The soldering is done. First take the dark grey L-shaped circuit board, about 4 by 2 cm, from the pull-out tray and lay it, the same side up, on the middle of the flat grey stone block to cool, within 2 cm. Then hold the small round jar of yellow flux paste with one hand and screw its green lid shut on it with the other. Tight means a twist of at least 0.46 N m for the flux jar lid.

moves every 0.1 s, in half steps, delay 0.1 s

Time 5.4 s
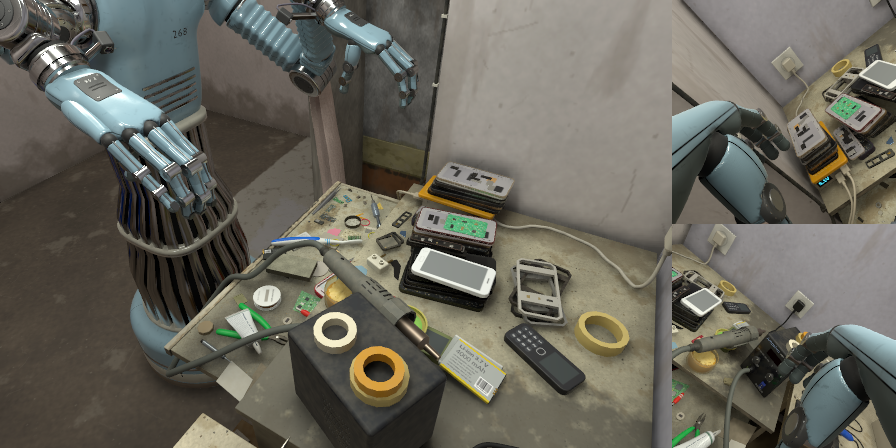C538 R444579364500600500586500450108t516523626i525655627m507655627r489656622l472656603e335543379 L517585452500600500413500550108t516477626i525345627m506345627r489344622l472344603e484598519

hold
E510497
E535489
E567479
E592471
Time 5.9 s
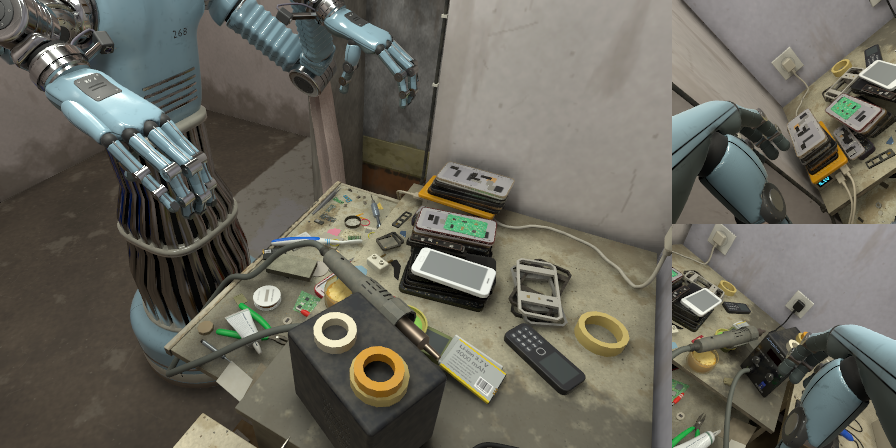C538 R444579364500600500586500450108t516523626i525655627m507655627r489656622l472656603e335543379 L517585452500600500413500550108t516477626i525345627m506345627r489344622l472344603e484598519

E600468
E587472
E557481
hold
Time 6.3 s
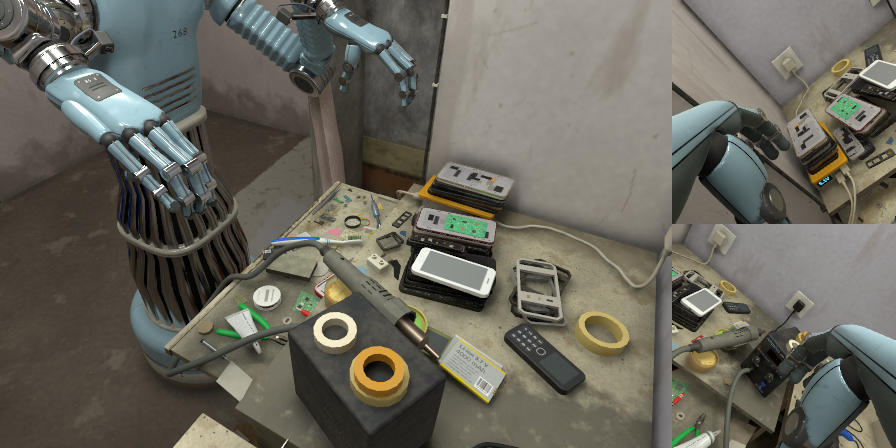C538 R444579364500600500586500450108t516523626i525655627m507655627r489656622l472656603e335543379 L517585452500600500413500550108t516477626i525345627m506345627r489344622l472344603e484598519

hold
hold
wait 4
Lr500501500
Lr499515504l500506505
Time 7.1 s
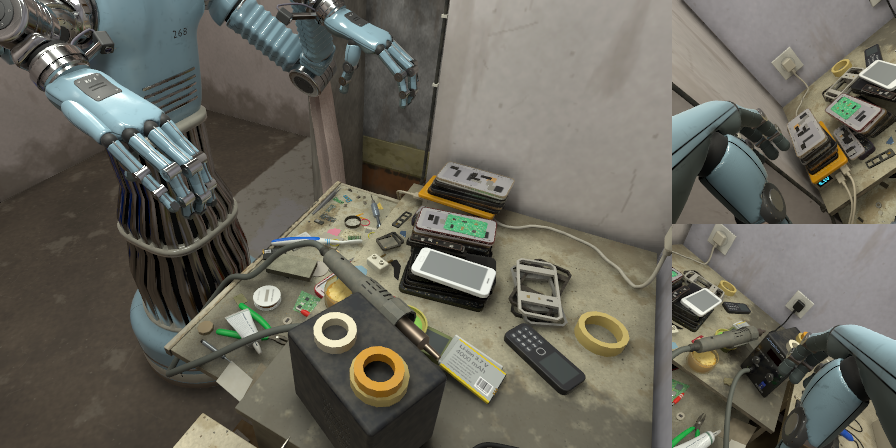C538 R444579364500600500586500450108t516523626i525655627m507655627r489656622l472656603e335543379 L517585452500600500413500550108t516477626i525345627m506345627r489344622l472344603e484598519

Li501500500r499564494l503542517
Lr501585465l508581500
Lr502569449l508584461
Lr502530462l504550448
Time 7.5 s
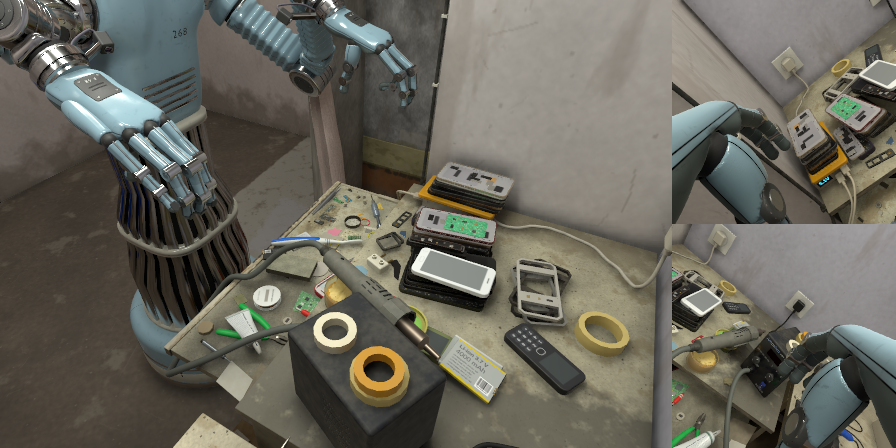C538 R444579364500600500586500450108t516523626i525655627m507655627r489656622l472656603e335543379 L517585453500600500413500550108t516477626i526345627m506345627r488421604l478409615e484598519

Lr501507484l501515463
Lr501501497l501501488
Lr501501497
Ll501500497
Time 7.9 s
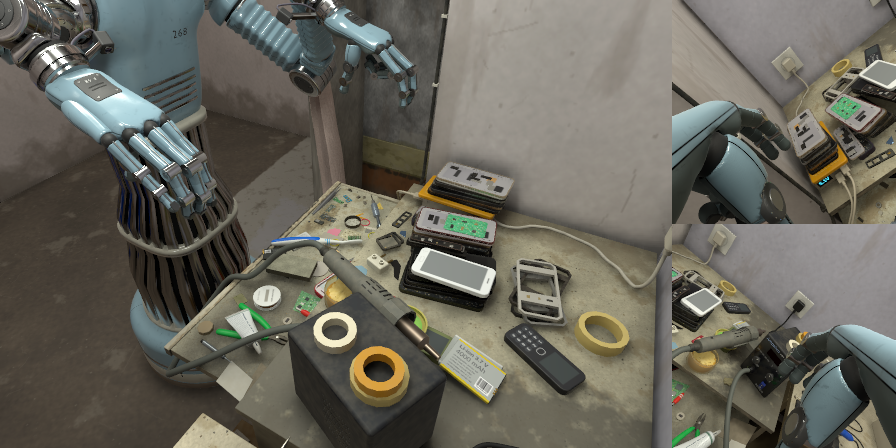C538 R444579364500600500586500450108t516523626i525655627m507655627r489656622l472656603e335543379 L517585452500600500413500550108t516477627i526345627m506345627r490436577l479440568e484598519

Lr500501497l501500497
L500504500500502500500t500493501i500512500m500512500r500500496l501499496
L500510500500506500500t500490502
L498510501500506500500t500489500i500512500m500512500
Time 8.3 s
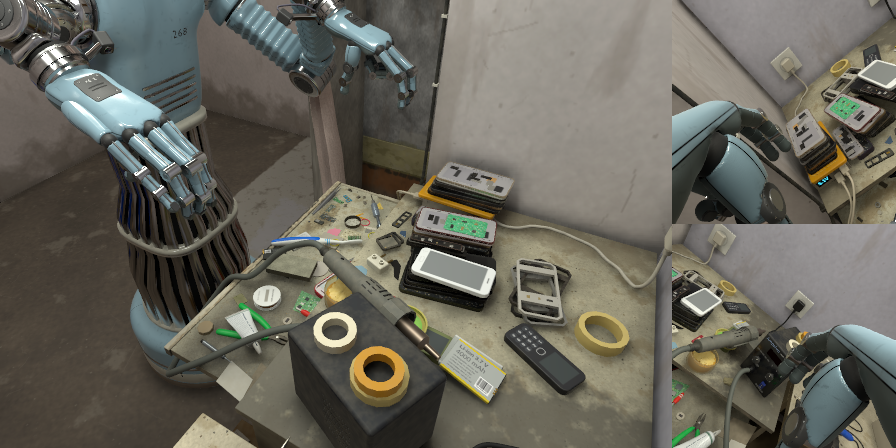C538 R444579364500600500586500450108t516523626i525655627m507655627r489656622l472656603e335543379 L517586452500600500414500551106t516474627i526352628m506351627r491437573l480439564e483598519

L499504503t500489500i500512500m500512500
Lt500489500i500512500m500512500
L500500500i500512500m500512500
Li500512500m500512500
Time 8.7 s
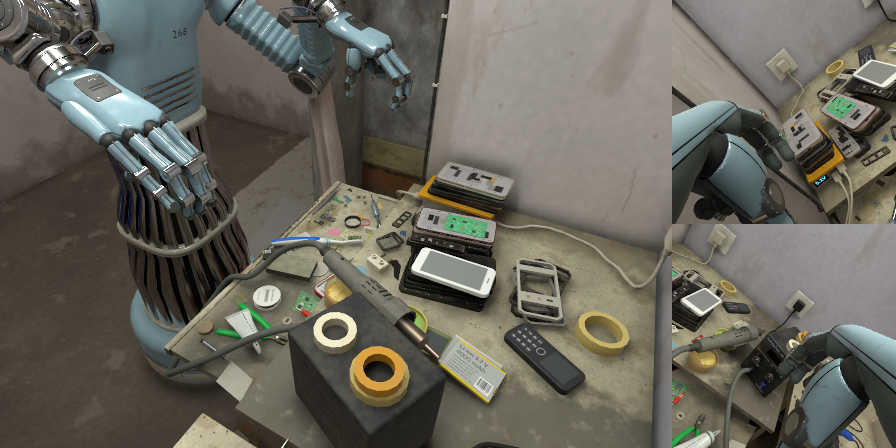C538 R444579364500600500586500450108t516523626i525655627m507655627r489656622l472656603e335543378 L517587453500600500415500553078t516462630i526367627m506367627r491437572l480439563e483599520

Lt500495498i500512500m500512500
L497506499503504501500t500495500i500512500m500512500
L495520496507514503500t500489500i500512500m500512500e494508502
L491536489513526506500t500488500i500512500m500512500e487514499
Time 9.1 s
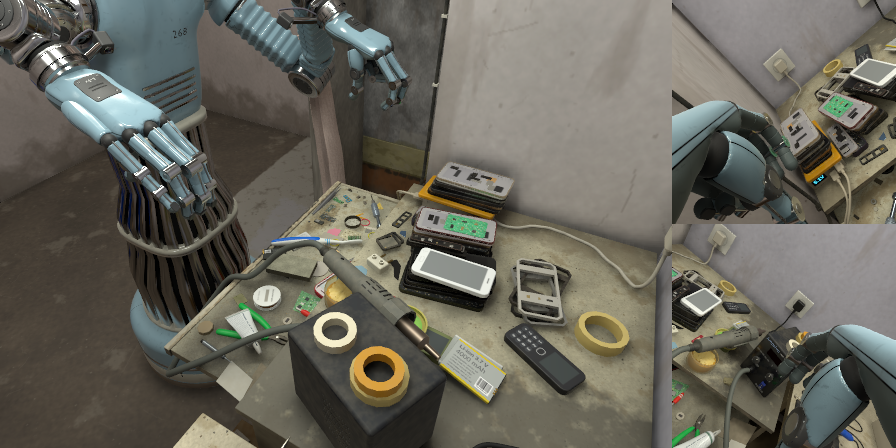C538 R444579364500600500586500450108t516523626i525655627m507655627r489656622l472656603e335543378 L517588452499600502417499555057t516455628i526382627m506382627r491437572l480439563e483599520

L484552487520538508500t500489500i500512500m500512500e483516497
L477566484523550509500t500488499i500510500m500511500e479520497
L469574482521560510500t500489499i500505500m500505500e474526498
L463578481516566513500t500489499i500503500m500503500e472526497
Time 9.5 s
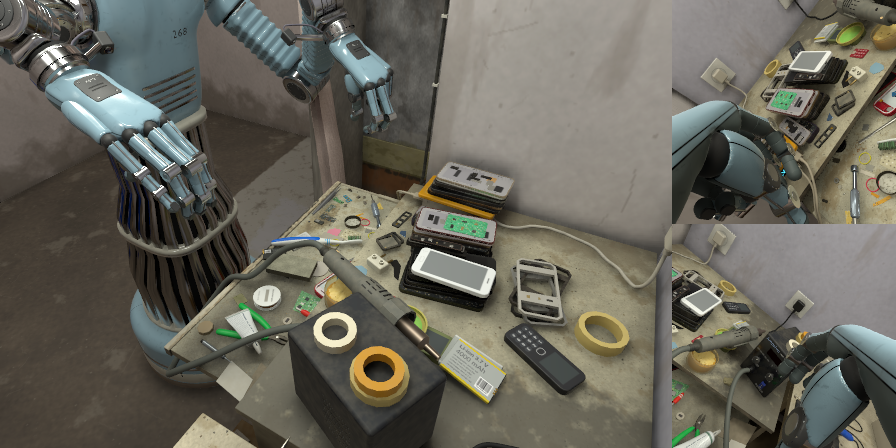C538 R444579364500600500586500450108t516523626i525655627m507655627r489656622l472656603e335543378 L512601450496598518439483578027t516440627i526396628m506396627r491437572l480439563e479603520

L457580478509572513500t500491501e467528498
L452576479501574512500t500489500e466530499
L451570480492572510500t500494499e464530500
L452562482484566508500e464526500
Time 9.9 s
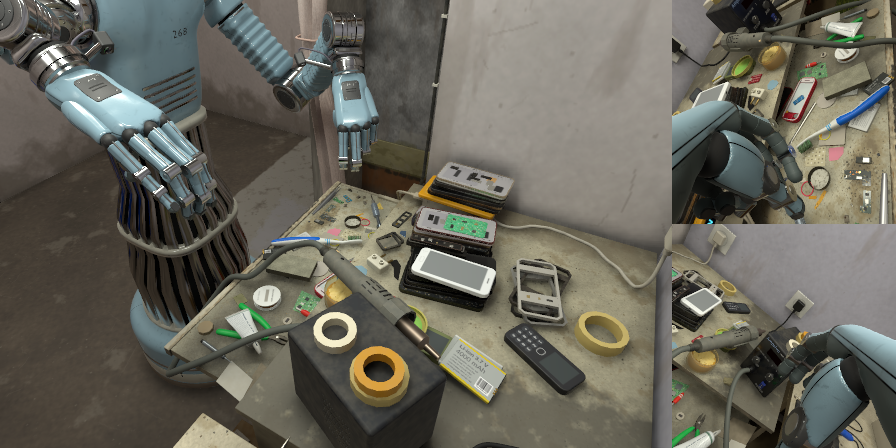C538 R444579364500600500586500450108t516523626i525655627m507655627r489656622l472656603e335543379 L502618445499597524491476597012t516426628i526398628m506398627r491437572l480439563e472609519

L456552484478556507500t500500499e467524500
L461540485476546504500t500499500e470520498
L468530485478536503500e474516498
L476522489481526503500e483510499
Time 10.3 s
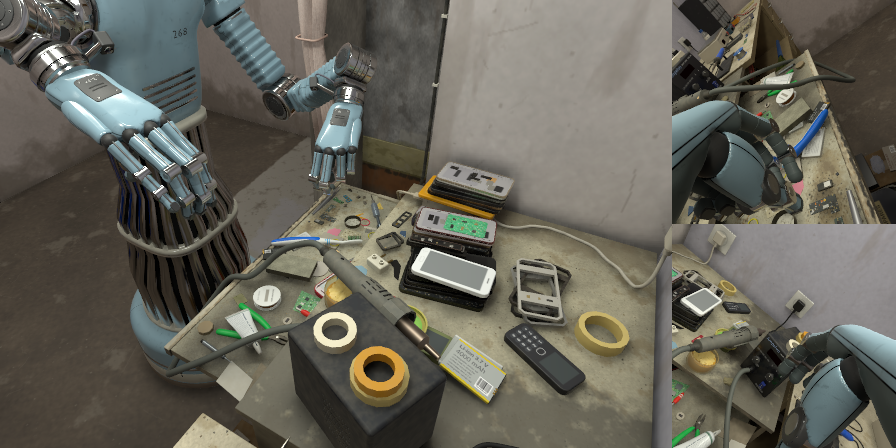C538 R444579364500600500586500450108t516523626i525655627m507655627r489656622l472656603e335543379 L493629440502600508532492594011t516425627i526398628m506398627r491437572l480439563e465614519

L484514494487516502500e488508501
L493506497493508500500
hold
hold
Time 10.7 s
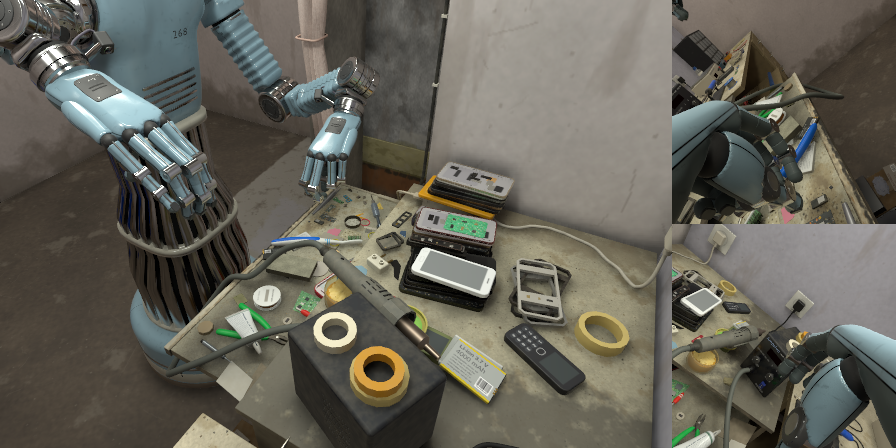C538 R444579364500600500586500450108t516523626i525655627m507655627r489656622l472656603e335543378 L490632439502600499542500591010t517424627i526398628m506398627r491437572l480439563e462616519

L500520500e502500513
L501540497e503500522
L502546499e498502516
L502542499
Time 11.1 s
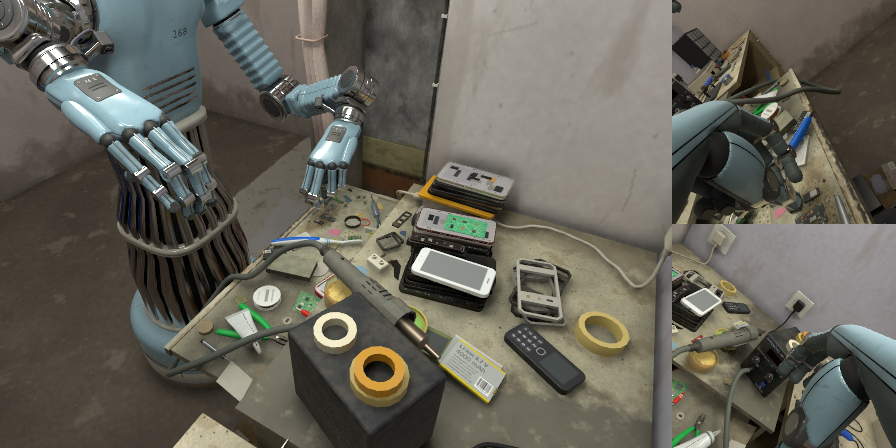C538 R444579364500600500586500450108t516523626i525655627m507655627r489656622l472656603e335543379 L491637438502600499542500591010t517424627i526398628m506398627r491437572l480439563e463616521

L499534498
L498524501
L498512501
L500504500
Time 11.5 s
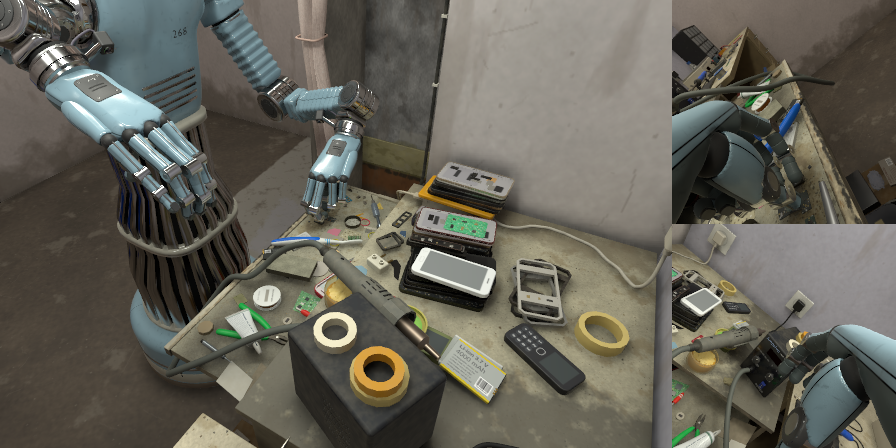C538 R444579364500600500586500450108t516523626i525655627m507655627r489656622l472656603e335543379 L491644438501600499542500591010t517424627i526398628m506398627r491437572l480439563e461617522

hold
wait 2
L500502500
L500506500
L500508500
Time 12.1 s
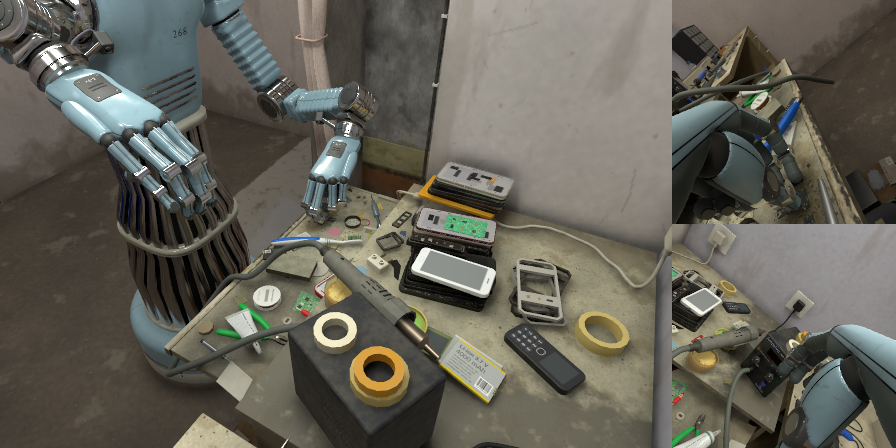C538 R444579364500600500586500450108t516523626i525655627m507655627r489656622l472656603e335543379 L491645438502600499542500591010t517424627i526398628m506398627r491437572l480439563e461617523

L501508502
L499506503500502500500
L498506501
L500508500
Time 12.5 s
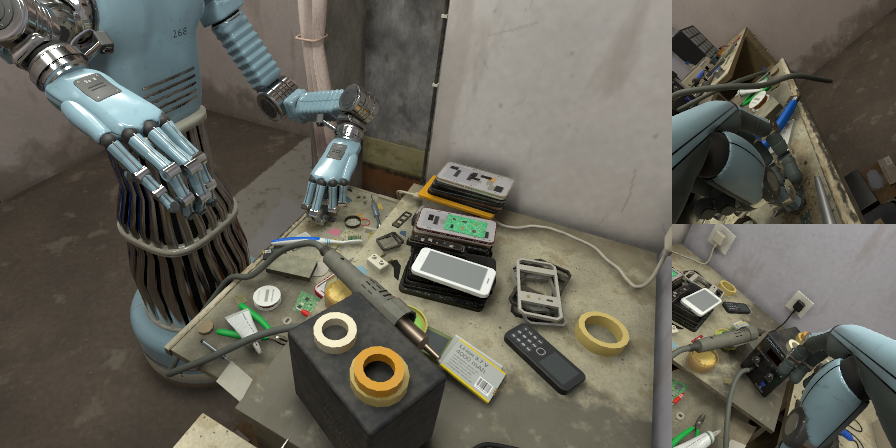C538 R444579364500600500586500450108t516523626i525655627m507655627r489656622l472656603e335543379 L491646438502600499543500590009t517424627i526399627m506398627r491437572l480439563e461617523

L501500502
Lm501500500
L500500500
hold
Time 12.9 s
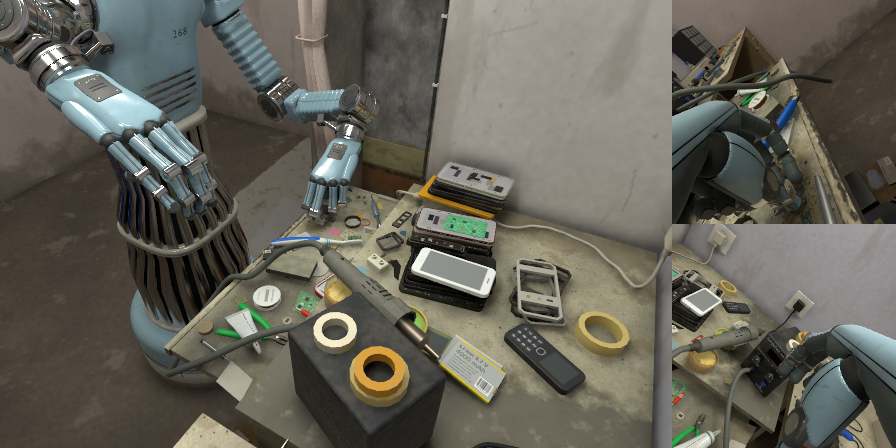C538 R444579364500600500586500450108t516523626i525655627m507655627r489656622l472656603e335543379 L491646438501600499543500590009t517424627i526398627m507398627r491437572l480439563e461617523

hold
hold
L498502501i500499501
L500504500
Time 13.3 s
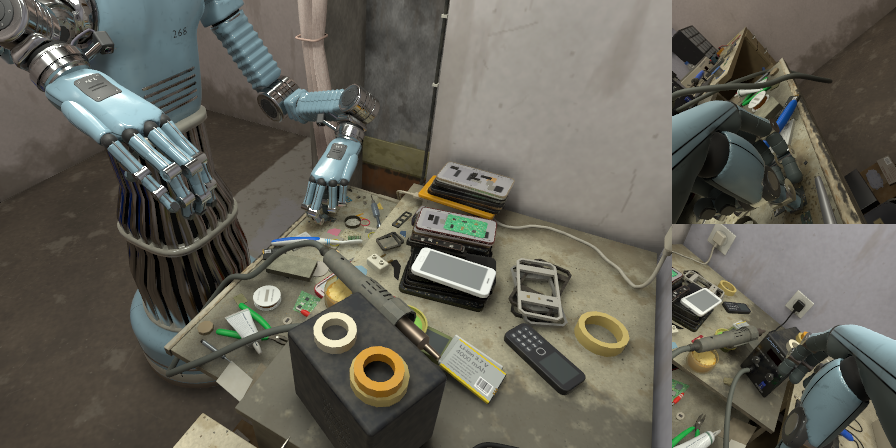C538 R444579364500600500586500450108t516523626i525655627m507655627r489656622l472656603e335543379 L491646438502600499543500590009t517424627i526399627m507398627r491437572l480439563e461617522

L500504500
hold
hold
L501506502498500501500i500498501
L501506502497500502500
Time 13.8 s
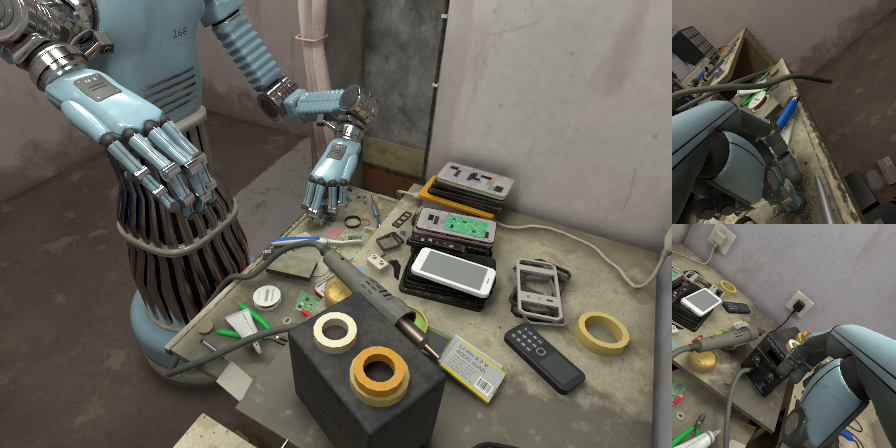C538 R444579364500600500586500450108t516523626i525655627m507655627r489656622l472656603e335543379 L491646438501600499543501590009t517424627i525399627m507398627r491437572l480439563e461617522

hold
Lm499500500
hold
Li500497501
hold
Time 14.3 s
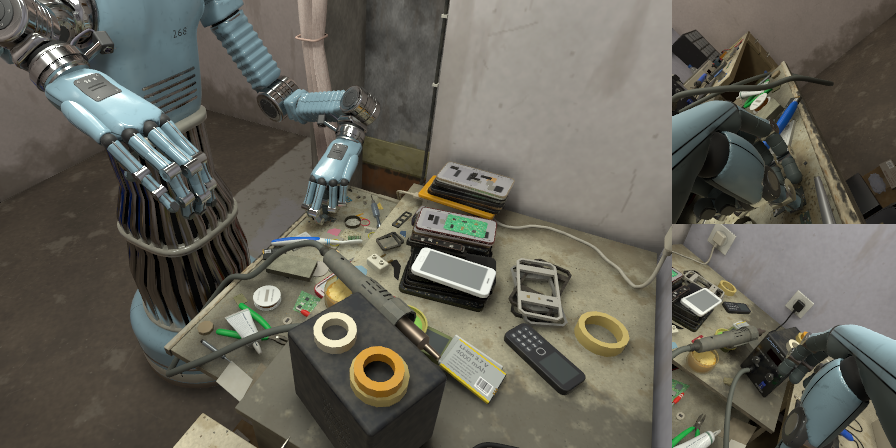C538 R444579364500600500586500450108t516523626i525655627m507655627r489656622l472656603e335543379 L491646438500600497543502590009t517424627i525399627m507398627r491437572l480439563e461617523

L500506500498498501500m500500501
L501506502
L501506502497500499500i501497502
hold
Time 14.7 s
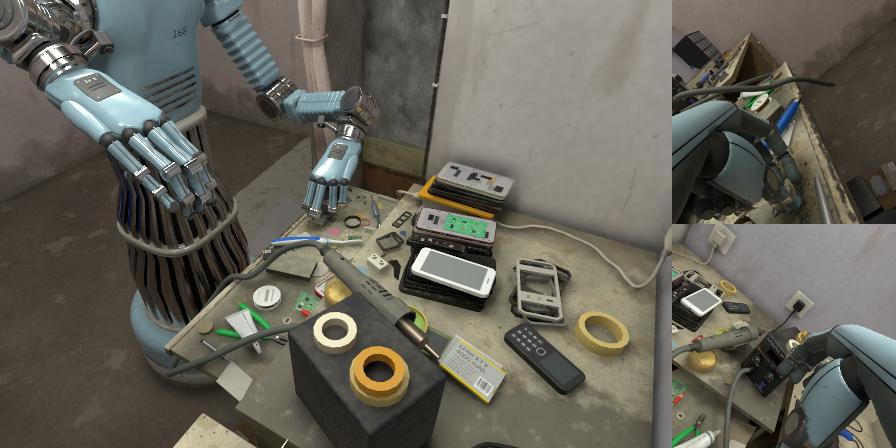C538 R444579364500600500586500450108t516523626i525655627m507655627r489656622l472656603e335543379 L491646438500600496542504591009t517424627i525398627m506398628r491437572l480439563e460617523

Lm501500500
Li501500500
Lt499500500
L500508500i500501499
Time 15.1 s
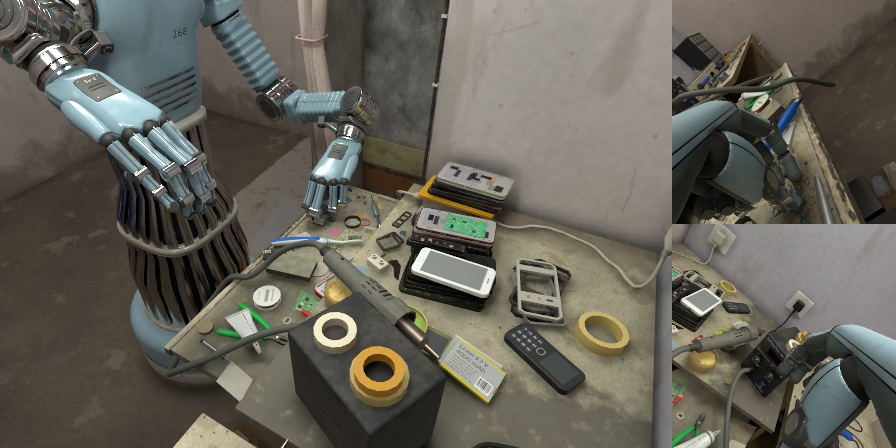C538 R444579364500600500586500450108t516523626i525655627m507655627r489656622l472656603e335543379 L491646438500600495543504590010t517424627i526397628m507398628r491437572l480439563e460617523

L500510500t499497499i499507499m500506499
Lt500496499
Li500506500m499506500
Lt500497500i500505500m499504500
Lt500499500i500501500m500501500
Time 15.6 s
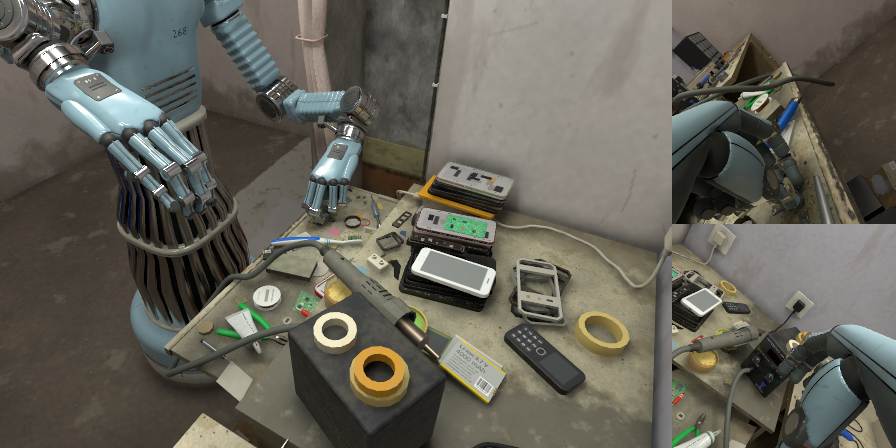C538 R444579364500600500586500450108t516523626i525655627m507655627r489656622l472656603e335543379 L491646438500600496543504590002t516422626i526403628m507404627r491437572l480439563e460617523

Lt500499499i499501499m500501499r500500498l500500499
Lt500497498i499502498m500501499r500501496l500500497
Lt500496498i499503499m500502499l501500496
Lr499500496
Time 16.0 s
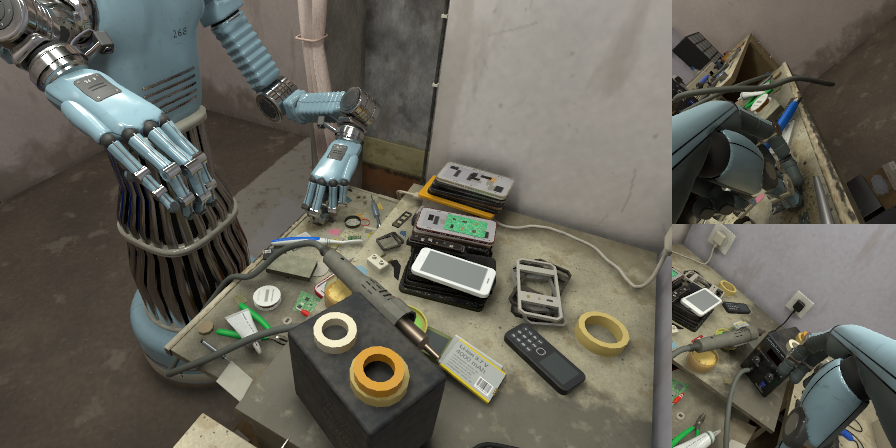C538 R444579364500600500586500450108t516523626i525655627m507655627r489656622l472656603e335543379 L491647438500600496543504590000t516422626i525404627m507406627r491437570l479439561e460617523

Lr499500496l501500497
Lr499500496l501500497
Lr500500496l500500497
Lr500500496l500500497
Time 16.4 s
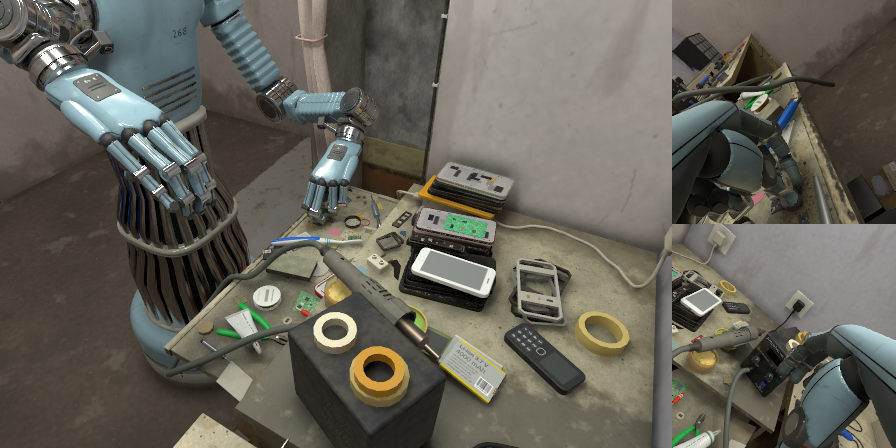C538 R444579364500600500586500450108t516523626i525655627m507655627r489656622l472656603e335543379 L491647438500600495543504590000t516421625i525405626m507407626r491438566l479439557e460617523

hold
Lr500500496l500499497
hold
L501502502r499499497l500499497
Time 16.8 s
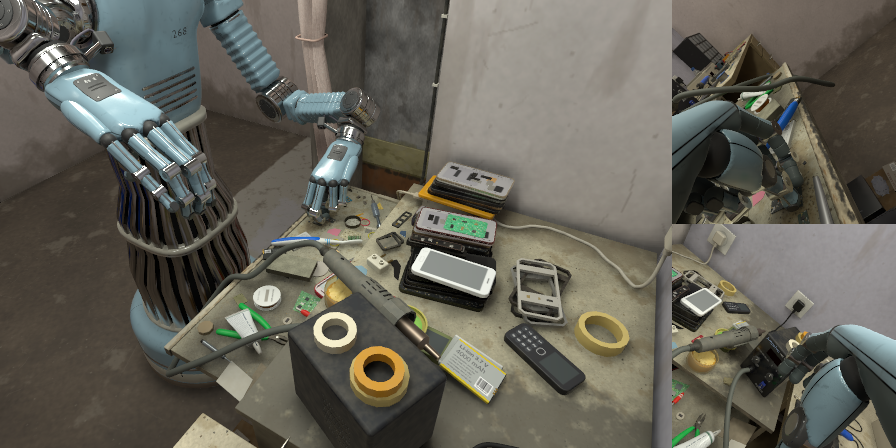C538 R444579364500600500586500450108t516523626i525655627m507655627r489656622l472656603e335543379 L491647438500600495543504590000t516421625i525405626m507407626r491438562l479438554e460617523

L501500502
L501496502
L501488502r500498499
L500474500
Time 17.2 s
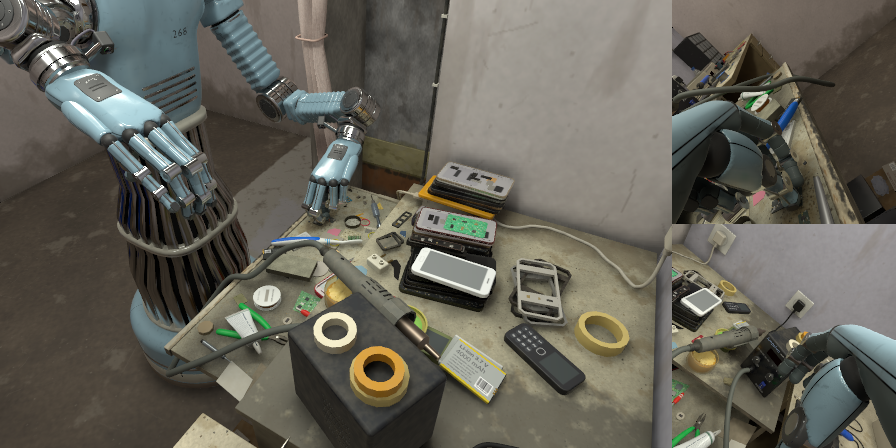C538 R444579364500600500586500450108t516523626i525655627m507655627r489656622l472656603e335543378 L491646438500600495543504590000t516421625i525404627m507407626r490438559l478437551e460617523

L500464500
L500464500r499498499
L500470500
L500482500
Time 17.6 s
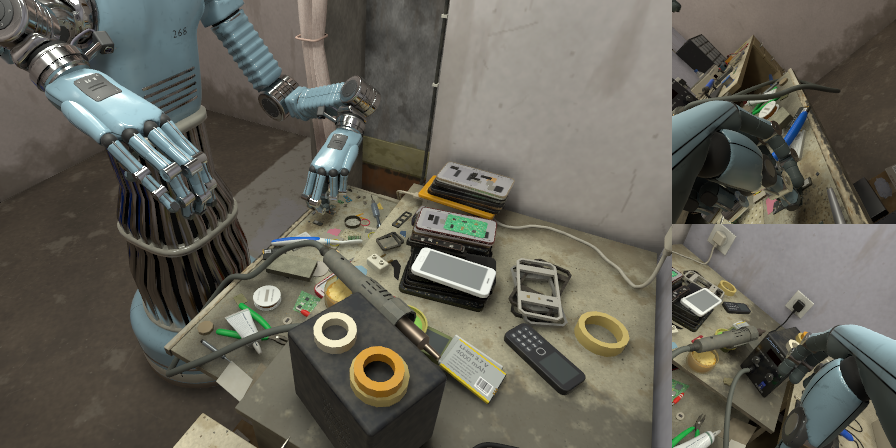C538 R444579364500600500586500450108t516523626i525655627m507655627r489656622l472656603e335543378 L491639438500600495542504590000t516420625i525404627m507407626r490436558l478437551e462616523

hold
hold
hold
L496498483500480507500
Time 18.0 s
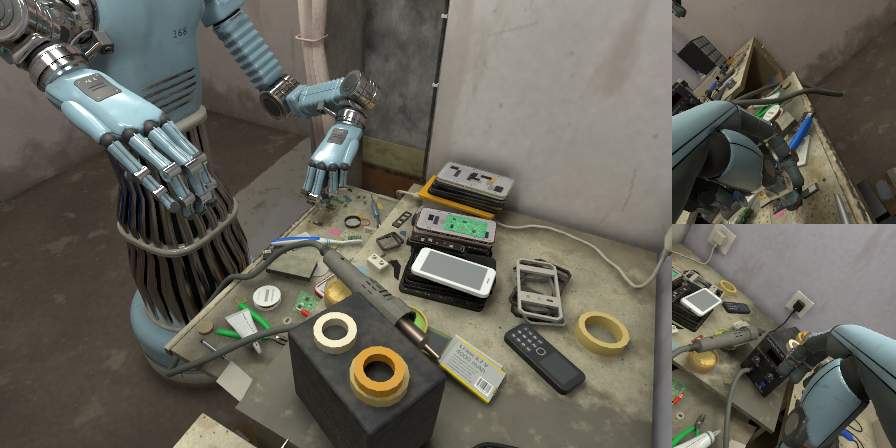C538 R444579364500600500586500450108t516523626i525655627m507655627r489656622l472656603e335543379 L491637438500600495543504590000t516420625i525404627m507407626r490435557l478437551e463616523

L494494466499460513500e467518498
L490490456496446515500e470518513
L489490450497440517500e467516515
L489490450495438518500e467514508
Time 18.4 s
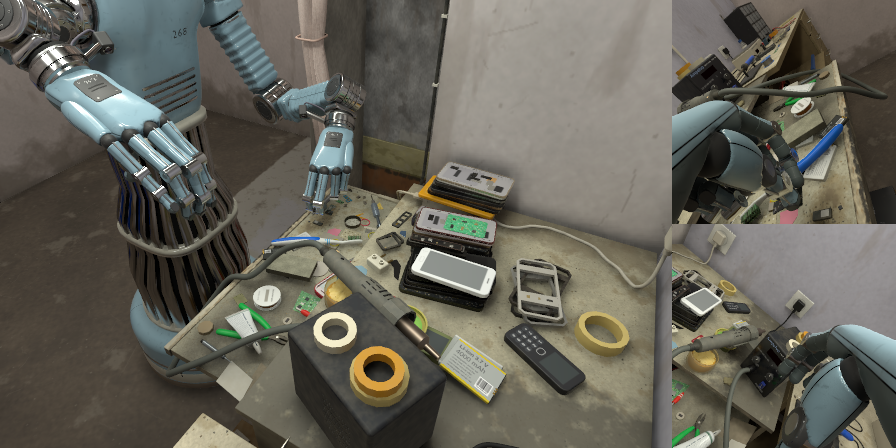C538 R444579364500600500586500450108t516523626i525655627m507655627r489656622l472656603e335543378 L489636430492599493511508599000t516420625i525404627m507407626r490435557l478437551e458619523

L487490448495438518500e471512503
L486490449495438518500e474512493
L486490449495438518500e473510477
L487490448495438518500e471506464
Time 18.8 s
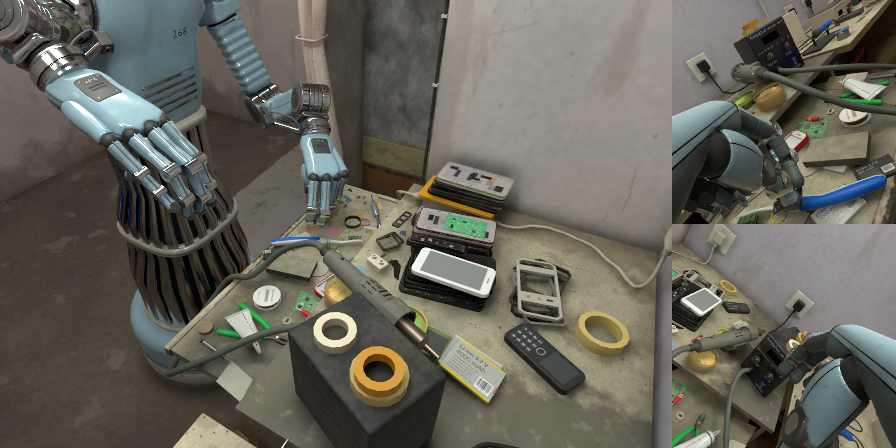C538 R444579364500600500586500450108t516523626i525655627m507655627r489656622l472656603e335542379 L486634418483597485463508593000t516420625i525404627m507407626r490435557l478437551e452621523

L487488448495438518500e472502451
L486490449497438517500e476498442
L487492451497442514500e482492437
L487498458497456509500e492488448
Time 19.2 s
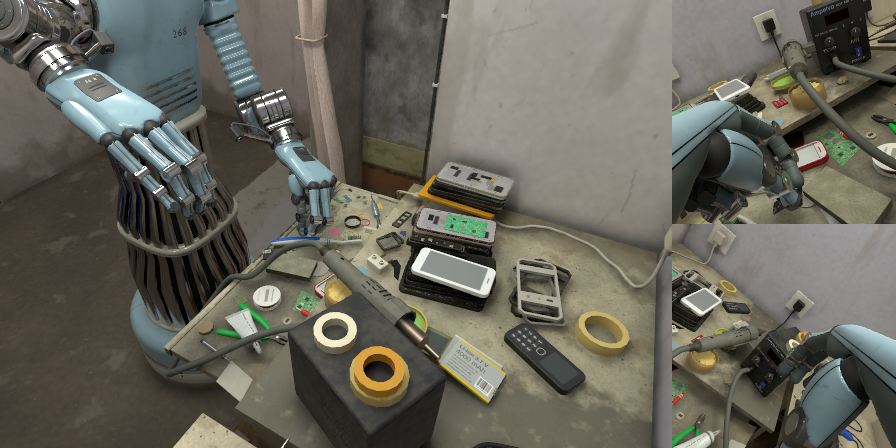C538 R444579364500600500586500450108t516523626i525655627m507655627r489656622l472656603e335543379 L483632406480594473425503566000t516420625i525404627m507407626r490435557l478437551e446622513

L485508467497472507500e501488466
L487520473498486504500e510490479
L486526476499494503500e517490489
L487526477e522490493
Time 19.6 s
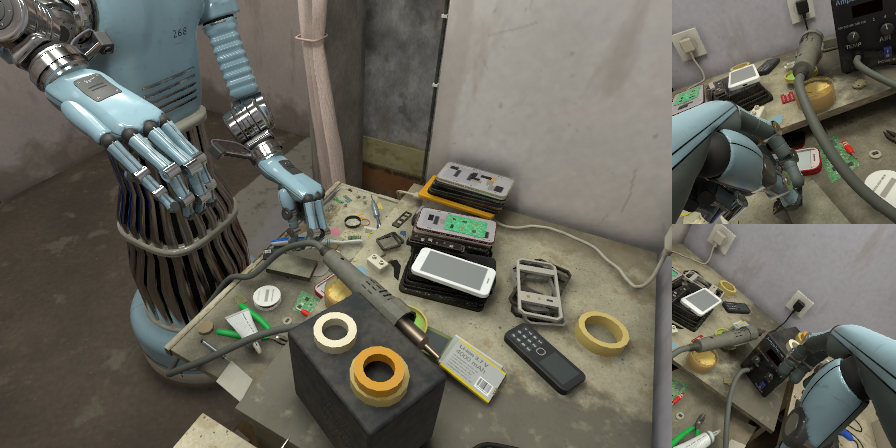C538 R444579364500600500586500450108t516523626i525655627m507655627r489656622l472656603e335542379 L480635399481593468413500550000t516420625i525404627m507407626r490435557l478437551e446619504

L490524481e523490495
L493514490e515494497
hold
hold
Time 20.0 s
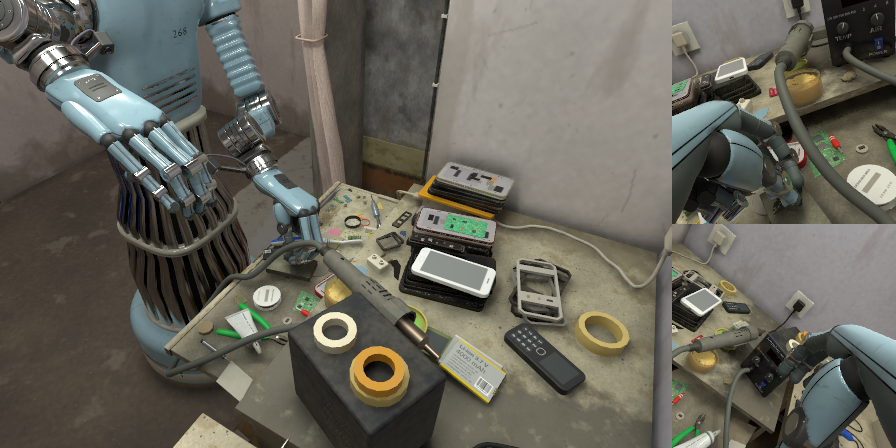C538 R444579364500600500586500450108t516523626i525655627m507655627r489656622l472656603e335543379 L478639395481593468413500550000t516420625i525404627m507407626r490435557l478437551e450617503

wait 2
L500504500
L500508500e512496504
L500510500e521494506
L501510502e518494505
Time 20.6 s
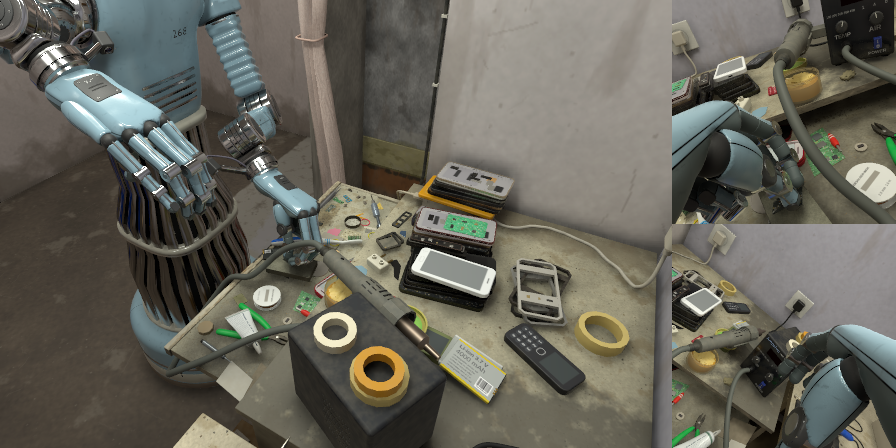C538 R444579364500600500586500450108t516523626i525655627m507655627r489656622l472656603e335542379 L478639395481593468413499550000t516420625i525404627m507407626r490435557l478437551e451617503

L501510502e515496504
L500508500e514494503
L498508501t500507501i501500500m500500501r500502514l502502512e514494503
L499506503t500507502i501500501
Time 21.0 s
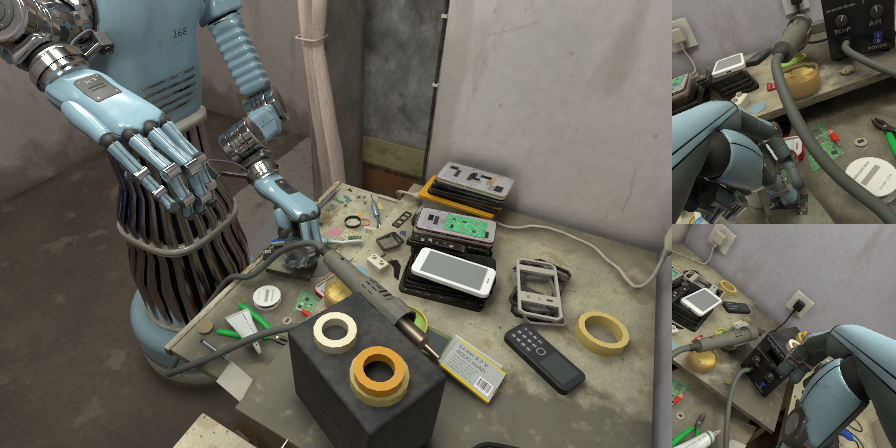C538 R444579364500600500586500450108t516523626i525655627m507655627r489656622l472656603e335543379 L478642395481593468413500550000t516419625i525406627m507407626r490435557l478437551e454616504

Lm500499502
L500500500500500500500r500500504
Lt500501500
hold
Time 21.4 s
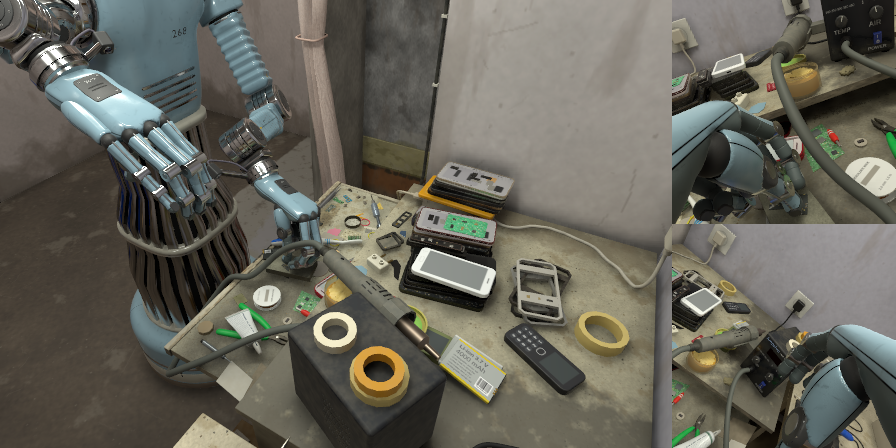C538 R444579364500600500586500450108t516523626i525655627m507655627r489656622l472656603e335542379 L478641395481593467413500550002t516426627i526406628m507407626r490437571l479440563e456615504

Lt500502501i499501499m500500501
Lt500500501i499503499m500501500r500500497l501500497
Lt500498500i499504499m500502500r500500496l501500496
Ll502500496
Lt500497500m500502500r500500496l501500496
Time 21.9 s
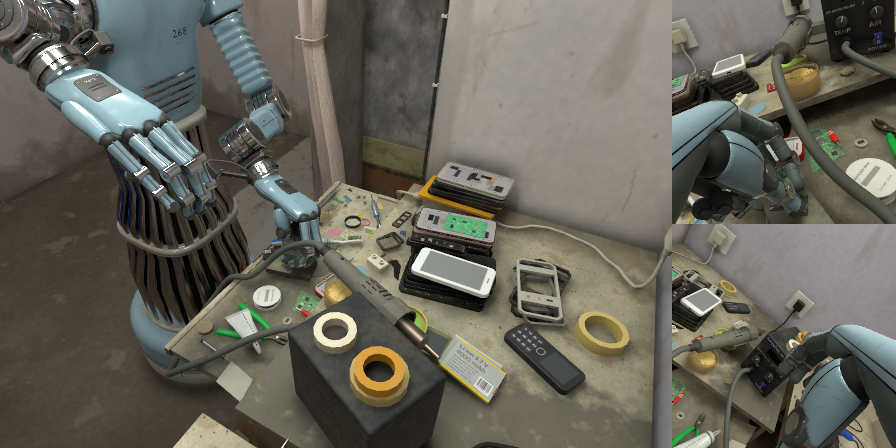C538 R444579364500600500586500450108t516523626i525655627m507655627r489656622l472656603e335542379 L478641395481593467413500550001t516426627i525409627m507409626r490437569l479439561e456615504

Lr500500496
Lr500500496l501500497
Lt501495497r500500496l501500497
Lr499500496l500500497
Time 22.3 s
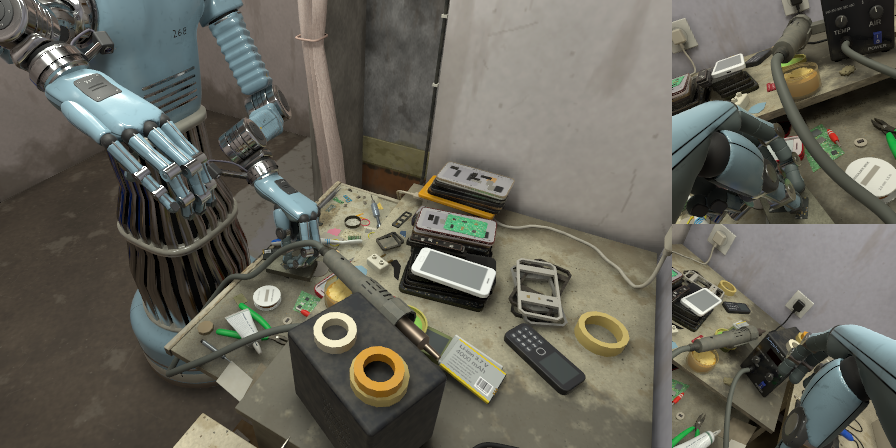C538 R444579364500600500586500450108t516523626i525655627m507655627r489656622l472656603e335542379 L478641395481593467413500550000t516423627i525410627m507411626r491438565l479439557e455615504

Lr499500496l500500497
Lt500499500i500498500m500498501r499500496l500500497
Lt500501501m500497501r500498498l500499498
Lr500498501l501499501
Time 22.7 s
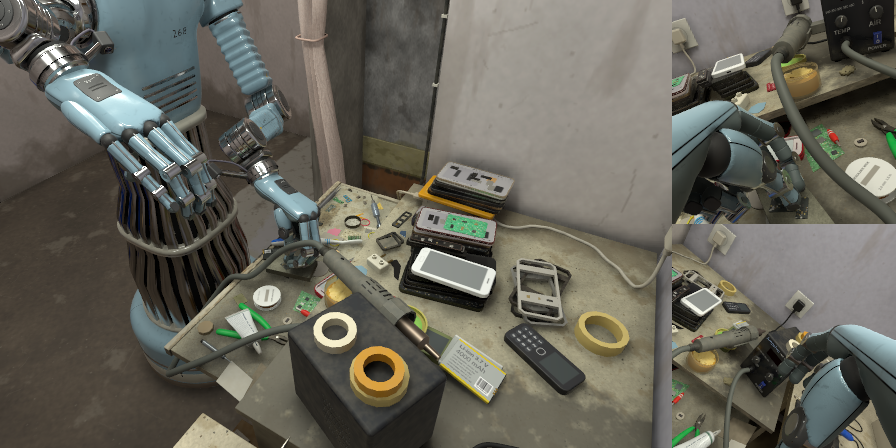C538 R444579364500600500586500450108t516523626i525655627m507655627r489656622l472656603e335542379 L478641395481593467413500550000t517421625i525409627m507410626r490438560l479439553e455615504

Lm500499501r500498503l501500503
Lt500497499i500502500m500501501l501500502
Lt500496498i500502499m500501500r499499500l501500499
Lm500501500r499499497l500499497
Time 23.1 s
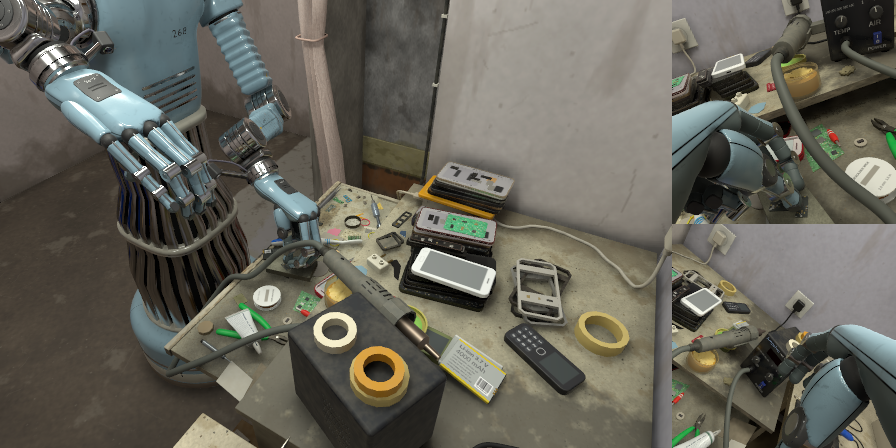C538 R444579364500600500586500450108t516523626i525655627m507655627r489656622l472656603e335542379 L478641395481593467413500550000t517421626i525408627m506409626r491436562l479438555e455615504

Lt500499500i500501500m500500501
Lt500502501i500499501m500498501r500499497
Lr501500501l500501501
Lr501501503l501501502
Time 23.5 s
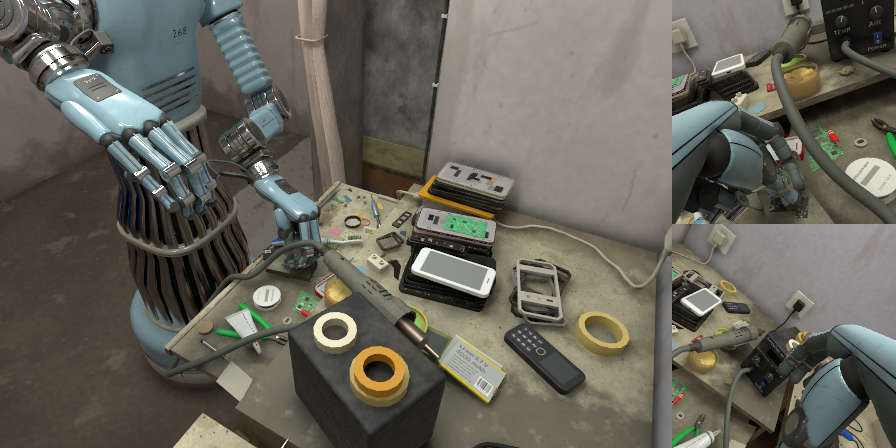C538 R444579364500600500586500450108t516523626i525655627m507655627r489656622l472656603e335542379 L478641395481593467413500550000t516421625i525409627m506410626r490436559l478437552e455615504

Lt500499500i500501500m500500501r501501504l501501503
Lt500496499i500502499m500501500r500500501l501500501
Lr500499498l500499498
Ll500499497
Lt500501500i500499500m500499501r500500497l500499497
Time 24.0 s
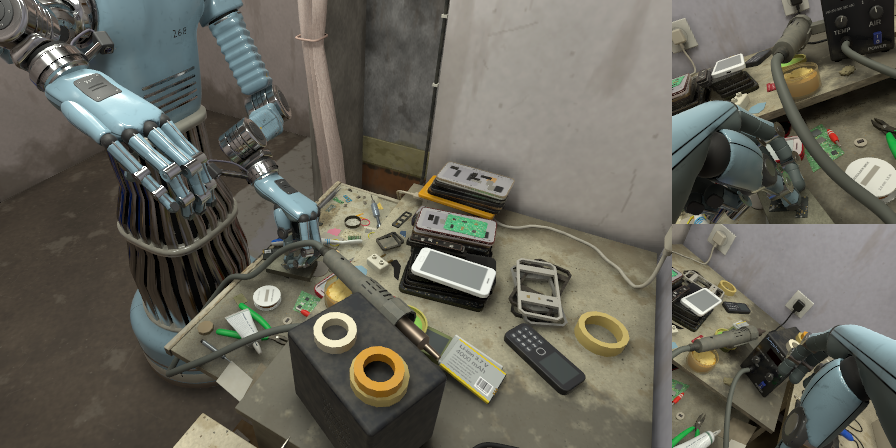C538 R444579364500600500586500450108t516523626i525655627m507655627r489656622l472656603e335542379 L478641395481593467413500550000t516420625i525409627m506410626r491436561l479438554e455615504

Lt500502500m500498501r500500499l500500499
Lr500500502l501501502
Lm500499501r500500504l501501503
Lt500497500i499501500m500501501
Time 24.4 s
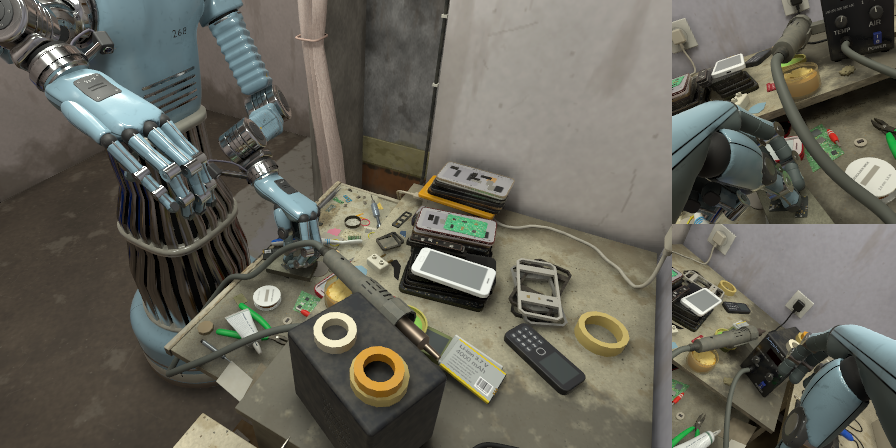C538 R444579364500600500586500450108t516523626i525655627m507655627r489656622l472656603e335542379 L478641395481593467413500550000t516422625i525408627m506409626r491436560l478438553e455615504

Lt500496499i499502499m500501500r499500500l500500499
Lm500501500r499499497l500499498
Lt500499499r499500497l500499497
Lt500502501i501499501m500498501r500499497
Lr500500501l500500501
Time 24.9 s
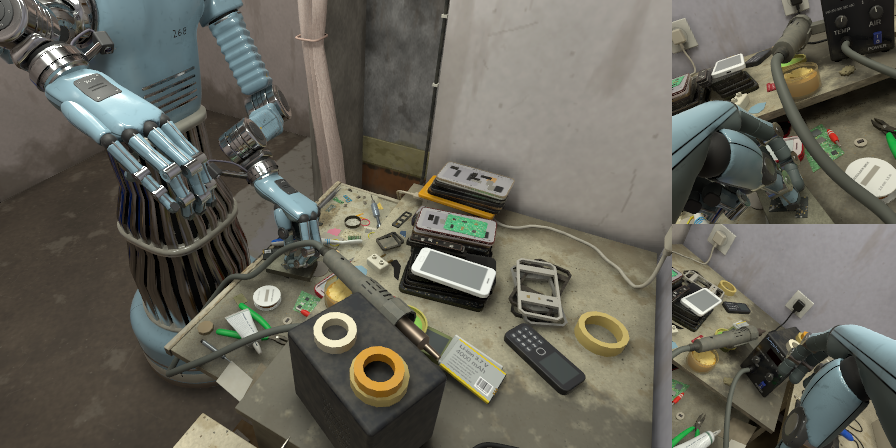C538 R444579364500600500586500450108t516523626i525655627m507655627r489656622l472656603e335542379 L478641395481593467413500550000t516420625i525409626m506410626r491436559l478438552e455615504

Lr500500503l501501502
Lr500501504l501501503
Lr500501503l501501502
Lt500499500i499501500m500500501r500500503l500500502
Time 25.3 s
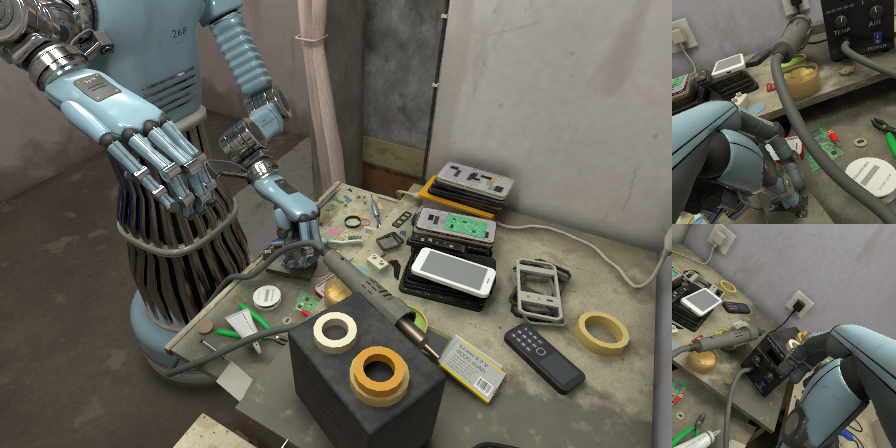C538 R444579364500600500586500450108t516523626i525655627m507655627r489656622l472656603e335542379 L478641395481593467413500550000t516422626i526408627m506409626r491436561l479438554e455615504

Lt501496498i499502499m500501500r500500501l500500501
Lr500499497l500499498
Lr500500496l500499497
Lt500499500i500500499m500500501l500499497
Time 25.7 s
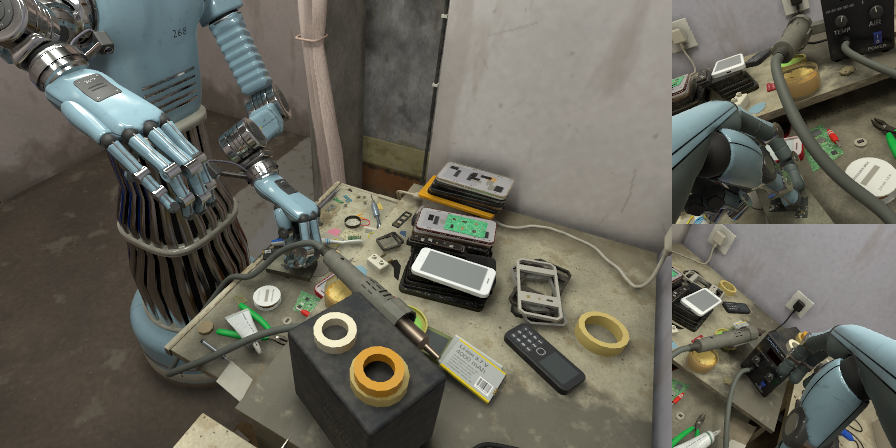C538 R444579364500600500586500450108t516523626i525655627m507655627r489656622l472656603e335542379 L478641395481593467413500550000t517420625i525409627m506410626r491436562l478438554e455615504

Lt500502501i500499500m500498501r500499498l500500498
Lr500500501l501501500
Lr500500502l501501502
Lt500498500i500501500m500500501r500501503l501501503
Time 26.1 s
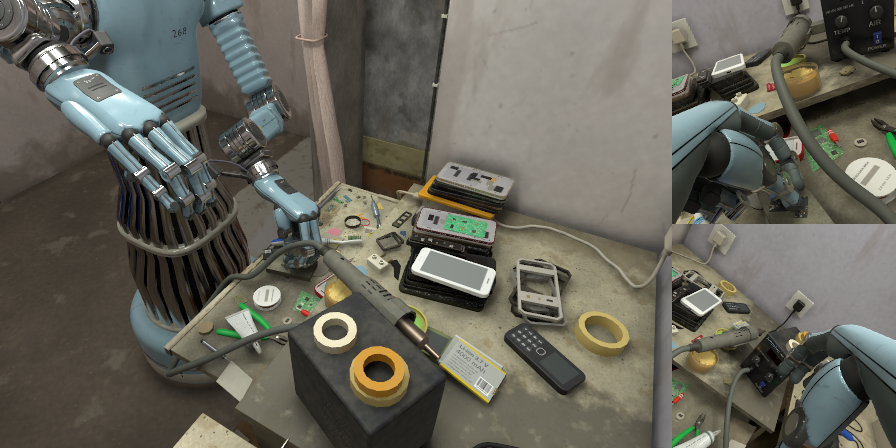C538 R444579364500600500586500450108t516523626i525655627m507655627r489656622l472656603e335542379 L478641395481593467413500550000t516422626i525408627m506409626r491436560l478438553e455615504

Lt500496499i500502499m500502500r499500500l501500500
Lr499499498l500499498
Lm500501500r500499497l500499497
Lt500502501i500499501m500498501r500499497l500499497
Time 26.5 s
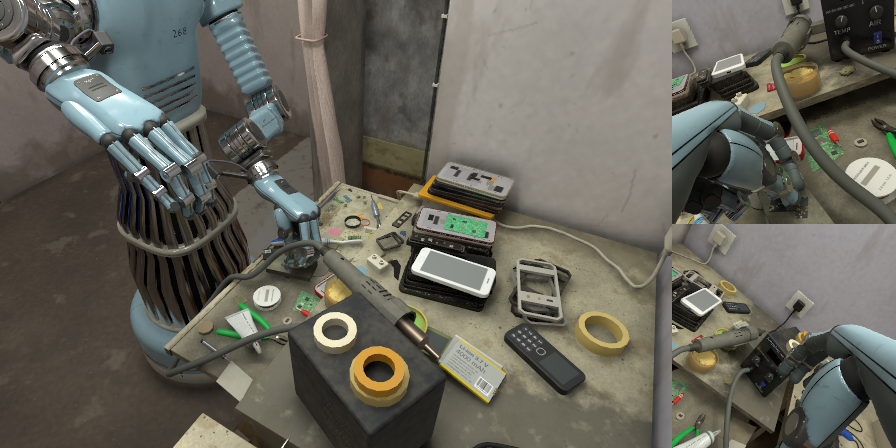C538 R444579364500600500586500450108t516523626i525655627m507655627r489656622l472656603e335542379 L478641395481593467413500550000t516420625i525409626m506410626r491436560l478438553e455615504

Lr501500500l501500500
Lr500500503l500501502
Lt500500499i500501500m500499501r500501504l500501504
Lt500497498i500502499m500501500r500500502l500500502
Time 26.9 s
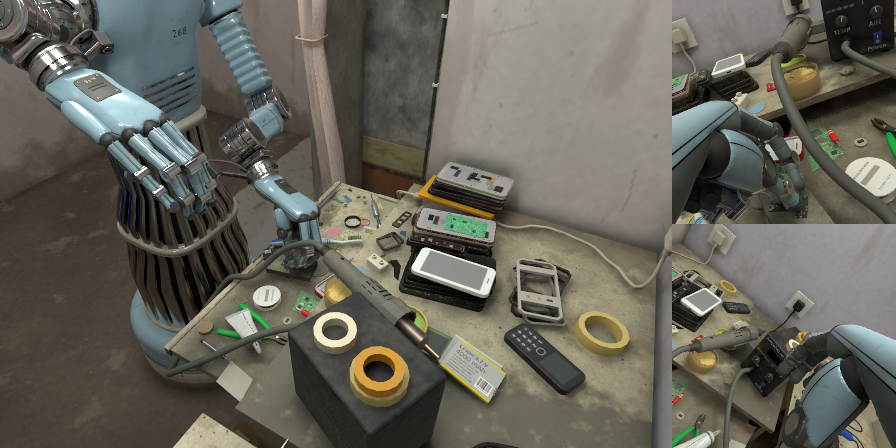C538 R444579364500600500586500450108t516523626i525655627m507655627r489656622l472656603e335542379 L478641395481593467413500550000t516422626i525408627m506409626r491436561l478438553e455615504

Lt500496498i499502499r500500499l500500499
Lr500499497l500499497
Lt500499500i499500500m500499501r499500497
Lt500502501i501499500m501498501r499499498
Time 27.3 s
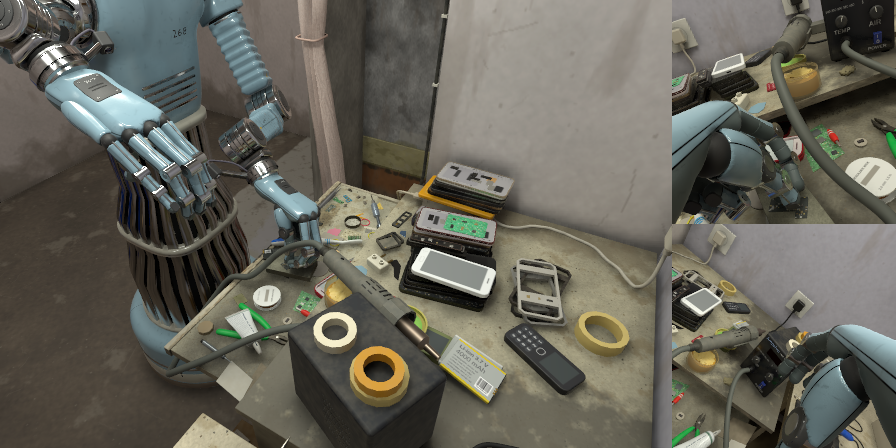C538 R444579364500600500586500450108t516523626i525655627m507655627r489656622l472656603e335542379 L478641395481593467413500550000t516420625i525409627m506410626r491436560l478438553e455615504

Lr500500501l501501501
Lr500500503l501501502
Lt500499500i500501500m500500501r500501504l501501503
Lt500497499i499502499m500501500r500500502l501500501
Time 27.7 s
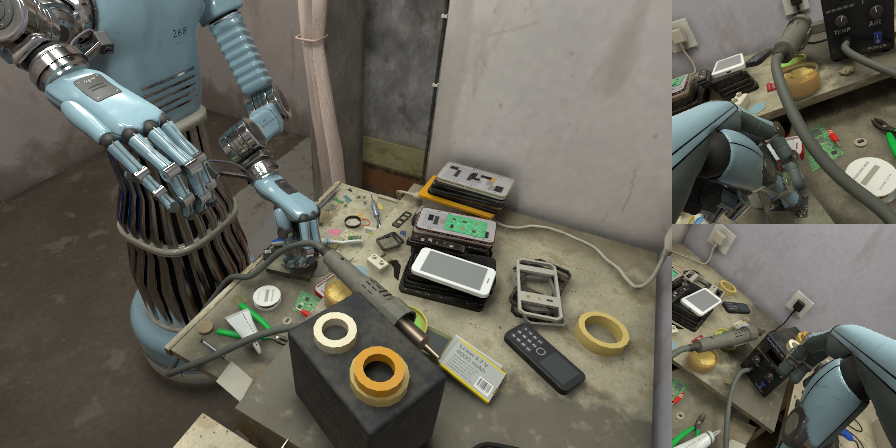C538 R444579364500600500586500450108t516523626i525655627m507655627r489656622l472656603e335542379 L478641395481593467413500550000t516422626i526408627m507409626r491436561l478439554e455615504

Lt500496499r500500499l500499499
Lt500497499i499501500r500500497l500499497
Lt500502501i500499501m500499501r500500497l500499497
Lr500500499l500500499
Lr500500502l501501502
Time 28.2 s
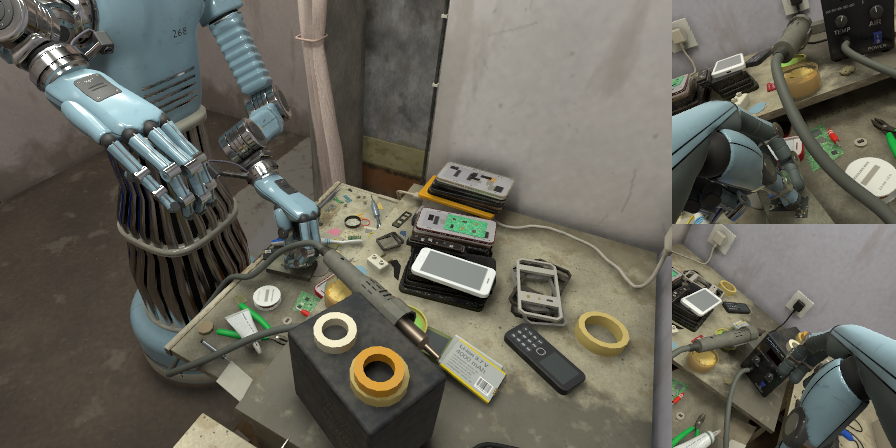C538 R444579364500600500586500450108t516523626i525655627m507655627r489656622l472656603e335542379 L478642395481593467413500550000t516420625i525409627m507409626r491436560l478438552e455615504

Lt500499500i500501500r500500504l501501503
Lt500496498i500502499m500501500r500500502l501500502
Lr500499499l500500499
Lr500500497l500499497
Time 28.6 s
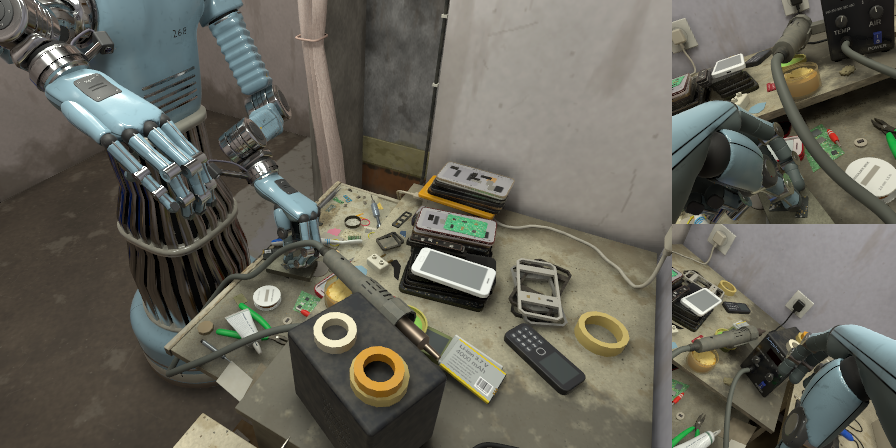C538 R444579364500600500586500450108t516523626i525655627m507655627r489656622l472656603e335542379 L478641395481593467413500550000t516421626i525409627m507409626r491436562l479438555e455615504

Lt500502501i500499500m500498501r500500497
Lr500500499l500500499
Lr500500502l500501502
Lt500499500m500500501r500500504l501501503
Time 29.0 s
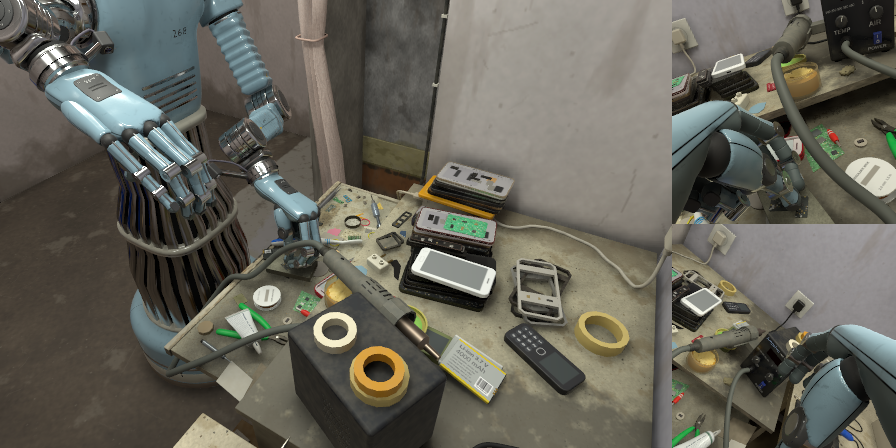C538 R444579364500600500586500450108t516523626i525655627m507655627r489656622l472656603e335542379 L478641395481593467413500550000t516421626i525408627m507409626r491436559l478438552e455615504

Lt500497499i500502500m500501501r500500502l501500502
Lt500496498m500501500r499499499l500499499
Lm500501500r499500497l500499497
L500500500t500499500
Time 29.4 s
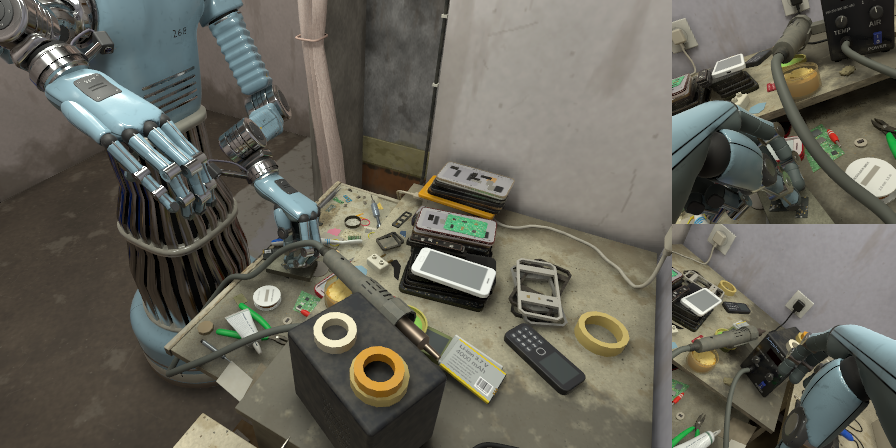C538 R444579364500600500586500450108t516523626i525655627m507655627r489656622l472656603e335542379 L478641395481593467413500550000t516420625i525409627m507409626r491436562l479438554e455615504

L501494502t500507503i502490502m501489503r500501501l501501501
L501484504t500525505i502469503m502469504r500500503l501502507
L506468513t500540502i501456501m501457502r501501509l501503507e524490508
L514456522t500535499i499464499m499467500r500499506l500500507e548478514
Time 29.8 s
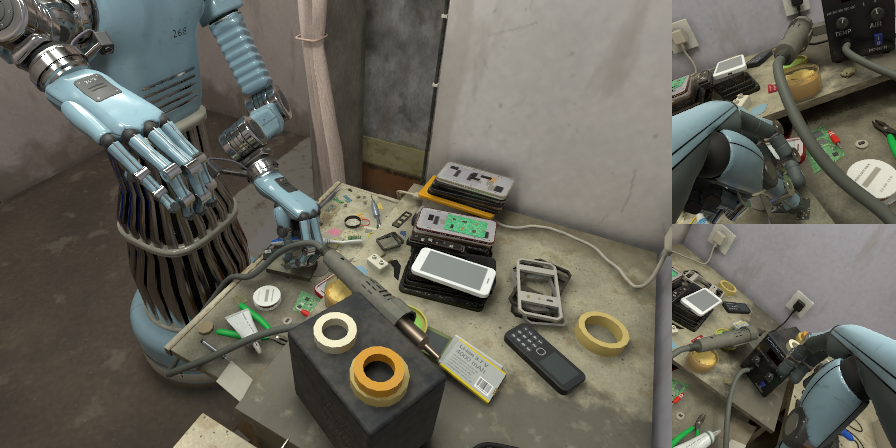C538 R444579364500600500586500450108t516523626i525655627m507655627r489656622l472656603e335542379 L478640396481593467413500550014t516428628i527398629m508398629r491437561l479439555e456615504

L519446526i498479497m498478497r500500505l500499505e563468516
L525436527r500500503l501499502e559466514
L532424520r499501504l501500502e539474501
L537416509500502500500t500501500r499500503e529474490
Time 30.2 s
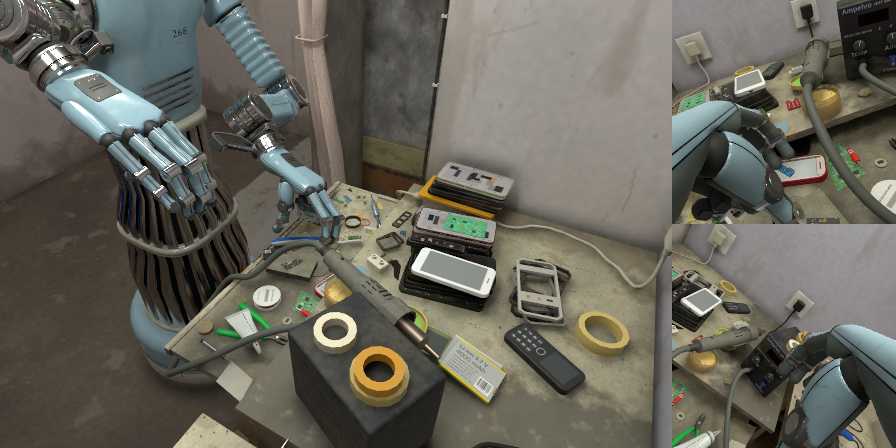C538 R444579364500600500586500450108t516523626i525655627m507655627r489656622l472656603e335542379 L482628401481593467413500550084t516461627i526361628m507361628r491437569l479439562e467609508

L536428500500508500500
L534444494497516499500l501500500
L531460492497522499500
L527466490496526501500
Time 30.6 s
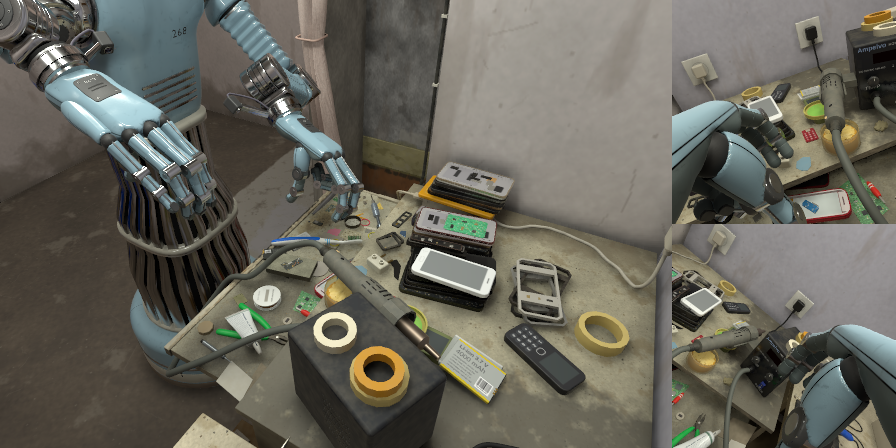C538 R444579364500600500586500450108t516523626i525655627m507655627r489656622l472656603e335542379 L490613401479592468417501555086t516462627i526360627m507360627r490437571l479439563e474603507

L527470487494530499500
L527474487493532500500
L524476486493532500500
L521480488494528499500
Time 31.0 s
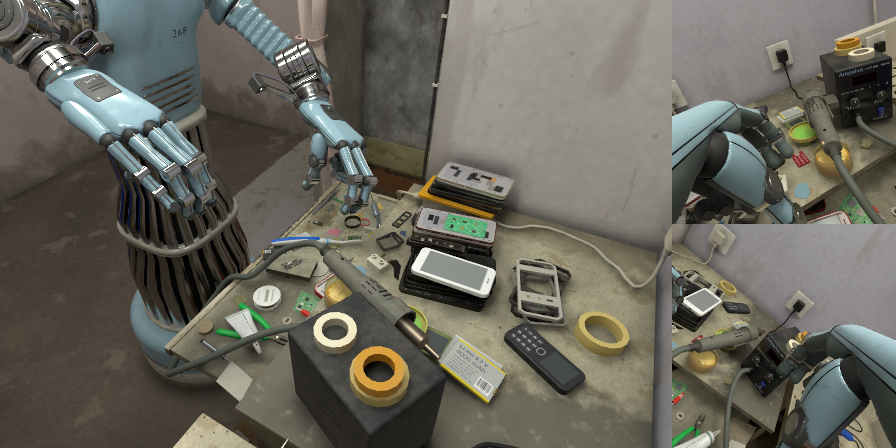C538 R444579364500600500586500450108t516523626i525655627m507655627r489656622l472656603e335542379 L496606398472591470431503573086t516462627i526360627m507360627r490437571l479439563e482597510

L513488494496516501500
hold
hold
hold
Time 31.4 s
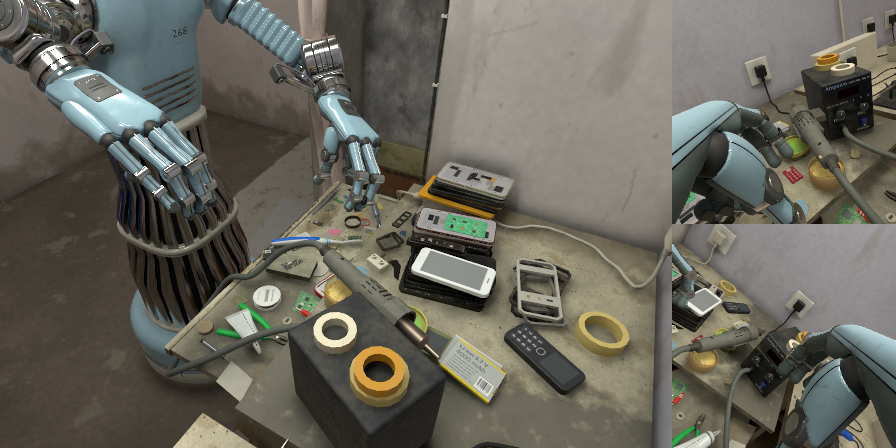C538 R444579364500600500586500450108t516523626i525655627m507655627r489656622l472656603e335542379 L499603397468590472442505581086t516462627i526360627m507360627r490437571l479439563e485593511

hold
Lt500502500i498497500m500507500
Lt500508500i496492500m499533495
Lt500512500i493488500m499558477
Lt500513499i492488500m500557462
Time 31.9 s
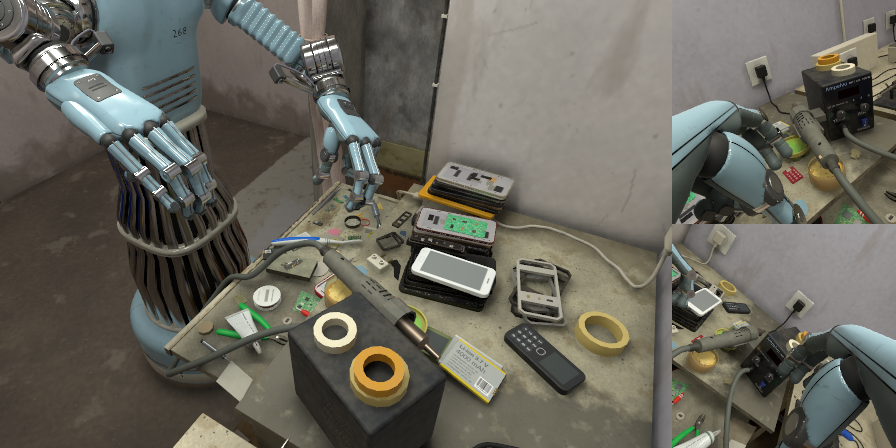C538 R444579364500600500586500450108t516523626i525655627m507655627r489656622l472656603e335542379 L498603397468590471442505581084t516465627i524357628m506371627r490437571l479439563e485593511

Lm501537462
hold
Lm501505490
hold
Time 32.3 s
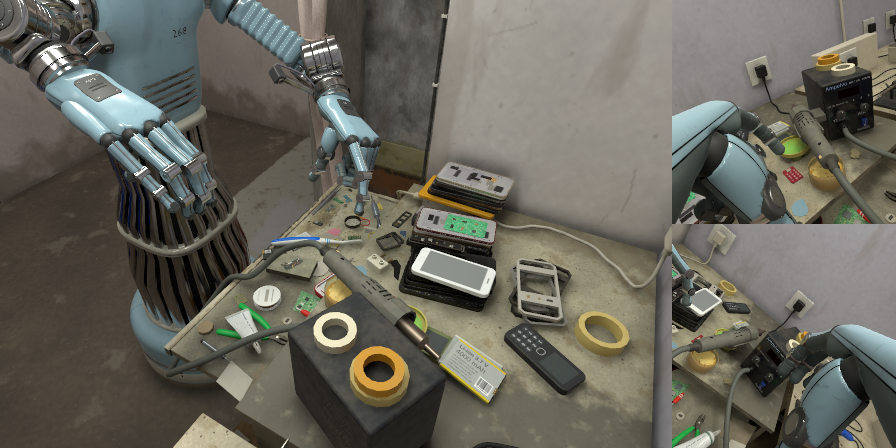C538 R444579364500600500586500450108t516523626i525655627m507655627r489656622l472656603e335542379 L498603397468590471442505581073t516477627i516345627m506429585r490437571l479439563e485593511

L500498500
hold
R500498500
Re502514499 L499498503e509504499
Re503522498 Le512510497
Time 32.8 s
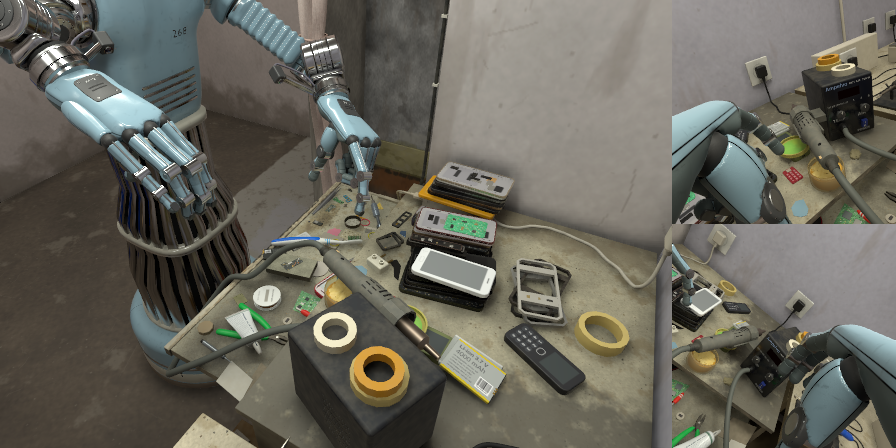C538 R444579364500600500586500450108t516523626i525655627m507655627r489656622l472656603e335542379 L498603397468590471442505581073t516477626i516345627m507431582r490437571l479439563e485593511

R501498502e503526498 L500498500e513514494
R498496501e505526497 Le512514492
Re507530496 Le513518491
Re508532494 Le515520490
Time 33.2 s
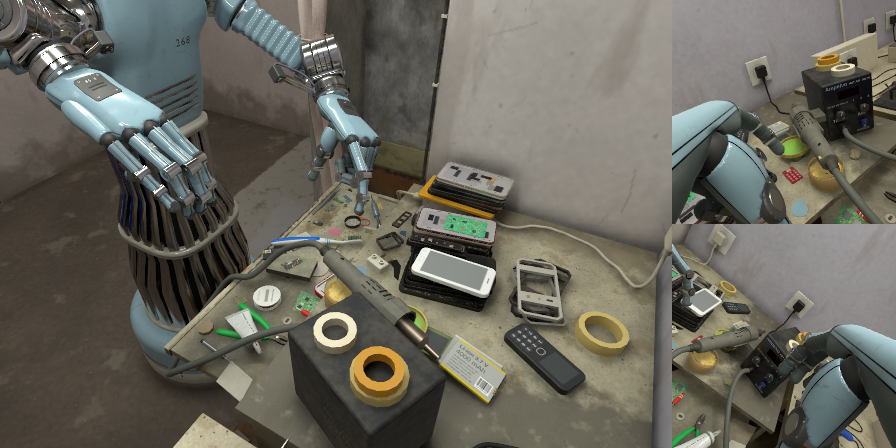C538 R444579364500600500586500450108t516523626i525655627m507655627r489656622l472656603e336548378 L498603397468590471441505581073t516477626i516345627m507431582r490437571l479439563e488596510

R501498502e510536493 L501498502e518522488
Re513536494 Le520524487
R500498500e514538493 Le521524484
Re516538492 Le521524484
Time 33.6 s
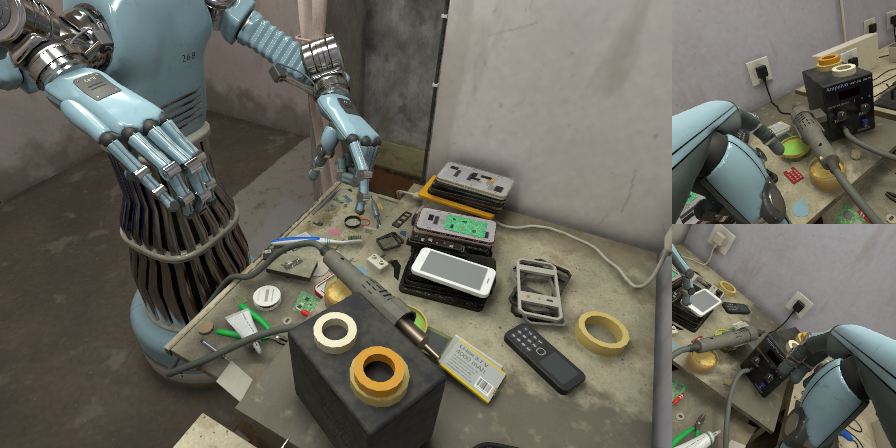C538 R444579364500600500586500450108t516523626i525655627m507655627r489656622l472656603e339556377 L499603397468590471441505581073t516477626i516345627m507431582r490437571l479439563e492601507

Re516536492 Le521524484
Re516534492 Le521522484
Re518532491 Le519522482
Re518532491 Le519522482
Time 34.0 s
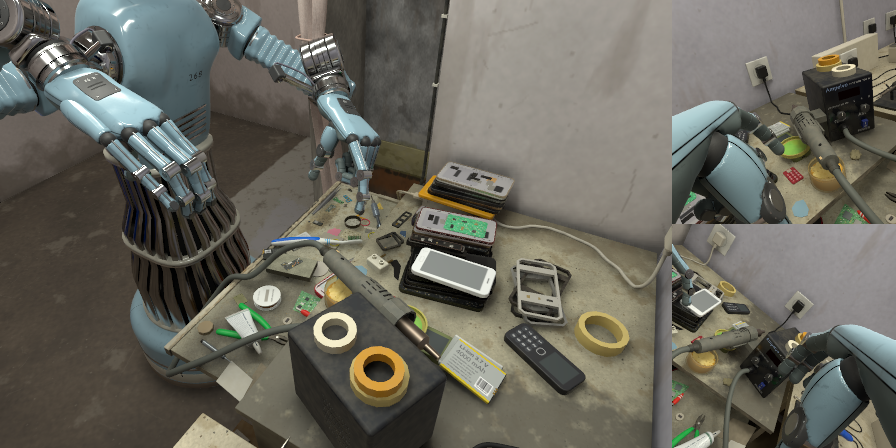C538 R444578364500600500586500450108t516523626i525655627m507655627r489656622l472656603e342564375 L498603397468590471441505581073t516477626i516345627m507431582r490437571l479439563e496607504

Re518530491 L500500500e521520481
Re519530490 Le521520481
Re521530491 Le520520480
R500500500e521528491 Le520520480
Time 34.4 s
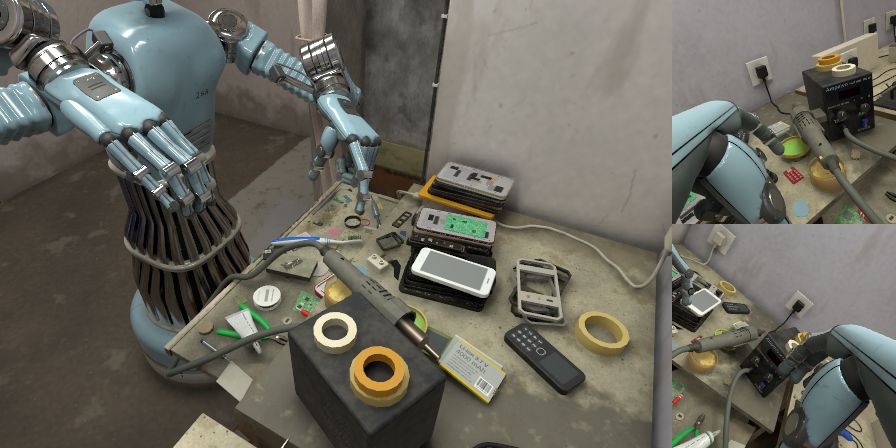C538 R444578364500600500586500450108t516523626i525655627m507655627r489656622l472656603e346571373 L499603397468590471441505581073t516477626i516345627m507431582r490437571l479439563e501611500

Re519522492 Le517516482
R501500502e514518493 L500500500e513512487
R499500503e511512495 Le509510489
Re508508497
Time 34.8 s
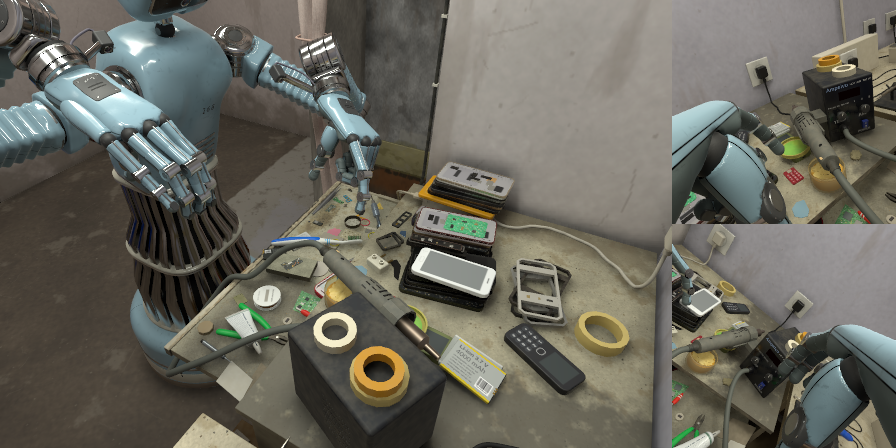C538 R444578364500600500586500450108t516523626i525655627m507655627r489656622l472656603e350577371 L499603397468590471441505581073t516477626i516345627m507431582r490437571l479439563e504615496

R500502500 L500502500
R500502500
hold
hold
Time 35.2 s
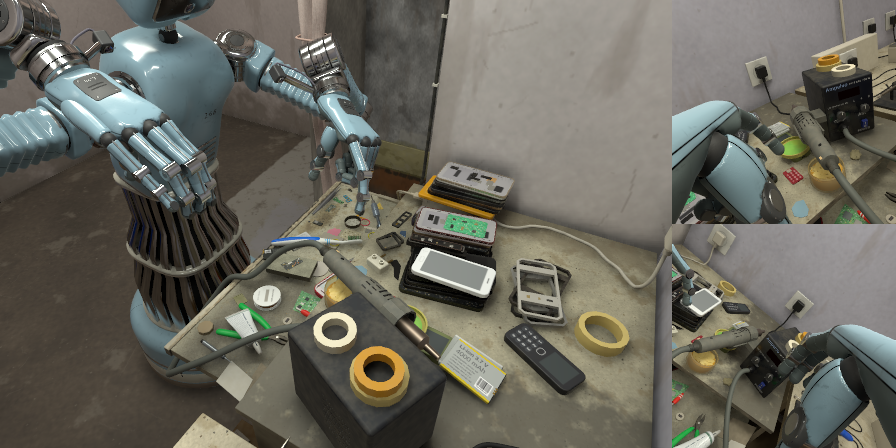C538 R444578364500600500586500450108t516523626i525655627m507655627r489656622l472656603e351578370 L498603397468590471442505581073t516477626i516345627m507431582r490437571l479439563e505616495

hold
hold
L518498483t500496500i500505500
L537496466t500491502i500512500
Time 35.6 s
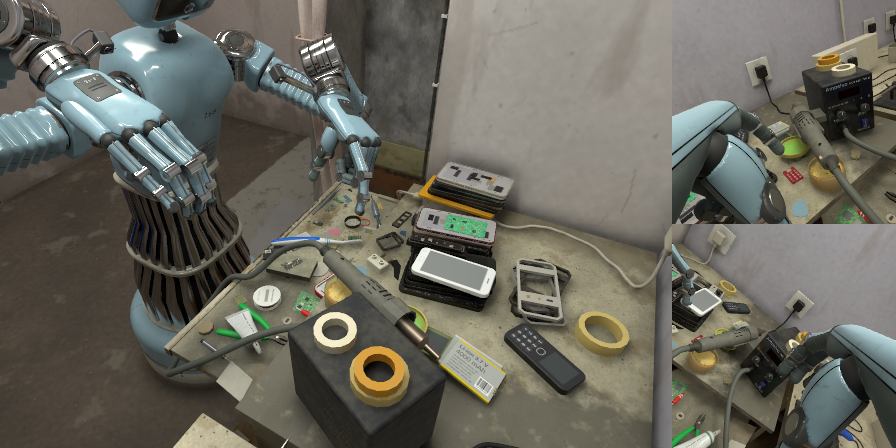C538 R444579364500600500586500450108t516523626i525655627m507655627r489656622l472656603e351578370 L499603396468590471442505581073t516477626i516345628m507431582r490437571l479439563e505616495

L553494450t500490502i500512500
L564494441499500498500t500489500i500505499
L571492436t500494499i500504500
L570492435499498498500
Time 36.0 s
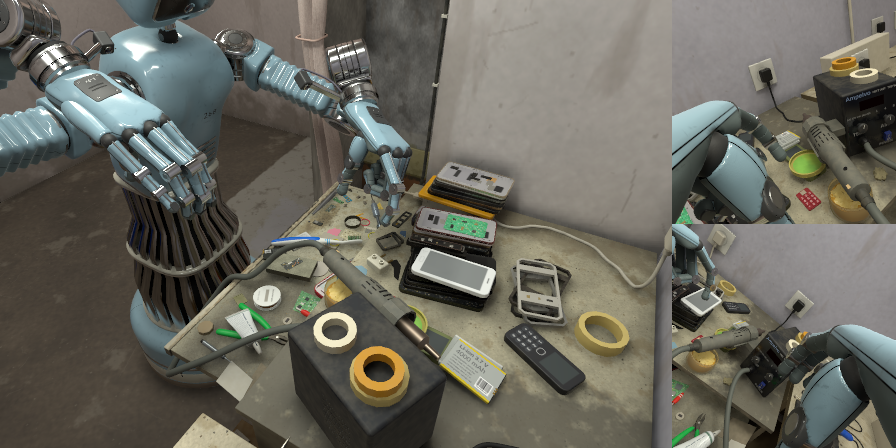C538 R444579364500600500586500450108t516523626i525655627m507655627r489656622l472656603e351578370 L512602385468591472442504581055t516465628i516357627m507431582r490437571l479439563e505611489

L563498439
L553504443
L542510448t500497499
L535514451t500502500
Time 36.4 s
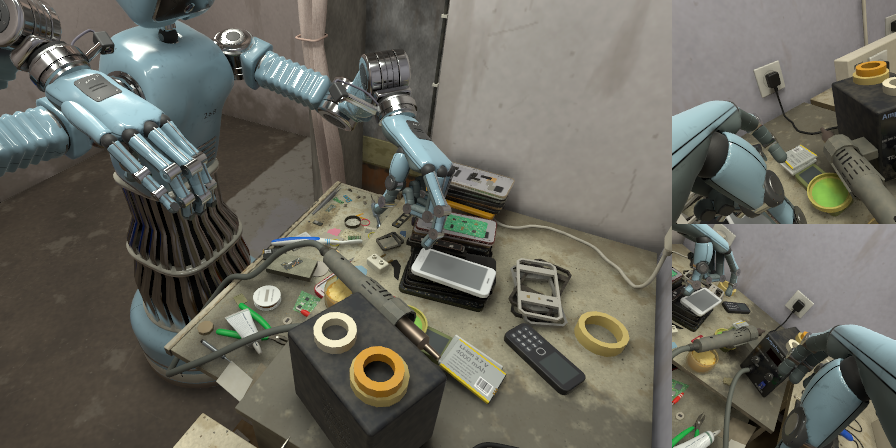C538 R444579364500600500586500450108t516523626i525655627m507655627r489656622l472656603e351578370 L525602371468591472442504581053t516465627i516359628m507431582r490437571l479439563e502602479

L530520451t500497501i500508501m500501498r500500498l501500498
L527522453t500501500i500501500m500501500r500500501l501500499
L524518460t500495501i500509501m500501498r500500499l501500498
L518514469t500488501i501516501m500501496r500500496l501500496
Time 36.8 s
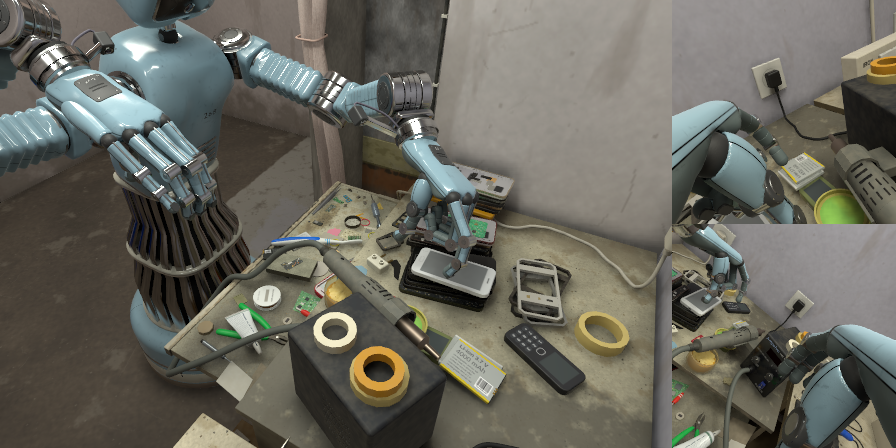C538 R444579364500600500586500450108t516523626i525655627m507655627r489656622l472656603e351578370 L531607361468591472442504581050t516464627i516363628m507432581r491437571l479439562e498596470

L509508482t500486501i501520501r500500496
Lt500502499i500490499m500499502r500500502l501500502
Lm500499503r500500503l500500502
L501498502l500500502
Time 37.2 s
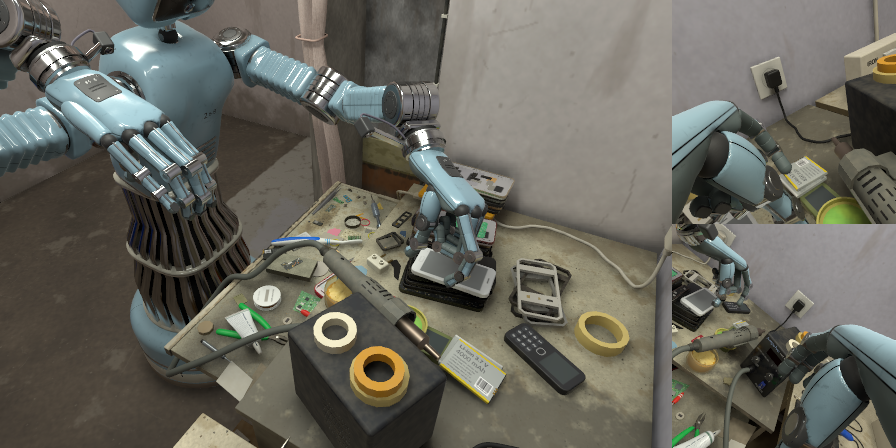C538 R444579364500600500586500450108t516523626i525655627m507655627r489656622l472656603e351578370 L533608358468591472442505581040t516457628i517371629m507431579r491438569l480439561e494592466

Lt500502500i500496499m500500501r499499501l501500501
L492508496t500502500i500498500l501500501
L481524486t500501500i500499500
L475536480
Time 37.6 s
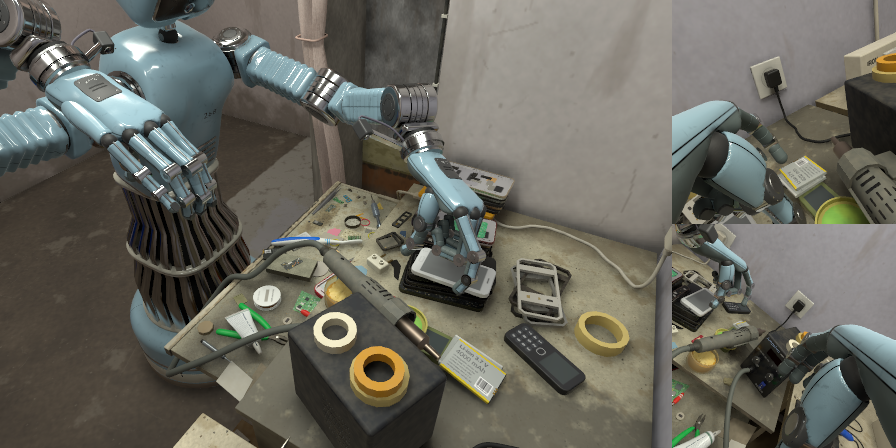C538 R444579364500600500586500450108t516523626i525655627m507655627r489656622l472656603e351578370 L532610357469591471441505581050t516462627i516360628m507431581r490437571l479439562e494593466

L475540480
L479540483
L481536486
L485534488
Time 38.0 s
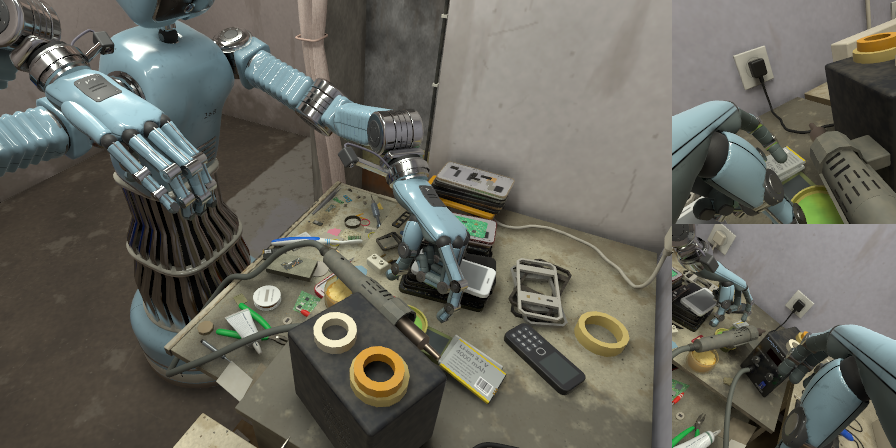C538 R444579364500600500586500450108t516523626i525655627m507655627r489656622l472656603e351578370 L527618352469591472441505581051t516462627i516360628m507431581r490437571l479439563e491597464

L488532489
L488528489
L489522491
L492514496
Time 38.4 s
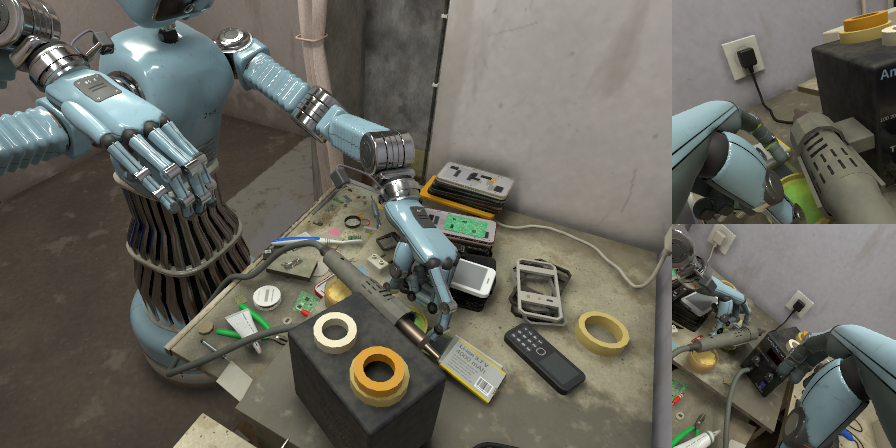C538 R444579364500600500586500450108t516523626i525655627m507655627r489656622l472656603e351578370 L524625350469591472441505581051t516462627i516360628m507431581r490437571l479439563e489601462

hold
hold
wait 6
L501502502
L501504502
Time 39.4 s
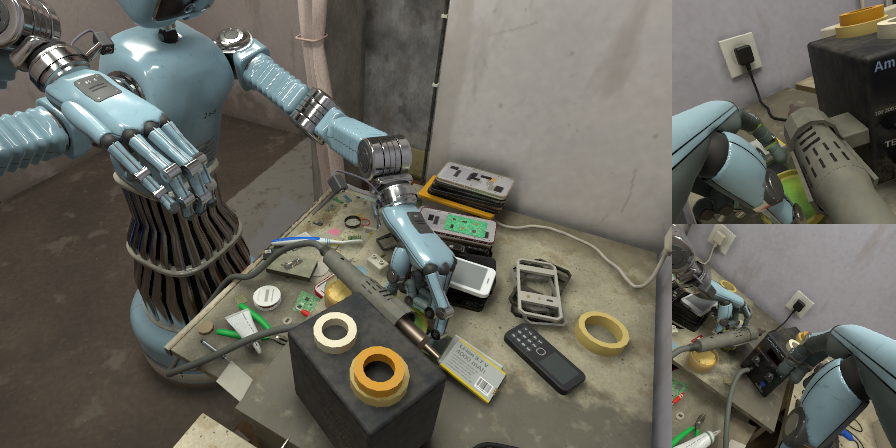C538 R444579364500600500586500450108t516523626i525655627m507655627r489656622l472656603e351578370 L524627349469591471441505581051t516462627i516360628m507431581r490437571l479439563e488601462

L498506501
L498506501
L500506500
L500506500
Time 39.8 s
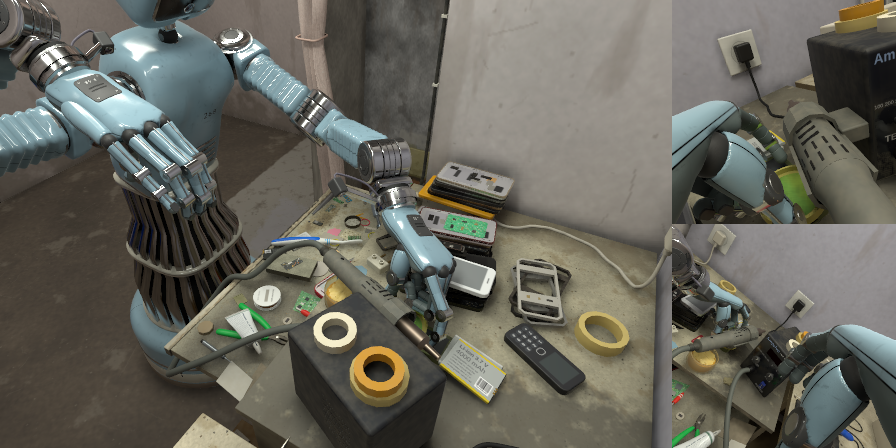C538 R444579364500600500586500450108t516523626i525655627m507655627r489656622l472656603e351578370 L524628350469591472441505581051t516462627i516360628m507431581r490437571l479439563e488602462

L498506501
L499508503
L501512502
L501514502
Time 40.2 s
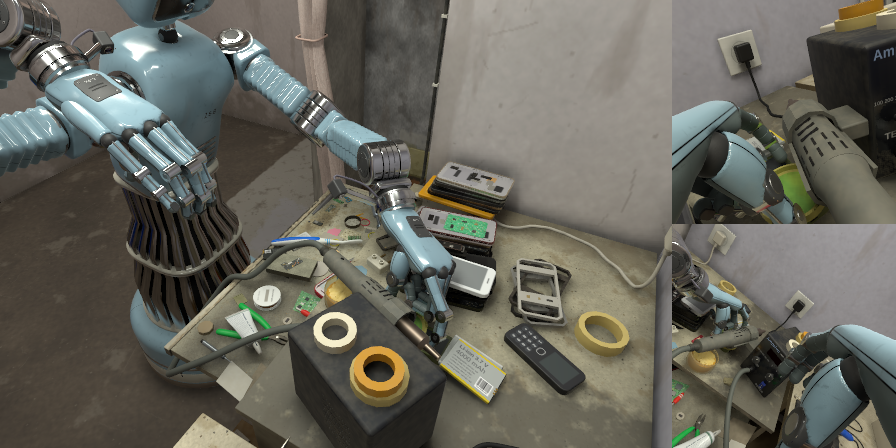C538 R444579364500600500586500450108t516523626i525655627m507655627r489656622l472656603e351578370 L524629350469591471441506581051t516462627i517359627m507431581r490437571l479439563e488603463

L498500501i499500500
hold
L500500500
hold
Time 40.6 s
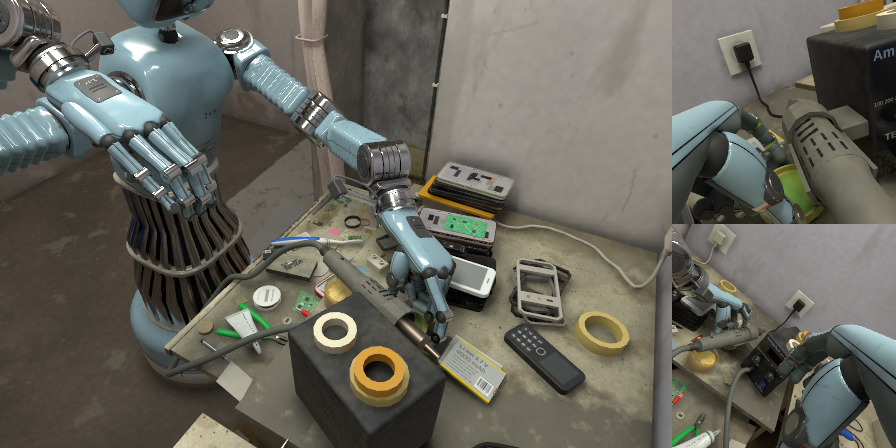C538 R444579364500600500586500450108t516523626i525655627m507655627r489656622l472656603e351578370 L524629349469591471441506581051t516463627i516359627m507431581r490437571l479439563e488603463

L501500502500500500500
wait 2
L498502501
Lt500490500i500511500
Lt500489500i500512500
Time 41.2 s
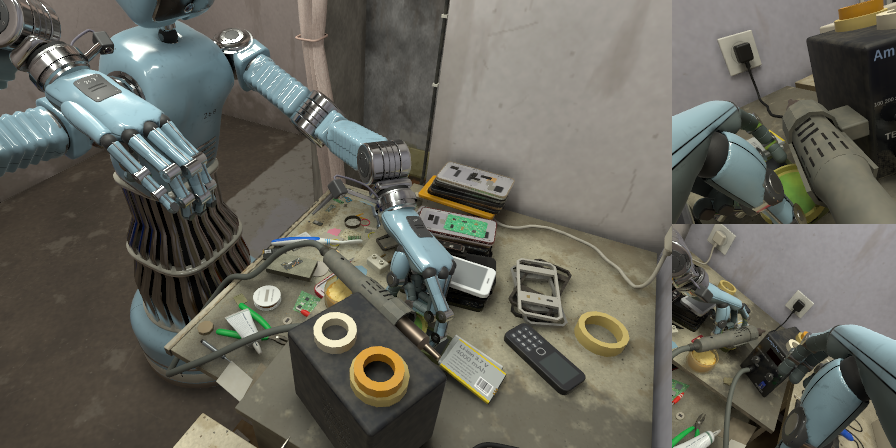C538 R444579364500600500586500450108t516523626i525655627m507655627r489656622l472656603e351578370 L524629349469591471441506581051t516463627i516359627m507431581r490437571l479439563e488603463

Lt500488500i500512500
Lt500488500i500513501
Lt499500500i500503501m500501500
Lt499500500i500505501m500502497r500500497l501500498
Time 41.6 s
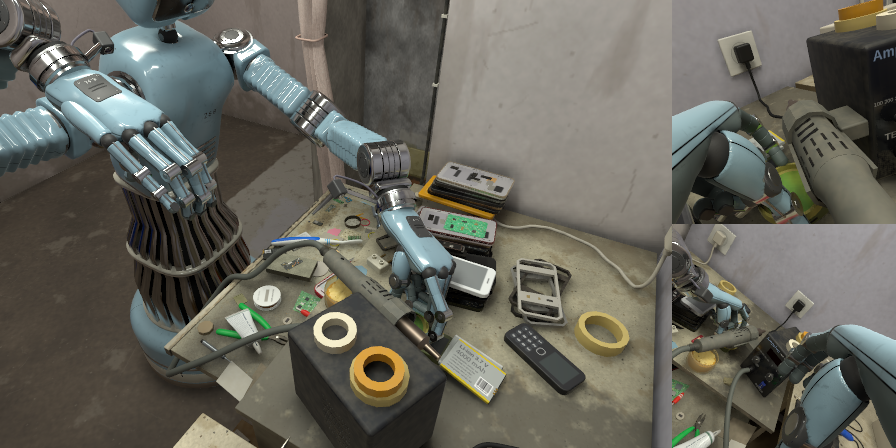C538 R444579364500600500586500450108t516523626i525655627m507655627r489656622l472656603e351578370 L524628349469591471441506581034t517450628i516369627m507430581r490437571l479439563e488603463

Lm500501496r500500496l501500496
Lt500497500i501506500m500501496
Lm501501496r500500496l501500496
L498504501m501501496r500500496l501500497
Li500506501r500500496l501500497
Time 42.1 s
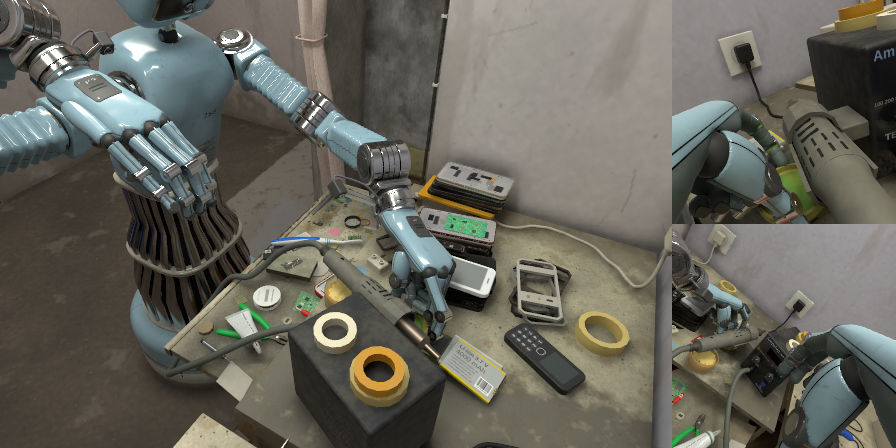C538 R444579364500600500586500450108t516523626i525655627m507655627r489656622l472656603e351578370 L524629349469591471441506581035t517451628i517369627m507431579r491437567l479439558e488603463

Lt499497500m500501496r500500496l500500497
Lm500501496l500500497
hold
Lm501501496r499499498l501499498
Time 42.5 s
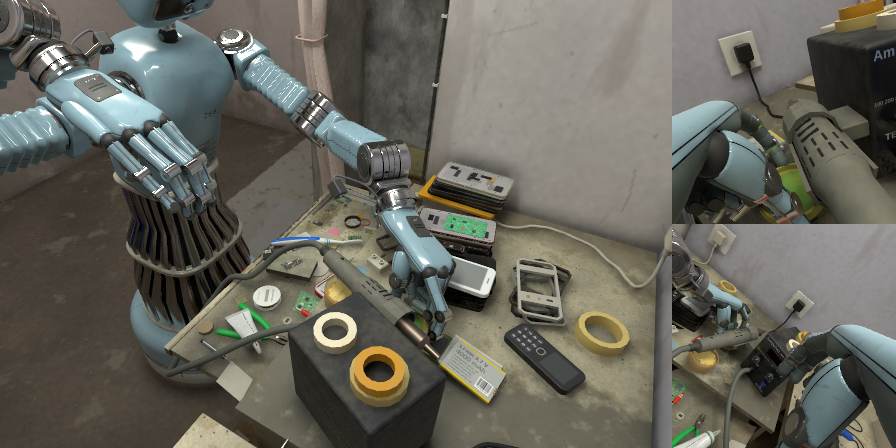C538 R444579364500600500586500450108t516523626i525655627m507655627r489656622l472656603e351578370 L524628349469591471441506581034t517451628i517369627m507431578r491438562l479439554e488603463

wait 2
L497506499m500501496r499499499
hold
L498502501
L502496503503500501500m501501496r500499499l500501500
L506486506504500499500
L510478508506500494500
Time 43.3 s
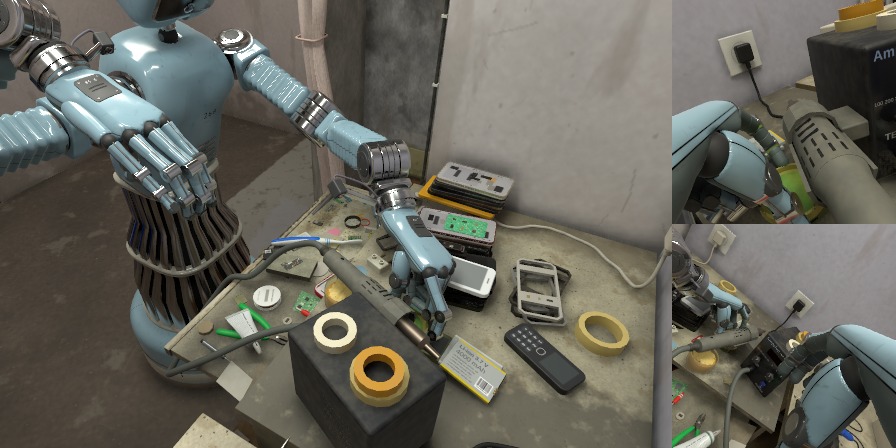C538 R444579364500600500586500450108t516523626i525655627m507655627r489656622l472656603e351578370 L524628350469591471441506581034t517451628i517369627m507431575r490437560l478438553e488603463

L514472510508500490500m500501496
L516470513511500488500
L517466515511500488500
L519464514509500489500t499496500i500505500m501500496l501500500
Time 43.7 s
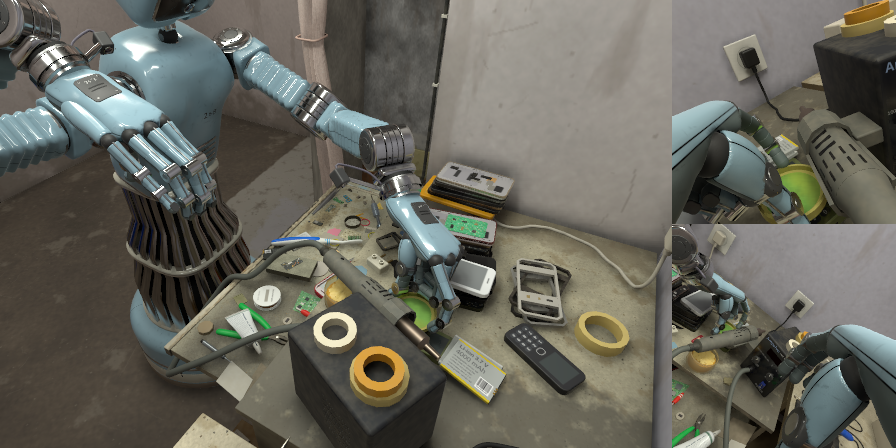C538 R444579364500600500586500450108t516523626i525655627m507655627r489656622l472656603e351578370 L527623352475594477442504581032t517450628i517372628m507431573r490436559l478438553e489598462

L519458514506500491500t499496500i500504500
L514458514t499495500i499504500m500500509r500501512l502501510
L506474508t499496500i500503500
Lt499496500i500502500
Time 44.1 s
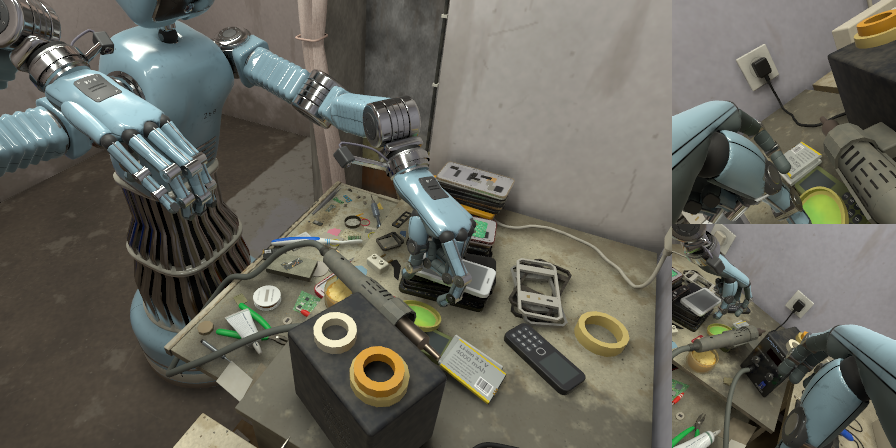C538 R444579364500600500586500450108t516523626i525655627m507655627r489656622l472656603e351578370 L531615355481596481442504581026t517446628i517378628m507430573r491437562l479439555e491592462

hold
L498500501501498497500t499502500
L494504499504494492500t499506500i500496500
L491508497507490486500t499511500i500488500
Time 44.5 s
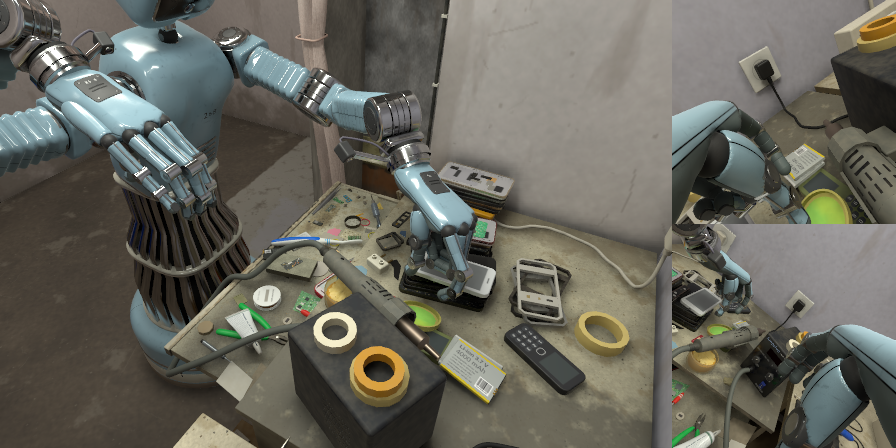C538 R444579364500600500586500450108t516523626i525655627m507655627r489656622l472656603e351578370 L531614355482597482441504581022t517444628i516380628m506431581r491437571l479439563e491591462

L489510495508486483500t499513499i500484499
L489512495508486483500i500488499
L488512496508488483500
L488512496508488483500
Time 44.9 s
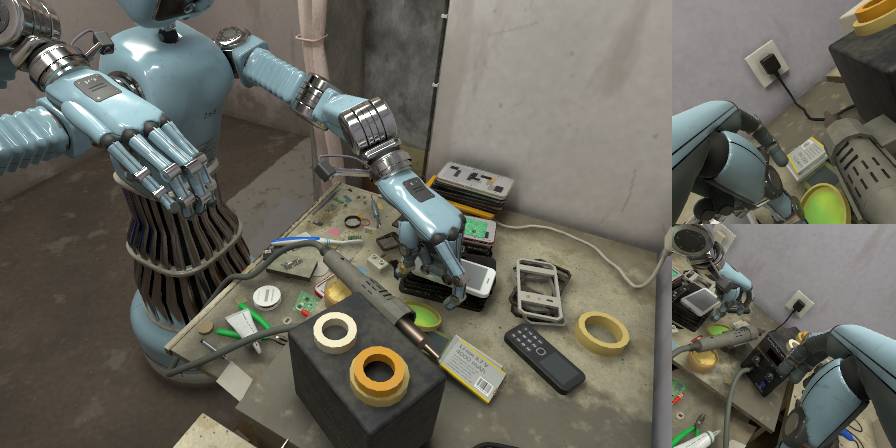C538 R444579364500600500586500450108t516523626i525655627m507655627r489656622l472656603e351578370 L530616355495599486435507575042t516456628i516365627m507431581r491437571l479439563e489593461

L491514497509488484500
L492514496507490488500
L496514498504494492500
L497516499502498496500
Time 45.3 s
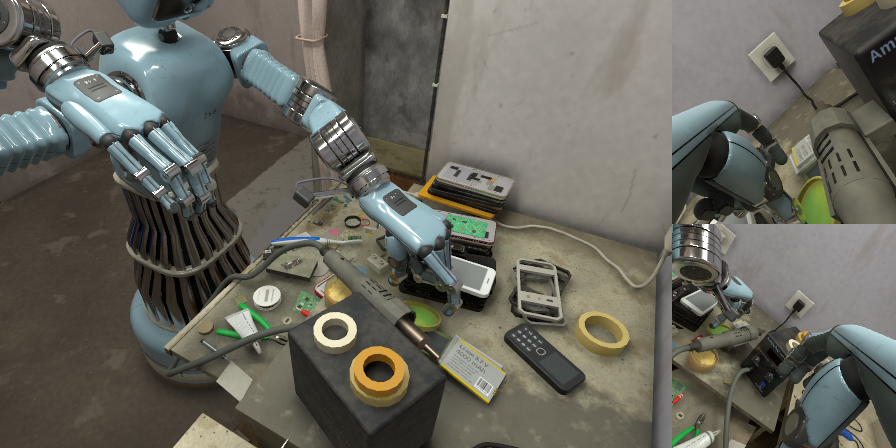C538 R444579364500600500586500450108t516523626i525655627m507655627r489656622l472656603e351578370 L528619354507599492429511570044t516458627i516363627m507431582r491437571l479439563e485594457

L498518501
L498520501
L501520502
L501518502
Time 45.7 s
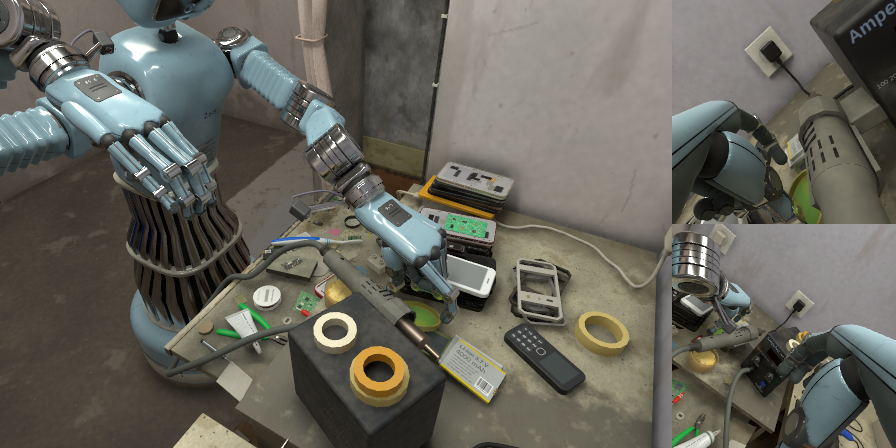C538 R444579364500600500586500450108t516523626i525655627m507655627r489656622l472656603e351578370 L528623354509599493429511569044t516458627i516363627m507431582r491437571l479439563e484596457

L501516502
L498512501
L498512501
L500510500
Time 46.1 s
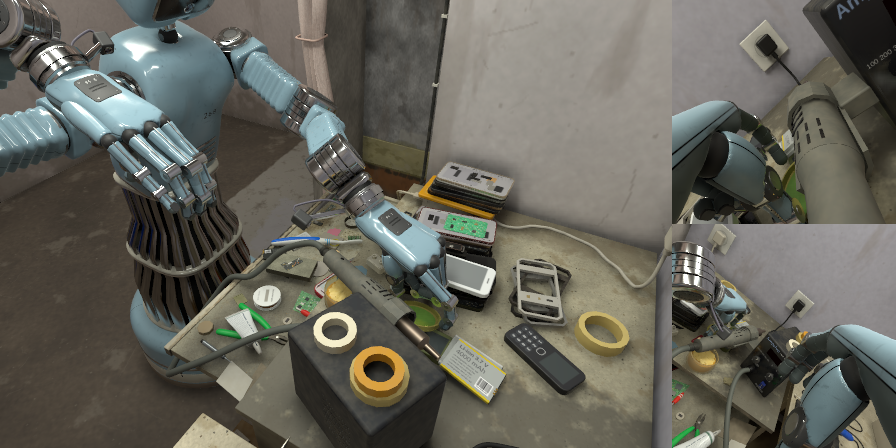C538 R444579364500600500586500450108t516523626i525655627m507655627r489656622l472656603e351578370 L528627354509599493429511569044t516458627i516363627m507431582r491437571l479439563e484598458

L500506500
hold
hold
Lt500499500i500502500
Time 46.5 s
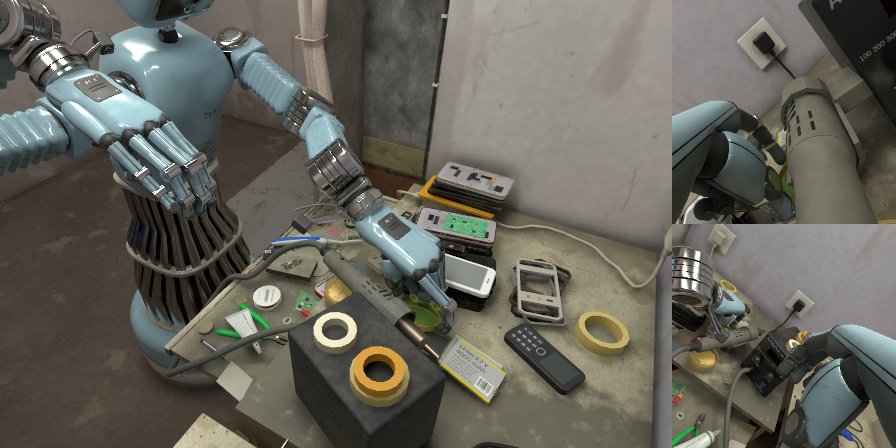C538 R444579364500600500586500450108t516523626i525655627m507655627r489656622l472656603e351578370 L528629354509599493429511569044t516458627i516363627m507431582r491437571l479439563e484599458

Lt500488500i500513500
L501500502
Lt500488500i500513501
Lt499501500i500502501m500501499r500500499l501500499
Lt500501500i501504501m501501496r500500496l501500497
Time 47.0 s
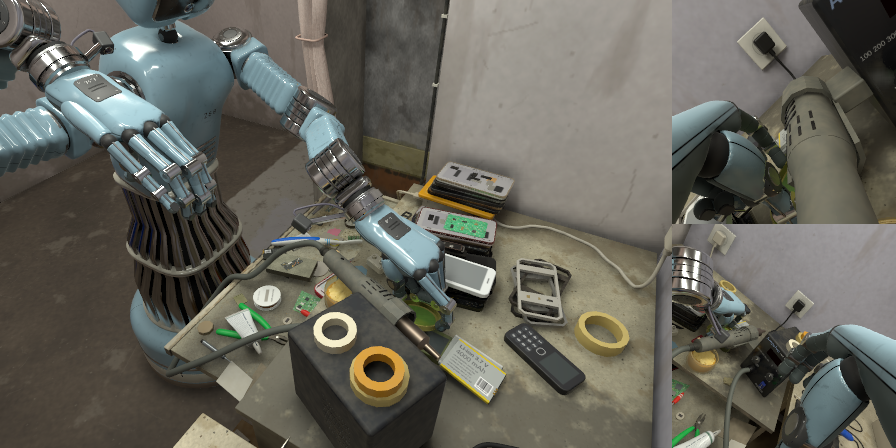C538 R444579364500600500586500450108t516523626i525655627m507655627r489656622l472656603e351578370 L528629354509599493429511569034t517450628i516369627m507431582r491437571l479439563e484599458

Ll501500496
Lt500499500m501501496r500500496
L498500501t499499500m500501496r500500496l501500497
Lm500501496r499500496l501500497
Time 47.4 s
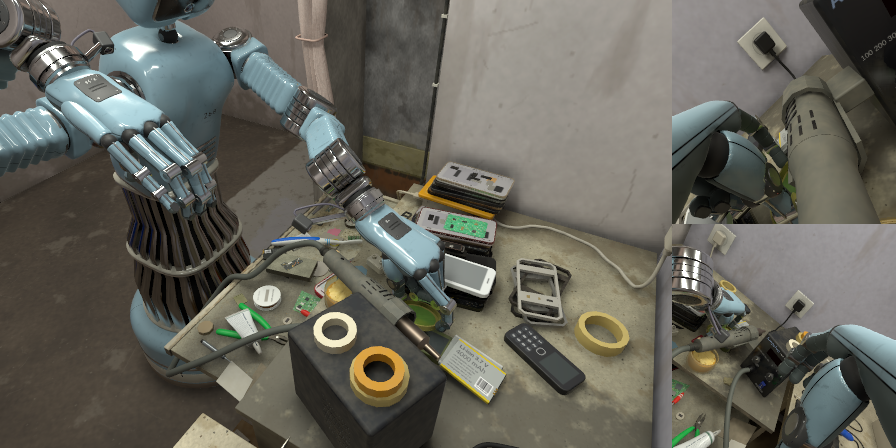C538 R444579364500600500586500450108t516523626i525655627m507655627r489656622l472656603e351578370 L528629354509599493429511569035t517452628i517369627m507431580r491437567l480439559e484599458

hold
Lm500501496r499499497l500499497
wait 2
L503502501502494499500m501501496
L506502498503486501500
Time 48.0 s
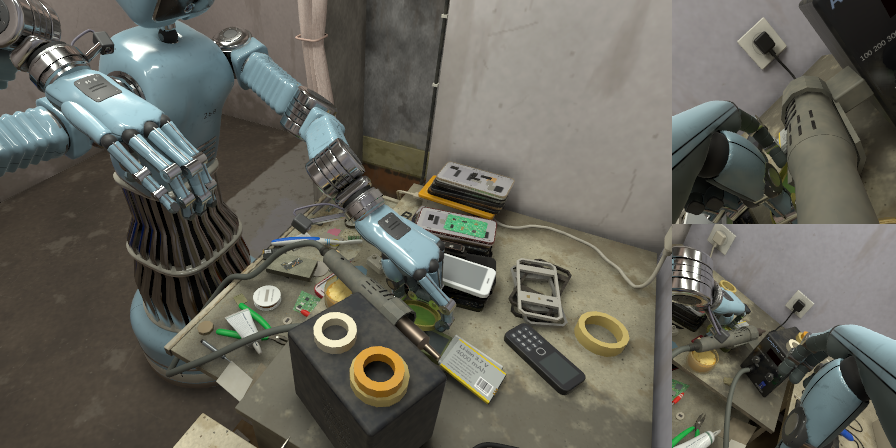C538 R444579364500600500586500450108t516523626i525655627m507655627r489656622l472656603e351578370 L528629354509599493429511569035t517452628i517369627m506432578r490437562l479438555e484599458

L509502499504484502500
L509502499503486501500m501501496
L509504499503486501500
L507502500503486501500
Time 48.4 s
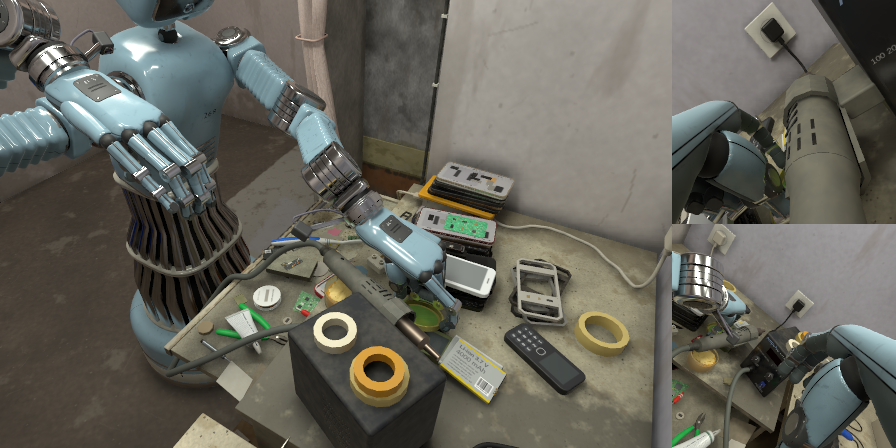C538 R444579364500600500586500450108t516523626i525655627m507655627r489656622l472656603e351578370 L530629353509600496422509562035t517453628i517370627m507432577r490437562l479438555e478594453

L504502502502492499500
hold
hold
hold
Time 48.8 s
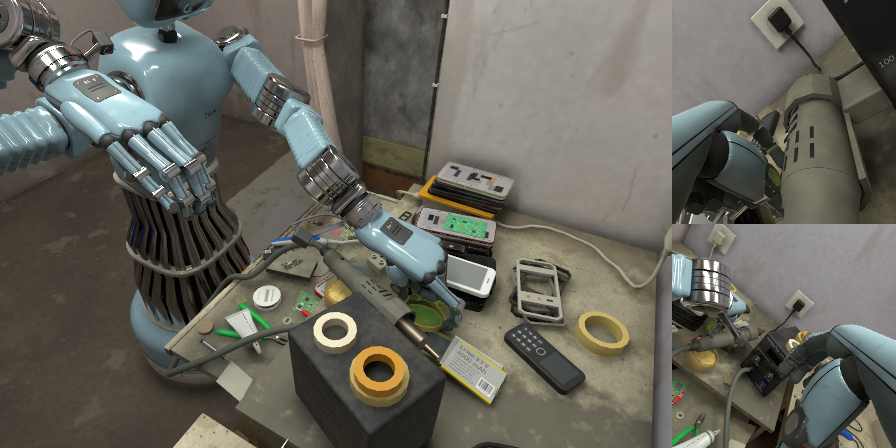C538 R444579364500600500586500450108t516523626i525655627m507655627r489656622l472656603e351578370 L530629354509600498418508557035t517453628i517370627m507432576r490437562l479438555e471589449

hold
Lm500501496
hold
L503502501501500497500
L503504501499502496500
L503504501499504496500e522510512
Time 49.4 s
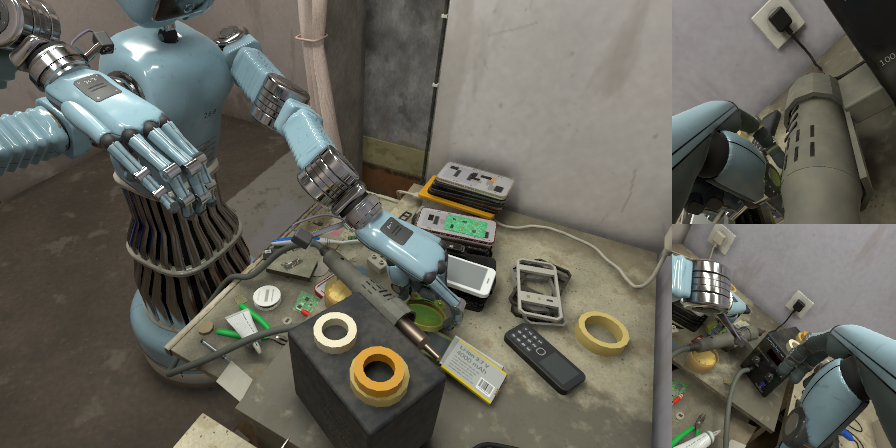C538 R444579364500600500586500450108t516523626i525655627m507655627r489656622l472656603e351578370 L531629354510600499418509557035t517453628i517370627m507432574r490437562l479438555e471588448

L504506499e514504510
L503506501501502497500e508504504
hold
L503504501
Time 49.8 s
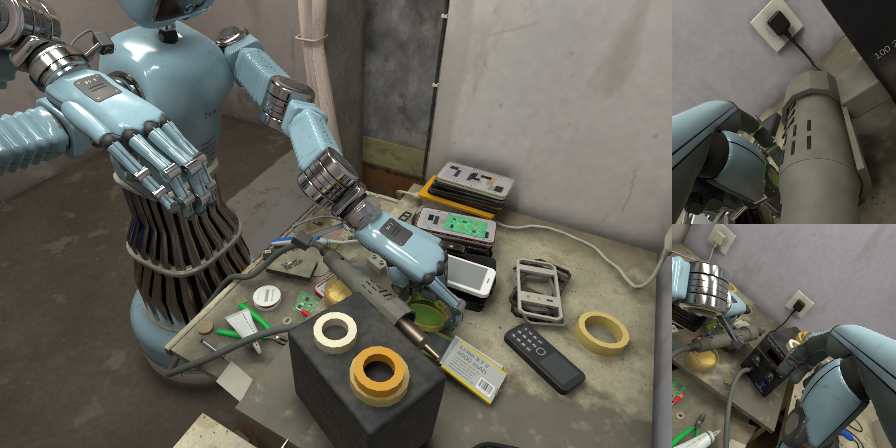C538 R444579364500600500586500450108t516523626i525655627m507655627r489656622l472656603e351578370 L531629354512599499420511558036t517453628i517370627m507432573r490437562l479438555e474590450

hold
hold
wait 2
L503506501498502501500
L503506501499504503500
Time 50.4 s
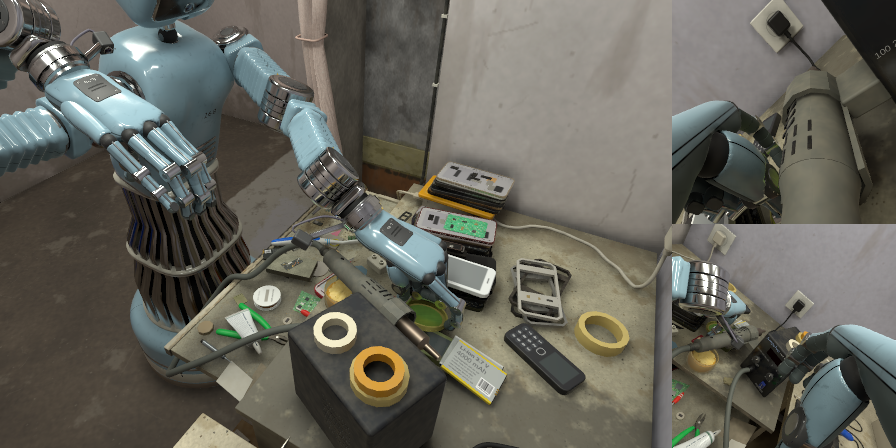C538 R444579364500600500586500450108t516523626i525655627m507655627r489656622l472656603e351578370 L531629354512599499420510559036t517453628i517370627m507432573r490437562l479438555e474589450

L503506501501504502500
L501508502501504502500
L501508502501504502500e512498507
hold
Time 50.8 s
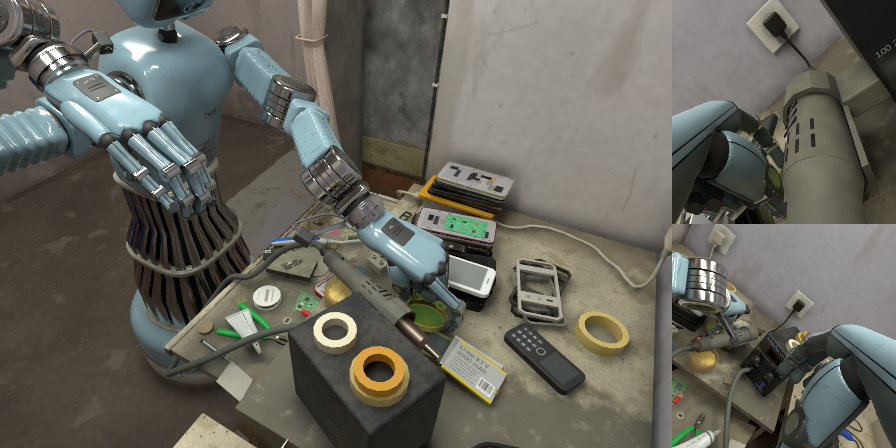C538 R444579364500600500586500450108t516523626i525655627m507655627r489656622l472656603e351578370 L531630354510599499421509561036t517453628i517370627m507432573r490437562l479438555e475590451

hold
hold
hold
L501502502
L501496502
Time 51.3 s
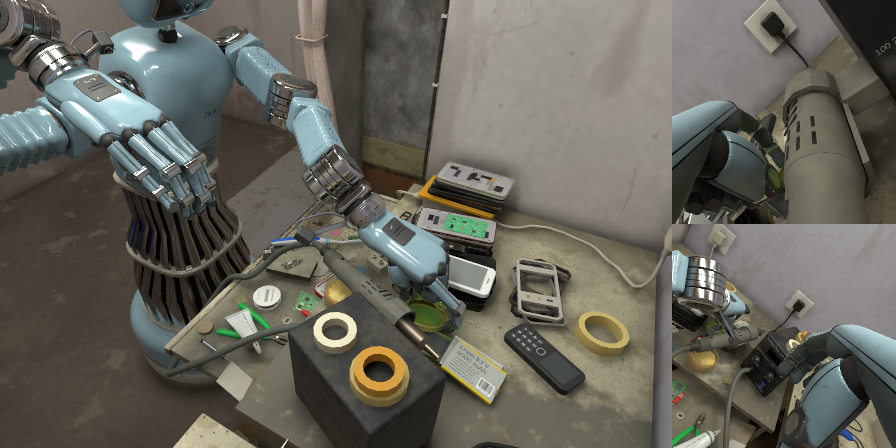C538 R444579364500600500586500450108t516523626i525655627m507655627r489656622l472656603e351578370 L531630354510600499422508561036t517453628i517370627m507432573r490437562l479438555e476589451

L499494503
L499490503
L498492501
hold
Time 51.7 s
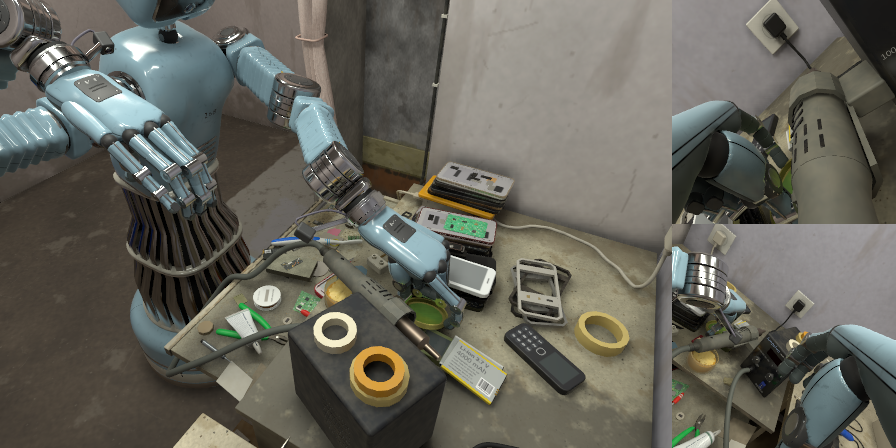C538 R444579364500600500586500450108t516523626i525655627m507655627r489656622l472656603e351578370 L531628354510600499422508561036t517453628i517370627m507432573r490437562l479438555e477589452

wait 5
L497500499
hold
hold
hold
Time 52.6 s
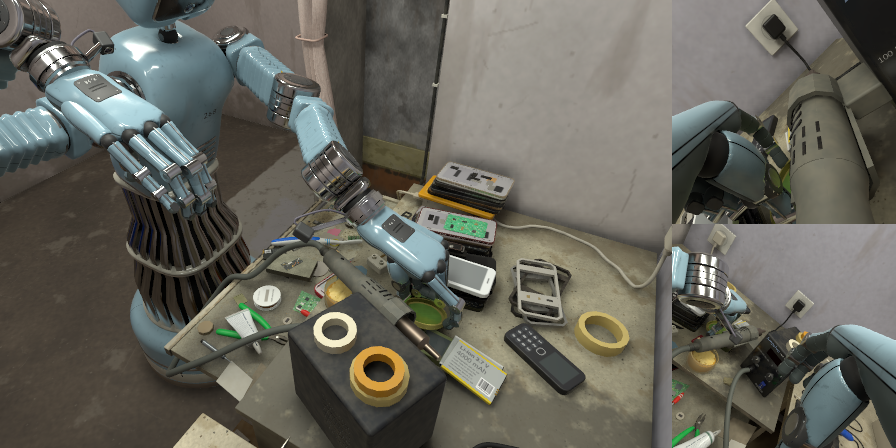C538 R444579364500600500586500450108t516523626i525655627m507655627r489656622l472656603e351578370 L531628354510600499422508562036t517453628i517370627m507432573r490437562l479438555e477589452

L499486503
L498474504
L497468507498502501500
L497468507495502503500
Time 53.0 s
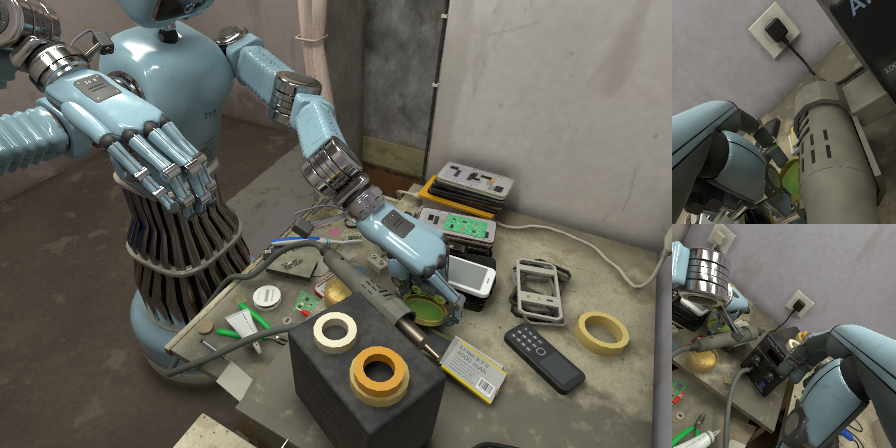C538 R444579364500600500586500450108t516523626i525655627m507655627r489656622l472656603e351578370 L530626354510599499422509562036t517453628i517370627m507432573r490437562l479438555e478588452

L496460512493504507500
L493452519488506511500
L494448528484506513500
L492450534486506514500
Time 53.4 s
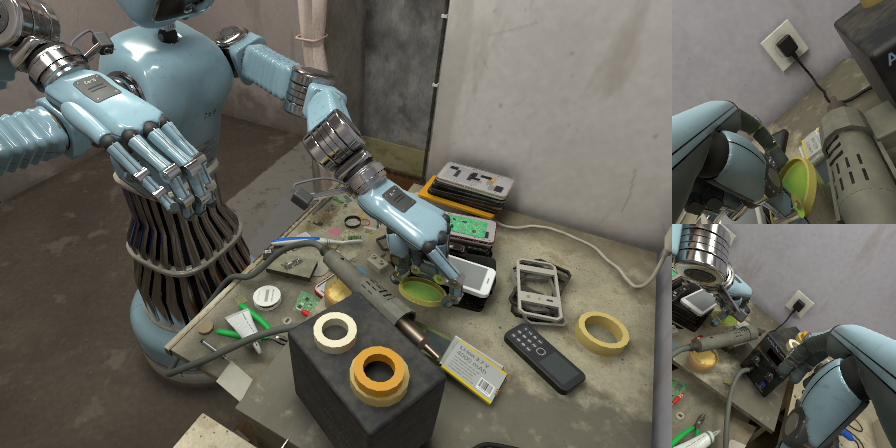C538 R444579364500600500586500450108t516523626i525655627m507655627r489656622l472656603e351578370 L529617356505600492423509564036t517453628i517370627m507432573r490437562l479438555e487587459

L482450545485504517500
L474450555482502519500e555510565
L473460564480500520500
L468470567478500522500
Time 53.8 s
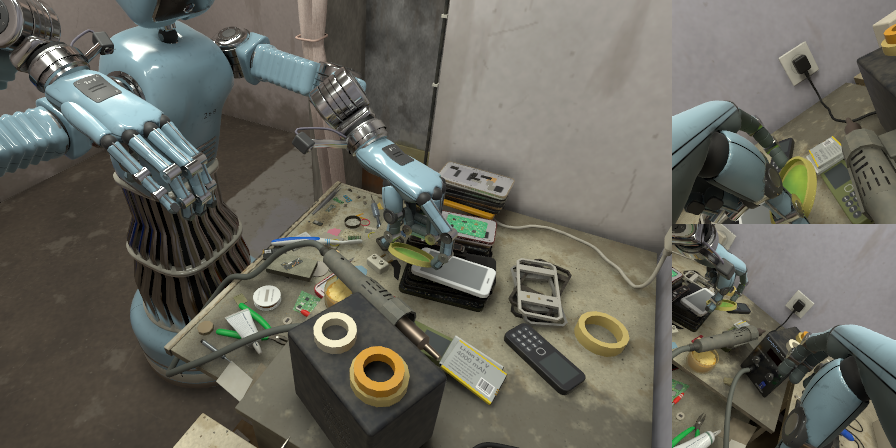C538 R444579364500600500586500450108t516523626i525655627m507655627r489656622l472656603e351578370 L525605365494598479424509565036t517453628i517370627m507432573r490437562l479438555e499589472

L461482569478498524500
L459492573474498527500
L458498574472500526500
L456500572472500526500
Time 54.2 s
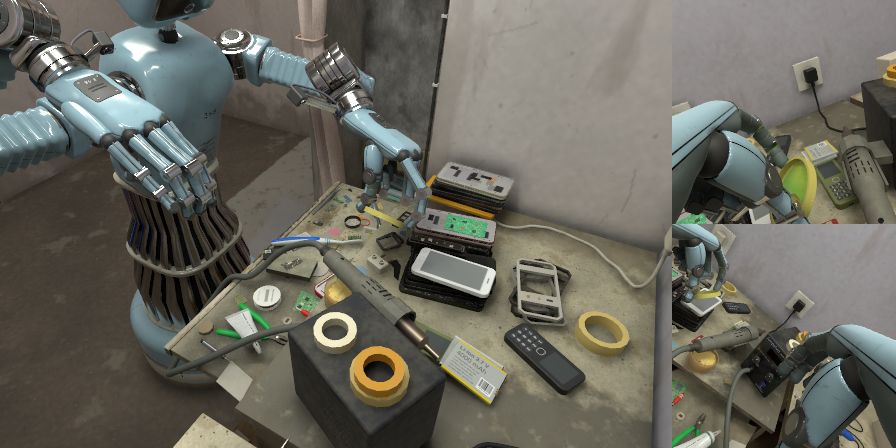C538 R444579364500600500586500450108t516523626i525655627m507655627r489656622l472656603e351578370 L516600379478590461422508562036t517453628i517370627m507432573r490437562l479438555e507599487

L455500570473498525500e506558570
L456502568475498524500e501556567
L464502555480500520500e496548553
L477504537487500516500
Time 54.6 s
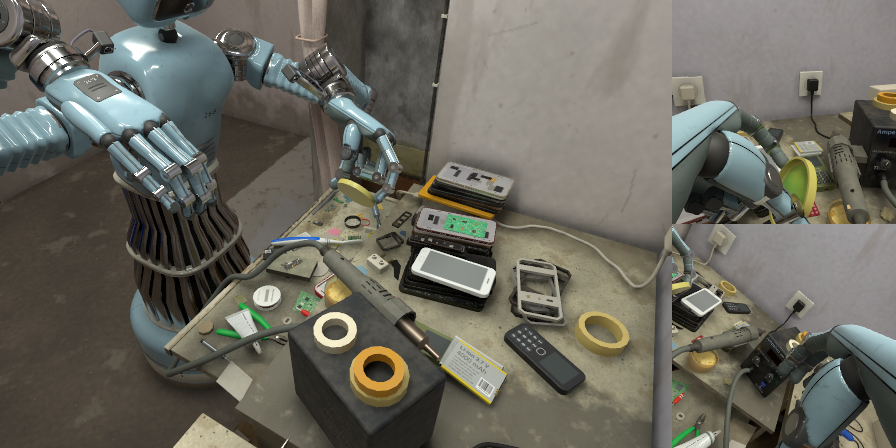C538 R444579364500600500586500450108t516523626i525655627m507655627r489656622l472656603e351578370 L506599394465574443420507559036t517453628i517370627m507432573r490437562l479438555e509613503

L486500519492500510500
L494500506
hold
hold
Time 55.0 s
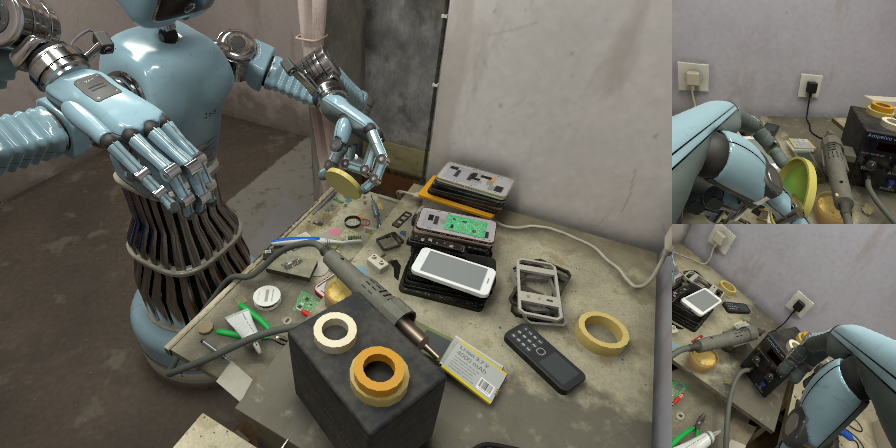C538 R444579364500600500586500450108t516523626i525655627m507655627r489656622l472656603e351578370 L502599399460567438419505558036t517453628i517370627m507432573r490437562l479438555e508618508

hold
Rr500498501
Rr499479504l501490507
Ri501500500r500432492l504453517
Rr501419466l508417497
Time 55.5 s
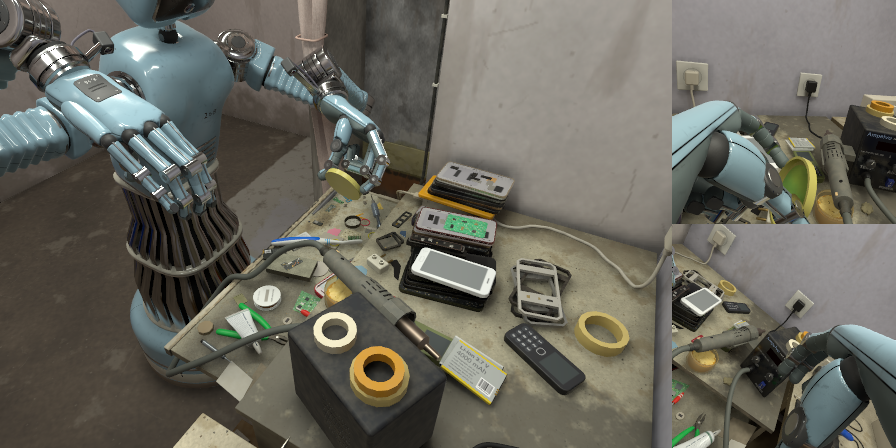C538 R444579364500600500586500450108t516523626i525655627m507655627r488642625l473649608e351578370 L502600399459567438419505558036t517453628i517370627m507432573r490437562l479438555e508618508

Rr502436448l507421461
Rr502473463l503454447
Rr501492481l500489464
Rt500499500r501498494l501498488
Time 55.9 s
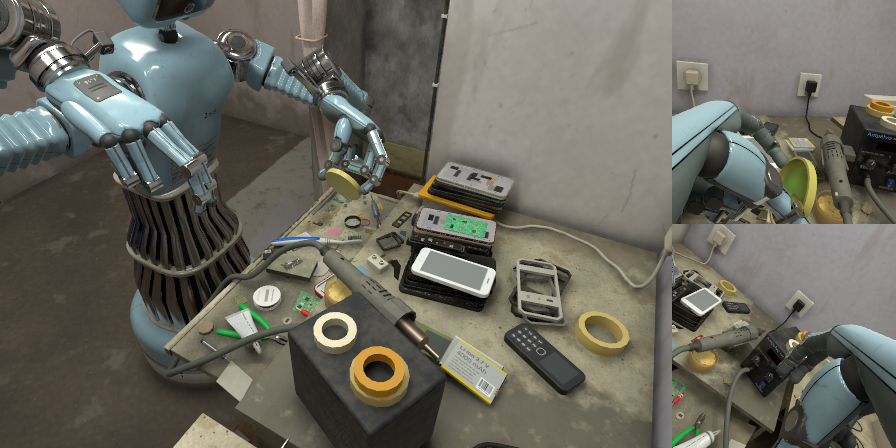C538 R444579364500600500586500450108t516522626i526655627m507655627r490565578l479561572e351578370 L502600399459567438419505558036t517453628i517370627m507432573r490437562l479438555e508618508

Rt500499500r500500496l501500497
R499494503t500500499r500499497l501500497 L498494501
R498482504t500501500l501500497e502488499 L498482501499500498500e488498496
R497468502499500498500e498476501 L498468501e478490493
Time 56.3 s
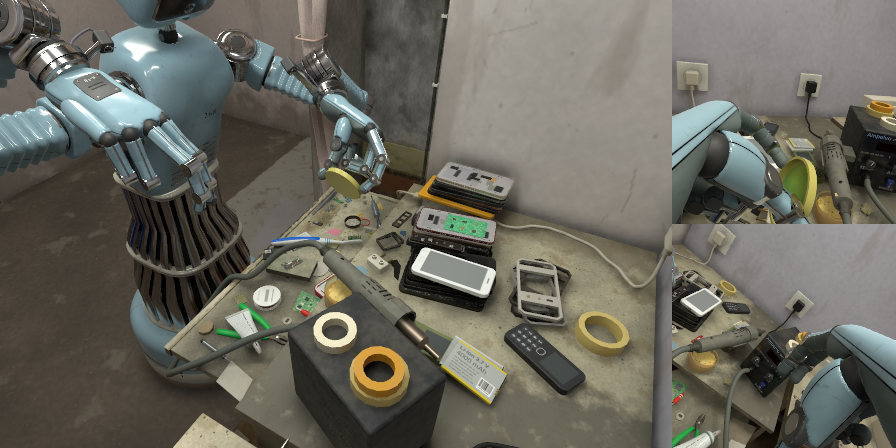C538 R444578364500600500586500450108t516523627i526655627m507655627r490563572l479561565e351578370 L502599399460567438419505558036t517453628i517370627m507432573r490437562l479438555e508617508

R497458502l501500498e495462503 L497456502e476478492
R498452501l501500499e496452505 L499450503e477470491
R498448501e496448505 L499448503e479464494
R498450501e493448507 L498452501e481462496
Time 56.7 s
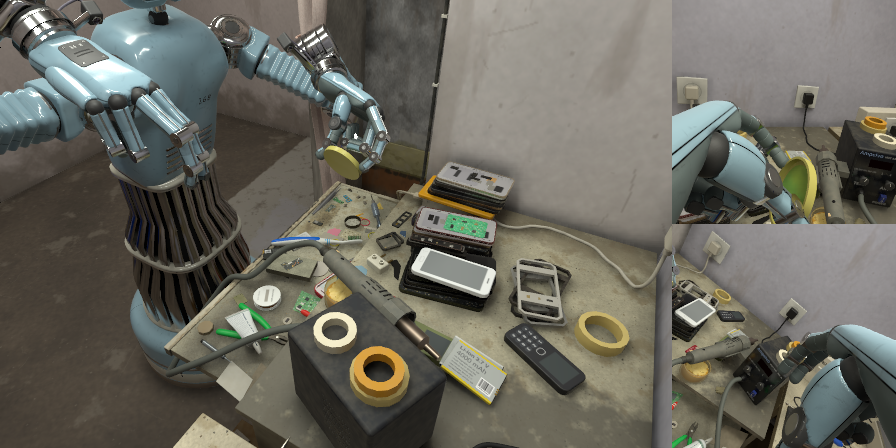C538 R443568364501600500586499450108t516523626i526655627m507655627r491563572l479561563e351569371 L502588399460567438419506559036t517453628i517370627m507432573r490437562l479438555e503613506

R498456501e491450508 L500458500499500498500e480464499
R500462500e490452507 L501462502e482466502
R501464502e490456507 L501464502e482466502
R501460502e490452507 L500460500e482464498
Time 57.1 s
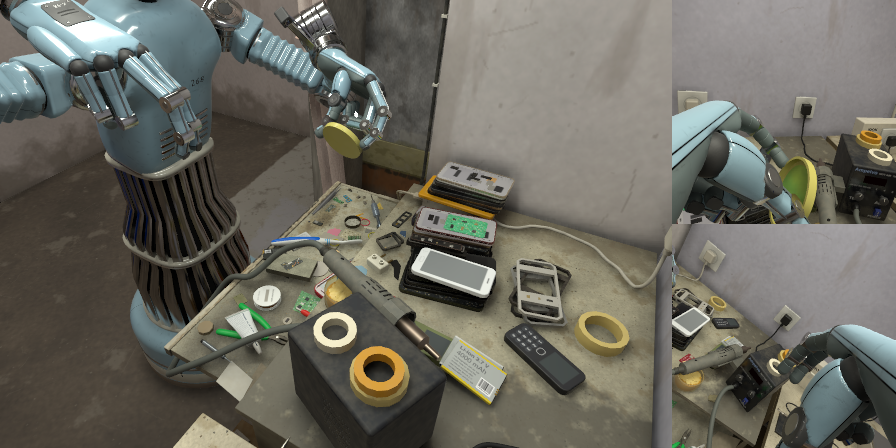C538 R443558364500600500586500450108t516523626i526655627m507655627r491563572l479561563e349558372 L502579399460567437419507559036t517453628i517370627m507432573r490437562l479438555e499604505

R500460500e491450508 L500460500e482464498
R500462500e490452507 L500462500e483464499
R500460500e493452507 L500462500e483464499
R500462500e493450507 L500462500501500502500e483464497
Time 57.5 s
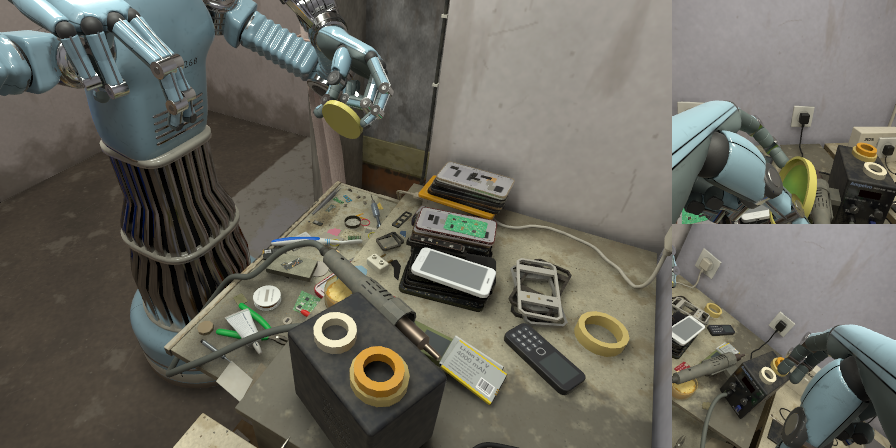C538 R443549364500600500586500450108t516523626i526655627m507655627r491563572l479561563e347546374 L502570399460567437419507559036t517453628i517370627m507432573r490437562l479438555e495596505

R503464501e493450507 L500464500e482466495
R503470501500500500500e493456504 L500472500e479472497
R502480499e494468502 L503482501e478482500
R500492500500500500500e497488499 Le486496497
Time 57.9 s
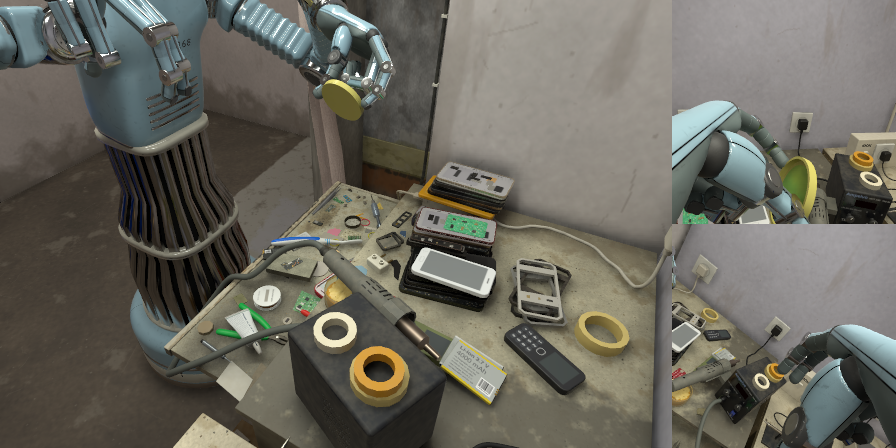C538 R444542364500600500586500450108t516523626i526655627m507655627r491563572l479561563e346535376 L502563399459567438419506559036t517453628i517370627m507432573r490437562l479438555e491589505

R500500500e502500499
Re502504499
hold
hold
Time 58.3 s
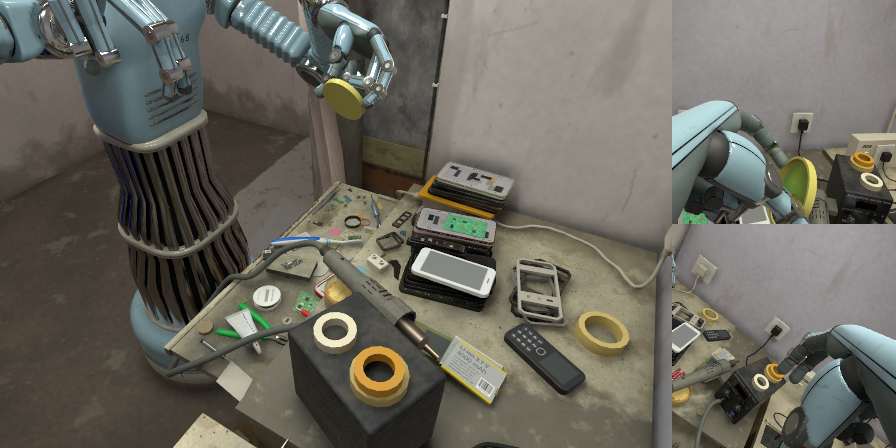C538 R444542364500600500586500450108t516523626i526655627m507655627r491563572l479561563e346534376 L503563399459567438419506559036t517453628i517370627m507432573r490437562l479438555e489588504

R501498502 L500498500
R504504502506502498500
R512516504522506493500
R523532506544512487500e509530489
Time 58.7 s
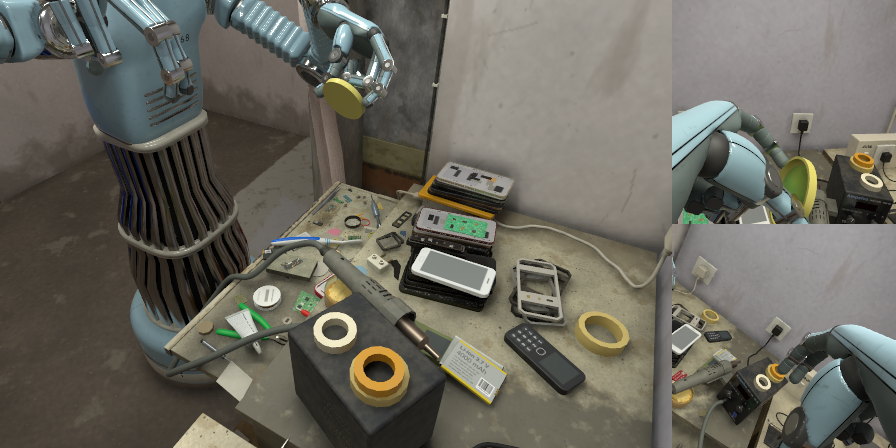C538 R445543364501600504586501449108t516523626i526655627m507655627r491563572l479561563e346534376 L503563399460567438419506559036t517453628i517370627m507432573r490437562l479438555e489588504

R535546510566520483500e516542485
R552556516585526480500e518554483
R563560523599532480500e528564481
R575560527610536485500e538568482
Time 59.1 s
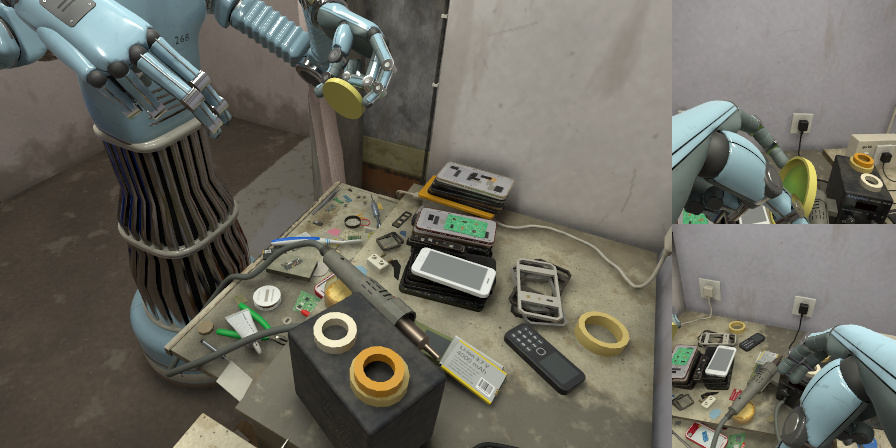C538 R455553369519582555578522441108t516523626i526655627m507655627r491563572l479561563e349542373 L503563399460567438419506559036t517453628i517370627m507432573r490437562l479438555e489588504

R582560530615538493500e545562485
R585558530616538502500e552556487
R583554531611536508500e552554492
R576554531598534514500e550548496
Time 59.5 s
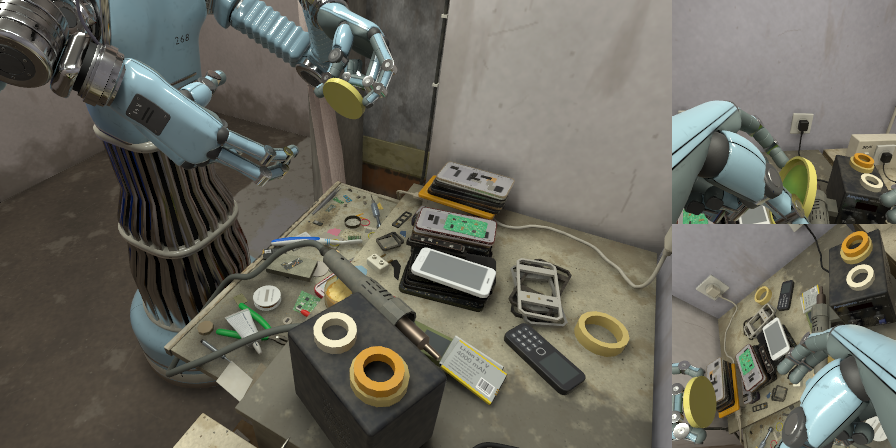C538 R474563378542513590563567461108t516523626i526655627m507655627r491563572l479561563e359556369 L503563399460567438419506559036t517453628i517370627m507432573r490437562l479438555e489588504

R566548528583528517500e542538498
R552538523564520517500e538526499
R535528517543514515500e526516500
R518514509522508507500e510506501
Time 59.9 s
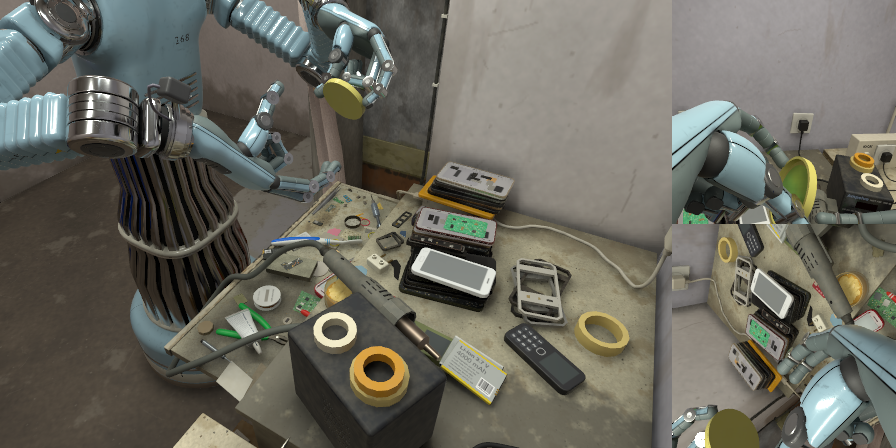C538 R489571383559470575549587496108t516523626i526655627m507655627r491563572l479561563e369565369 L503563399460567438419506559036t517453628i517370627m507432573r490437562l479438555e489588504

hold
hold
R498500501
hold
R503496505t500508501i500490500m500491500
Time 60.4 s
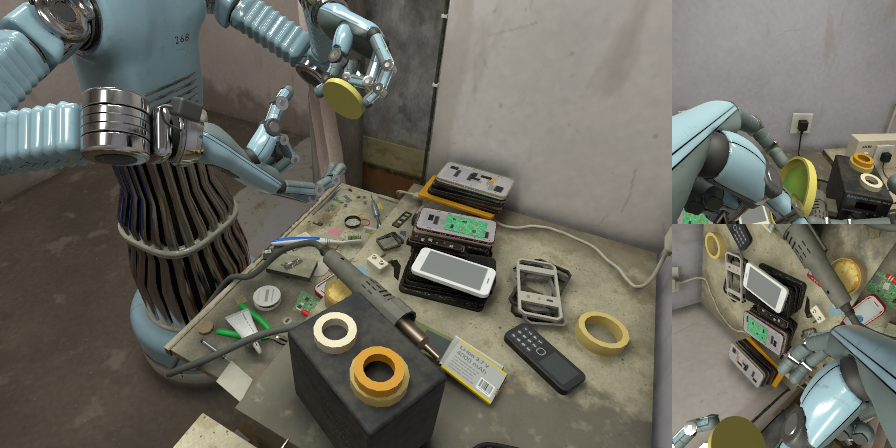C538 R490572383561467572547588500108t516523626i526655627m507655627r491563572l479561563e371565369 L503563399460567438419506559036t517453628i517370627m507432573r490437562l479438555e489588504

R510490515t500509502i500488500m500488500
R518484524t500511500i500489500m500489500
R522482529498502501500t500507499i500496500
R522482529t500506501i500498501r500500499l501500499
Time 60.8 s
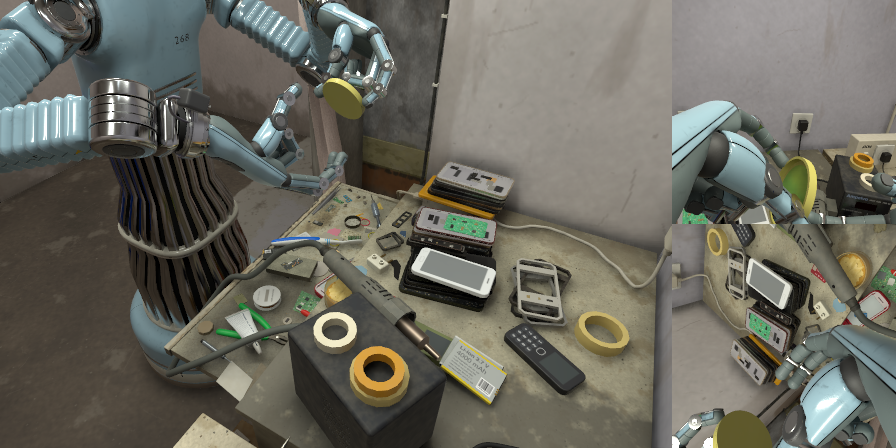C538 R492570386561467572547588500096t516531628i526644627m506644627r491563572l479561563e373565368 L503563399460567438419506559036t517453628i517370627m507432573r490437562l479438555e489588504

R519482526t500499499i500499500r500501500l501500500
R519486526499500503500t500504501i500496500m500496500r500501499l501500499
R516488521t500510501i499491501m500491501r500500497l501500497
R512490518t500499501i500501500m500501500r500500501l501500500
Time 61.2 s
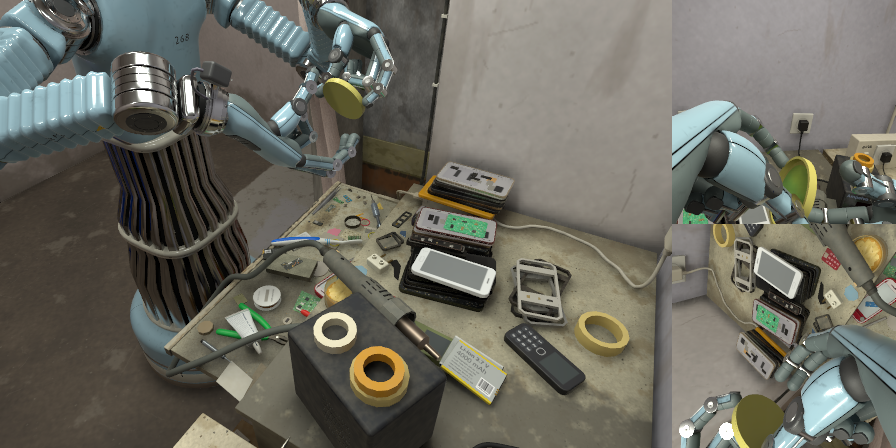C538 R497567392562468572546589499091t516534628i526641628m506642627r491563571l480561563e377563368 L503563399460567438419506559036t517453628i517370627m507432573r490437562l479438555e489588504

R510492515t500497498r500500501
R512492514t500495497
R512494514
R509494513
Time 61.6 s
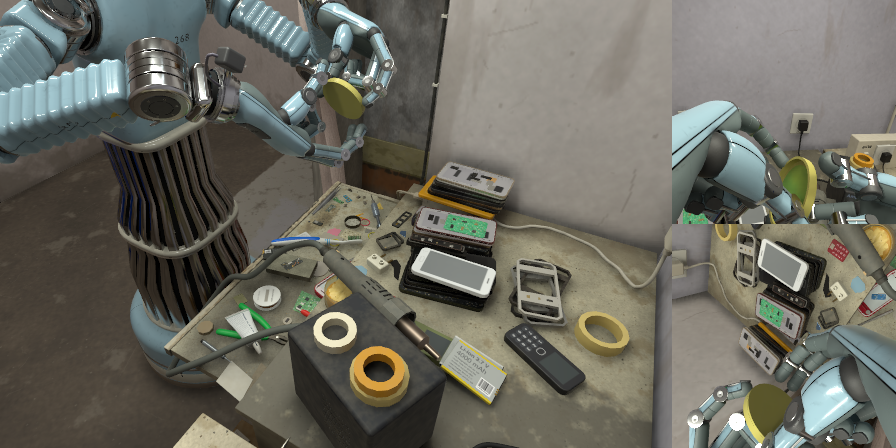C538 R500565395562469572546589499091t516535627i526641628m506642627r491563571l480561563e380562368 L503563399460567438419506559036t517453628i517370627m507432573r490437562l479438555e489588504

hold
hold
hold
Rt500510501i500491500m500490500
Rt500512501i500489500m500488500
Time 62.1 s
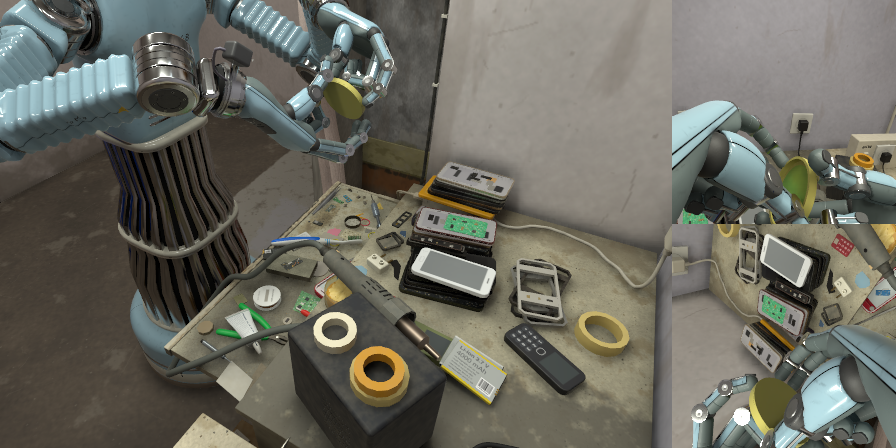C538 R501564397562469572546589499090t516536627i526642628m507642627r491563571l480561563e381562368 L503563399460567438419506559036t517453628i517370627m507432573r490437562l479438555e489588504

Rt500512501i500489500m500488500
Rt500496500i500496500 Lt499497500i500504500m501500497
Rt500500501i499500500m500499500l500500499
Rt500503500i499500500m500499500r499500497l500500497 L498500501t499496500
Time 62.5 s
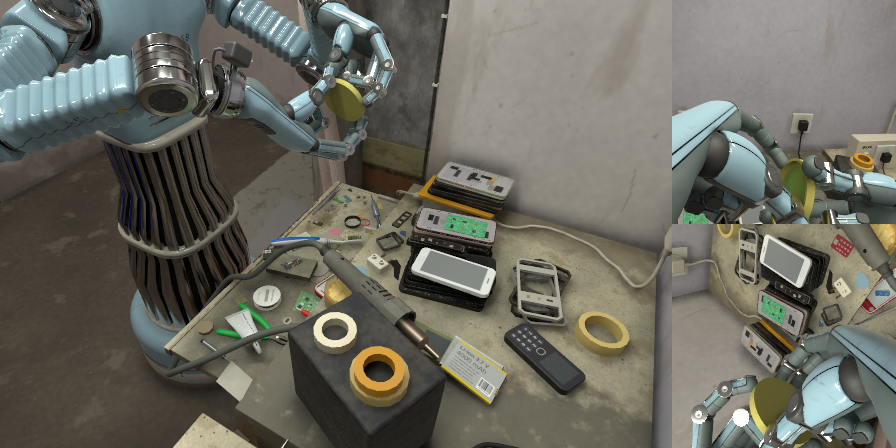C538 R501565397562469572546589499071t516545628i526632628m506632627r491563571l480561563e381562368 L503563399460567438419506559035t517453628i517371627m507432573r490437562l479438555e489588504

Rr499499496l501500496
Rt500504500i500499500
Rt500504500i500497500m500497500r500500496l501500496
Ri500496500m500496500r500500496
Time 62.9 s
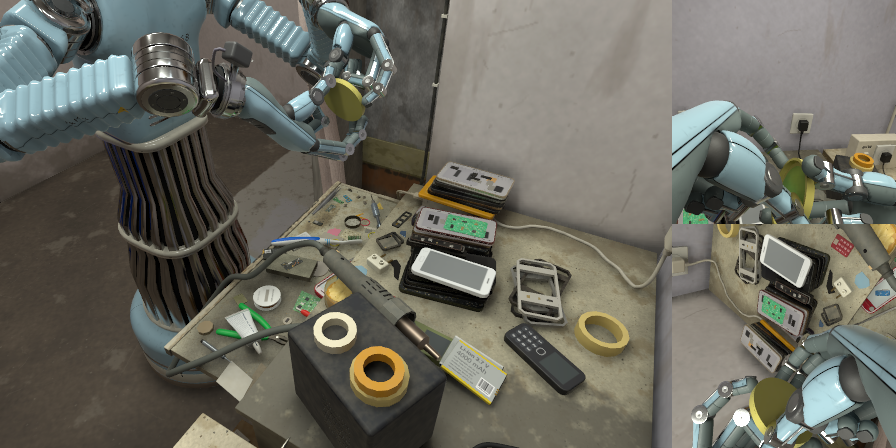C538 R501564397562469572546589499071t516546628i525633627m506633627r490562568l479561559e381562368 L503563399460567438419506559034t517452628i517371627m507431572r490437562l479438555e489588504

Rr500500496l501500497
Rr500500496l501500497
Rr500500496l500500497
hold
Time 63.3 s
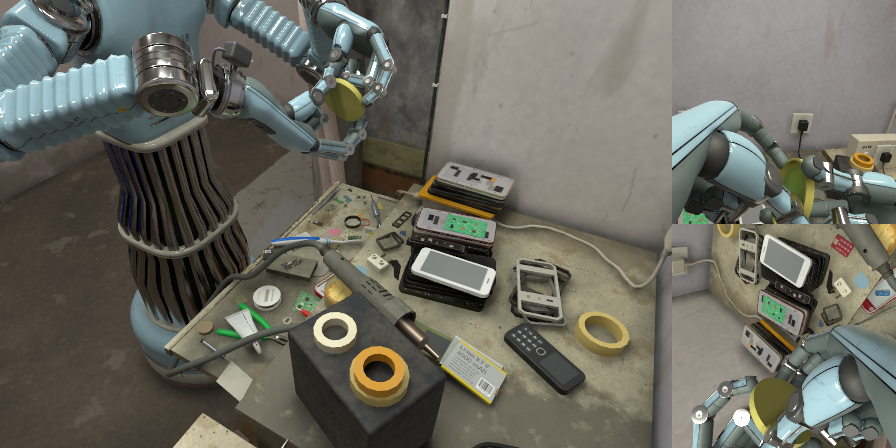C538 R501564397562469572546589499070t516546628i525632627m506632627r491561563l479561555e381562368 L503563399460567438419506559034t517452628i517371627m507431572r490437562l479438555e489588504

Rr499501497l500501497
hold
hold
R501498502r500502499
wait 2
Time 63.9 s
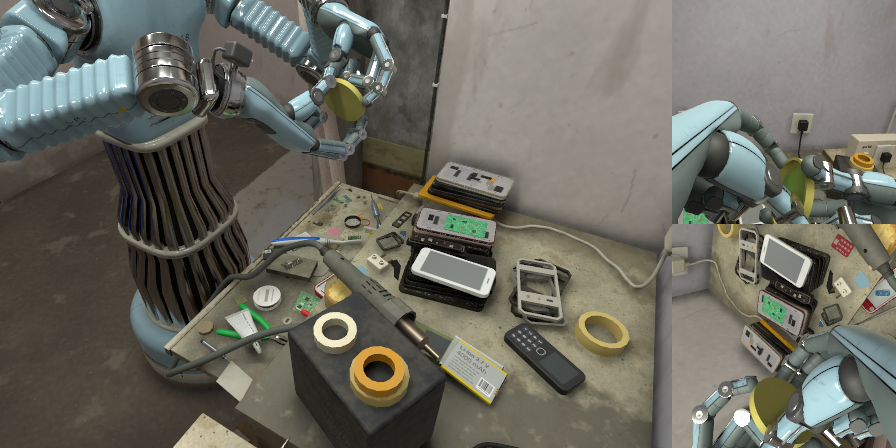C538 R501564397562469572546589499070t516546628i525632627m506632627r491564558l478562551e381562368 L503563399460567438419506559034t517452628i517370627m507431573r490437562l479438555e489588504

R499498503r499502499l501500499 Lt498498500i500503500m500500499
Lt499499500i500501500
Lt500501500i500499500m500500499l500499500
Lt500503500i500497500m500500499l500499500
Lt500505500i500495500l500501500
Lt500513499i500488500m500500502r500500503l501501503
Lt499512498i500490500r500502505l501502504
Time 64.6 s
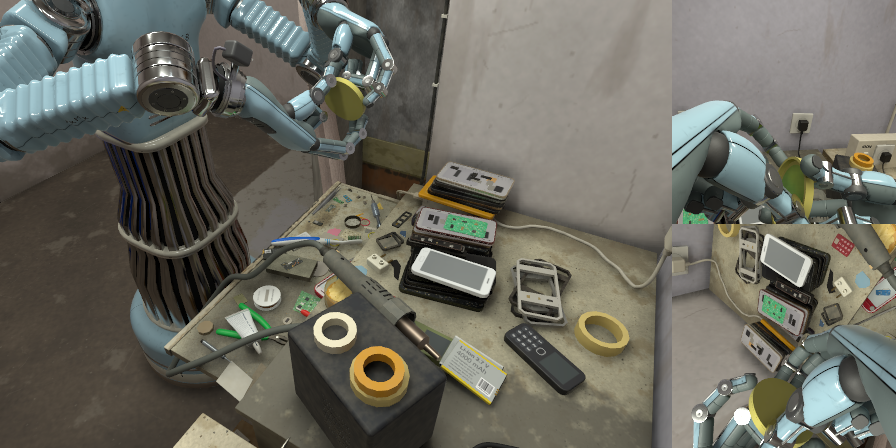C538 R501564397562469572546589499070t516546628i525632627m506632627r490565558l479562551e381562368 L502563399460567438419506559039t517454628i516367627m507431572r490437562l478437555e489588504

Lt499507499i500494500m500500503r500502505l501499503
Lm500500507r500501504l501500502
Lr500500503l501500502
Ll501500502
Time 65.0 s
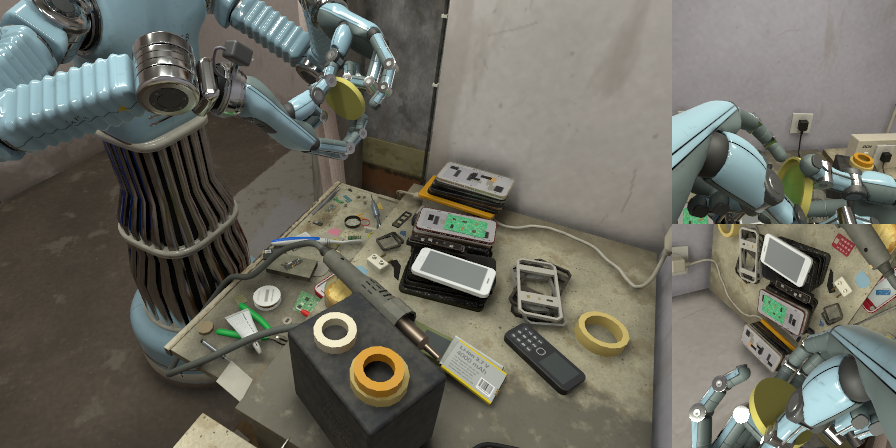C538 R501564397562469572546589499069t516546628i525632627m506632627r490565558l479562551e381562368 L502563399460567438419506559053t516464627i516358627m507431576r491439568l479438559e489588504

Lr500499502l501500502
Lm500500501l501500502
Lr500499502
L501498502
R490504488 L507488510l501501501
R475510473 L513476523
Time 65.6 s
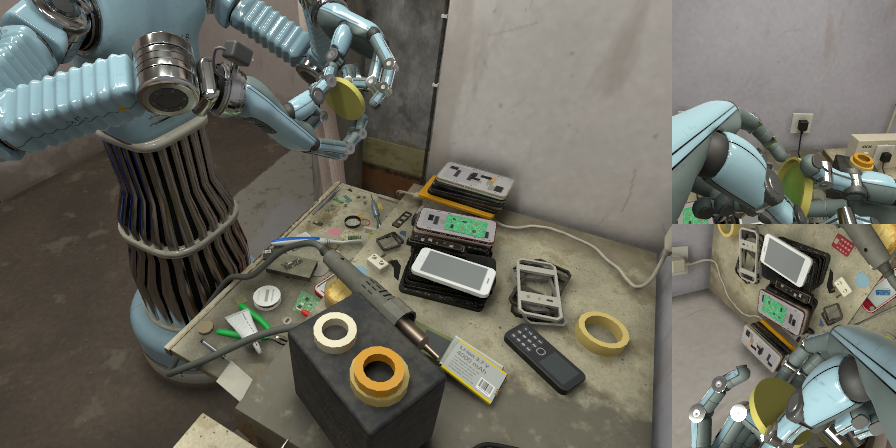C538 R501564397562469572546589499069t516546628i525632627m506632627r490565558l479562551e381562368 L503563399460567438419506559053t516465627i516358627m507431581r491438571l479439562e489588504

R469512468497498499500 L513480523
R472512468493496497500 L514492517
R478508471482490498500 L509522503
R483500475467482498500 L505552489
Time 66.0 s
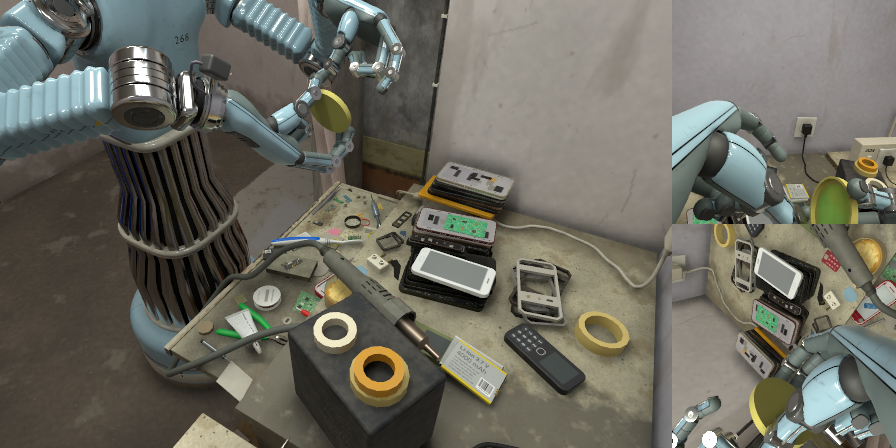C538 R495567391561470573546588497069t516546628i525632627m506632627r490565558l479562551e376563368 L505559403460567438419506559053t516465627i516358627m507431581r491438572l479440563e491586507

R487494480458478494500 L501568480
R489492483452474493500 L500572478
R491492482451474494500 L500574478501498502500
R490492485449474495500 L499574477
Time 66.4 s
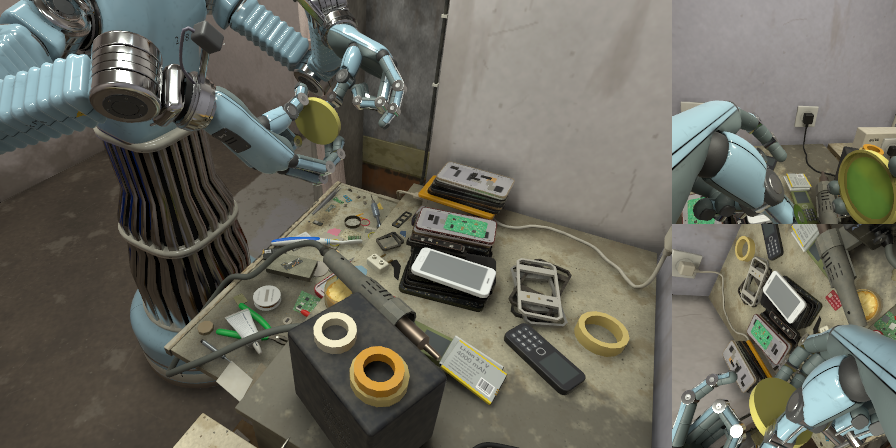C538 R491567386547493588552583479069t516546628i525632627m506632627r490565558l479562551e377559367 L506573399459567438419506559053t516465627i516358627m507431581r491438572l479440563e487594508

R491490487451474494500 L500574474501498502500
R490488488451474494500 L501572473502496503500
R490490488451474494500 L502570470502496503500
R491490489451472494500 L500568471501494504500
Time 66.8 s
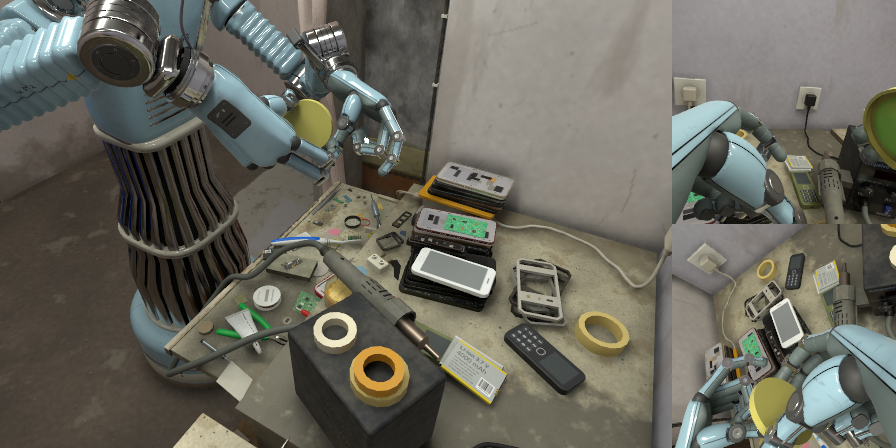C538 R488567383529527592561569461069t516546628i525632627m506632627r490565558l479562551e380554367 L507589394459567438418503557053t516465627i516358627m507431581r491438572l479440563e481601507

R489492491451472494500 L501556476502494503500
R489492491450474493500e494474499 L501538483502496503500
R490490492450474493500 L500520493
R488492493451474494500
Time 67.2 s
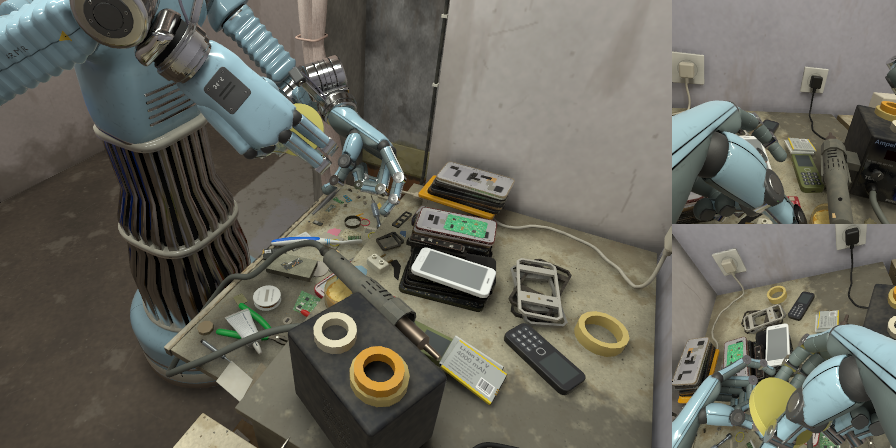C538 R485567379513560579573548452069t516546628i525632627m506632627r490565558l479562551e381549367 L507602388459567438416500555053t516465627i516358627m507431581r491438572l479440563e476605504

R487492494451474494500 L500500500
R487494494451474494500
R487494494451474494500
R487496494451474494500
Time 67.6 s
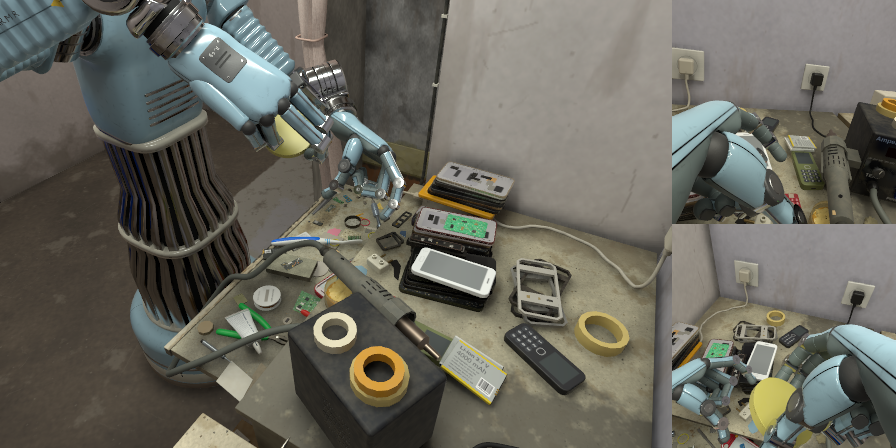C538 R482567377502585552585526454069t516546628i525632627m506632627r490565558l479562551e378546367 L507603387459567438416500555053t516465627i516358627m507431581r491438572l479440563e476605504

R485496496451474494500
R486496497451474494500
R488498496459476496500
R489498498469482497500
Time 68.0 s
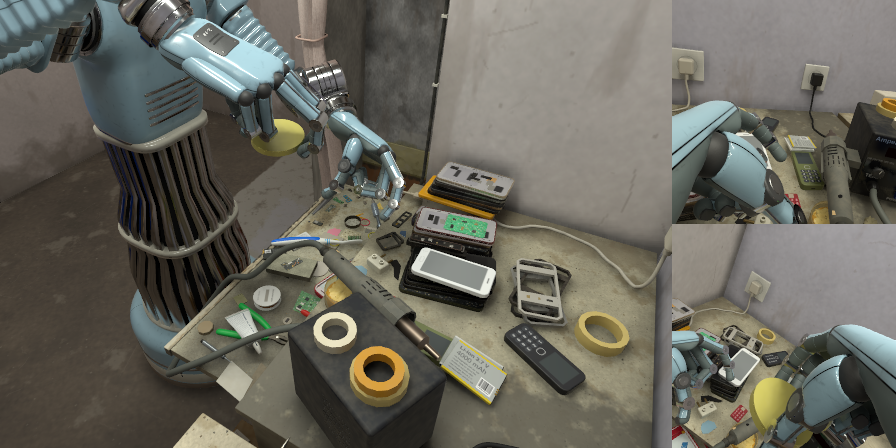C538 R479566374499599516594506466069t516546628i525632627m506632627r490565558l479562551e373543367 L507603387459567438416500555053t516465627i516358627m507431581r491438572l479440563e476605504

R494500499482490498500
hold
hold
hold
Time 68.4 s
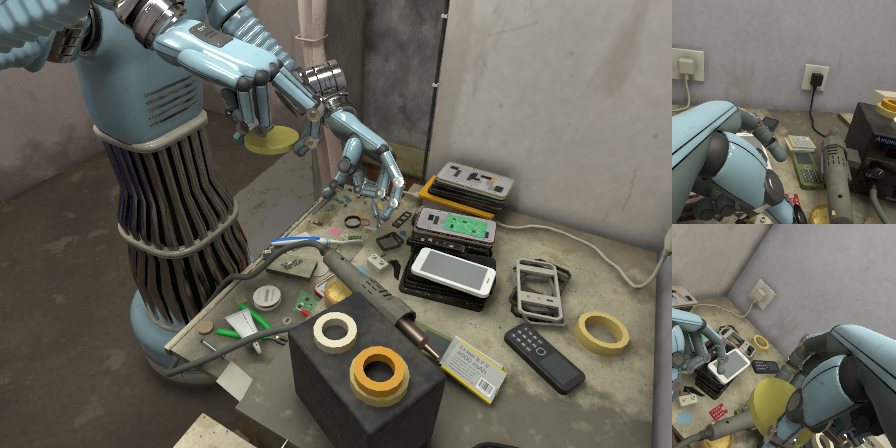C538 R478567372500600500597500474069t516546628i525632627m506632627r490565558l479562551e370542368 L507603387459567438416500555053t516465627i516358627m507431581r491438572l479440563e476605504

hold
Lt500501500i501499500m500499502
Lt500504501i503495500m499492519
Lt500510500i506490500m498467539
R498498501 Lt500512499i508489500m499434542
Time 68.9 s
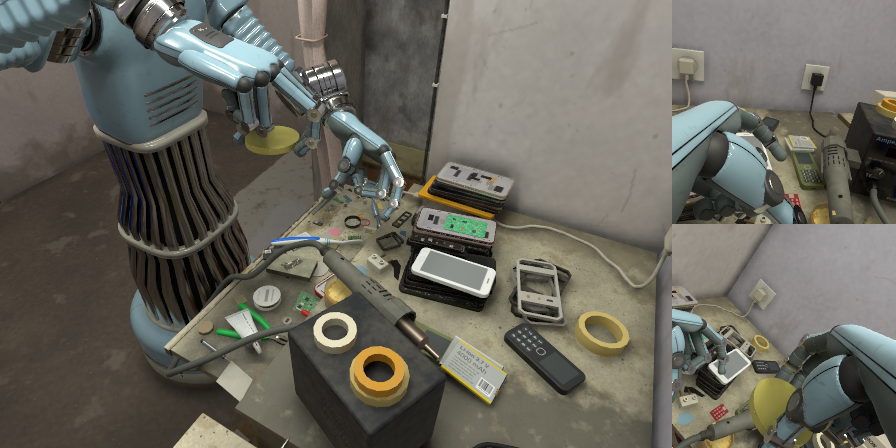C538 R478567372500600500597500474069t516546628i525632627m506632627r490565558l479562551e370543368 L507603387459567438416500555056t516466627i517356627m506430587r491438572l479440563e476605504

Li506492500m501424525
hold
Lm502474498
Rt499503500l499500500
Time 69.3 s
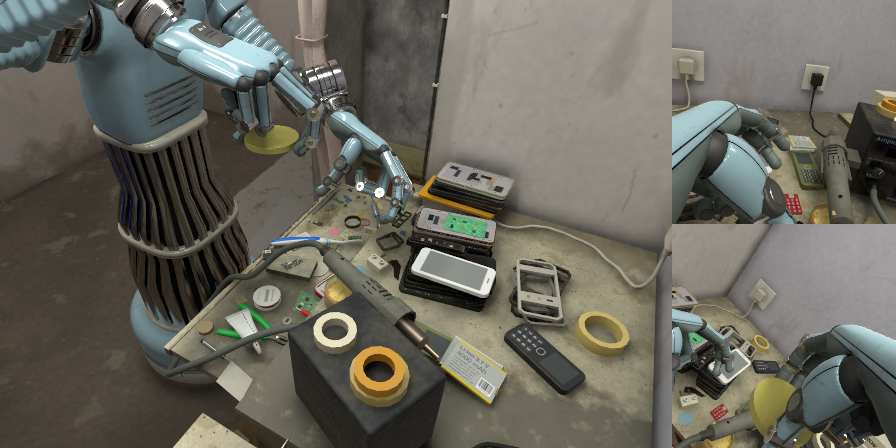C538 R478566372500600500597500474069t516546628i525632627m506632627r490565558l479562551e370542368 L507603387459567438416500555108t516477626i525345627m506353629r491438572l479440563e476605504

Rr500501500l498500500
Rl500500499 L500502500t500496501i500506500m500506499
L504516488t500486501i500512500m500512500
L505530475t500488500i500512500m500512500e496494486
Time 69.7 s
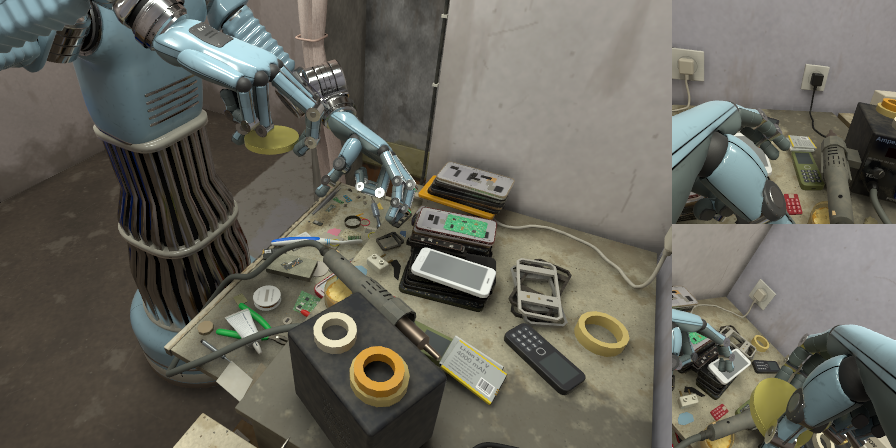C538 R478566372500600500597500474069t515546628i525632627m506632627r490565557l477562551e370542368 L507603387459567438416500555108t516475627i525346627m507346627r491438572l479440563e476605504

L505536468i500510500m500505501e503488486
L505536468t500498499i500505500m500505500e507486486
L505538468e504488481
L502538467e500488478
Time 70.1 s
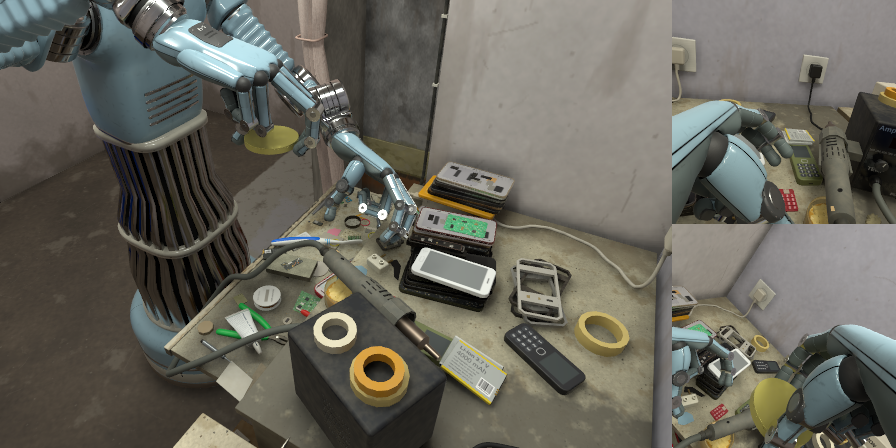C538 R478567372500600500597500474069t515546628i525632627m506632627r490565557l478562550e370542368 L508611381459567438416500555090t516465629i525360627m507358628r491438572l479440563e476603501

L495534467t500497499e500488478
L489534469t500498500e493494476
L486530471i500502500m500501500r500499499
L485524477t500496501i500504501m500504500r500500497l501500497
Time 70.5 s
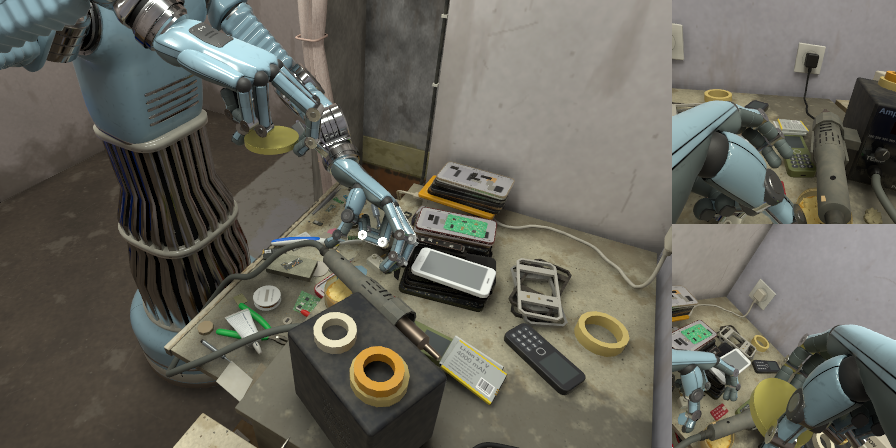C538 R478567372500600500597500474069t515546628i525632627m506632627r490565557l478562550e370542368 L507619373459567438416500555087t516464627i525360627m507361627r491438572l479440563e476601496

L490514488t500498500i500501500m500501500r500499499l501500500
L498504497i500499500m500499500r499500501
Ll500500502
hold
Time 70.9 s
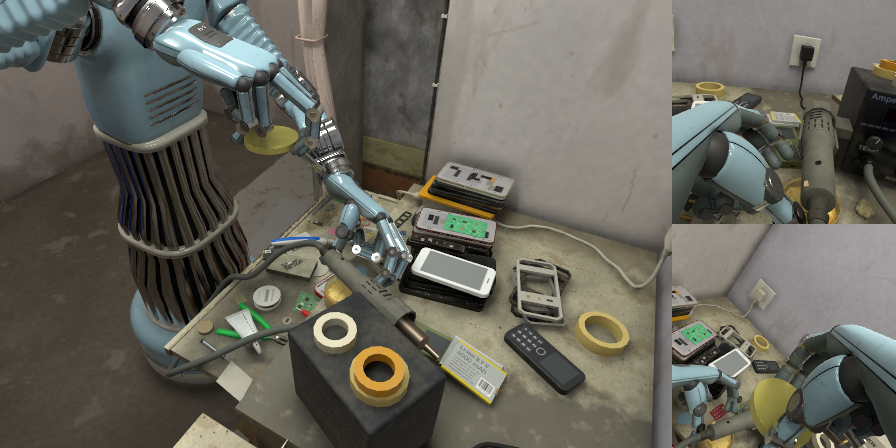C538 R478566372500600500597500474069t515546628i525632627m506632627r490565557l478562550e370542368 L505623370459567438416500555082t516461627i525362628m507362627r491437571l480439562e473601493

L497500499
L491510489l501500500
L487522480
L486524478
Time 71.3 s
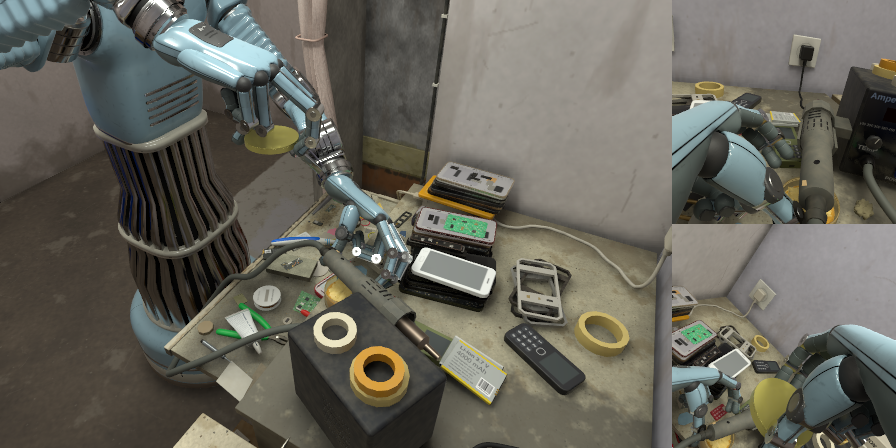C538 R478566372500600500597500474069t515546628i525632627m506632627r490565557l478562550e370542368 L505624369459567438416500555083t516461627i525361628m507361627r490437572l479439563e473601492

L488520482
L490516485
L490512488t500501500
L493508493
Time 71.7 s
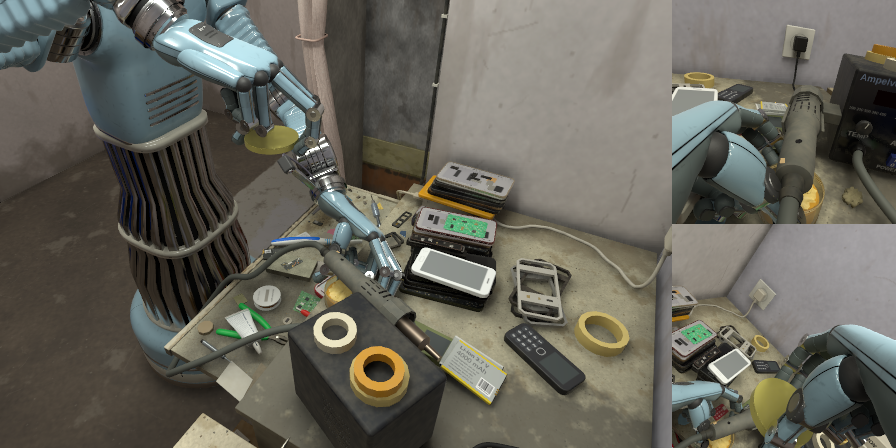C538 R478566372500600500597500474069t515546628i525632627m506632627r490565557l478562550e370542368 L502629365459567438416500555083t516461627i525361628m507361627r490437572l479439563e469601487

hold
hold
Lt500494500i500506500m500506500
Lt500488501i500512500m500512500
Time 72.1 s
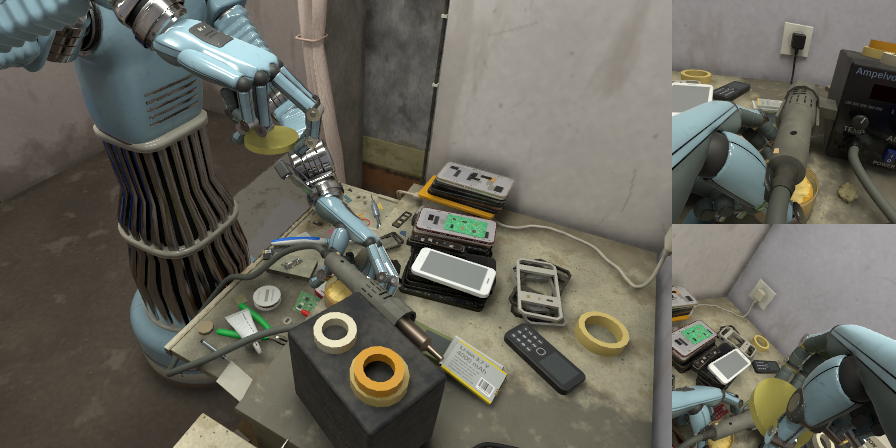C538 R478566372500600500597500474069t515546628i525632627m506632627r490565557l478562550e370542368 L501630364459567438416500555084t516462627i525361628m507361627r490437572l479439563e468601486

Lt500495500i500512500m500512500
Lt500504500i500512500m500512500
Li500512500m500499500
Lt500498500i500499500m500499500
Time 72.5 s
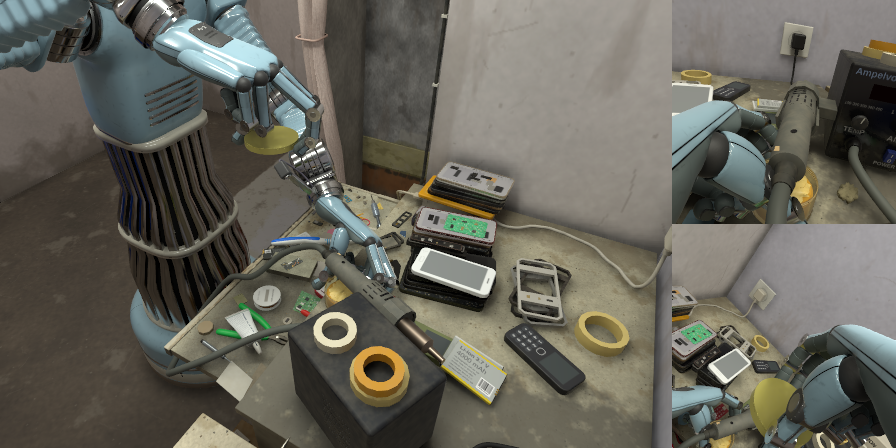C538 R478566372500600500597500474069t515546628i525632627m506632627r490565557l478562550e370542368 L501630364459567438416500555067t516458628i525376628m507373627r490437572l479439563e468601486

Rt501502501l501500500 Lt500492501i500497500m500499500r500500498l501500499
Lt500488501i500497500m500504500r500500496l501500496
Li500503500m500505500
Li500504500r500500496l501500496
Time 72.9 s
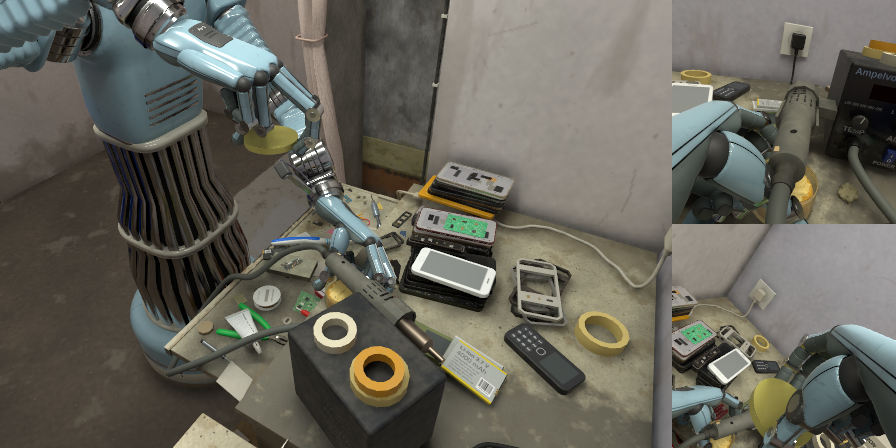C538 R478566372500600500597500474069t516546628i525631627m506632627r490565557l478562550e370542368 L501630364459567438416500555063t516453628i525374628m507371627r490438569l479439560e468601486

Li500505500m500506500r500500496l501500497
Lr500500496l501500497
Lr500500496l501500497
Lr500500496l500500497
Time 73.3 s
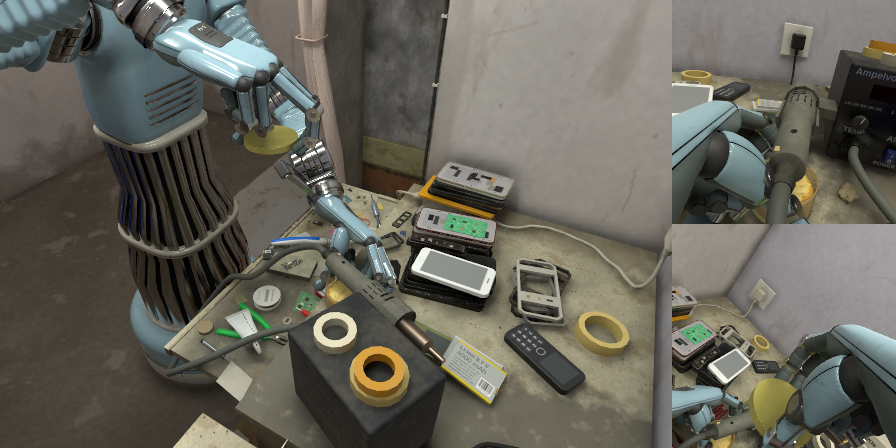C538 R478566372500600500597500474069t516546628i525631627m506632627r490565557l478562550e370542368 L501630364459567438416500555062t516452628i526375628m507372628r491438565l479439557e468601486

hold
Lr499500497l500500497
hold
Lr499499498l500499497
L503500501
hold
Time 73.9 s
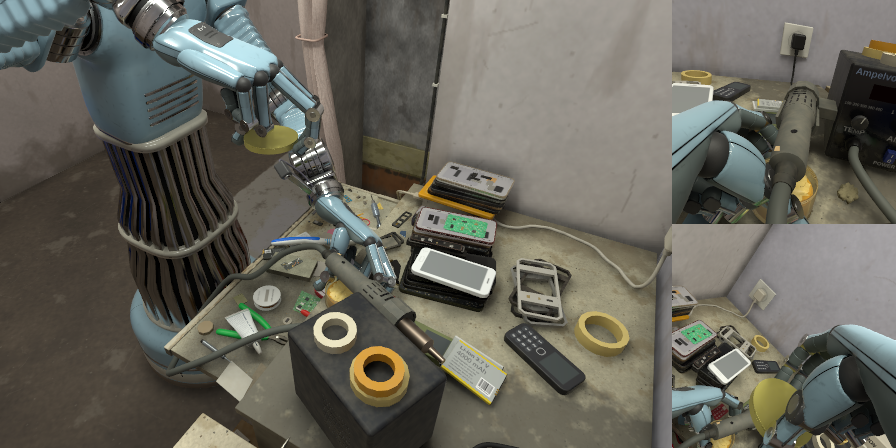C538 R478566372500600500597500474069t516546628i525631627m506632627r490565557l478562550e370542368 L501630364459567438416500555062t516452628i526375628m507372628r490439560l478438552e468601486

Lr500498499
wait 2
L501494502r499498499
L502488506
L505486516
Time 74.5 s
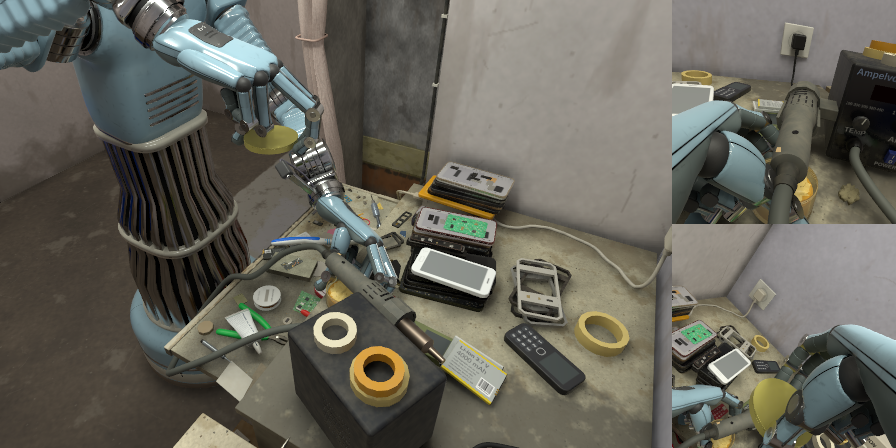C538 R478566372500600500597500474069t516546628i525631627m506632627r490565557l478562550e370542368 L501629364459567438416500555062t516452628i526375628m507372628r490436558l478438551e468601486

L509488528
L512488533
L512488536
L512486536
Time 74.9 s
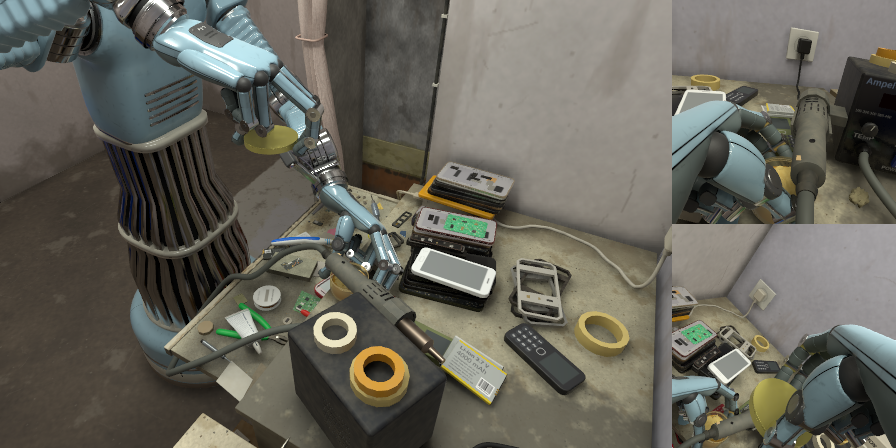C538 R478566372500600500597500474069t516546628i525631627m506632627r490565557l478562550e370542368 L503627369459567438416500554062t516452628i526375628m507372628r490435558l478438551e471603491

L510488537
L504482543e516506542
L497478550e516510549
L491474556e512514554
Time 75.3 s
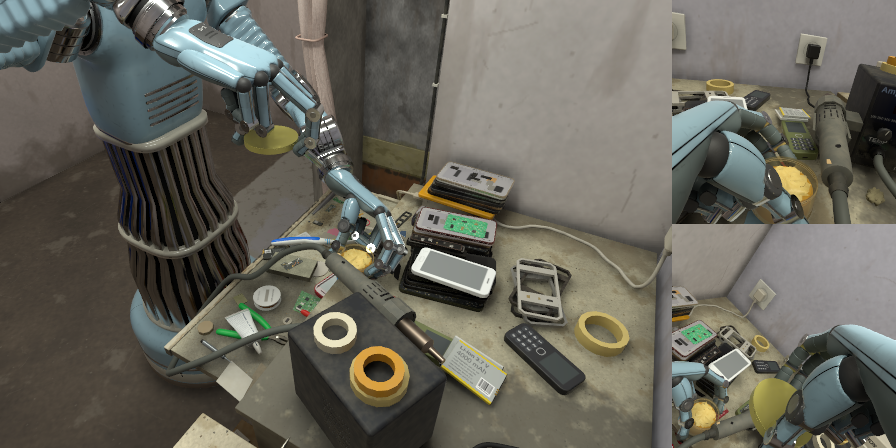C538 R478566372500600500597500474069t516546628i525631627m506632627r490565557l478562550e370542368 L505624377460567438416500554062t516452628i526375628m507372628r490435558l478438551e474605500

L490474557
L492476549
L493482536
L495492518
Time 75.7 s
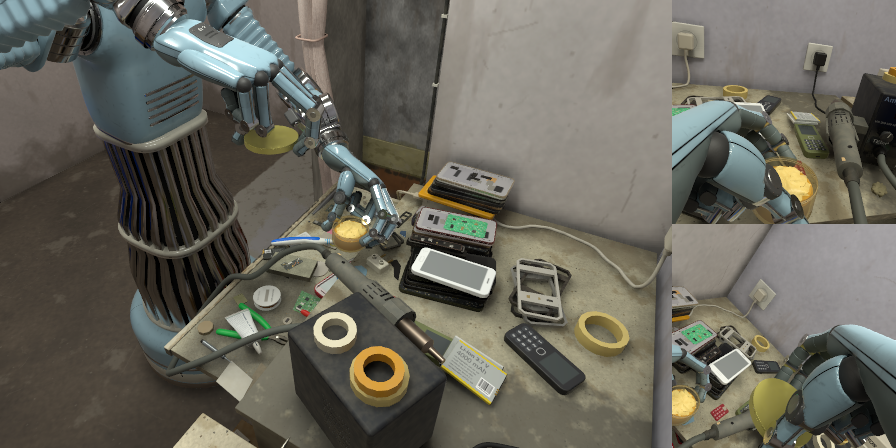C538 R478566372500600500597500474069t516546628i525631627m506632627r490565557l478562550e370542368 L504618389460567437416500554062t516452628i526375628m507372628r490435558l478438551e475608511

hold
L500498500
hold
hold
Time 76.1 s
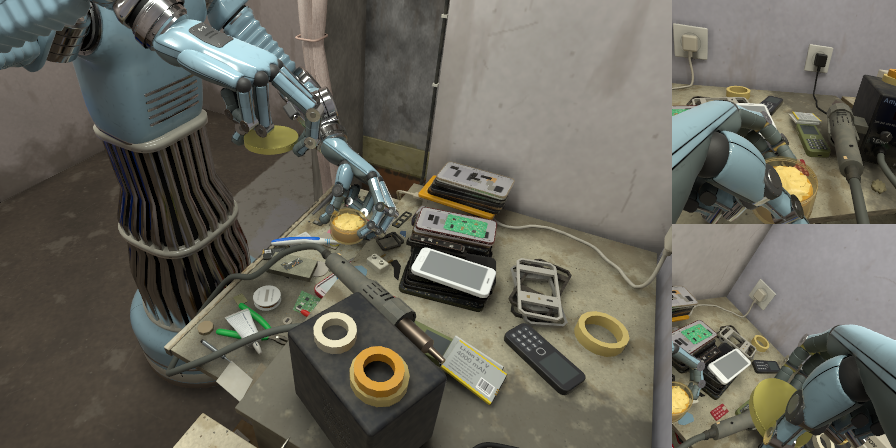C538 R478566372500600500597500474069t516546628i525631627m506632627r490565557l478562550e370542368 L503617392459567438416500554062t516452628i526375628m507372628r490435558l478438551e476608513

hold
L498500501
L493506507
L485516517e477522513
L478526529499498498500e458538520
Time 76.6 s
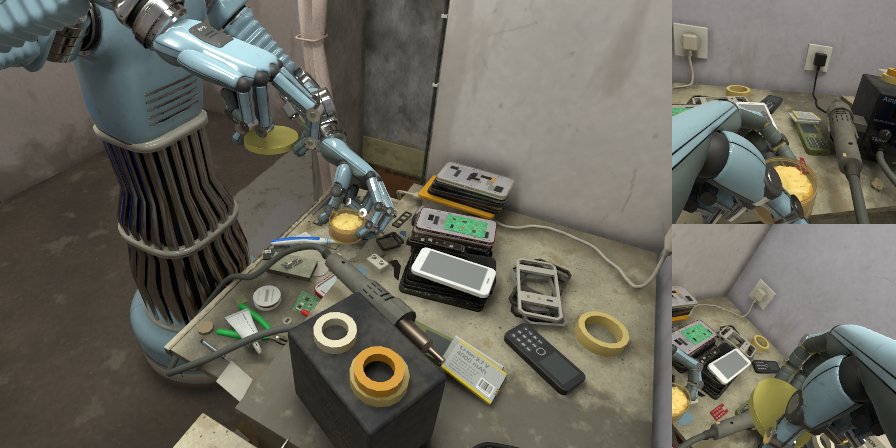C538 R478566372500600500597500474069t516546628i525631627m506632627r490565557l478562550e370542368 L502618393459567438416500555062t516452628i526375628m507372628r490435558l478438551e475609513

L473532542499496498500e441548530
L472538555499492498500e425554535
L476538566501488497500e411556540
L481538577502486499500e399552543
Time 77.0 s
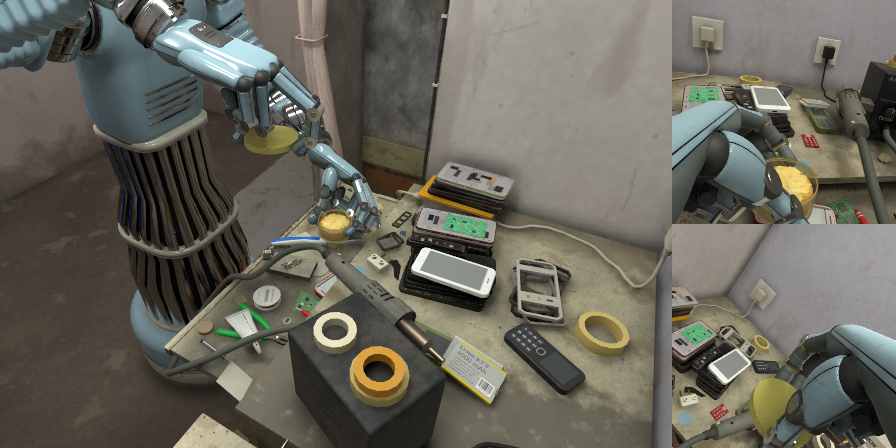C538 R478566372500600500597500474069t516546628i525631627m506632627r490565557l478562550e370542368 L496626403463567436414501551062t516452628i526375628m507372628r490435558l478438551e463619520

L487536585500484500500e391542546
L491536592499480498500e389532547
L497532593501478497500e394522543
L500528587502480499500e406514536
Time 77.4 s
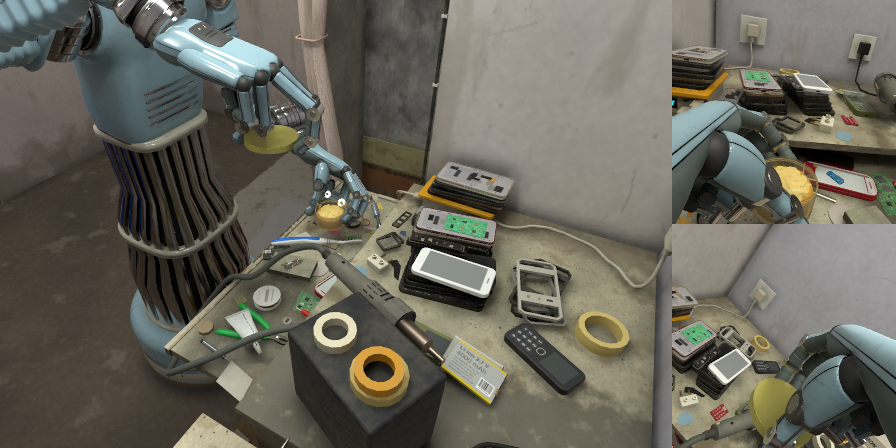C538 R478566372500600500597500474069t516546628i525631627m506632627r490565557l478562550e370542368 L495634422474568431408502538062t516452628i526375628m507372628r490435558l478438551e439628530

L499524575500484500500e422506530
L498518559500488500500e441500523
L499510539502492499500
L499504517t501495500i499504500
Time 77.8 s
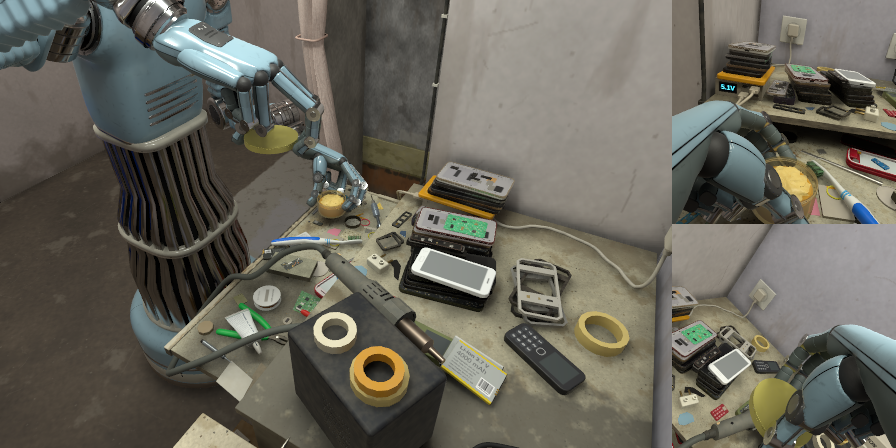C538 R478566372500600500597500474069t516546628i525631627m506632627r490565557l478562550e370542368 L495639437482568429404503527062t516452628i526375628m507372628r490435558l478438551e422630537

L501502504500498500500
R501500502 L500500500
hold
hold
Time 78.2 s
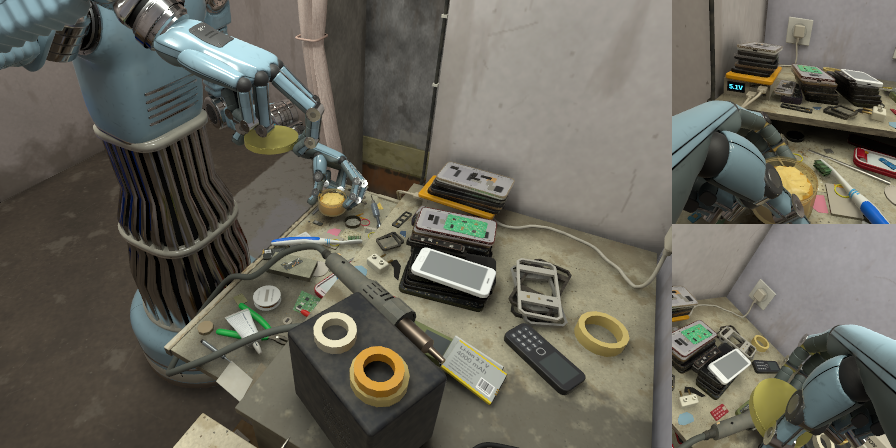C538 R478566372500600500597500474069t516546628i525631627m506632627r490565557l478562550e370542368 L495639438483568429403503526063t517452628i525375628m507372628r490435558l478438551e420630538

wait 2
L500504500
L500510500e508500512
L498512501e513500516
L499510503e511500512
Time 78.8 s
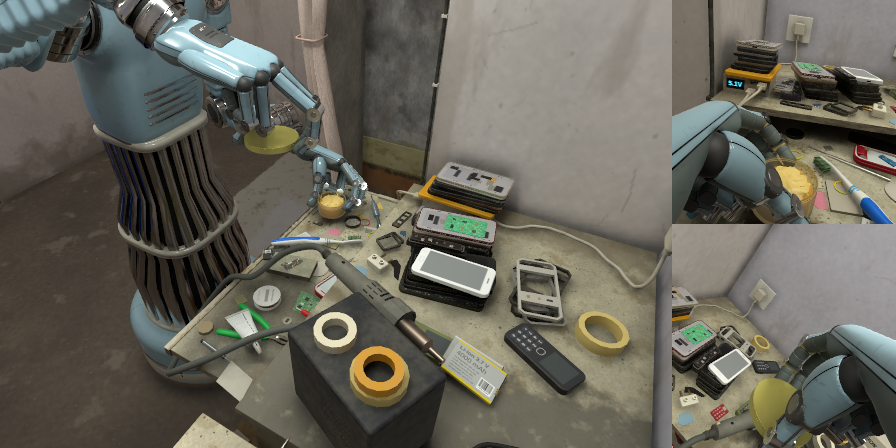C538 R478567372500600500597500474069t516546628i525631627m506632627r490565557l478562550e370542368 L495641438483568429403503526063t517452628i525375628m507372628r490435558l478438551e420630538

L500508500e509498511
L500510500e509498511
L500512500e508498509
L500512500e508498509
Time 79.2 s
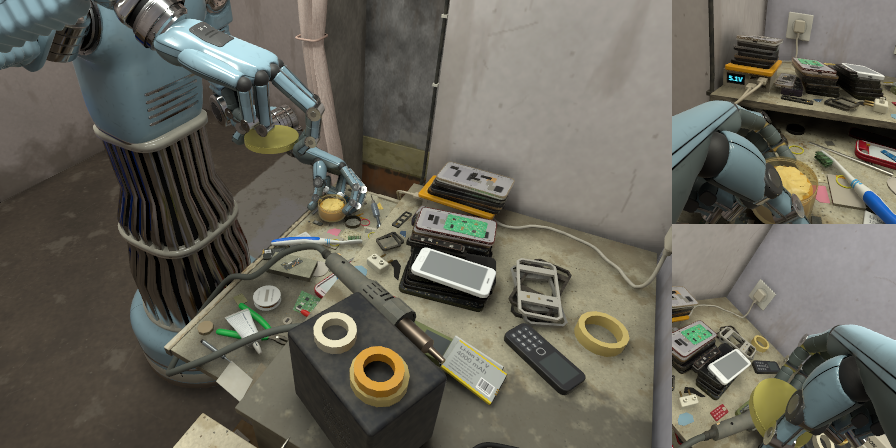C538 R478566372500600500597500474069t516546628i525631627m506632627r490565557l478562550e370542368 L495643438483568429403503526063t517452628i525375628m507372628r490435558l478438551e422629541

L498512501e508498509
L500498500e498500497
hold
hold
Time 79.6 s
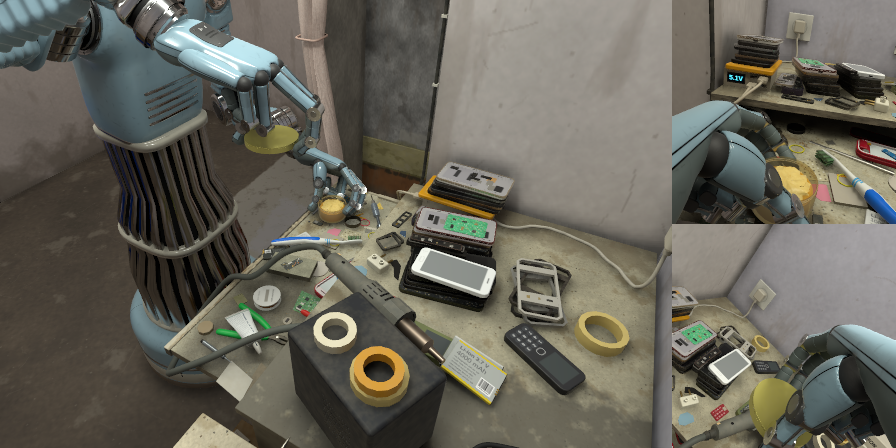C538 R478566372500600500597500474069t516546628i525631627m506632627r490565557l478562550e370542368 L495643438483568429403503526063t517452628i525375628m507372628r490435558l478438551e423629542

hold
hold
hold
hold
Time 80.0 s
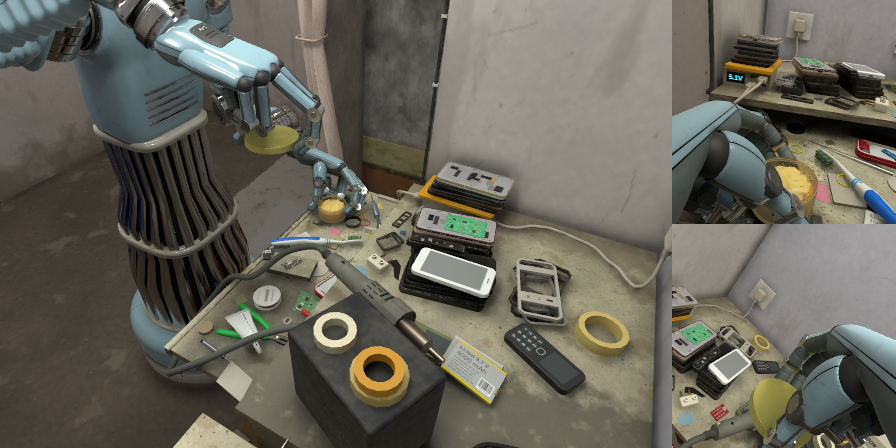C538 R478567372500600500597500474069t516546628i525631627m506632627r490565557l478562550e370542368 L495643438483568429403503526063t517452628i525375628m507372628r490435558l478438551e423629541

L498500504
L495502503e504500509
L495504503e509498513
L498506501e510498512
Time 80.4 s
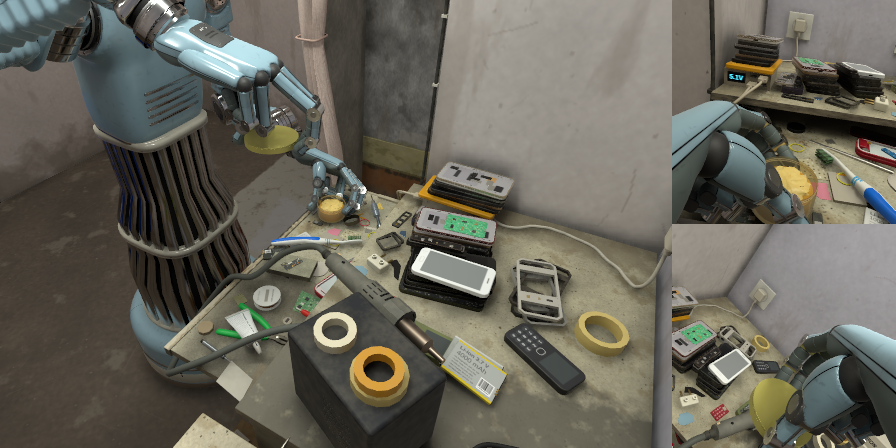C538 R478567372500600500597500474069t516546628i525631627m506632627r490565557l478562550e370542368 L494643439483568429403503526063t517452628i525375628m507372628r490435558l478438551e423629542

L500506500e510498508
L500508500
L500510500
L500512500t499495500m499504500
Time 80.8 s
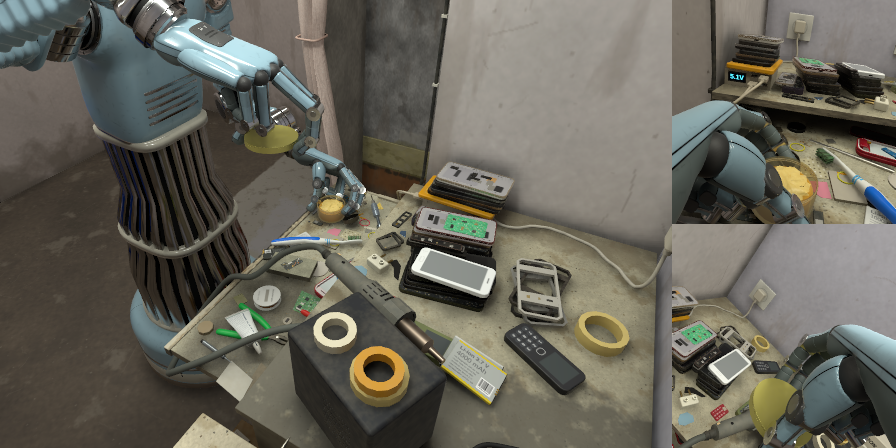C538 R478566373500600500597500474069t516546628i525631627m506632627r490565557l478562550e370542368 L494644439484568429403504526062t517452628i525375628m508372627r490435558l478438551e425629544

L500498500
L499498498
hold
hold
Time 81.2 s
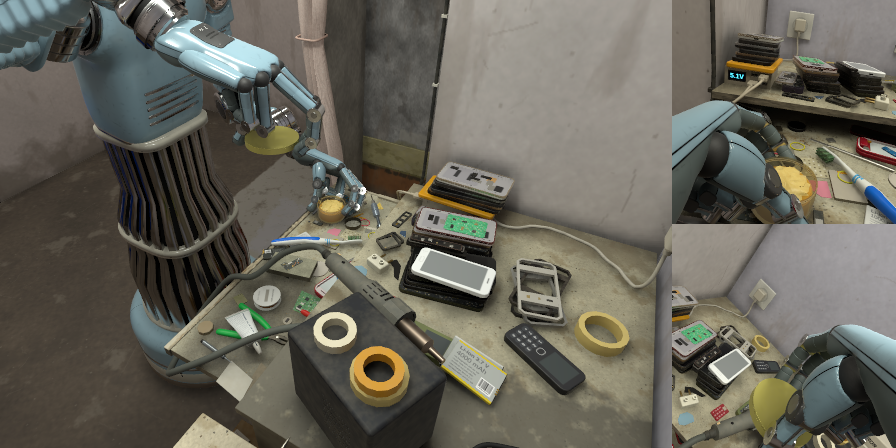C538 R478567372500600500597500474069t516546628i525631627m506632627r490565557l478562550e370542368 L494644439483568429403503526063t516452628i525375628m507371628r490435558l478438551e425629544

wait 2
Lt500497500i500502500m500503500
Lt500499500i500501500m500501500
Lt500502500i500498500m500498500
Lt500504500i500496500m500496500
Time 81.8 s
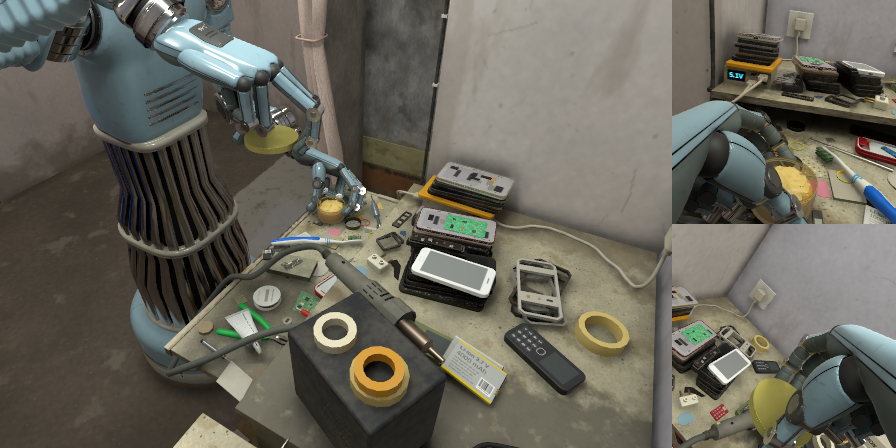C538 R478566372500600500597500474069t516546628i525631627m506632627r490565557l478562550e370542368 L494644439483568429403503526064t516453628i525374628m507371628r490435558l478438551e425629544

Lt500510499i500487500m500490500r500500502l500500502
Lt500510499i500487500m500490500r501503505l501502504
Lt500505499i500491499m500494499r500502509l501501507
Li500498499r500501505l501500504
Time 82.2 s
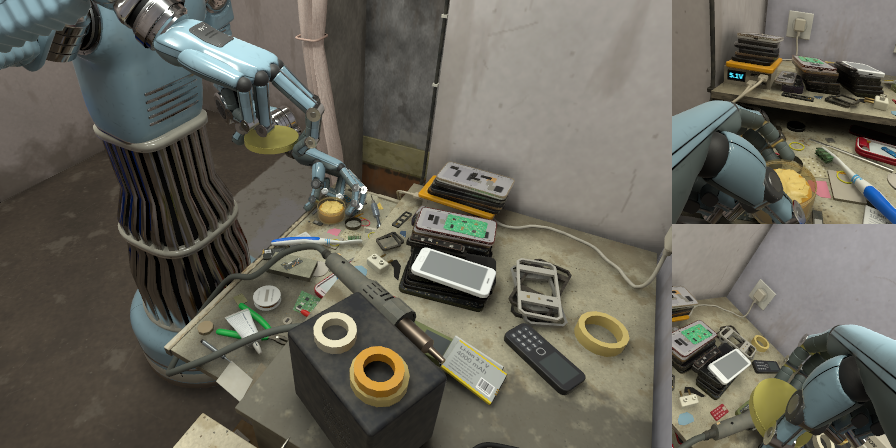C538 R478566372500600500597500474069t516546628i525631627m506632627r490565557l478562550e370542368 L494644439483568429403503526082t516461627i525363628m507362628r490436560l478438553e425629544

Lr500500503l501500502
Lr500500503l501500502
Ll501500502
Lr500500503l501500502
R501506509500496500500 Lr500500503l501500502
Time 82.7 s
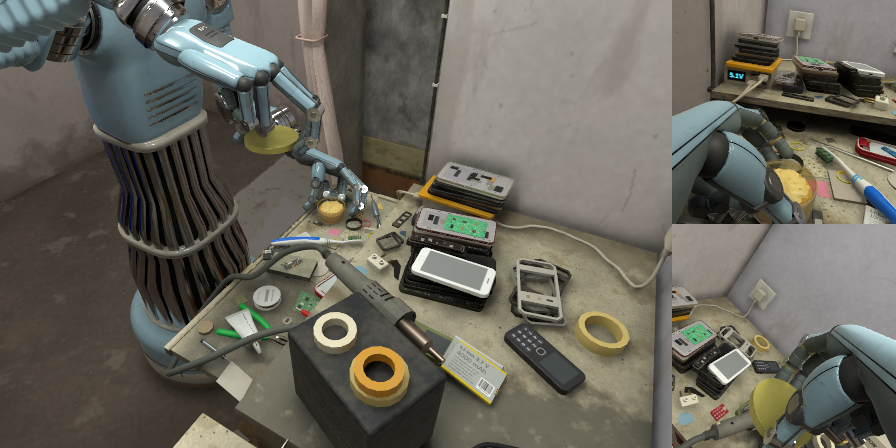C538 R478566372500600500597500474069t516546628i525631627m506632627r490565557l478562550e370542368 L494644439483568429403503526084t516461627i525361627m507360627r491438568l479439559e425629544

R506522527500490500500 Ll501500502
R512540547502482499500 L501492509r500499502l501500502
R516554564502476499500 L505478523l501500502
R518562574502472499500 L506468534498500501500
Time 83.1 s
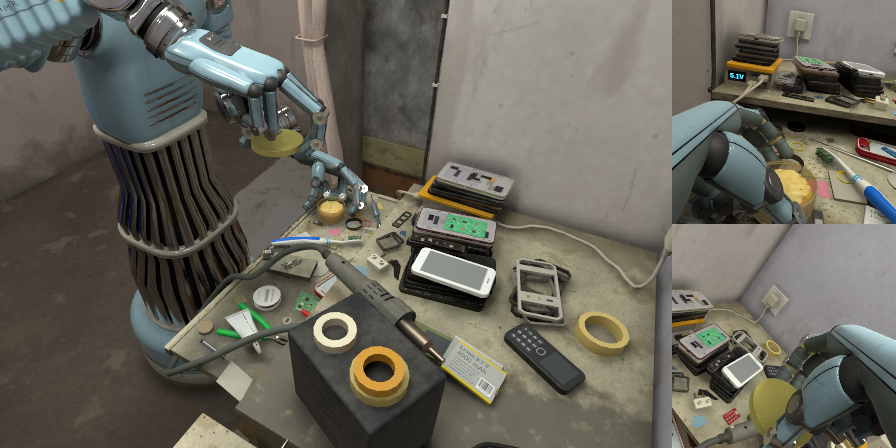C538 R479571378500600501598500481069t516546628i525631627m506632627r490565557l478562550e371545367 L494643439483568429403503526084t516461627i525361627m507360627r491438571l479439561e425629545

R519566579503470501500 L505466537494498502500
R520566580503468501500 L500472533488496503500
R520566580502468499500 L494480528482494505500
R519566579502468499500 L489488524476492507500
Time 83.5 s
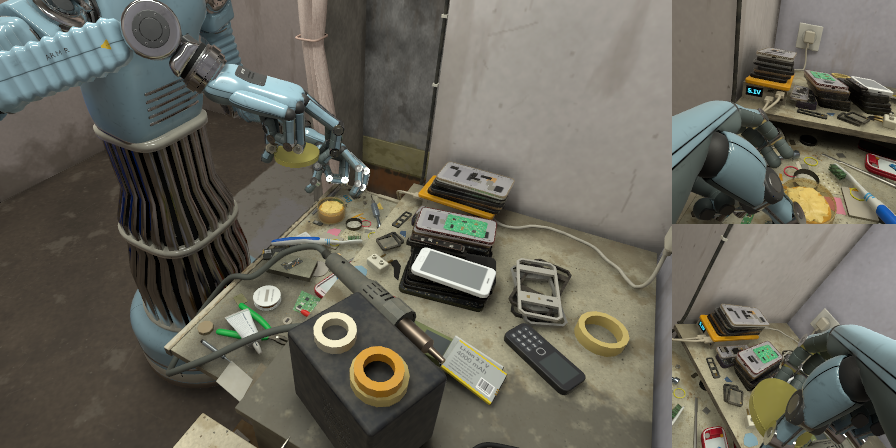C538 R484586395500600502600500505069t516546628i525631627m506632627r490565557l478562550e376554367 L495636447483565425403503524084t516461627i525361627m507360627r491437571l479439563e425627551

R519566579503470498500 L487492520471488507500
R520566578503470498500 L486494519469488508500
R519566579502468499500 L485496517469488508500
R519566579502470499500 L485496517469488508500
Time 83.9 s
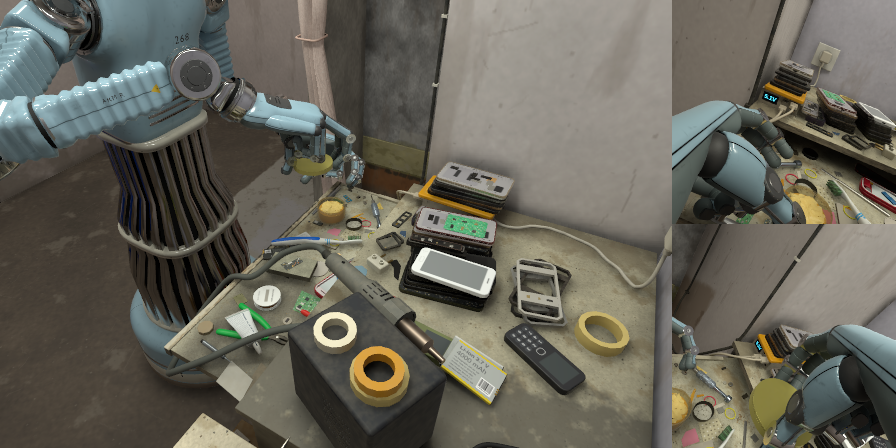C538 R488601413500600504596499528069t516546628i525631627m506632627r490565557l478562550e385566369 L493633451486547413401501516084t516461627i525361627m507360627r491437571l479439563e413626554

R519566572502474499500 L483494518469488511500
R516564564502480499500 L483494518469488511500
R513560552502488499500 L485494517469488508500
R510560541502494499500 L486494514471490507500
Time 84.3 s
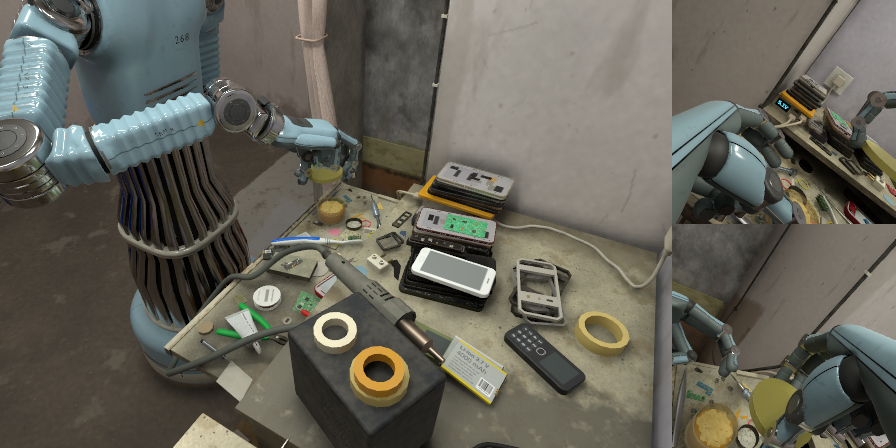C538 R492616429499600505588498547069t516546628i525631627m506632627r490565557l478562550e394577374 L490631455493524403400497507084t516461627i525361627m507360627r491437571l479439563e401624553

R512560536 L486496514474492508500
R510558529500500500500e513530520 L489498512480492506500
R506546520
R502536511
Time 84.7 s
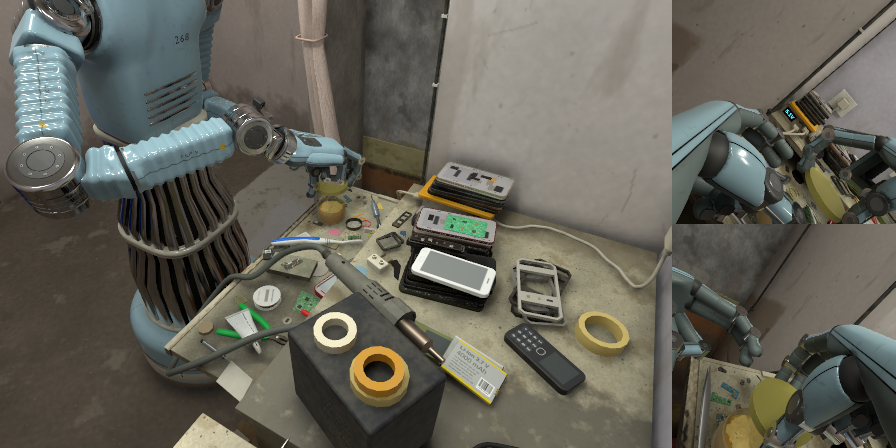C538 R495629438499600505587498550069t516546628i525631627m506632627r490565557l478562550e398585379 L487629458499505400400492500084t516461627i525361627m507360627r491437571l479439563e393622551

R501532504
R498522501
R500510500 L500498500
R500502500
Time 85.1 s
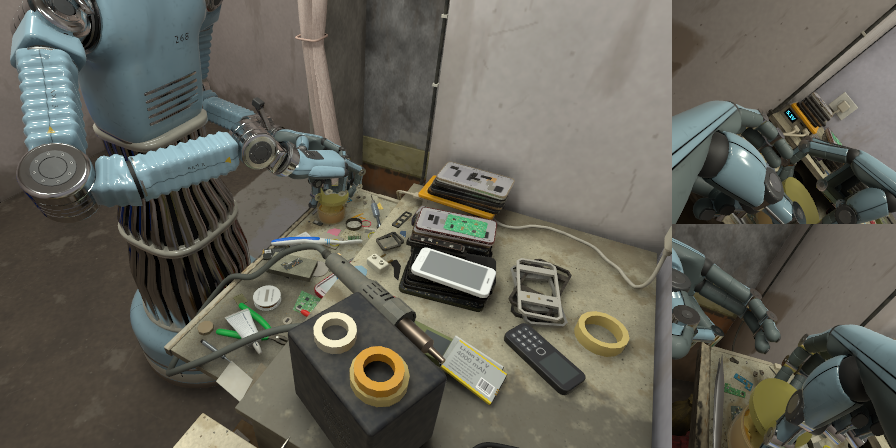C538 R495636439499600505587498550069t516546628i525631627m506632627r490565557l478562550e398589381 L487629458500504400400492500084t516461627i525361627m507360627r491437571l479439563e393622551

hold
hold
hold
R498506497
R496514493
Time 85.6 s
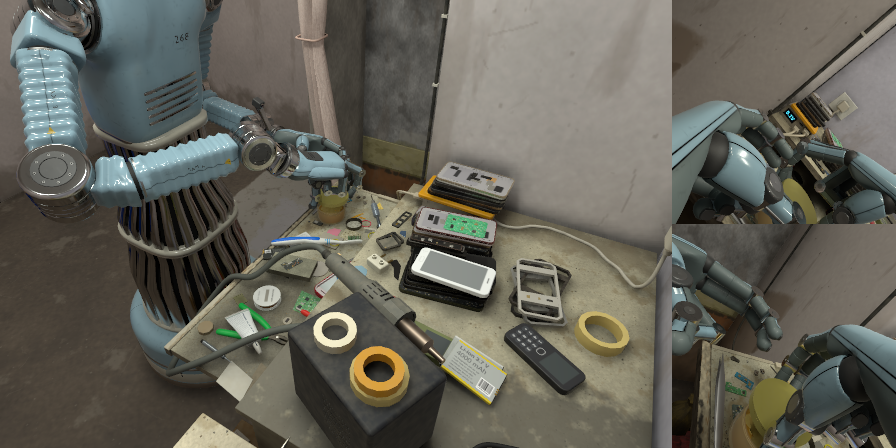C538 R495637439500600505587498550069t516546628i525631627m506632627r490565557l478562550e398589381 L487629458500504400400492500084t516461627i525361627m507360627r491437571l479439563e393622551

R497518495
R497516499
hold
R500500500
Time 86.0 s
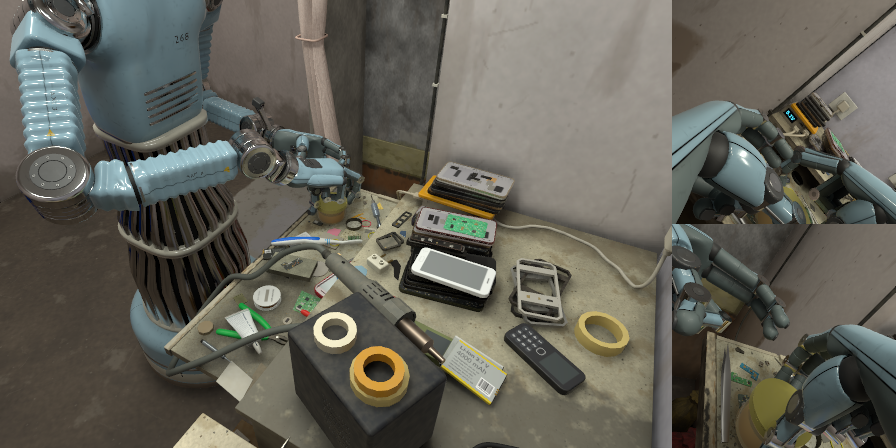C538 R494640438499600505587498550069t516546628i525631627m506632627r490565557l478562550e397590381 L487629458500504400400492500084t516461627i525361627m507360627r491437571l479439563e393622551

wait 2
R500500500
R500502500
R500506500
R500506500
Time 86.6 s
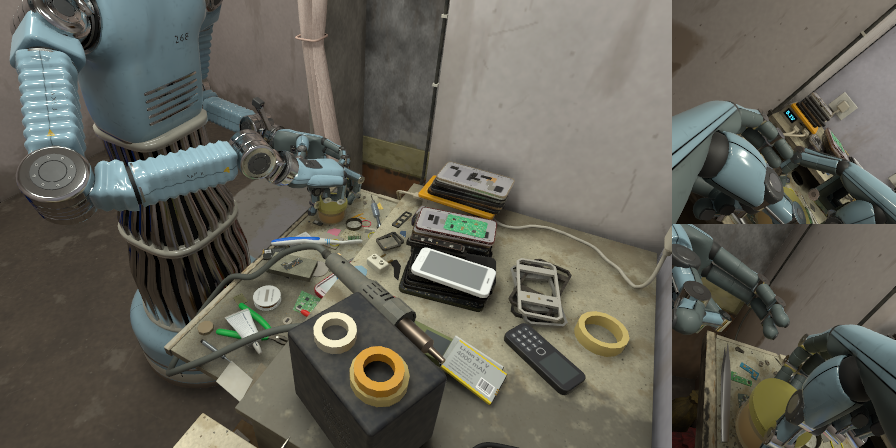C538 R494640438500600505587498550069t516546628i525631627m506632627r490565557l478562550e397590381 L487629458500504400400492500084t516461627i525361627m507360627r491437571l479439563e393622551

R498506501
R498506501
R500508500
R500510500
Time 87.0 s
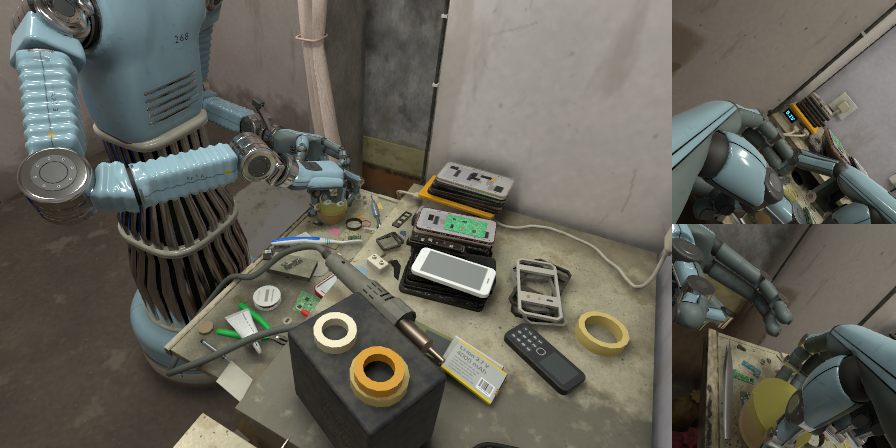C538 R494642438500600505587498550069t516546628i525631627m506631627r490565557l478562550e397591381 L487629458500504400400492500084t516461627i525361627m507360627r491437571l479439563e393622551

R500500500
Rt499503500i500498501m501498501
hold
hold
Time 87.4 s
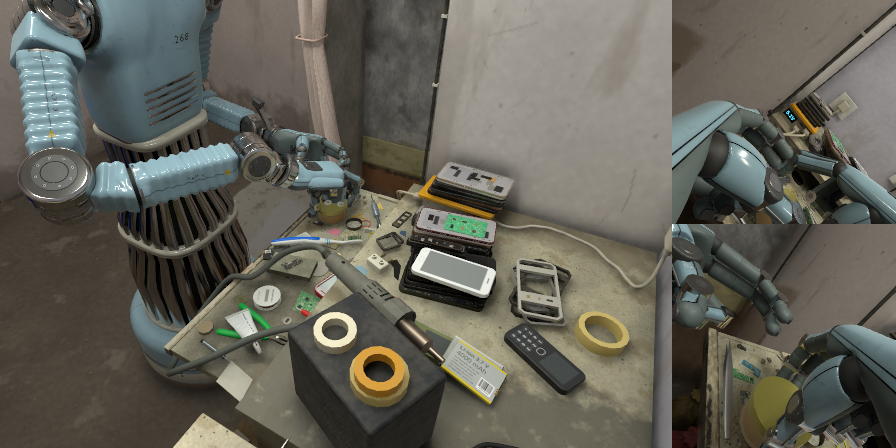C538 R494642438499600505587498550068t516546628i525631627m507631627r490565557l478562550e397591381 L487629458500504400400492500084t516461627i525361627m507360627r491437571l479439563e393622551

Rt500503500
hold
Rm500499500
R498500501t500501500i500499500
Rt500499500i500501500m500501500
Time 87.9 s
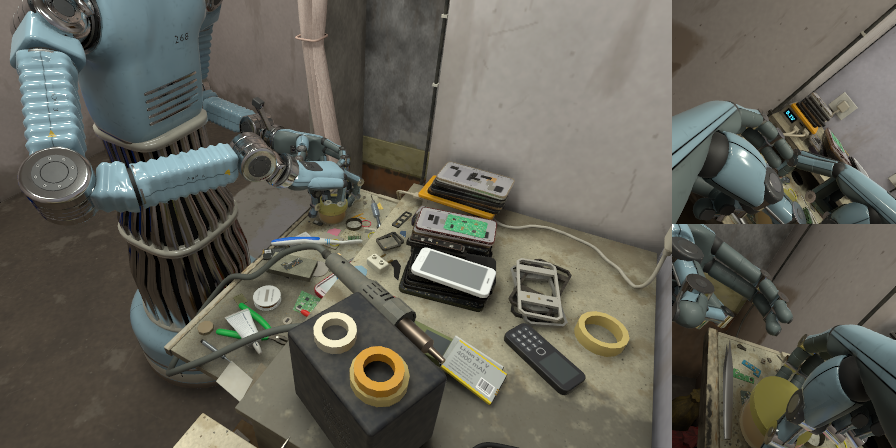C538 R494642438499600505587498550068t515546628i525631628m507631628r490565557l478562550e397591381 L487629458500504400400492500084t516461627i525361627m507360627r491437571l479439563e393622551

R500500500t500497500i500503500m500503500
Rt500495500i500505500m500505500
Rt501489499i500510500m500511500r500501504l500500502
Rm500508499r500498508l501498507
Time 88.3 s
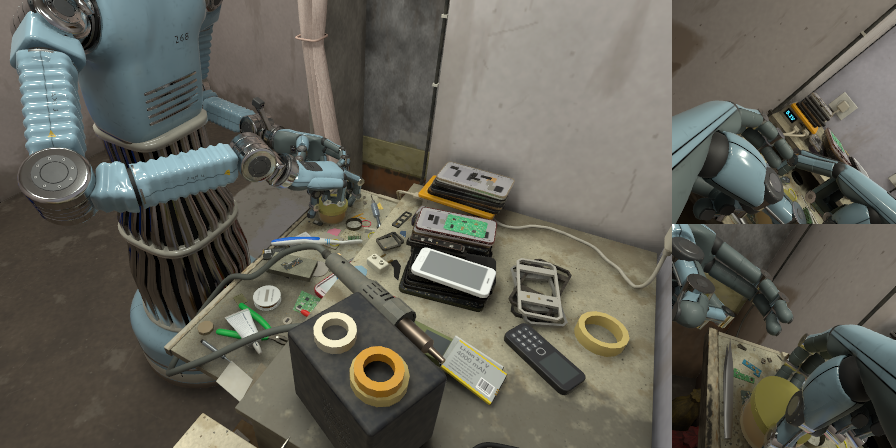C538 R494642438499600505587498550076t515542628i526635628m507635628r490565558l478562550e397591381 L487629458500504400400492500084t516461627i525361627m507360627r491437571l479439563e393622551

Rt501495499i500505499r500496508l501499505
Rr500498507l502499507
Rr500501504l501501504
Rr500501504
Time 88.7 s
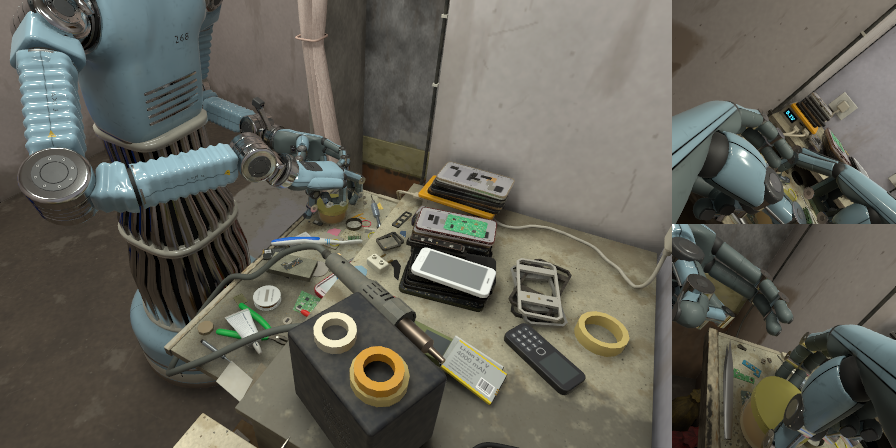C538 R494642438500600505587498550090t516535627i526642627m507642627r491563567l479561558e397591381 L487629458500504400400492500084t516461627i525361627m507360627r491437571l479439563e393622551

R498500501501500494500l501500502
R497502499501500487500r500500502l501499503
R496504498502500484500r500500502l501500502
R497504499501500487500l501500502
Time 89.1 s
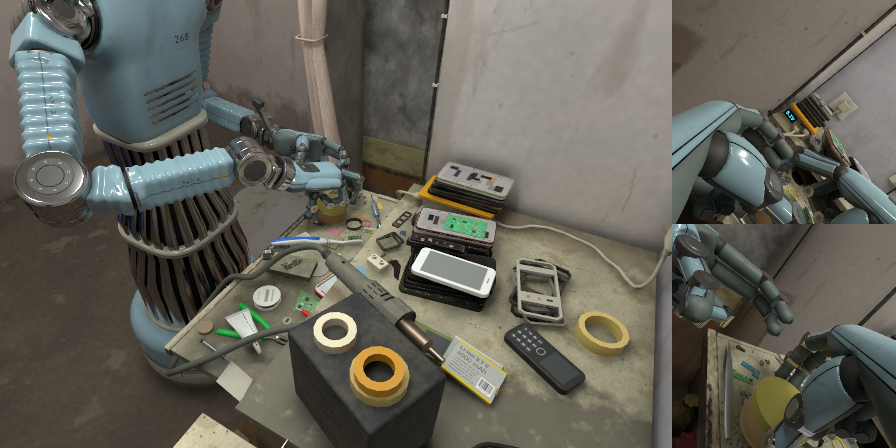C538 R494642438506600506586492550090t516536627i526642627m507642627r491563571l479560562e395592382 L487629458500504400400492500084t516461627i525361627m507360627r491437571l479439563e393622551

R497502499500500493500
hold
hold
Rt500504500i500495500m500495500
Rt500512501i500488500m500488500
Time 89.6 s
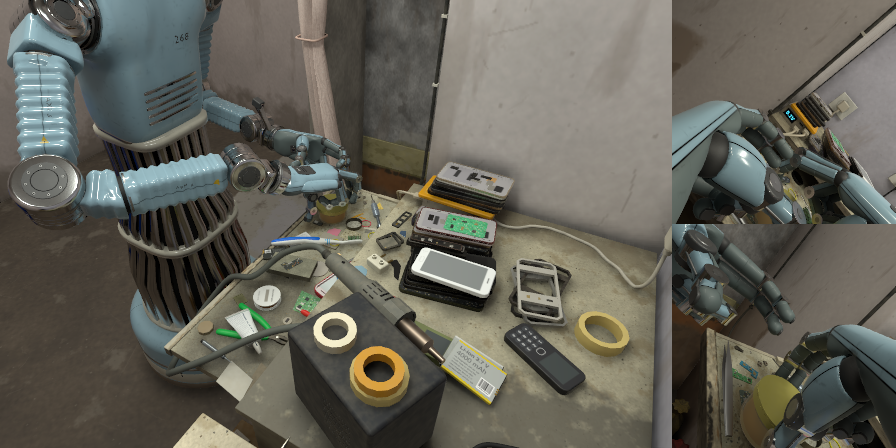C538 R494642438510599506586488550090t516536627i526642627m507642627r491563572l480561563e392594382 L487629458500504400400492500084t516461627i525361627m507360627r491437571l479439563e393622551

Rt500512501i500488500m500488500
Rt500512500i500488500m500488500
Rt500501500i500499500m500499500
Rt500503501i499497501m500497500r500500497l500500497
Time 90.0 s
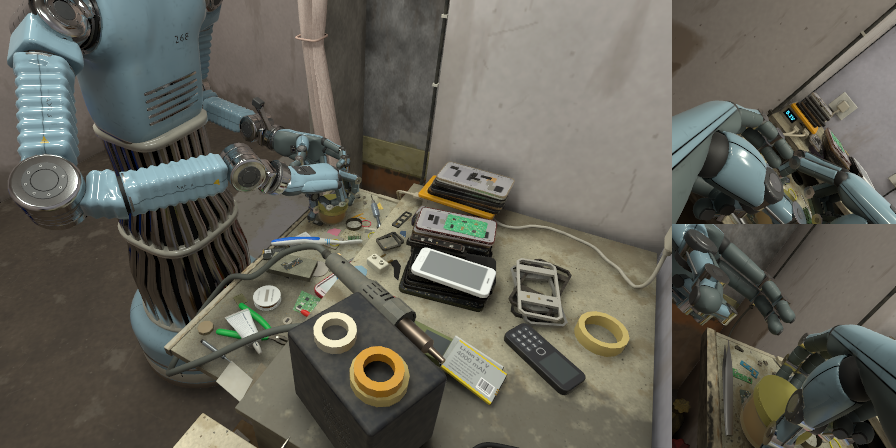C538 R494642438510599506586488550072t516545628i526633627m507633627r491563572l480561563e392594382 L487629458500504400400492500084t516461627i525361627m507360627r491437571l479439563e393622551

Rt500506501i499494501m499494500r500499496l501500496
Rt500509501i499493501m499493500
Ri499493500m500492499r500500496l501500496
Rt500508500r499500496
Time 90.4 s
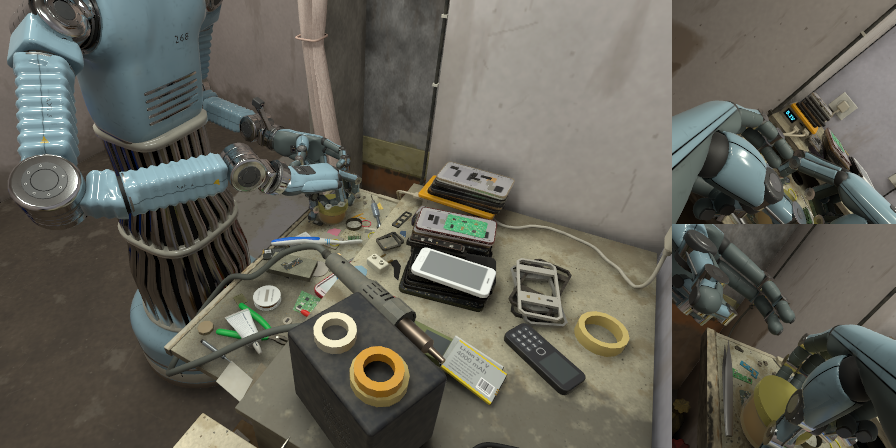C538 R494642438510599506586488550070t516546628i525632628m506633628r491563568l480561559e392594382 L487629458500504400400492500084t516461627i525361627m507360627r491437571l479439563e393622551

Ri500493500r499500496l500500497
Rr499500496l500500497
hold
Rm500493500r500500496l500500497
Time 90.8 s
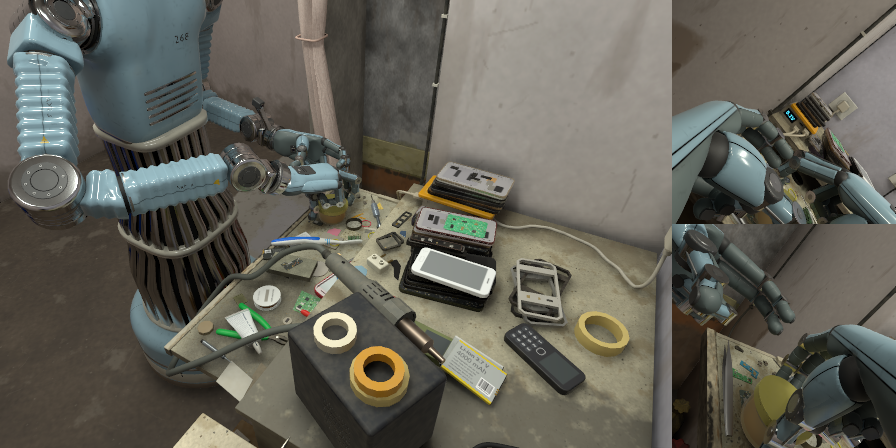C538 R494642438510599506586488550070t516546628i526632627m507633627r490562563l479561555e392594382 L487629458500504400400492500084t516461627i525361627m507360627r491437571l479439563e393622551

hold
Rr500501497l500501497
R500490500
R498478501500498500500
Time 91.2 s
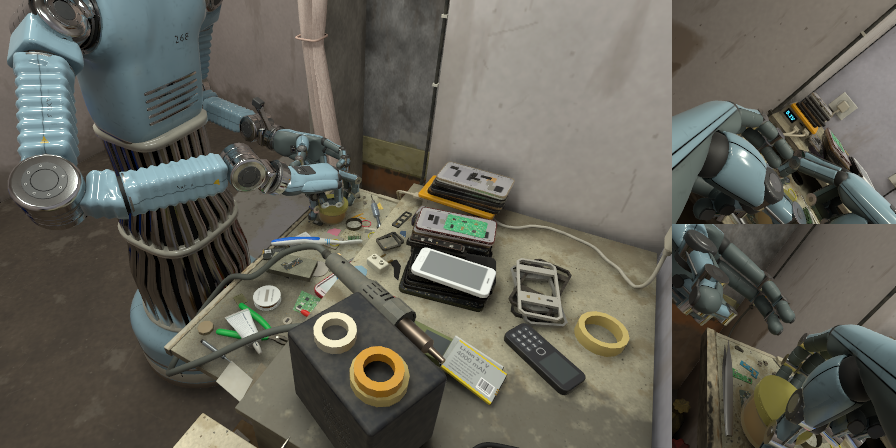C538 R494642438510599506586488550070t516546628i526632627m507633627r491562560l478562552e392594382 L487629458500504400400492500084t516461627i525361627m507360627r491437571l479439563e393622551

R499474498502486499500r499502498
R498476494502476499500
R497478488500470500500
R497480488500466500500
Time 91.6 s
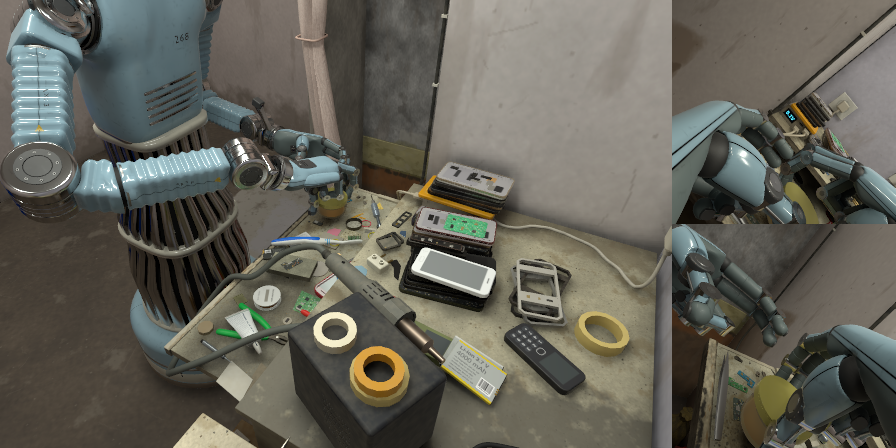C538 R494637437510599508579487560071t516546628i526632627m507633627r490564558l478562551e394587378 L487629458500504400400492500084t516461627i525361627m507360627r491437571l479439563e393622551

R499480488500466500500
R498480489500464500500
R496480491502464499500
R496478491502466499500
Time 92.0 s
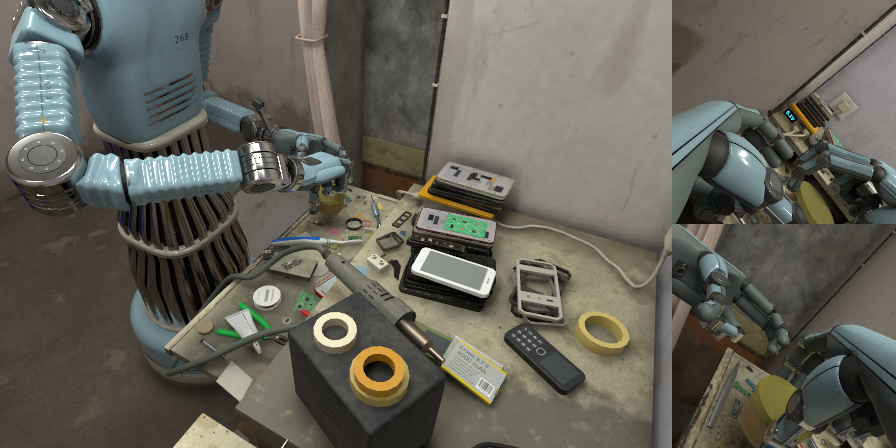C538 R493633435508599510560487579071t516546628i526632627m507633627r490564558l478562551e398583378 L487629458500504400400492500084t516461627i525361627m507360627r491437571l479439563e393622551

R497480492500466500500
R499482491500464500500
R498482489500464500500
R496480491500466500500 L502500499
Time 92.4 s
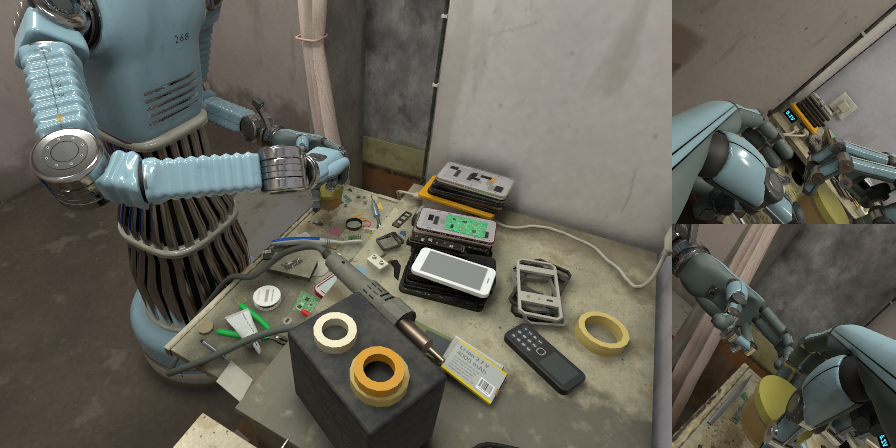C538 R492629433505599513536486592071t516546628i526632627m507633627r490564558l478562551e406583380 L487629458500504400400492500084t516461627i525361627m507360627r491437571l479439563e393622551

R496480491498466501500e552476516 L509498484500510500500
R498482489498466501500e554474520 L518496469500520500500
R499484491500468500500e550478522 L525496462500526500500
R496486493501472502500 L526496459500526500500
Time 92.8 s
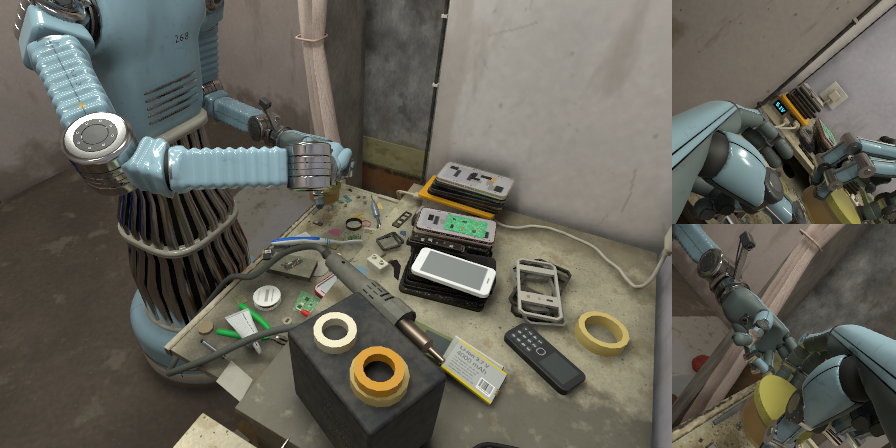C538 R491625431502599514510486598071t516546628i526632627m507633628r490564558l478562551e417579384 L489628453490504401401492510084t516461627i525361627m507360627r491437571l479439563e401623554

R498490497498484501500 L522496464500522500500
R499496498498494501500 L518498473500518500500
L510498486
R500500500
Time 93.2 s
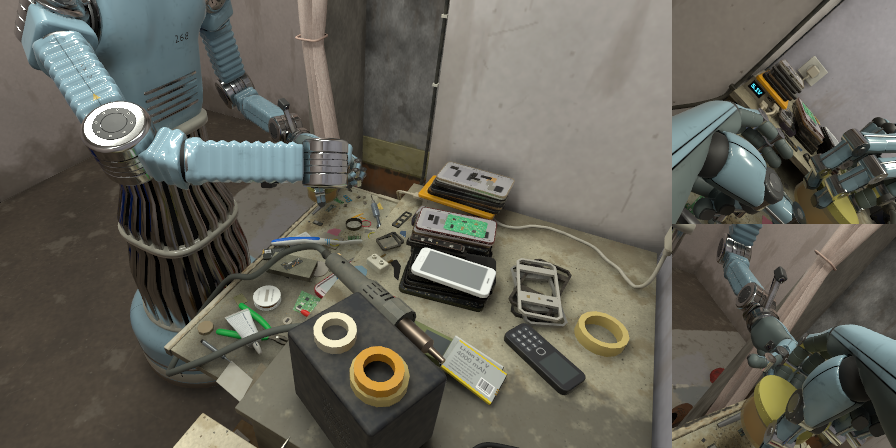C538 R491623430500599515499485599071t516546628i526632627m507633628r490564558l478562551e423576387 L493628446474504403404492526084t516461627i525361627m507360627r491437571l479439563e423624559

hold
hold
hold
hold
R500500500 L499500498500502500500
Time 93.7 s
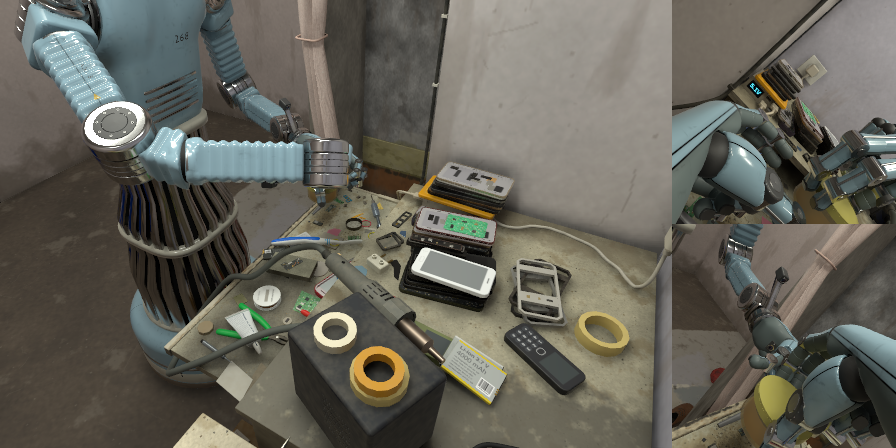C538 R491623430500599514500486599071t516546628i526632627m507633628r490564558l478562551e423576387 L494628446474504403404492525084t516461627i525361627m507360627r491437571l479439563e425624560

hold
R500500500
R499500498 L498498501
hold
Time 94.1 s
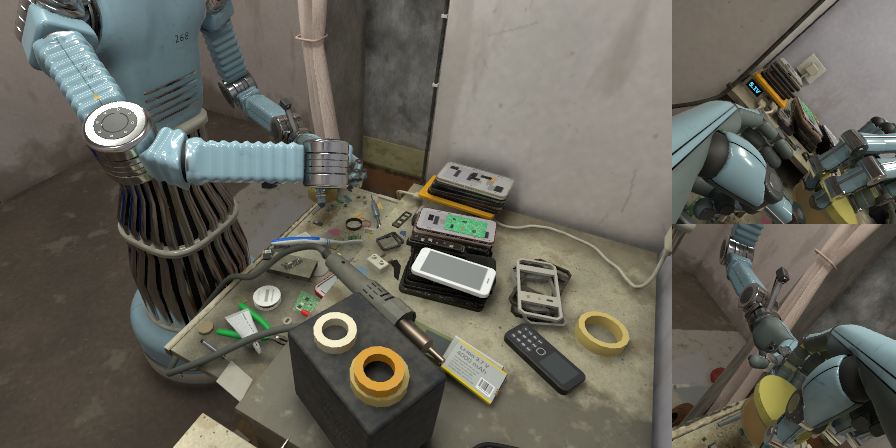C538 R491623430500599514500486599071t516546628i526632627m507633628r490564558l478562551e423576388 L493628446473504404404492526084t516461627i525361627m507360627r491437571l479439563e426624560

hold
L495502482
L490502463
L487502456
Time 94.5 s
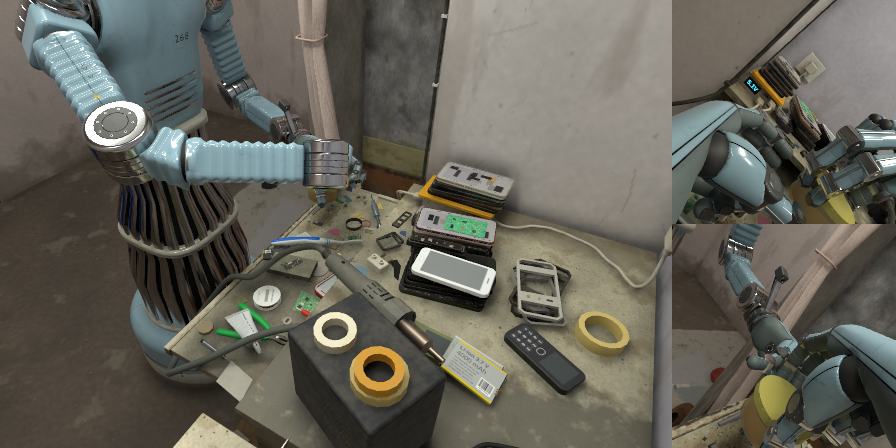C538 R491623430500599514500486599071t516546628i526632627m507633628r490564558l478562551e423576388 L493628443473504404404492526084t516461627i525361627m507360627r491437571l479439563e425624558

L487502458
Ri498492501 L491502468
L492500474
L493500478
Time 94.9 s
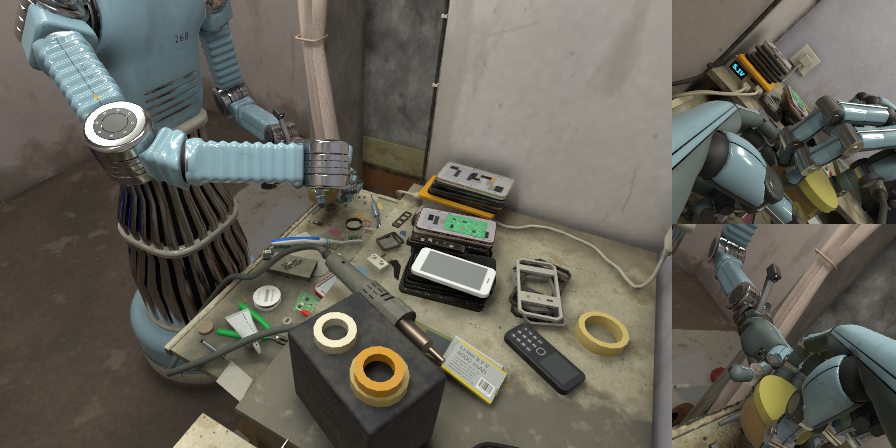C538 R491623429500599514500486599071t516546628i525632628m507633628r490564558l478562551e423576388 L490629435473504404404492526084t516461627i525361627m507360627r491437571l479439563e423627550

L494500480
L497500488
hold
hold
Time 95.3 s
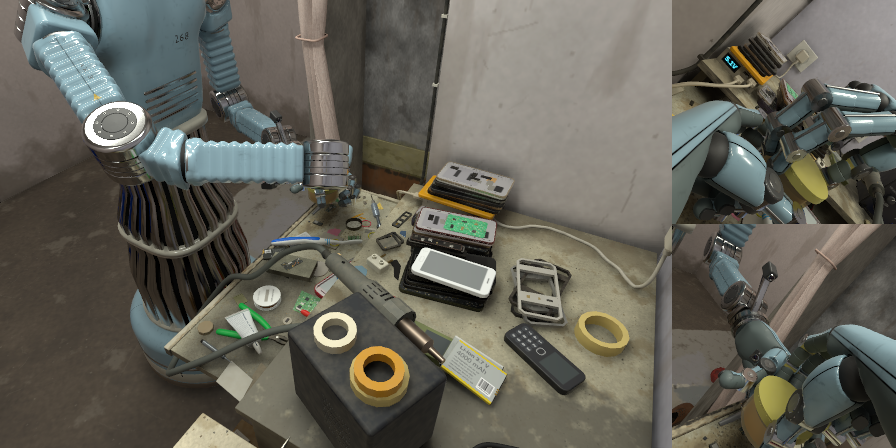C538 R491623429500599514500486599071t516546628i525632628m507633628r490564558l478562551e423576388 L489629431473504404404492526084t516461627i525361627m507360627r491437571l479439563e421628545

Lt500495500i500505500m500505500
hold
Lt500495500i500505500m500505500
Lt500495500i500505500m500505500
Lt500495500i500505500m500505500
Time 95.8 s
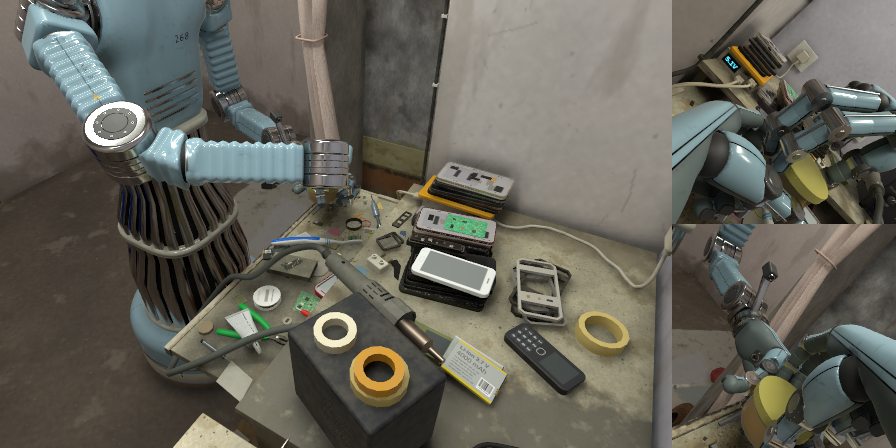C538 R491623429500599514500486599071t516546628i525632628m507633628r490564558l478562551e423576388 L489629431473504404404492526072t516455628i525366627m507366627r491437571l479439563e421628545

Lt500495500i500505500m500505500
Lt500495500i500501500m500505500
Lt500498500i500502500m500502500
Lt500493500i500506500m500504500r500500497l501500498
Lt500488501i500510501m500508500r500501496l501500496
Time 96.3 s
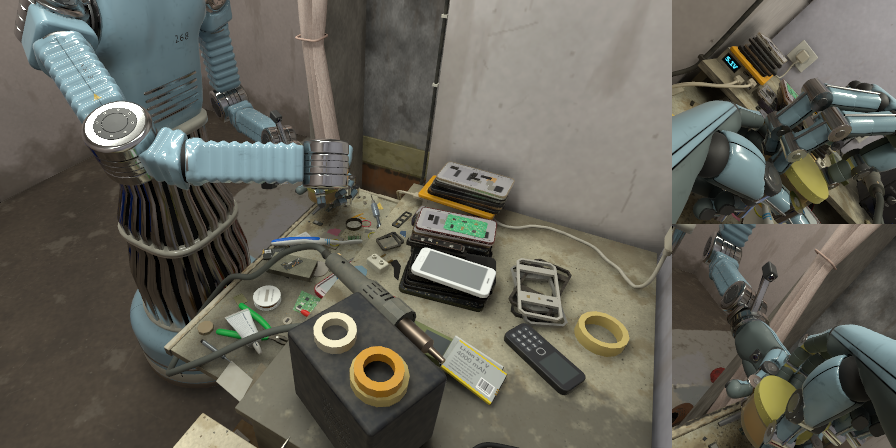C538 R491623429500599514500486599070t516546628i525632628m507633628r490564558l478562551e423576388 L489629431473504404404492526063t516449628i525369627m507370627r491437571l479439563e421628545

Lt500487500i499510501m500509500
Lt500487499i499512500m500511499r499500496l501500496
Lr499500496l501500497
Lt501489499l501500497
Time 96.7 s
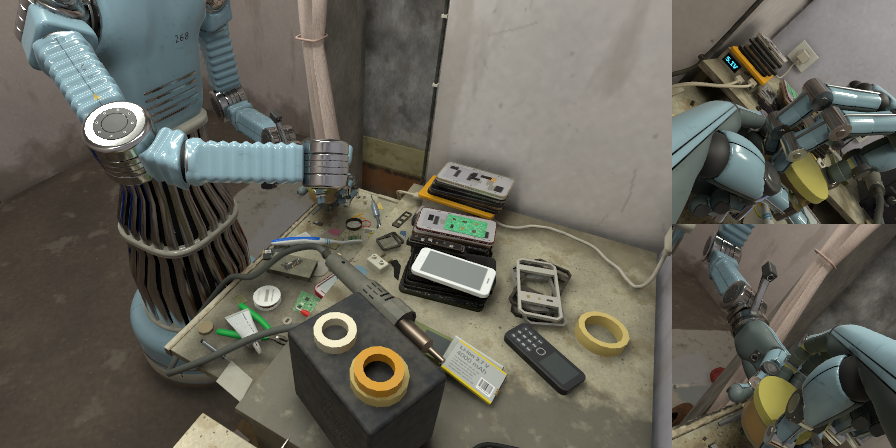C538 R491623429500599514500486599070t516546628i525632628m507633627r490564558l478562551e423576388 L489629431474504404404492526056t515445628i526370627m506375627r491438567l480439558e421628545

Li498514500m501503500r500500496l500500497
R498500501500504500500t500509501i500491500m501491500
R498500501500522500500t500511500i500490500m500490499 Lr500500496l500500497
R496500501500540500500t500512500
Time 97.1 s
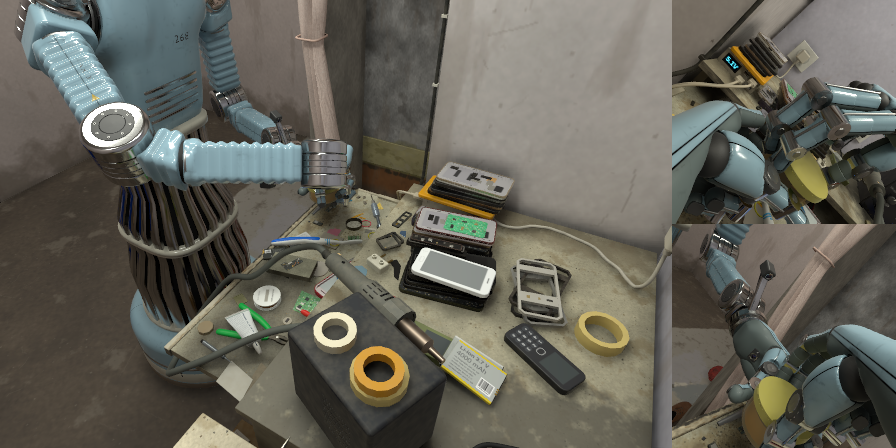C538 R491623430501599514504486599070t516547628i525632628m507633628r490564558l478562551e422577387 L490629431474504404404492526054t515444628i527369627m506377627r491438562l479439554e421628545

R496500501502550499500i499490500m500489499 Lr499499497l500499497
R496500501503552501500
R496500501503552501500e422500465
R497500502502552499500 Lt502491500i497515500r500498499
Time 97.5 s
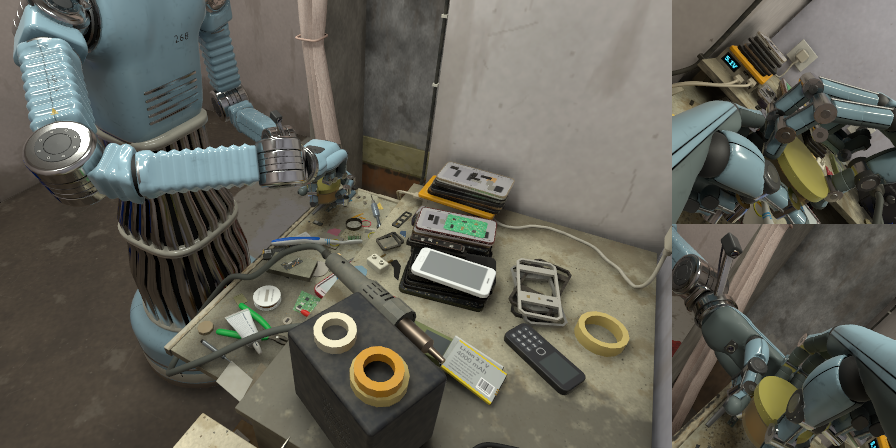C538 R490623430505599513539486591070t515547628i526632628m507633627r490564558l478562551e406580379 L489629431473504404404492527054t515443628i527369627m506377627r490438559l478438551e422628546

R497500502502552499500 L498498501
R497500502502552499500
R498502501502548499500 Lr499498499
R497502499502544499500
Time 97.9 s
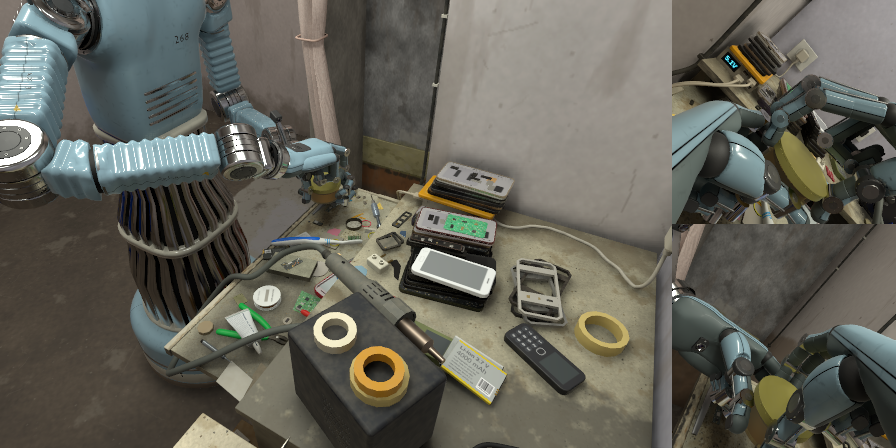C538 R490623430510599511571485568070t515547628i526632628m507633627r490564558l478562551e392576373 L489629431473504404404492527053t516442628i526368628m506377627r491436558l478438551e422628545

R497500502503540501500
R497500507503538501500e473542510
R499500506502538499500
R500500500502526499500
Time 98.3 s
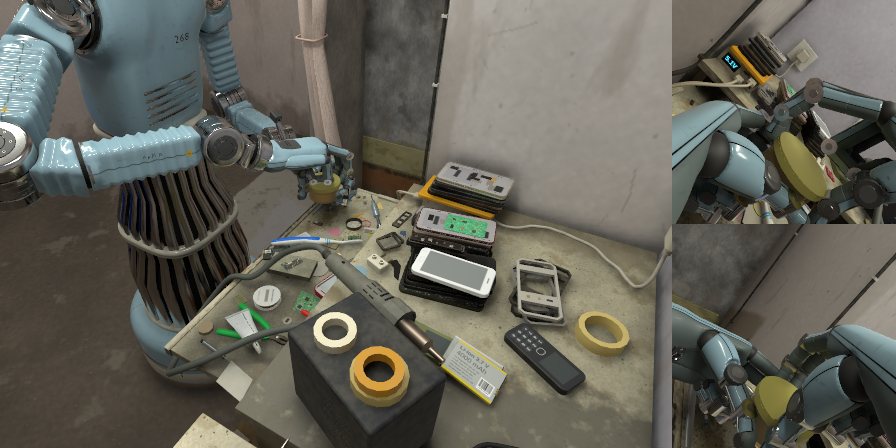C538 R490623431514599509588484544070t515547628i526632628m507634627r490564558l478562551e387576372 L489629431473504404404492526053t516442628i526369628m506377627r490435558l478438551e421628546

R501500497t501508501i499492500m500491500
Rt500503500i500497500m500497500
Rt500499500i500501500m500501500
Rt500497500i500503500m500503500
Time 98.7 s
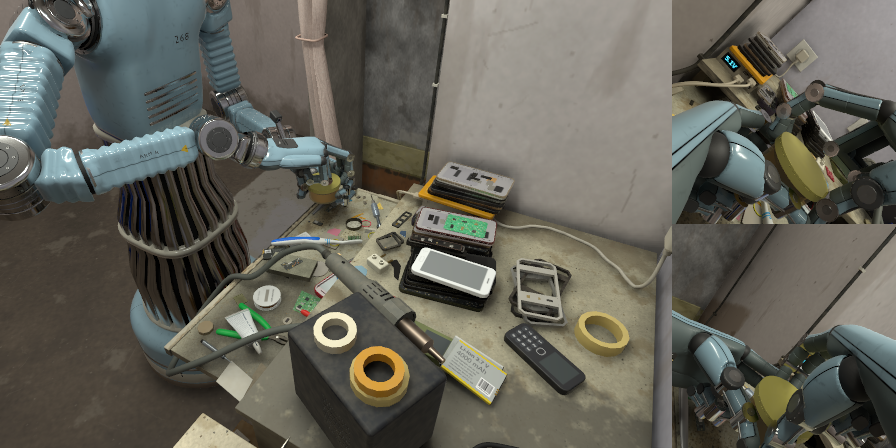C538 R490623430515599508591483537071t515546628i526633628m507634627r490564558l478562551e384582374 L489629431473504404404492526053t516442628i526369628m506377627r490435558l478438551e421628545

Rt500495500i500505500m500505500
Rt500489499i500510500m500510500r500501504l501498504
Ri500507500m500511500r500499505l501499508
Rt501494499m499511500r500499510l501500505
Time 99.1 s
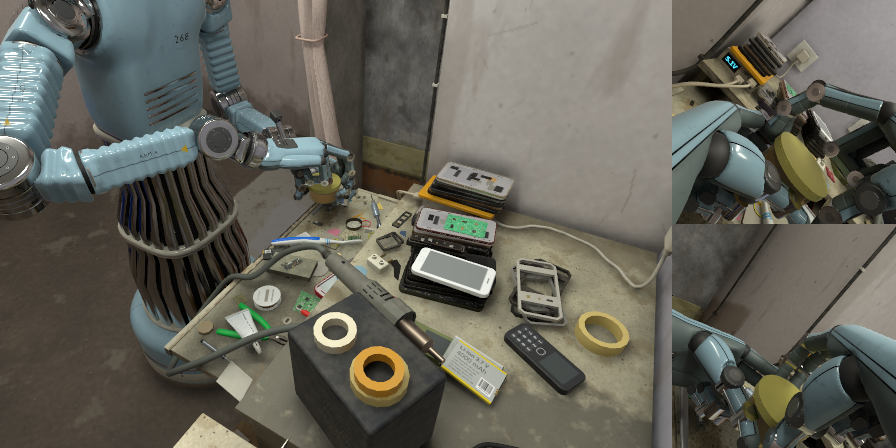C538 R490623430515599508591483537085t515538628i526641628m507638628r490564560l478561553e384582374 L489629431473504404404492526053t516442628i526368628m506377627r490435558l478438551e421628545

Rt501499499m499510499r500500506l501500503
Rm499509499r500501504l501500502
Rt500501500m499508499r500500503l501500502
Rm500503500r500500503l501500502
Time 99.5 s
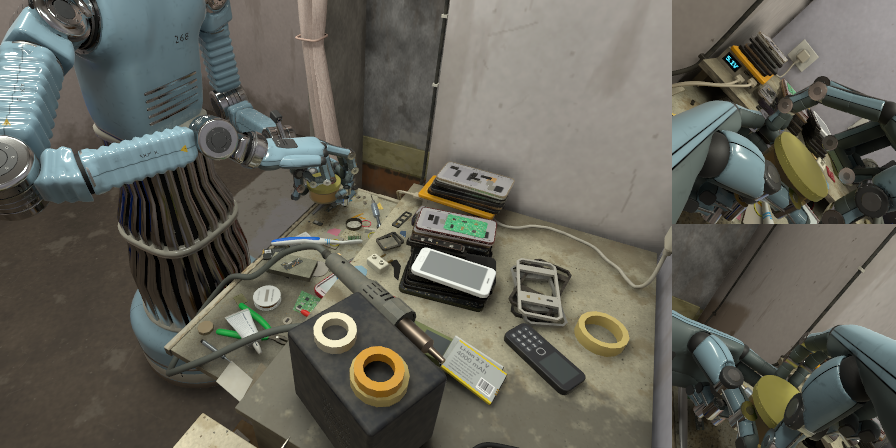C538 R490623430515599508591483537093t516536627i526643628m506648627r490564567l479561559e384582374 L489629431473504404404492526053t516442628i526368628m506377627r490435558l478438551e421628545

R501500502500498500500m500501500l501500502
R499502503498480501500m500499500r500500502l501500502
R498502501496464501500m500497501r500500502l501500502
R502500496497460499500m501496501e531440485
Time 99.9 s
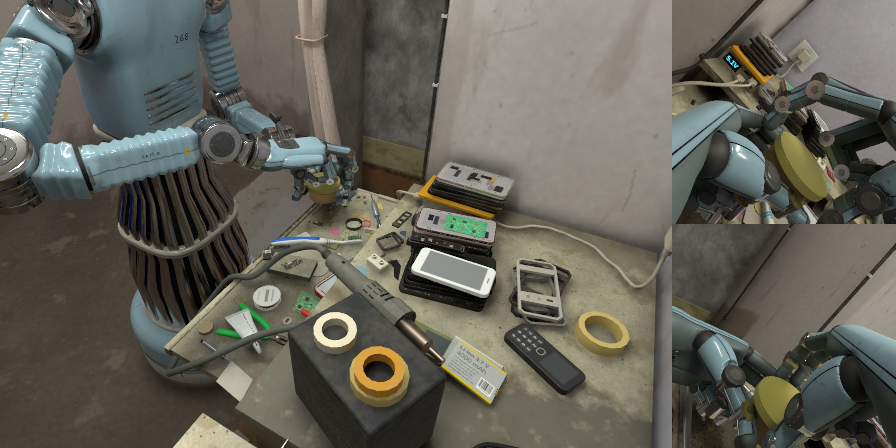C538 R490623431514599509587484546094t516536627i526643628m506649626r491563571l479561562e385579373 L489629431474504404404492526053t516442628i526368628m506377627r490435558l478438551e421628545

R504500495498460501500m501495501e524488501 L502498499502500499500
R502500499498458501500m501495501e523530513
R499500503498454501500m501496501
R503498501496438501500
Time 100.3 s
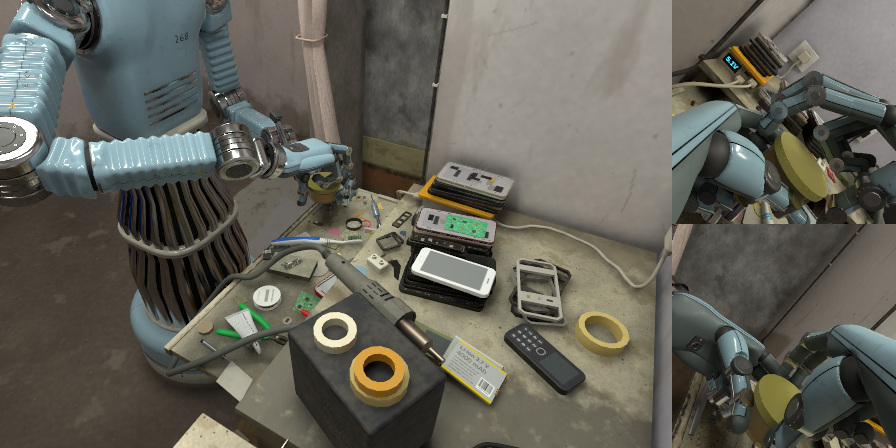C538 R490624430511599511568484571091t516536627i526643628m507644627r491563572l479561562e391574372 L489629431474504404404492526053t516442628i526368628m506377627r490435558l478438551e421628545

R506498501494422499500
R506496501497422499500
R503496501496430501500 L498500501
R501496502496446501500
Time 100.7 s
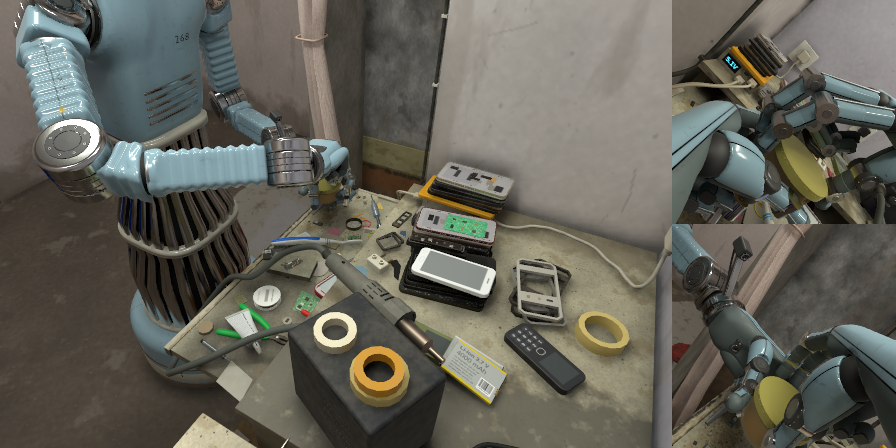C538 R491623430506599513520486597091t516536627i526643628m507643628r491563572l479561563e409579380 L490629431474505404404492526053t516442628i526368628m506377627r490435558l478438551e421628545

R501498502496466501500
R500500500497484499500 L500500500
R497500499498494501500
R498500501
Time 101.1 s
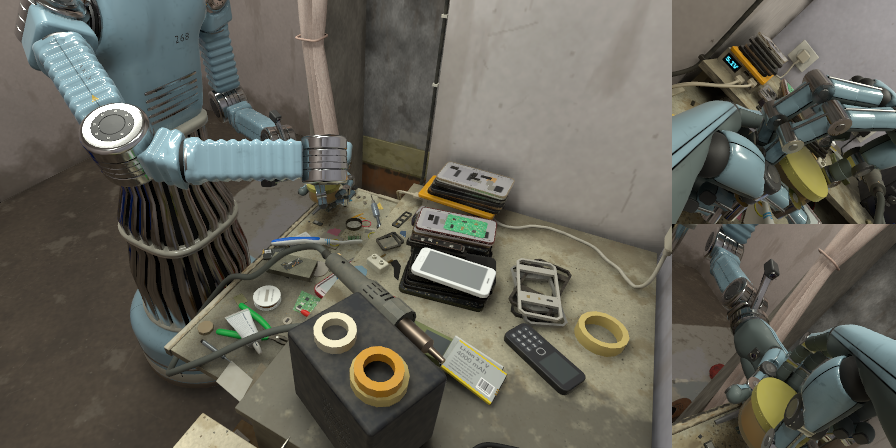C538 R491623430503599513498487599091t516536627i525643628m507643628r491563572l479561563e422577387 L489629431474505404404492526053t516443628i526369628m506377627r490435558l478438551e421628545

L501498502
Rt500505501i500496500m500496500
R499500498500502500500
R501500497500504500500i501496500m500496500
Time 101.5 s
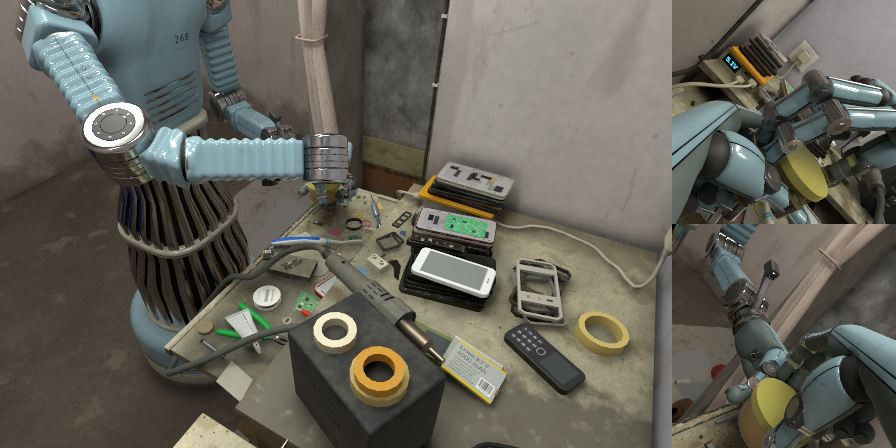C538 R491623430503599513498487599087t516538627i525641627m507641628r491563572l479561563e423577387 L489629431474504404404492526053t516443628i526369628m506377627r490435558l478438551e420628545

Rt500504500i501495500m500496500
R500500500498504501500t500504500i500495500m500496500
R498500501501522502500t500504500i500495500m500495500 Li497516499m502503500
R498500501501540502500t500498500i500495500m500495500e434508462
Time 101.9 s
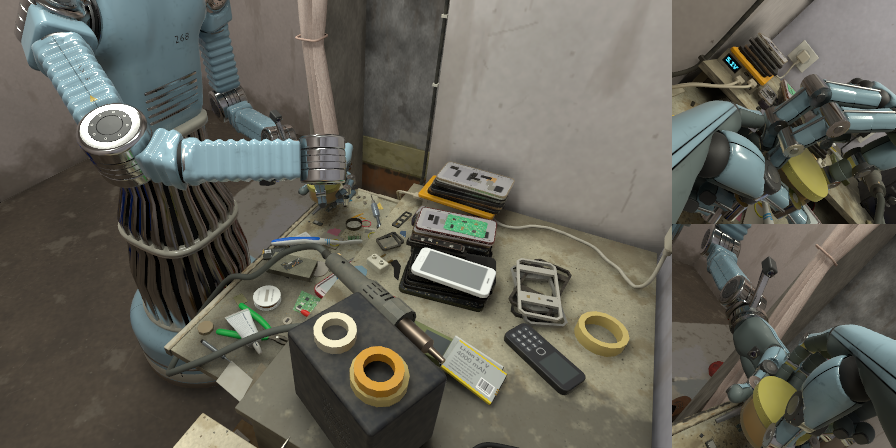C538 R492623430503599512504488599077t516543628i526636627m507636628r491563572l479561563e422577387 L490629431474504404404492526053t516443628i526369628m506377627r490435558l478438551e421628545

R497500499500550500500t500498500i500495500m500500499
R497500499502552499500t500503500i500499500m500499499
R496498501502552499500t501510501i499497501m500496500r500500497l501500497
R497498499502552499500t501515501i499494501m500492500r500499496
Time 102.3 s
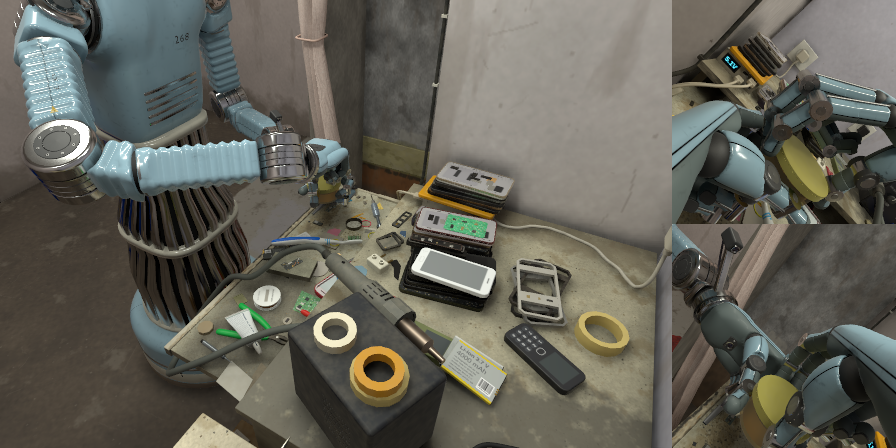C538 R491623430506599511540488591075t516542628i526633627m507634627r491563572l479561562e406579378 L489629431473504404404492526053t516443628i526369628m506377627r490435558l478438551e421629545

R498500501502552499500t501514501i499491501m500491500l501500496e440480475
R498500501502552499500t500513500i499489500m500489499r500500496l501500496
R498498501502548499500r500500496
R498498501502544499500r500500496l501500497
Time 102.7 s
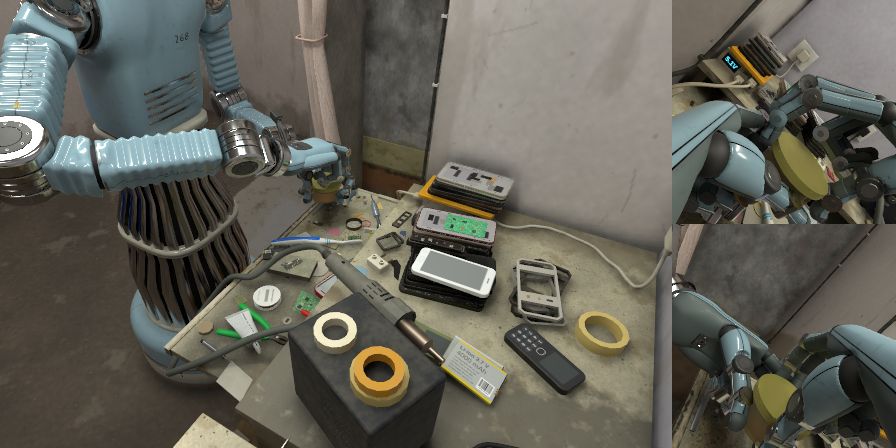C538 R491623430510599508572487569069t516548628i526633628m507634627r491563566l480561557e393574373 L489629431473504404404492526053t517443628i526369627m506377628r490435558l478438551e421628545

R498498504502544499500i499489500r499500496l500500497e476512499
R499498506503546501500e471564517 L498500501
R501498502502538499500r499500496l500500497
R502496496
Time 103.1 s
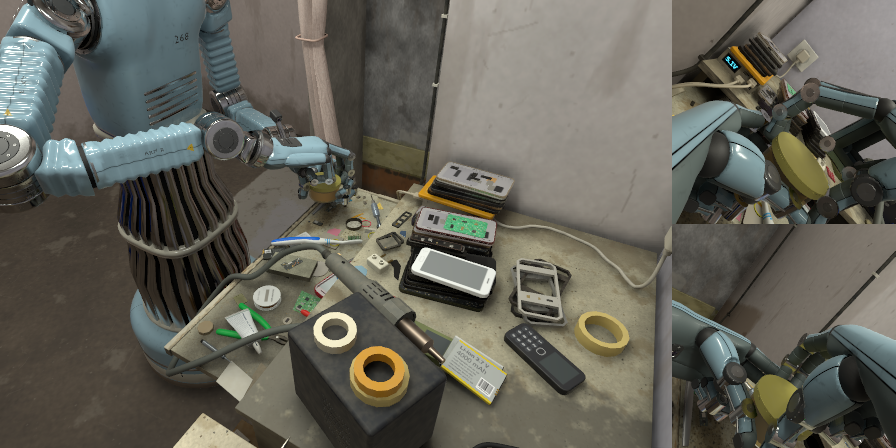C538 R490623431513599506590486541069t515548628i526633628m507633627r491562562l479561554e387577373 L489629431473504404404492526053t517443629i526369627m507377628r490435558l478438551e421628545

Rt501506500i499495500m500494500r500500499l500500499
R503498498500502500500t500501500i499500500m499500500r500500502l500500502
Rt500498500i500502500m500502500l500500502
Rt500497500i500504500m500504500
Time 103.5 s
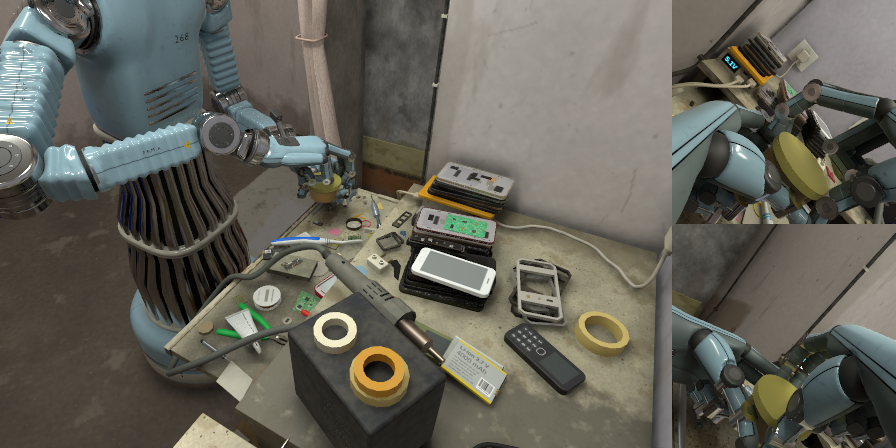C538 R490623430514599505592485537072t515546628i526634628m507634627r491562562l478561554e386582374 L490629431473504404404492526053t517443629i526369627m507377628r490435558l478438551e421628545

Rt500490499i500509500m500510500r500500502l501500502
Rt501489499i500509500m500511500r500501504l501500505
Rt501490499i500505500m499511500r500501505l501500505
Rt501497500r500501505l501500505
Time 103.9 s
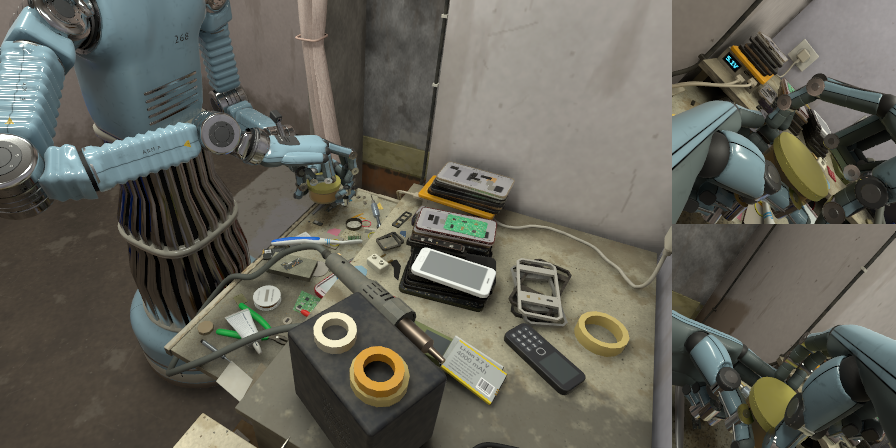C538 R491623430514599505592485537091t516536627i526643628m507644627r491562565l479561558e386582374 L489629431473505404404492526053t517443628i526369627m507377628r490435558l478438551e421628545

Rt500501500i500499500
Rr500500503
Rm500499500l501500502
Rm500498500r500500502
R498502501498490501500m500497500
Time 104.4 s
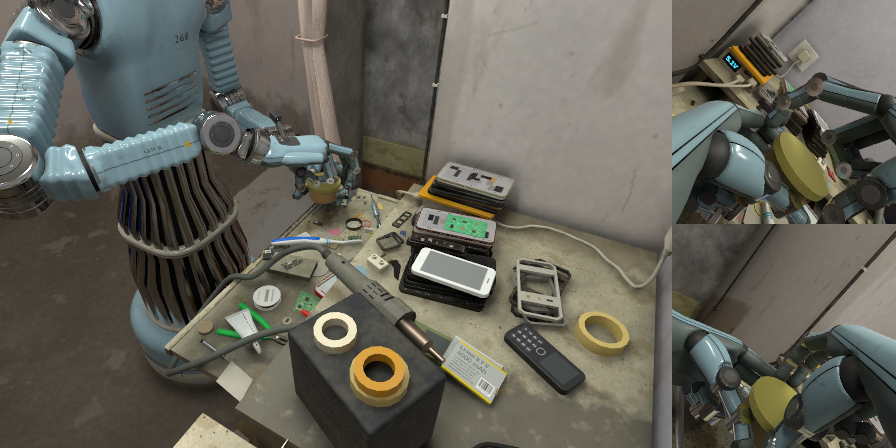C538 R491623430514599505592485537093t516535627i526642628m506647627r491563571l479561562e386582374 L489629431474504404404492526053t517443628i526369627m507377628r490435558l478438551e421628545

R498502501498472501500m500497500
R500502500498460501500m501496501
R501502494498458501500m501497501e529454490 Lt500492499i497515499
R504500495498458501500m501497501e522510507 Li497514500
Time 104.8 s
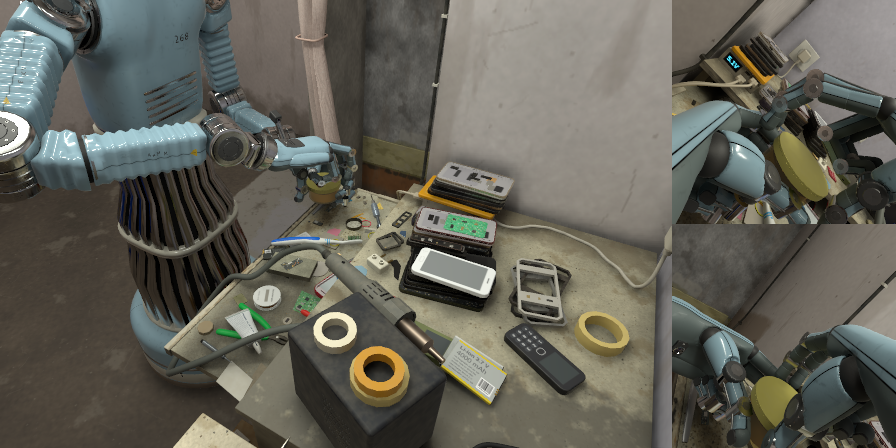C538 R491623430513599506581486556092t516536627i526642628m506645627r491563572l479561563e389572371 L489629431474504404404491526053t517443628i526369627m507377628r490435558l478438551e421628545

R501500502501454502500e528546520
R501502502499438503500 Li497516500
R503500501498424501500
R502496503500424500500
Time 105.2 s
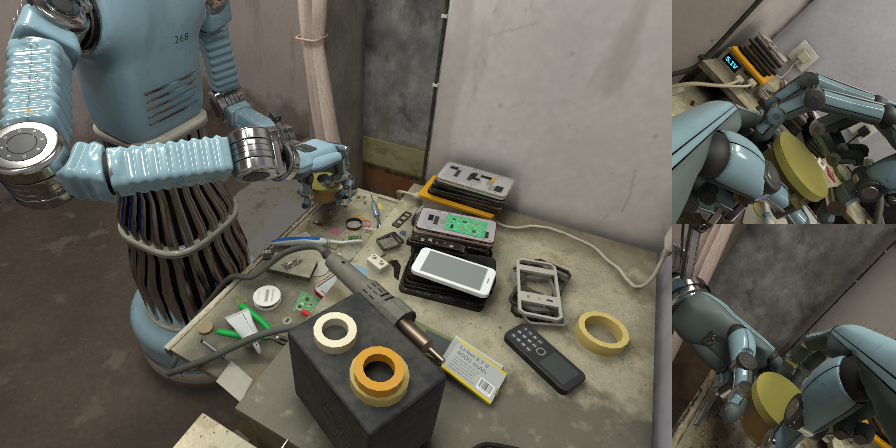C538 R491624429508599510551487585090t516536627i526642628m507642627r491563572l479561563e397577375 L489629431474504404404492526054t516444628i525369627m507377627r490435558l478438551e421629545

R501496502500434500500
R501496502498450501500
R499498503498466501500
R498500501498482501500
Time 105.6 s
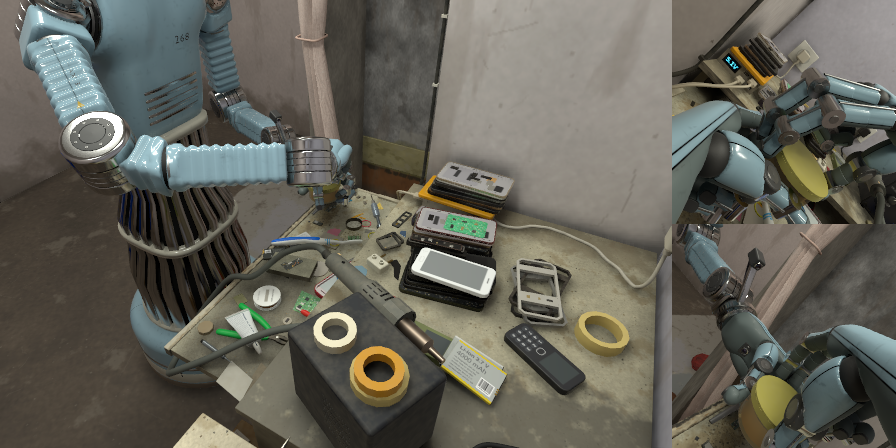C538 R492623430504599513509486599090t516536627i526642628m507642628r491563572l479561563e416578384 L489629431474505404404492526054t516444628i525369627m507377627r490435558l478438551e421628545

hold
hold
hold
Rt500504501i500496500m500495500
hold
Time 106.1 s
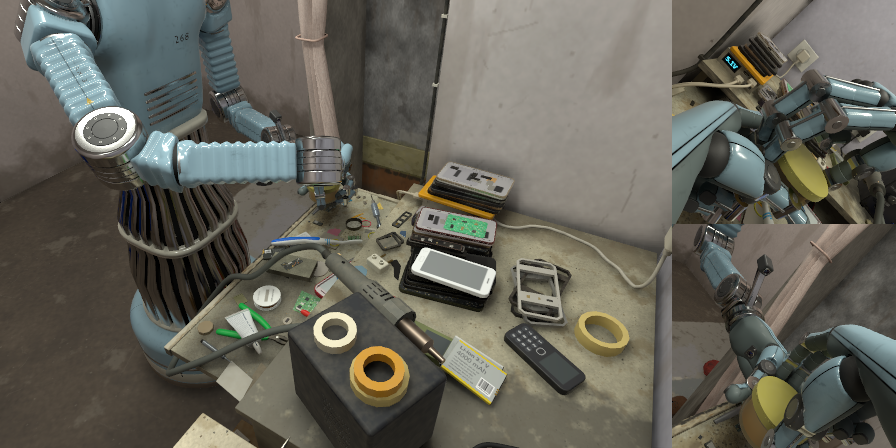C538 R491623430503599513505487599090t516536627i526642628m507642628r491563572l479561563e420577386 L489629431474504404404492526054t516444628i525369627m507377627r490435558l478438551e421628545

Rt500504500i500496500m500495500
Rt500499500i500495500m500495500
Rt500503500m500495500
Rt500504500i500495500m500495500
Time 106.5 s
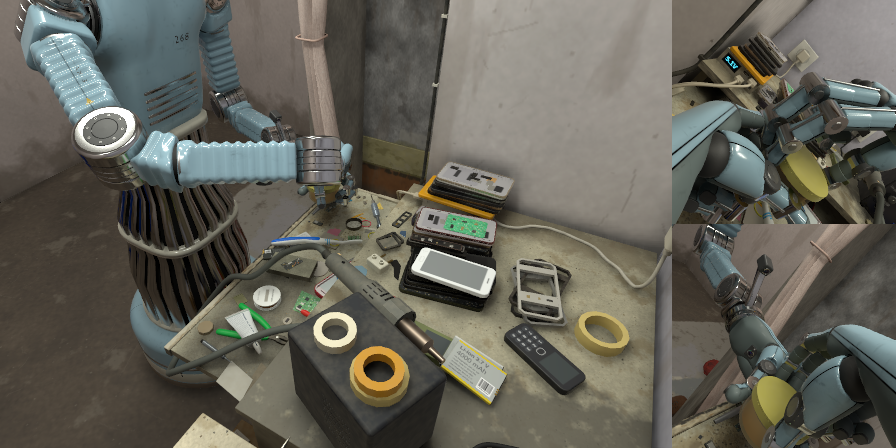C538 R491623430503599513505487599080t516539628i526636628m507635627r491563572l479561563e420577386 L489629431474505404404492526054t516444628i525369627m507377627r490435558l478438551e421628545

Rt500503500i500495500m500500499
Rt500504500i500495500m500501500
Rt500502500i500499500m500498500
Rt500507501i499496500m500494500r499500497l501500497
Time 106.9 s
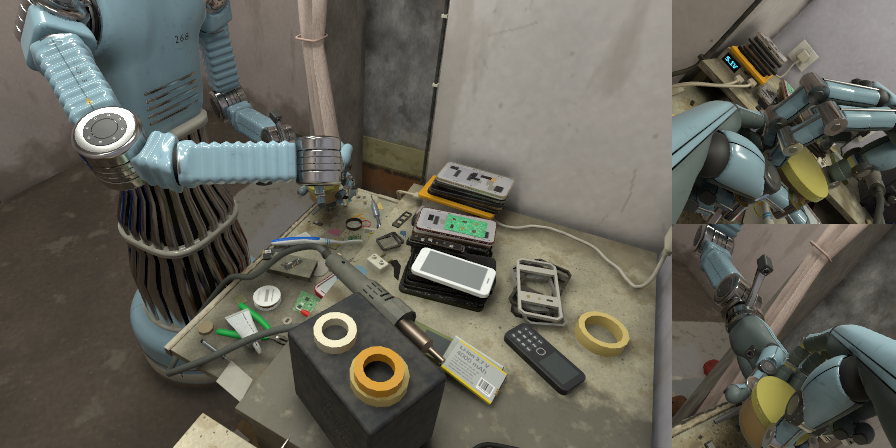C538 R491623430503599513505487599075t516542628i526633627m507634627r491563572l479561563e420577386 L489629431474505404404492526054t516444628i525369627m507377627r490435558l478438551e421628545

Rt500512501i499492501m500490500r500499496
Rt500513501i499490501m500490500l501500496
R498500501500504500500t500513500i499489500m500489499r500500496l501500496
R498500501500522500500r500500496
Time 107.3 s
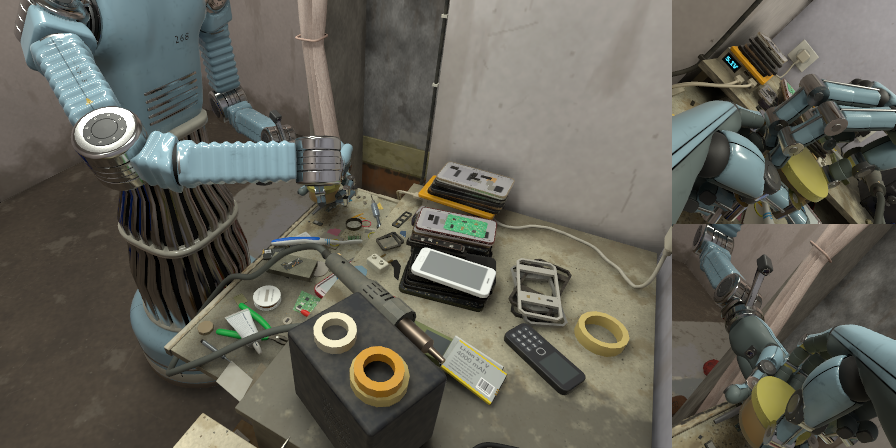C538 R491623430503599513505487599070t516546628i526632628m507632627r491562568l479561559e420577386 L489629431474505404404492526054t516444628i525369627m507377627r490435558l478438551e421628545

R497500499500542500500r499500496l501500497
R497500499500552500500t501512501r499500496l501500497e421506461
R498500501502552499500
R498500501502552499500r500500496l500500497
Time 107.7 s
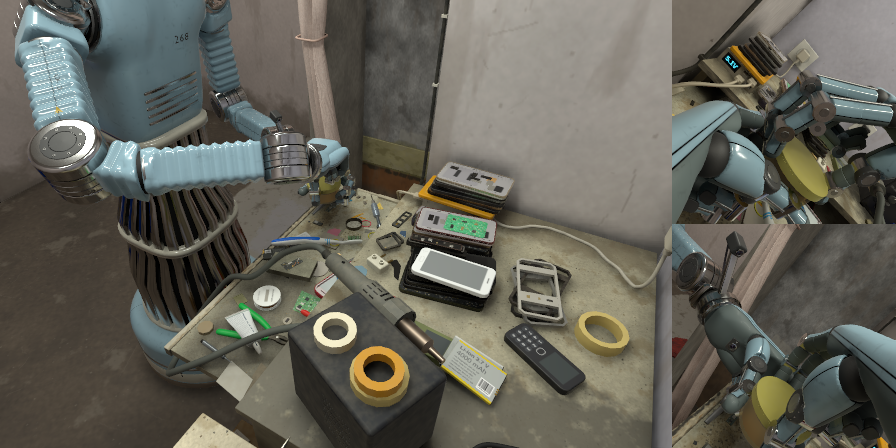C538 R491623430506599511536488593069t516546628i526632627m507632627r491562563l479561555e408579379 L489629431473504404404492526054t516443628i525369628m507377628r490435558l478438551e421628545

R497502499502552499500
R497502499502552499500i499489500r500501497l500501497e446476476
R498502501502552499500
R498500501502550499500
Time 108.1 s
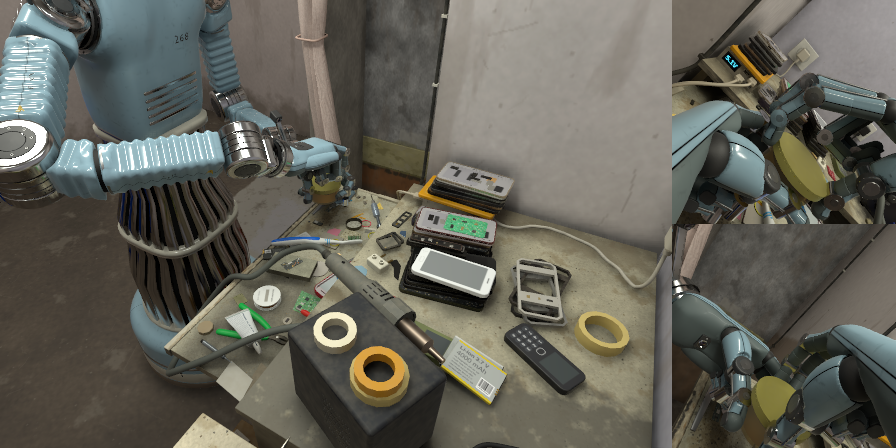C538 R491623430510599508569487571069t516547629i526632627m507632627r491562560l479562552e394576373 L489629431473505404404492526054t516443628i525368628m506377628r490435558l478438551e421628545

R498500504503546501500r499502499l500501499e475500495
R499500506503544501500e472556516
R499502503500548500500
R502500499500538500500r499502499
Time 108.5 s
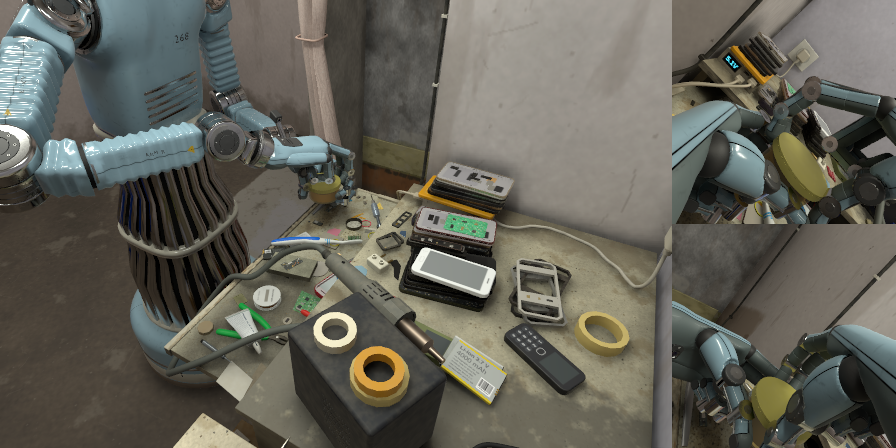C538 R490623431513599506589486543069t516547629i526632627m507632627r490563558l478563551e387577373 L489629431473504404404492526054t516443628i525369628m506377628r490435558l478438551e421628545

R502500496502518499500t501510500i499490500
Rt500504500i499496500m500496500r500501500
Rt500499500i500501500m500501500r500499501
Rt500498500i500503500m500503500
Rt500497500i500504500m500505500
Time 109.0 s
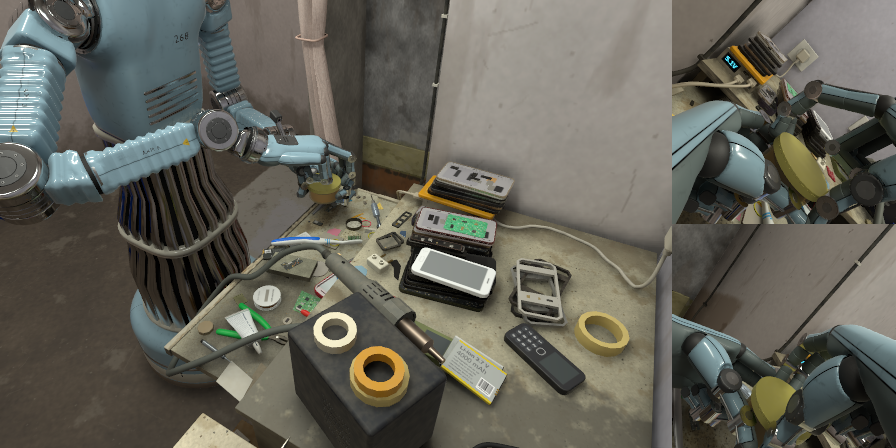C538 R491623430514599505594485531072t516544628i526633627m507633627r490564558l478563551e385586376 L489629431473505404404492526054t516443628i525368628m506377628r490435558l478438551e421628545

Rt500491499i500510500m500510500r500499503l500500502
Rt500490498m500511500r500500505l501498506
Rt500493499i499505500m500510500r500500505l502497506
Rt500498500r500500509l502499507
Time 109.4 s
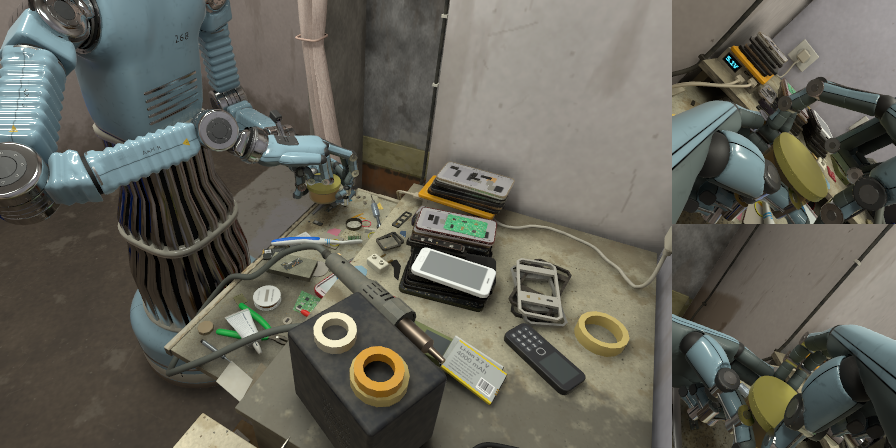C538 R491623430514599505594485531091t516536627i526643628m507643627r490563562l478561555e385586376 L489629431474504404404492526054t516443628i525368628m506377628r490435558l478438551e421628545

Rt500501500m499503500l501501504
Rm499500500r500500506l501501503
Rl501500502
Rm500496500
R499502503498486501500l501500502
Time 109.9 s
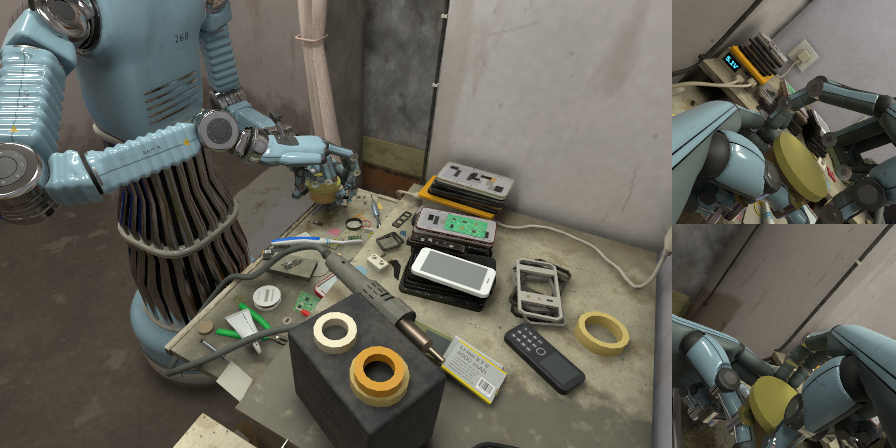C538 R491623430514599505594485531093t516536627i525642627m506647627r491563571l479561561e385586376 L489629431474504404404492526054t516443628i525368628m506377628r490435558l478438551e421628545

R499502503498466501500m501495500r500501501
R499500498498458501500l501500501 Li498515500
R501500494498458501500e528444484
R502500496498456501500m501498501e526486500
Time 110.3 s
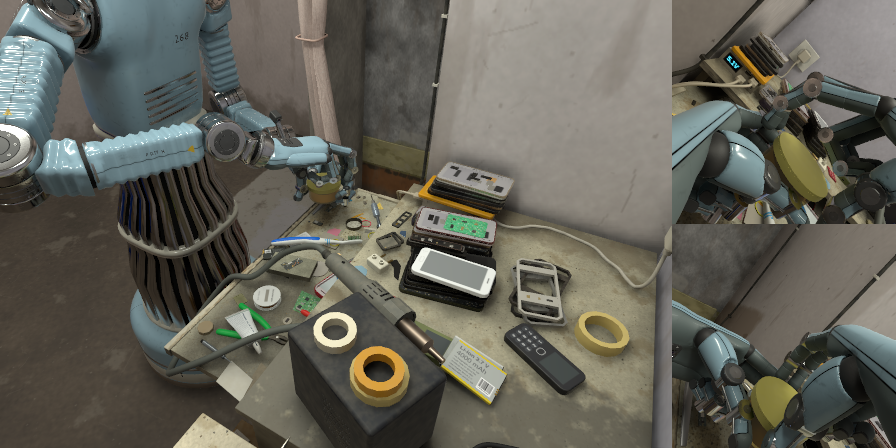C538 R491623430513599506586486550090t516536627i525642627m507642627r491563572l479561563e388575372 L489629431474504404404491526054t516443628i525368628m506377628r490435558l478438551e421628545

R502500499499450503500e532528515
R503500501499434503500 Li497516499
R503498501500418500500m500501500
R504496502501420497500
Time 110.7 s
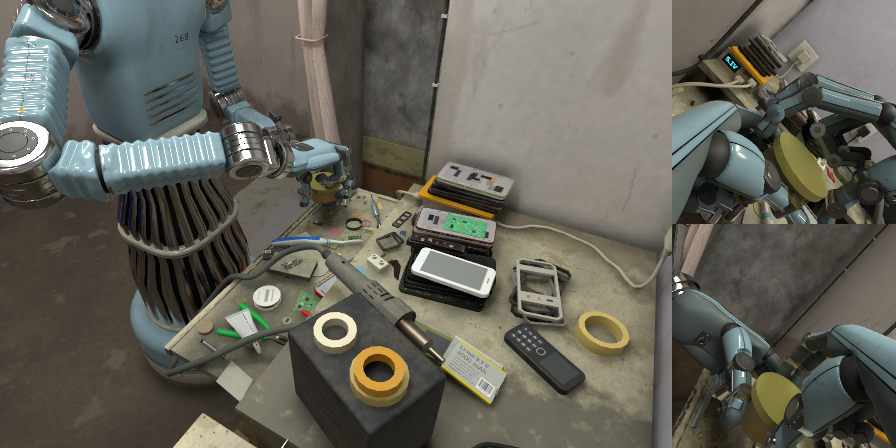C538 R491624429509599509559488580089t516536627i525642627m507640628r491563572l480561563e396578375 L489629431474504404404492526054t516443628i525368628m507377628r490435558l478438551e421628545

R502496503500430500500m499502500
R499496503498448501500
R499498503498466501500
R498500501498484501500
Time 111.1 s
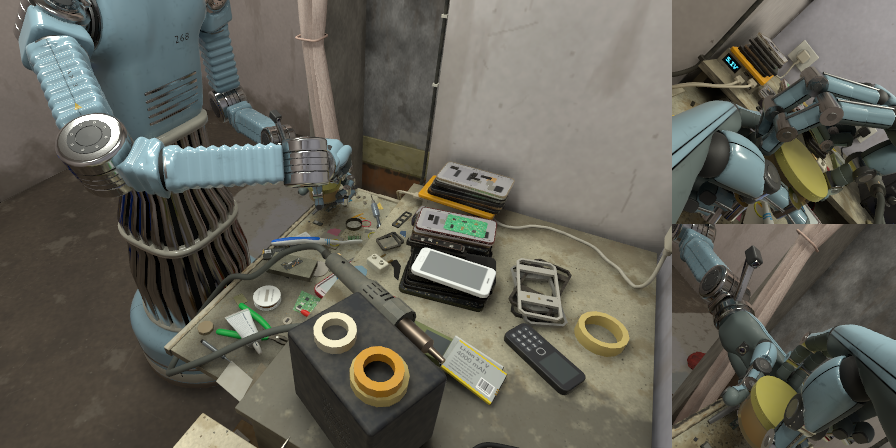C538 R492623430504599513511486598090t516536627i525642627m507642628r491563572l480561563e417579384 L489629431474505404404492526054t516443628i525369627m506377628r490435558l478438551e421628545

R500500500
R500500500498500501500
hold
Rt500505501i500495500m500495500
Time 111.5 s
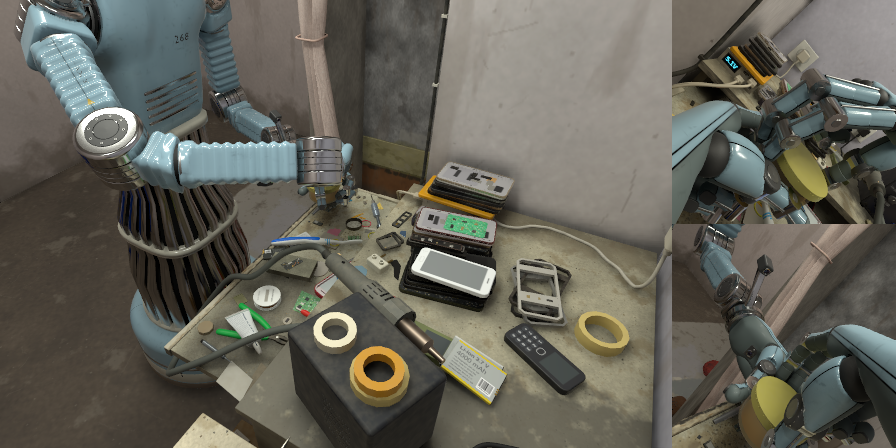C538 R492623430503599513504487599090t516536627i525642627m507642628r491563572l480561563e420578386 L489629431474505404404492526054t516443628i525369627m506377628r490435558l478438551e421628545

hold
Ri500495500
Rt500503500i500495500m500495500
Rt500503500i500495500m500495500
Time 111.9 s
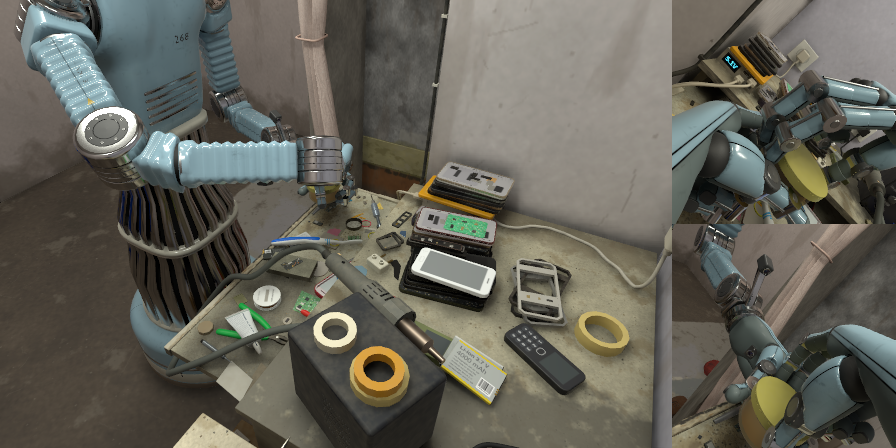C538 R492623430503599513504487599081t516540628i525638627m506638628r491563572l480561563e420578386 L489629431474505404404492526054t516443628i525369627m506377628r490435558l478438551e421628545

Rt500504500i500495500m500495500
Rt500498500i500495500m500495500
Rt500499500i501500500m501500500
R500498500t500505501i500497501m500497500r500500498l500500499
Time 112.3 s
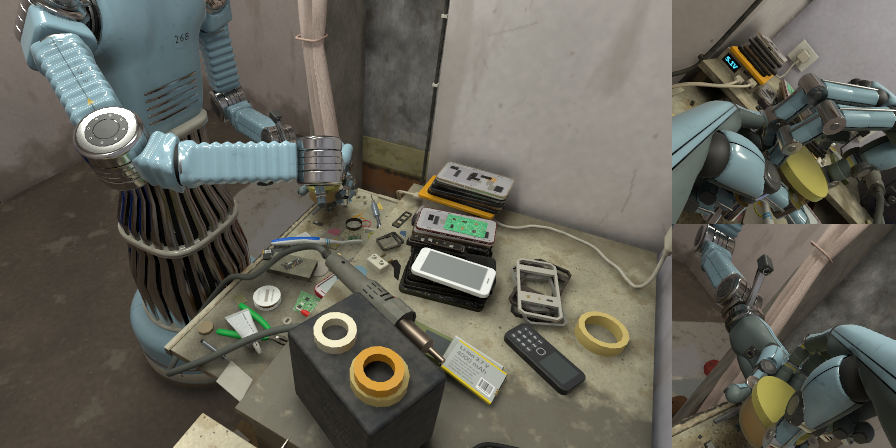C538 R492623430503599513504487599074t516542628i525633627m506633628r491563572l480561563e420578386 L489629431474504404404492526054t516443628i525369627m506377628r490435558l478438551e421628545

Rt500512501i500494501m500495500r500499496l501500497
Rt500515501i499491500m500491499l501500496
Ri499491500r500500496
R498500501t501512500i499489500m500490499r499500496l501500497
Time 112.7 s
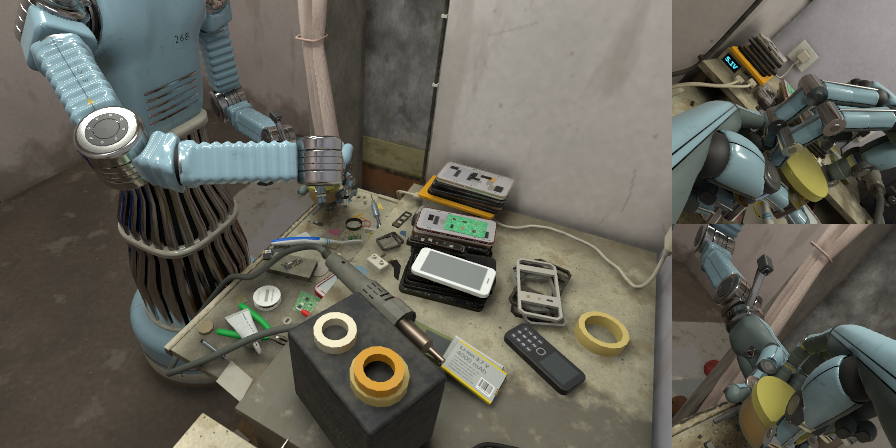C538 R492623430503599513504487599070t516545628i526632628m507632628r491562569l480561560e420578386 L489629431474504404404492526054t516443628i525369627m506377628r490435558l478438551e421628545

Rr499500496l501500497
Rr499500496l500500497
Rr500500496l500500497
hold
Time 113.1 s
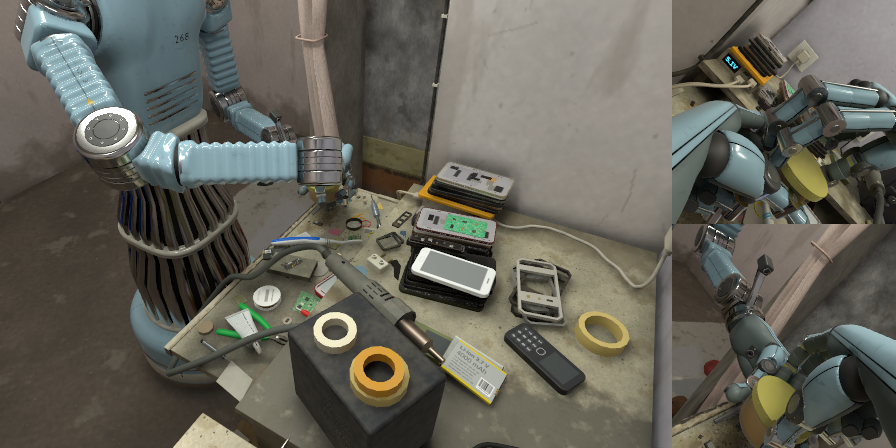C538 R491623430503599513504487599070t516546628i526632628m507632627r491562564l479561556e420578386 L489629431474504404404492526054t516443628i525369627m507377628r490435558l478438551e421628545

R498498501r500500496l500500497
hold
Rr499501497l500501497
hold
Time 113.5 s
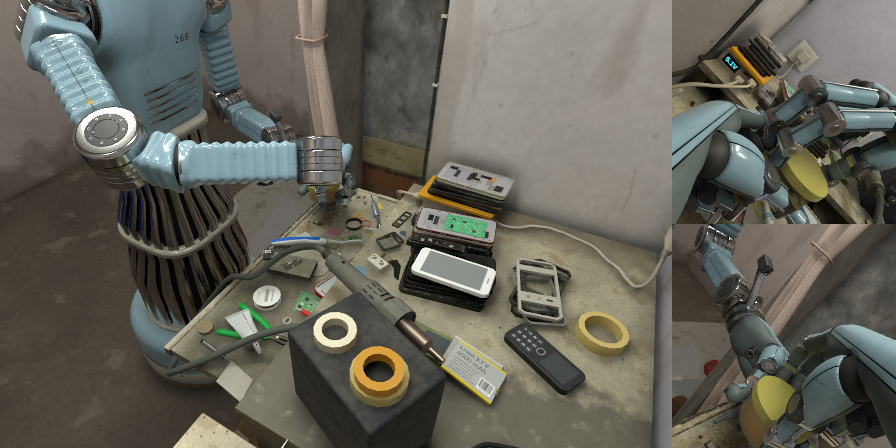C538 R491623430503599513504487599070t516546628i526632628m507632627r491562560l478562552e420578386 L489629431474504404404492526054t516444628i525369627m507377628r490435558l478438551e421628545

hold
Rt501515501i499487500m500487499r500502499 Lt501487499i498518499m501505498
Rt501526499i498480499m500481497l501500500 Lt502476497i497525498m501511497r500500501l501500500
Rt502530498i498477499m500478497 Lt502472496i497528498m501514497
R498498501500502500500t502530498i498476499m500477497 Lt503470494i497531496m501515497
R498498501500514500500m500476497 Li497532496r500500499
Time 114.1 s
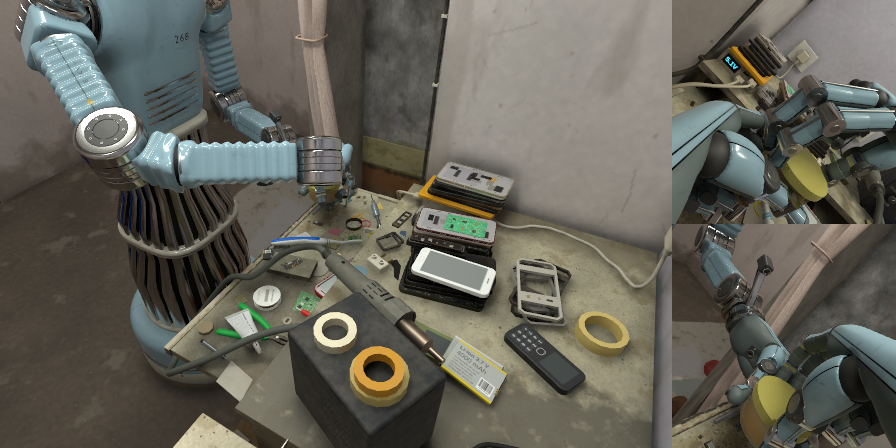C538 R491623430503599513504487599067t516549629i526632628m506632627r491564558l478563551e420578386 L489629431474504404404492526049t516440628i525369627m506381626r490435558l478438551e421628545

R498498501500528500500t502528497r499501499 Li497533496m501509498
R496500501500536500500
R496498501502538499500e439504469
R495498503502536499500
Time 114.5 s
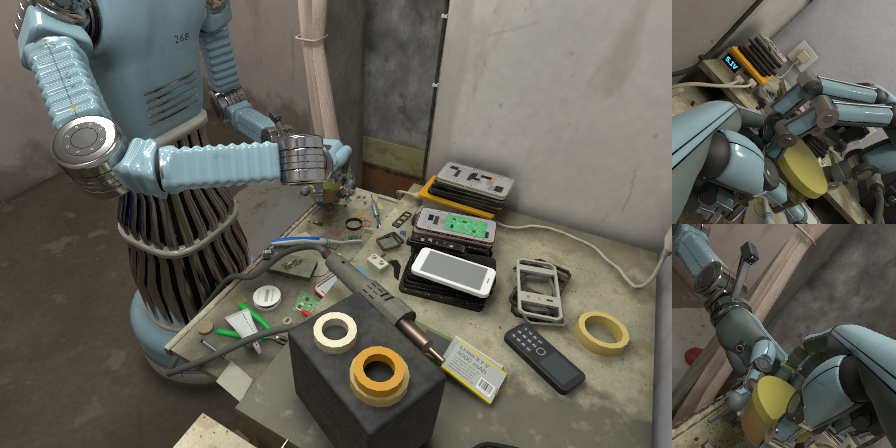C538 R492623430505599512522487597065t516551629i526631628m506632627r490564558l478563551e412580382 L489629431474504404404492526045t516437628i527367628m507385626r490435558l478438551e421628545

R495500503503536501500
R497500502503536501500
R497500502500538500500
R497500502500538500500
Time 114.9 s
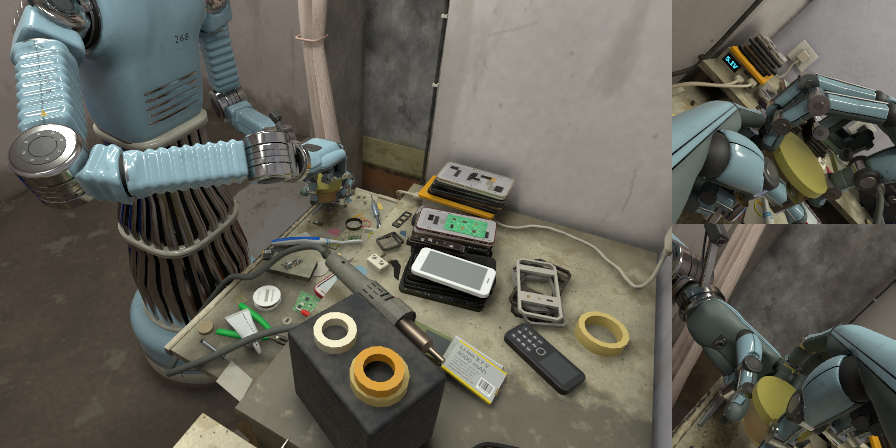C538 R491623430508599511548487587065t516550629i526632628m506632627r490564558l478563551e401580377 L489629431473504404404492526045t516437628i527366628m507386626r490435558l478438551e421628545

R496500501502536499500
R496500501503536501500
R498500501501538502500 Lt503476495i495535496m500507499
R497500502500536500500
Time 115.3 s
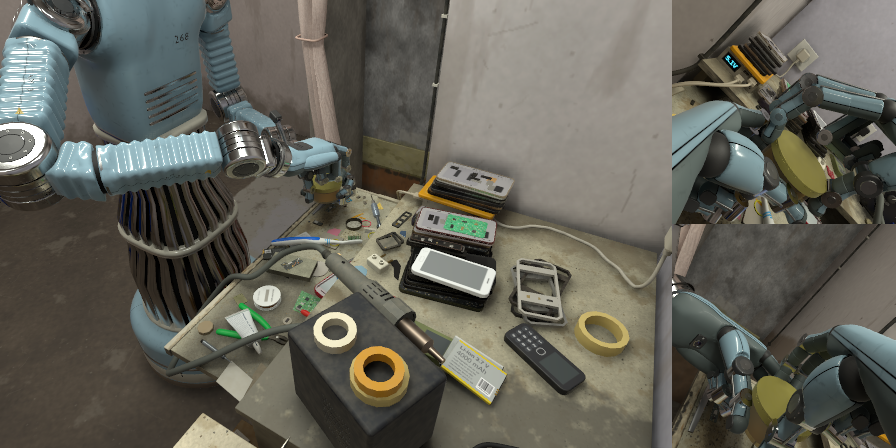C538 R491623430511599509570486570065t516550629i526632628m506632627r490564558l478563551e392577373 L489629431473504404404492526044t516437628i527366628m507386626r490435558l478438551e421628545

R497500502502536499500e481490493
R495500503503536501500
R498500504501536502500
R498500504500536500500
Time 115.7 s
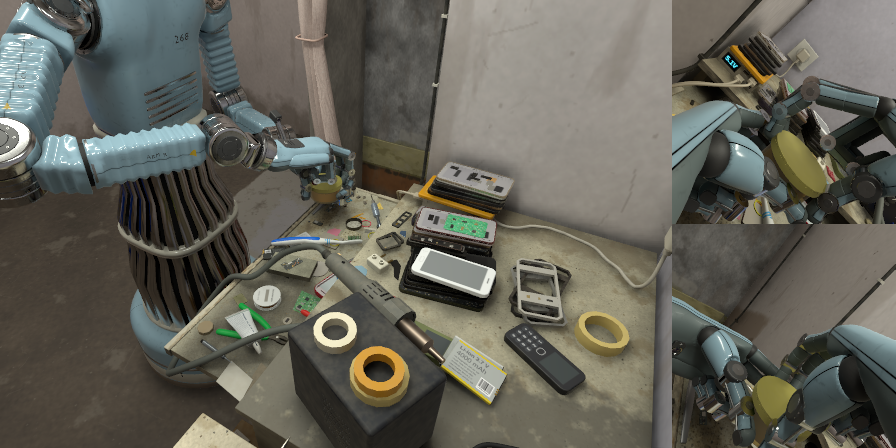C538 R491623430513599506586486548065t516550629i526632628m506632627r490564558l478563551e388576372 L489629431473504404404492526044t516436628i526366628m506386626r490435558l478438551e421628545

R498498501500534500500
R499498498500524500500
Li496534496m501506499
hold
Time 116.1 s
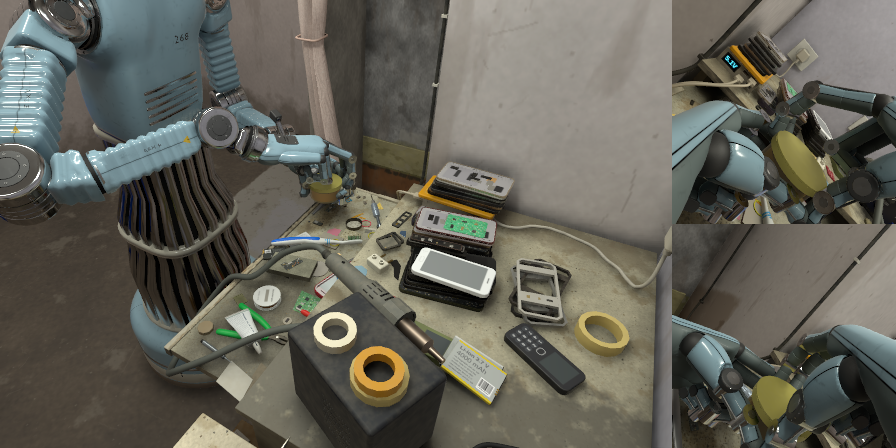C538 R491623430514599504595485527065t515550629i526632628m507632627r490564558l478563551e385587377 L489629431473504404404491527044t517436628i526366628m506386626r490435558l478438551e421628545

hold
Rt504525498i497477499m499478498l500500499 Lt502478496i497530497m501505500l500500499
Rt504520498i497480499m500481498 Lt502482497i497528498m502503500
Rt504516499i497483499m500483499 Lt501487498i497525498m502500501
Rt504514499i498484499m500485499 Lt501490498i496524498m502499500
R500500500501502502500t503514500i498485500m500486499l501500500 Lt501490498i496522498m502498500
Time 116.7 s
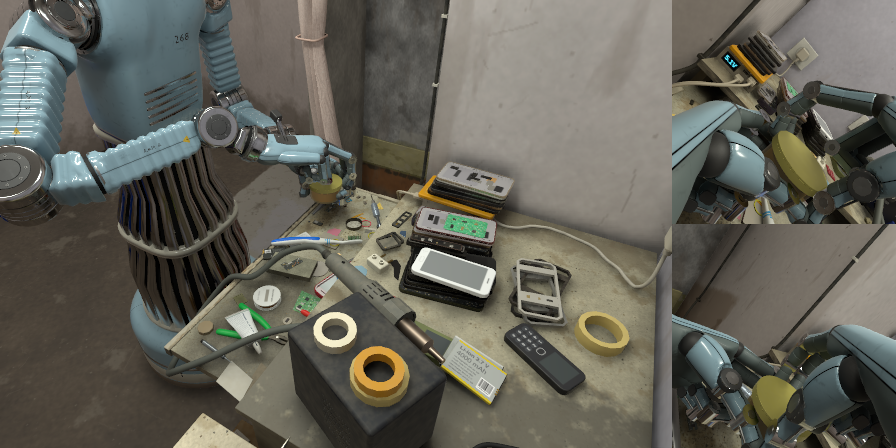C538 R491623430515599503595485527067t516549629i526632628m507632628r490564557l478563551e385587377 L489629431473505404404491527044t517436628i526366628m506386626r490436557l478438551e422628546

Rt503513500 Lt501491499m502497501
Rt502510500i499489500m500489500 Lt501491499i497521499
R498498501t500503500i499496500m500496500 Lt500492499m502497501
Rt500499500i500501500m500501500l499500500 Li497520499m502496501
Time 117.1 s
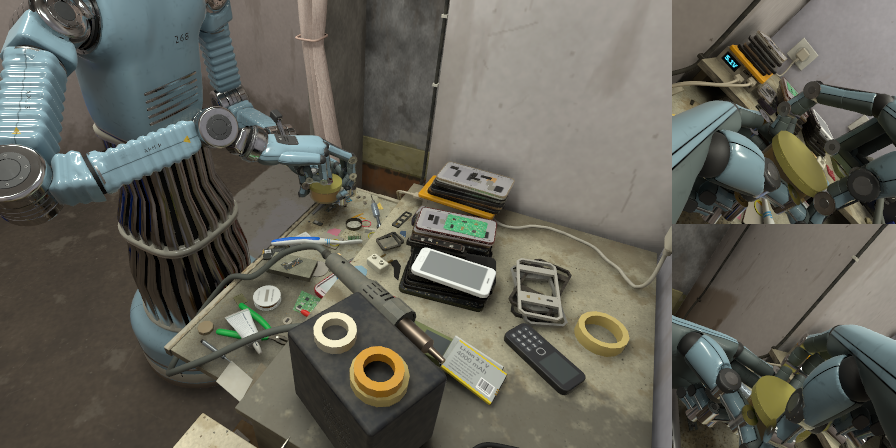C538 R491623430514599504595485527069t517547628i526632628m507632628r490564557l478563551e385587377 L489629431473505404404491527046t517438628i525366628m506385627r490436557l478438551e422628546

Rt500497500i500503500m500503500l499500500
Rt500496500i500505500m500505500 Lt500492499
Rt500487500i500515500m500515500r500499506l502499504
Rt500483498i500515499m500516499r500499505l503498507
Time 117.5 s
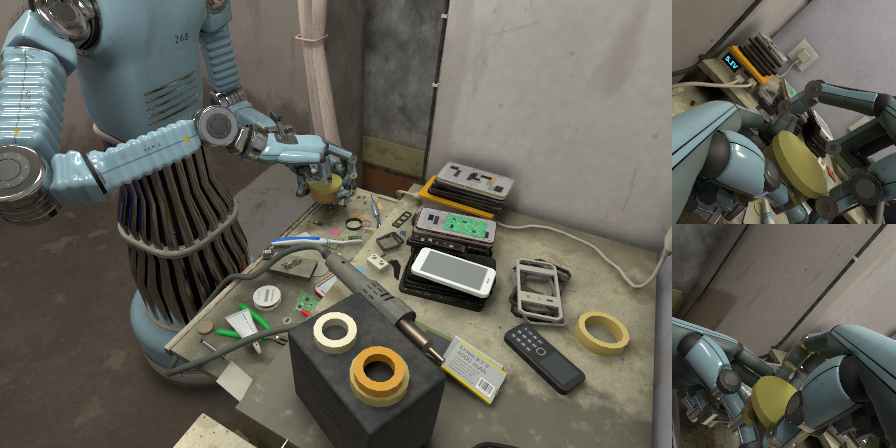C538 R491623430514599504595486527077t516543628i526637628m507636628r490564557l477563551e385587377 L489629431473505404404492526047t517439628i525366628m506384627r490436557l478438551e421628545

Rt500487498i500508500m500515499r500499509l502499505
Rt500495498i500502499m500507499r500500504l502498505
Rm500498500l502499504
Rm500495500r500500503l502499504
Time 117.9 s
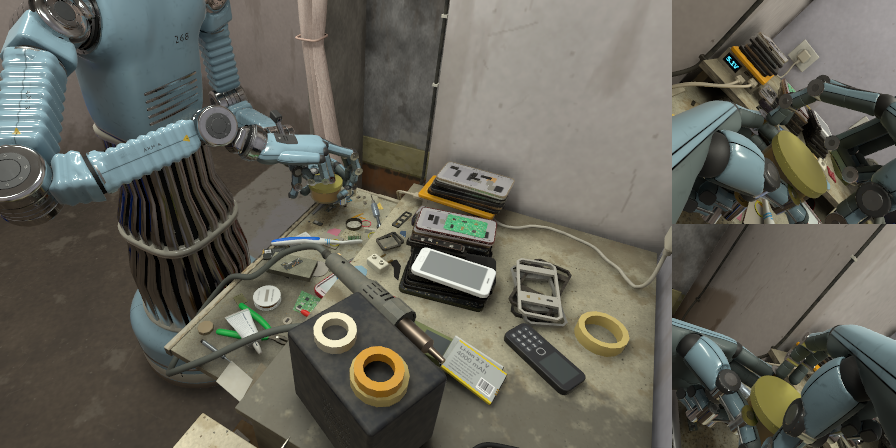C538 R491623430514599504595486526105t516529627i526647628m507653627r490563566l479560558e385587377 L489629431474504404404492526047t517439628i525366628m506384627r490436557l478438551e421628545

Rl501500502
Rt500500498r500500503l501501502
Rr500500503
R500502500500496500500
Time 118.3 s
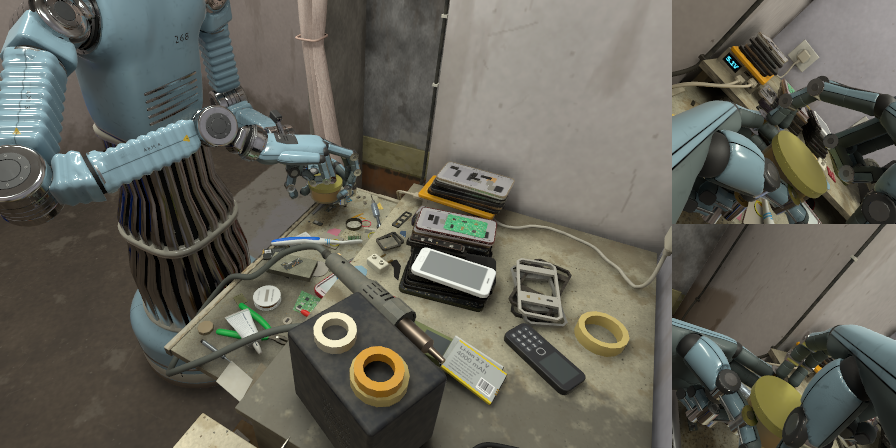C538 R491623430514599504595486526101t516531626i526647627m507648627r490563569l480560562e385587377 L489629431474504404404492526047t517439628i525366628m506384627r490436557l478438551e421628545

R500502500500482500500r500500502
R501500502498466501500
R501500502498460501500i500501500e527410468
R500500500500462500500
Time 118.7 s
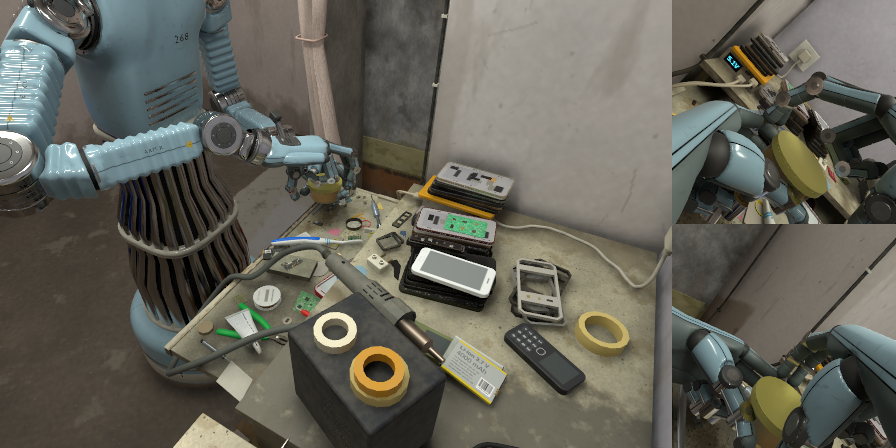C538 R491623430513599505589486543101t516531626i525648627m507648627r491563571l480560562e387580374 L489629431474504404404491526047t517439628i525366628m506384627r490436557l478438551e421628545

R501500494498464501500i501499500e528444488
R504502495498460501500e524496503
R504500499499450503500i501498501e527546518
R502498503499444503500t500500501i501496501m500497501
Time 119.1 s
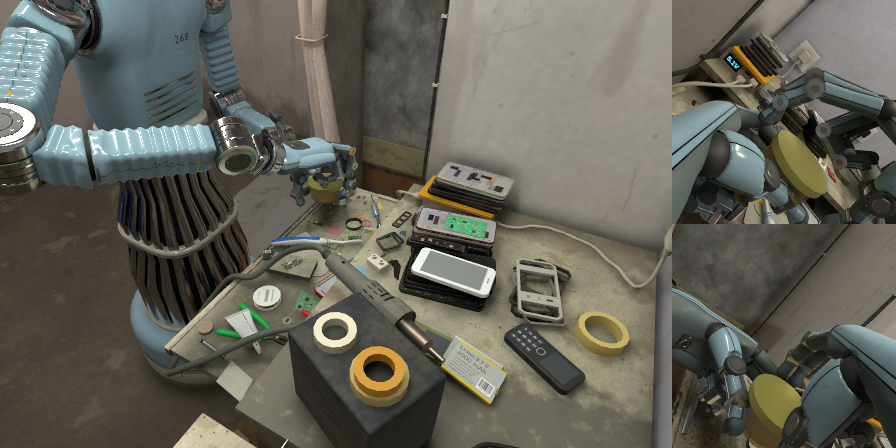C538 R492623429512599508573486567100t516531626i525648627m507648627r491563571l480560562e392569371 L489629431474504404404491526047t517439628i525366628m506384627r490436557l478438551e420628545

R501500504500440500500t500502503i500495501m500495501
R502498503500438500500t500505501i500496500
R499498503498448501500t500504502i499499500m500499500
R499496503498464501500t500499500i500499500m500499500
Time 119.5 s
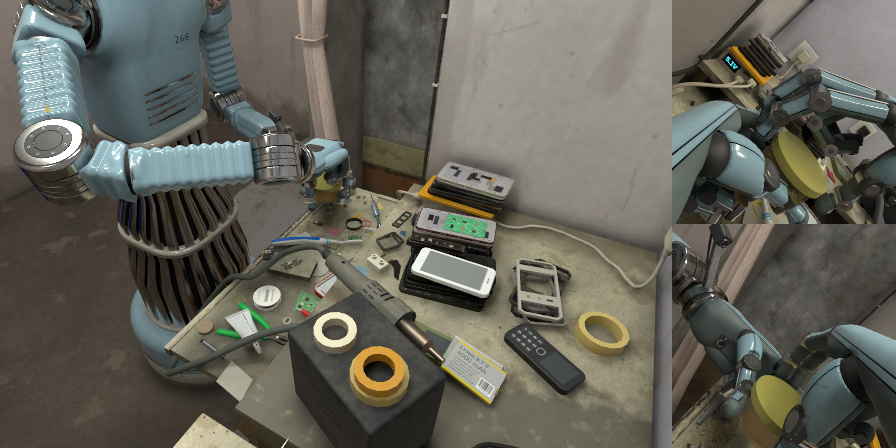C538 R492623429507599512536486592092t516534628i526643628m507643628r491563571l480560562e404578377 L489629431474504404404492526047t517439628i526366628m506384627r490436557l478438551e421629545

R498498501498480501500t500502500
Rt500505501i500495501m500495500r500500498l500500498
R500498500500498500500t500501500i500500499m500500499r500500501l500500501
Rt500499499i500500499m501500500r500500501l501500501
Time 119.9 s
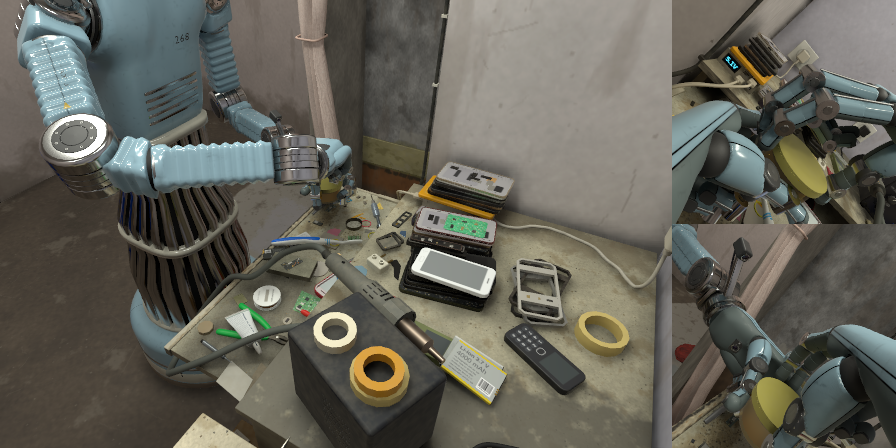C538 R492623430505599512524487596087t516537630i526640628m507640627r491563570l479561562e412578381 L489629431474504404404492526047t517439628i526366628m506384627r490436557l478438551e421629545

Rt500498497i500502499m500502500l501500501
Ri500497500m500497500
R498502501t500503499i500494500m500495500
Rt500503500m500495500
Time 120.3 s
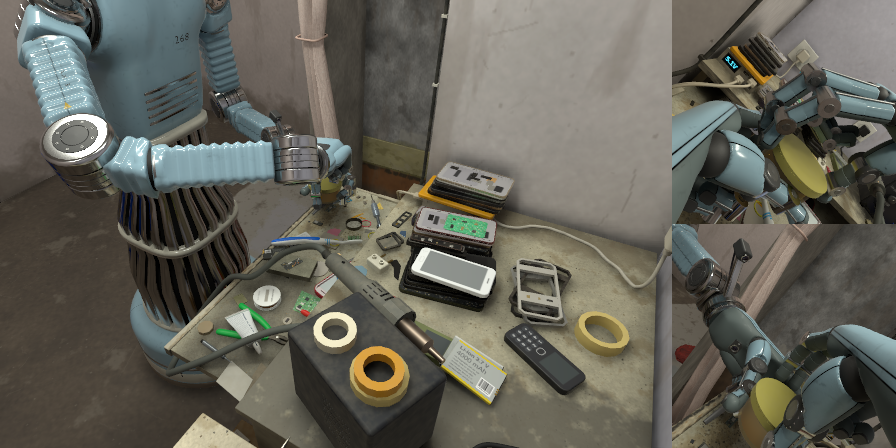C538 R492622430505599513524487596089t516534627i526640627m507640627r491563572l480560563e412578381 L489629431474505404404492526047t517439628i526366628m506384627r490436557l478438551e421629545

R500502500t500504500i500494500m500495500
Rt500505500i500494500m500495500
Rt500505500i500494500m500495500
Rt500505500i500500501m500495500
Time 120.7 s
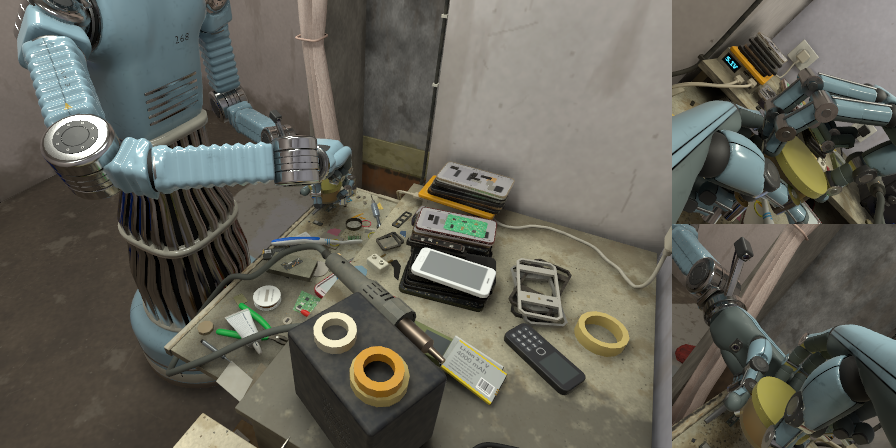C538 R492623430505599513524487596076t516540627i526633627m507634627r491563572l480560563e412578381 L489629431474505404404492526047t517439628i526366628m506384627r490436557l478438551e421629545

Rt500501500i500498501m500499500
Rt500505501i499494501m500496500r500500498l501500498
Rt500510501i499489500m500492500r500499496l501500496 Lt500492499i497525498
Rt500520501i499484500m500485499 Lt500482497i497531497m501503500r500500501l501500501
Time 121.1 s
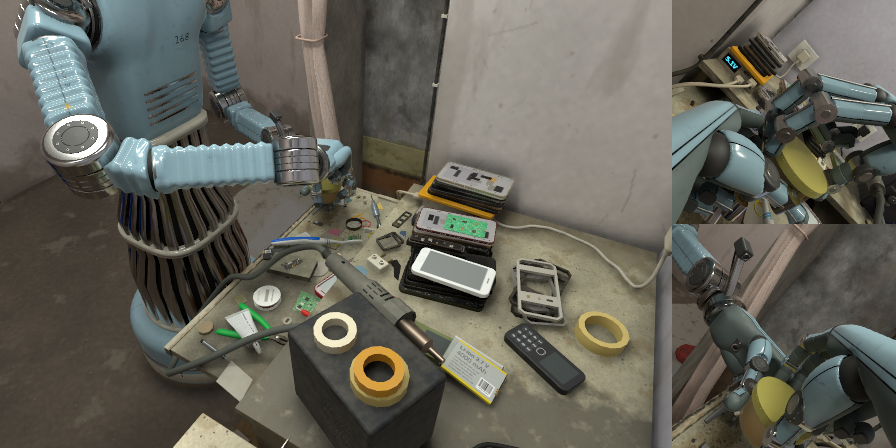C538 R492623430505599513524487596073t517543628i526632628m507632627r491563571l480560562e412578381 L489629431474505404404492526047t517439628i526366628m507384627r490436557l478438551e421629545

Rt500530499i498477499m500479497r500500496l501500496 Lt501474495i496535496m501507499
Rt501529499r499500496l501500497 Ll501500500
Rt501529497i498475498m500477496r499500496l501500497 Lt502470492i496541493m501512498r499499499
R498498501500506500500t501528497r499500496l500500497 Lt502477494i496539494m501510499l500499498
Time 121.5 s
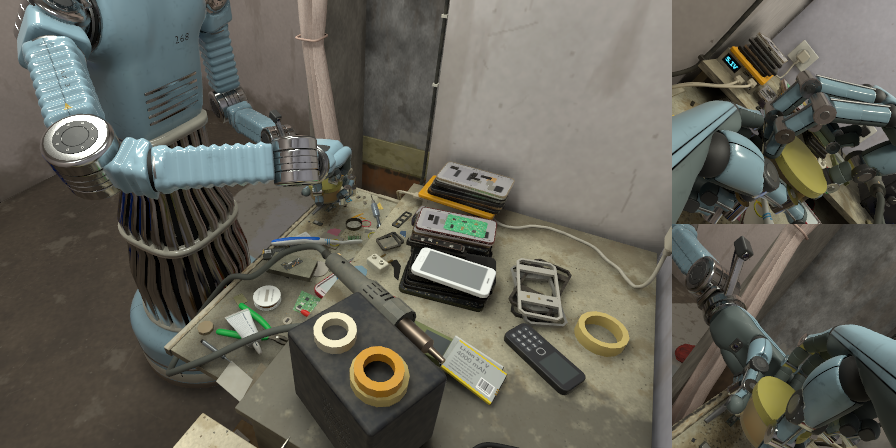C538 R492623430505599512524487596066t516549629i526631628m507632627r491562565l480561557e412578381 L489629431474505404404492526043t516436628i526366628m506385626r490436558l478438551e421629545

R498498501500516500500r500500496l500500497 Lt502479495i496535496m501508500l500499499
R498498501500522500500 Li496532497
R498498501500522500500r500500497l500501497 Li496534496
R500498500502522499500 Li496537495
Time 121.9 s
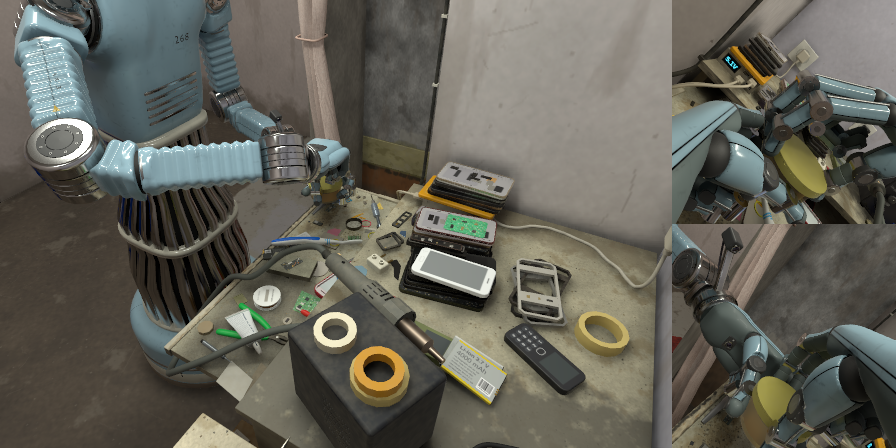C538 R492623430507599511535487593066t515549629i527631628m507632627r491562561l479561554e407578379 L489629431473505404404492526044t515436628i526366628m507386627r490435557l478437550e421629545

R500500500503524501500m499476497r499501498l500501498
R500500500502520499500 Li496536495
R500500500500494500500 L500500500500500500500t503475494m501510498
Rt505527498r500502499l501501499
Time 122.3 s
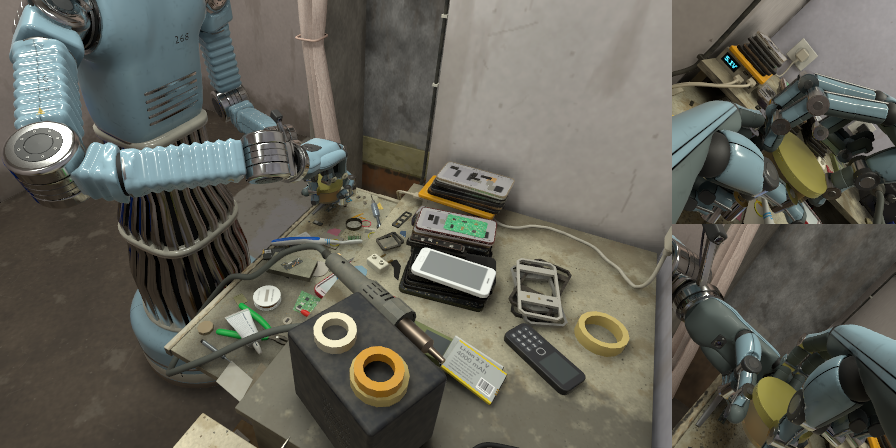C538 R491623430508599511546486588066t514550629i527631628m507632628r490563559l478562552e401578376 L489629431472505404404492527044t515436628i527366628m507386627r490435557l478437550e422628546

R501500502500498500500 Li496538494
Li496537495
hold
R500500500 Lt503478495i495534496m501508499
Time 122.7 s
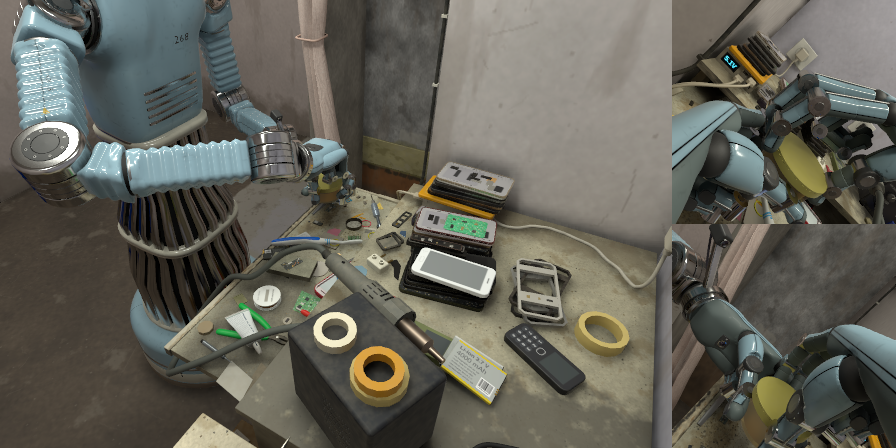C538 R492623430508599511543487589064t516551629i526631628m506632628r491564558l478563551e403579377 L489629431473505404404492527044t516436628i527366628m507386627r490435557l478437550e422628546

R498500501500506500500
R498500501500512500500 Li495535495m501507499
R498500501500514500500 Lt503475495i495538495m500509499
R500500500500514500500 Lt503472493m500511498
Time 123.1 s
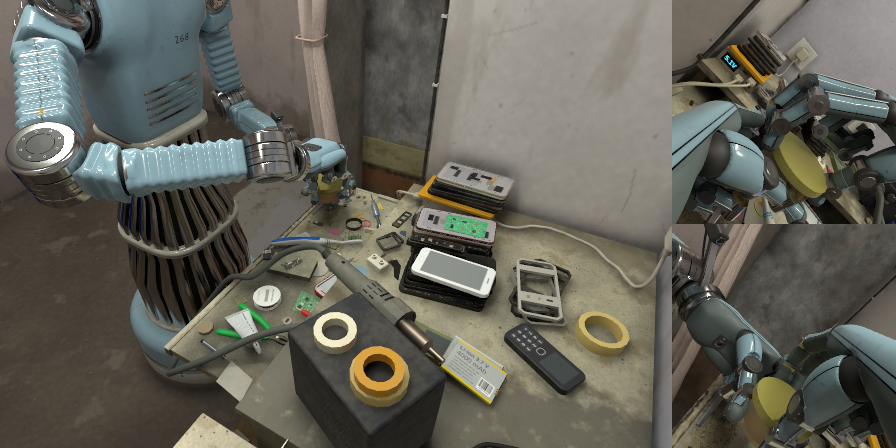C538 R492623430508599511547487587064t515551629i527631628m507632628r491564558l478563551e402579377 L489629431472505404404492527044t516437627i527366628m507386627r490435557l478437550e423628546

R500498500 Lt504469492i495539494m500513497
Lt504472493i496537495m501512498
Lt504477495i496535496m501508499
Lt503480495i496534496m501505499
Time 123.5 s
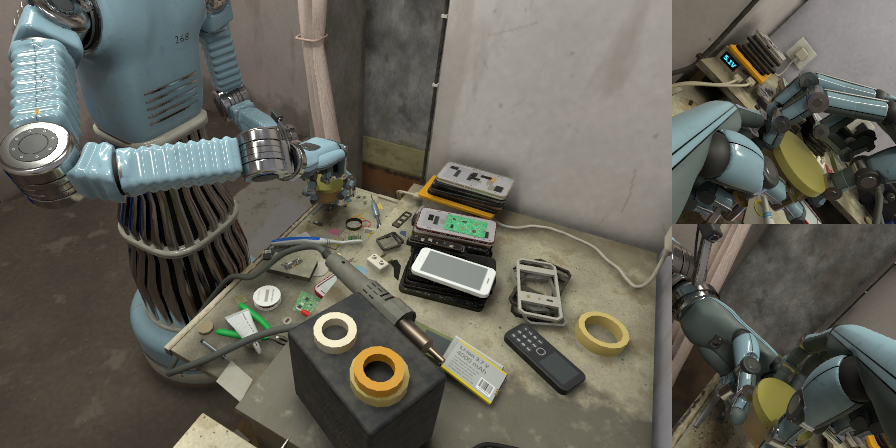C538 R492623430508599510551487585064t515551629i527631628m507632628r491564558l478563551e400578376 L489629431472505404404492528041t516434627i526365628m506388627r490435557l478437550e423628546

Rt504523498i497478499m500479498r499501499 Lt502487498i497524499m501503500
Rt504518498i497480499m500481498 Lt500496499i499507500m500501500
Rt504515498i497482499m500483498 Lt500500499i500499500m500499500
Rt504514499i497484499 Lt500503500i499497500m500497500
Rt502513500m500485499 Lt500505500i499496500m500494500r500500501l500500501
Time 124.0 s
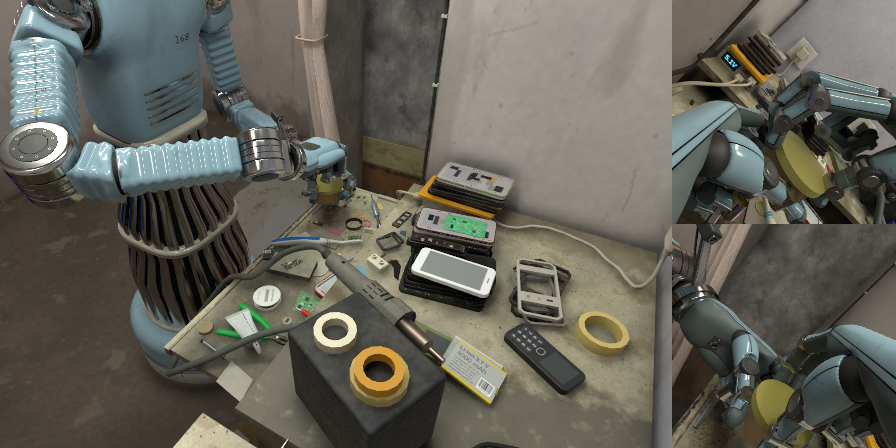C538 R492623430509599510551487585064t517550629i526629628m507631628r490564558l478563551e400578376 L489629431472505404404492527045t516437627i527363628m506387627r490435557l478437550e423628546

R498504501500502500500t501513500m500487499 Lt500524500i499483499m501476499r500500502l501502504
Ri499487500 Lt501530499i499480499m501469499r500502509l502504506
Rt500512500m500488499 Lt500520499i499486499m502471497r500501506l501501505
Ri499488500m500489500 Lt500505500i499500500m502482497r500501508l502502505
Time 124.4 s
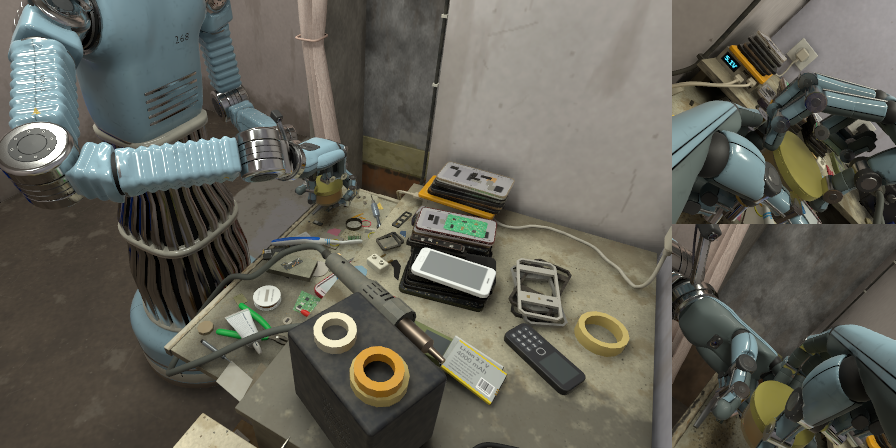C538 R492623430509599510552487585066t518548628i525629628m506630627r490564558l478563551e399578376 L490629431473505404404492527084t516456628i526346627m506366627r490436560l478439554e422628546

Li500508500m501499499r500500506l501499506
Ri499489500 Lt500497500i500510500m500509502r500500506
Rt500512500 L498500501i500509500m499511502r500500503l501500502
R500498500 Lt500501498i500509500m499507502r500500502l501500501
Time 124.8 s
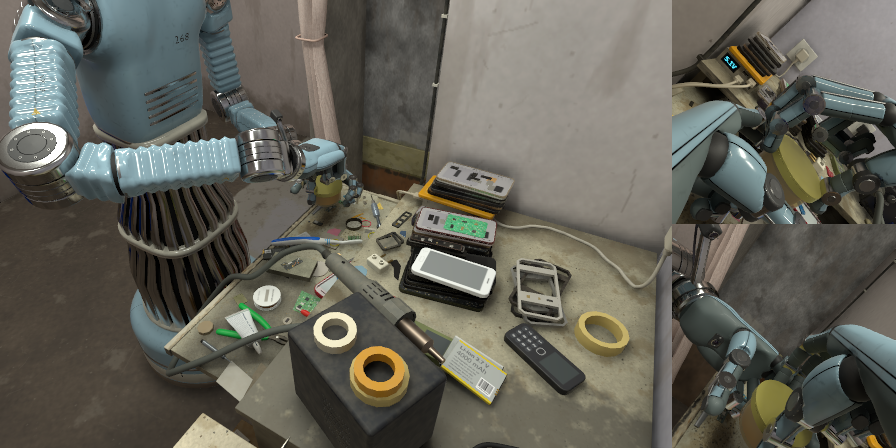C538 R492623430509599510552487585066t518547628i525629628m506630628r490564558l478563551e399578376 L490629431473505404404492527091t516460629i525350627m507355626r490437569l479440561e422628546

Li500509500
hold
hold
R500498500 Lm500501500
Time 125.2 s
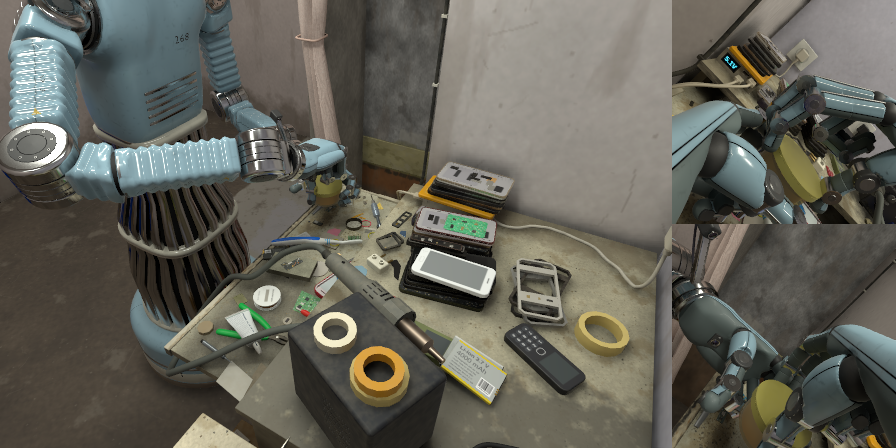C538 R492623430509599510552487585066t518547628i525629628m506630628r490565558l478563551e399578376 L489629431473505404404492527084t516462628i525361627m507361627r490437571l479440562e422628546

hold
Lm500502500
L503498501497498495500
L506496498494498492500
Rt499512501m501490499 L508494497496498491500m501501500
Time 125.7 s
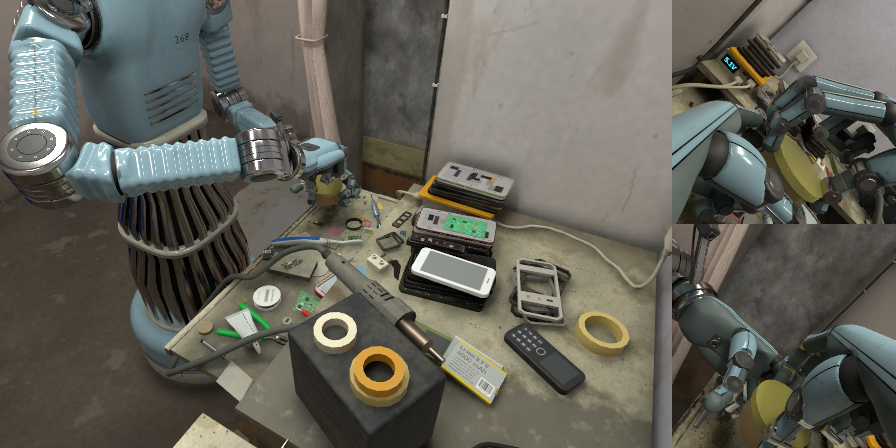C538 R492623430509599510552487585066t518547628i525629628m506630628r490564558l478563551e399578376 L490629431474504404404493526083t516461627i525361627m507362627r490437571l479440562e422628545

L506496498496498491500
Lm500499500
L500498500
hold
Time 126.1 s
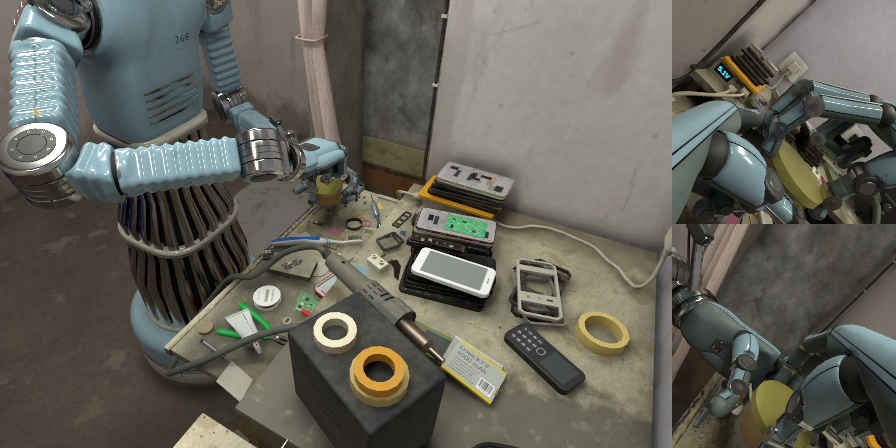C538 R492623430509599510552487585065t517547629i526628628m507630628r490565558l478563551e399578376 L491628431475503403403500525082t516461627i525361627m507362627r490437571l479440562e423629545

hold
L501504497503500498500
L501506494507500496500t500495500i500505500m500505500
hold
Lt500495500i500505500m500505500
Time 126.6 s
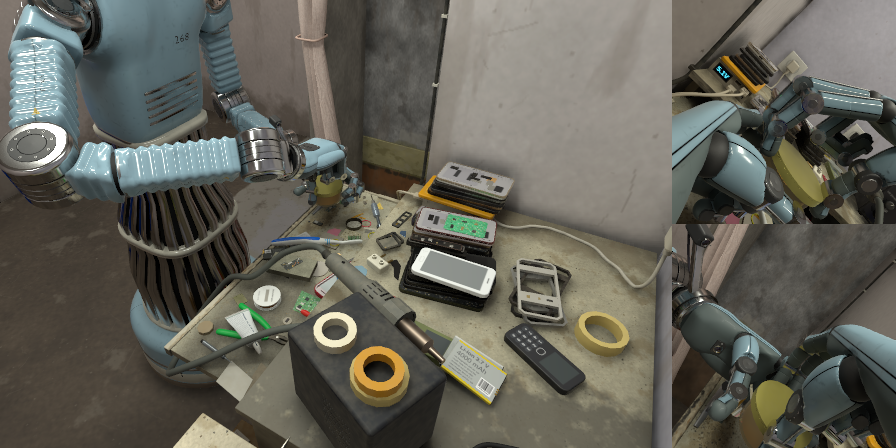C538 R492623430509599510552487585065t516547629i526628628m507630628r490564558l478563551e399578376 L491629430475506403403501525081t516460627i525362627m507363627r490437571l479440562e423629544

L500500500t500495500i500505500m500505500
Lt500495500i500505500m500505500
Lt500495500i500505500m500505500
Lt500501500i500505500m500499500
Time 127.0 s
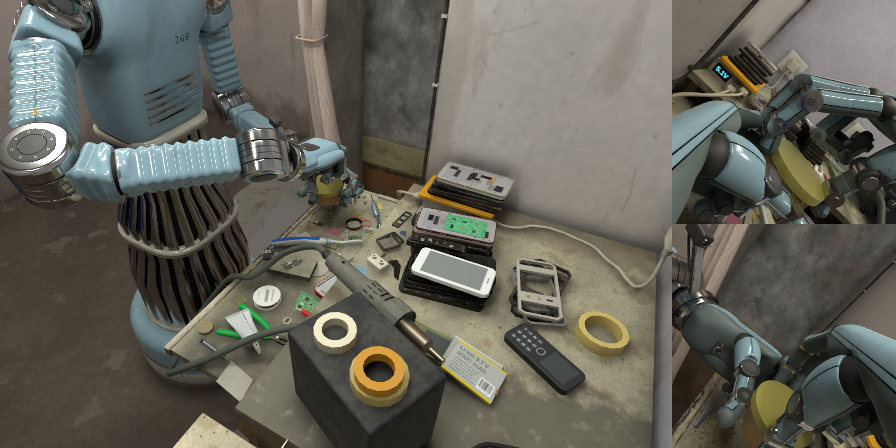C538 R492623430509599510552487585065t516547629i526628628m507630628r490564558l478563551e399578376 L491629430475506403403501525066t516452628i525369627m507369627r490437571l479440562e423629544

Lt500498500i500502500m500502500
Lt500492501i500505501m500505500r500500497l501499497
Lt500486500i500508500m500509499r500500496l501500496
Lt500485500i500509500m500510499
Li499510500m500510499r500500496l501500496
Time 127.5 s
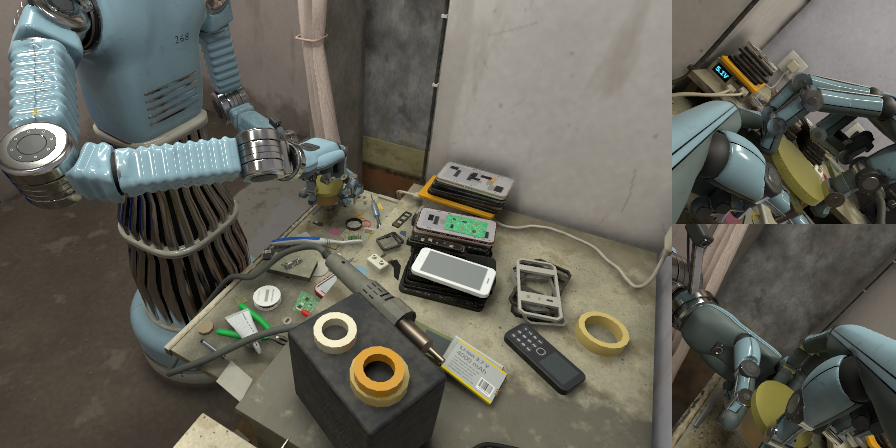C538 R492623430509599510552487584065t516547629i526628628m507630628r490564558l478563551e399578376 L491629430475506403403501525061t516448628i526372627m507370627r491437568l479439559e423629544

Lm500511499r500500496
Lr500500496l501500497
Lr500500496l501500497
hold
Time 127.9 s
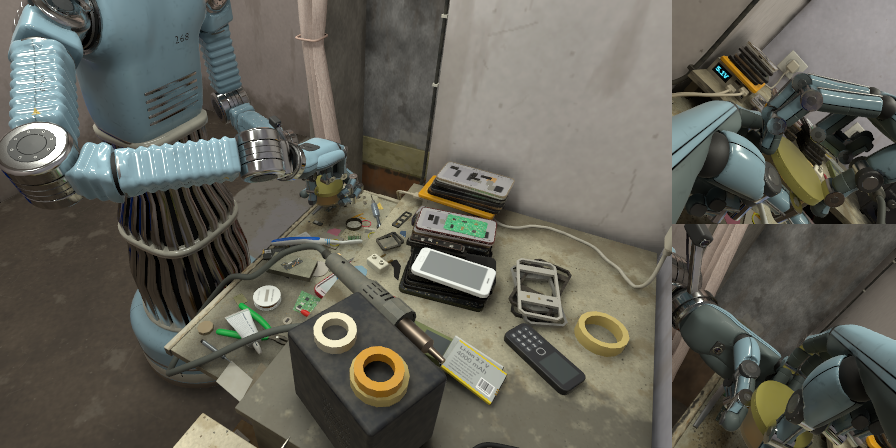C538 R492623430509599510552487584065t516547629i526628628m507630628r490564558l478563551e399578376 L491629430475506403403501525060t516447628i526372627m507371627r491437564l479439556e423629544

Lr499500496l500500497
Rt500509500i499492500m500492500
Rt500503500i500497500m500497500 Lr499499497l500499498
Rt500499500i500501500m500501500l500500501
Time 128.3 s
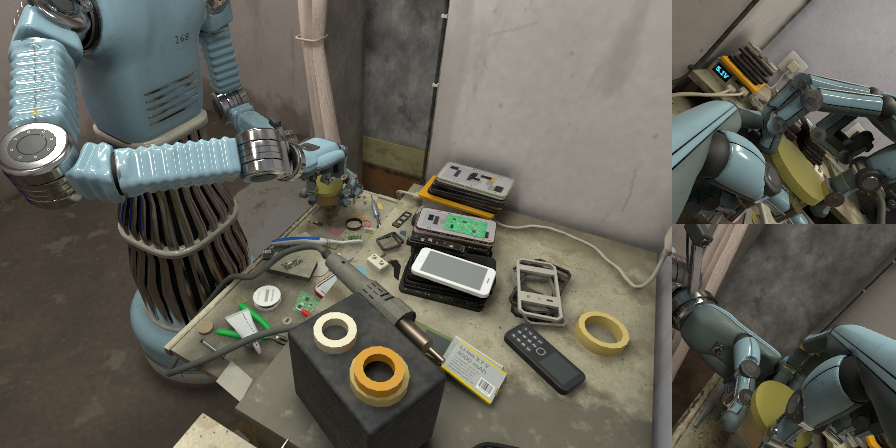C538 R492623430509599510552487584066t516547629i526628628m507630628r490564558l478563551e399578376 L491629430475506403403501525060t516447628i526372627m507371627r490438560l479439553e423629544

Rt500497500i500503500m500503500l500500501
Rt500495500i500505500m500505500l501500500 Lr500498499l500499499
Rt500489499i500513500m500512500r500499506l501498504
Rt500489498m500510499r500499505l501500504
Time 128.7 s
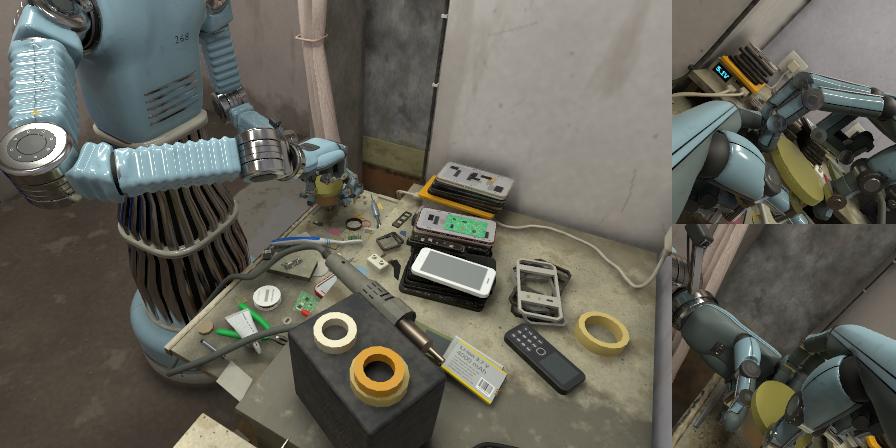C538 R492623430509599510552487584075t516543628i526633628m507634628r490565558l478563552e399578376 L491629430475506403403501525059t516447628i526372627m507371627r490436558l478437551e423629544

Rt500495498i500507499m500505499r500499509l501498507
Rt500500499i500501499m500501499r500500505l501500504
Rr500501505
Rr500500503l501500502
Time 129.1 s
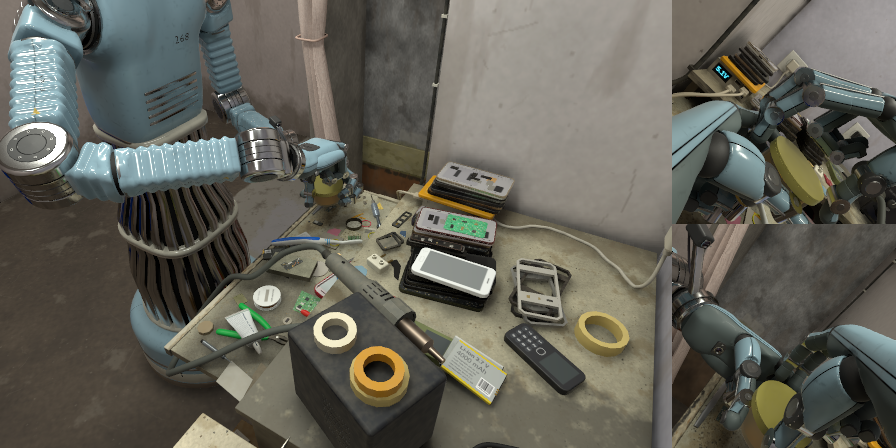C538 R492623430509599510552487585089t516536627i526642627m507641627r490563566l478561559e399578376 L491629430475506403403501525059t516447628i526372627m507371627r491435558l478437551e423629544

Rr500500503l501500502
hold
R502500499500490500500m500501500r500500502l501500502
R501502497502480499500r500500502
R502504499501476497500
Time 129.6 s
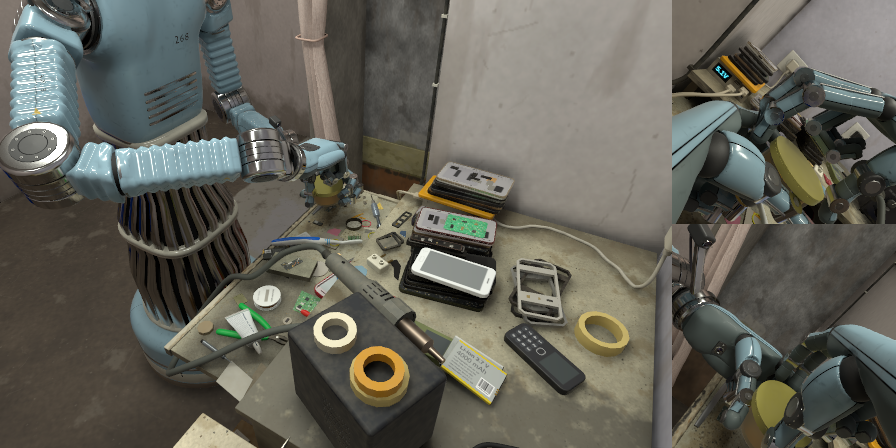C538 R492623429508599511549487586089t516537627i526642627m507641627r490564570l479561561e400579376 L491629430475506403403501525059t516447628i526372627m507371627r491435558l478437551e423629544

R502504499501476497500
R503502498501478497500
R502502496500482500500 Lt502488499
hold
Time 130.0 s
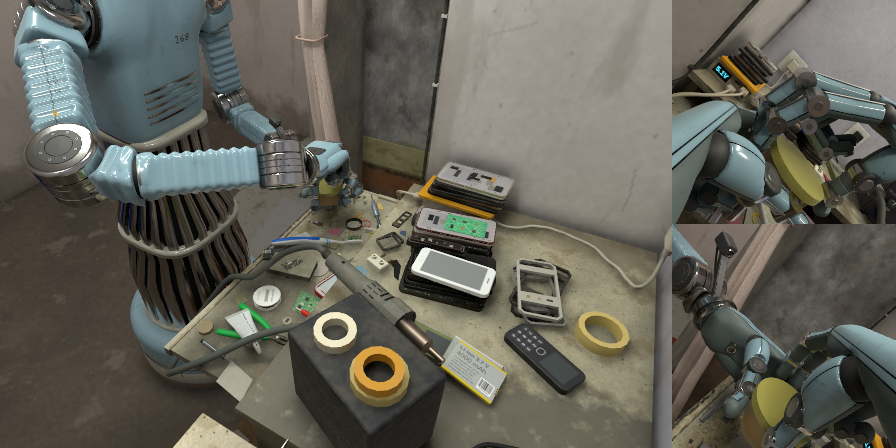C538 R492624429508599513533485593089t516537627i526642627m507642627r490563571l479561563e407580380 L491629430475506403403501525059t516447628i526372627m507371627r491435558l478437551e423629544

R500500500500498500500
R498500501
hold
Rt500505500i500494500m500495500
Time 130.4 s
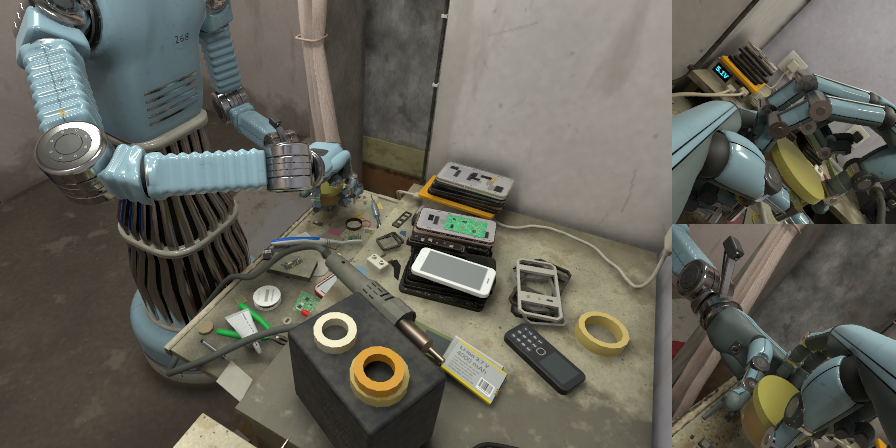C538 R492624429508599514528485595089t516537627i526642627m507642627r490563571l479561563e409580380 L491629430475506403403501525060t517447628i526371627m506370627r491435558l478437551e423629544

R500500500499500498500
Rt500505500i500494500m500495500
Rt499499500i500494500m500495500
R501498502i500494500m500495500
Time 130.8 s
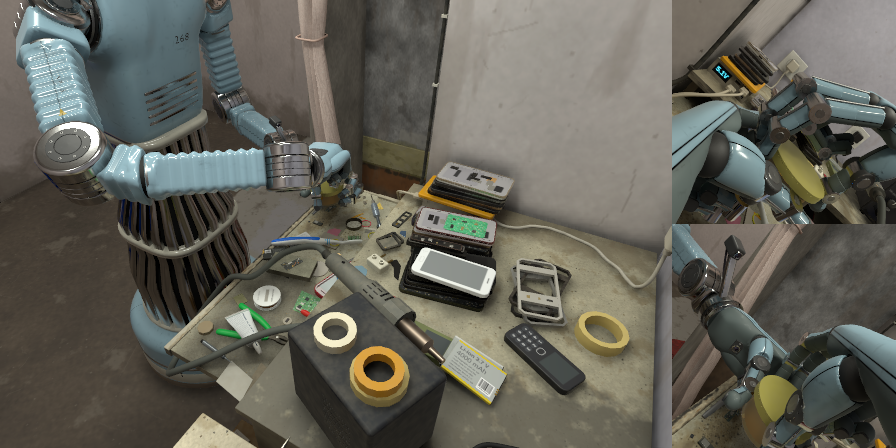C538 R492624429508599513528485595077t517543628i526636627m507637627r490563571l479561563e409580380 L491629430475506403403501525060t517447628i526371627m506370628r491435558l478437551e423629544

Ri500494500m500495500
Ri500500501m500495500
Rt500501500i500499500m500499500
Rt500506501i499496501m500497500r500500498l501500499
Rt500512501i499491500m500494500r500500496l501500496
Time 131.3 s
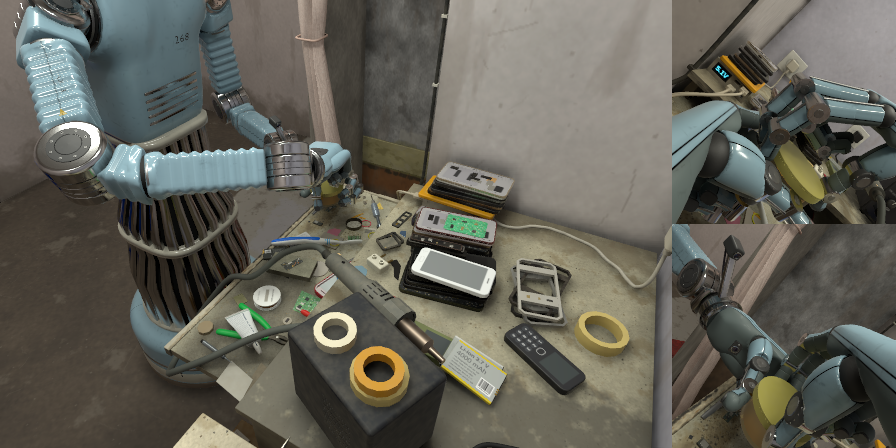C538 R492624429508599513528485595076t516540627i526632627m507632627r490563571l479561563e409580380 L491629430475506403403501525060t517447628i526371627m506370628r491435558l478437551e423629544

Rt500515501i499490500m500491499
Rt500516501i499488500m500489499r500500496l501500496 Lt500485500i498514500m500513499
Rt501525500i498481499m499481498r500500496l501500497 Lt501474498i498521499m500520497
Rt501528499i498478499m499479498l501500497 Lt501471496i498523498m500522496
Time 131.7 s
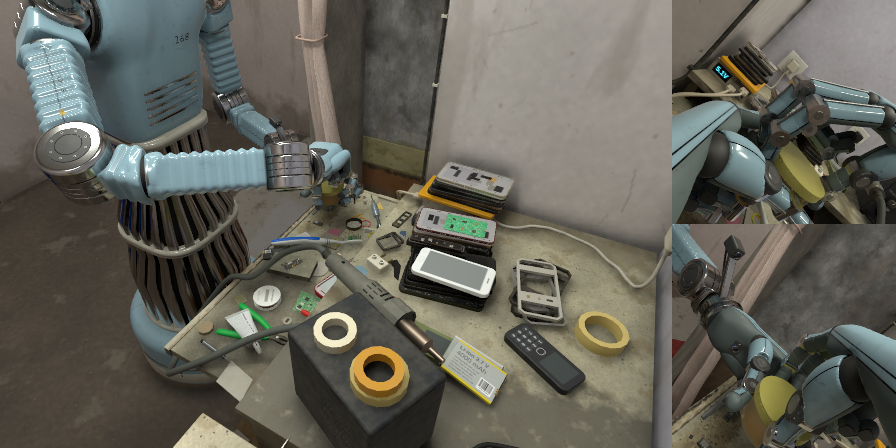C538 R492624429508599513528485595069t516546628i526631627m507632627r491563567l479561558e409580380 L491629430475506403403501525058t517445629i525371627m506370628r491435558l478437551e423629544

Rt501529498i498475499m500476497r499500496l500500497 Lt501473495i498524498m500523496
Ri498475498r499500496l500500497
R500500500500506500500l500500497
R500500500500514500500t500527497r500500496l500501497
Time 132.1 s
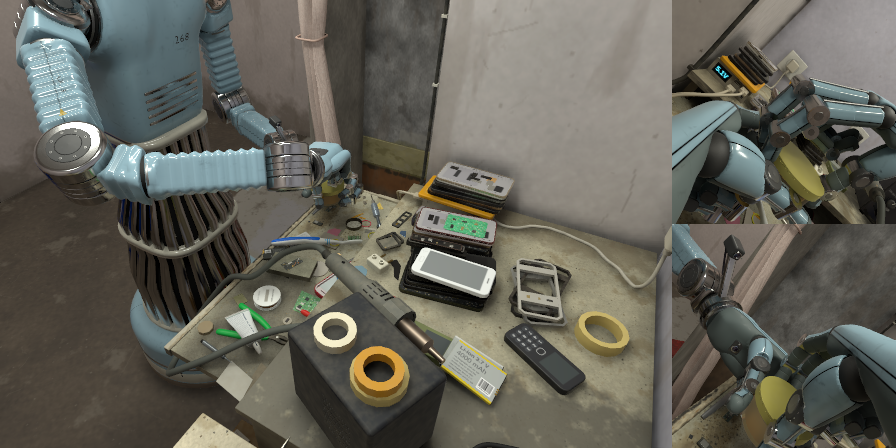C538 R493624429509599513529485594065t516549629i526630628m507632627r490563562l479562554e409580380 L491629430475506403403501525056t517443628i525371627m506370628r491435558l478437551e423629544

R497498499500516500500e477494487
R498498501500516500500
R500500500500516500500m499475496r499502499l501500498
R500500500500518500500
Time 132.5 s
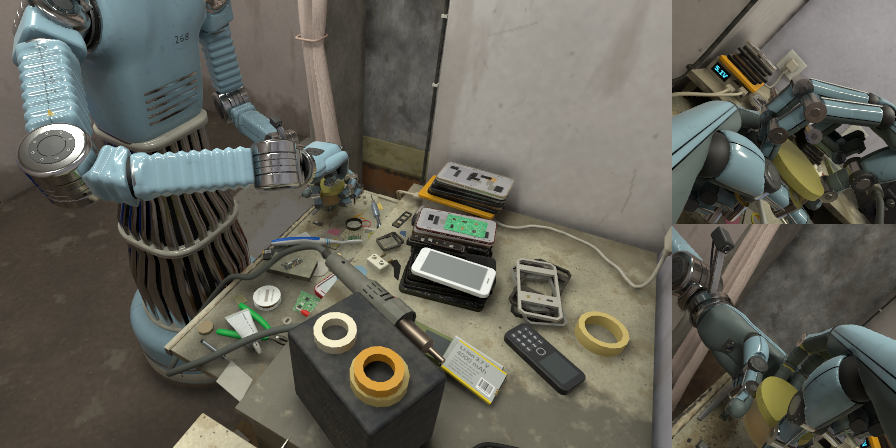C538 R492624429510599512539485591066t513549629i527630628m507633628r491563559l478563552e404580378 L491629430474506404403501526056t517442628i526370628m506370628r491435558l478437551e424629544

R500498500500518500500t505527498r499502499
R500498500500518500500
R500500500500514500500
R500500500500510500500
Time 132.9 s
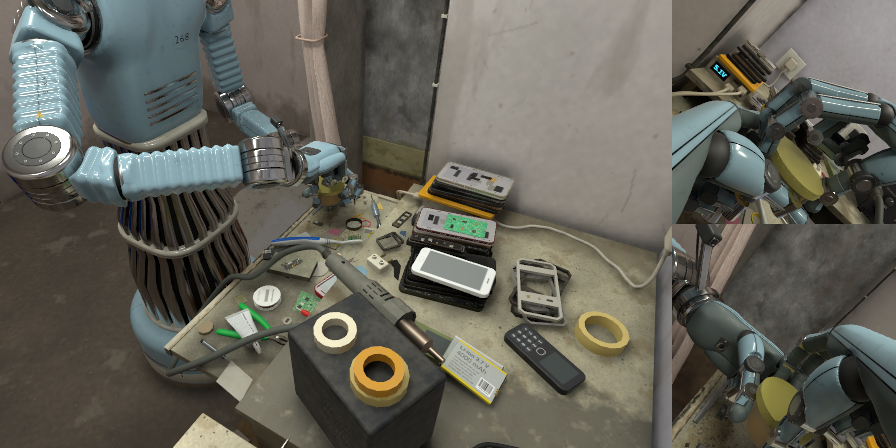C538 R492624429511599512549484586065t513550629i527630628m507633628r490564558l478562551e400580377 L491629430473506404404501527056t517442628i526370628m506369628r491435558l478437551e425629545

R502498499500510500500
R500500500500498500500t506526497 L500500500500500500500
hold
hold
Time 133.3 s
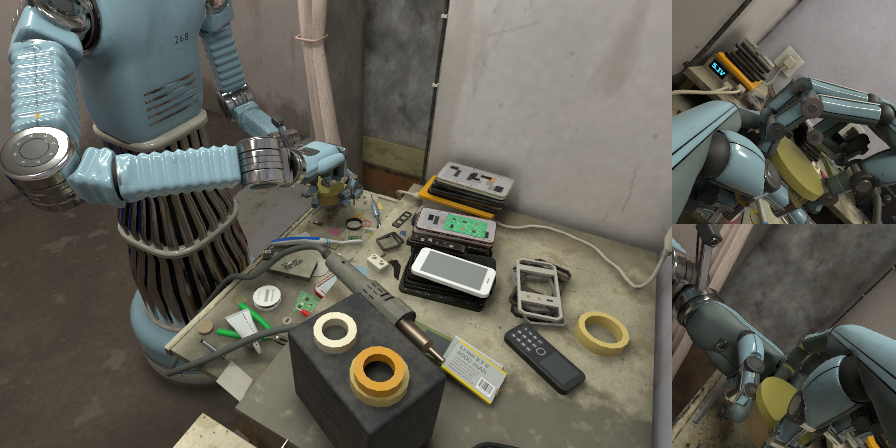C538 R492624429511599512549484586066t514549629i527630628m507632628r490564558l478562551e399580376 L491629430471506404404501529056t517442628i526370628m506369628r491435558l478437551e426628546

hold
R498498501
R500498500500506500500
R498498501500510500500
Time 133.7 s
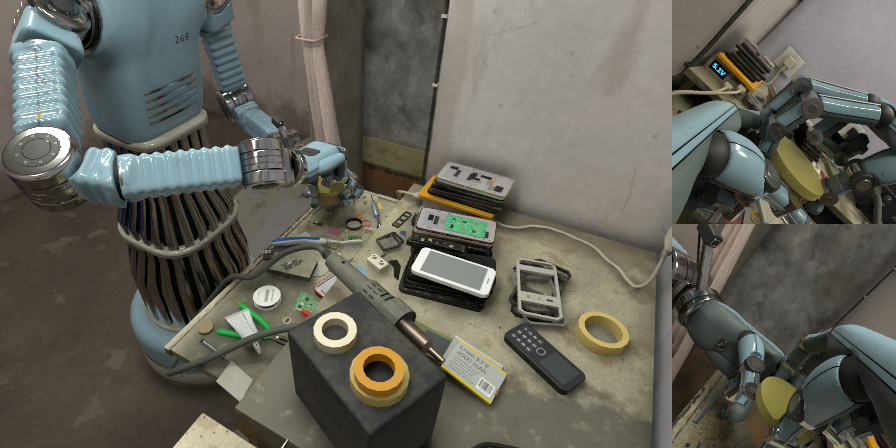C538 R492624429511599512549484586067t515548628i527630628m507632628r490564558l478562551e400580377 L491629430472506404404501528056t517442628i526370628m506369628r491435558l478437551e426628546

R498498501500512500500
R499500503500514500500
R501500502500516500500t506528498 L500500500
R500498500500516500500
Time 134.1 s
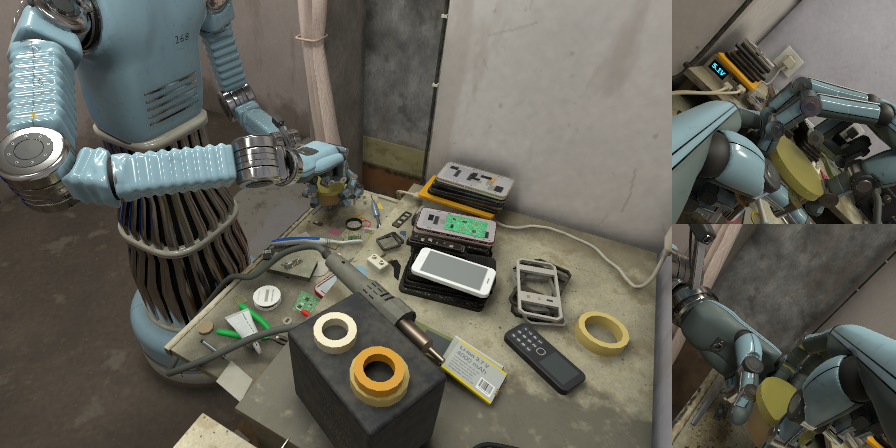C538 R492624429512599511555484582067t514548628i527630628m507633628r490564558l478562551e397580376 L491629430471506404404501529056t516442628i526370628m506369628r491435558l478437551e427628546

R500498500500514500500
R500500500
hold
hold
hold
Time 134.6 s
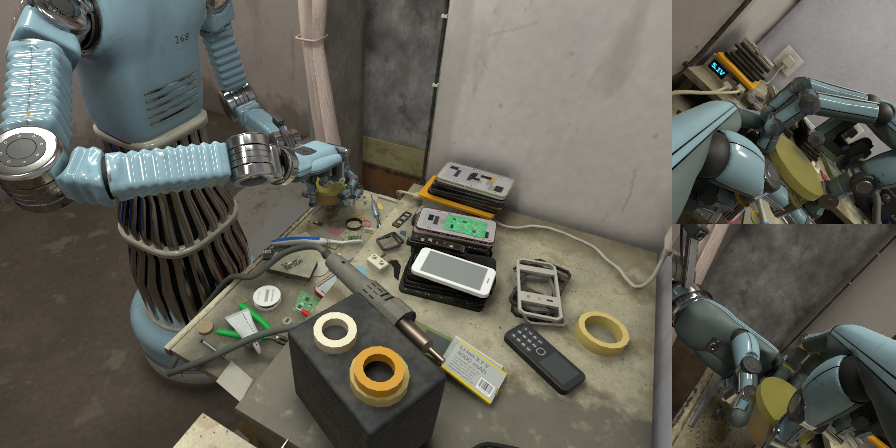C538 R492624429512599511559484579066t514549629i527630628m507633628r490564558l478562551e395579375 L491629430471506405404501529056t516442628i526370628m506369629r491435558l478437551e427628547

Rt507527498
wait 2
Rt507526499i496477499m499477497 Lt501477497i497523498m501522496
Rt506521499i496480499m499480497r500501499 Lt501482498i498521499m501519497r499499499l501500499
Rt506516499i497483499m499483498 Lt501487499i498518499m501517497
Rt505512500i497485500m499485499 Lt501490499i498516499m501515497
Rt504512500i497486500m499486499 Lt501492499i498514499m501514497
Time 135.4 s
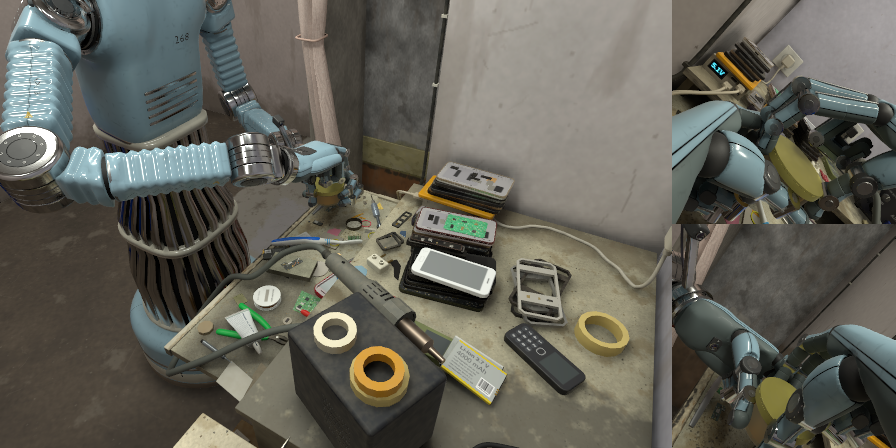C538 R492624429512599511559484579067t517548629i526630628m507632628r490565557l478562550e395579375 L491629430471506405404501529056t516442629i526370628m507369629r490435557l478437551e427628547

Rt503511500 Lt501492499m501513497
Ri498488500 Lt501492499
Rt503510500m500488499 Lt501492499
Ri498489500 Lt501492499i498513499
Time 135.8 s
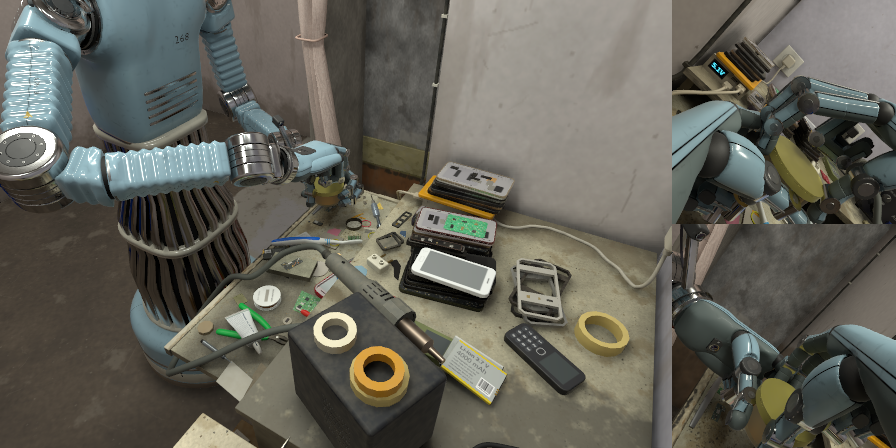C538 R492624430512599511559484579069t518545628i526629628m507632628r490565557l478562550e395579375 L491629430471506404404501529059t516445628i526370628m507369629r490435557l478437550e427628546

Rt502511501 Lt501494500i498510500m500509499
Rm499489499 Lt500497500i499503500m500503500
Ri498490500 Lt500500501i500499500m500499500l500500501
Lt500503500i500497500m500497500l500500501
Lt500505500i500495500m500495500l501500500
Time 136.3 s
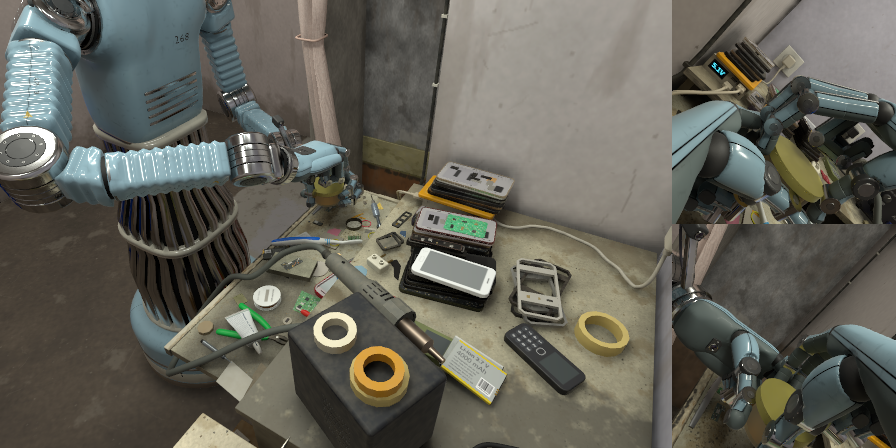C538 R492624429512599511559484579068t518546629i525629628m506632628r490565557l478562550e395579375 L491629430471506404404501529061t516446628i525369628m507368629r490435557l478437551e427628546

Lt500520498i500485499m500485499r500502506l502502504
Rt499509500 Lt500520498i500484499m500484498r500501505l501501504
Lt500513498i500492499m500492498r500501509l501501507
Li500502500m500502499r500500504l501500503
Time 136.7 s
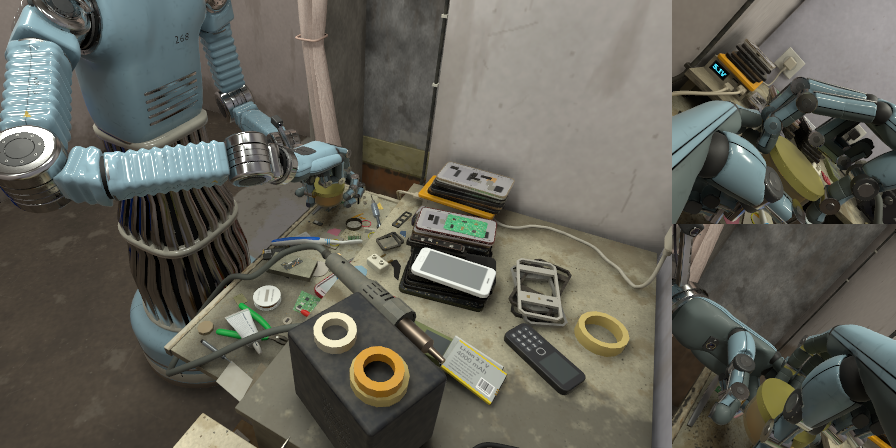C538 R492624429512599511560484578067t520546629i525629628m506631628r490565557l478562550e395579375 L491629430473506404404501527091t516462628i525355628m507354628r490436561l479439554e425628545

Lm500505500l501500502
Lr500500503l501500502
Rt498509500i500490500m501490499 Li500501500
Ll501500502
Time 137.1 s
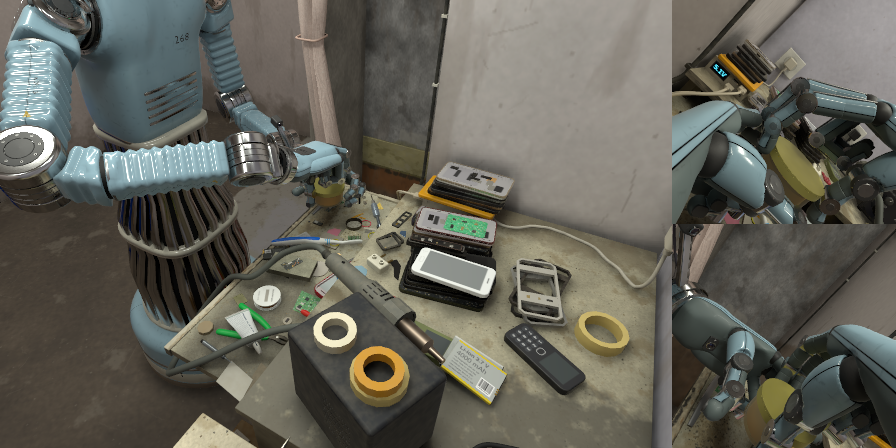C538 R492624429512599511561484578068t519546629i525629628m506631628r490565557l478562550e395579375 L491629430473506404404501527092t516465627i525356628m507356627r490436566l479439558e425628545

Lr500500503l501500502
L501498504l501500502
L504498521
R499500503500502500500 L510498541r500500502l501500501
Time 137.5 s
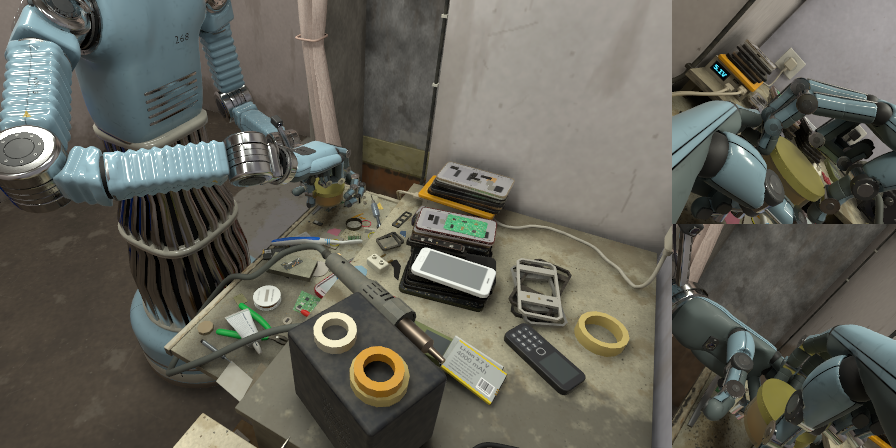C538 R492624429512599511561484578068t517545629i526629628m507631628r490565557l478562550e395579375 L491629430473506404404501527092t516465627i525357628m507356627r490437570l479439561e425628545

R503506508499514503500 L514496558500498500500
R503514512499526503500 L511494564498496501500l501500501
R503516515499530503500t499510500 L498498562498490504500
R502516518499530503500 L484502556499482506500
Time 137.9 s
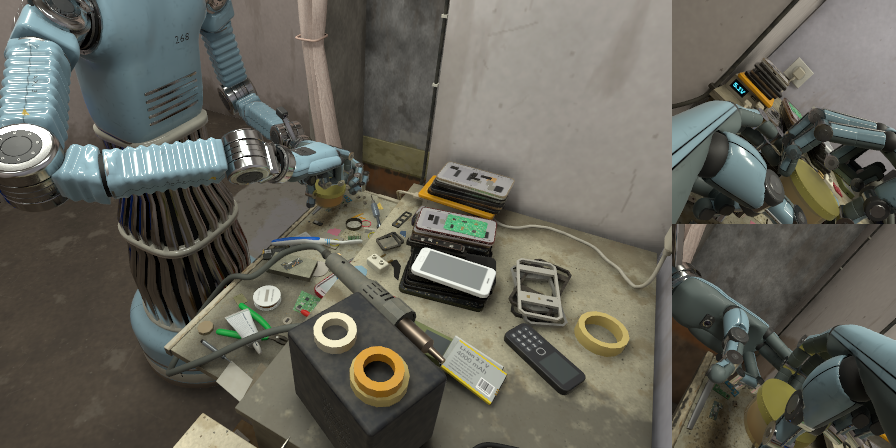C538 R493626430512599509569485571068t517545629i526629628m507631628r490565557l478562550e394578374 L494628442475506403403500525092t516465627i525357628m507356627r490437572l479439563e425626555

R502516518501532502500 L472500552498476508500
R502516521502532503500 L465500549498474508500i501502500
R503516519499532503500e492550520 L472502540497478507500
R505520516498532501500 L480502528499482506500
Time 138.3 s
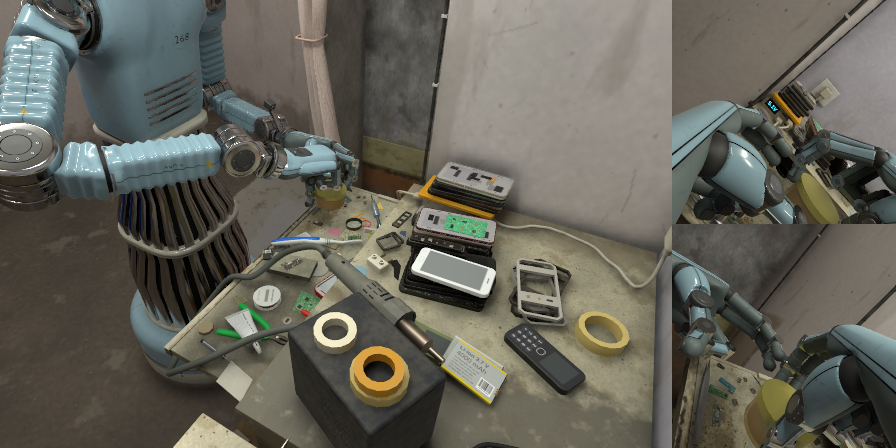C538 R493630435511599507584487553069t516545628i526629628m507631628r490565557l478562550e393579374 L490628454491504401401495509092t516465627i525357627m507356627r490437572l479439563e404624555

R506526513500532500500 L488502515499490503500
R504530509500530500500 L496500505
R503532508500528500500
R503528508500524500500
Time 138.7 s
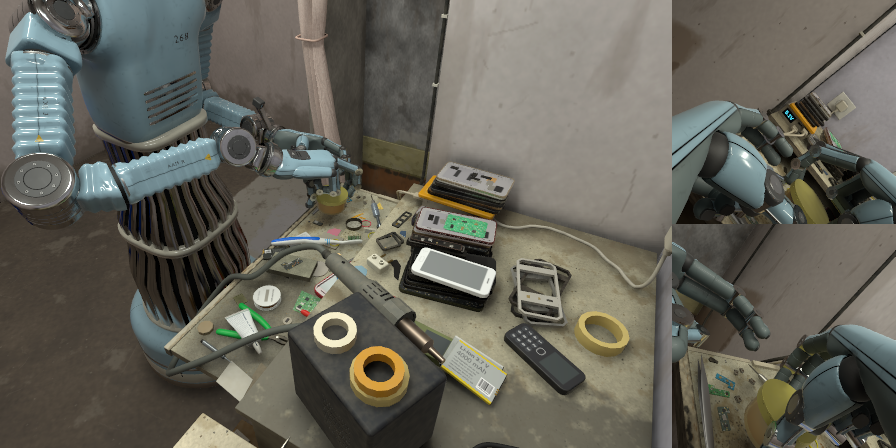C538 R494635437512599504594487532069t516545628i526629628m507631628r490565557l478562550e390594382 L487629458499504400400492501092t516465627i526357627m507356627r490437572l479439563e393622552

R501516504498514501500
R500506500
hold
hold
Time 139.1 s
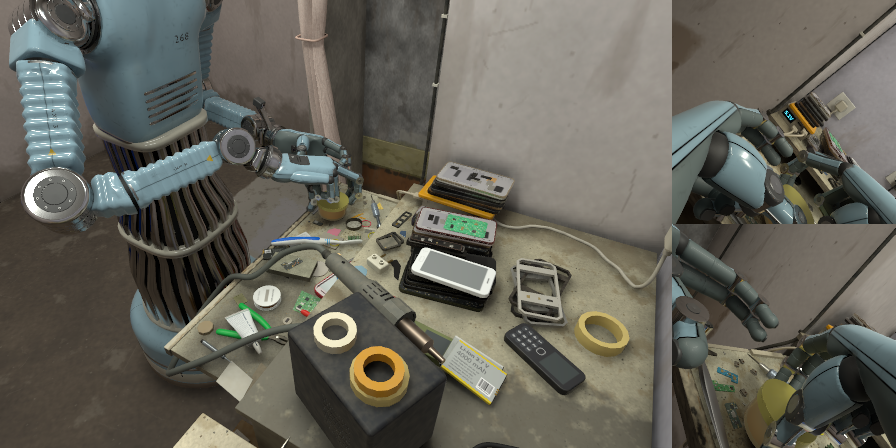C538 R495639438512599503597488521069t516545628i526629628m507631628r490565557l478562550e389602388 L487629458499503400400492501092t516465627i526357627m507356627r490437572l479439563e394622552

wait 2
R500502500
R498506501
R498508501
R500510500
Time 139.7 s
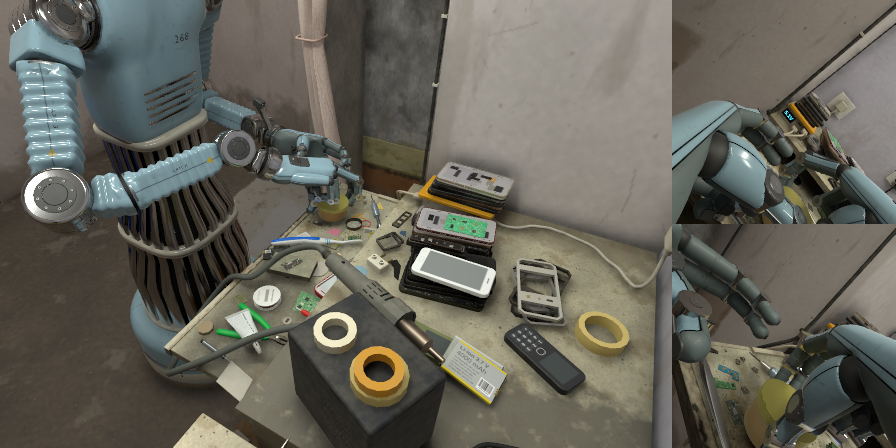C538 R494640438512599502597488521069t516545628i526629628m507631628r490565557l478562550e389602388 L487629458499503400400492501092t516465627i526357627m507356627r490437572l479439563e394622552

R500510500
R498510501
R498510501
R500510500
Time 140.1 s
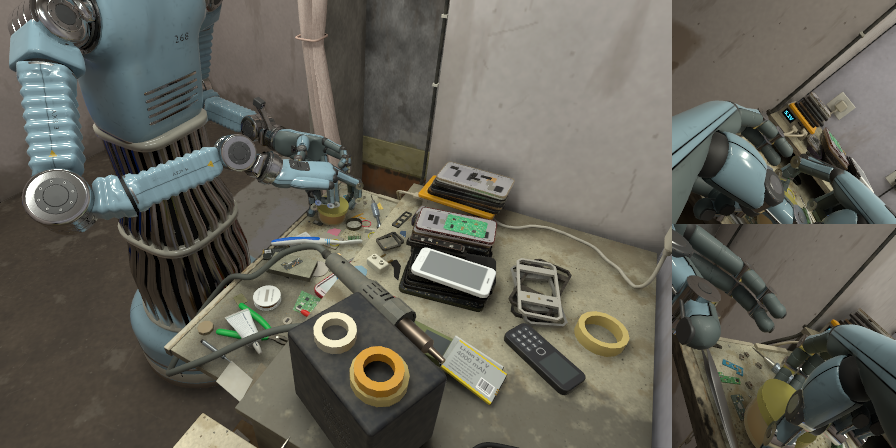C538 R495643438512599502597488521069t516545628i526629628m507631628r490565557l478562550e388603389 L487629458499503400400492501092t516465627i526357627m507356627r490437572l479439563e394622552

R500510500500502500500
R500500500500500500500
hold
hold
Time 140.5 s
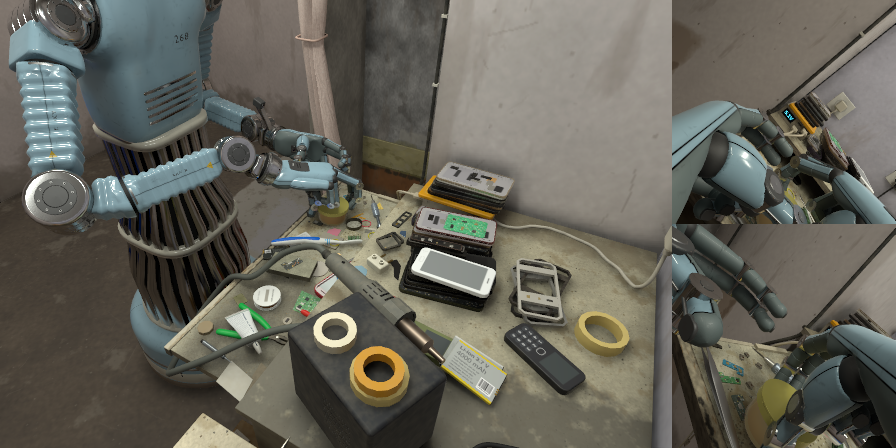C538 R495643438513599503597487521069t516545628i526628628m507631628r490565557l478562550e388604389 L487629458499503400400492501092t516465627i526357627m507356627r490437572l479439563e394622552

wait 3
Rt500510500i499492500m500490499
Rt500505500i500496500m500495500
Rt500499500i500501500m500501500l500500501
Rt500498500i500502500m500502500l500500501
Rt500496500i500504500m500504500l501500500
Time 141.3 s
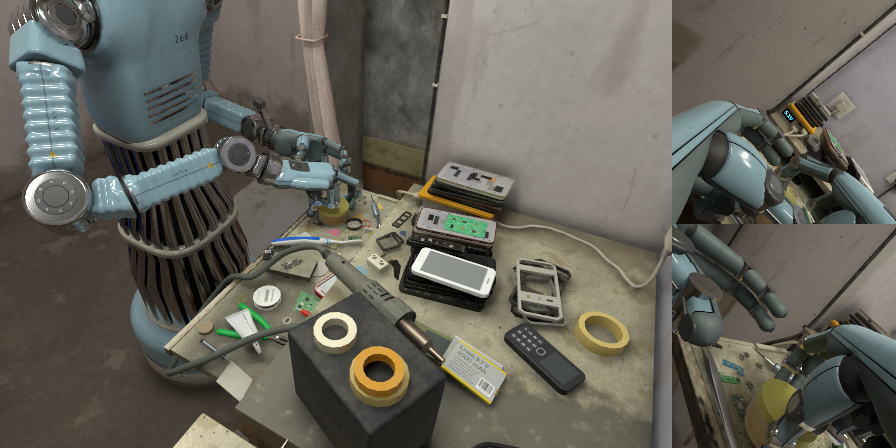C538 R495643438513599503597487521071t516544628i526630628m507633628r490565557l478562551e388604389 L487629458499503400400492501092t516465627i526357627m507356627r490437572l479439563e394622552

Rt500490500i500514500m500512500r500498503l501499503
R500500500500502500500t500487501i500514500r500499505
Rt500492500i500509499m500507499r500499510l501499508
R498498501500500500500t500499498r500499508l501500505
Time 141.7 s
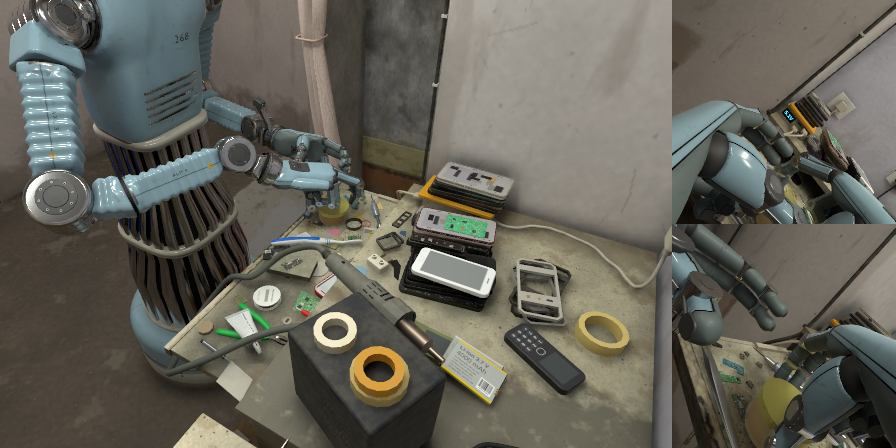C538 R495643438512599502597487521091t516535629i526642628m507643628r490564560l478561553e388604389 L487629458499503400400492501092t516465627i526357627m507356627r490437572l479439563e394622552

R500498500r500500504l501500503
Rr500500503l501500502
Rr500500503l501500502
Rr500500503l501500502
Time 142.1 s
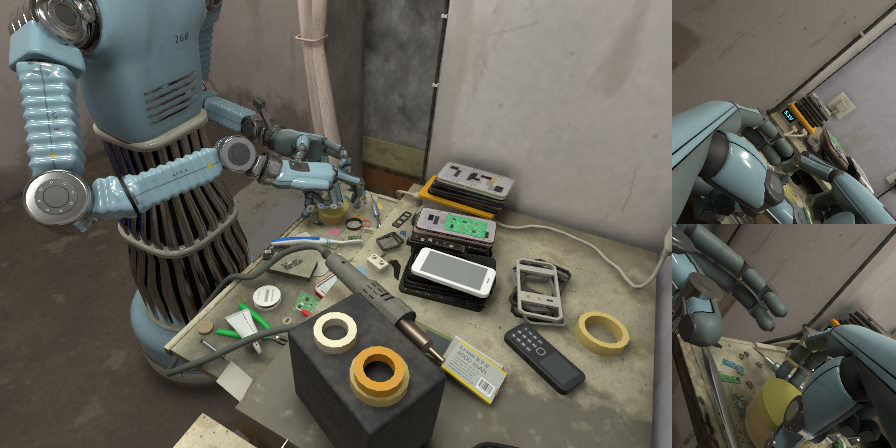C538 R495643438512599502597487521095t516533627i526644627m507645627r491563567l479561559e388604389 L487629458499503400400492501092t516465627i526357627m507356627r490437572l479439563e394622552

Rr500500503l501500502
Rl501500502
R498484501
R497458499l501500501
R495438496
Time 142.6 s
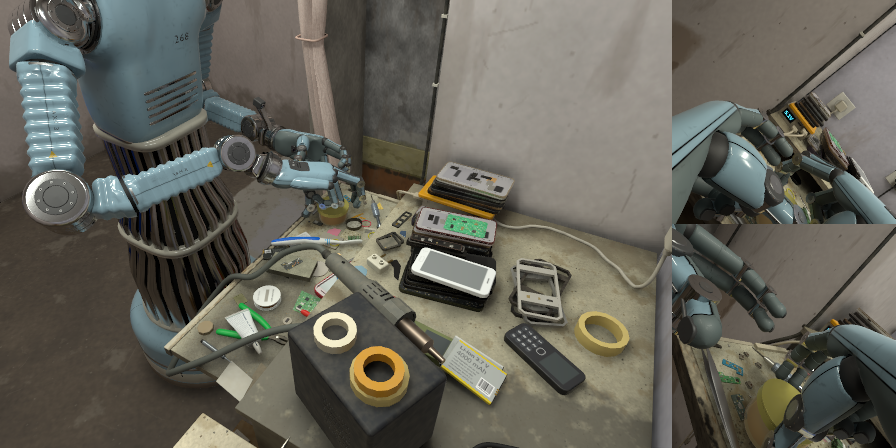C538 R494642438512599502597487521094t516534627i526644627m507645627r491563571l479561562e388604389 L487629458499503400400492501092t516465627i526357627m507356627r490437572l479439563e394622552

R494430492
R489434476499506503500
R479446454499512506500
R468456430500516507500
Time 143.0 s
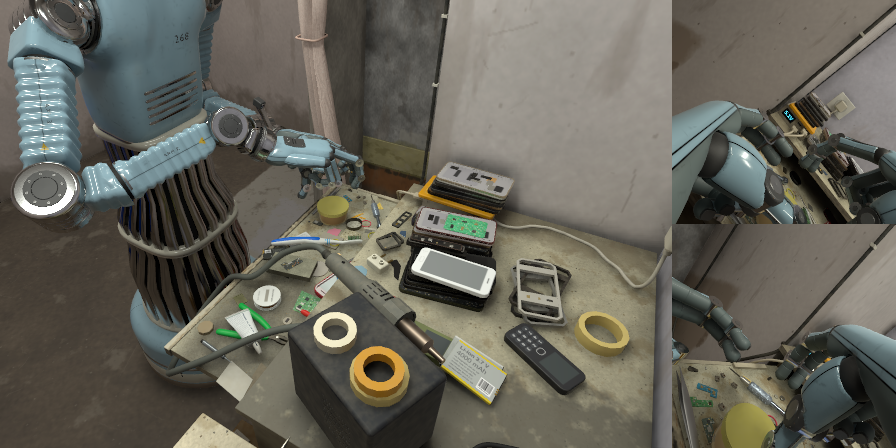C538 R493627435512599502598488518094t516534627i526644627m507645627r491563572l480561562e389597384 L487629458499503400400492501092t516465627i526357627m507356627r490437572l479439563e394622552

R458462408499522510500 Lt500501500i500498500
R455464396501524512500e447438460 L504500499508502497500t500504502i500496500m500498500
R455466393501526512500e445432464 L511498498521508496500t500505502i500497500
R455468393499528510500 L514500493529512493500t500504501m500498500
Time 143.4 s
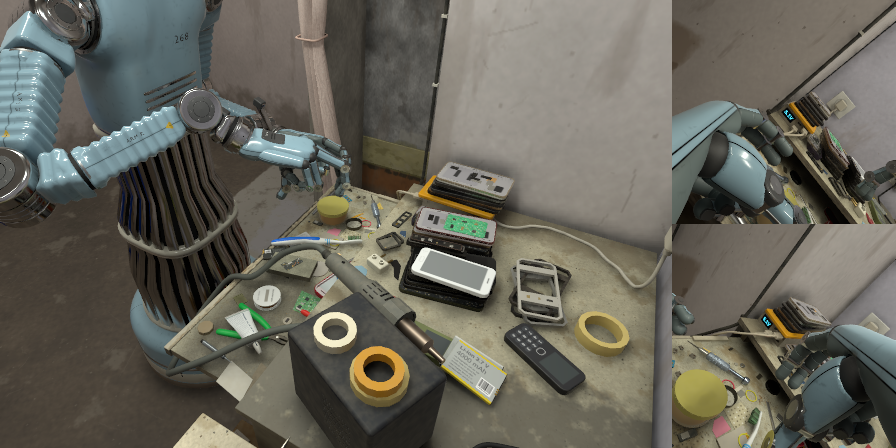C538 R484618416505600501600495503094t516534627i526644627m507645627r491563572l480561562e380586376 L488629458498506400400493502094t516466627i526355627m507356627r490437572l479439563e395622552

R455472393500530507500 L516500492532512491500
R455476388499532506500 L516500492533512492500t500499500
R455480388499534503500 L516498492533510492500t500499500
R455482388498536501500 L516500492532510491500
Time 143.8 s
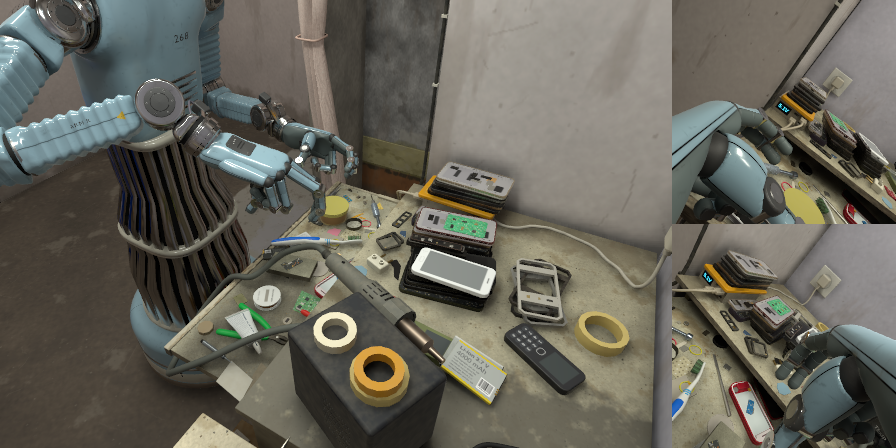C538 R474612392500600500598500481094t516534627i526644627m507645627r491563572l480561562e366573371 L491630456490529405401497510099t516470628i526354627m507354627r490437572l479439563e404624556

R455484388498536501500 L515502490531512492500
R458484393498534501500 L517506482529512493500
R461484401498532501500e469460501 L518510473529514493500
R469486420500526500500 L518514469527512494500
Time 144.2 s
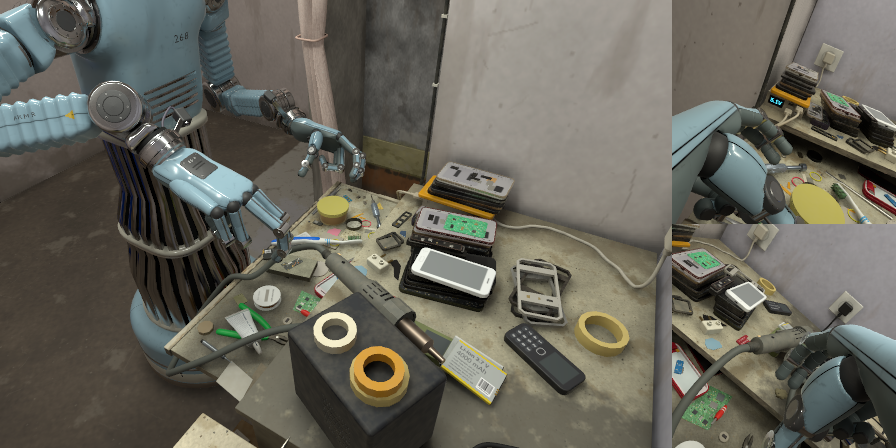C538 R464608368500600500589500455094t516534627i526644627m507645627r491563572l480561562e355564371 L494632454484552416402500518098t516469628i526354627m507354627r490437572l479439563e416625556

R478490445500518500500 L515514468524510493500
R486496468498512501500 L509510477516508495500
L503502491506504498500
hold
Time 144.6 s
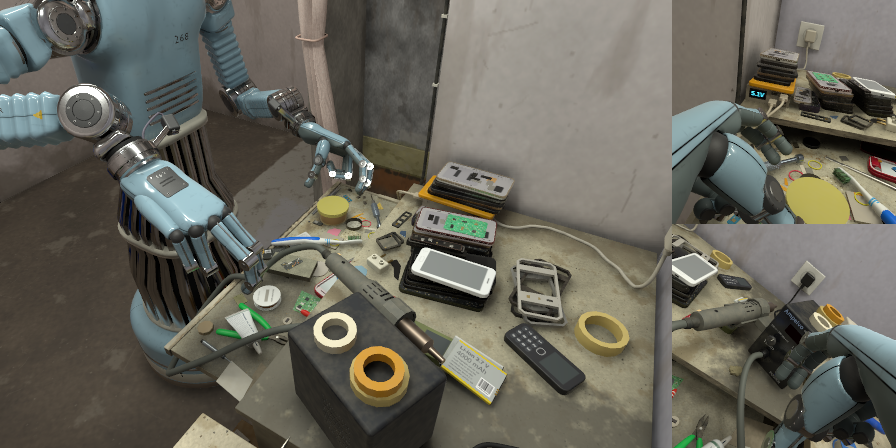C538 R459606354500600501582501442094t516534627i526644627m507645627r491563572l480561562e351559372 L497635448481566428404501527098t516469628i526354627m507354627r490437572l479439563e428626552

hold
hold
hold
L496514483
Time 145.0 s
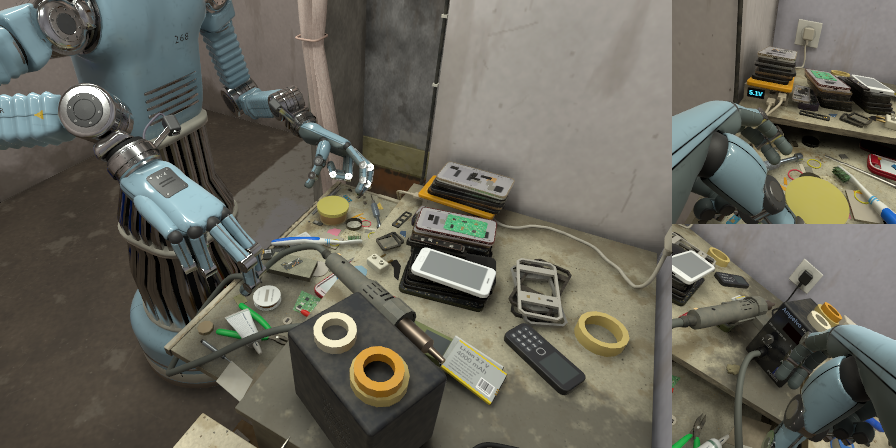C538 R459606354500600500581501442094t516534627i526644627m507645627r491563572l480561562e352559372 L497635448480567428404500527098t516469628i526354627m507354627r490437572l479439563e429626552

L492528469
L491528468
L492522474
L493518478
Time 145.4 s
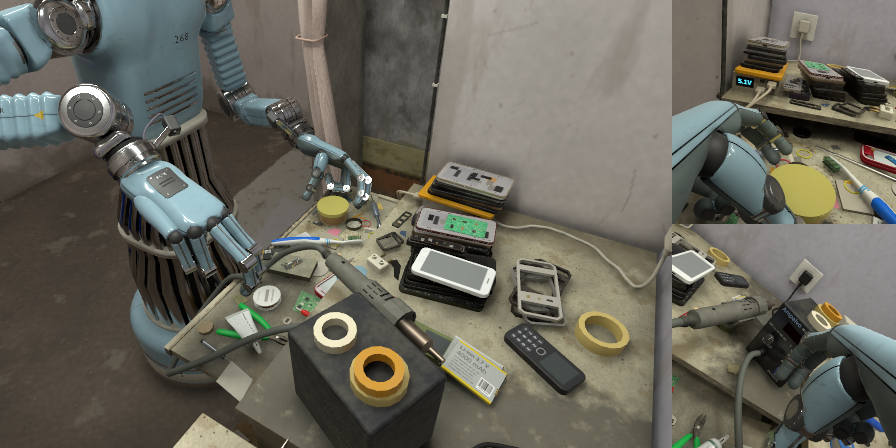C538 R459606354500600500581501442094t516534627i526644627m507645627r491563572l480561562e352559372 L496640442480567428404500527098t516469628i526354627m507354627r490437572l479439563e427628547

L495518482
L498510489
hold
hold
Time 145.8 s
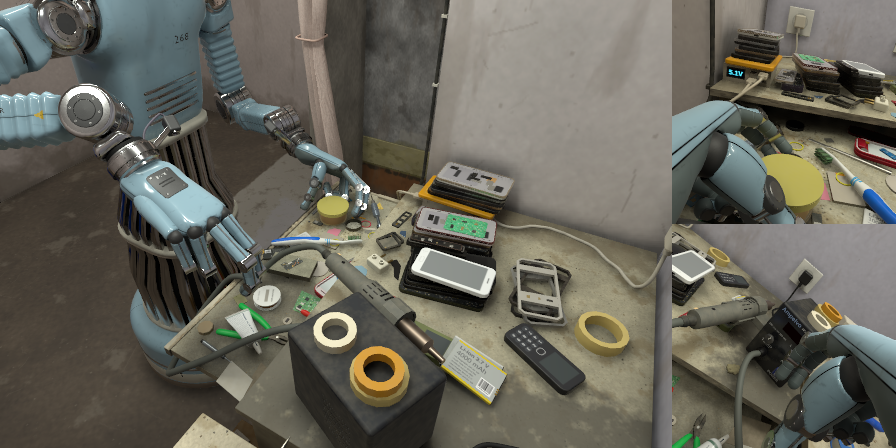C538 R459606354499600500581501442094t516534627i526644627m507645627r491563572l480561562e352559372 L495643438480567428404500527098t516469628i526354627m507354627r490437572l479439563e425629543

Lt500498500i500506500m500506500
Lt500487499i500512500m500512500
Li500512500m500512500
Li500512500m500512500
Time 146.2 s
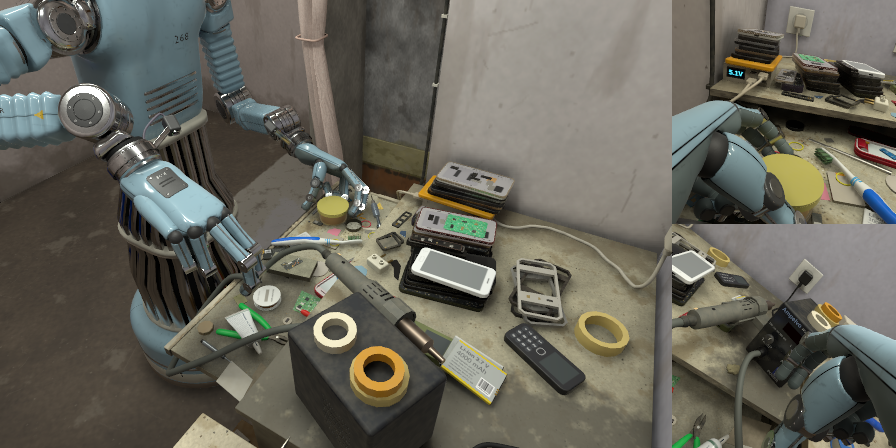C538 R459606354500600500581500442094t516534627i526644627m507645627r491563572l480561562e352559372 L495643438480567428404500527084t516463628i526363627m507363627r490437572l479439563e425629543

Lt500494500i500512500m500512500
Lt500502500i499500500m500512500
Lt500498500i499501500m500499500
Lt500493501i499502501m500499500r500500497l501500497
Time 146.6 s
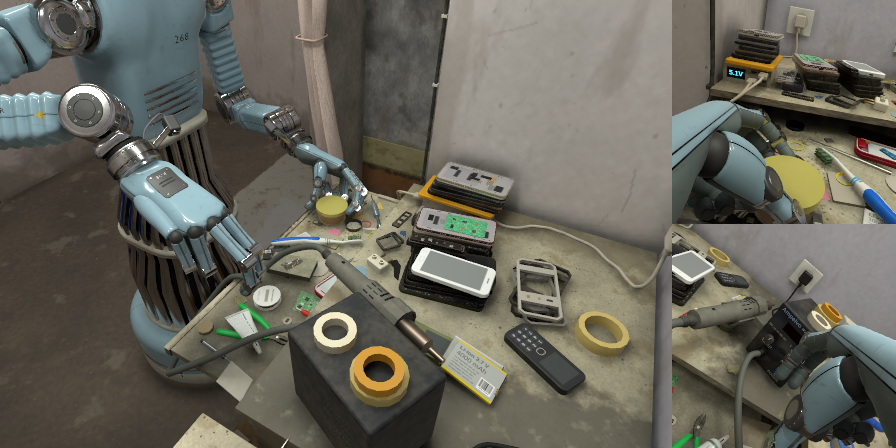C538 R459606354500600500581500442094t516534627i526644627m507645627r491563572l480561562e352559372 L495643438480567428404500527073t516459627i526368627m507372628r490437572l479439563e425629543

Lt500489501i500505500m500501499r500501496
Li500507501m500505500l501500496
Lm500506499r500500496l501500496
Lr500500496
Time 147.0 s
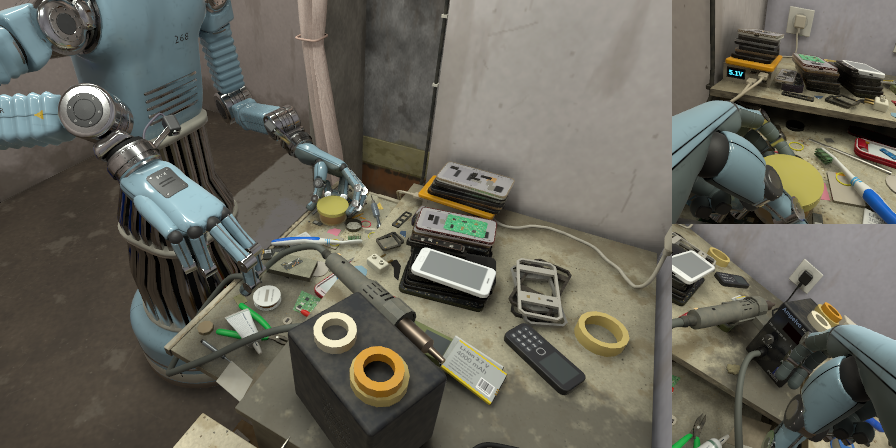C538 R459606354500600500581500442094t516534627i526644627m507645627r491563572l480561562e352559372 L495643438480567428404500527070t516455628i526367627m507370627r491438568l479439559e425629543

Lr500500496l501500497
Lr499500496l500500497
hold
Lr499500496l500500497
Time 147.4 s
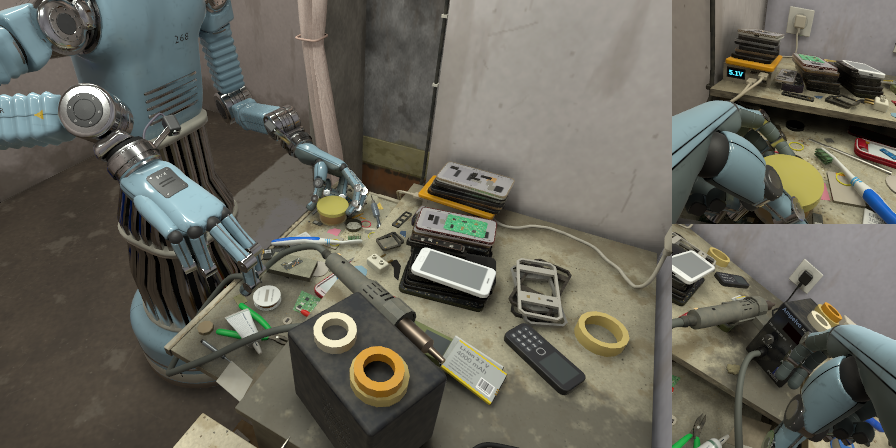C538 R459606354500600500581500442094t516534627i526644627m507645627r491563572l480561562e352559372 L495643438480567428404500527070t516455628i526367628m507370627r491438563l479439555e425629543

hold
L500498500m500505500r500499497l500499497
L500490500
L500478500e511498502
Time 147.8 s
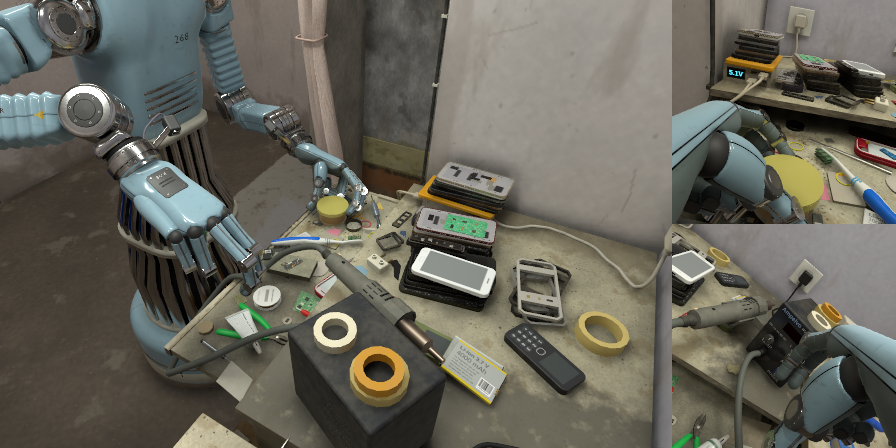C538 R459606354499600500581501442094t516534627i526644627m507645627r491563572l480561562e352559372 L495643439480567428404500527070t516455628i526367628m507370627r490438560l478438552e425629543

L504464495r499498498
L508456490
L511440483
L512428478e549498472
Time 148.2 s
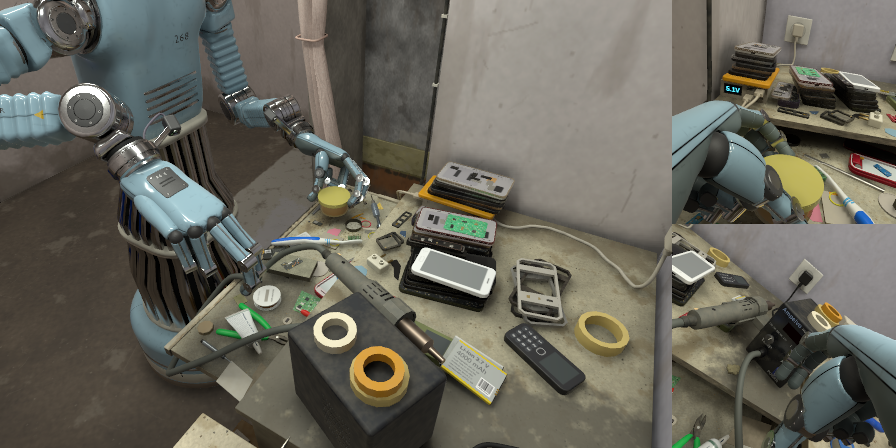C538 R459606354500600500581500442094t516534627i526644627m507645627r491563572l480561562e352559372 L496635437480567428404500527070t516455628i526367628m507370627r490436558l478438551e429629542

L514430474500502500500e567492475
L517438467500504500500e569488471
L518450452499508498500e566486459
L519466437499512498500
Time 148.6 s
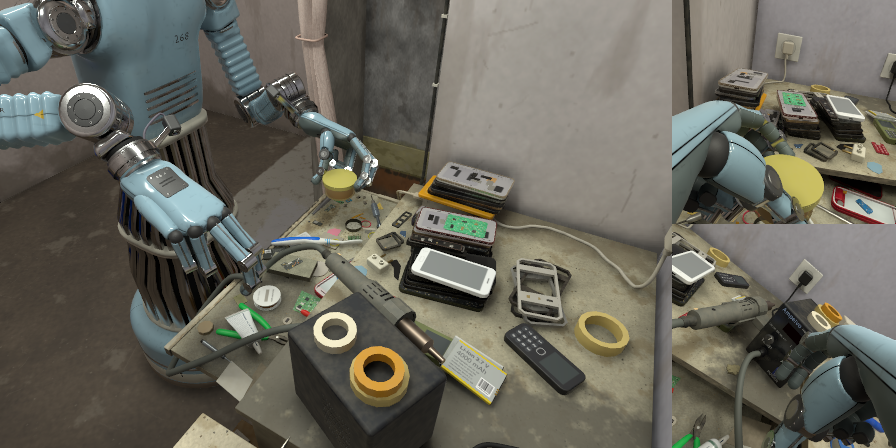C538 R459606354500600500581500442094t516534627i526644627m507645627r491563572l480561562e352559372 L499620430479566428404500529070t516455628i526367628m507370627r490436558l478438551e441627535

L521482426500516500500
L521490419500518500500
L522494414500520500500
L521496412500520500500
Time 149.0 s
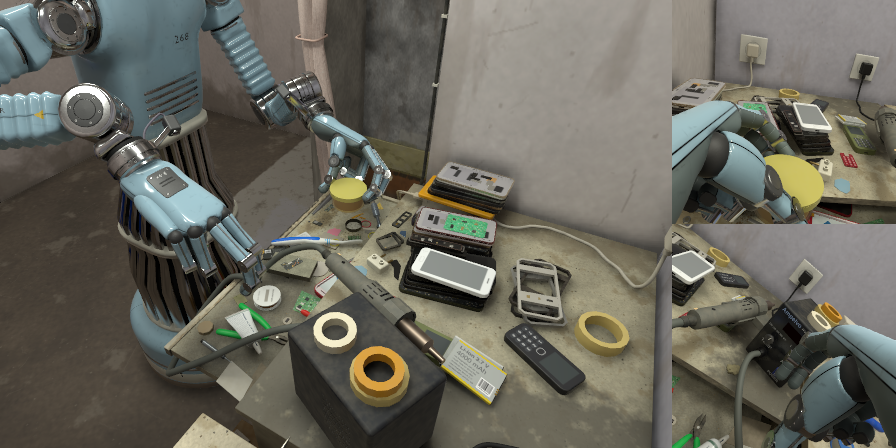C538 R459606354500600500581500442094t516534627i526644627m507645627r491563572l480561562e352559372 L503616413469567432409500541070t516455628i526367628m507370627r490436558l478438551e455623524

L519498413499518498500
L517500417499516498500e552456451
L512506427499512498500e549456462
L508512440499506498500e529468464
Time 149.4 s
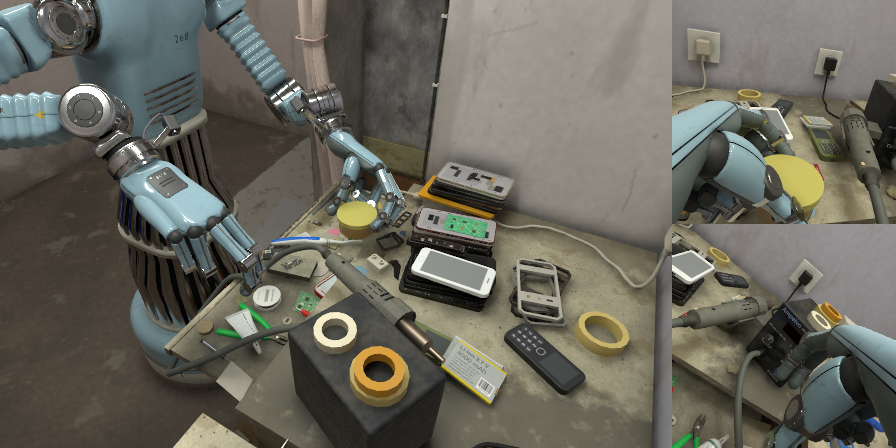C538 R459606354500600500581500442094t516534627i526644627m507645627r491563572l480561562e352559372 L507616394460567437415500553070t516455628i526367628m507370627r490436558l478438551e467614511

L501518447500504500500e518474466
L496520450e519472471
L497520459e514476474
L498518468e503486476
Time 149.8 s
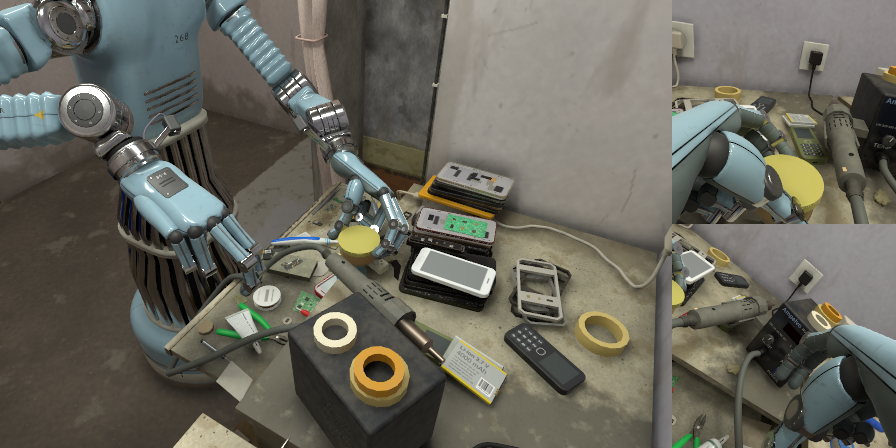C538 R459606354500600500581500442094t516534627i526644627m507645627r491563572l480561562e352559372 L507620382458567439417500556070t516455628i526367628m507370627r490436558l478438551e473606504

L498510482e497496485
Le498500497
L498500501
hold
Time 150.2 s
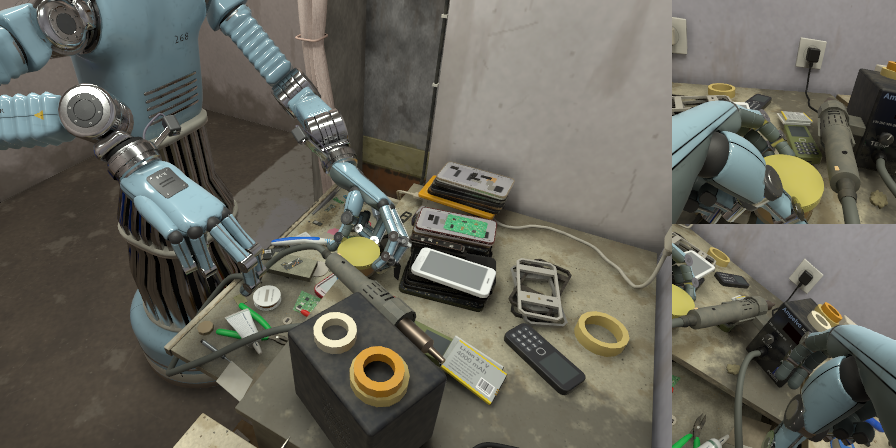C538 R459606354500600500581500442094t516534627i526644627m507645627r491563572l480561562e352559372 L507622378459567438417500556070t516455628i526367628m507370627r490436558l478438551e474604500

hold
hold
hold
L499504498
L498508497
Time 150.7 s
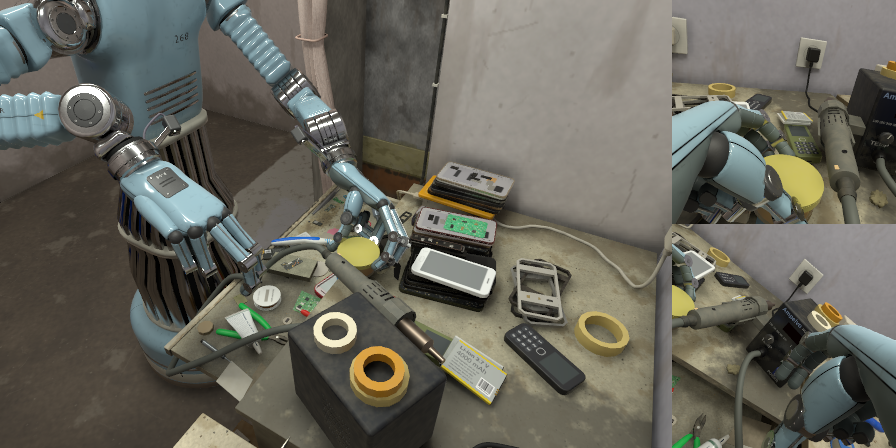C538 R459606354500600500581501442094t516534627i526644627m507645627r491563572l480561562e352559372 L507622378459567438417500556070t516455628i526367628m507370627r490436558l478438551e474605500

L497508495
L497508495
L498506494
L498506494
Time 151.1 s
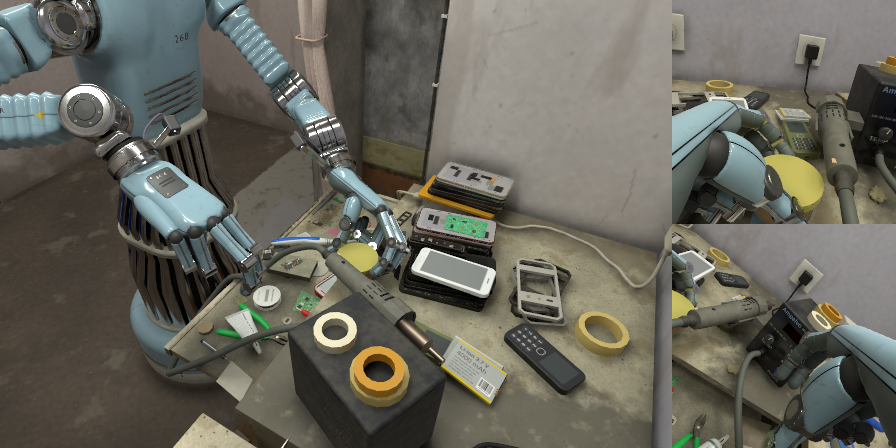C538 R459606354500600500581501442094t516534627i526644627m507645627r491563572l480561562e352559372 L506625377459567438417500556070t516455628i526367628m507370627r490436558l478438551e473605499

L497504492
L497504492
L496504491
L496502491
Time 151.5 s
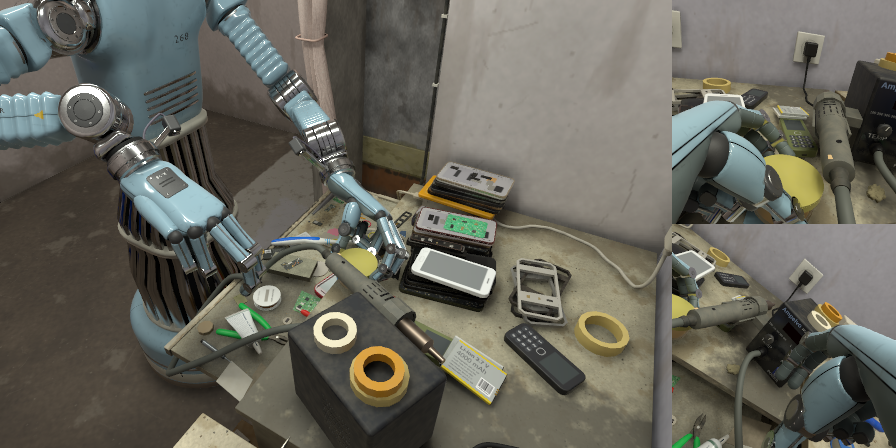C538 R459606354499600500581501442094t516534627i526644627m507645627r491563572l480561562e352559372 L506626375459567438417500556070t516455628i526367628m507370627r490436558l478438551e472605498

L499502491
L499504491
L496502491
L496502491
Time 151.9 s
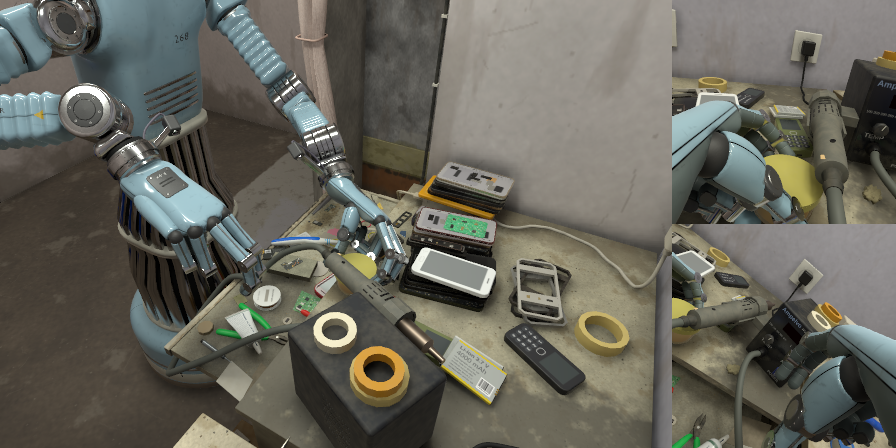C538 R459606354500600500581500442094t516534627i526644627m507645627r491563572l480561562e352559372 L505627373459567438417500556070t516455628i526367628m507370627r490436558l478438551e471604495

L498500489
L498500489
L496500491
L496498491
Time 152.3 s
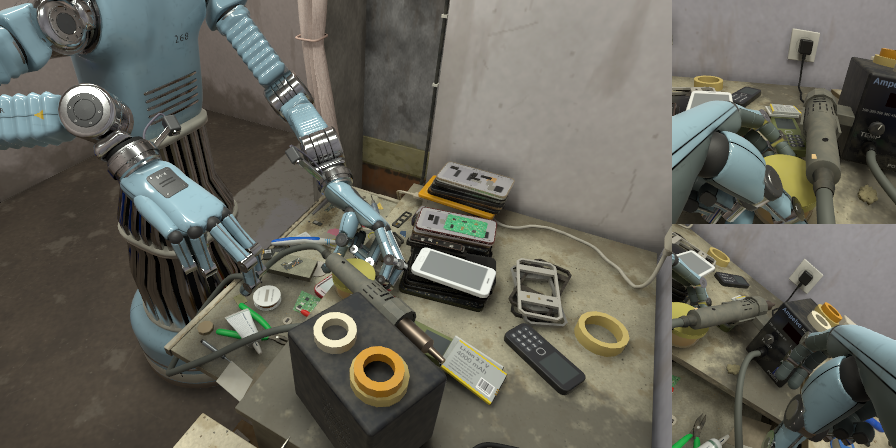C538 R459606354500600500581500442094t516534627i526644627m507645627r491563572l480561562e352559372 L504627370459567438417500556070t516455628i526367628m507370627r490436558l478438551e470603493

L496498491
L496500491
L499500491
L498502494
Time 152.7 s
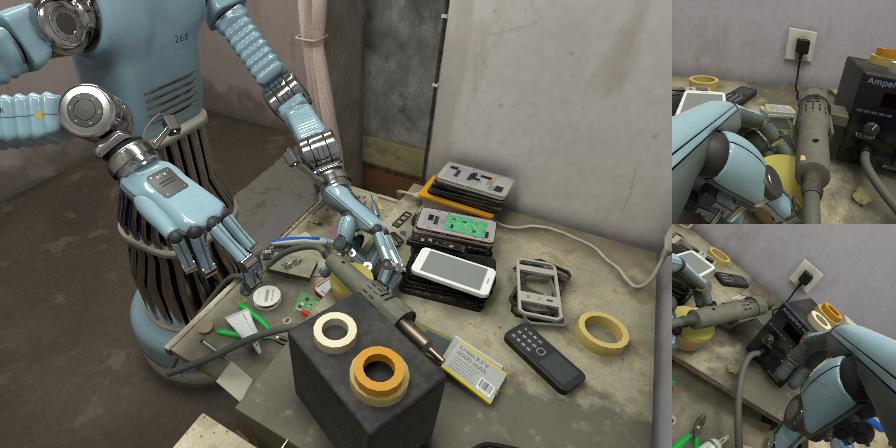C538 R459606354500600500581501442094t516534627i526644627m507645627r491563572l480561562e352559372 L504627368459567438417500556070t516455628i526367628m507370627r490436558l478438551e469602490

L498506497
L499508498
L500512500
L501516502
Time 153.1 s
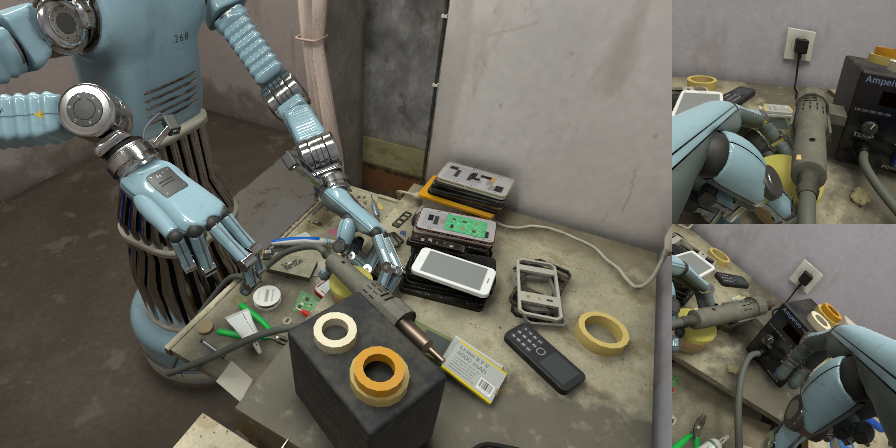C538 R459606355500600500581500442094t516534627i526644627m507645627r491563572l480561562e352559372 L503628367459567438417501556070t516455628i526367628m507370627r490436558l478438551e469602489

L501500502
L500498500
hold
hold
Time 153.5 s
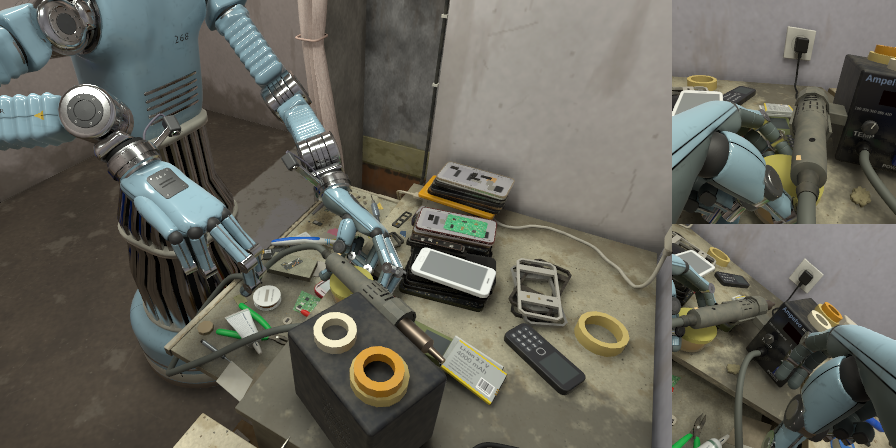C538 R459606354499600500581501442094t516534627i526644627m507645627r491563572l480561562e352559372 L504628367459568439417500556070t516455628i526367628m507370627r490436558l478438551e469602489

hold
hold
L501502502500498500500
L500504500502498499500
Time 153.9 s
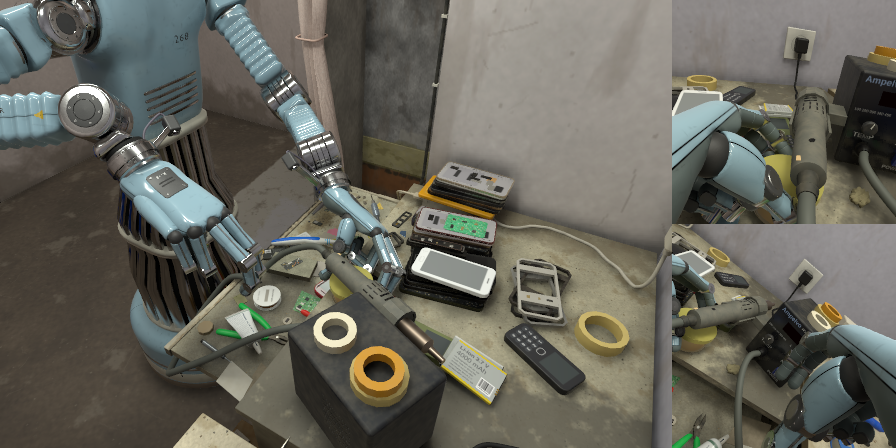C538 R459606354500600500581500442094t516534627i526644627m507645627r491563572l480561562e352559372 L504628367459567438417500556070t516455628i526367628m507370627r490436558l478438551e469602489

L498504501503500498500
L498504501505500497500
hold
Lt501495500i500505500m499504500
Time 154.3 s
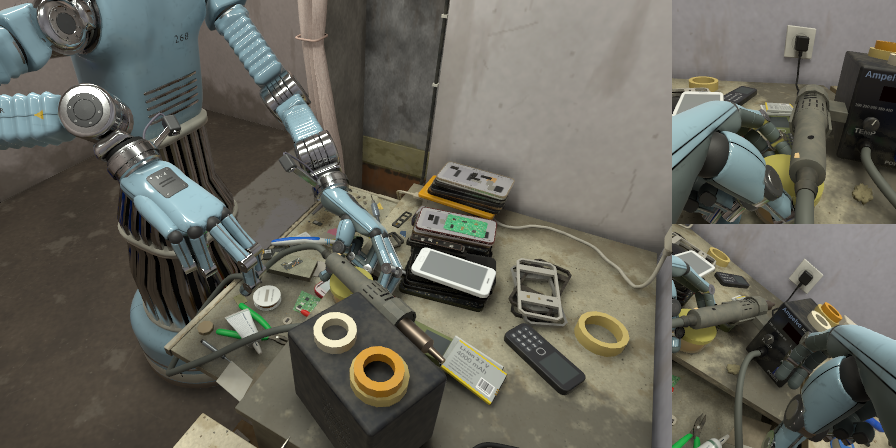C538 R459606354500600500581501442094t516534627i526644627m507645627r491563572l480561562e352559372 L504628367461570440417501555070t516455628i526367628m507370627r490436558l478438551e469602488

L500502500t500498500i500502500m500501500
Lt500501500i500499500m500499500
Lt500503500i500497500m500497500
Lt500505500i500495500m500495500
Lt500512501i499487500m500483500r500499504l501502504
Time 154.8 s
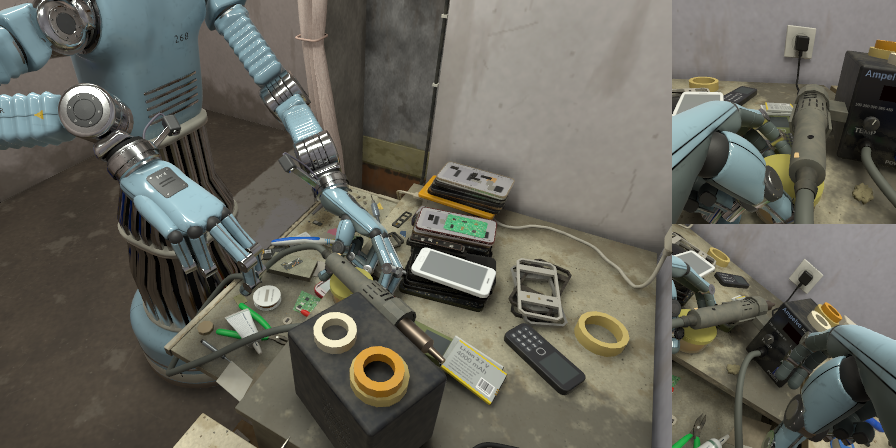C538 R459606354500600500581500442094t516534627i526644627m507645627r491563572l480561562e352559372 L504628367461570440417501555075t516458628i526364627m507367628r490436558l478438551e469601488

Lt500512500i499490500m500486500r500501505l501501505
Lt500508500m500491499r500501510l502501511
Lt500503500m500499499r501500506l501500509
Lr501499505l501498508
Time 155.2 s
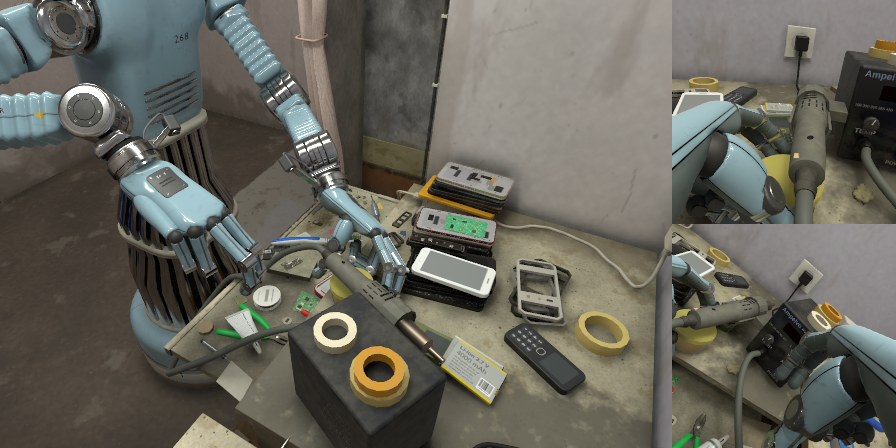C538 R459606354500600500581500442094t516534627i526644627m507645627r491563572l480561562e352559372 L504628367461570440416501555099t516469628i525354628m507353627r490437566l479440559e469601488

Lr500500503l501499507
Lr499501504
Lr499500502l501500504
Lr500500501
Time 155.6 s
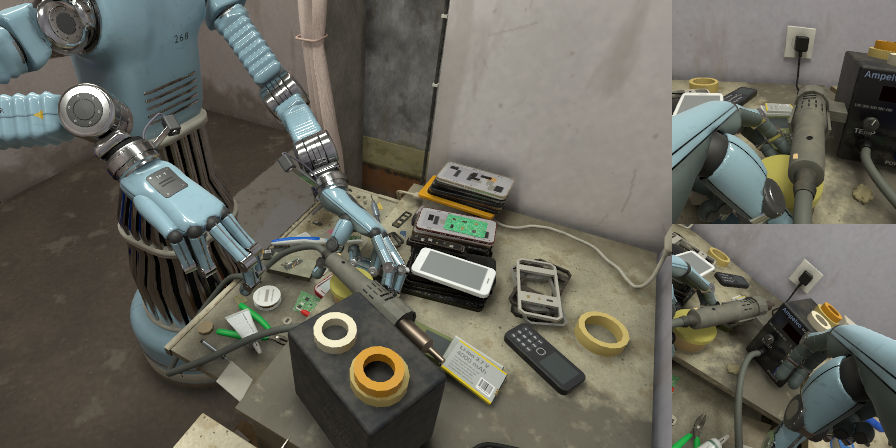C538 R459606354500600500581500442094t516534627i526644627m507645627r491563572l480561562e352559372 L503628367462571440416501555099t516469629i525354628m507354627r491437571l480439567e469601488

Ll502499502
L502498503
L503490508l501500501
L509478518l501500500
L514466524498502501500l501500499
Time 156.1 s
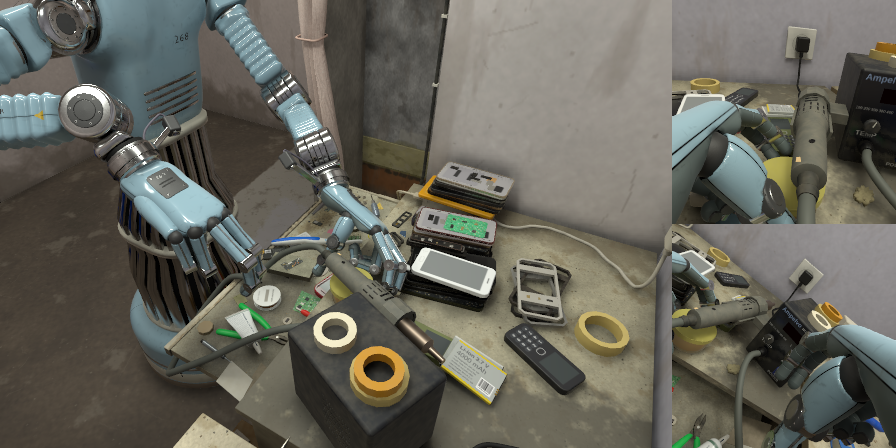C538 R459606354499600500581501442094t516534627i526644627m507645627r491563572l480561562e352559372 L504627368461570440416500555099t516469629i525354628m507354627r491436572l480439568e469602489

L514462529l500500498
L517460532500500500500l500501497
L516458535503500498500e534486530
L513456537507500496500l501500497e539480530
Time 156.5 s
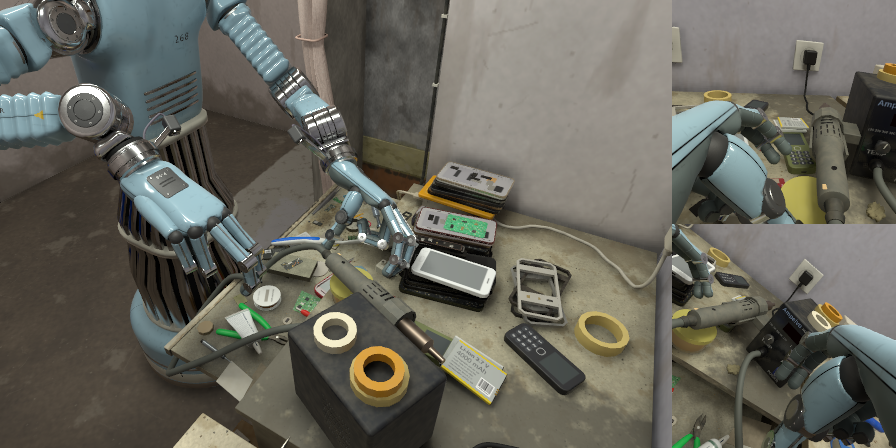C538 R459606354500600500581501442094t516534627i526644627m507645627r491563572l480561562e352559372 L508618375461570441417500555099t516469629i525354628m507354627r491437571l480440566e473602495

L511450543513500491500
L508448545517500489500
L505456540516498492500l500500499
L504468528513500494500
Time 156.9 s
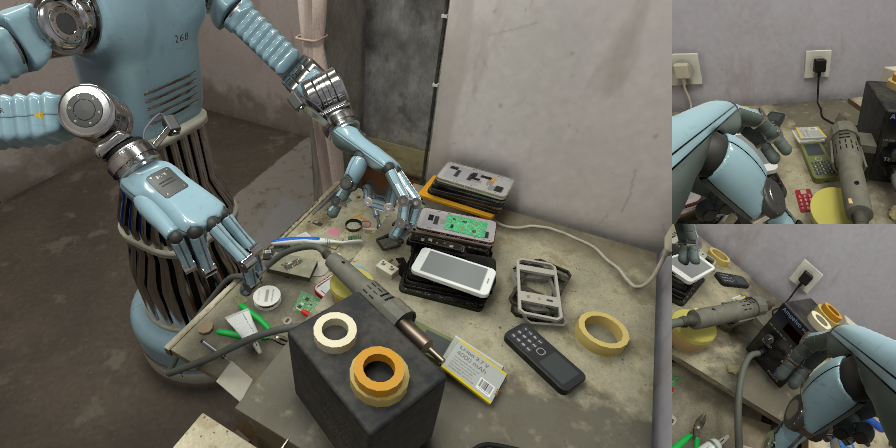C538 R459606354500600500581501442094t516534627i526644627m507645627r491563572l480561562e352559372 L510608385467578447416501554099t516469629i525354628m507354627r491437571l480440564e481597501

L502482513507500496500
L501494504
hold
hold
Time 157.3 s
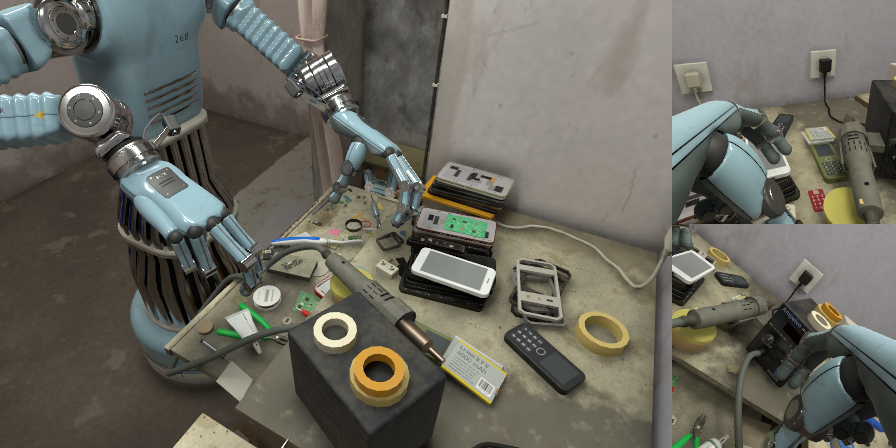C538 R459606354499600500581501442094t516534627i526644627m507645627r491563572l480561562e352559372 L511605387469581451416500554099t516469629i525354628m507354627r491437571l479440563e483595502

hold
hold
hold
hold
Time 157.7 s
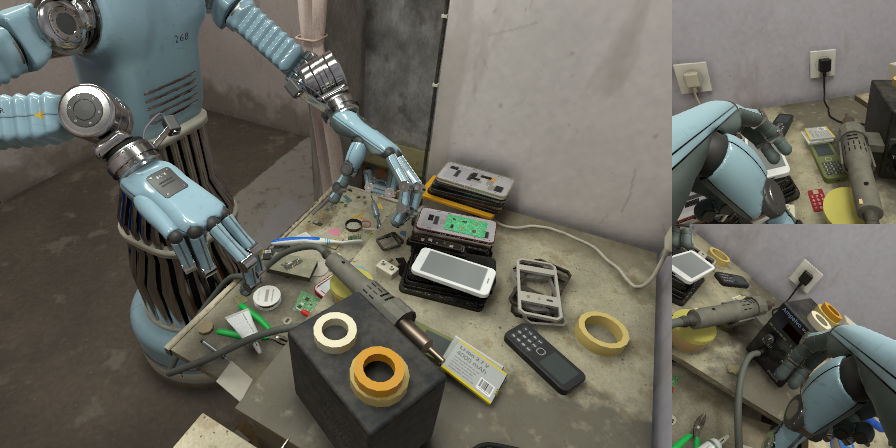C538 R459606354500600500581500442094t516534627i526644627m507645627r491563572l480561562e352559372 L511605387469581451416500554099t516469629i525354628m507354627r491437571l479440563e483595502

hold
hold
hold
hold
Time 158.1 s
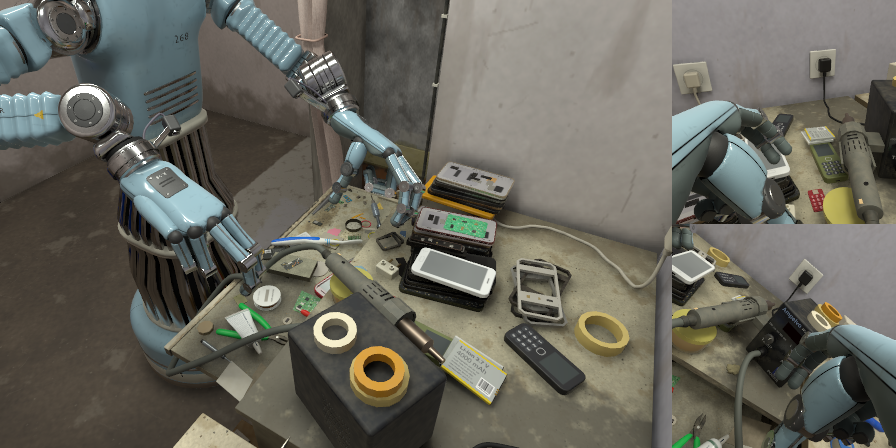C538 R459606354500600500581500442094t516534627i526644627m507645627r491563572l480561562e352559372 L511605387469581451416500554099t516469629i525354628m507354627r491437571l479440563e483595502

done
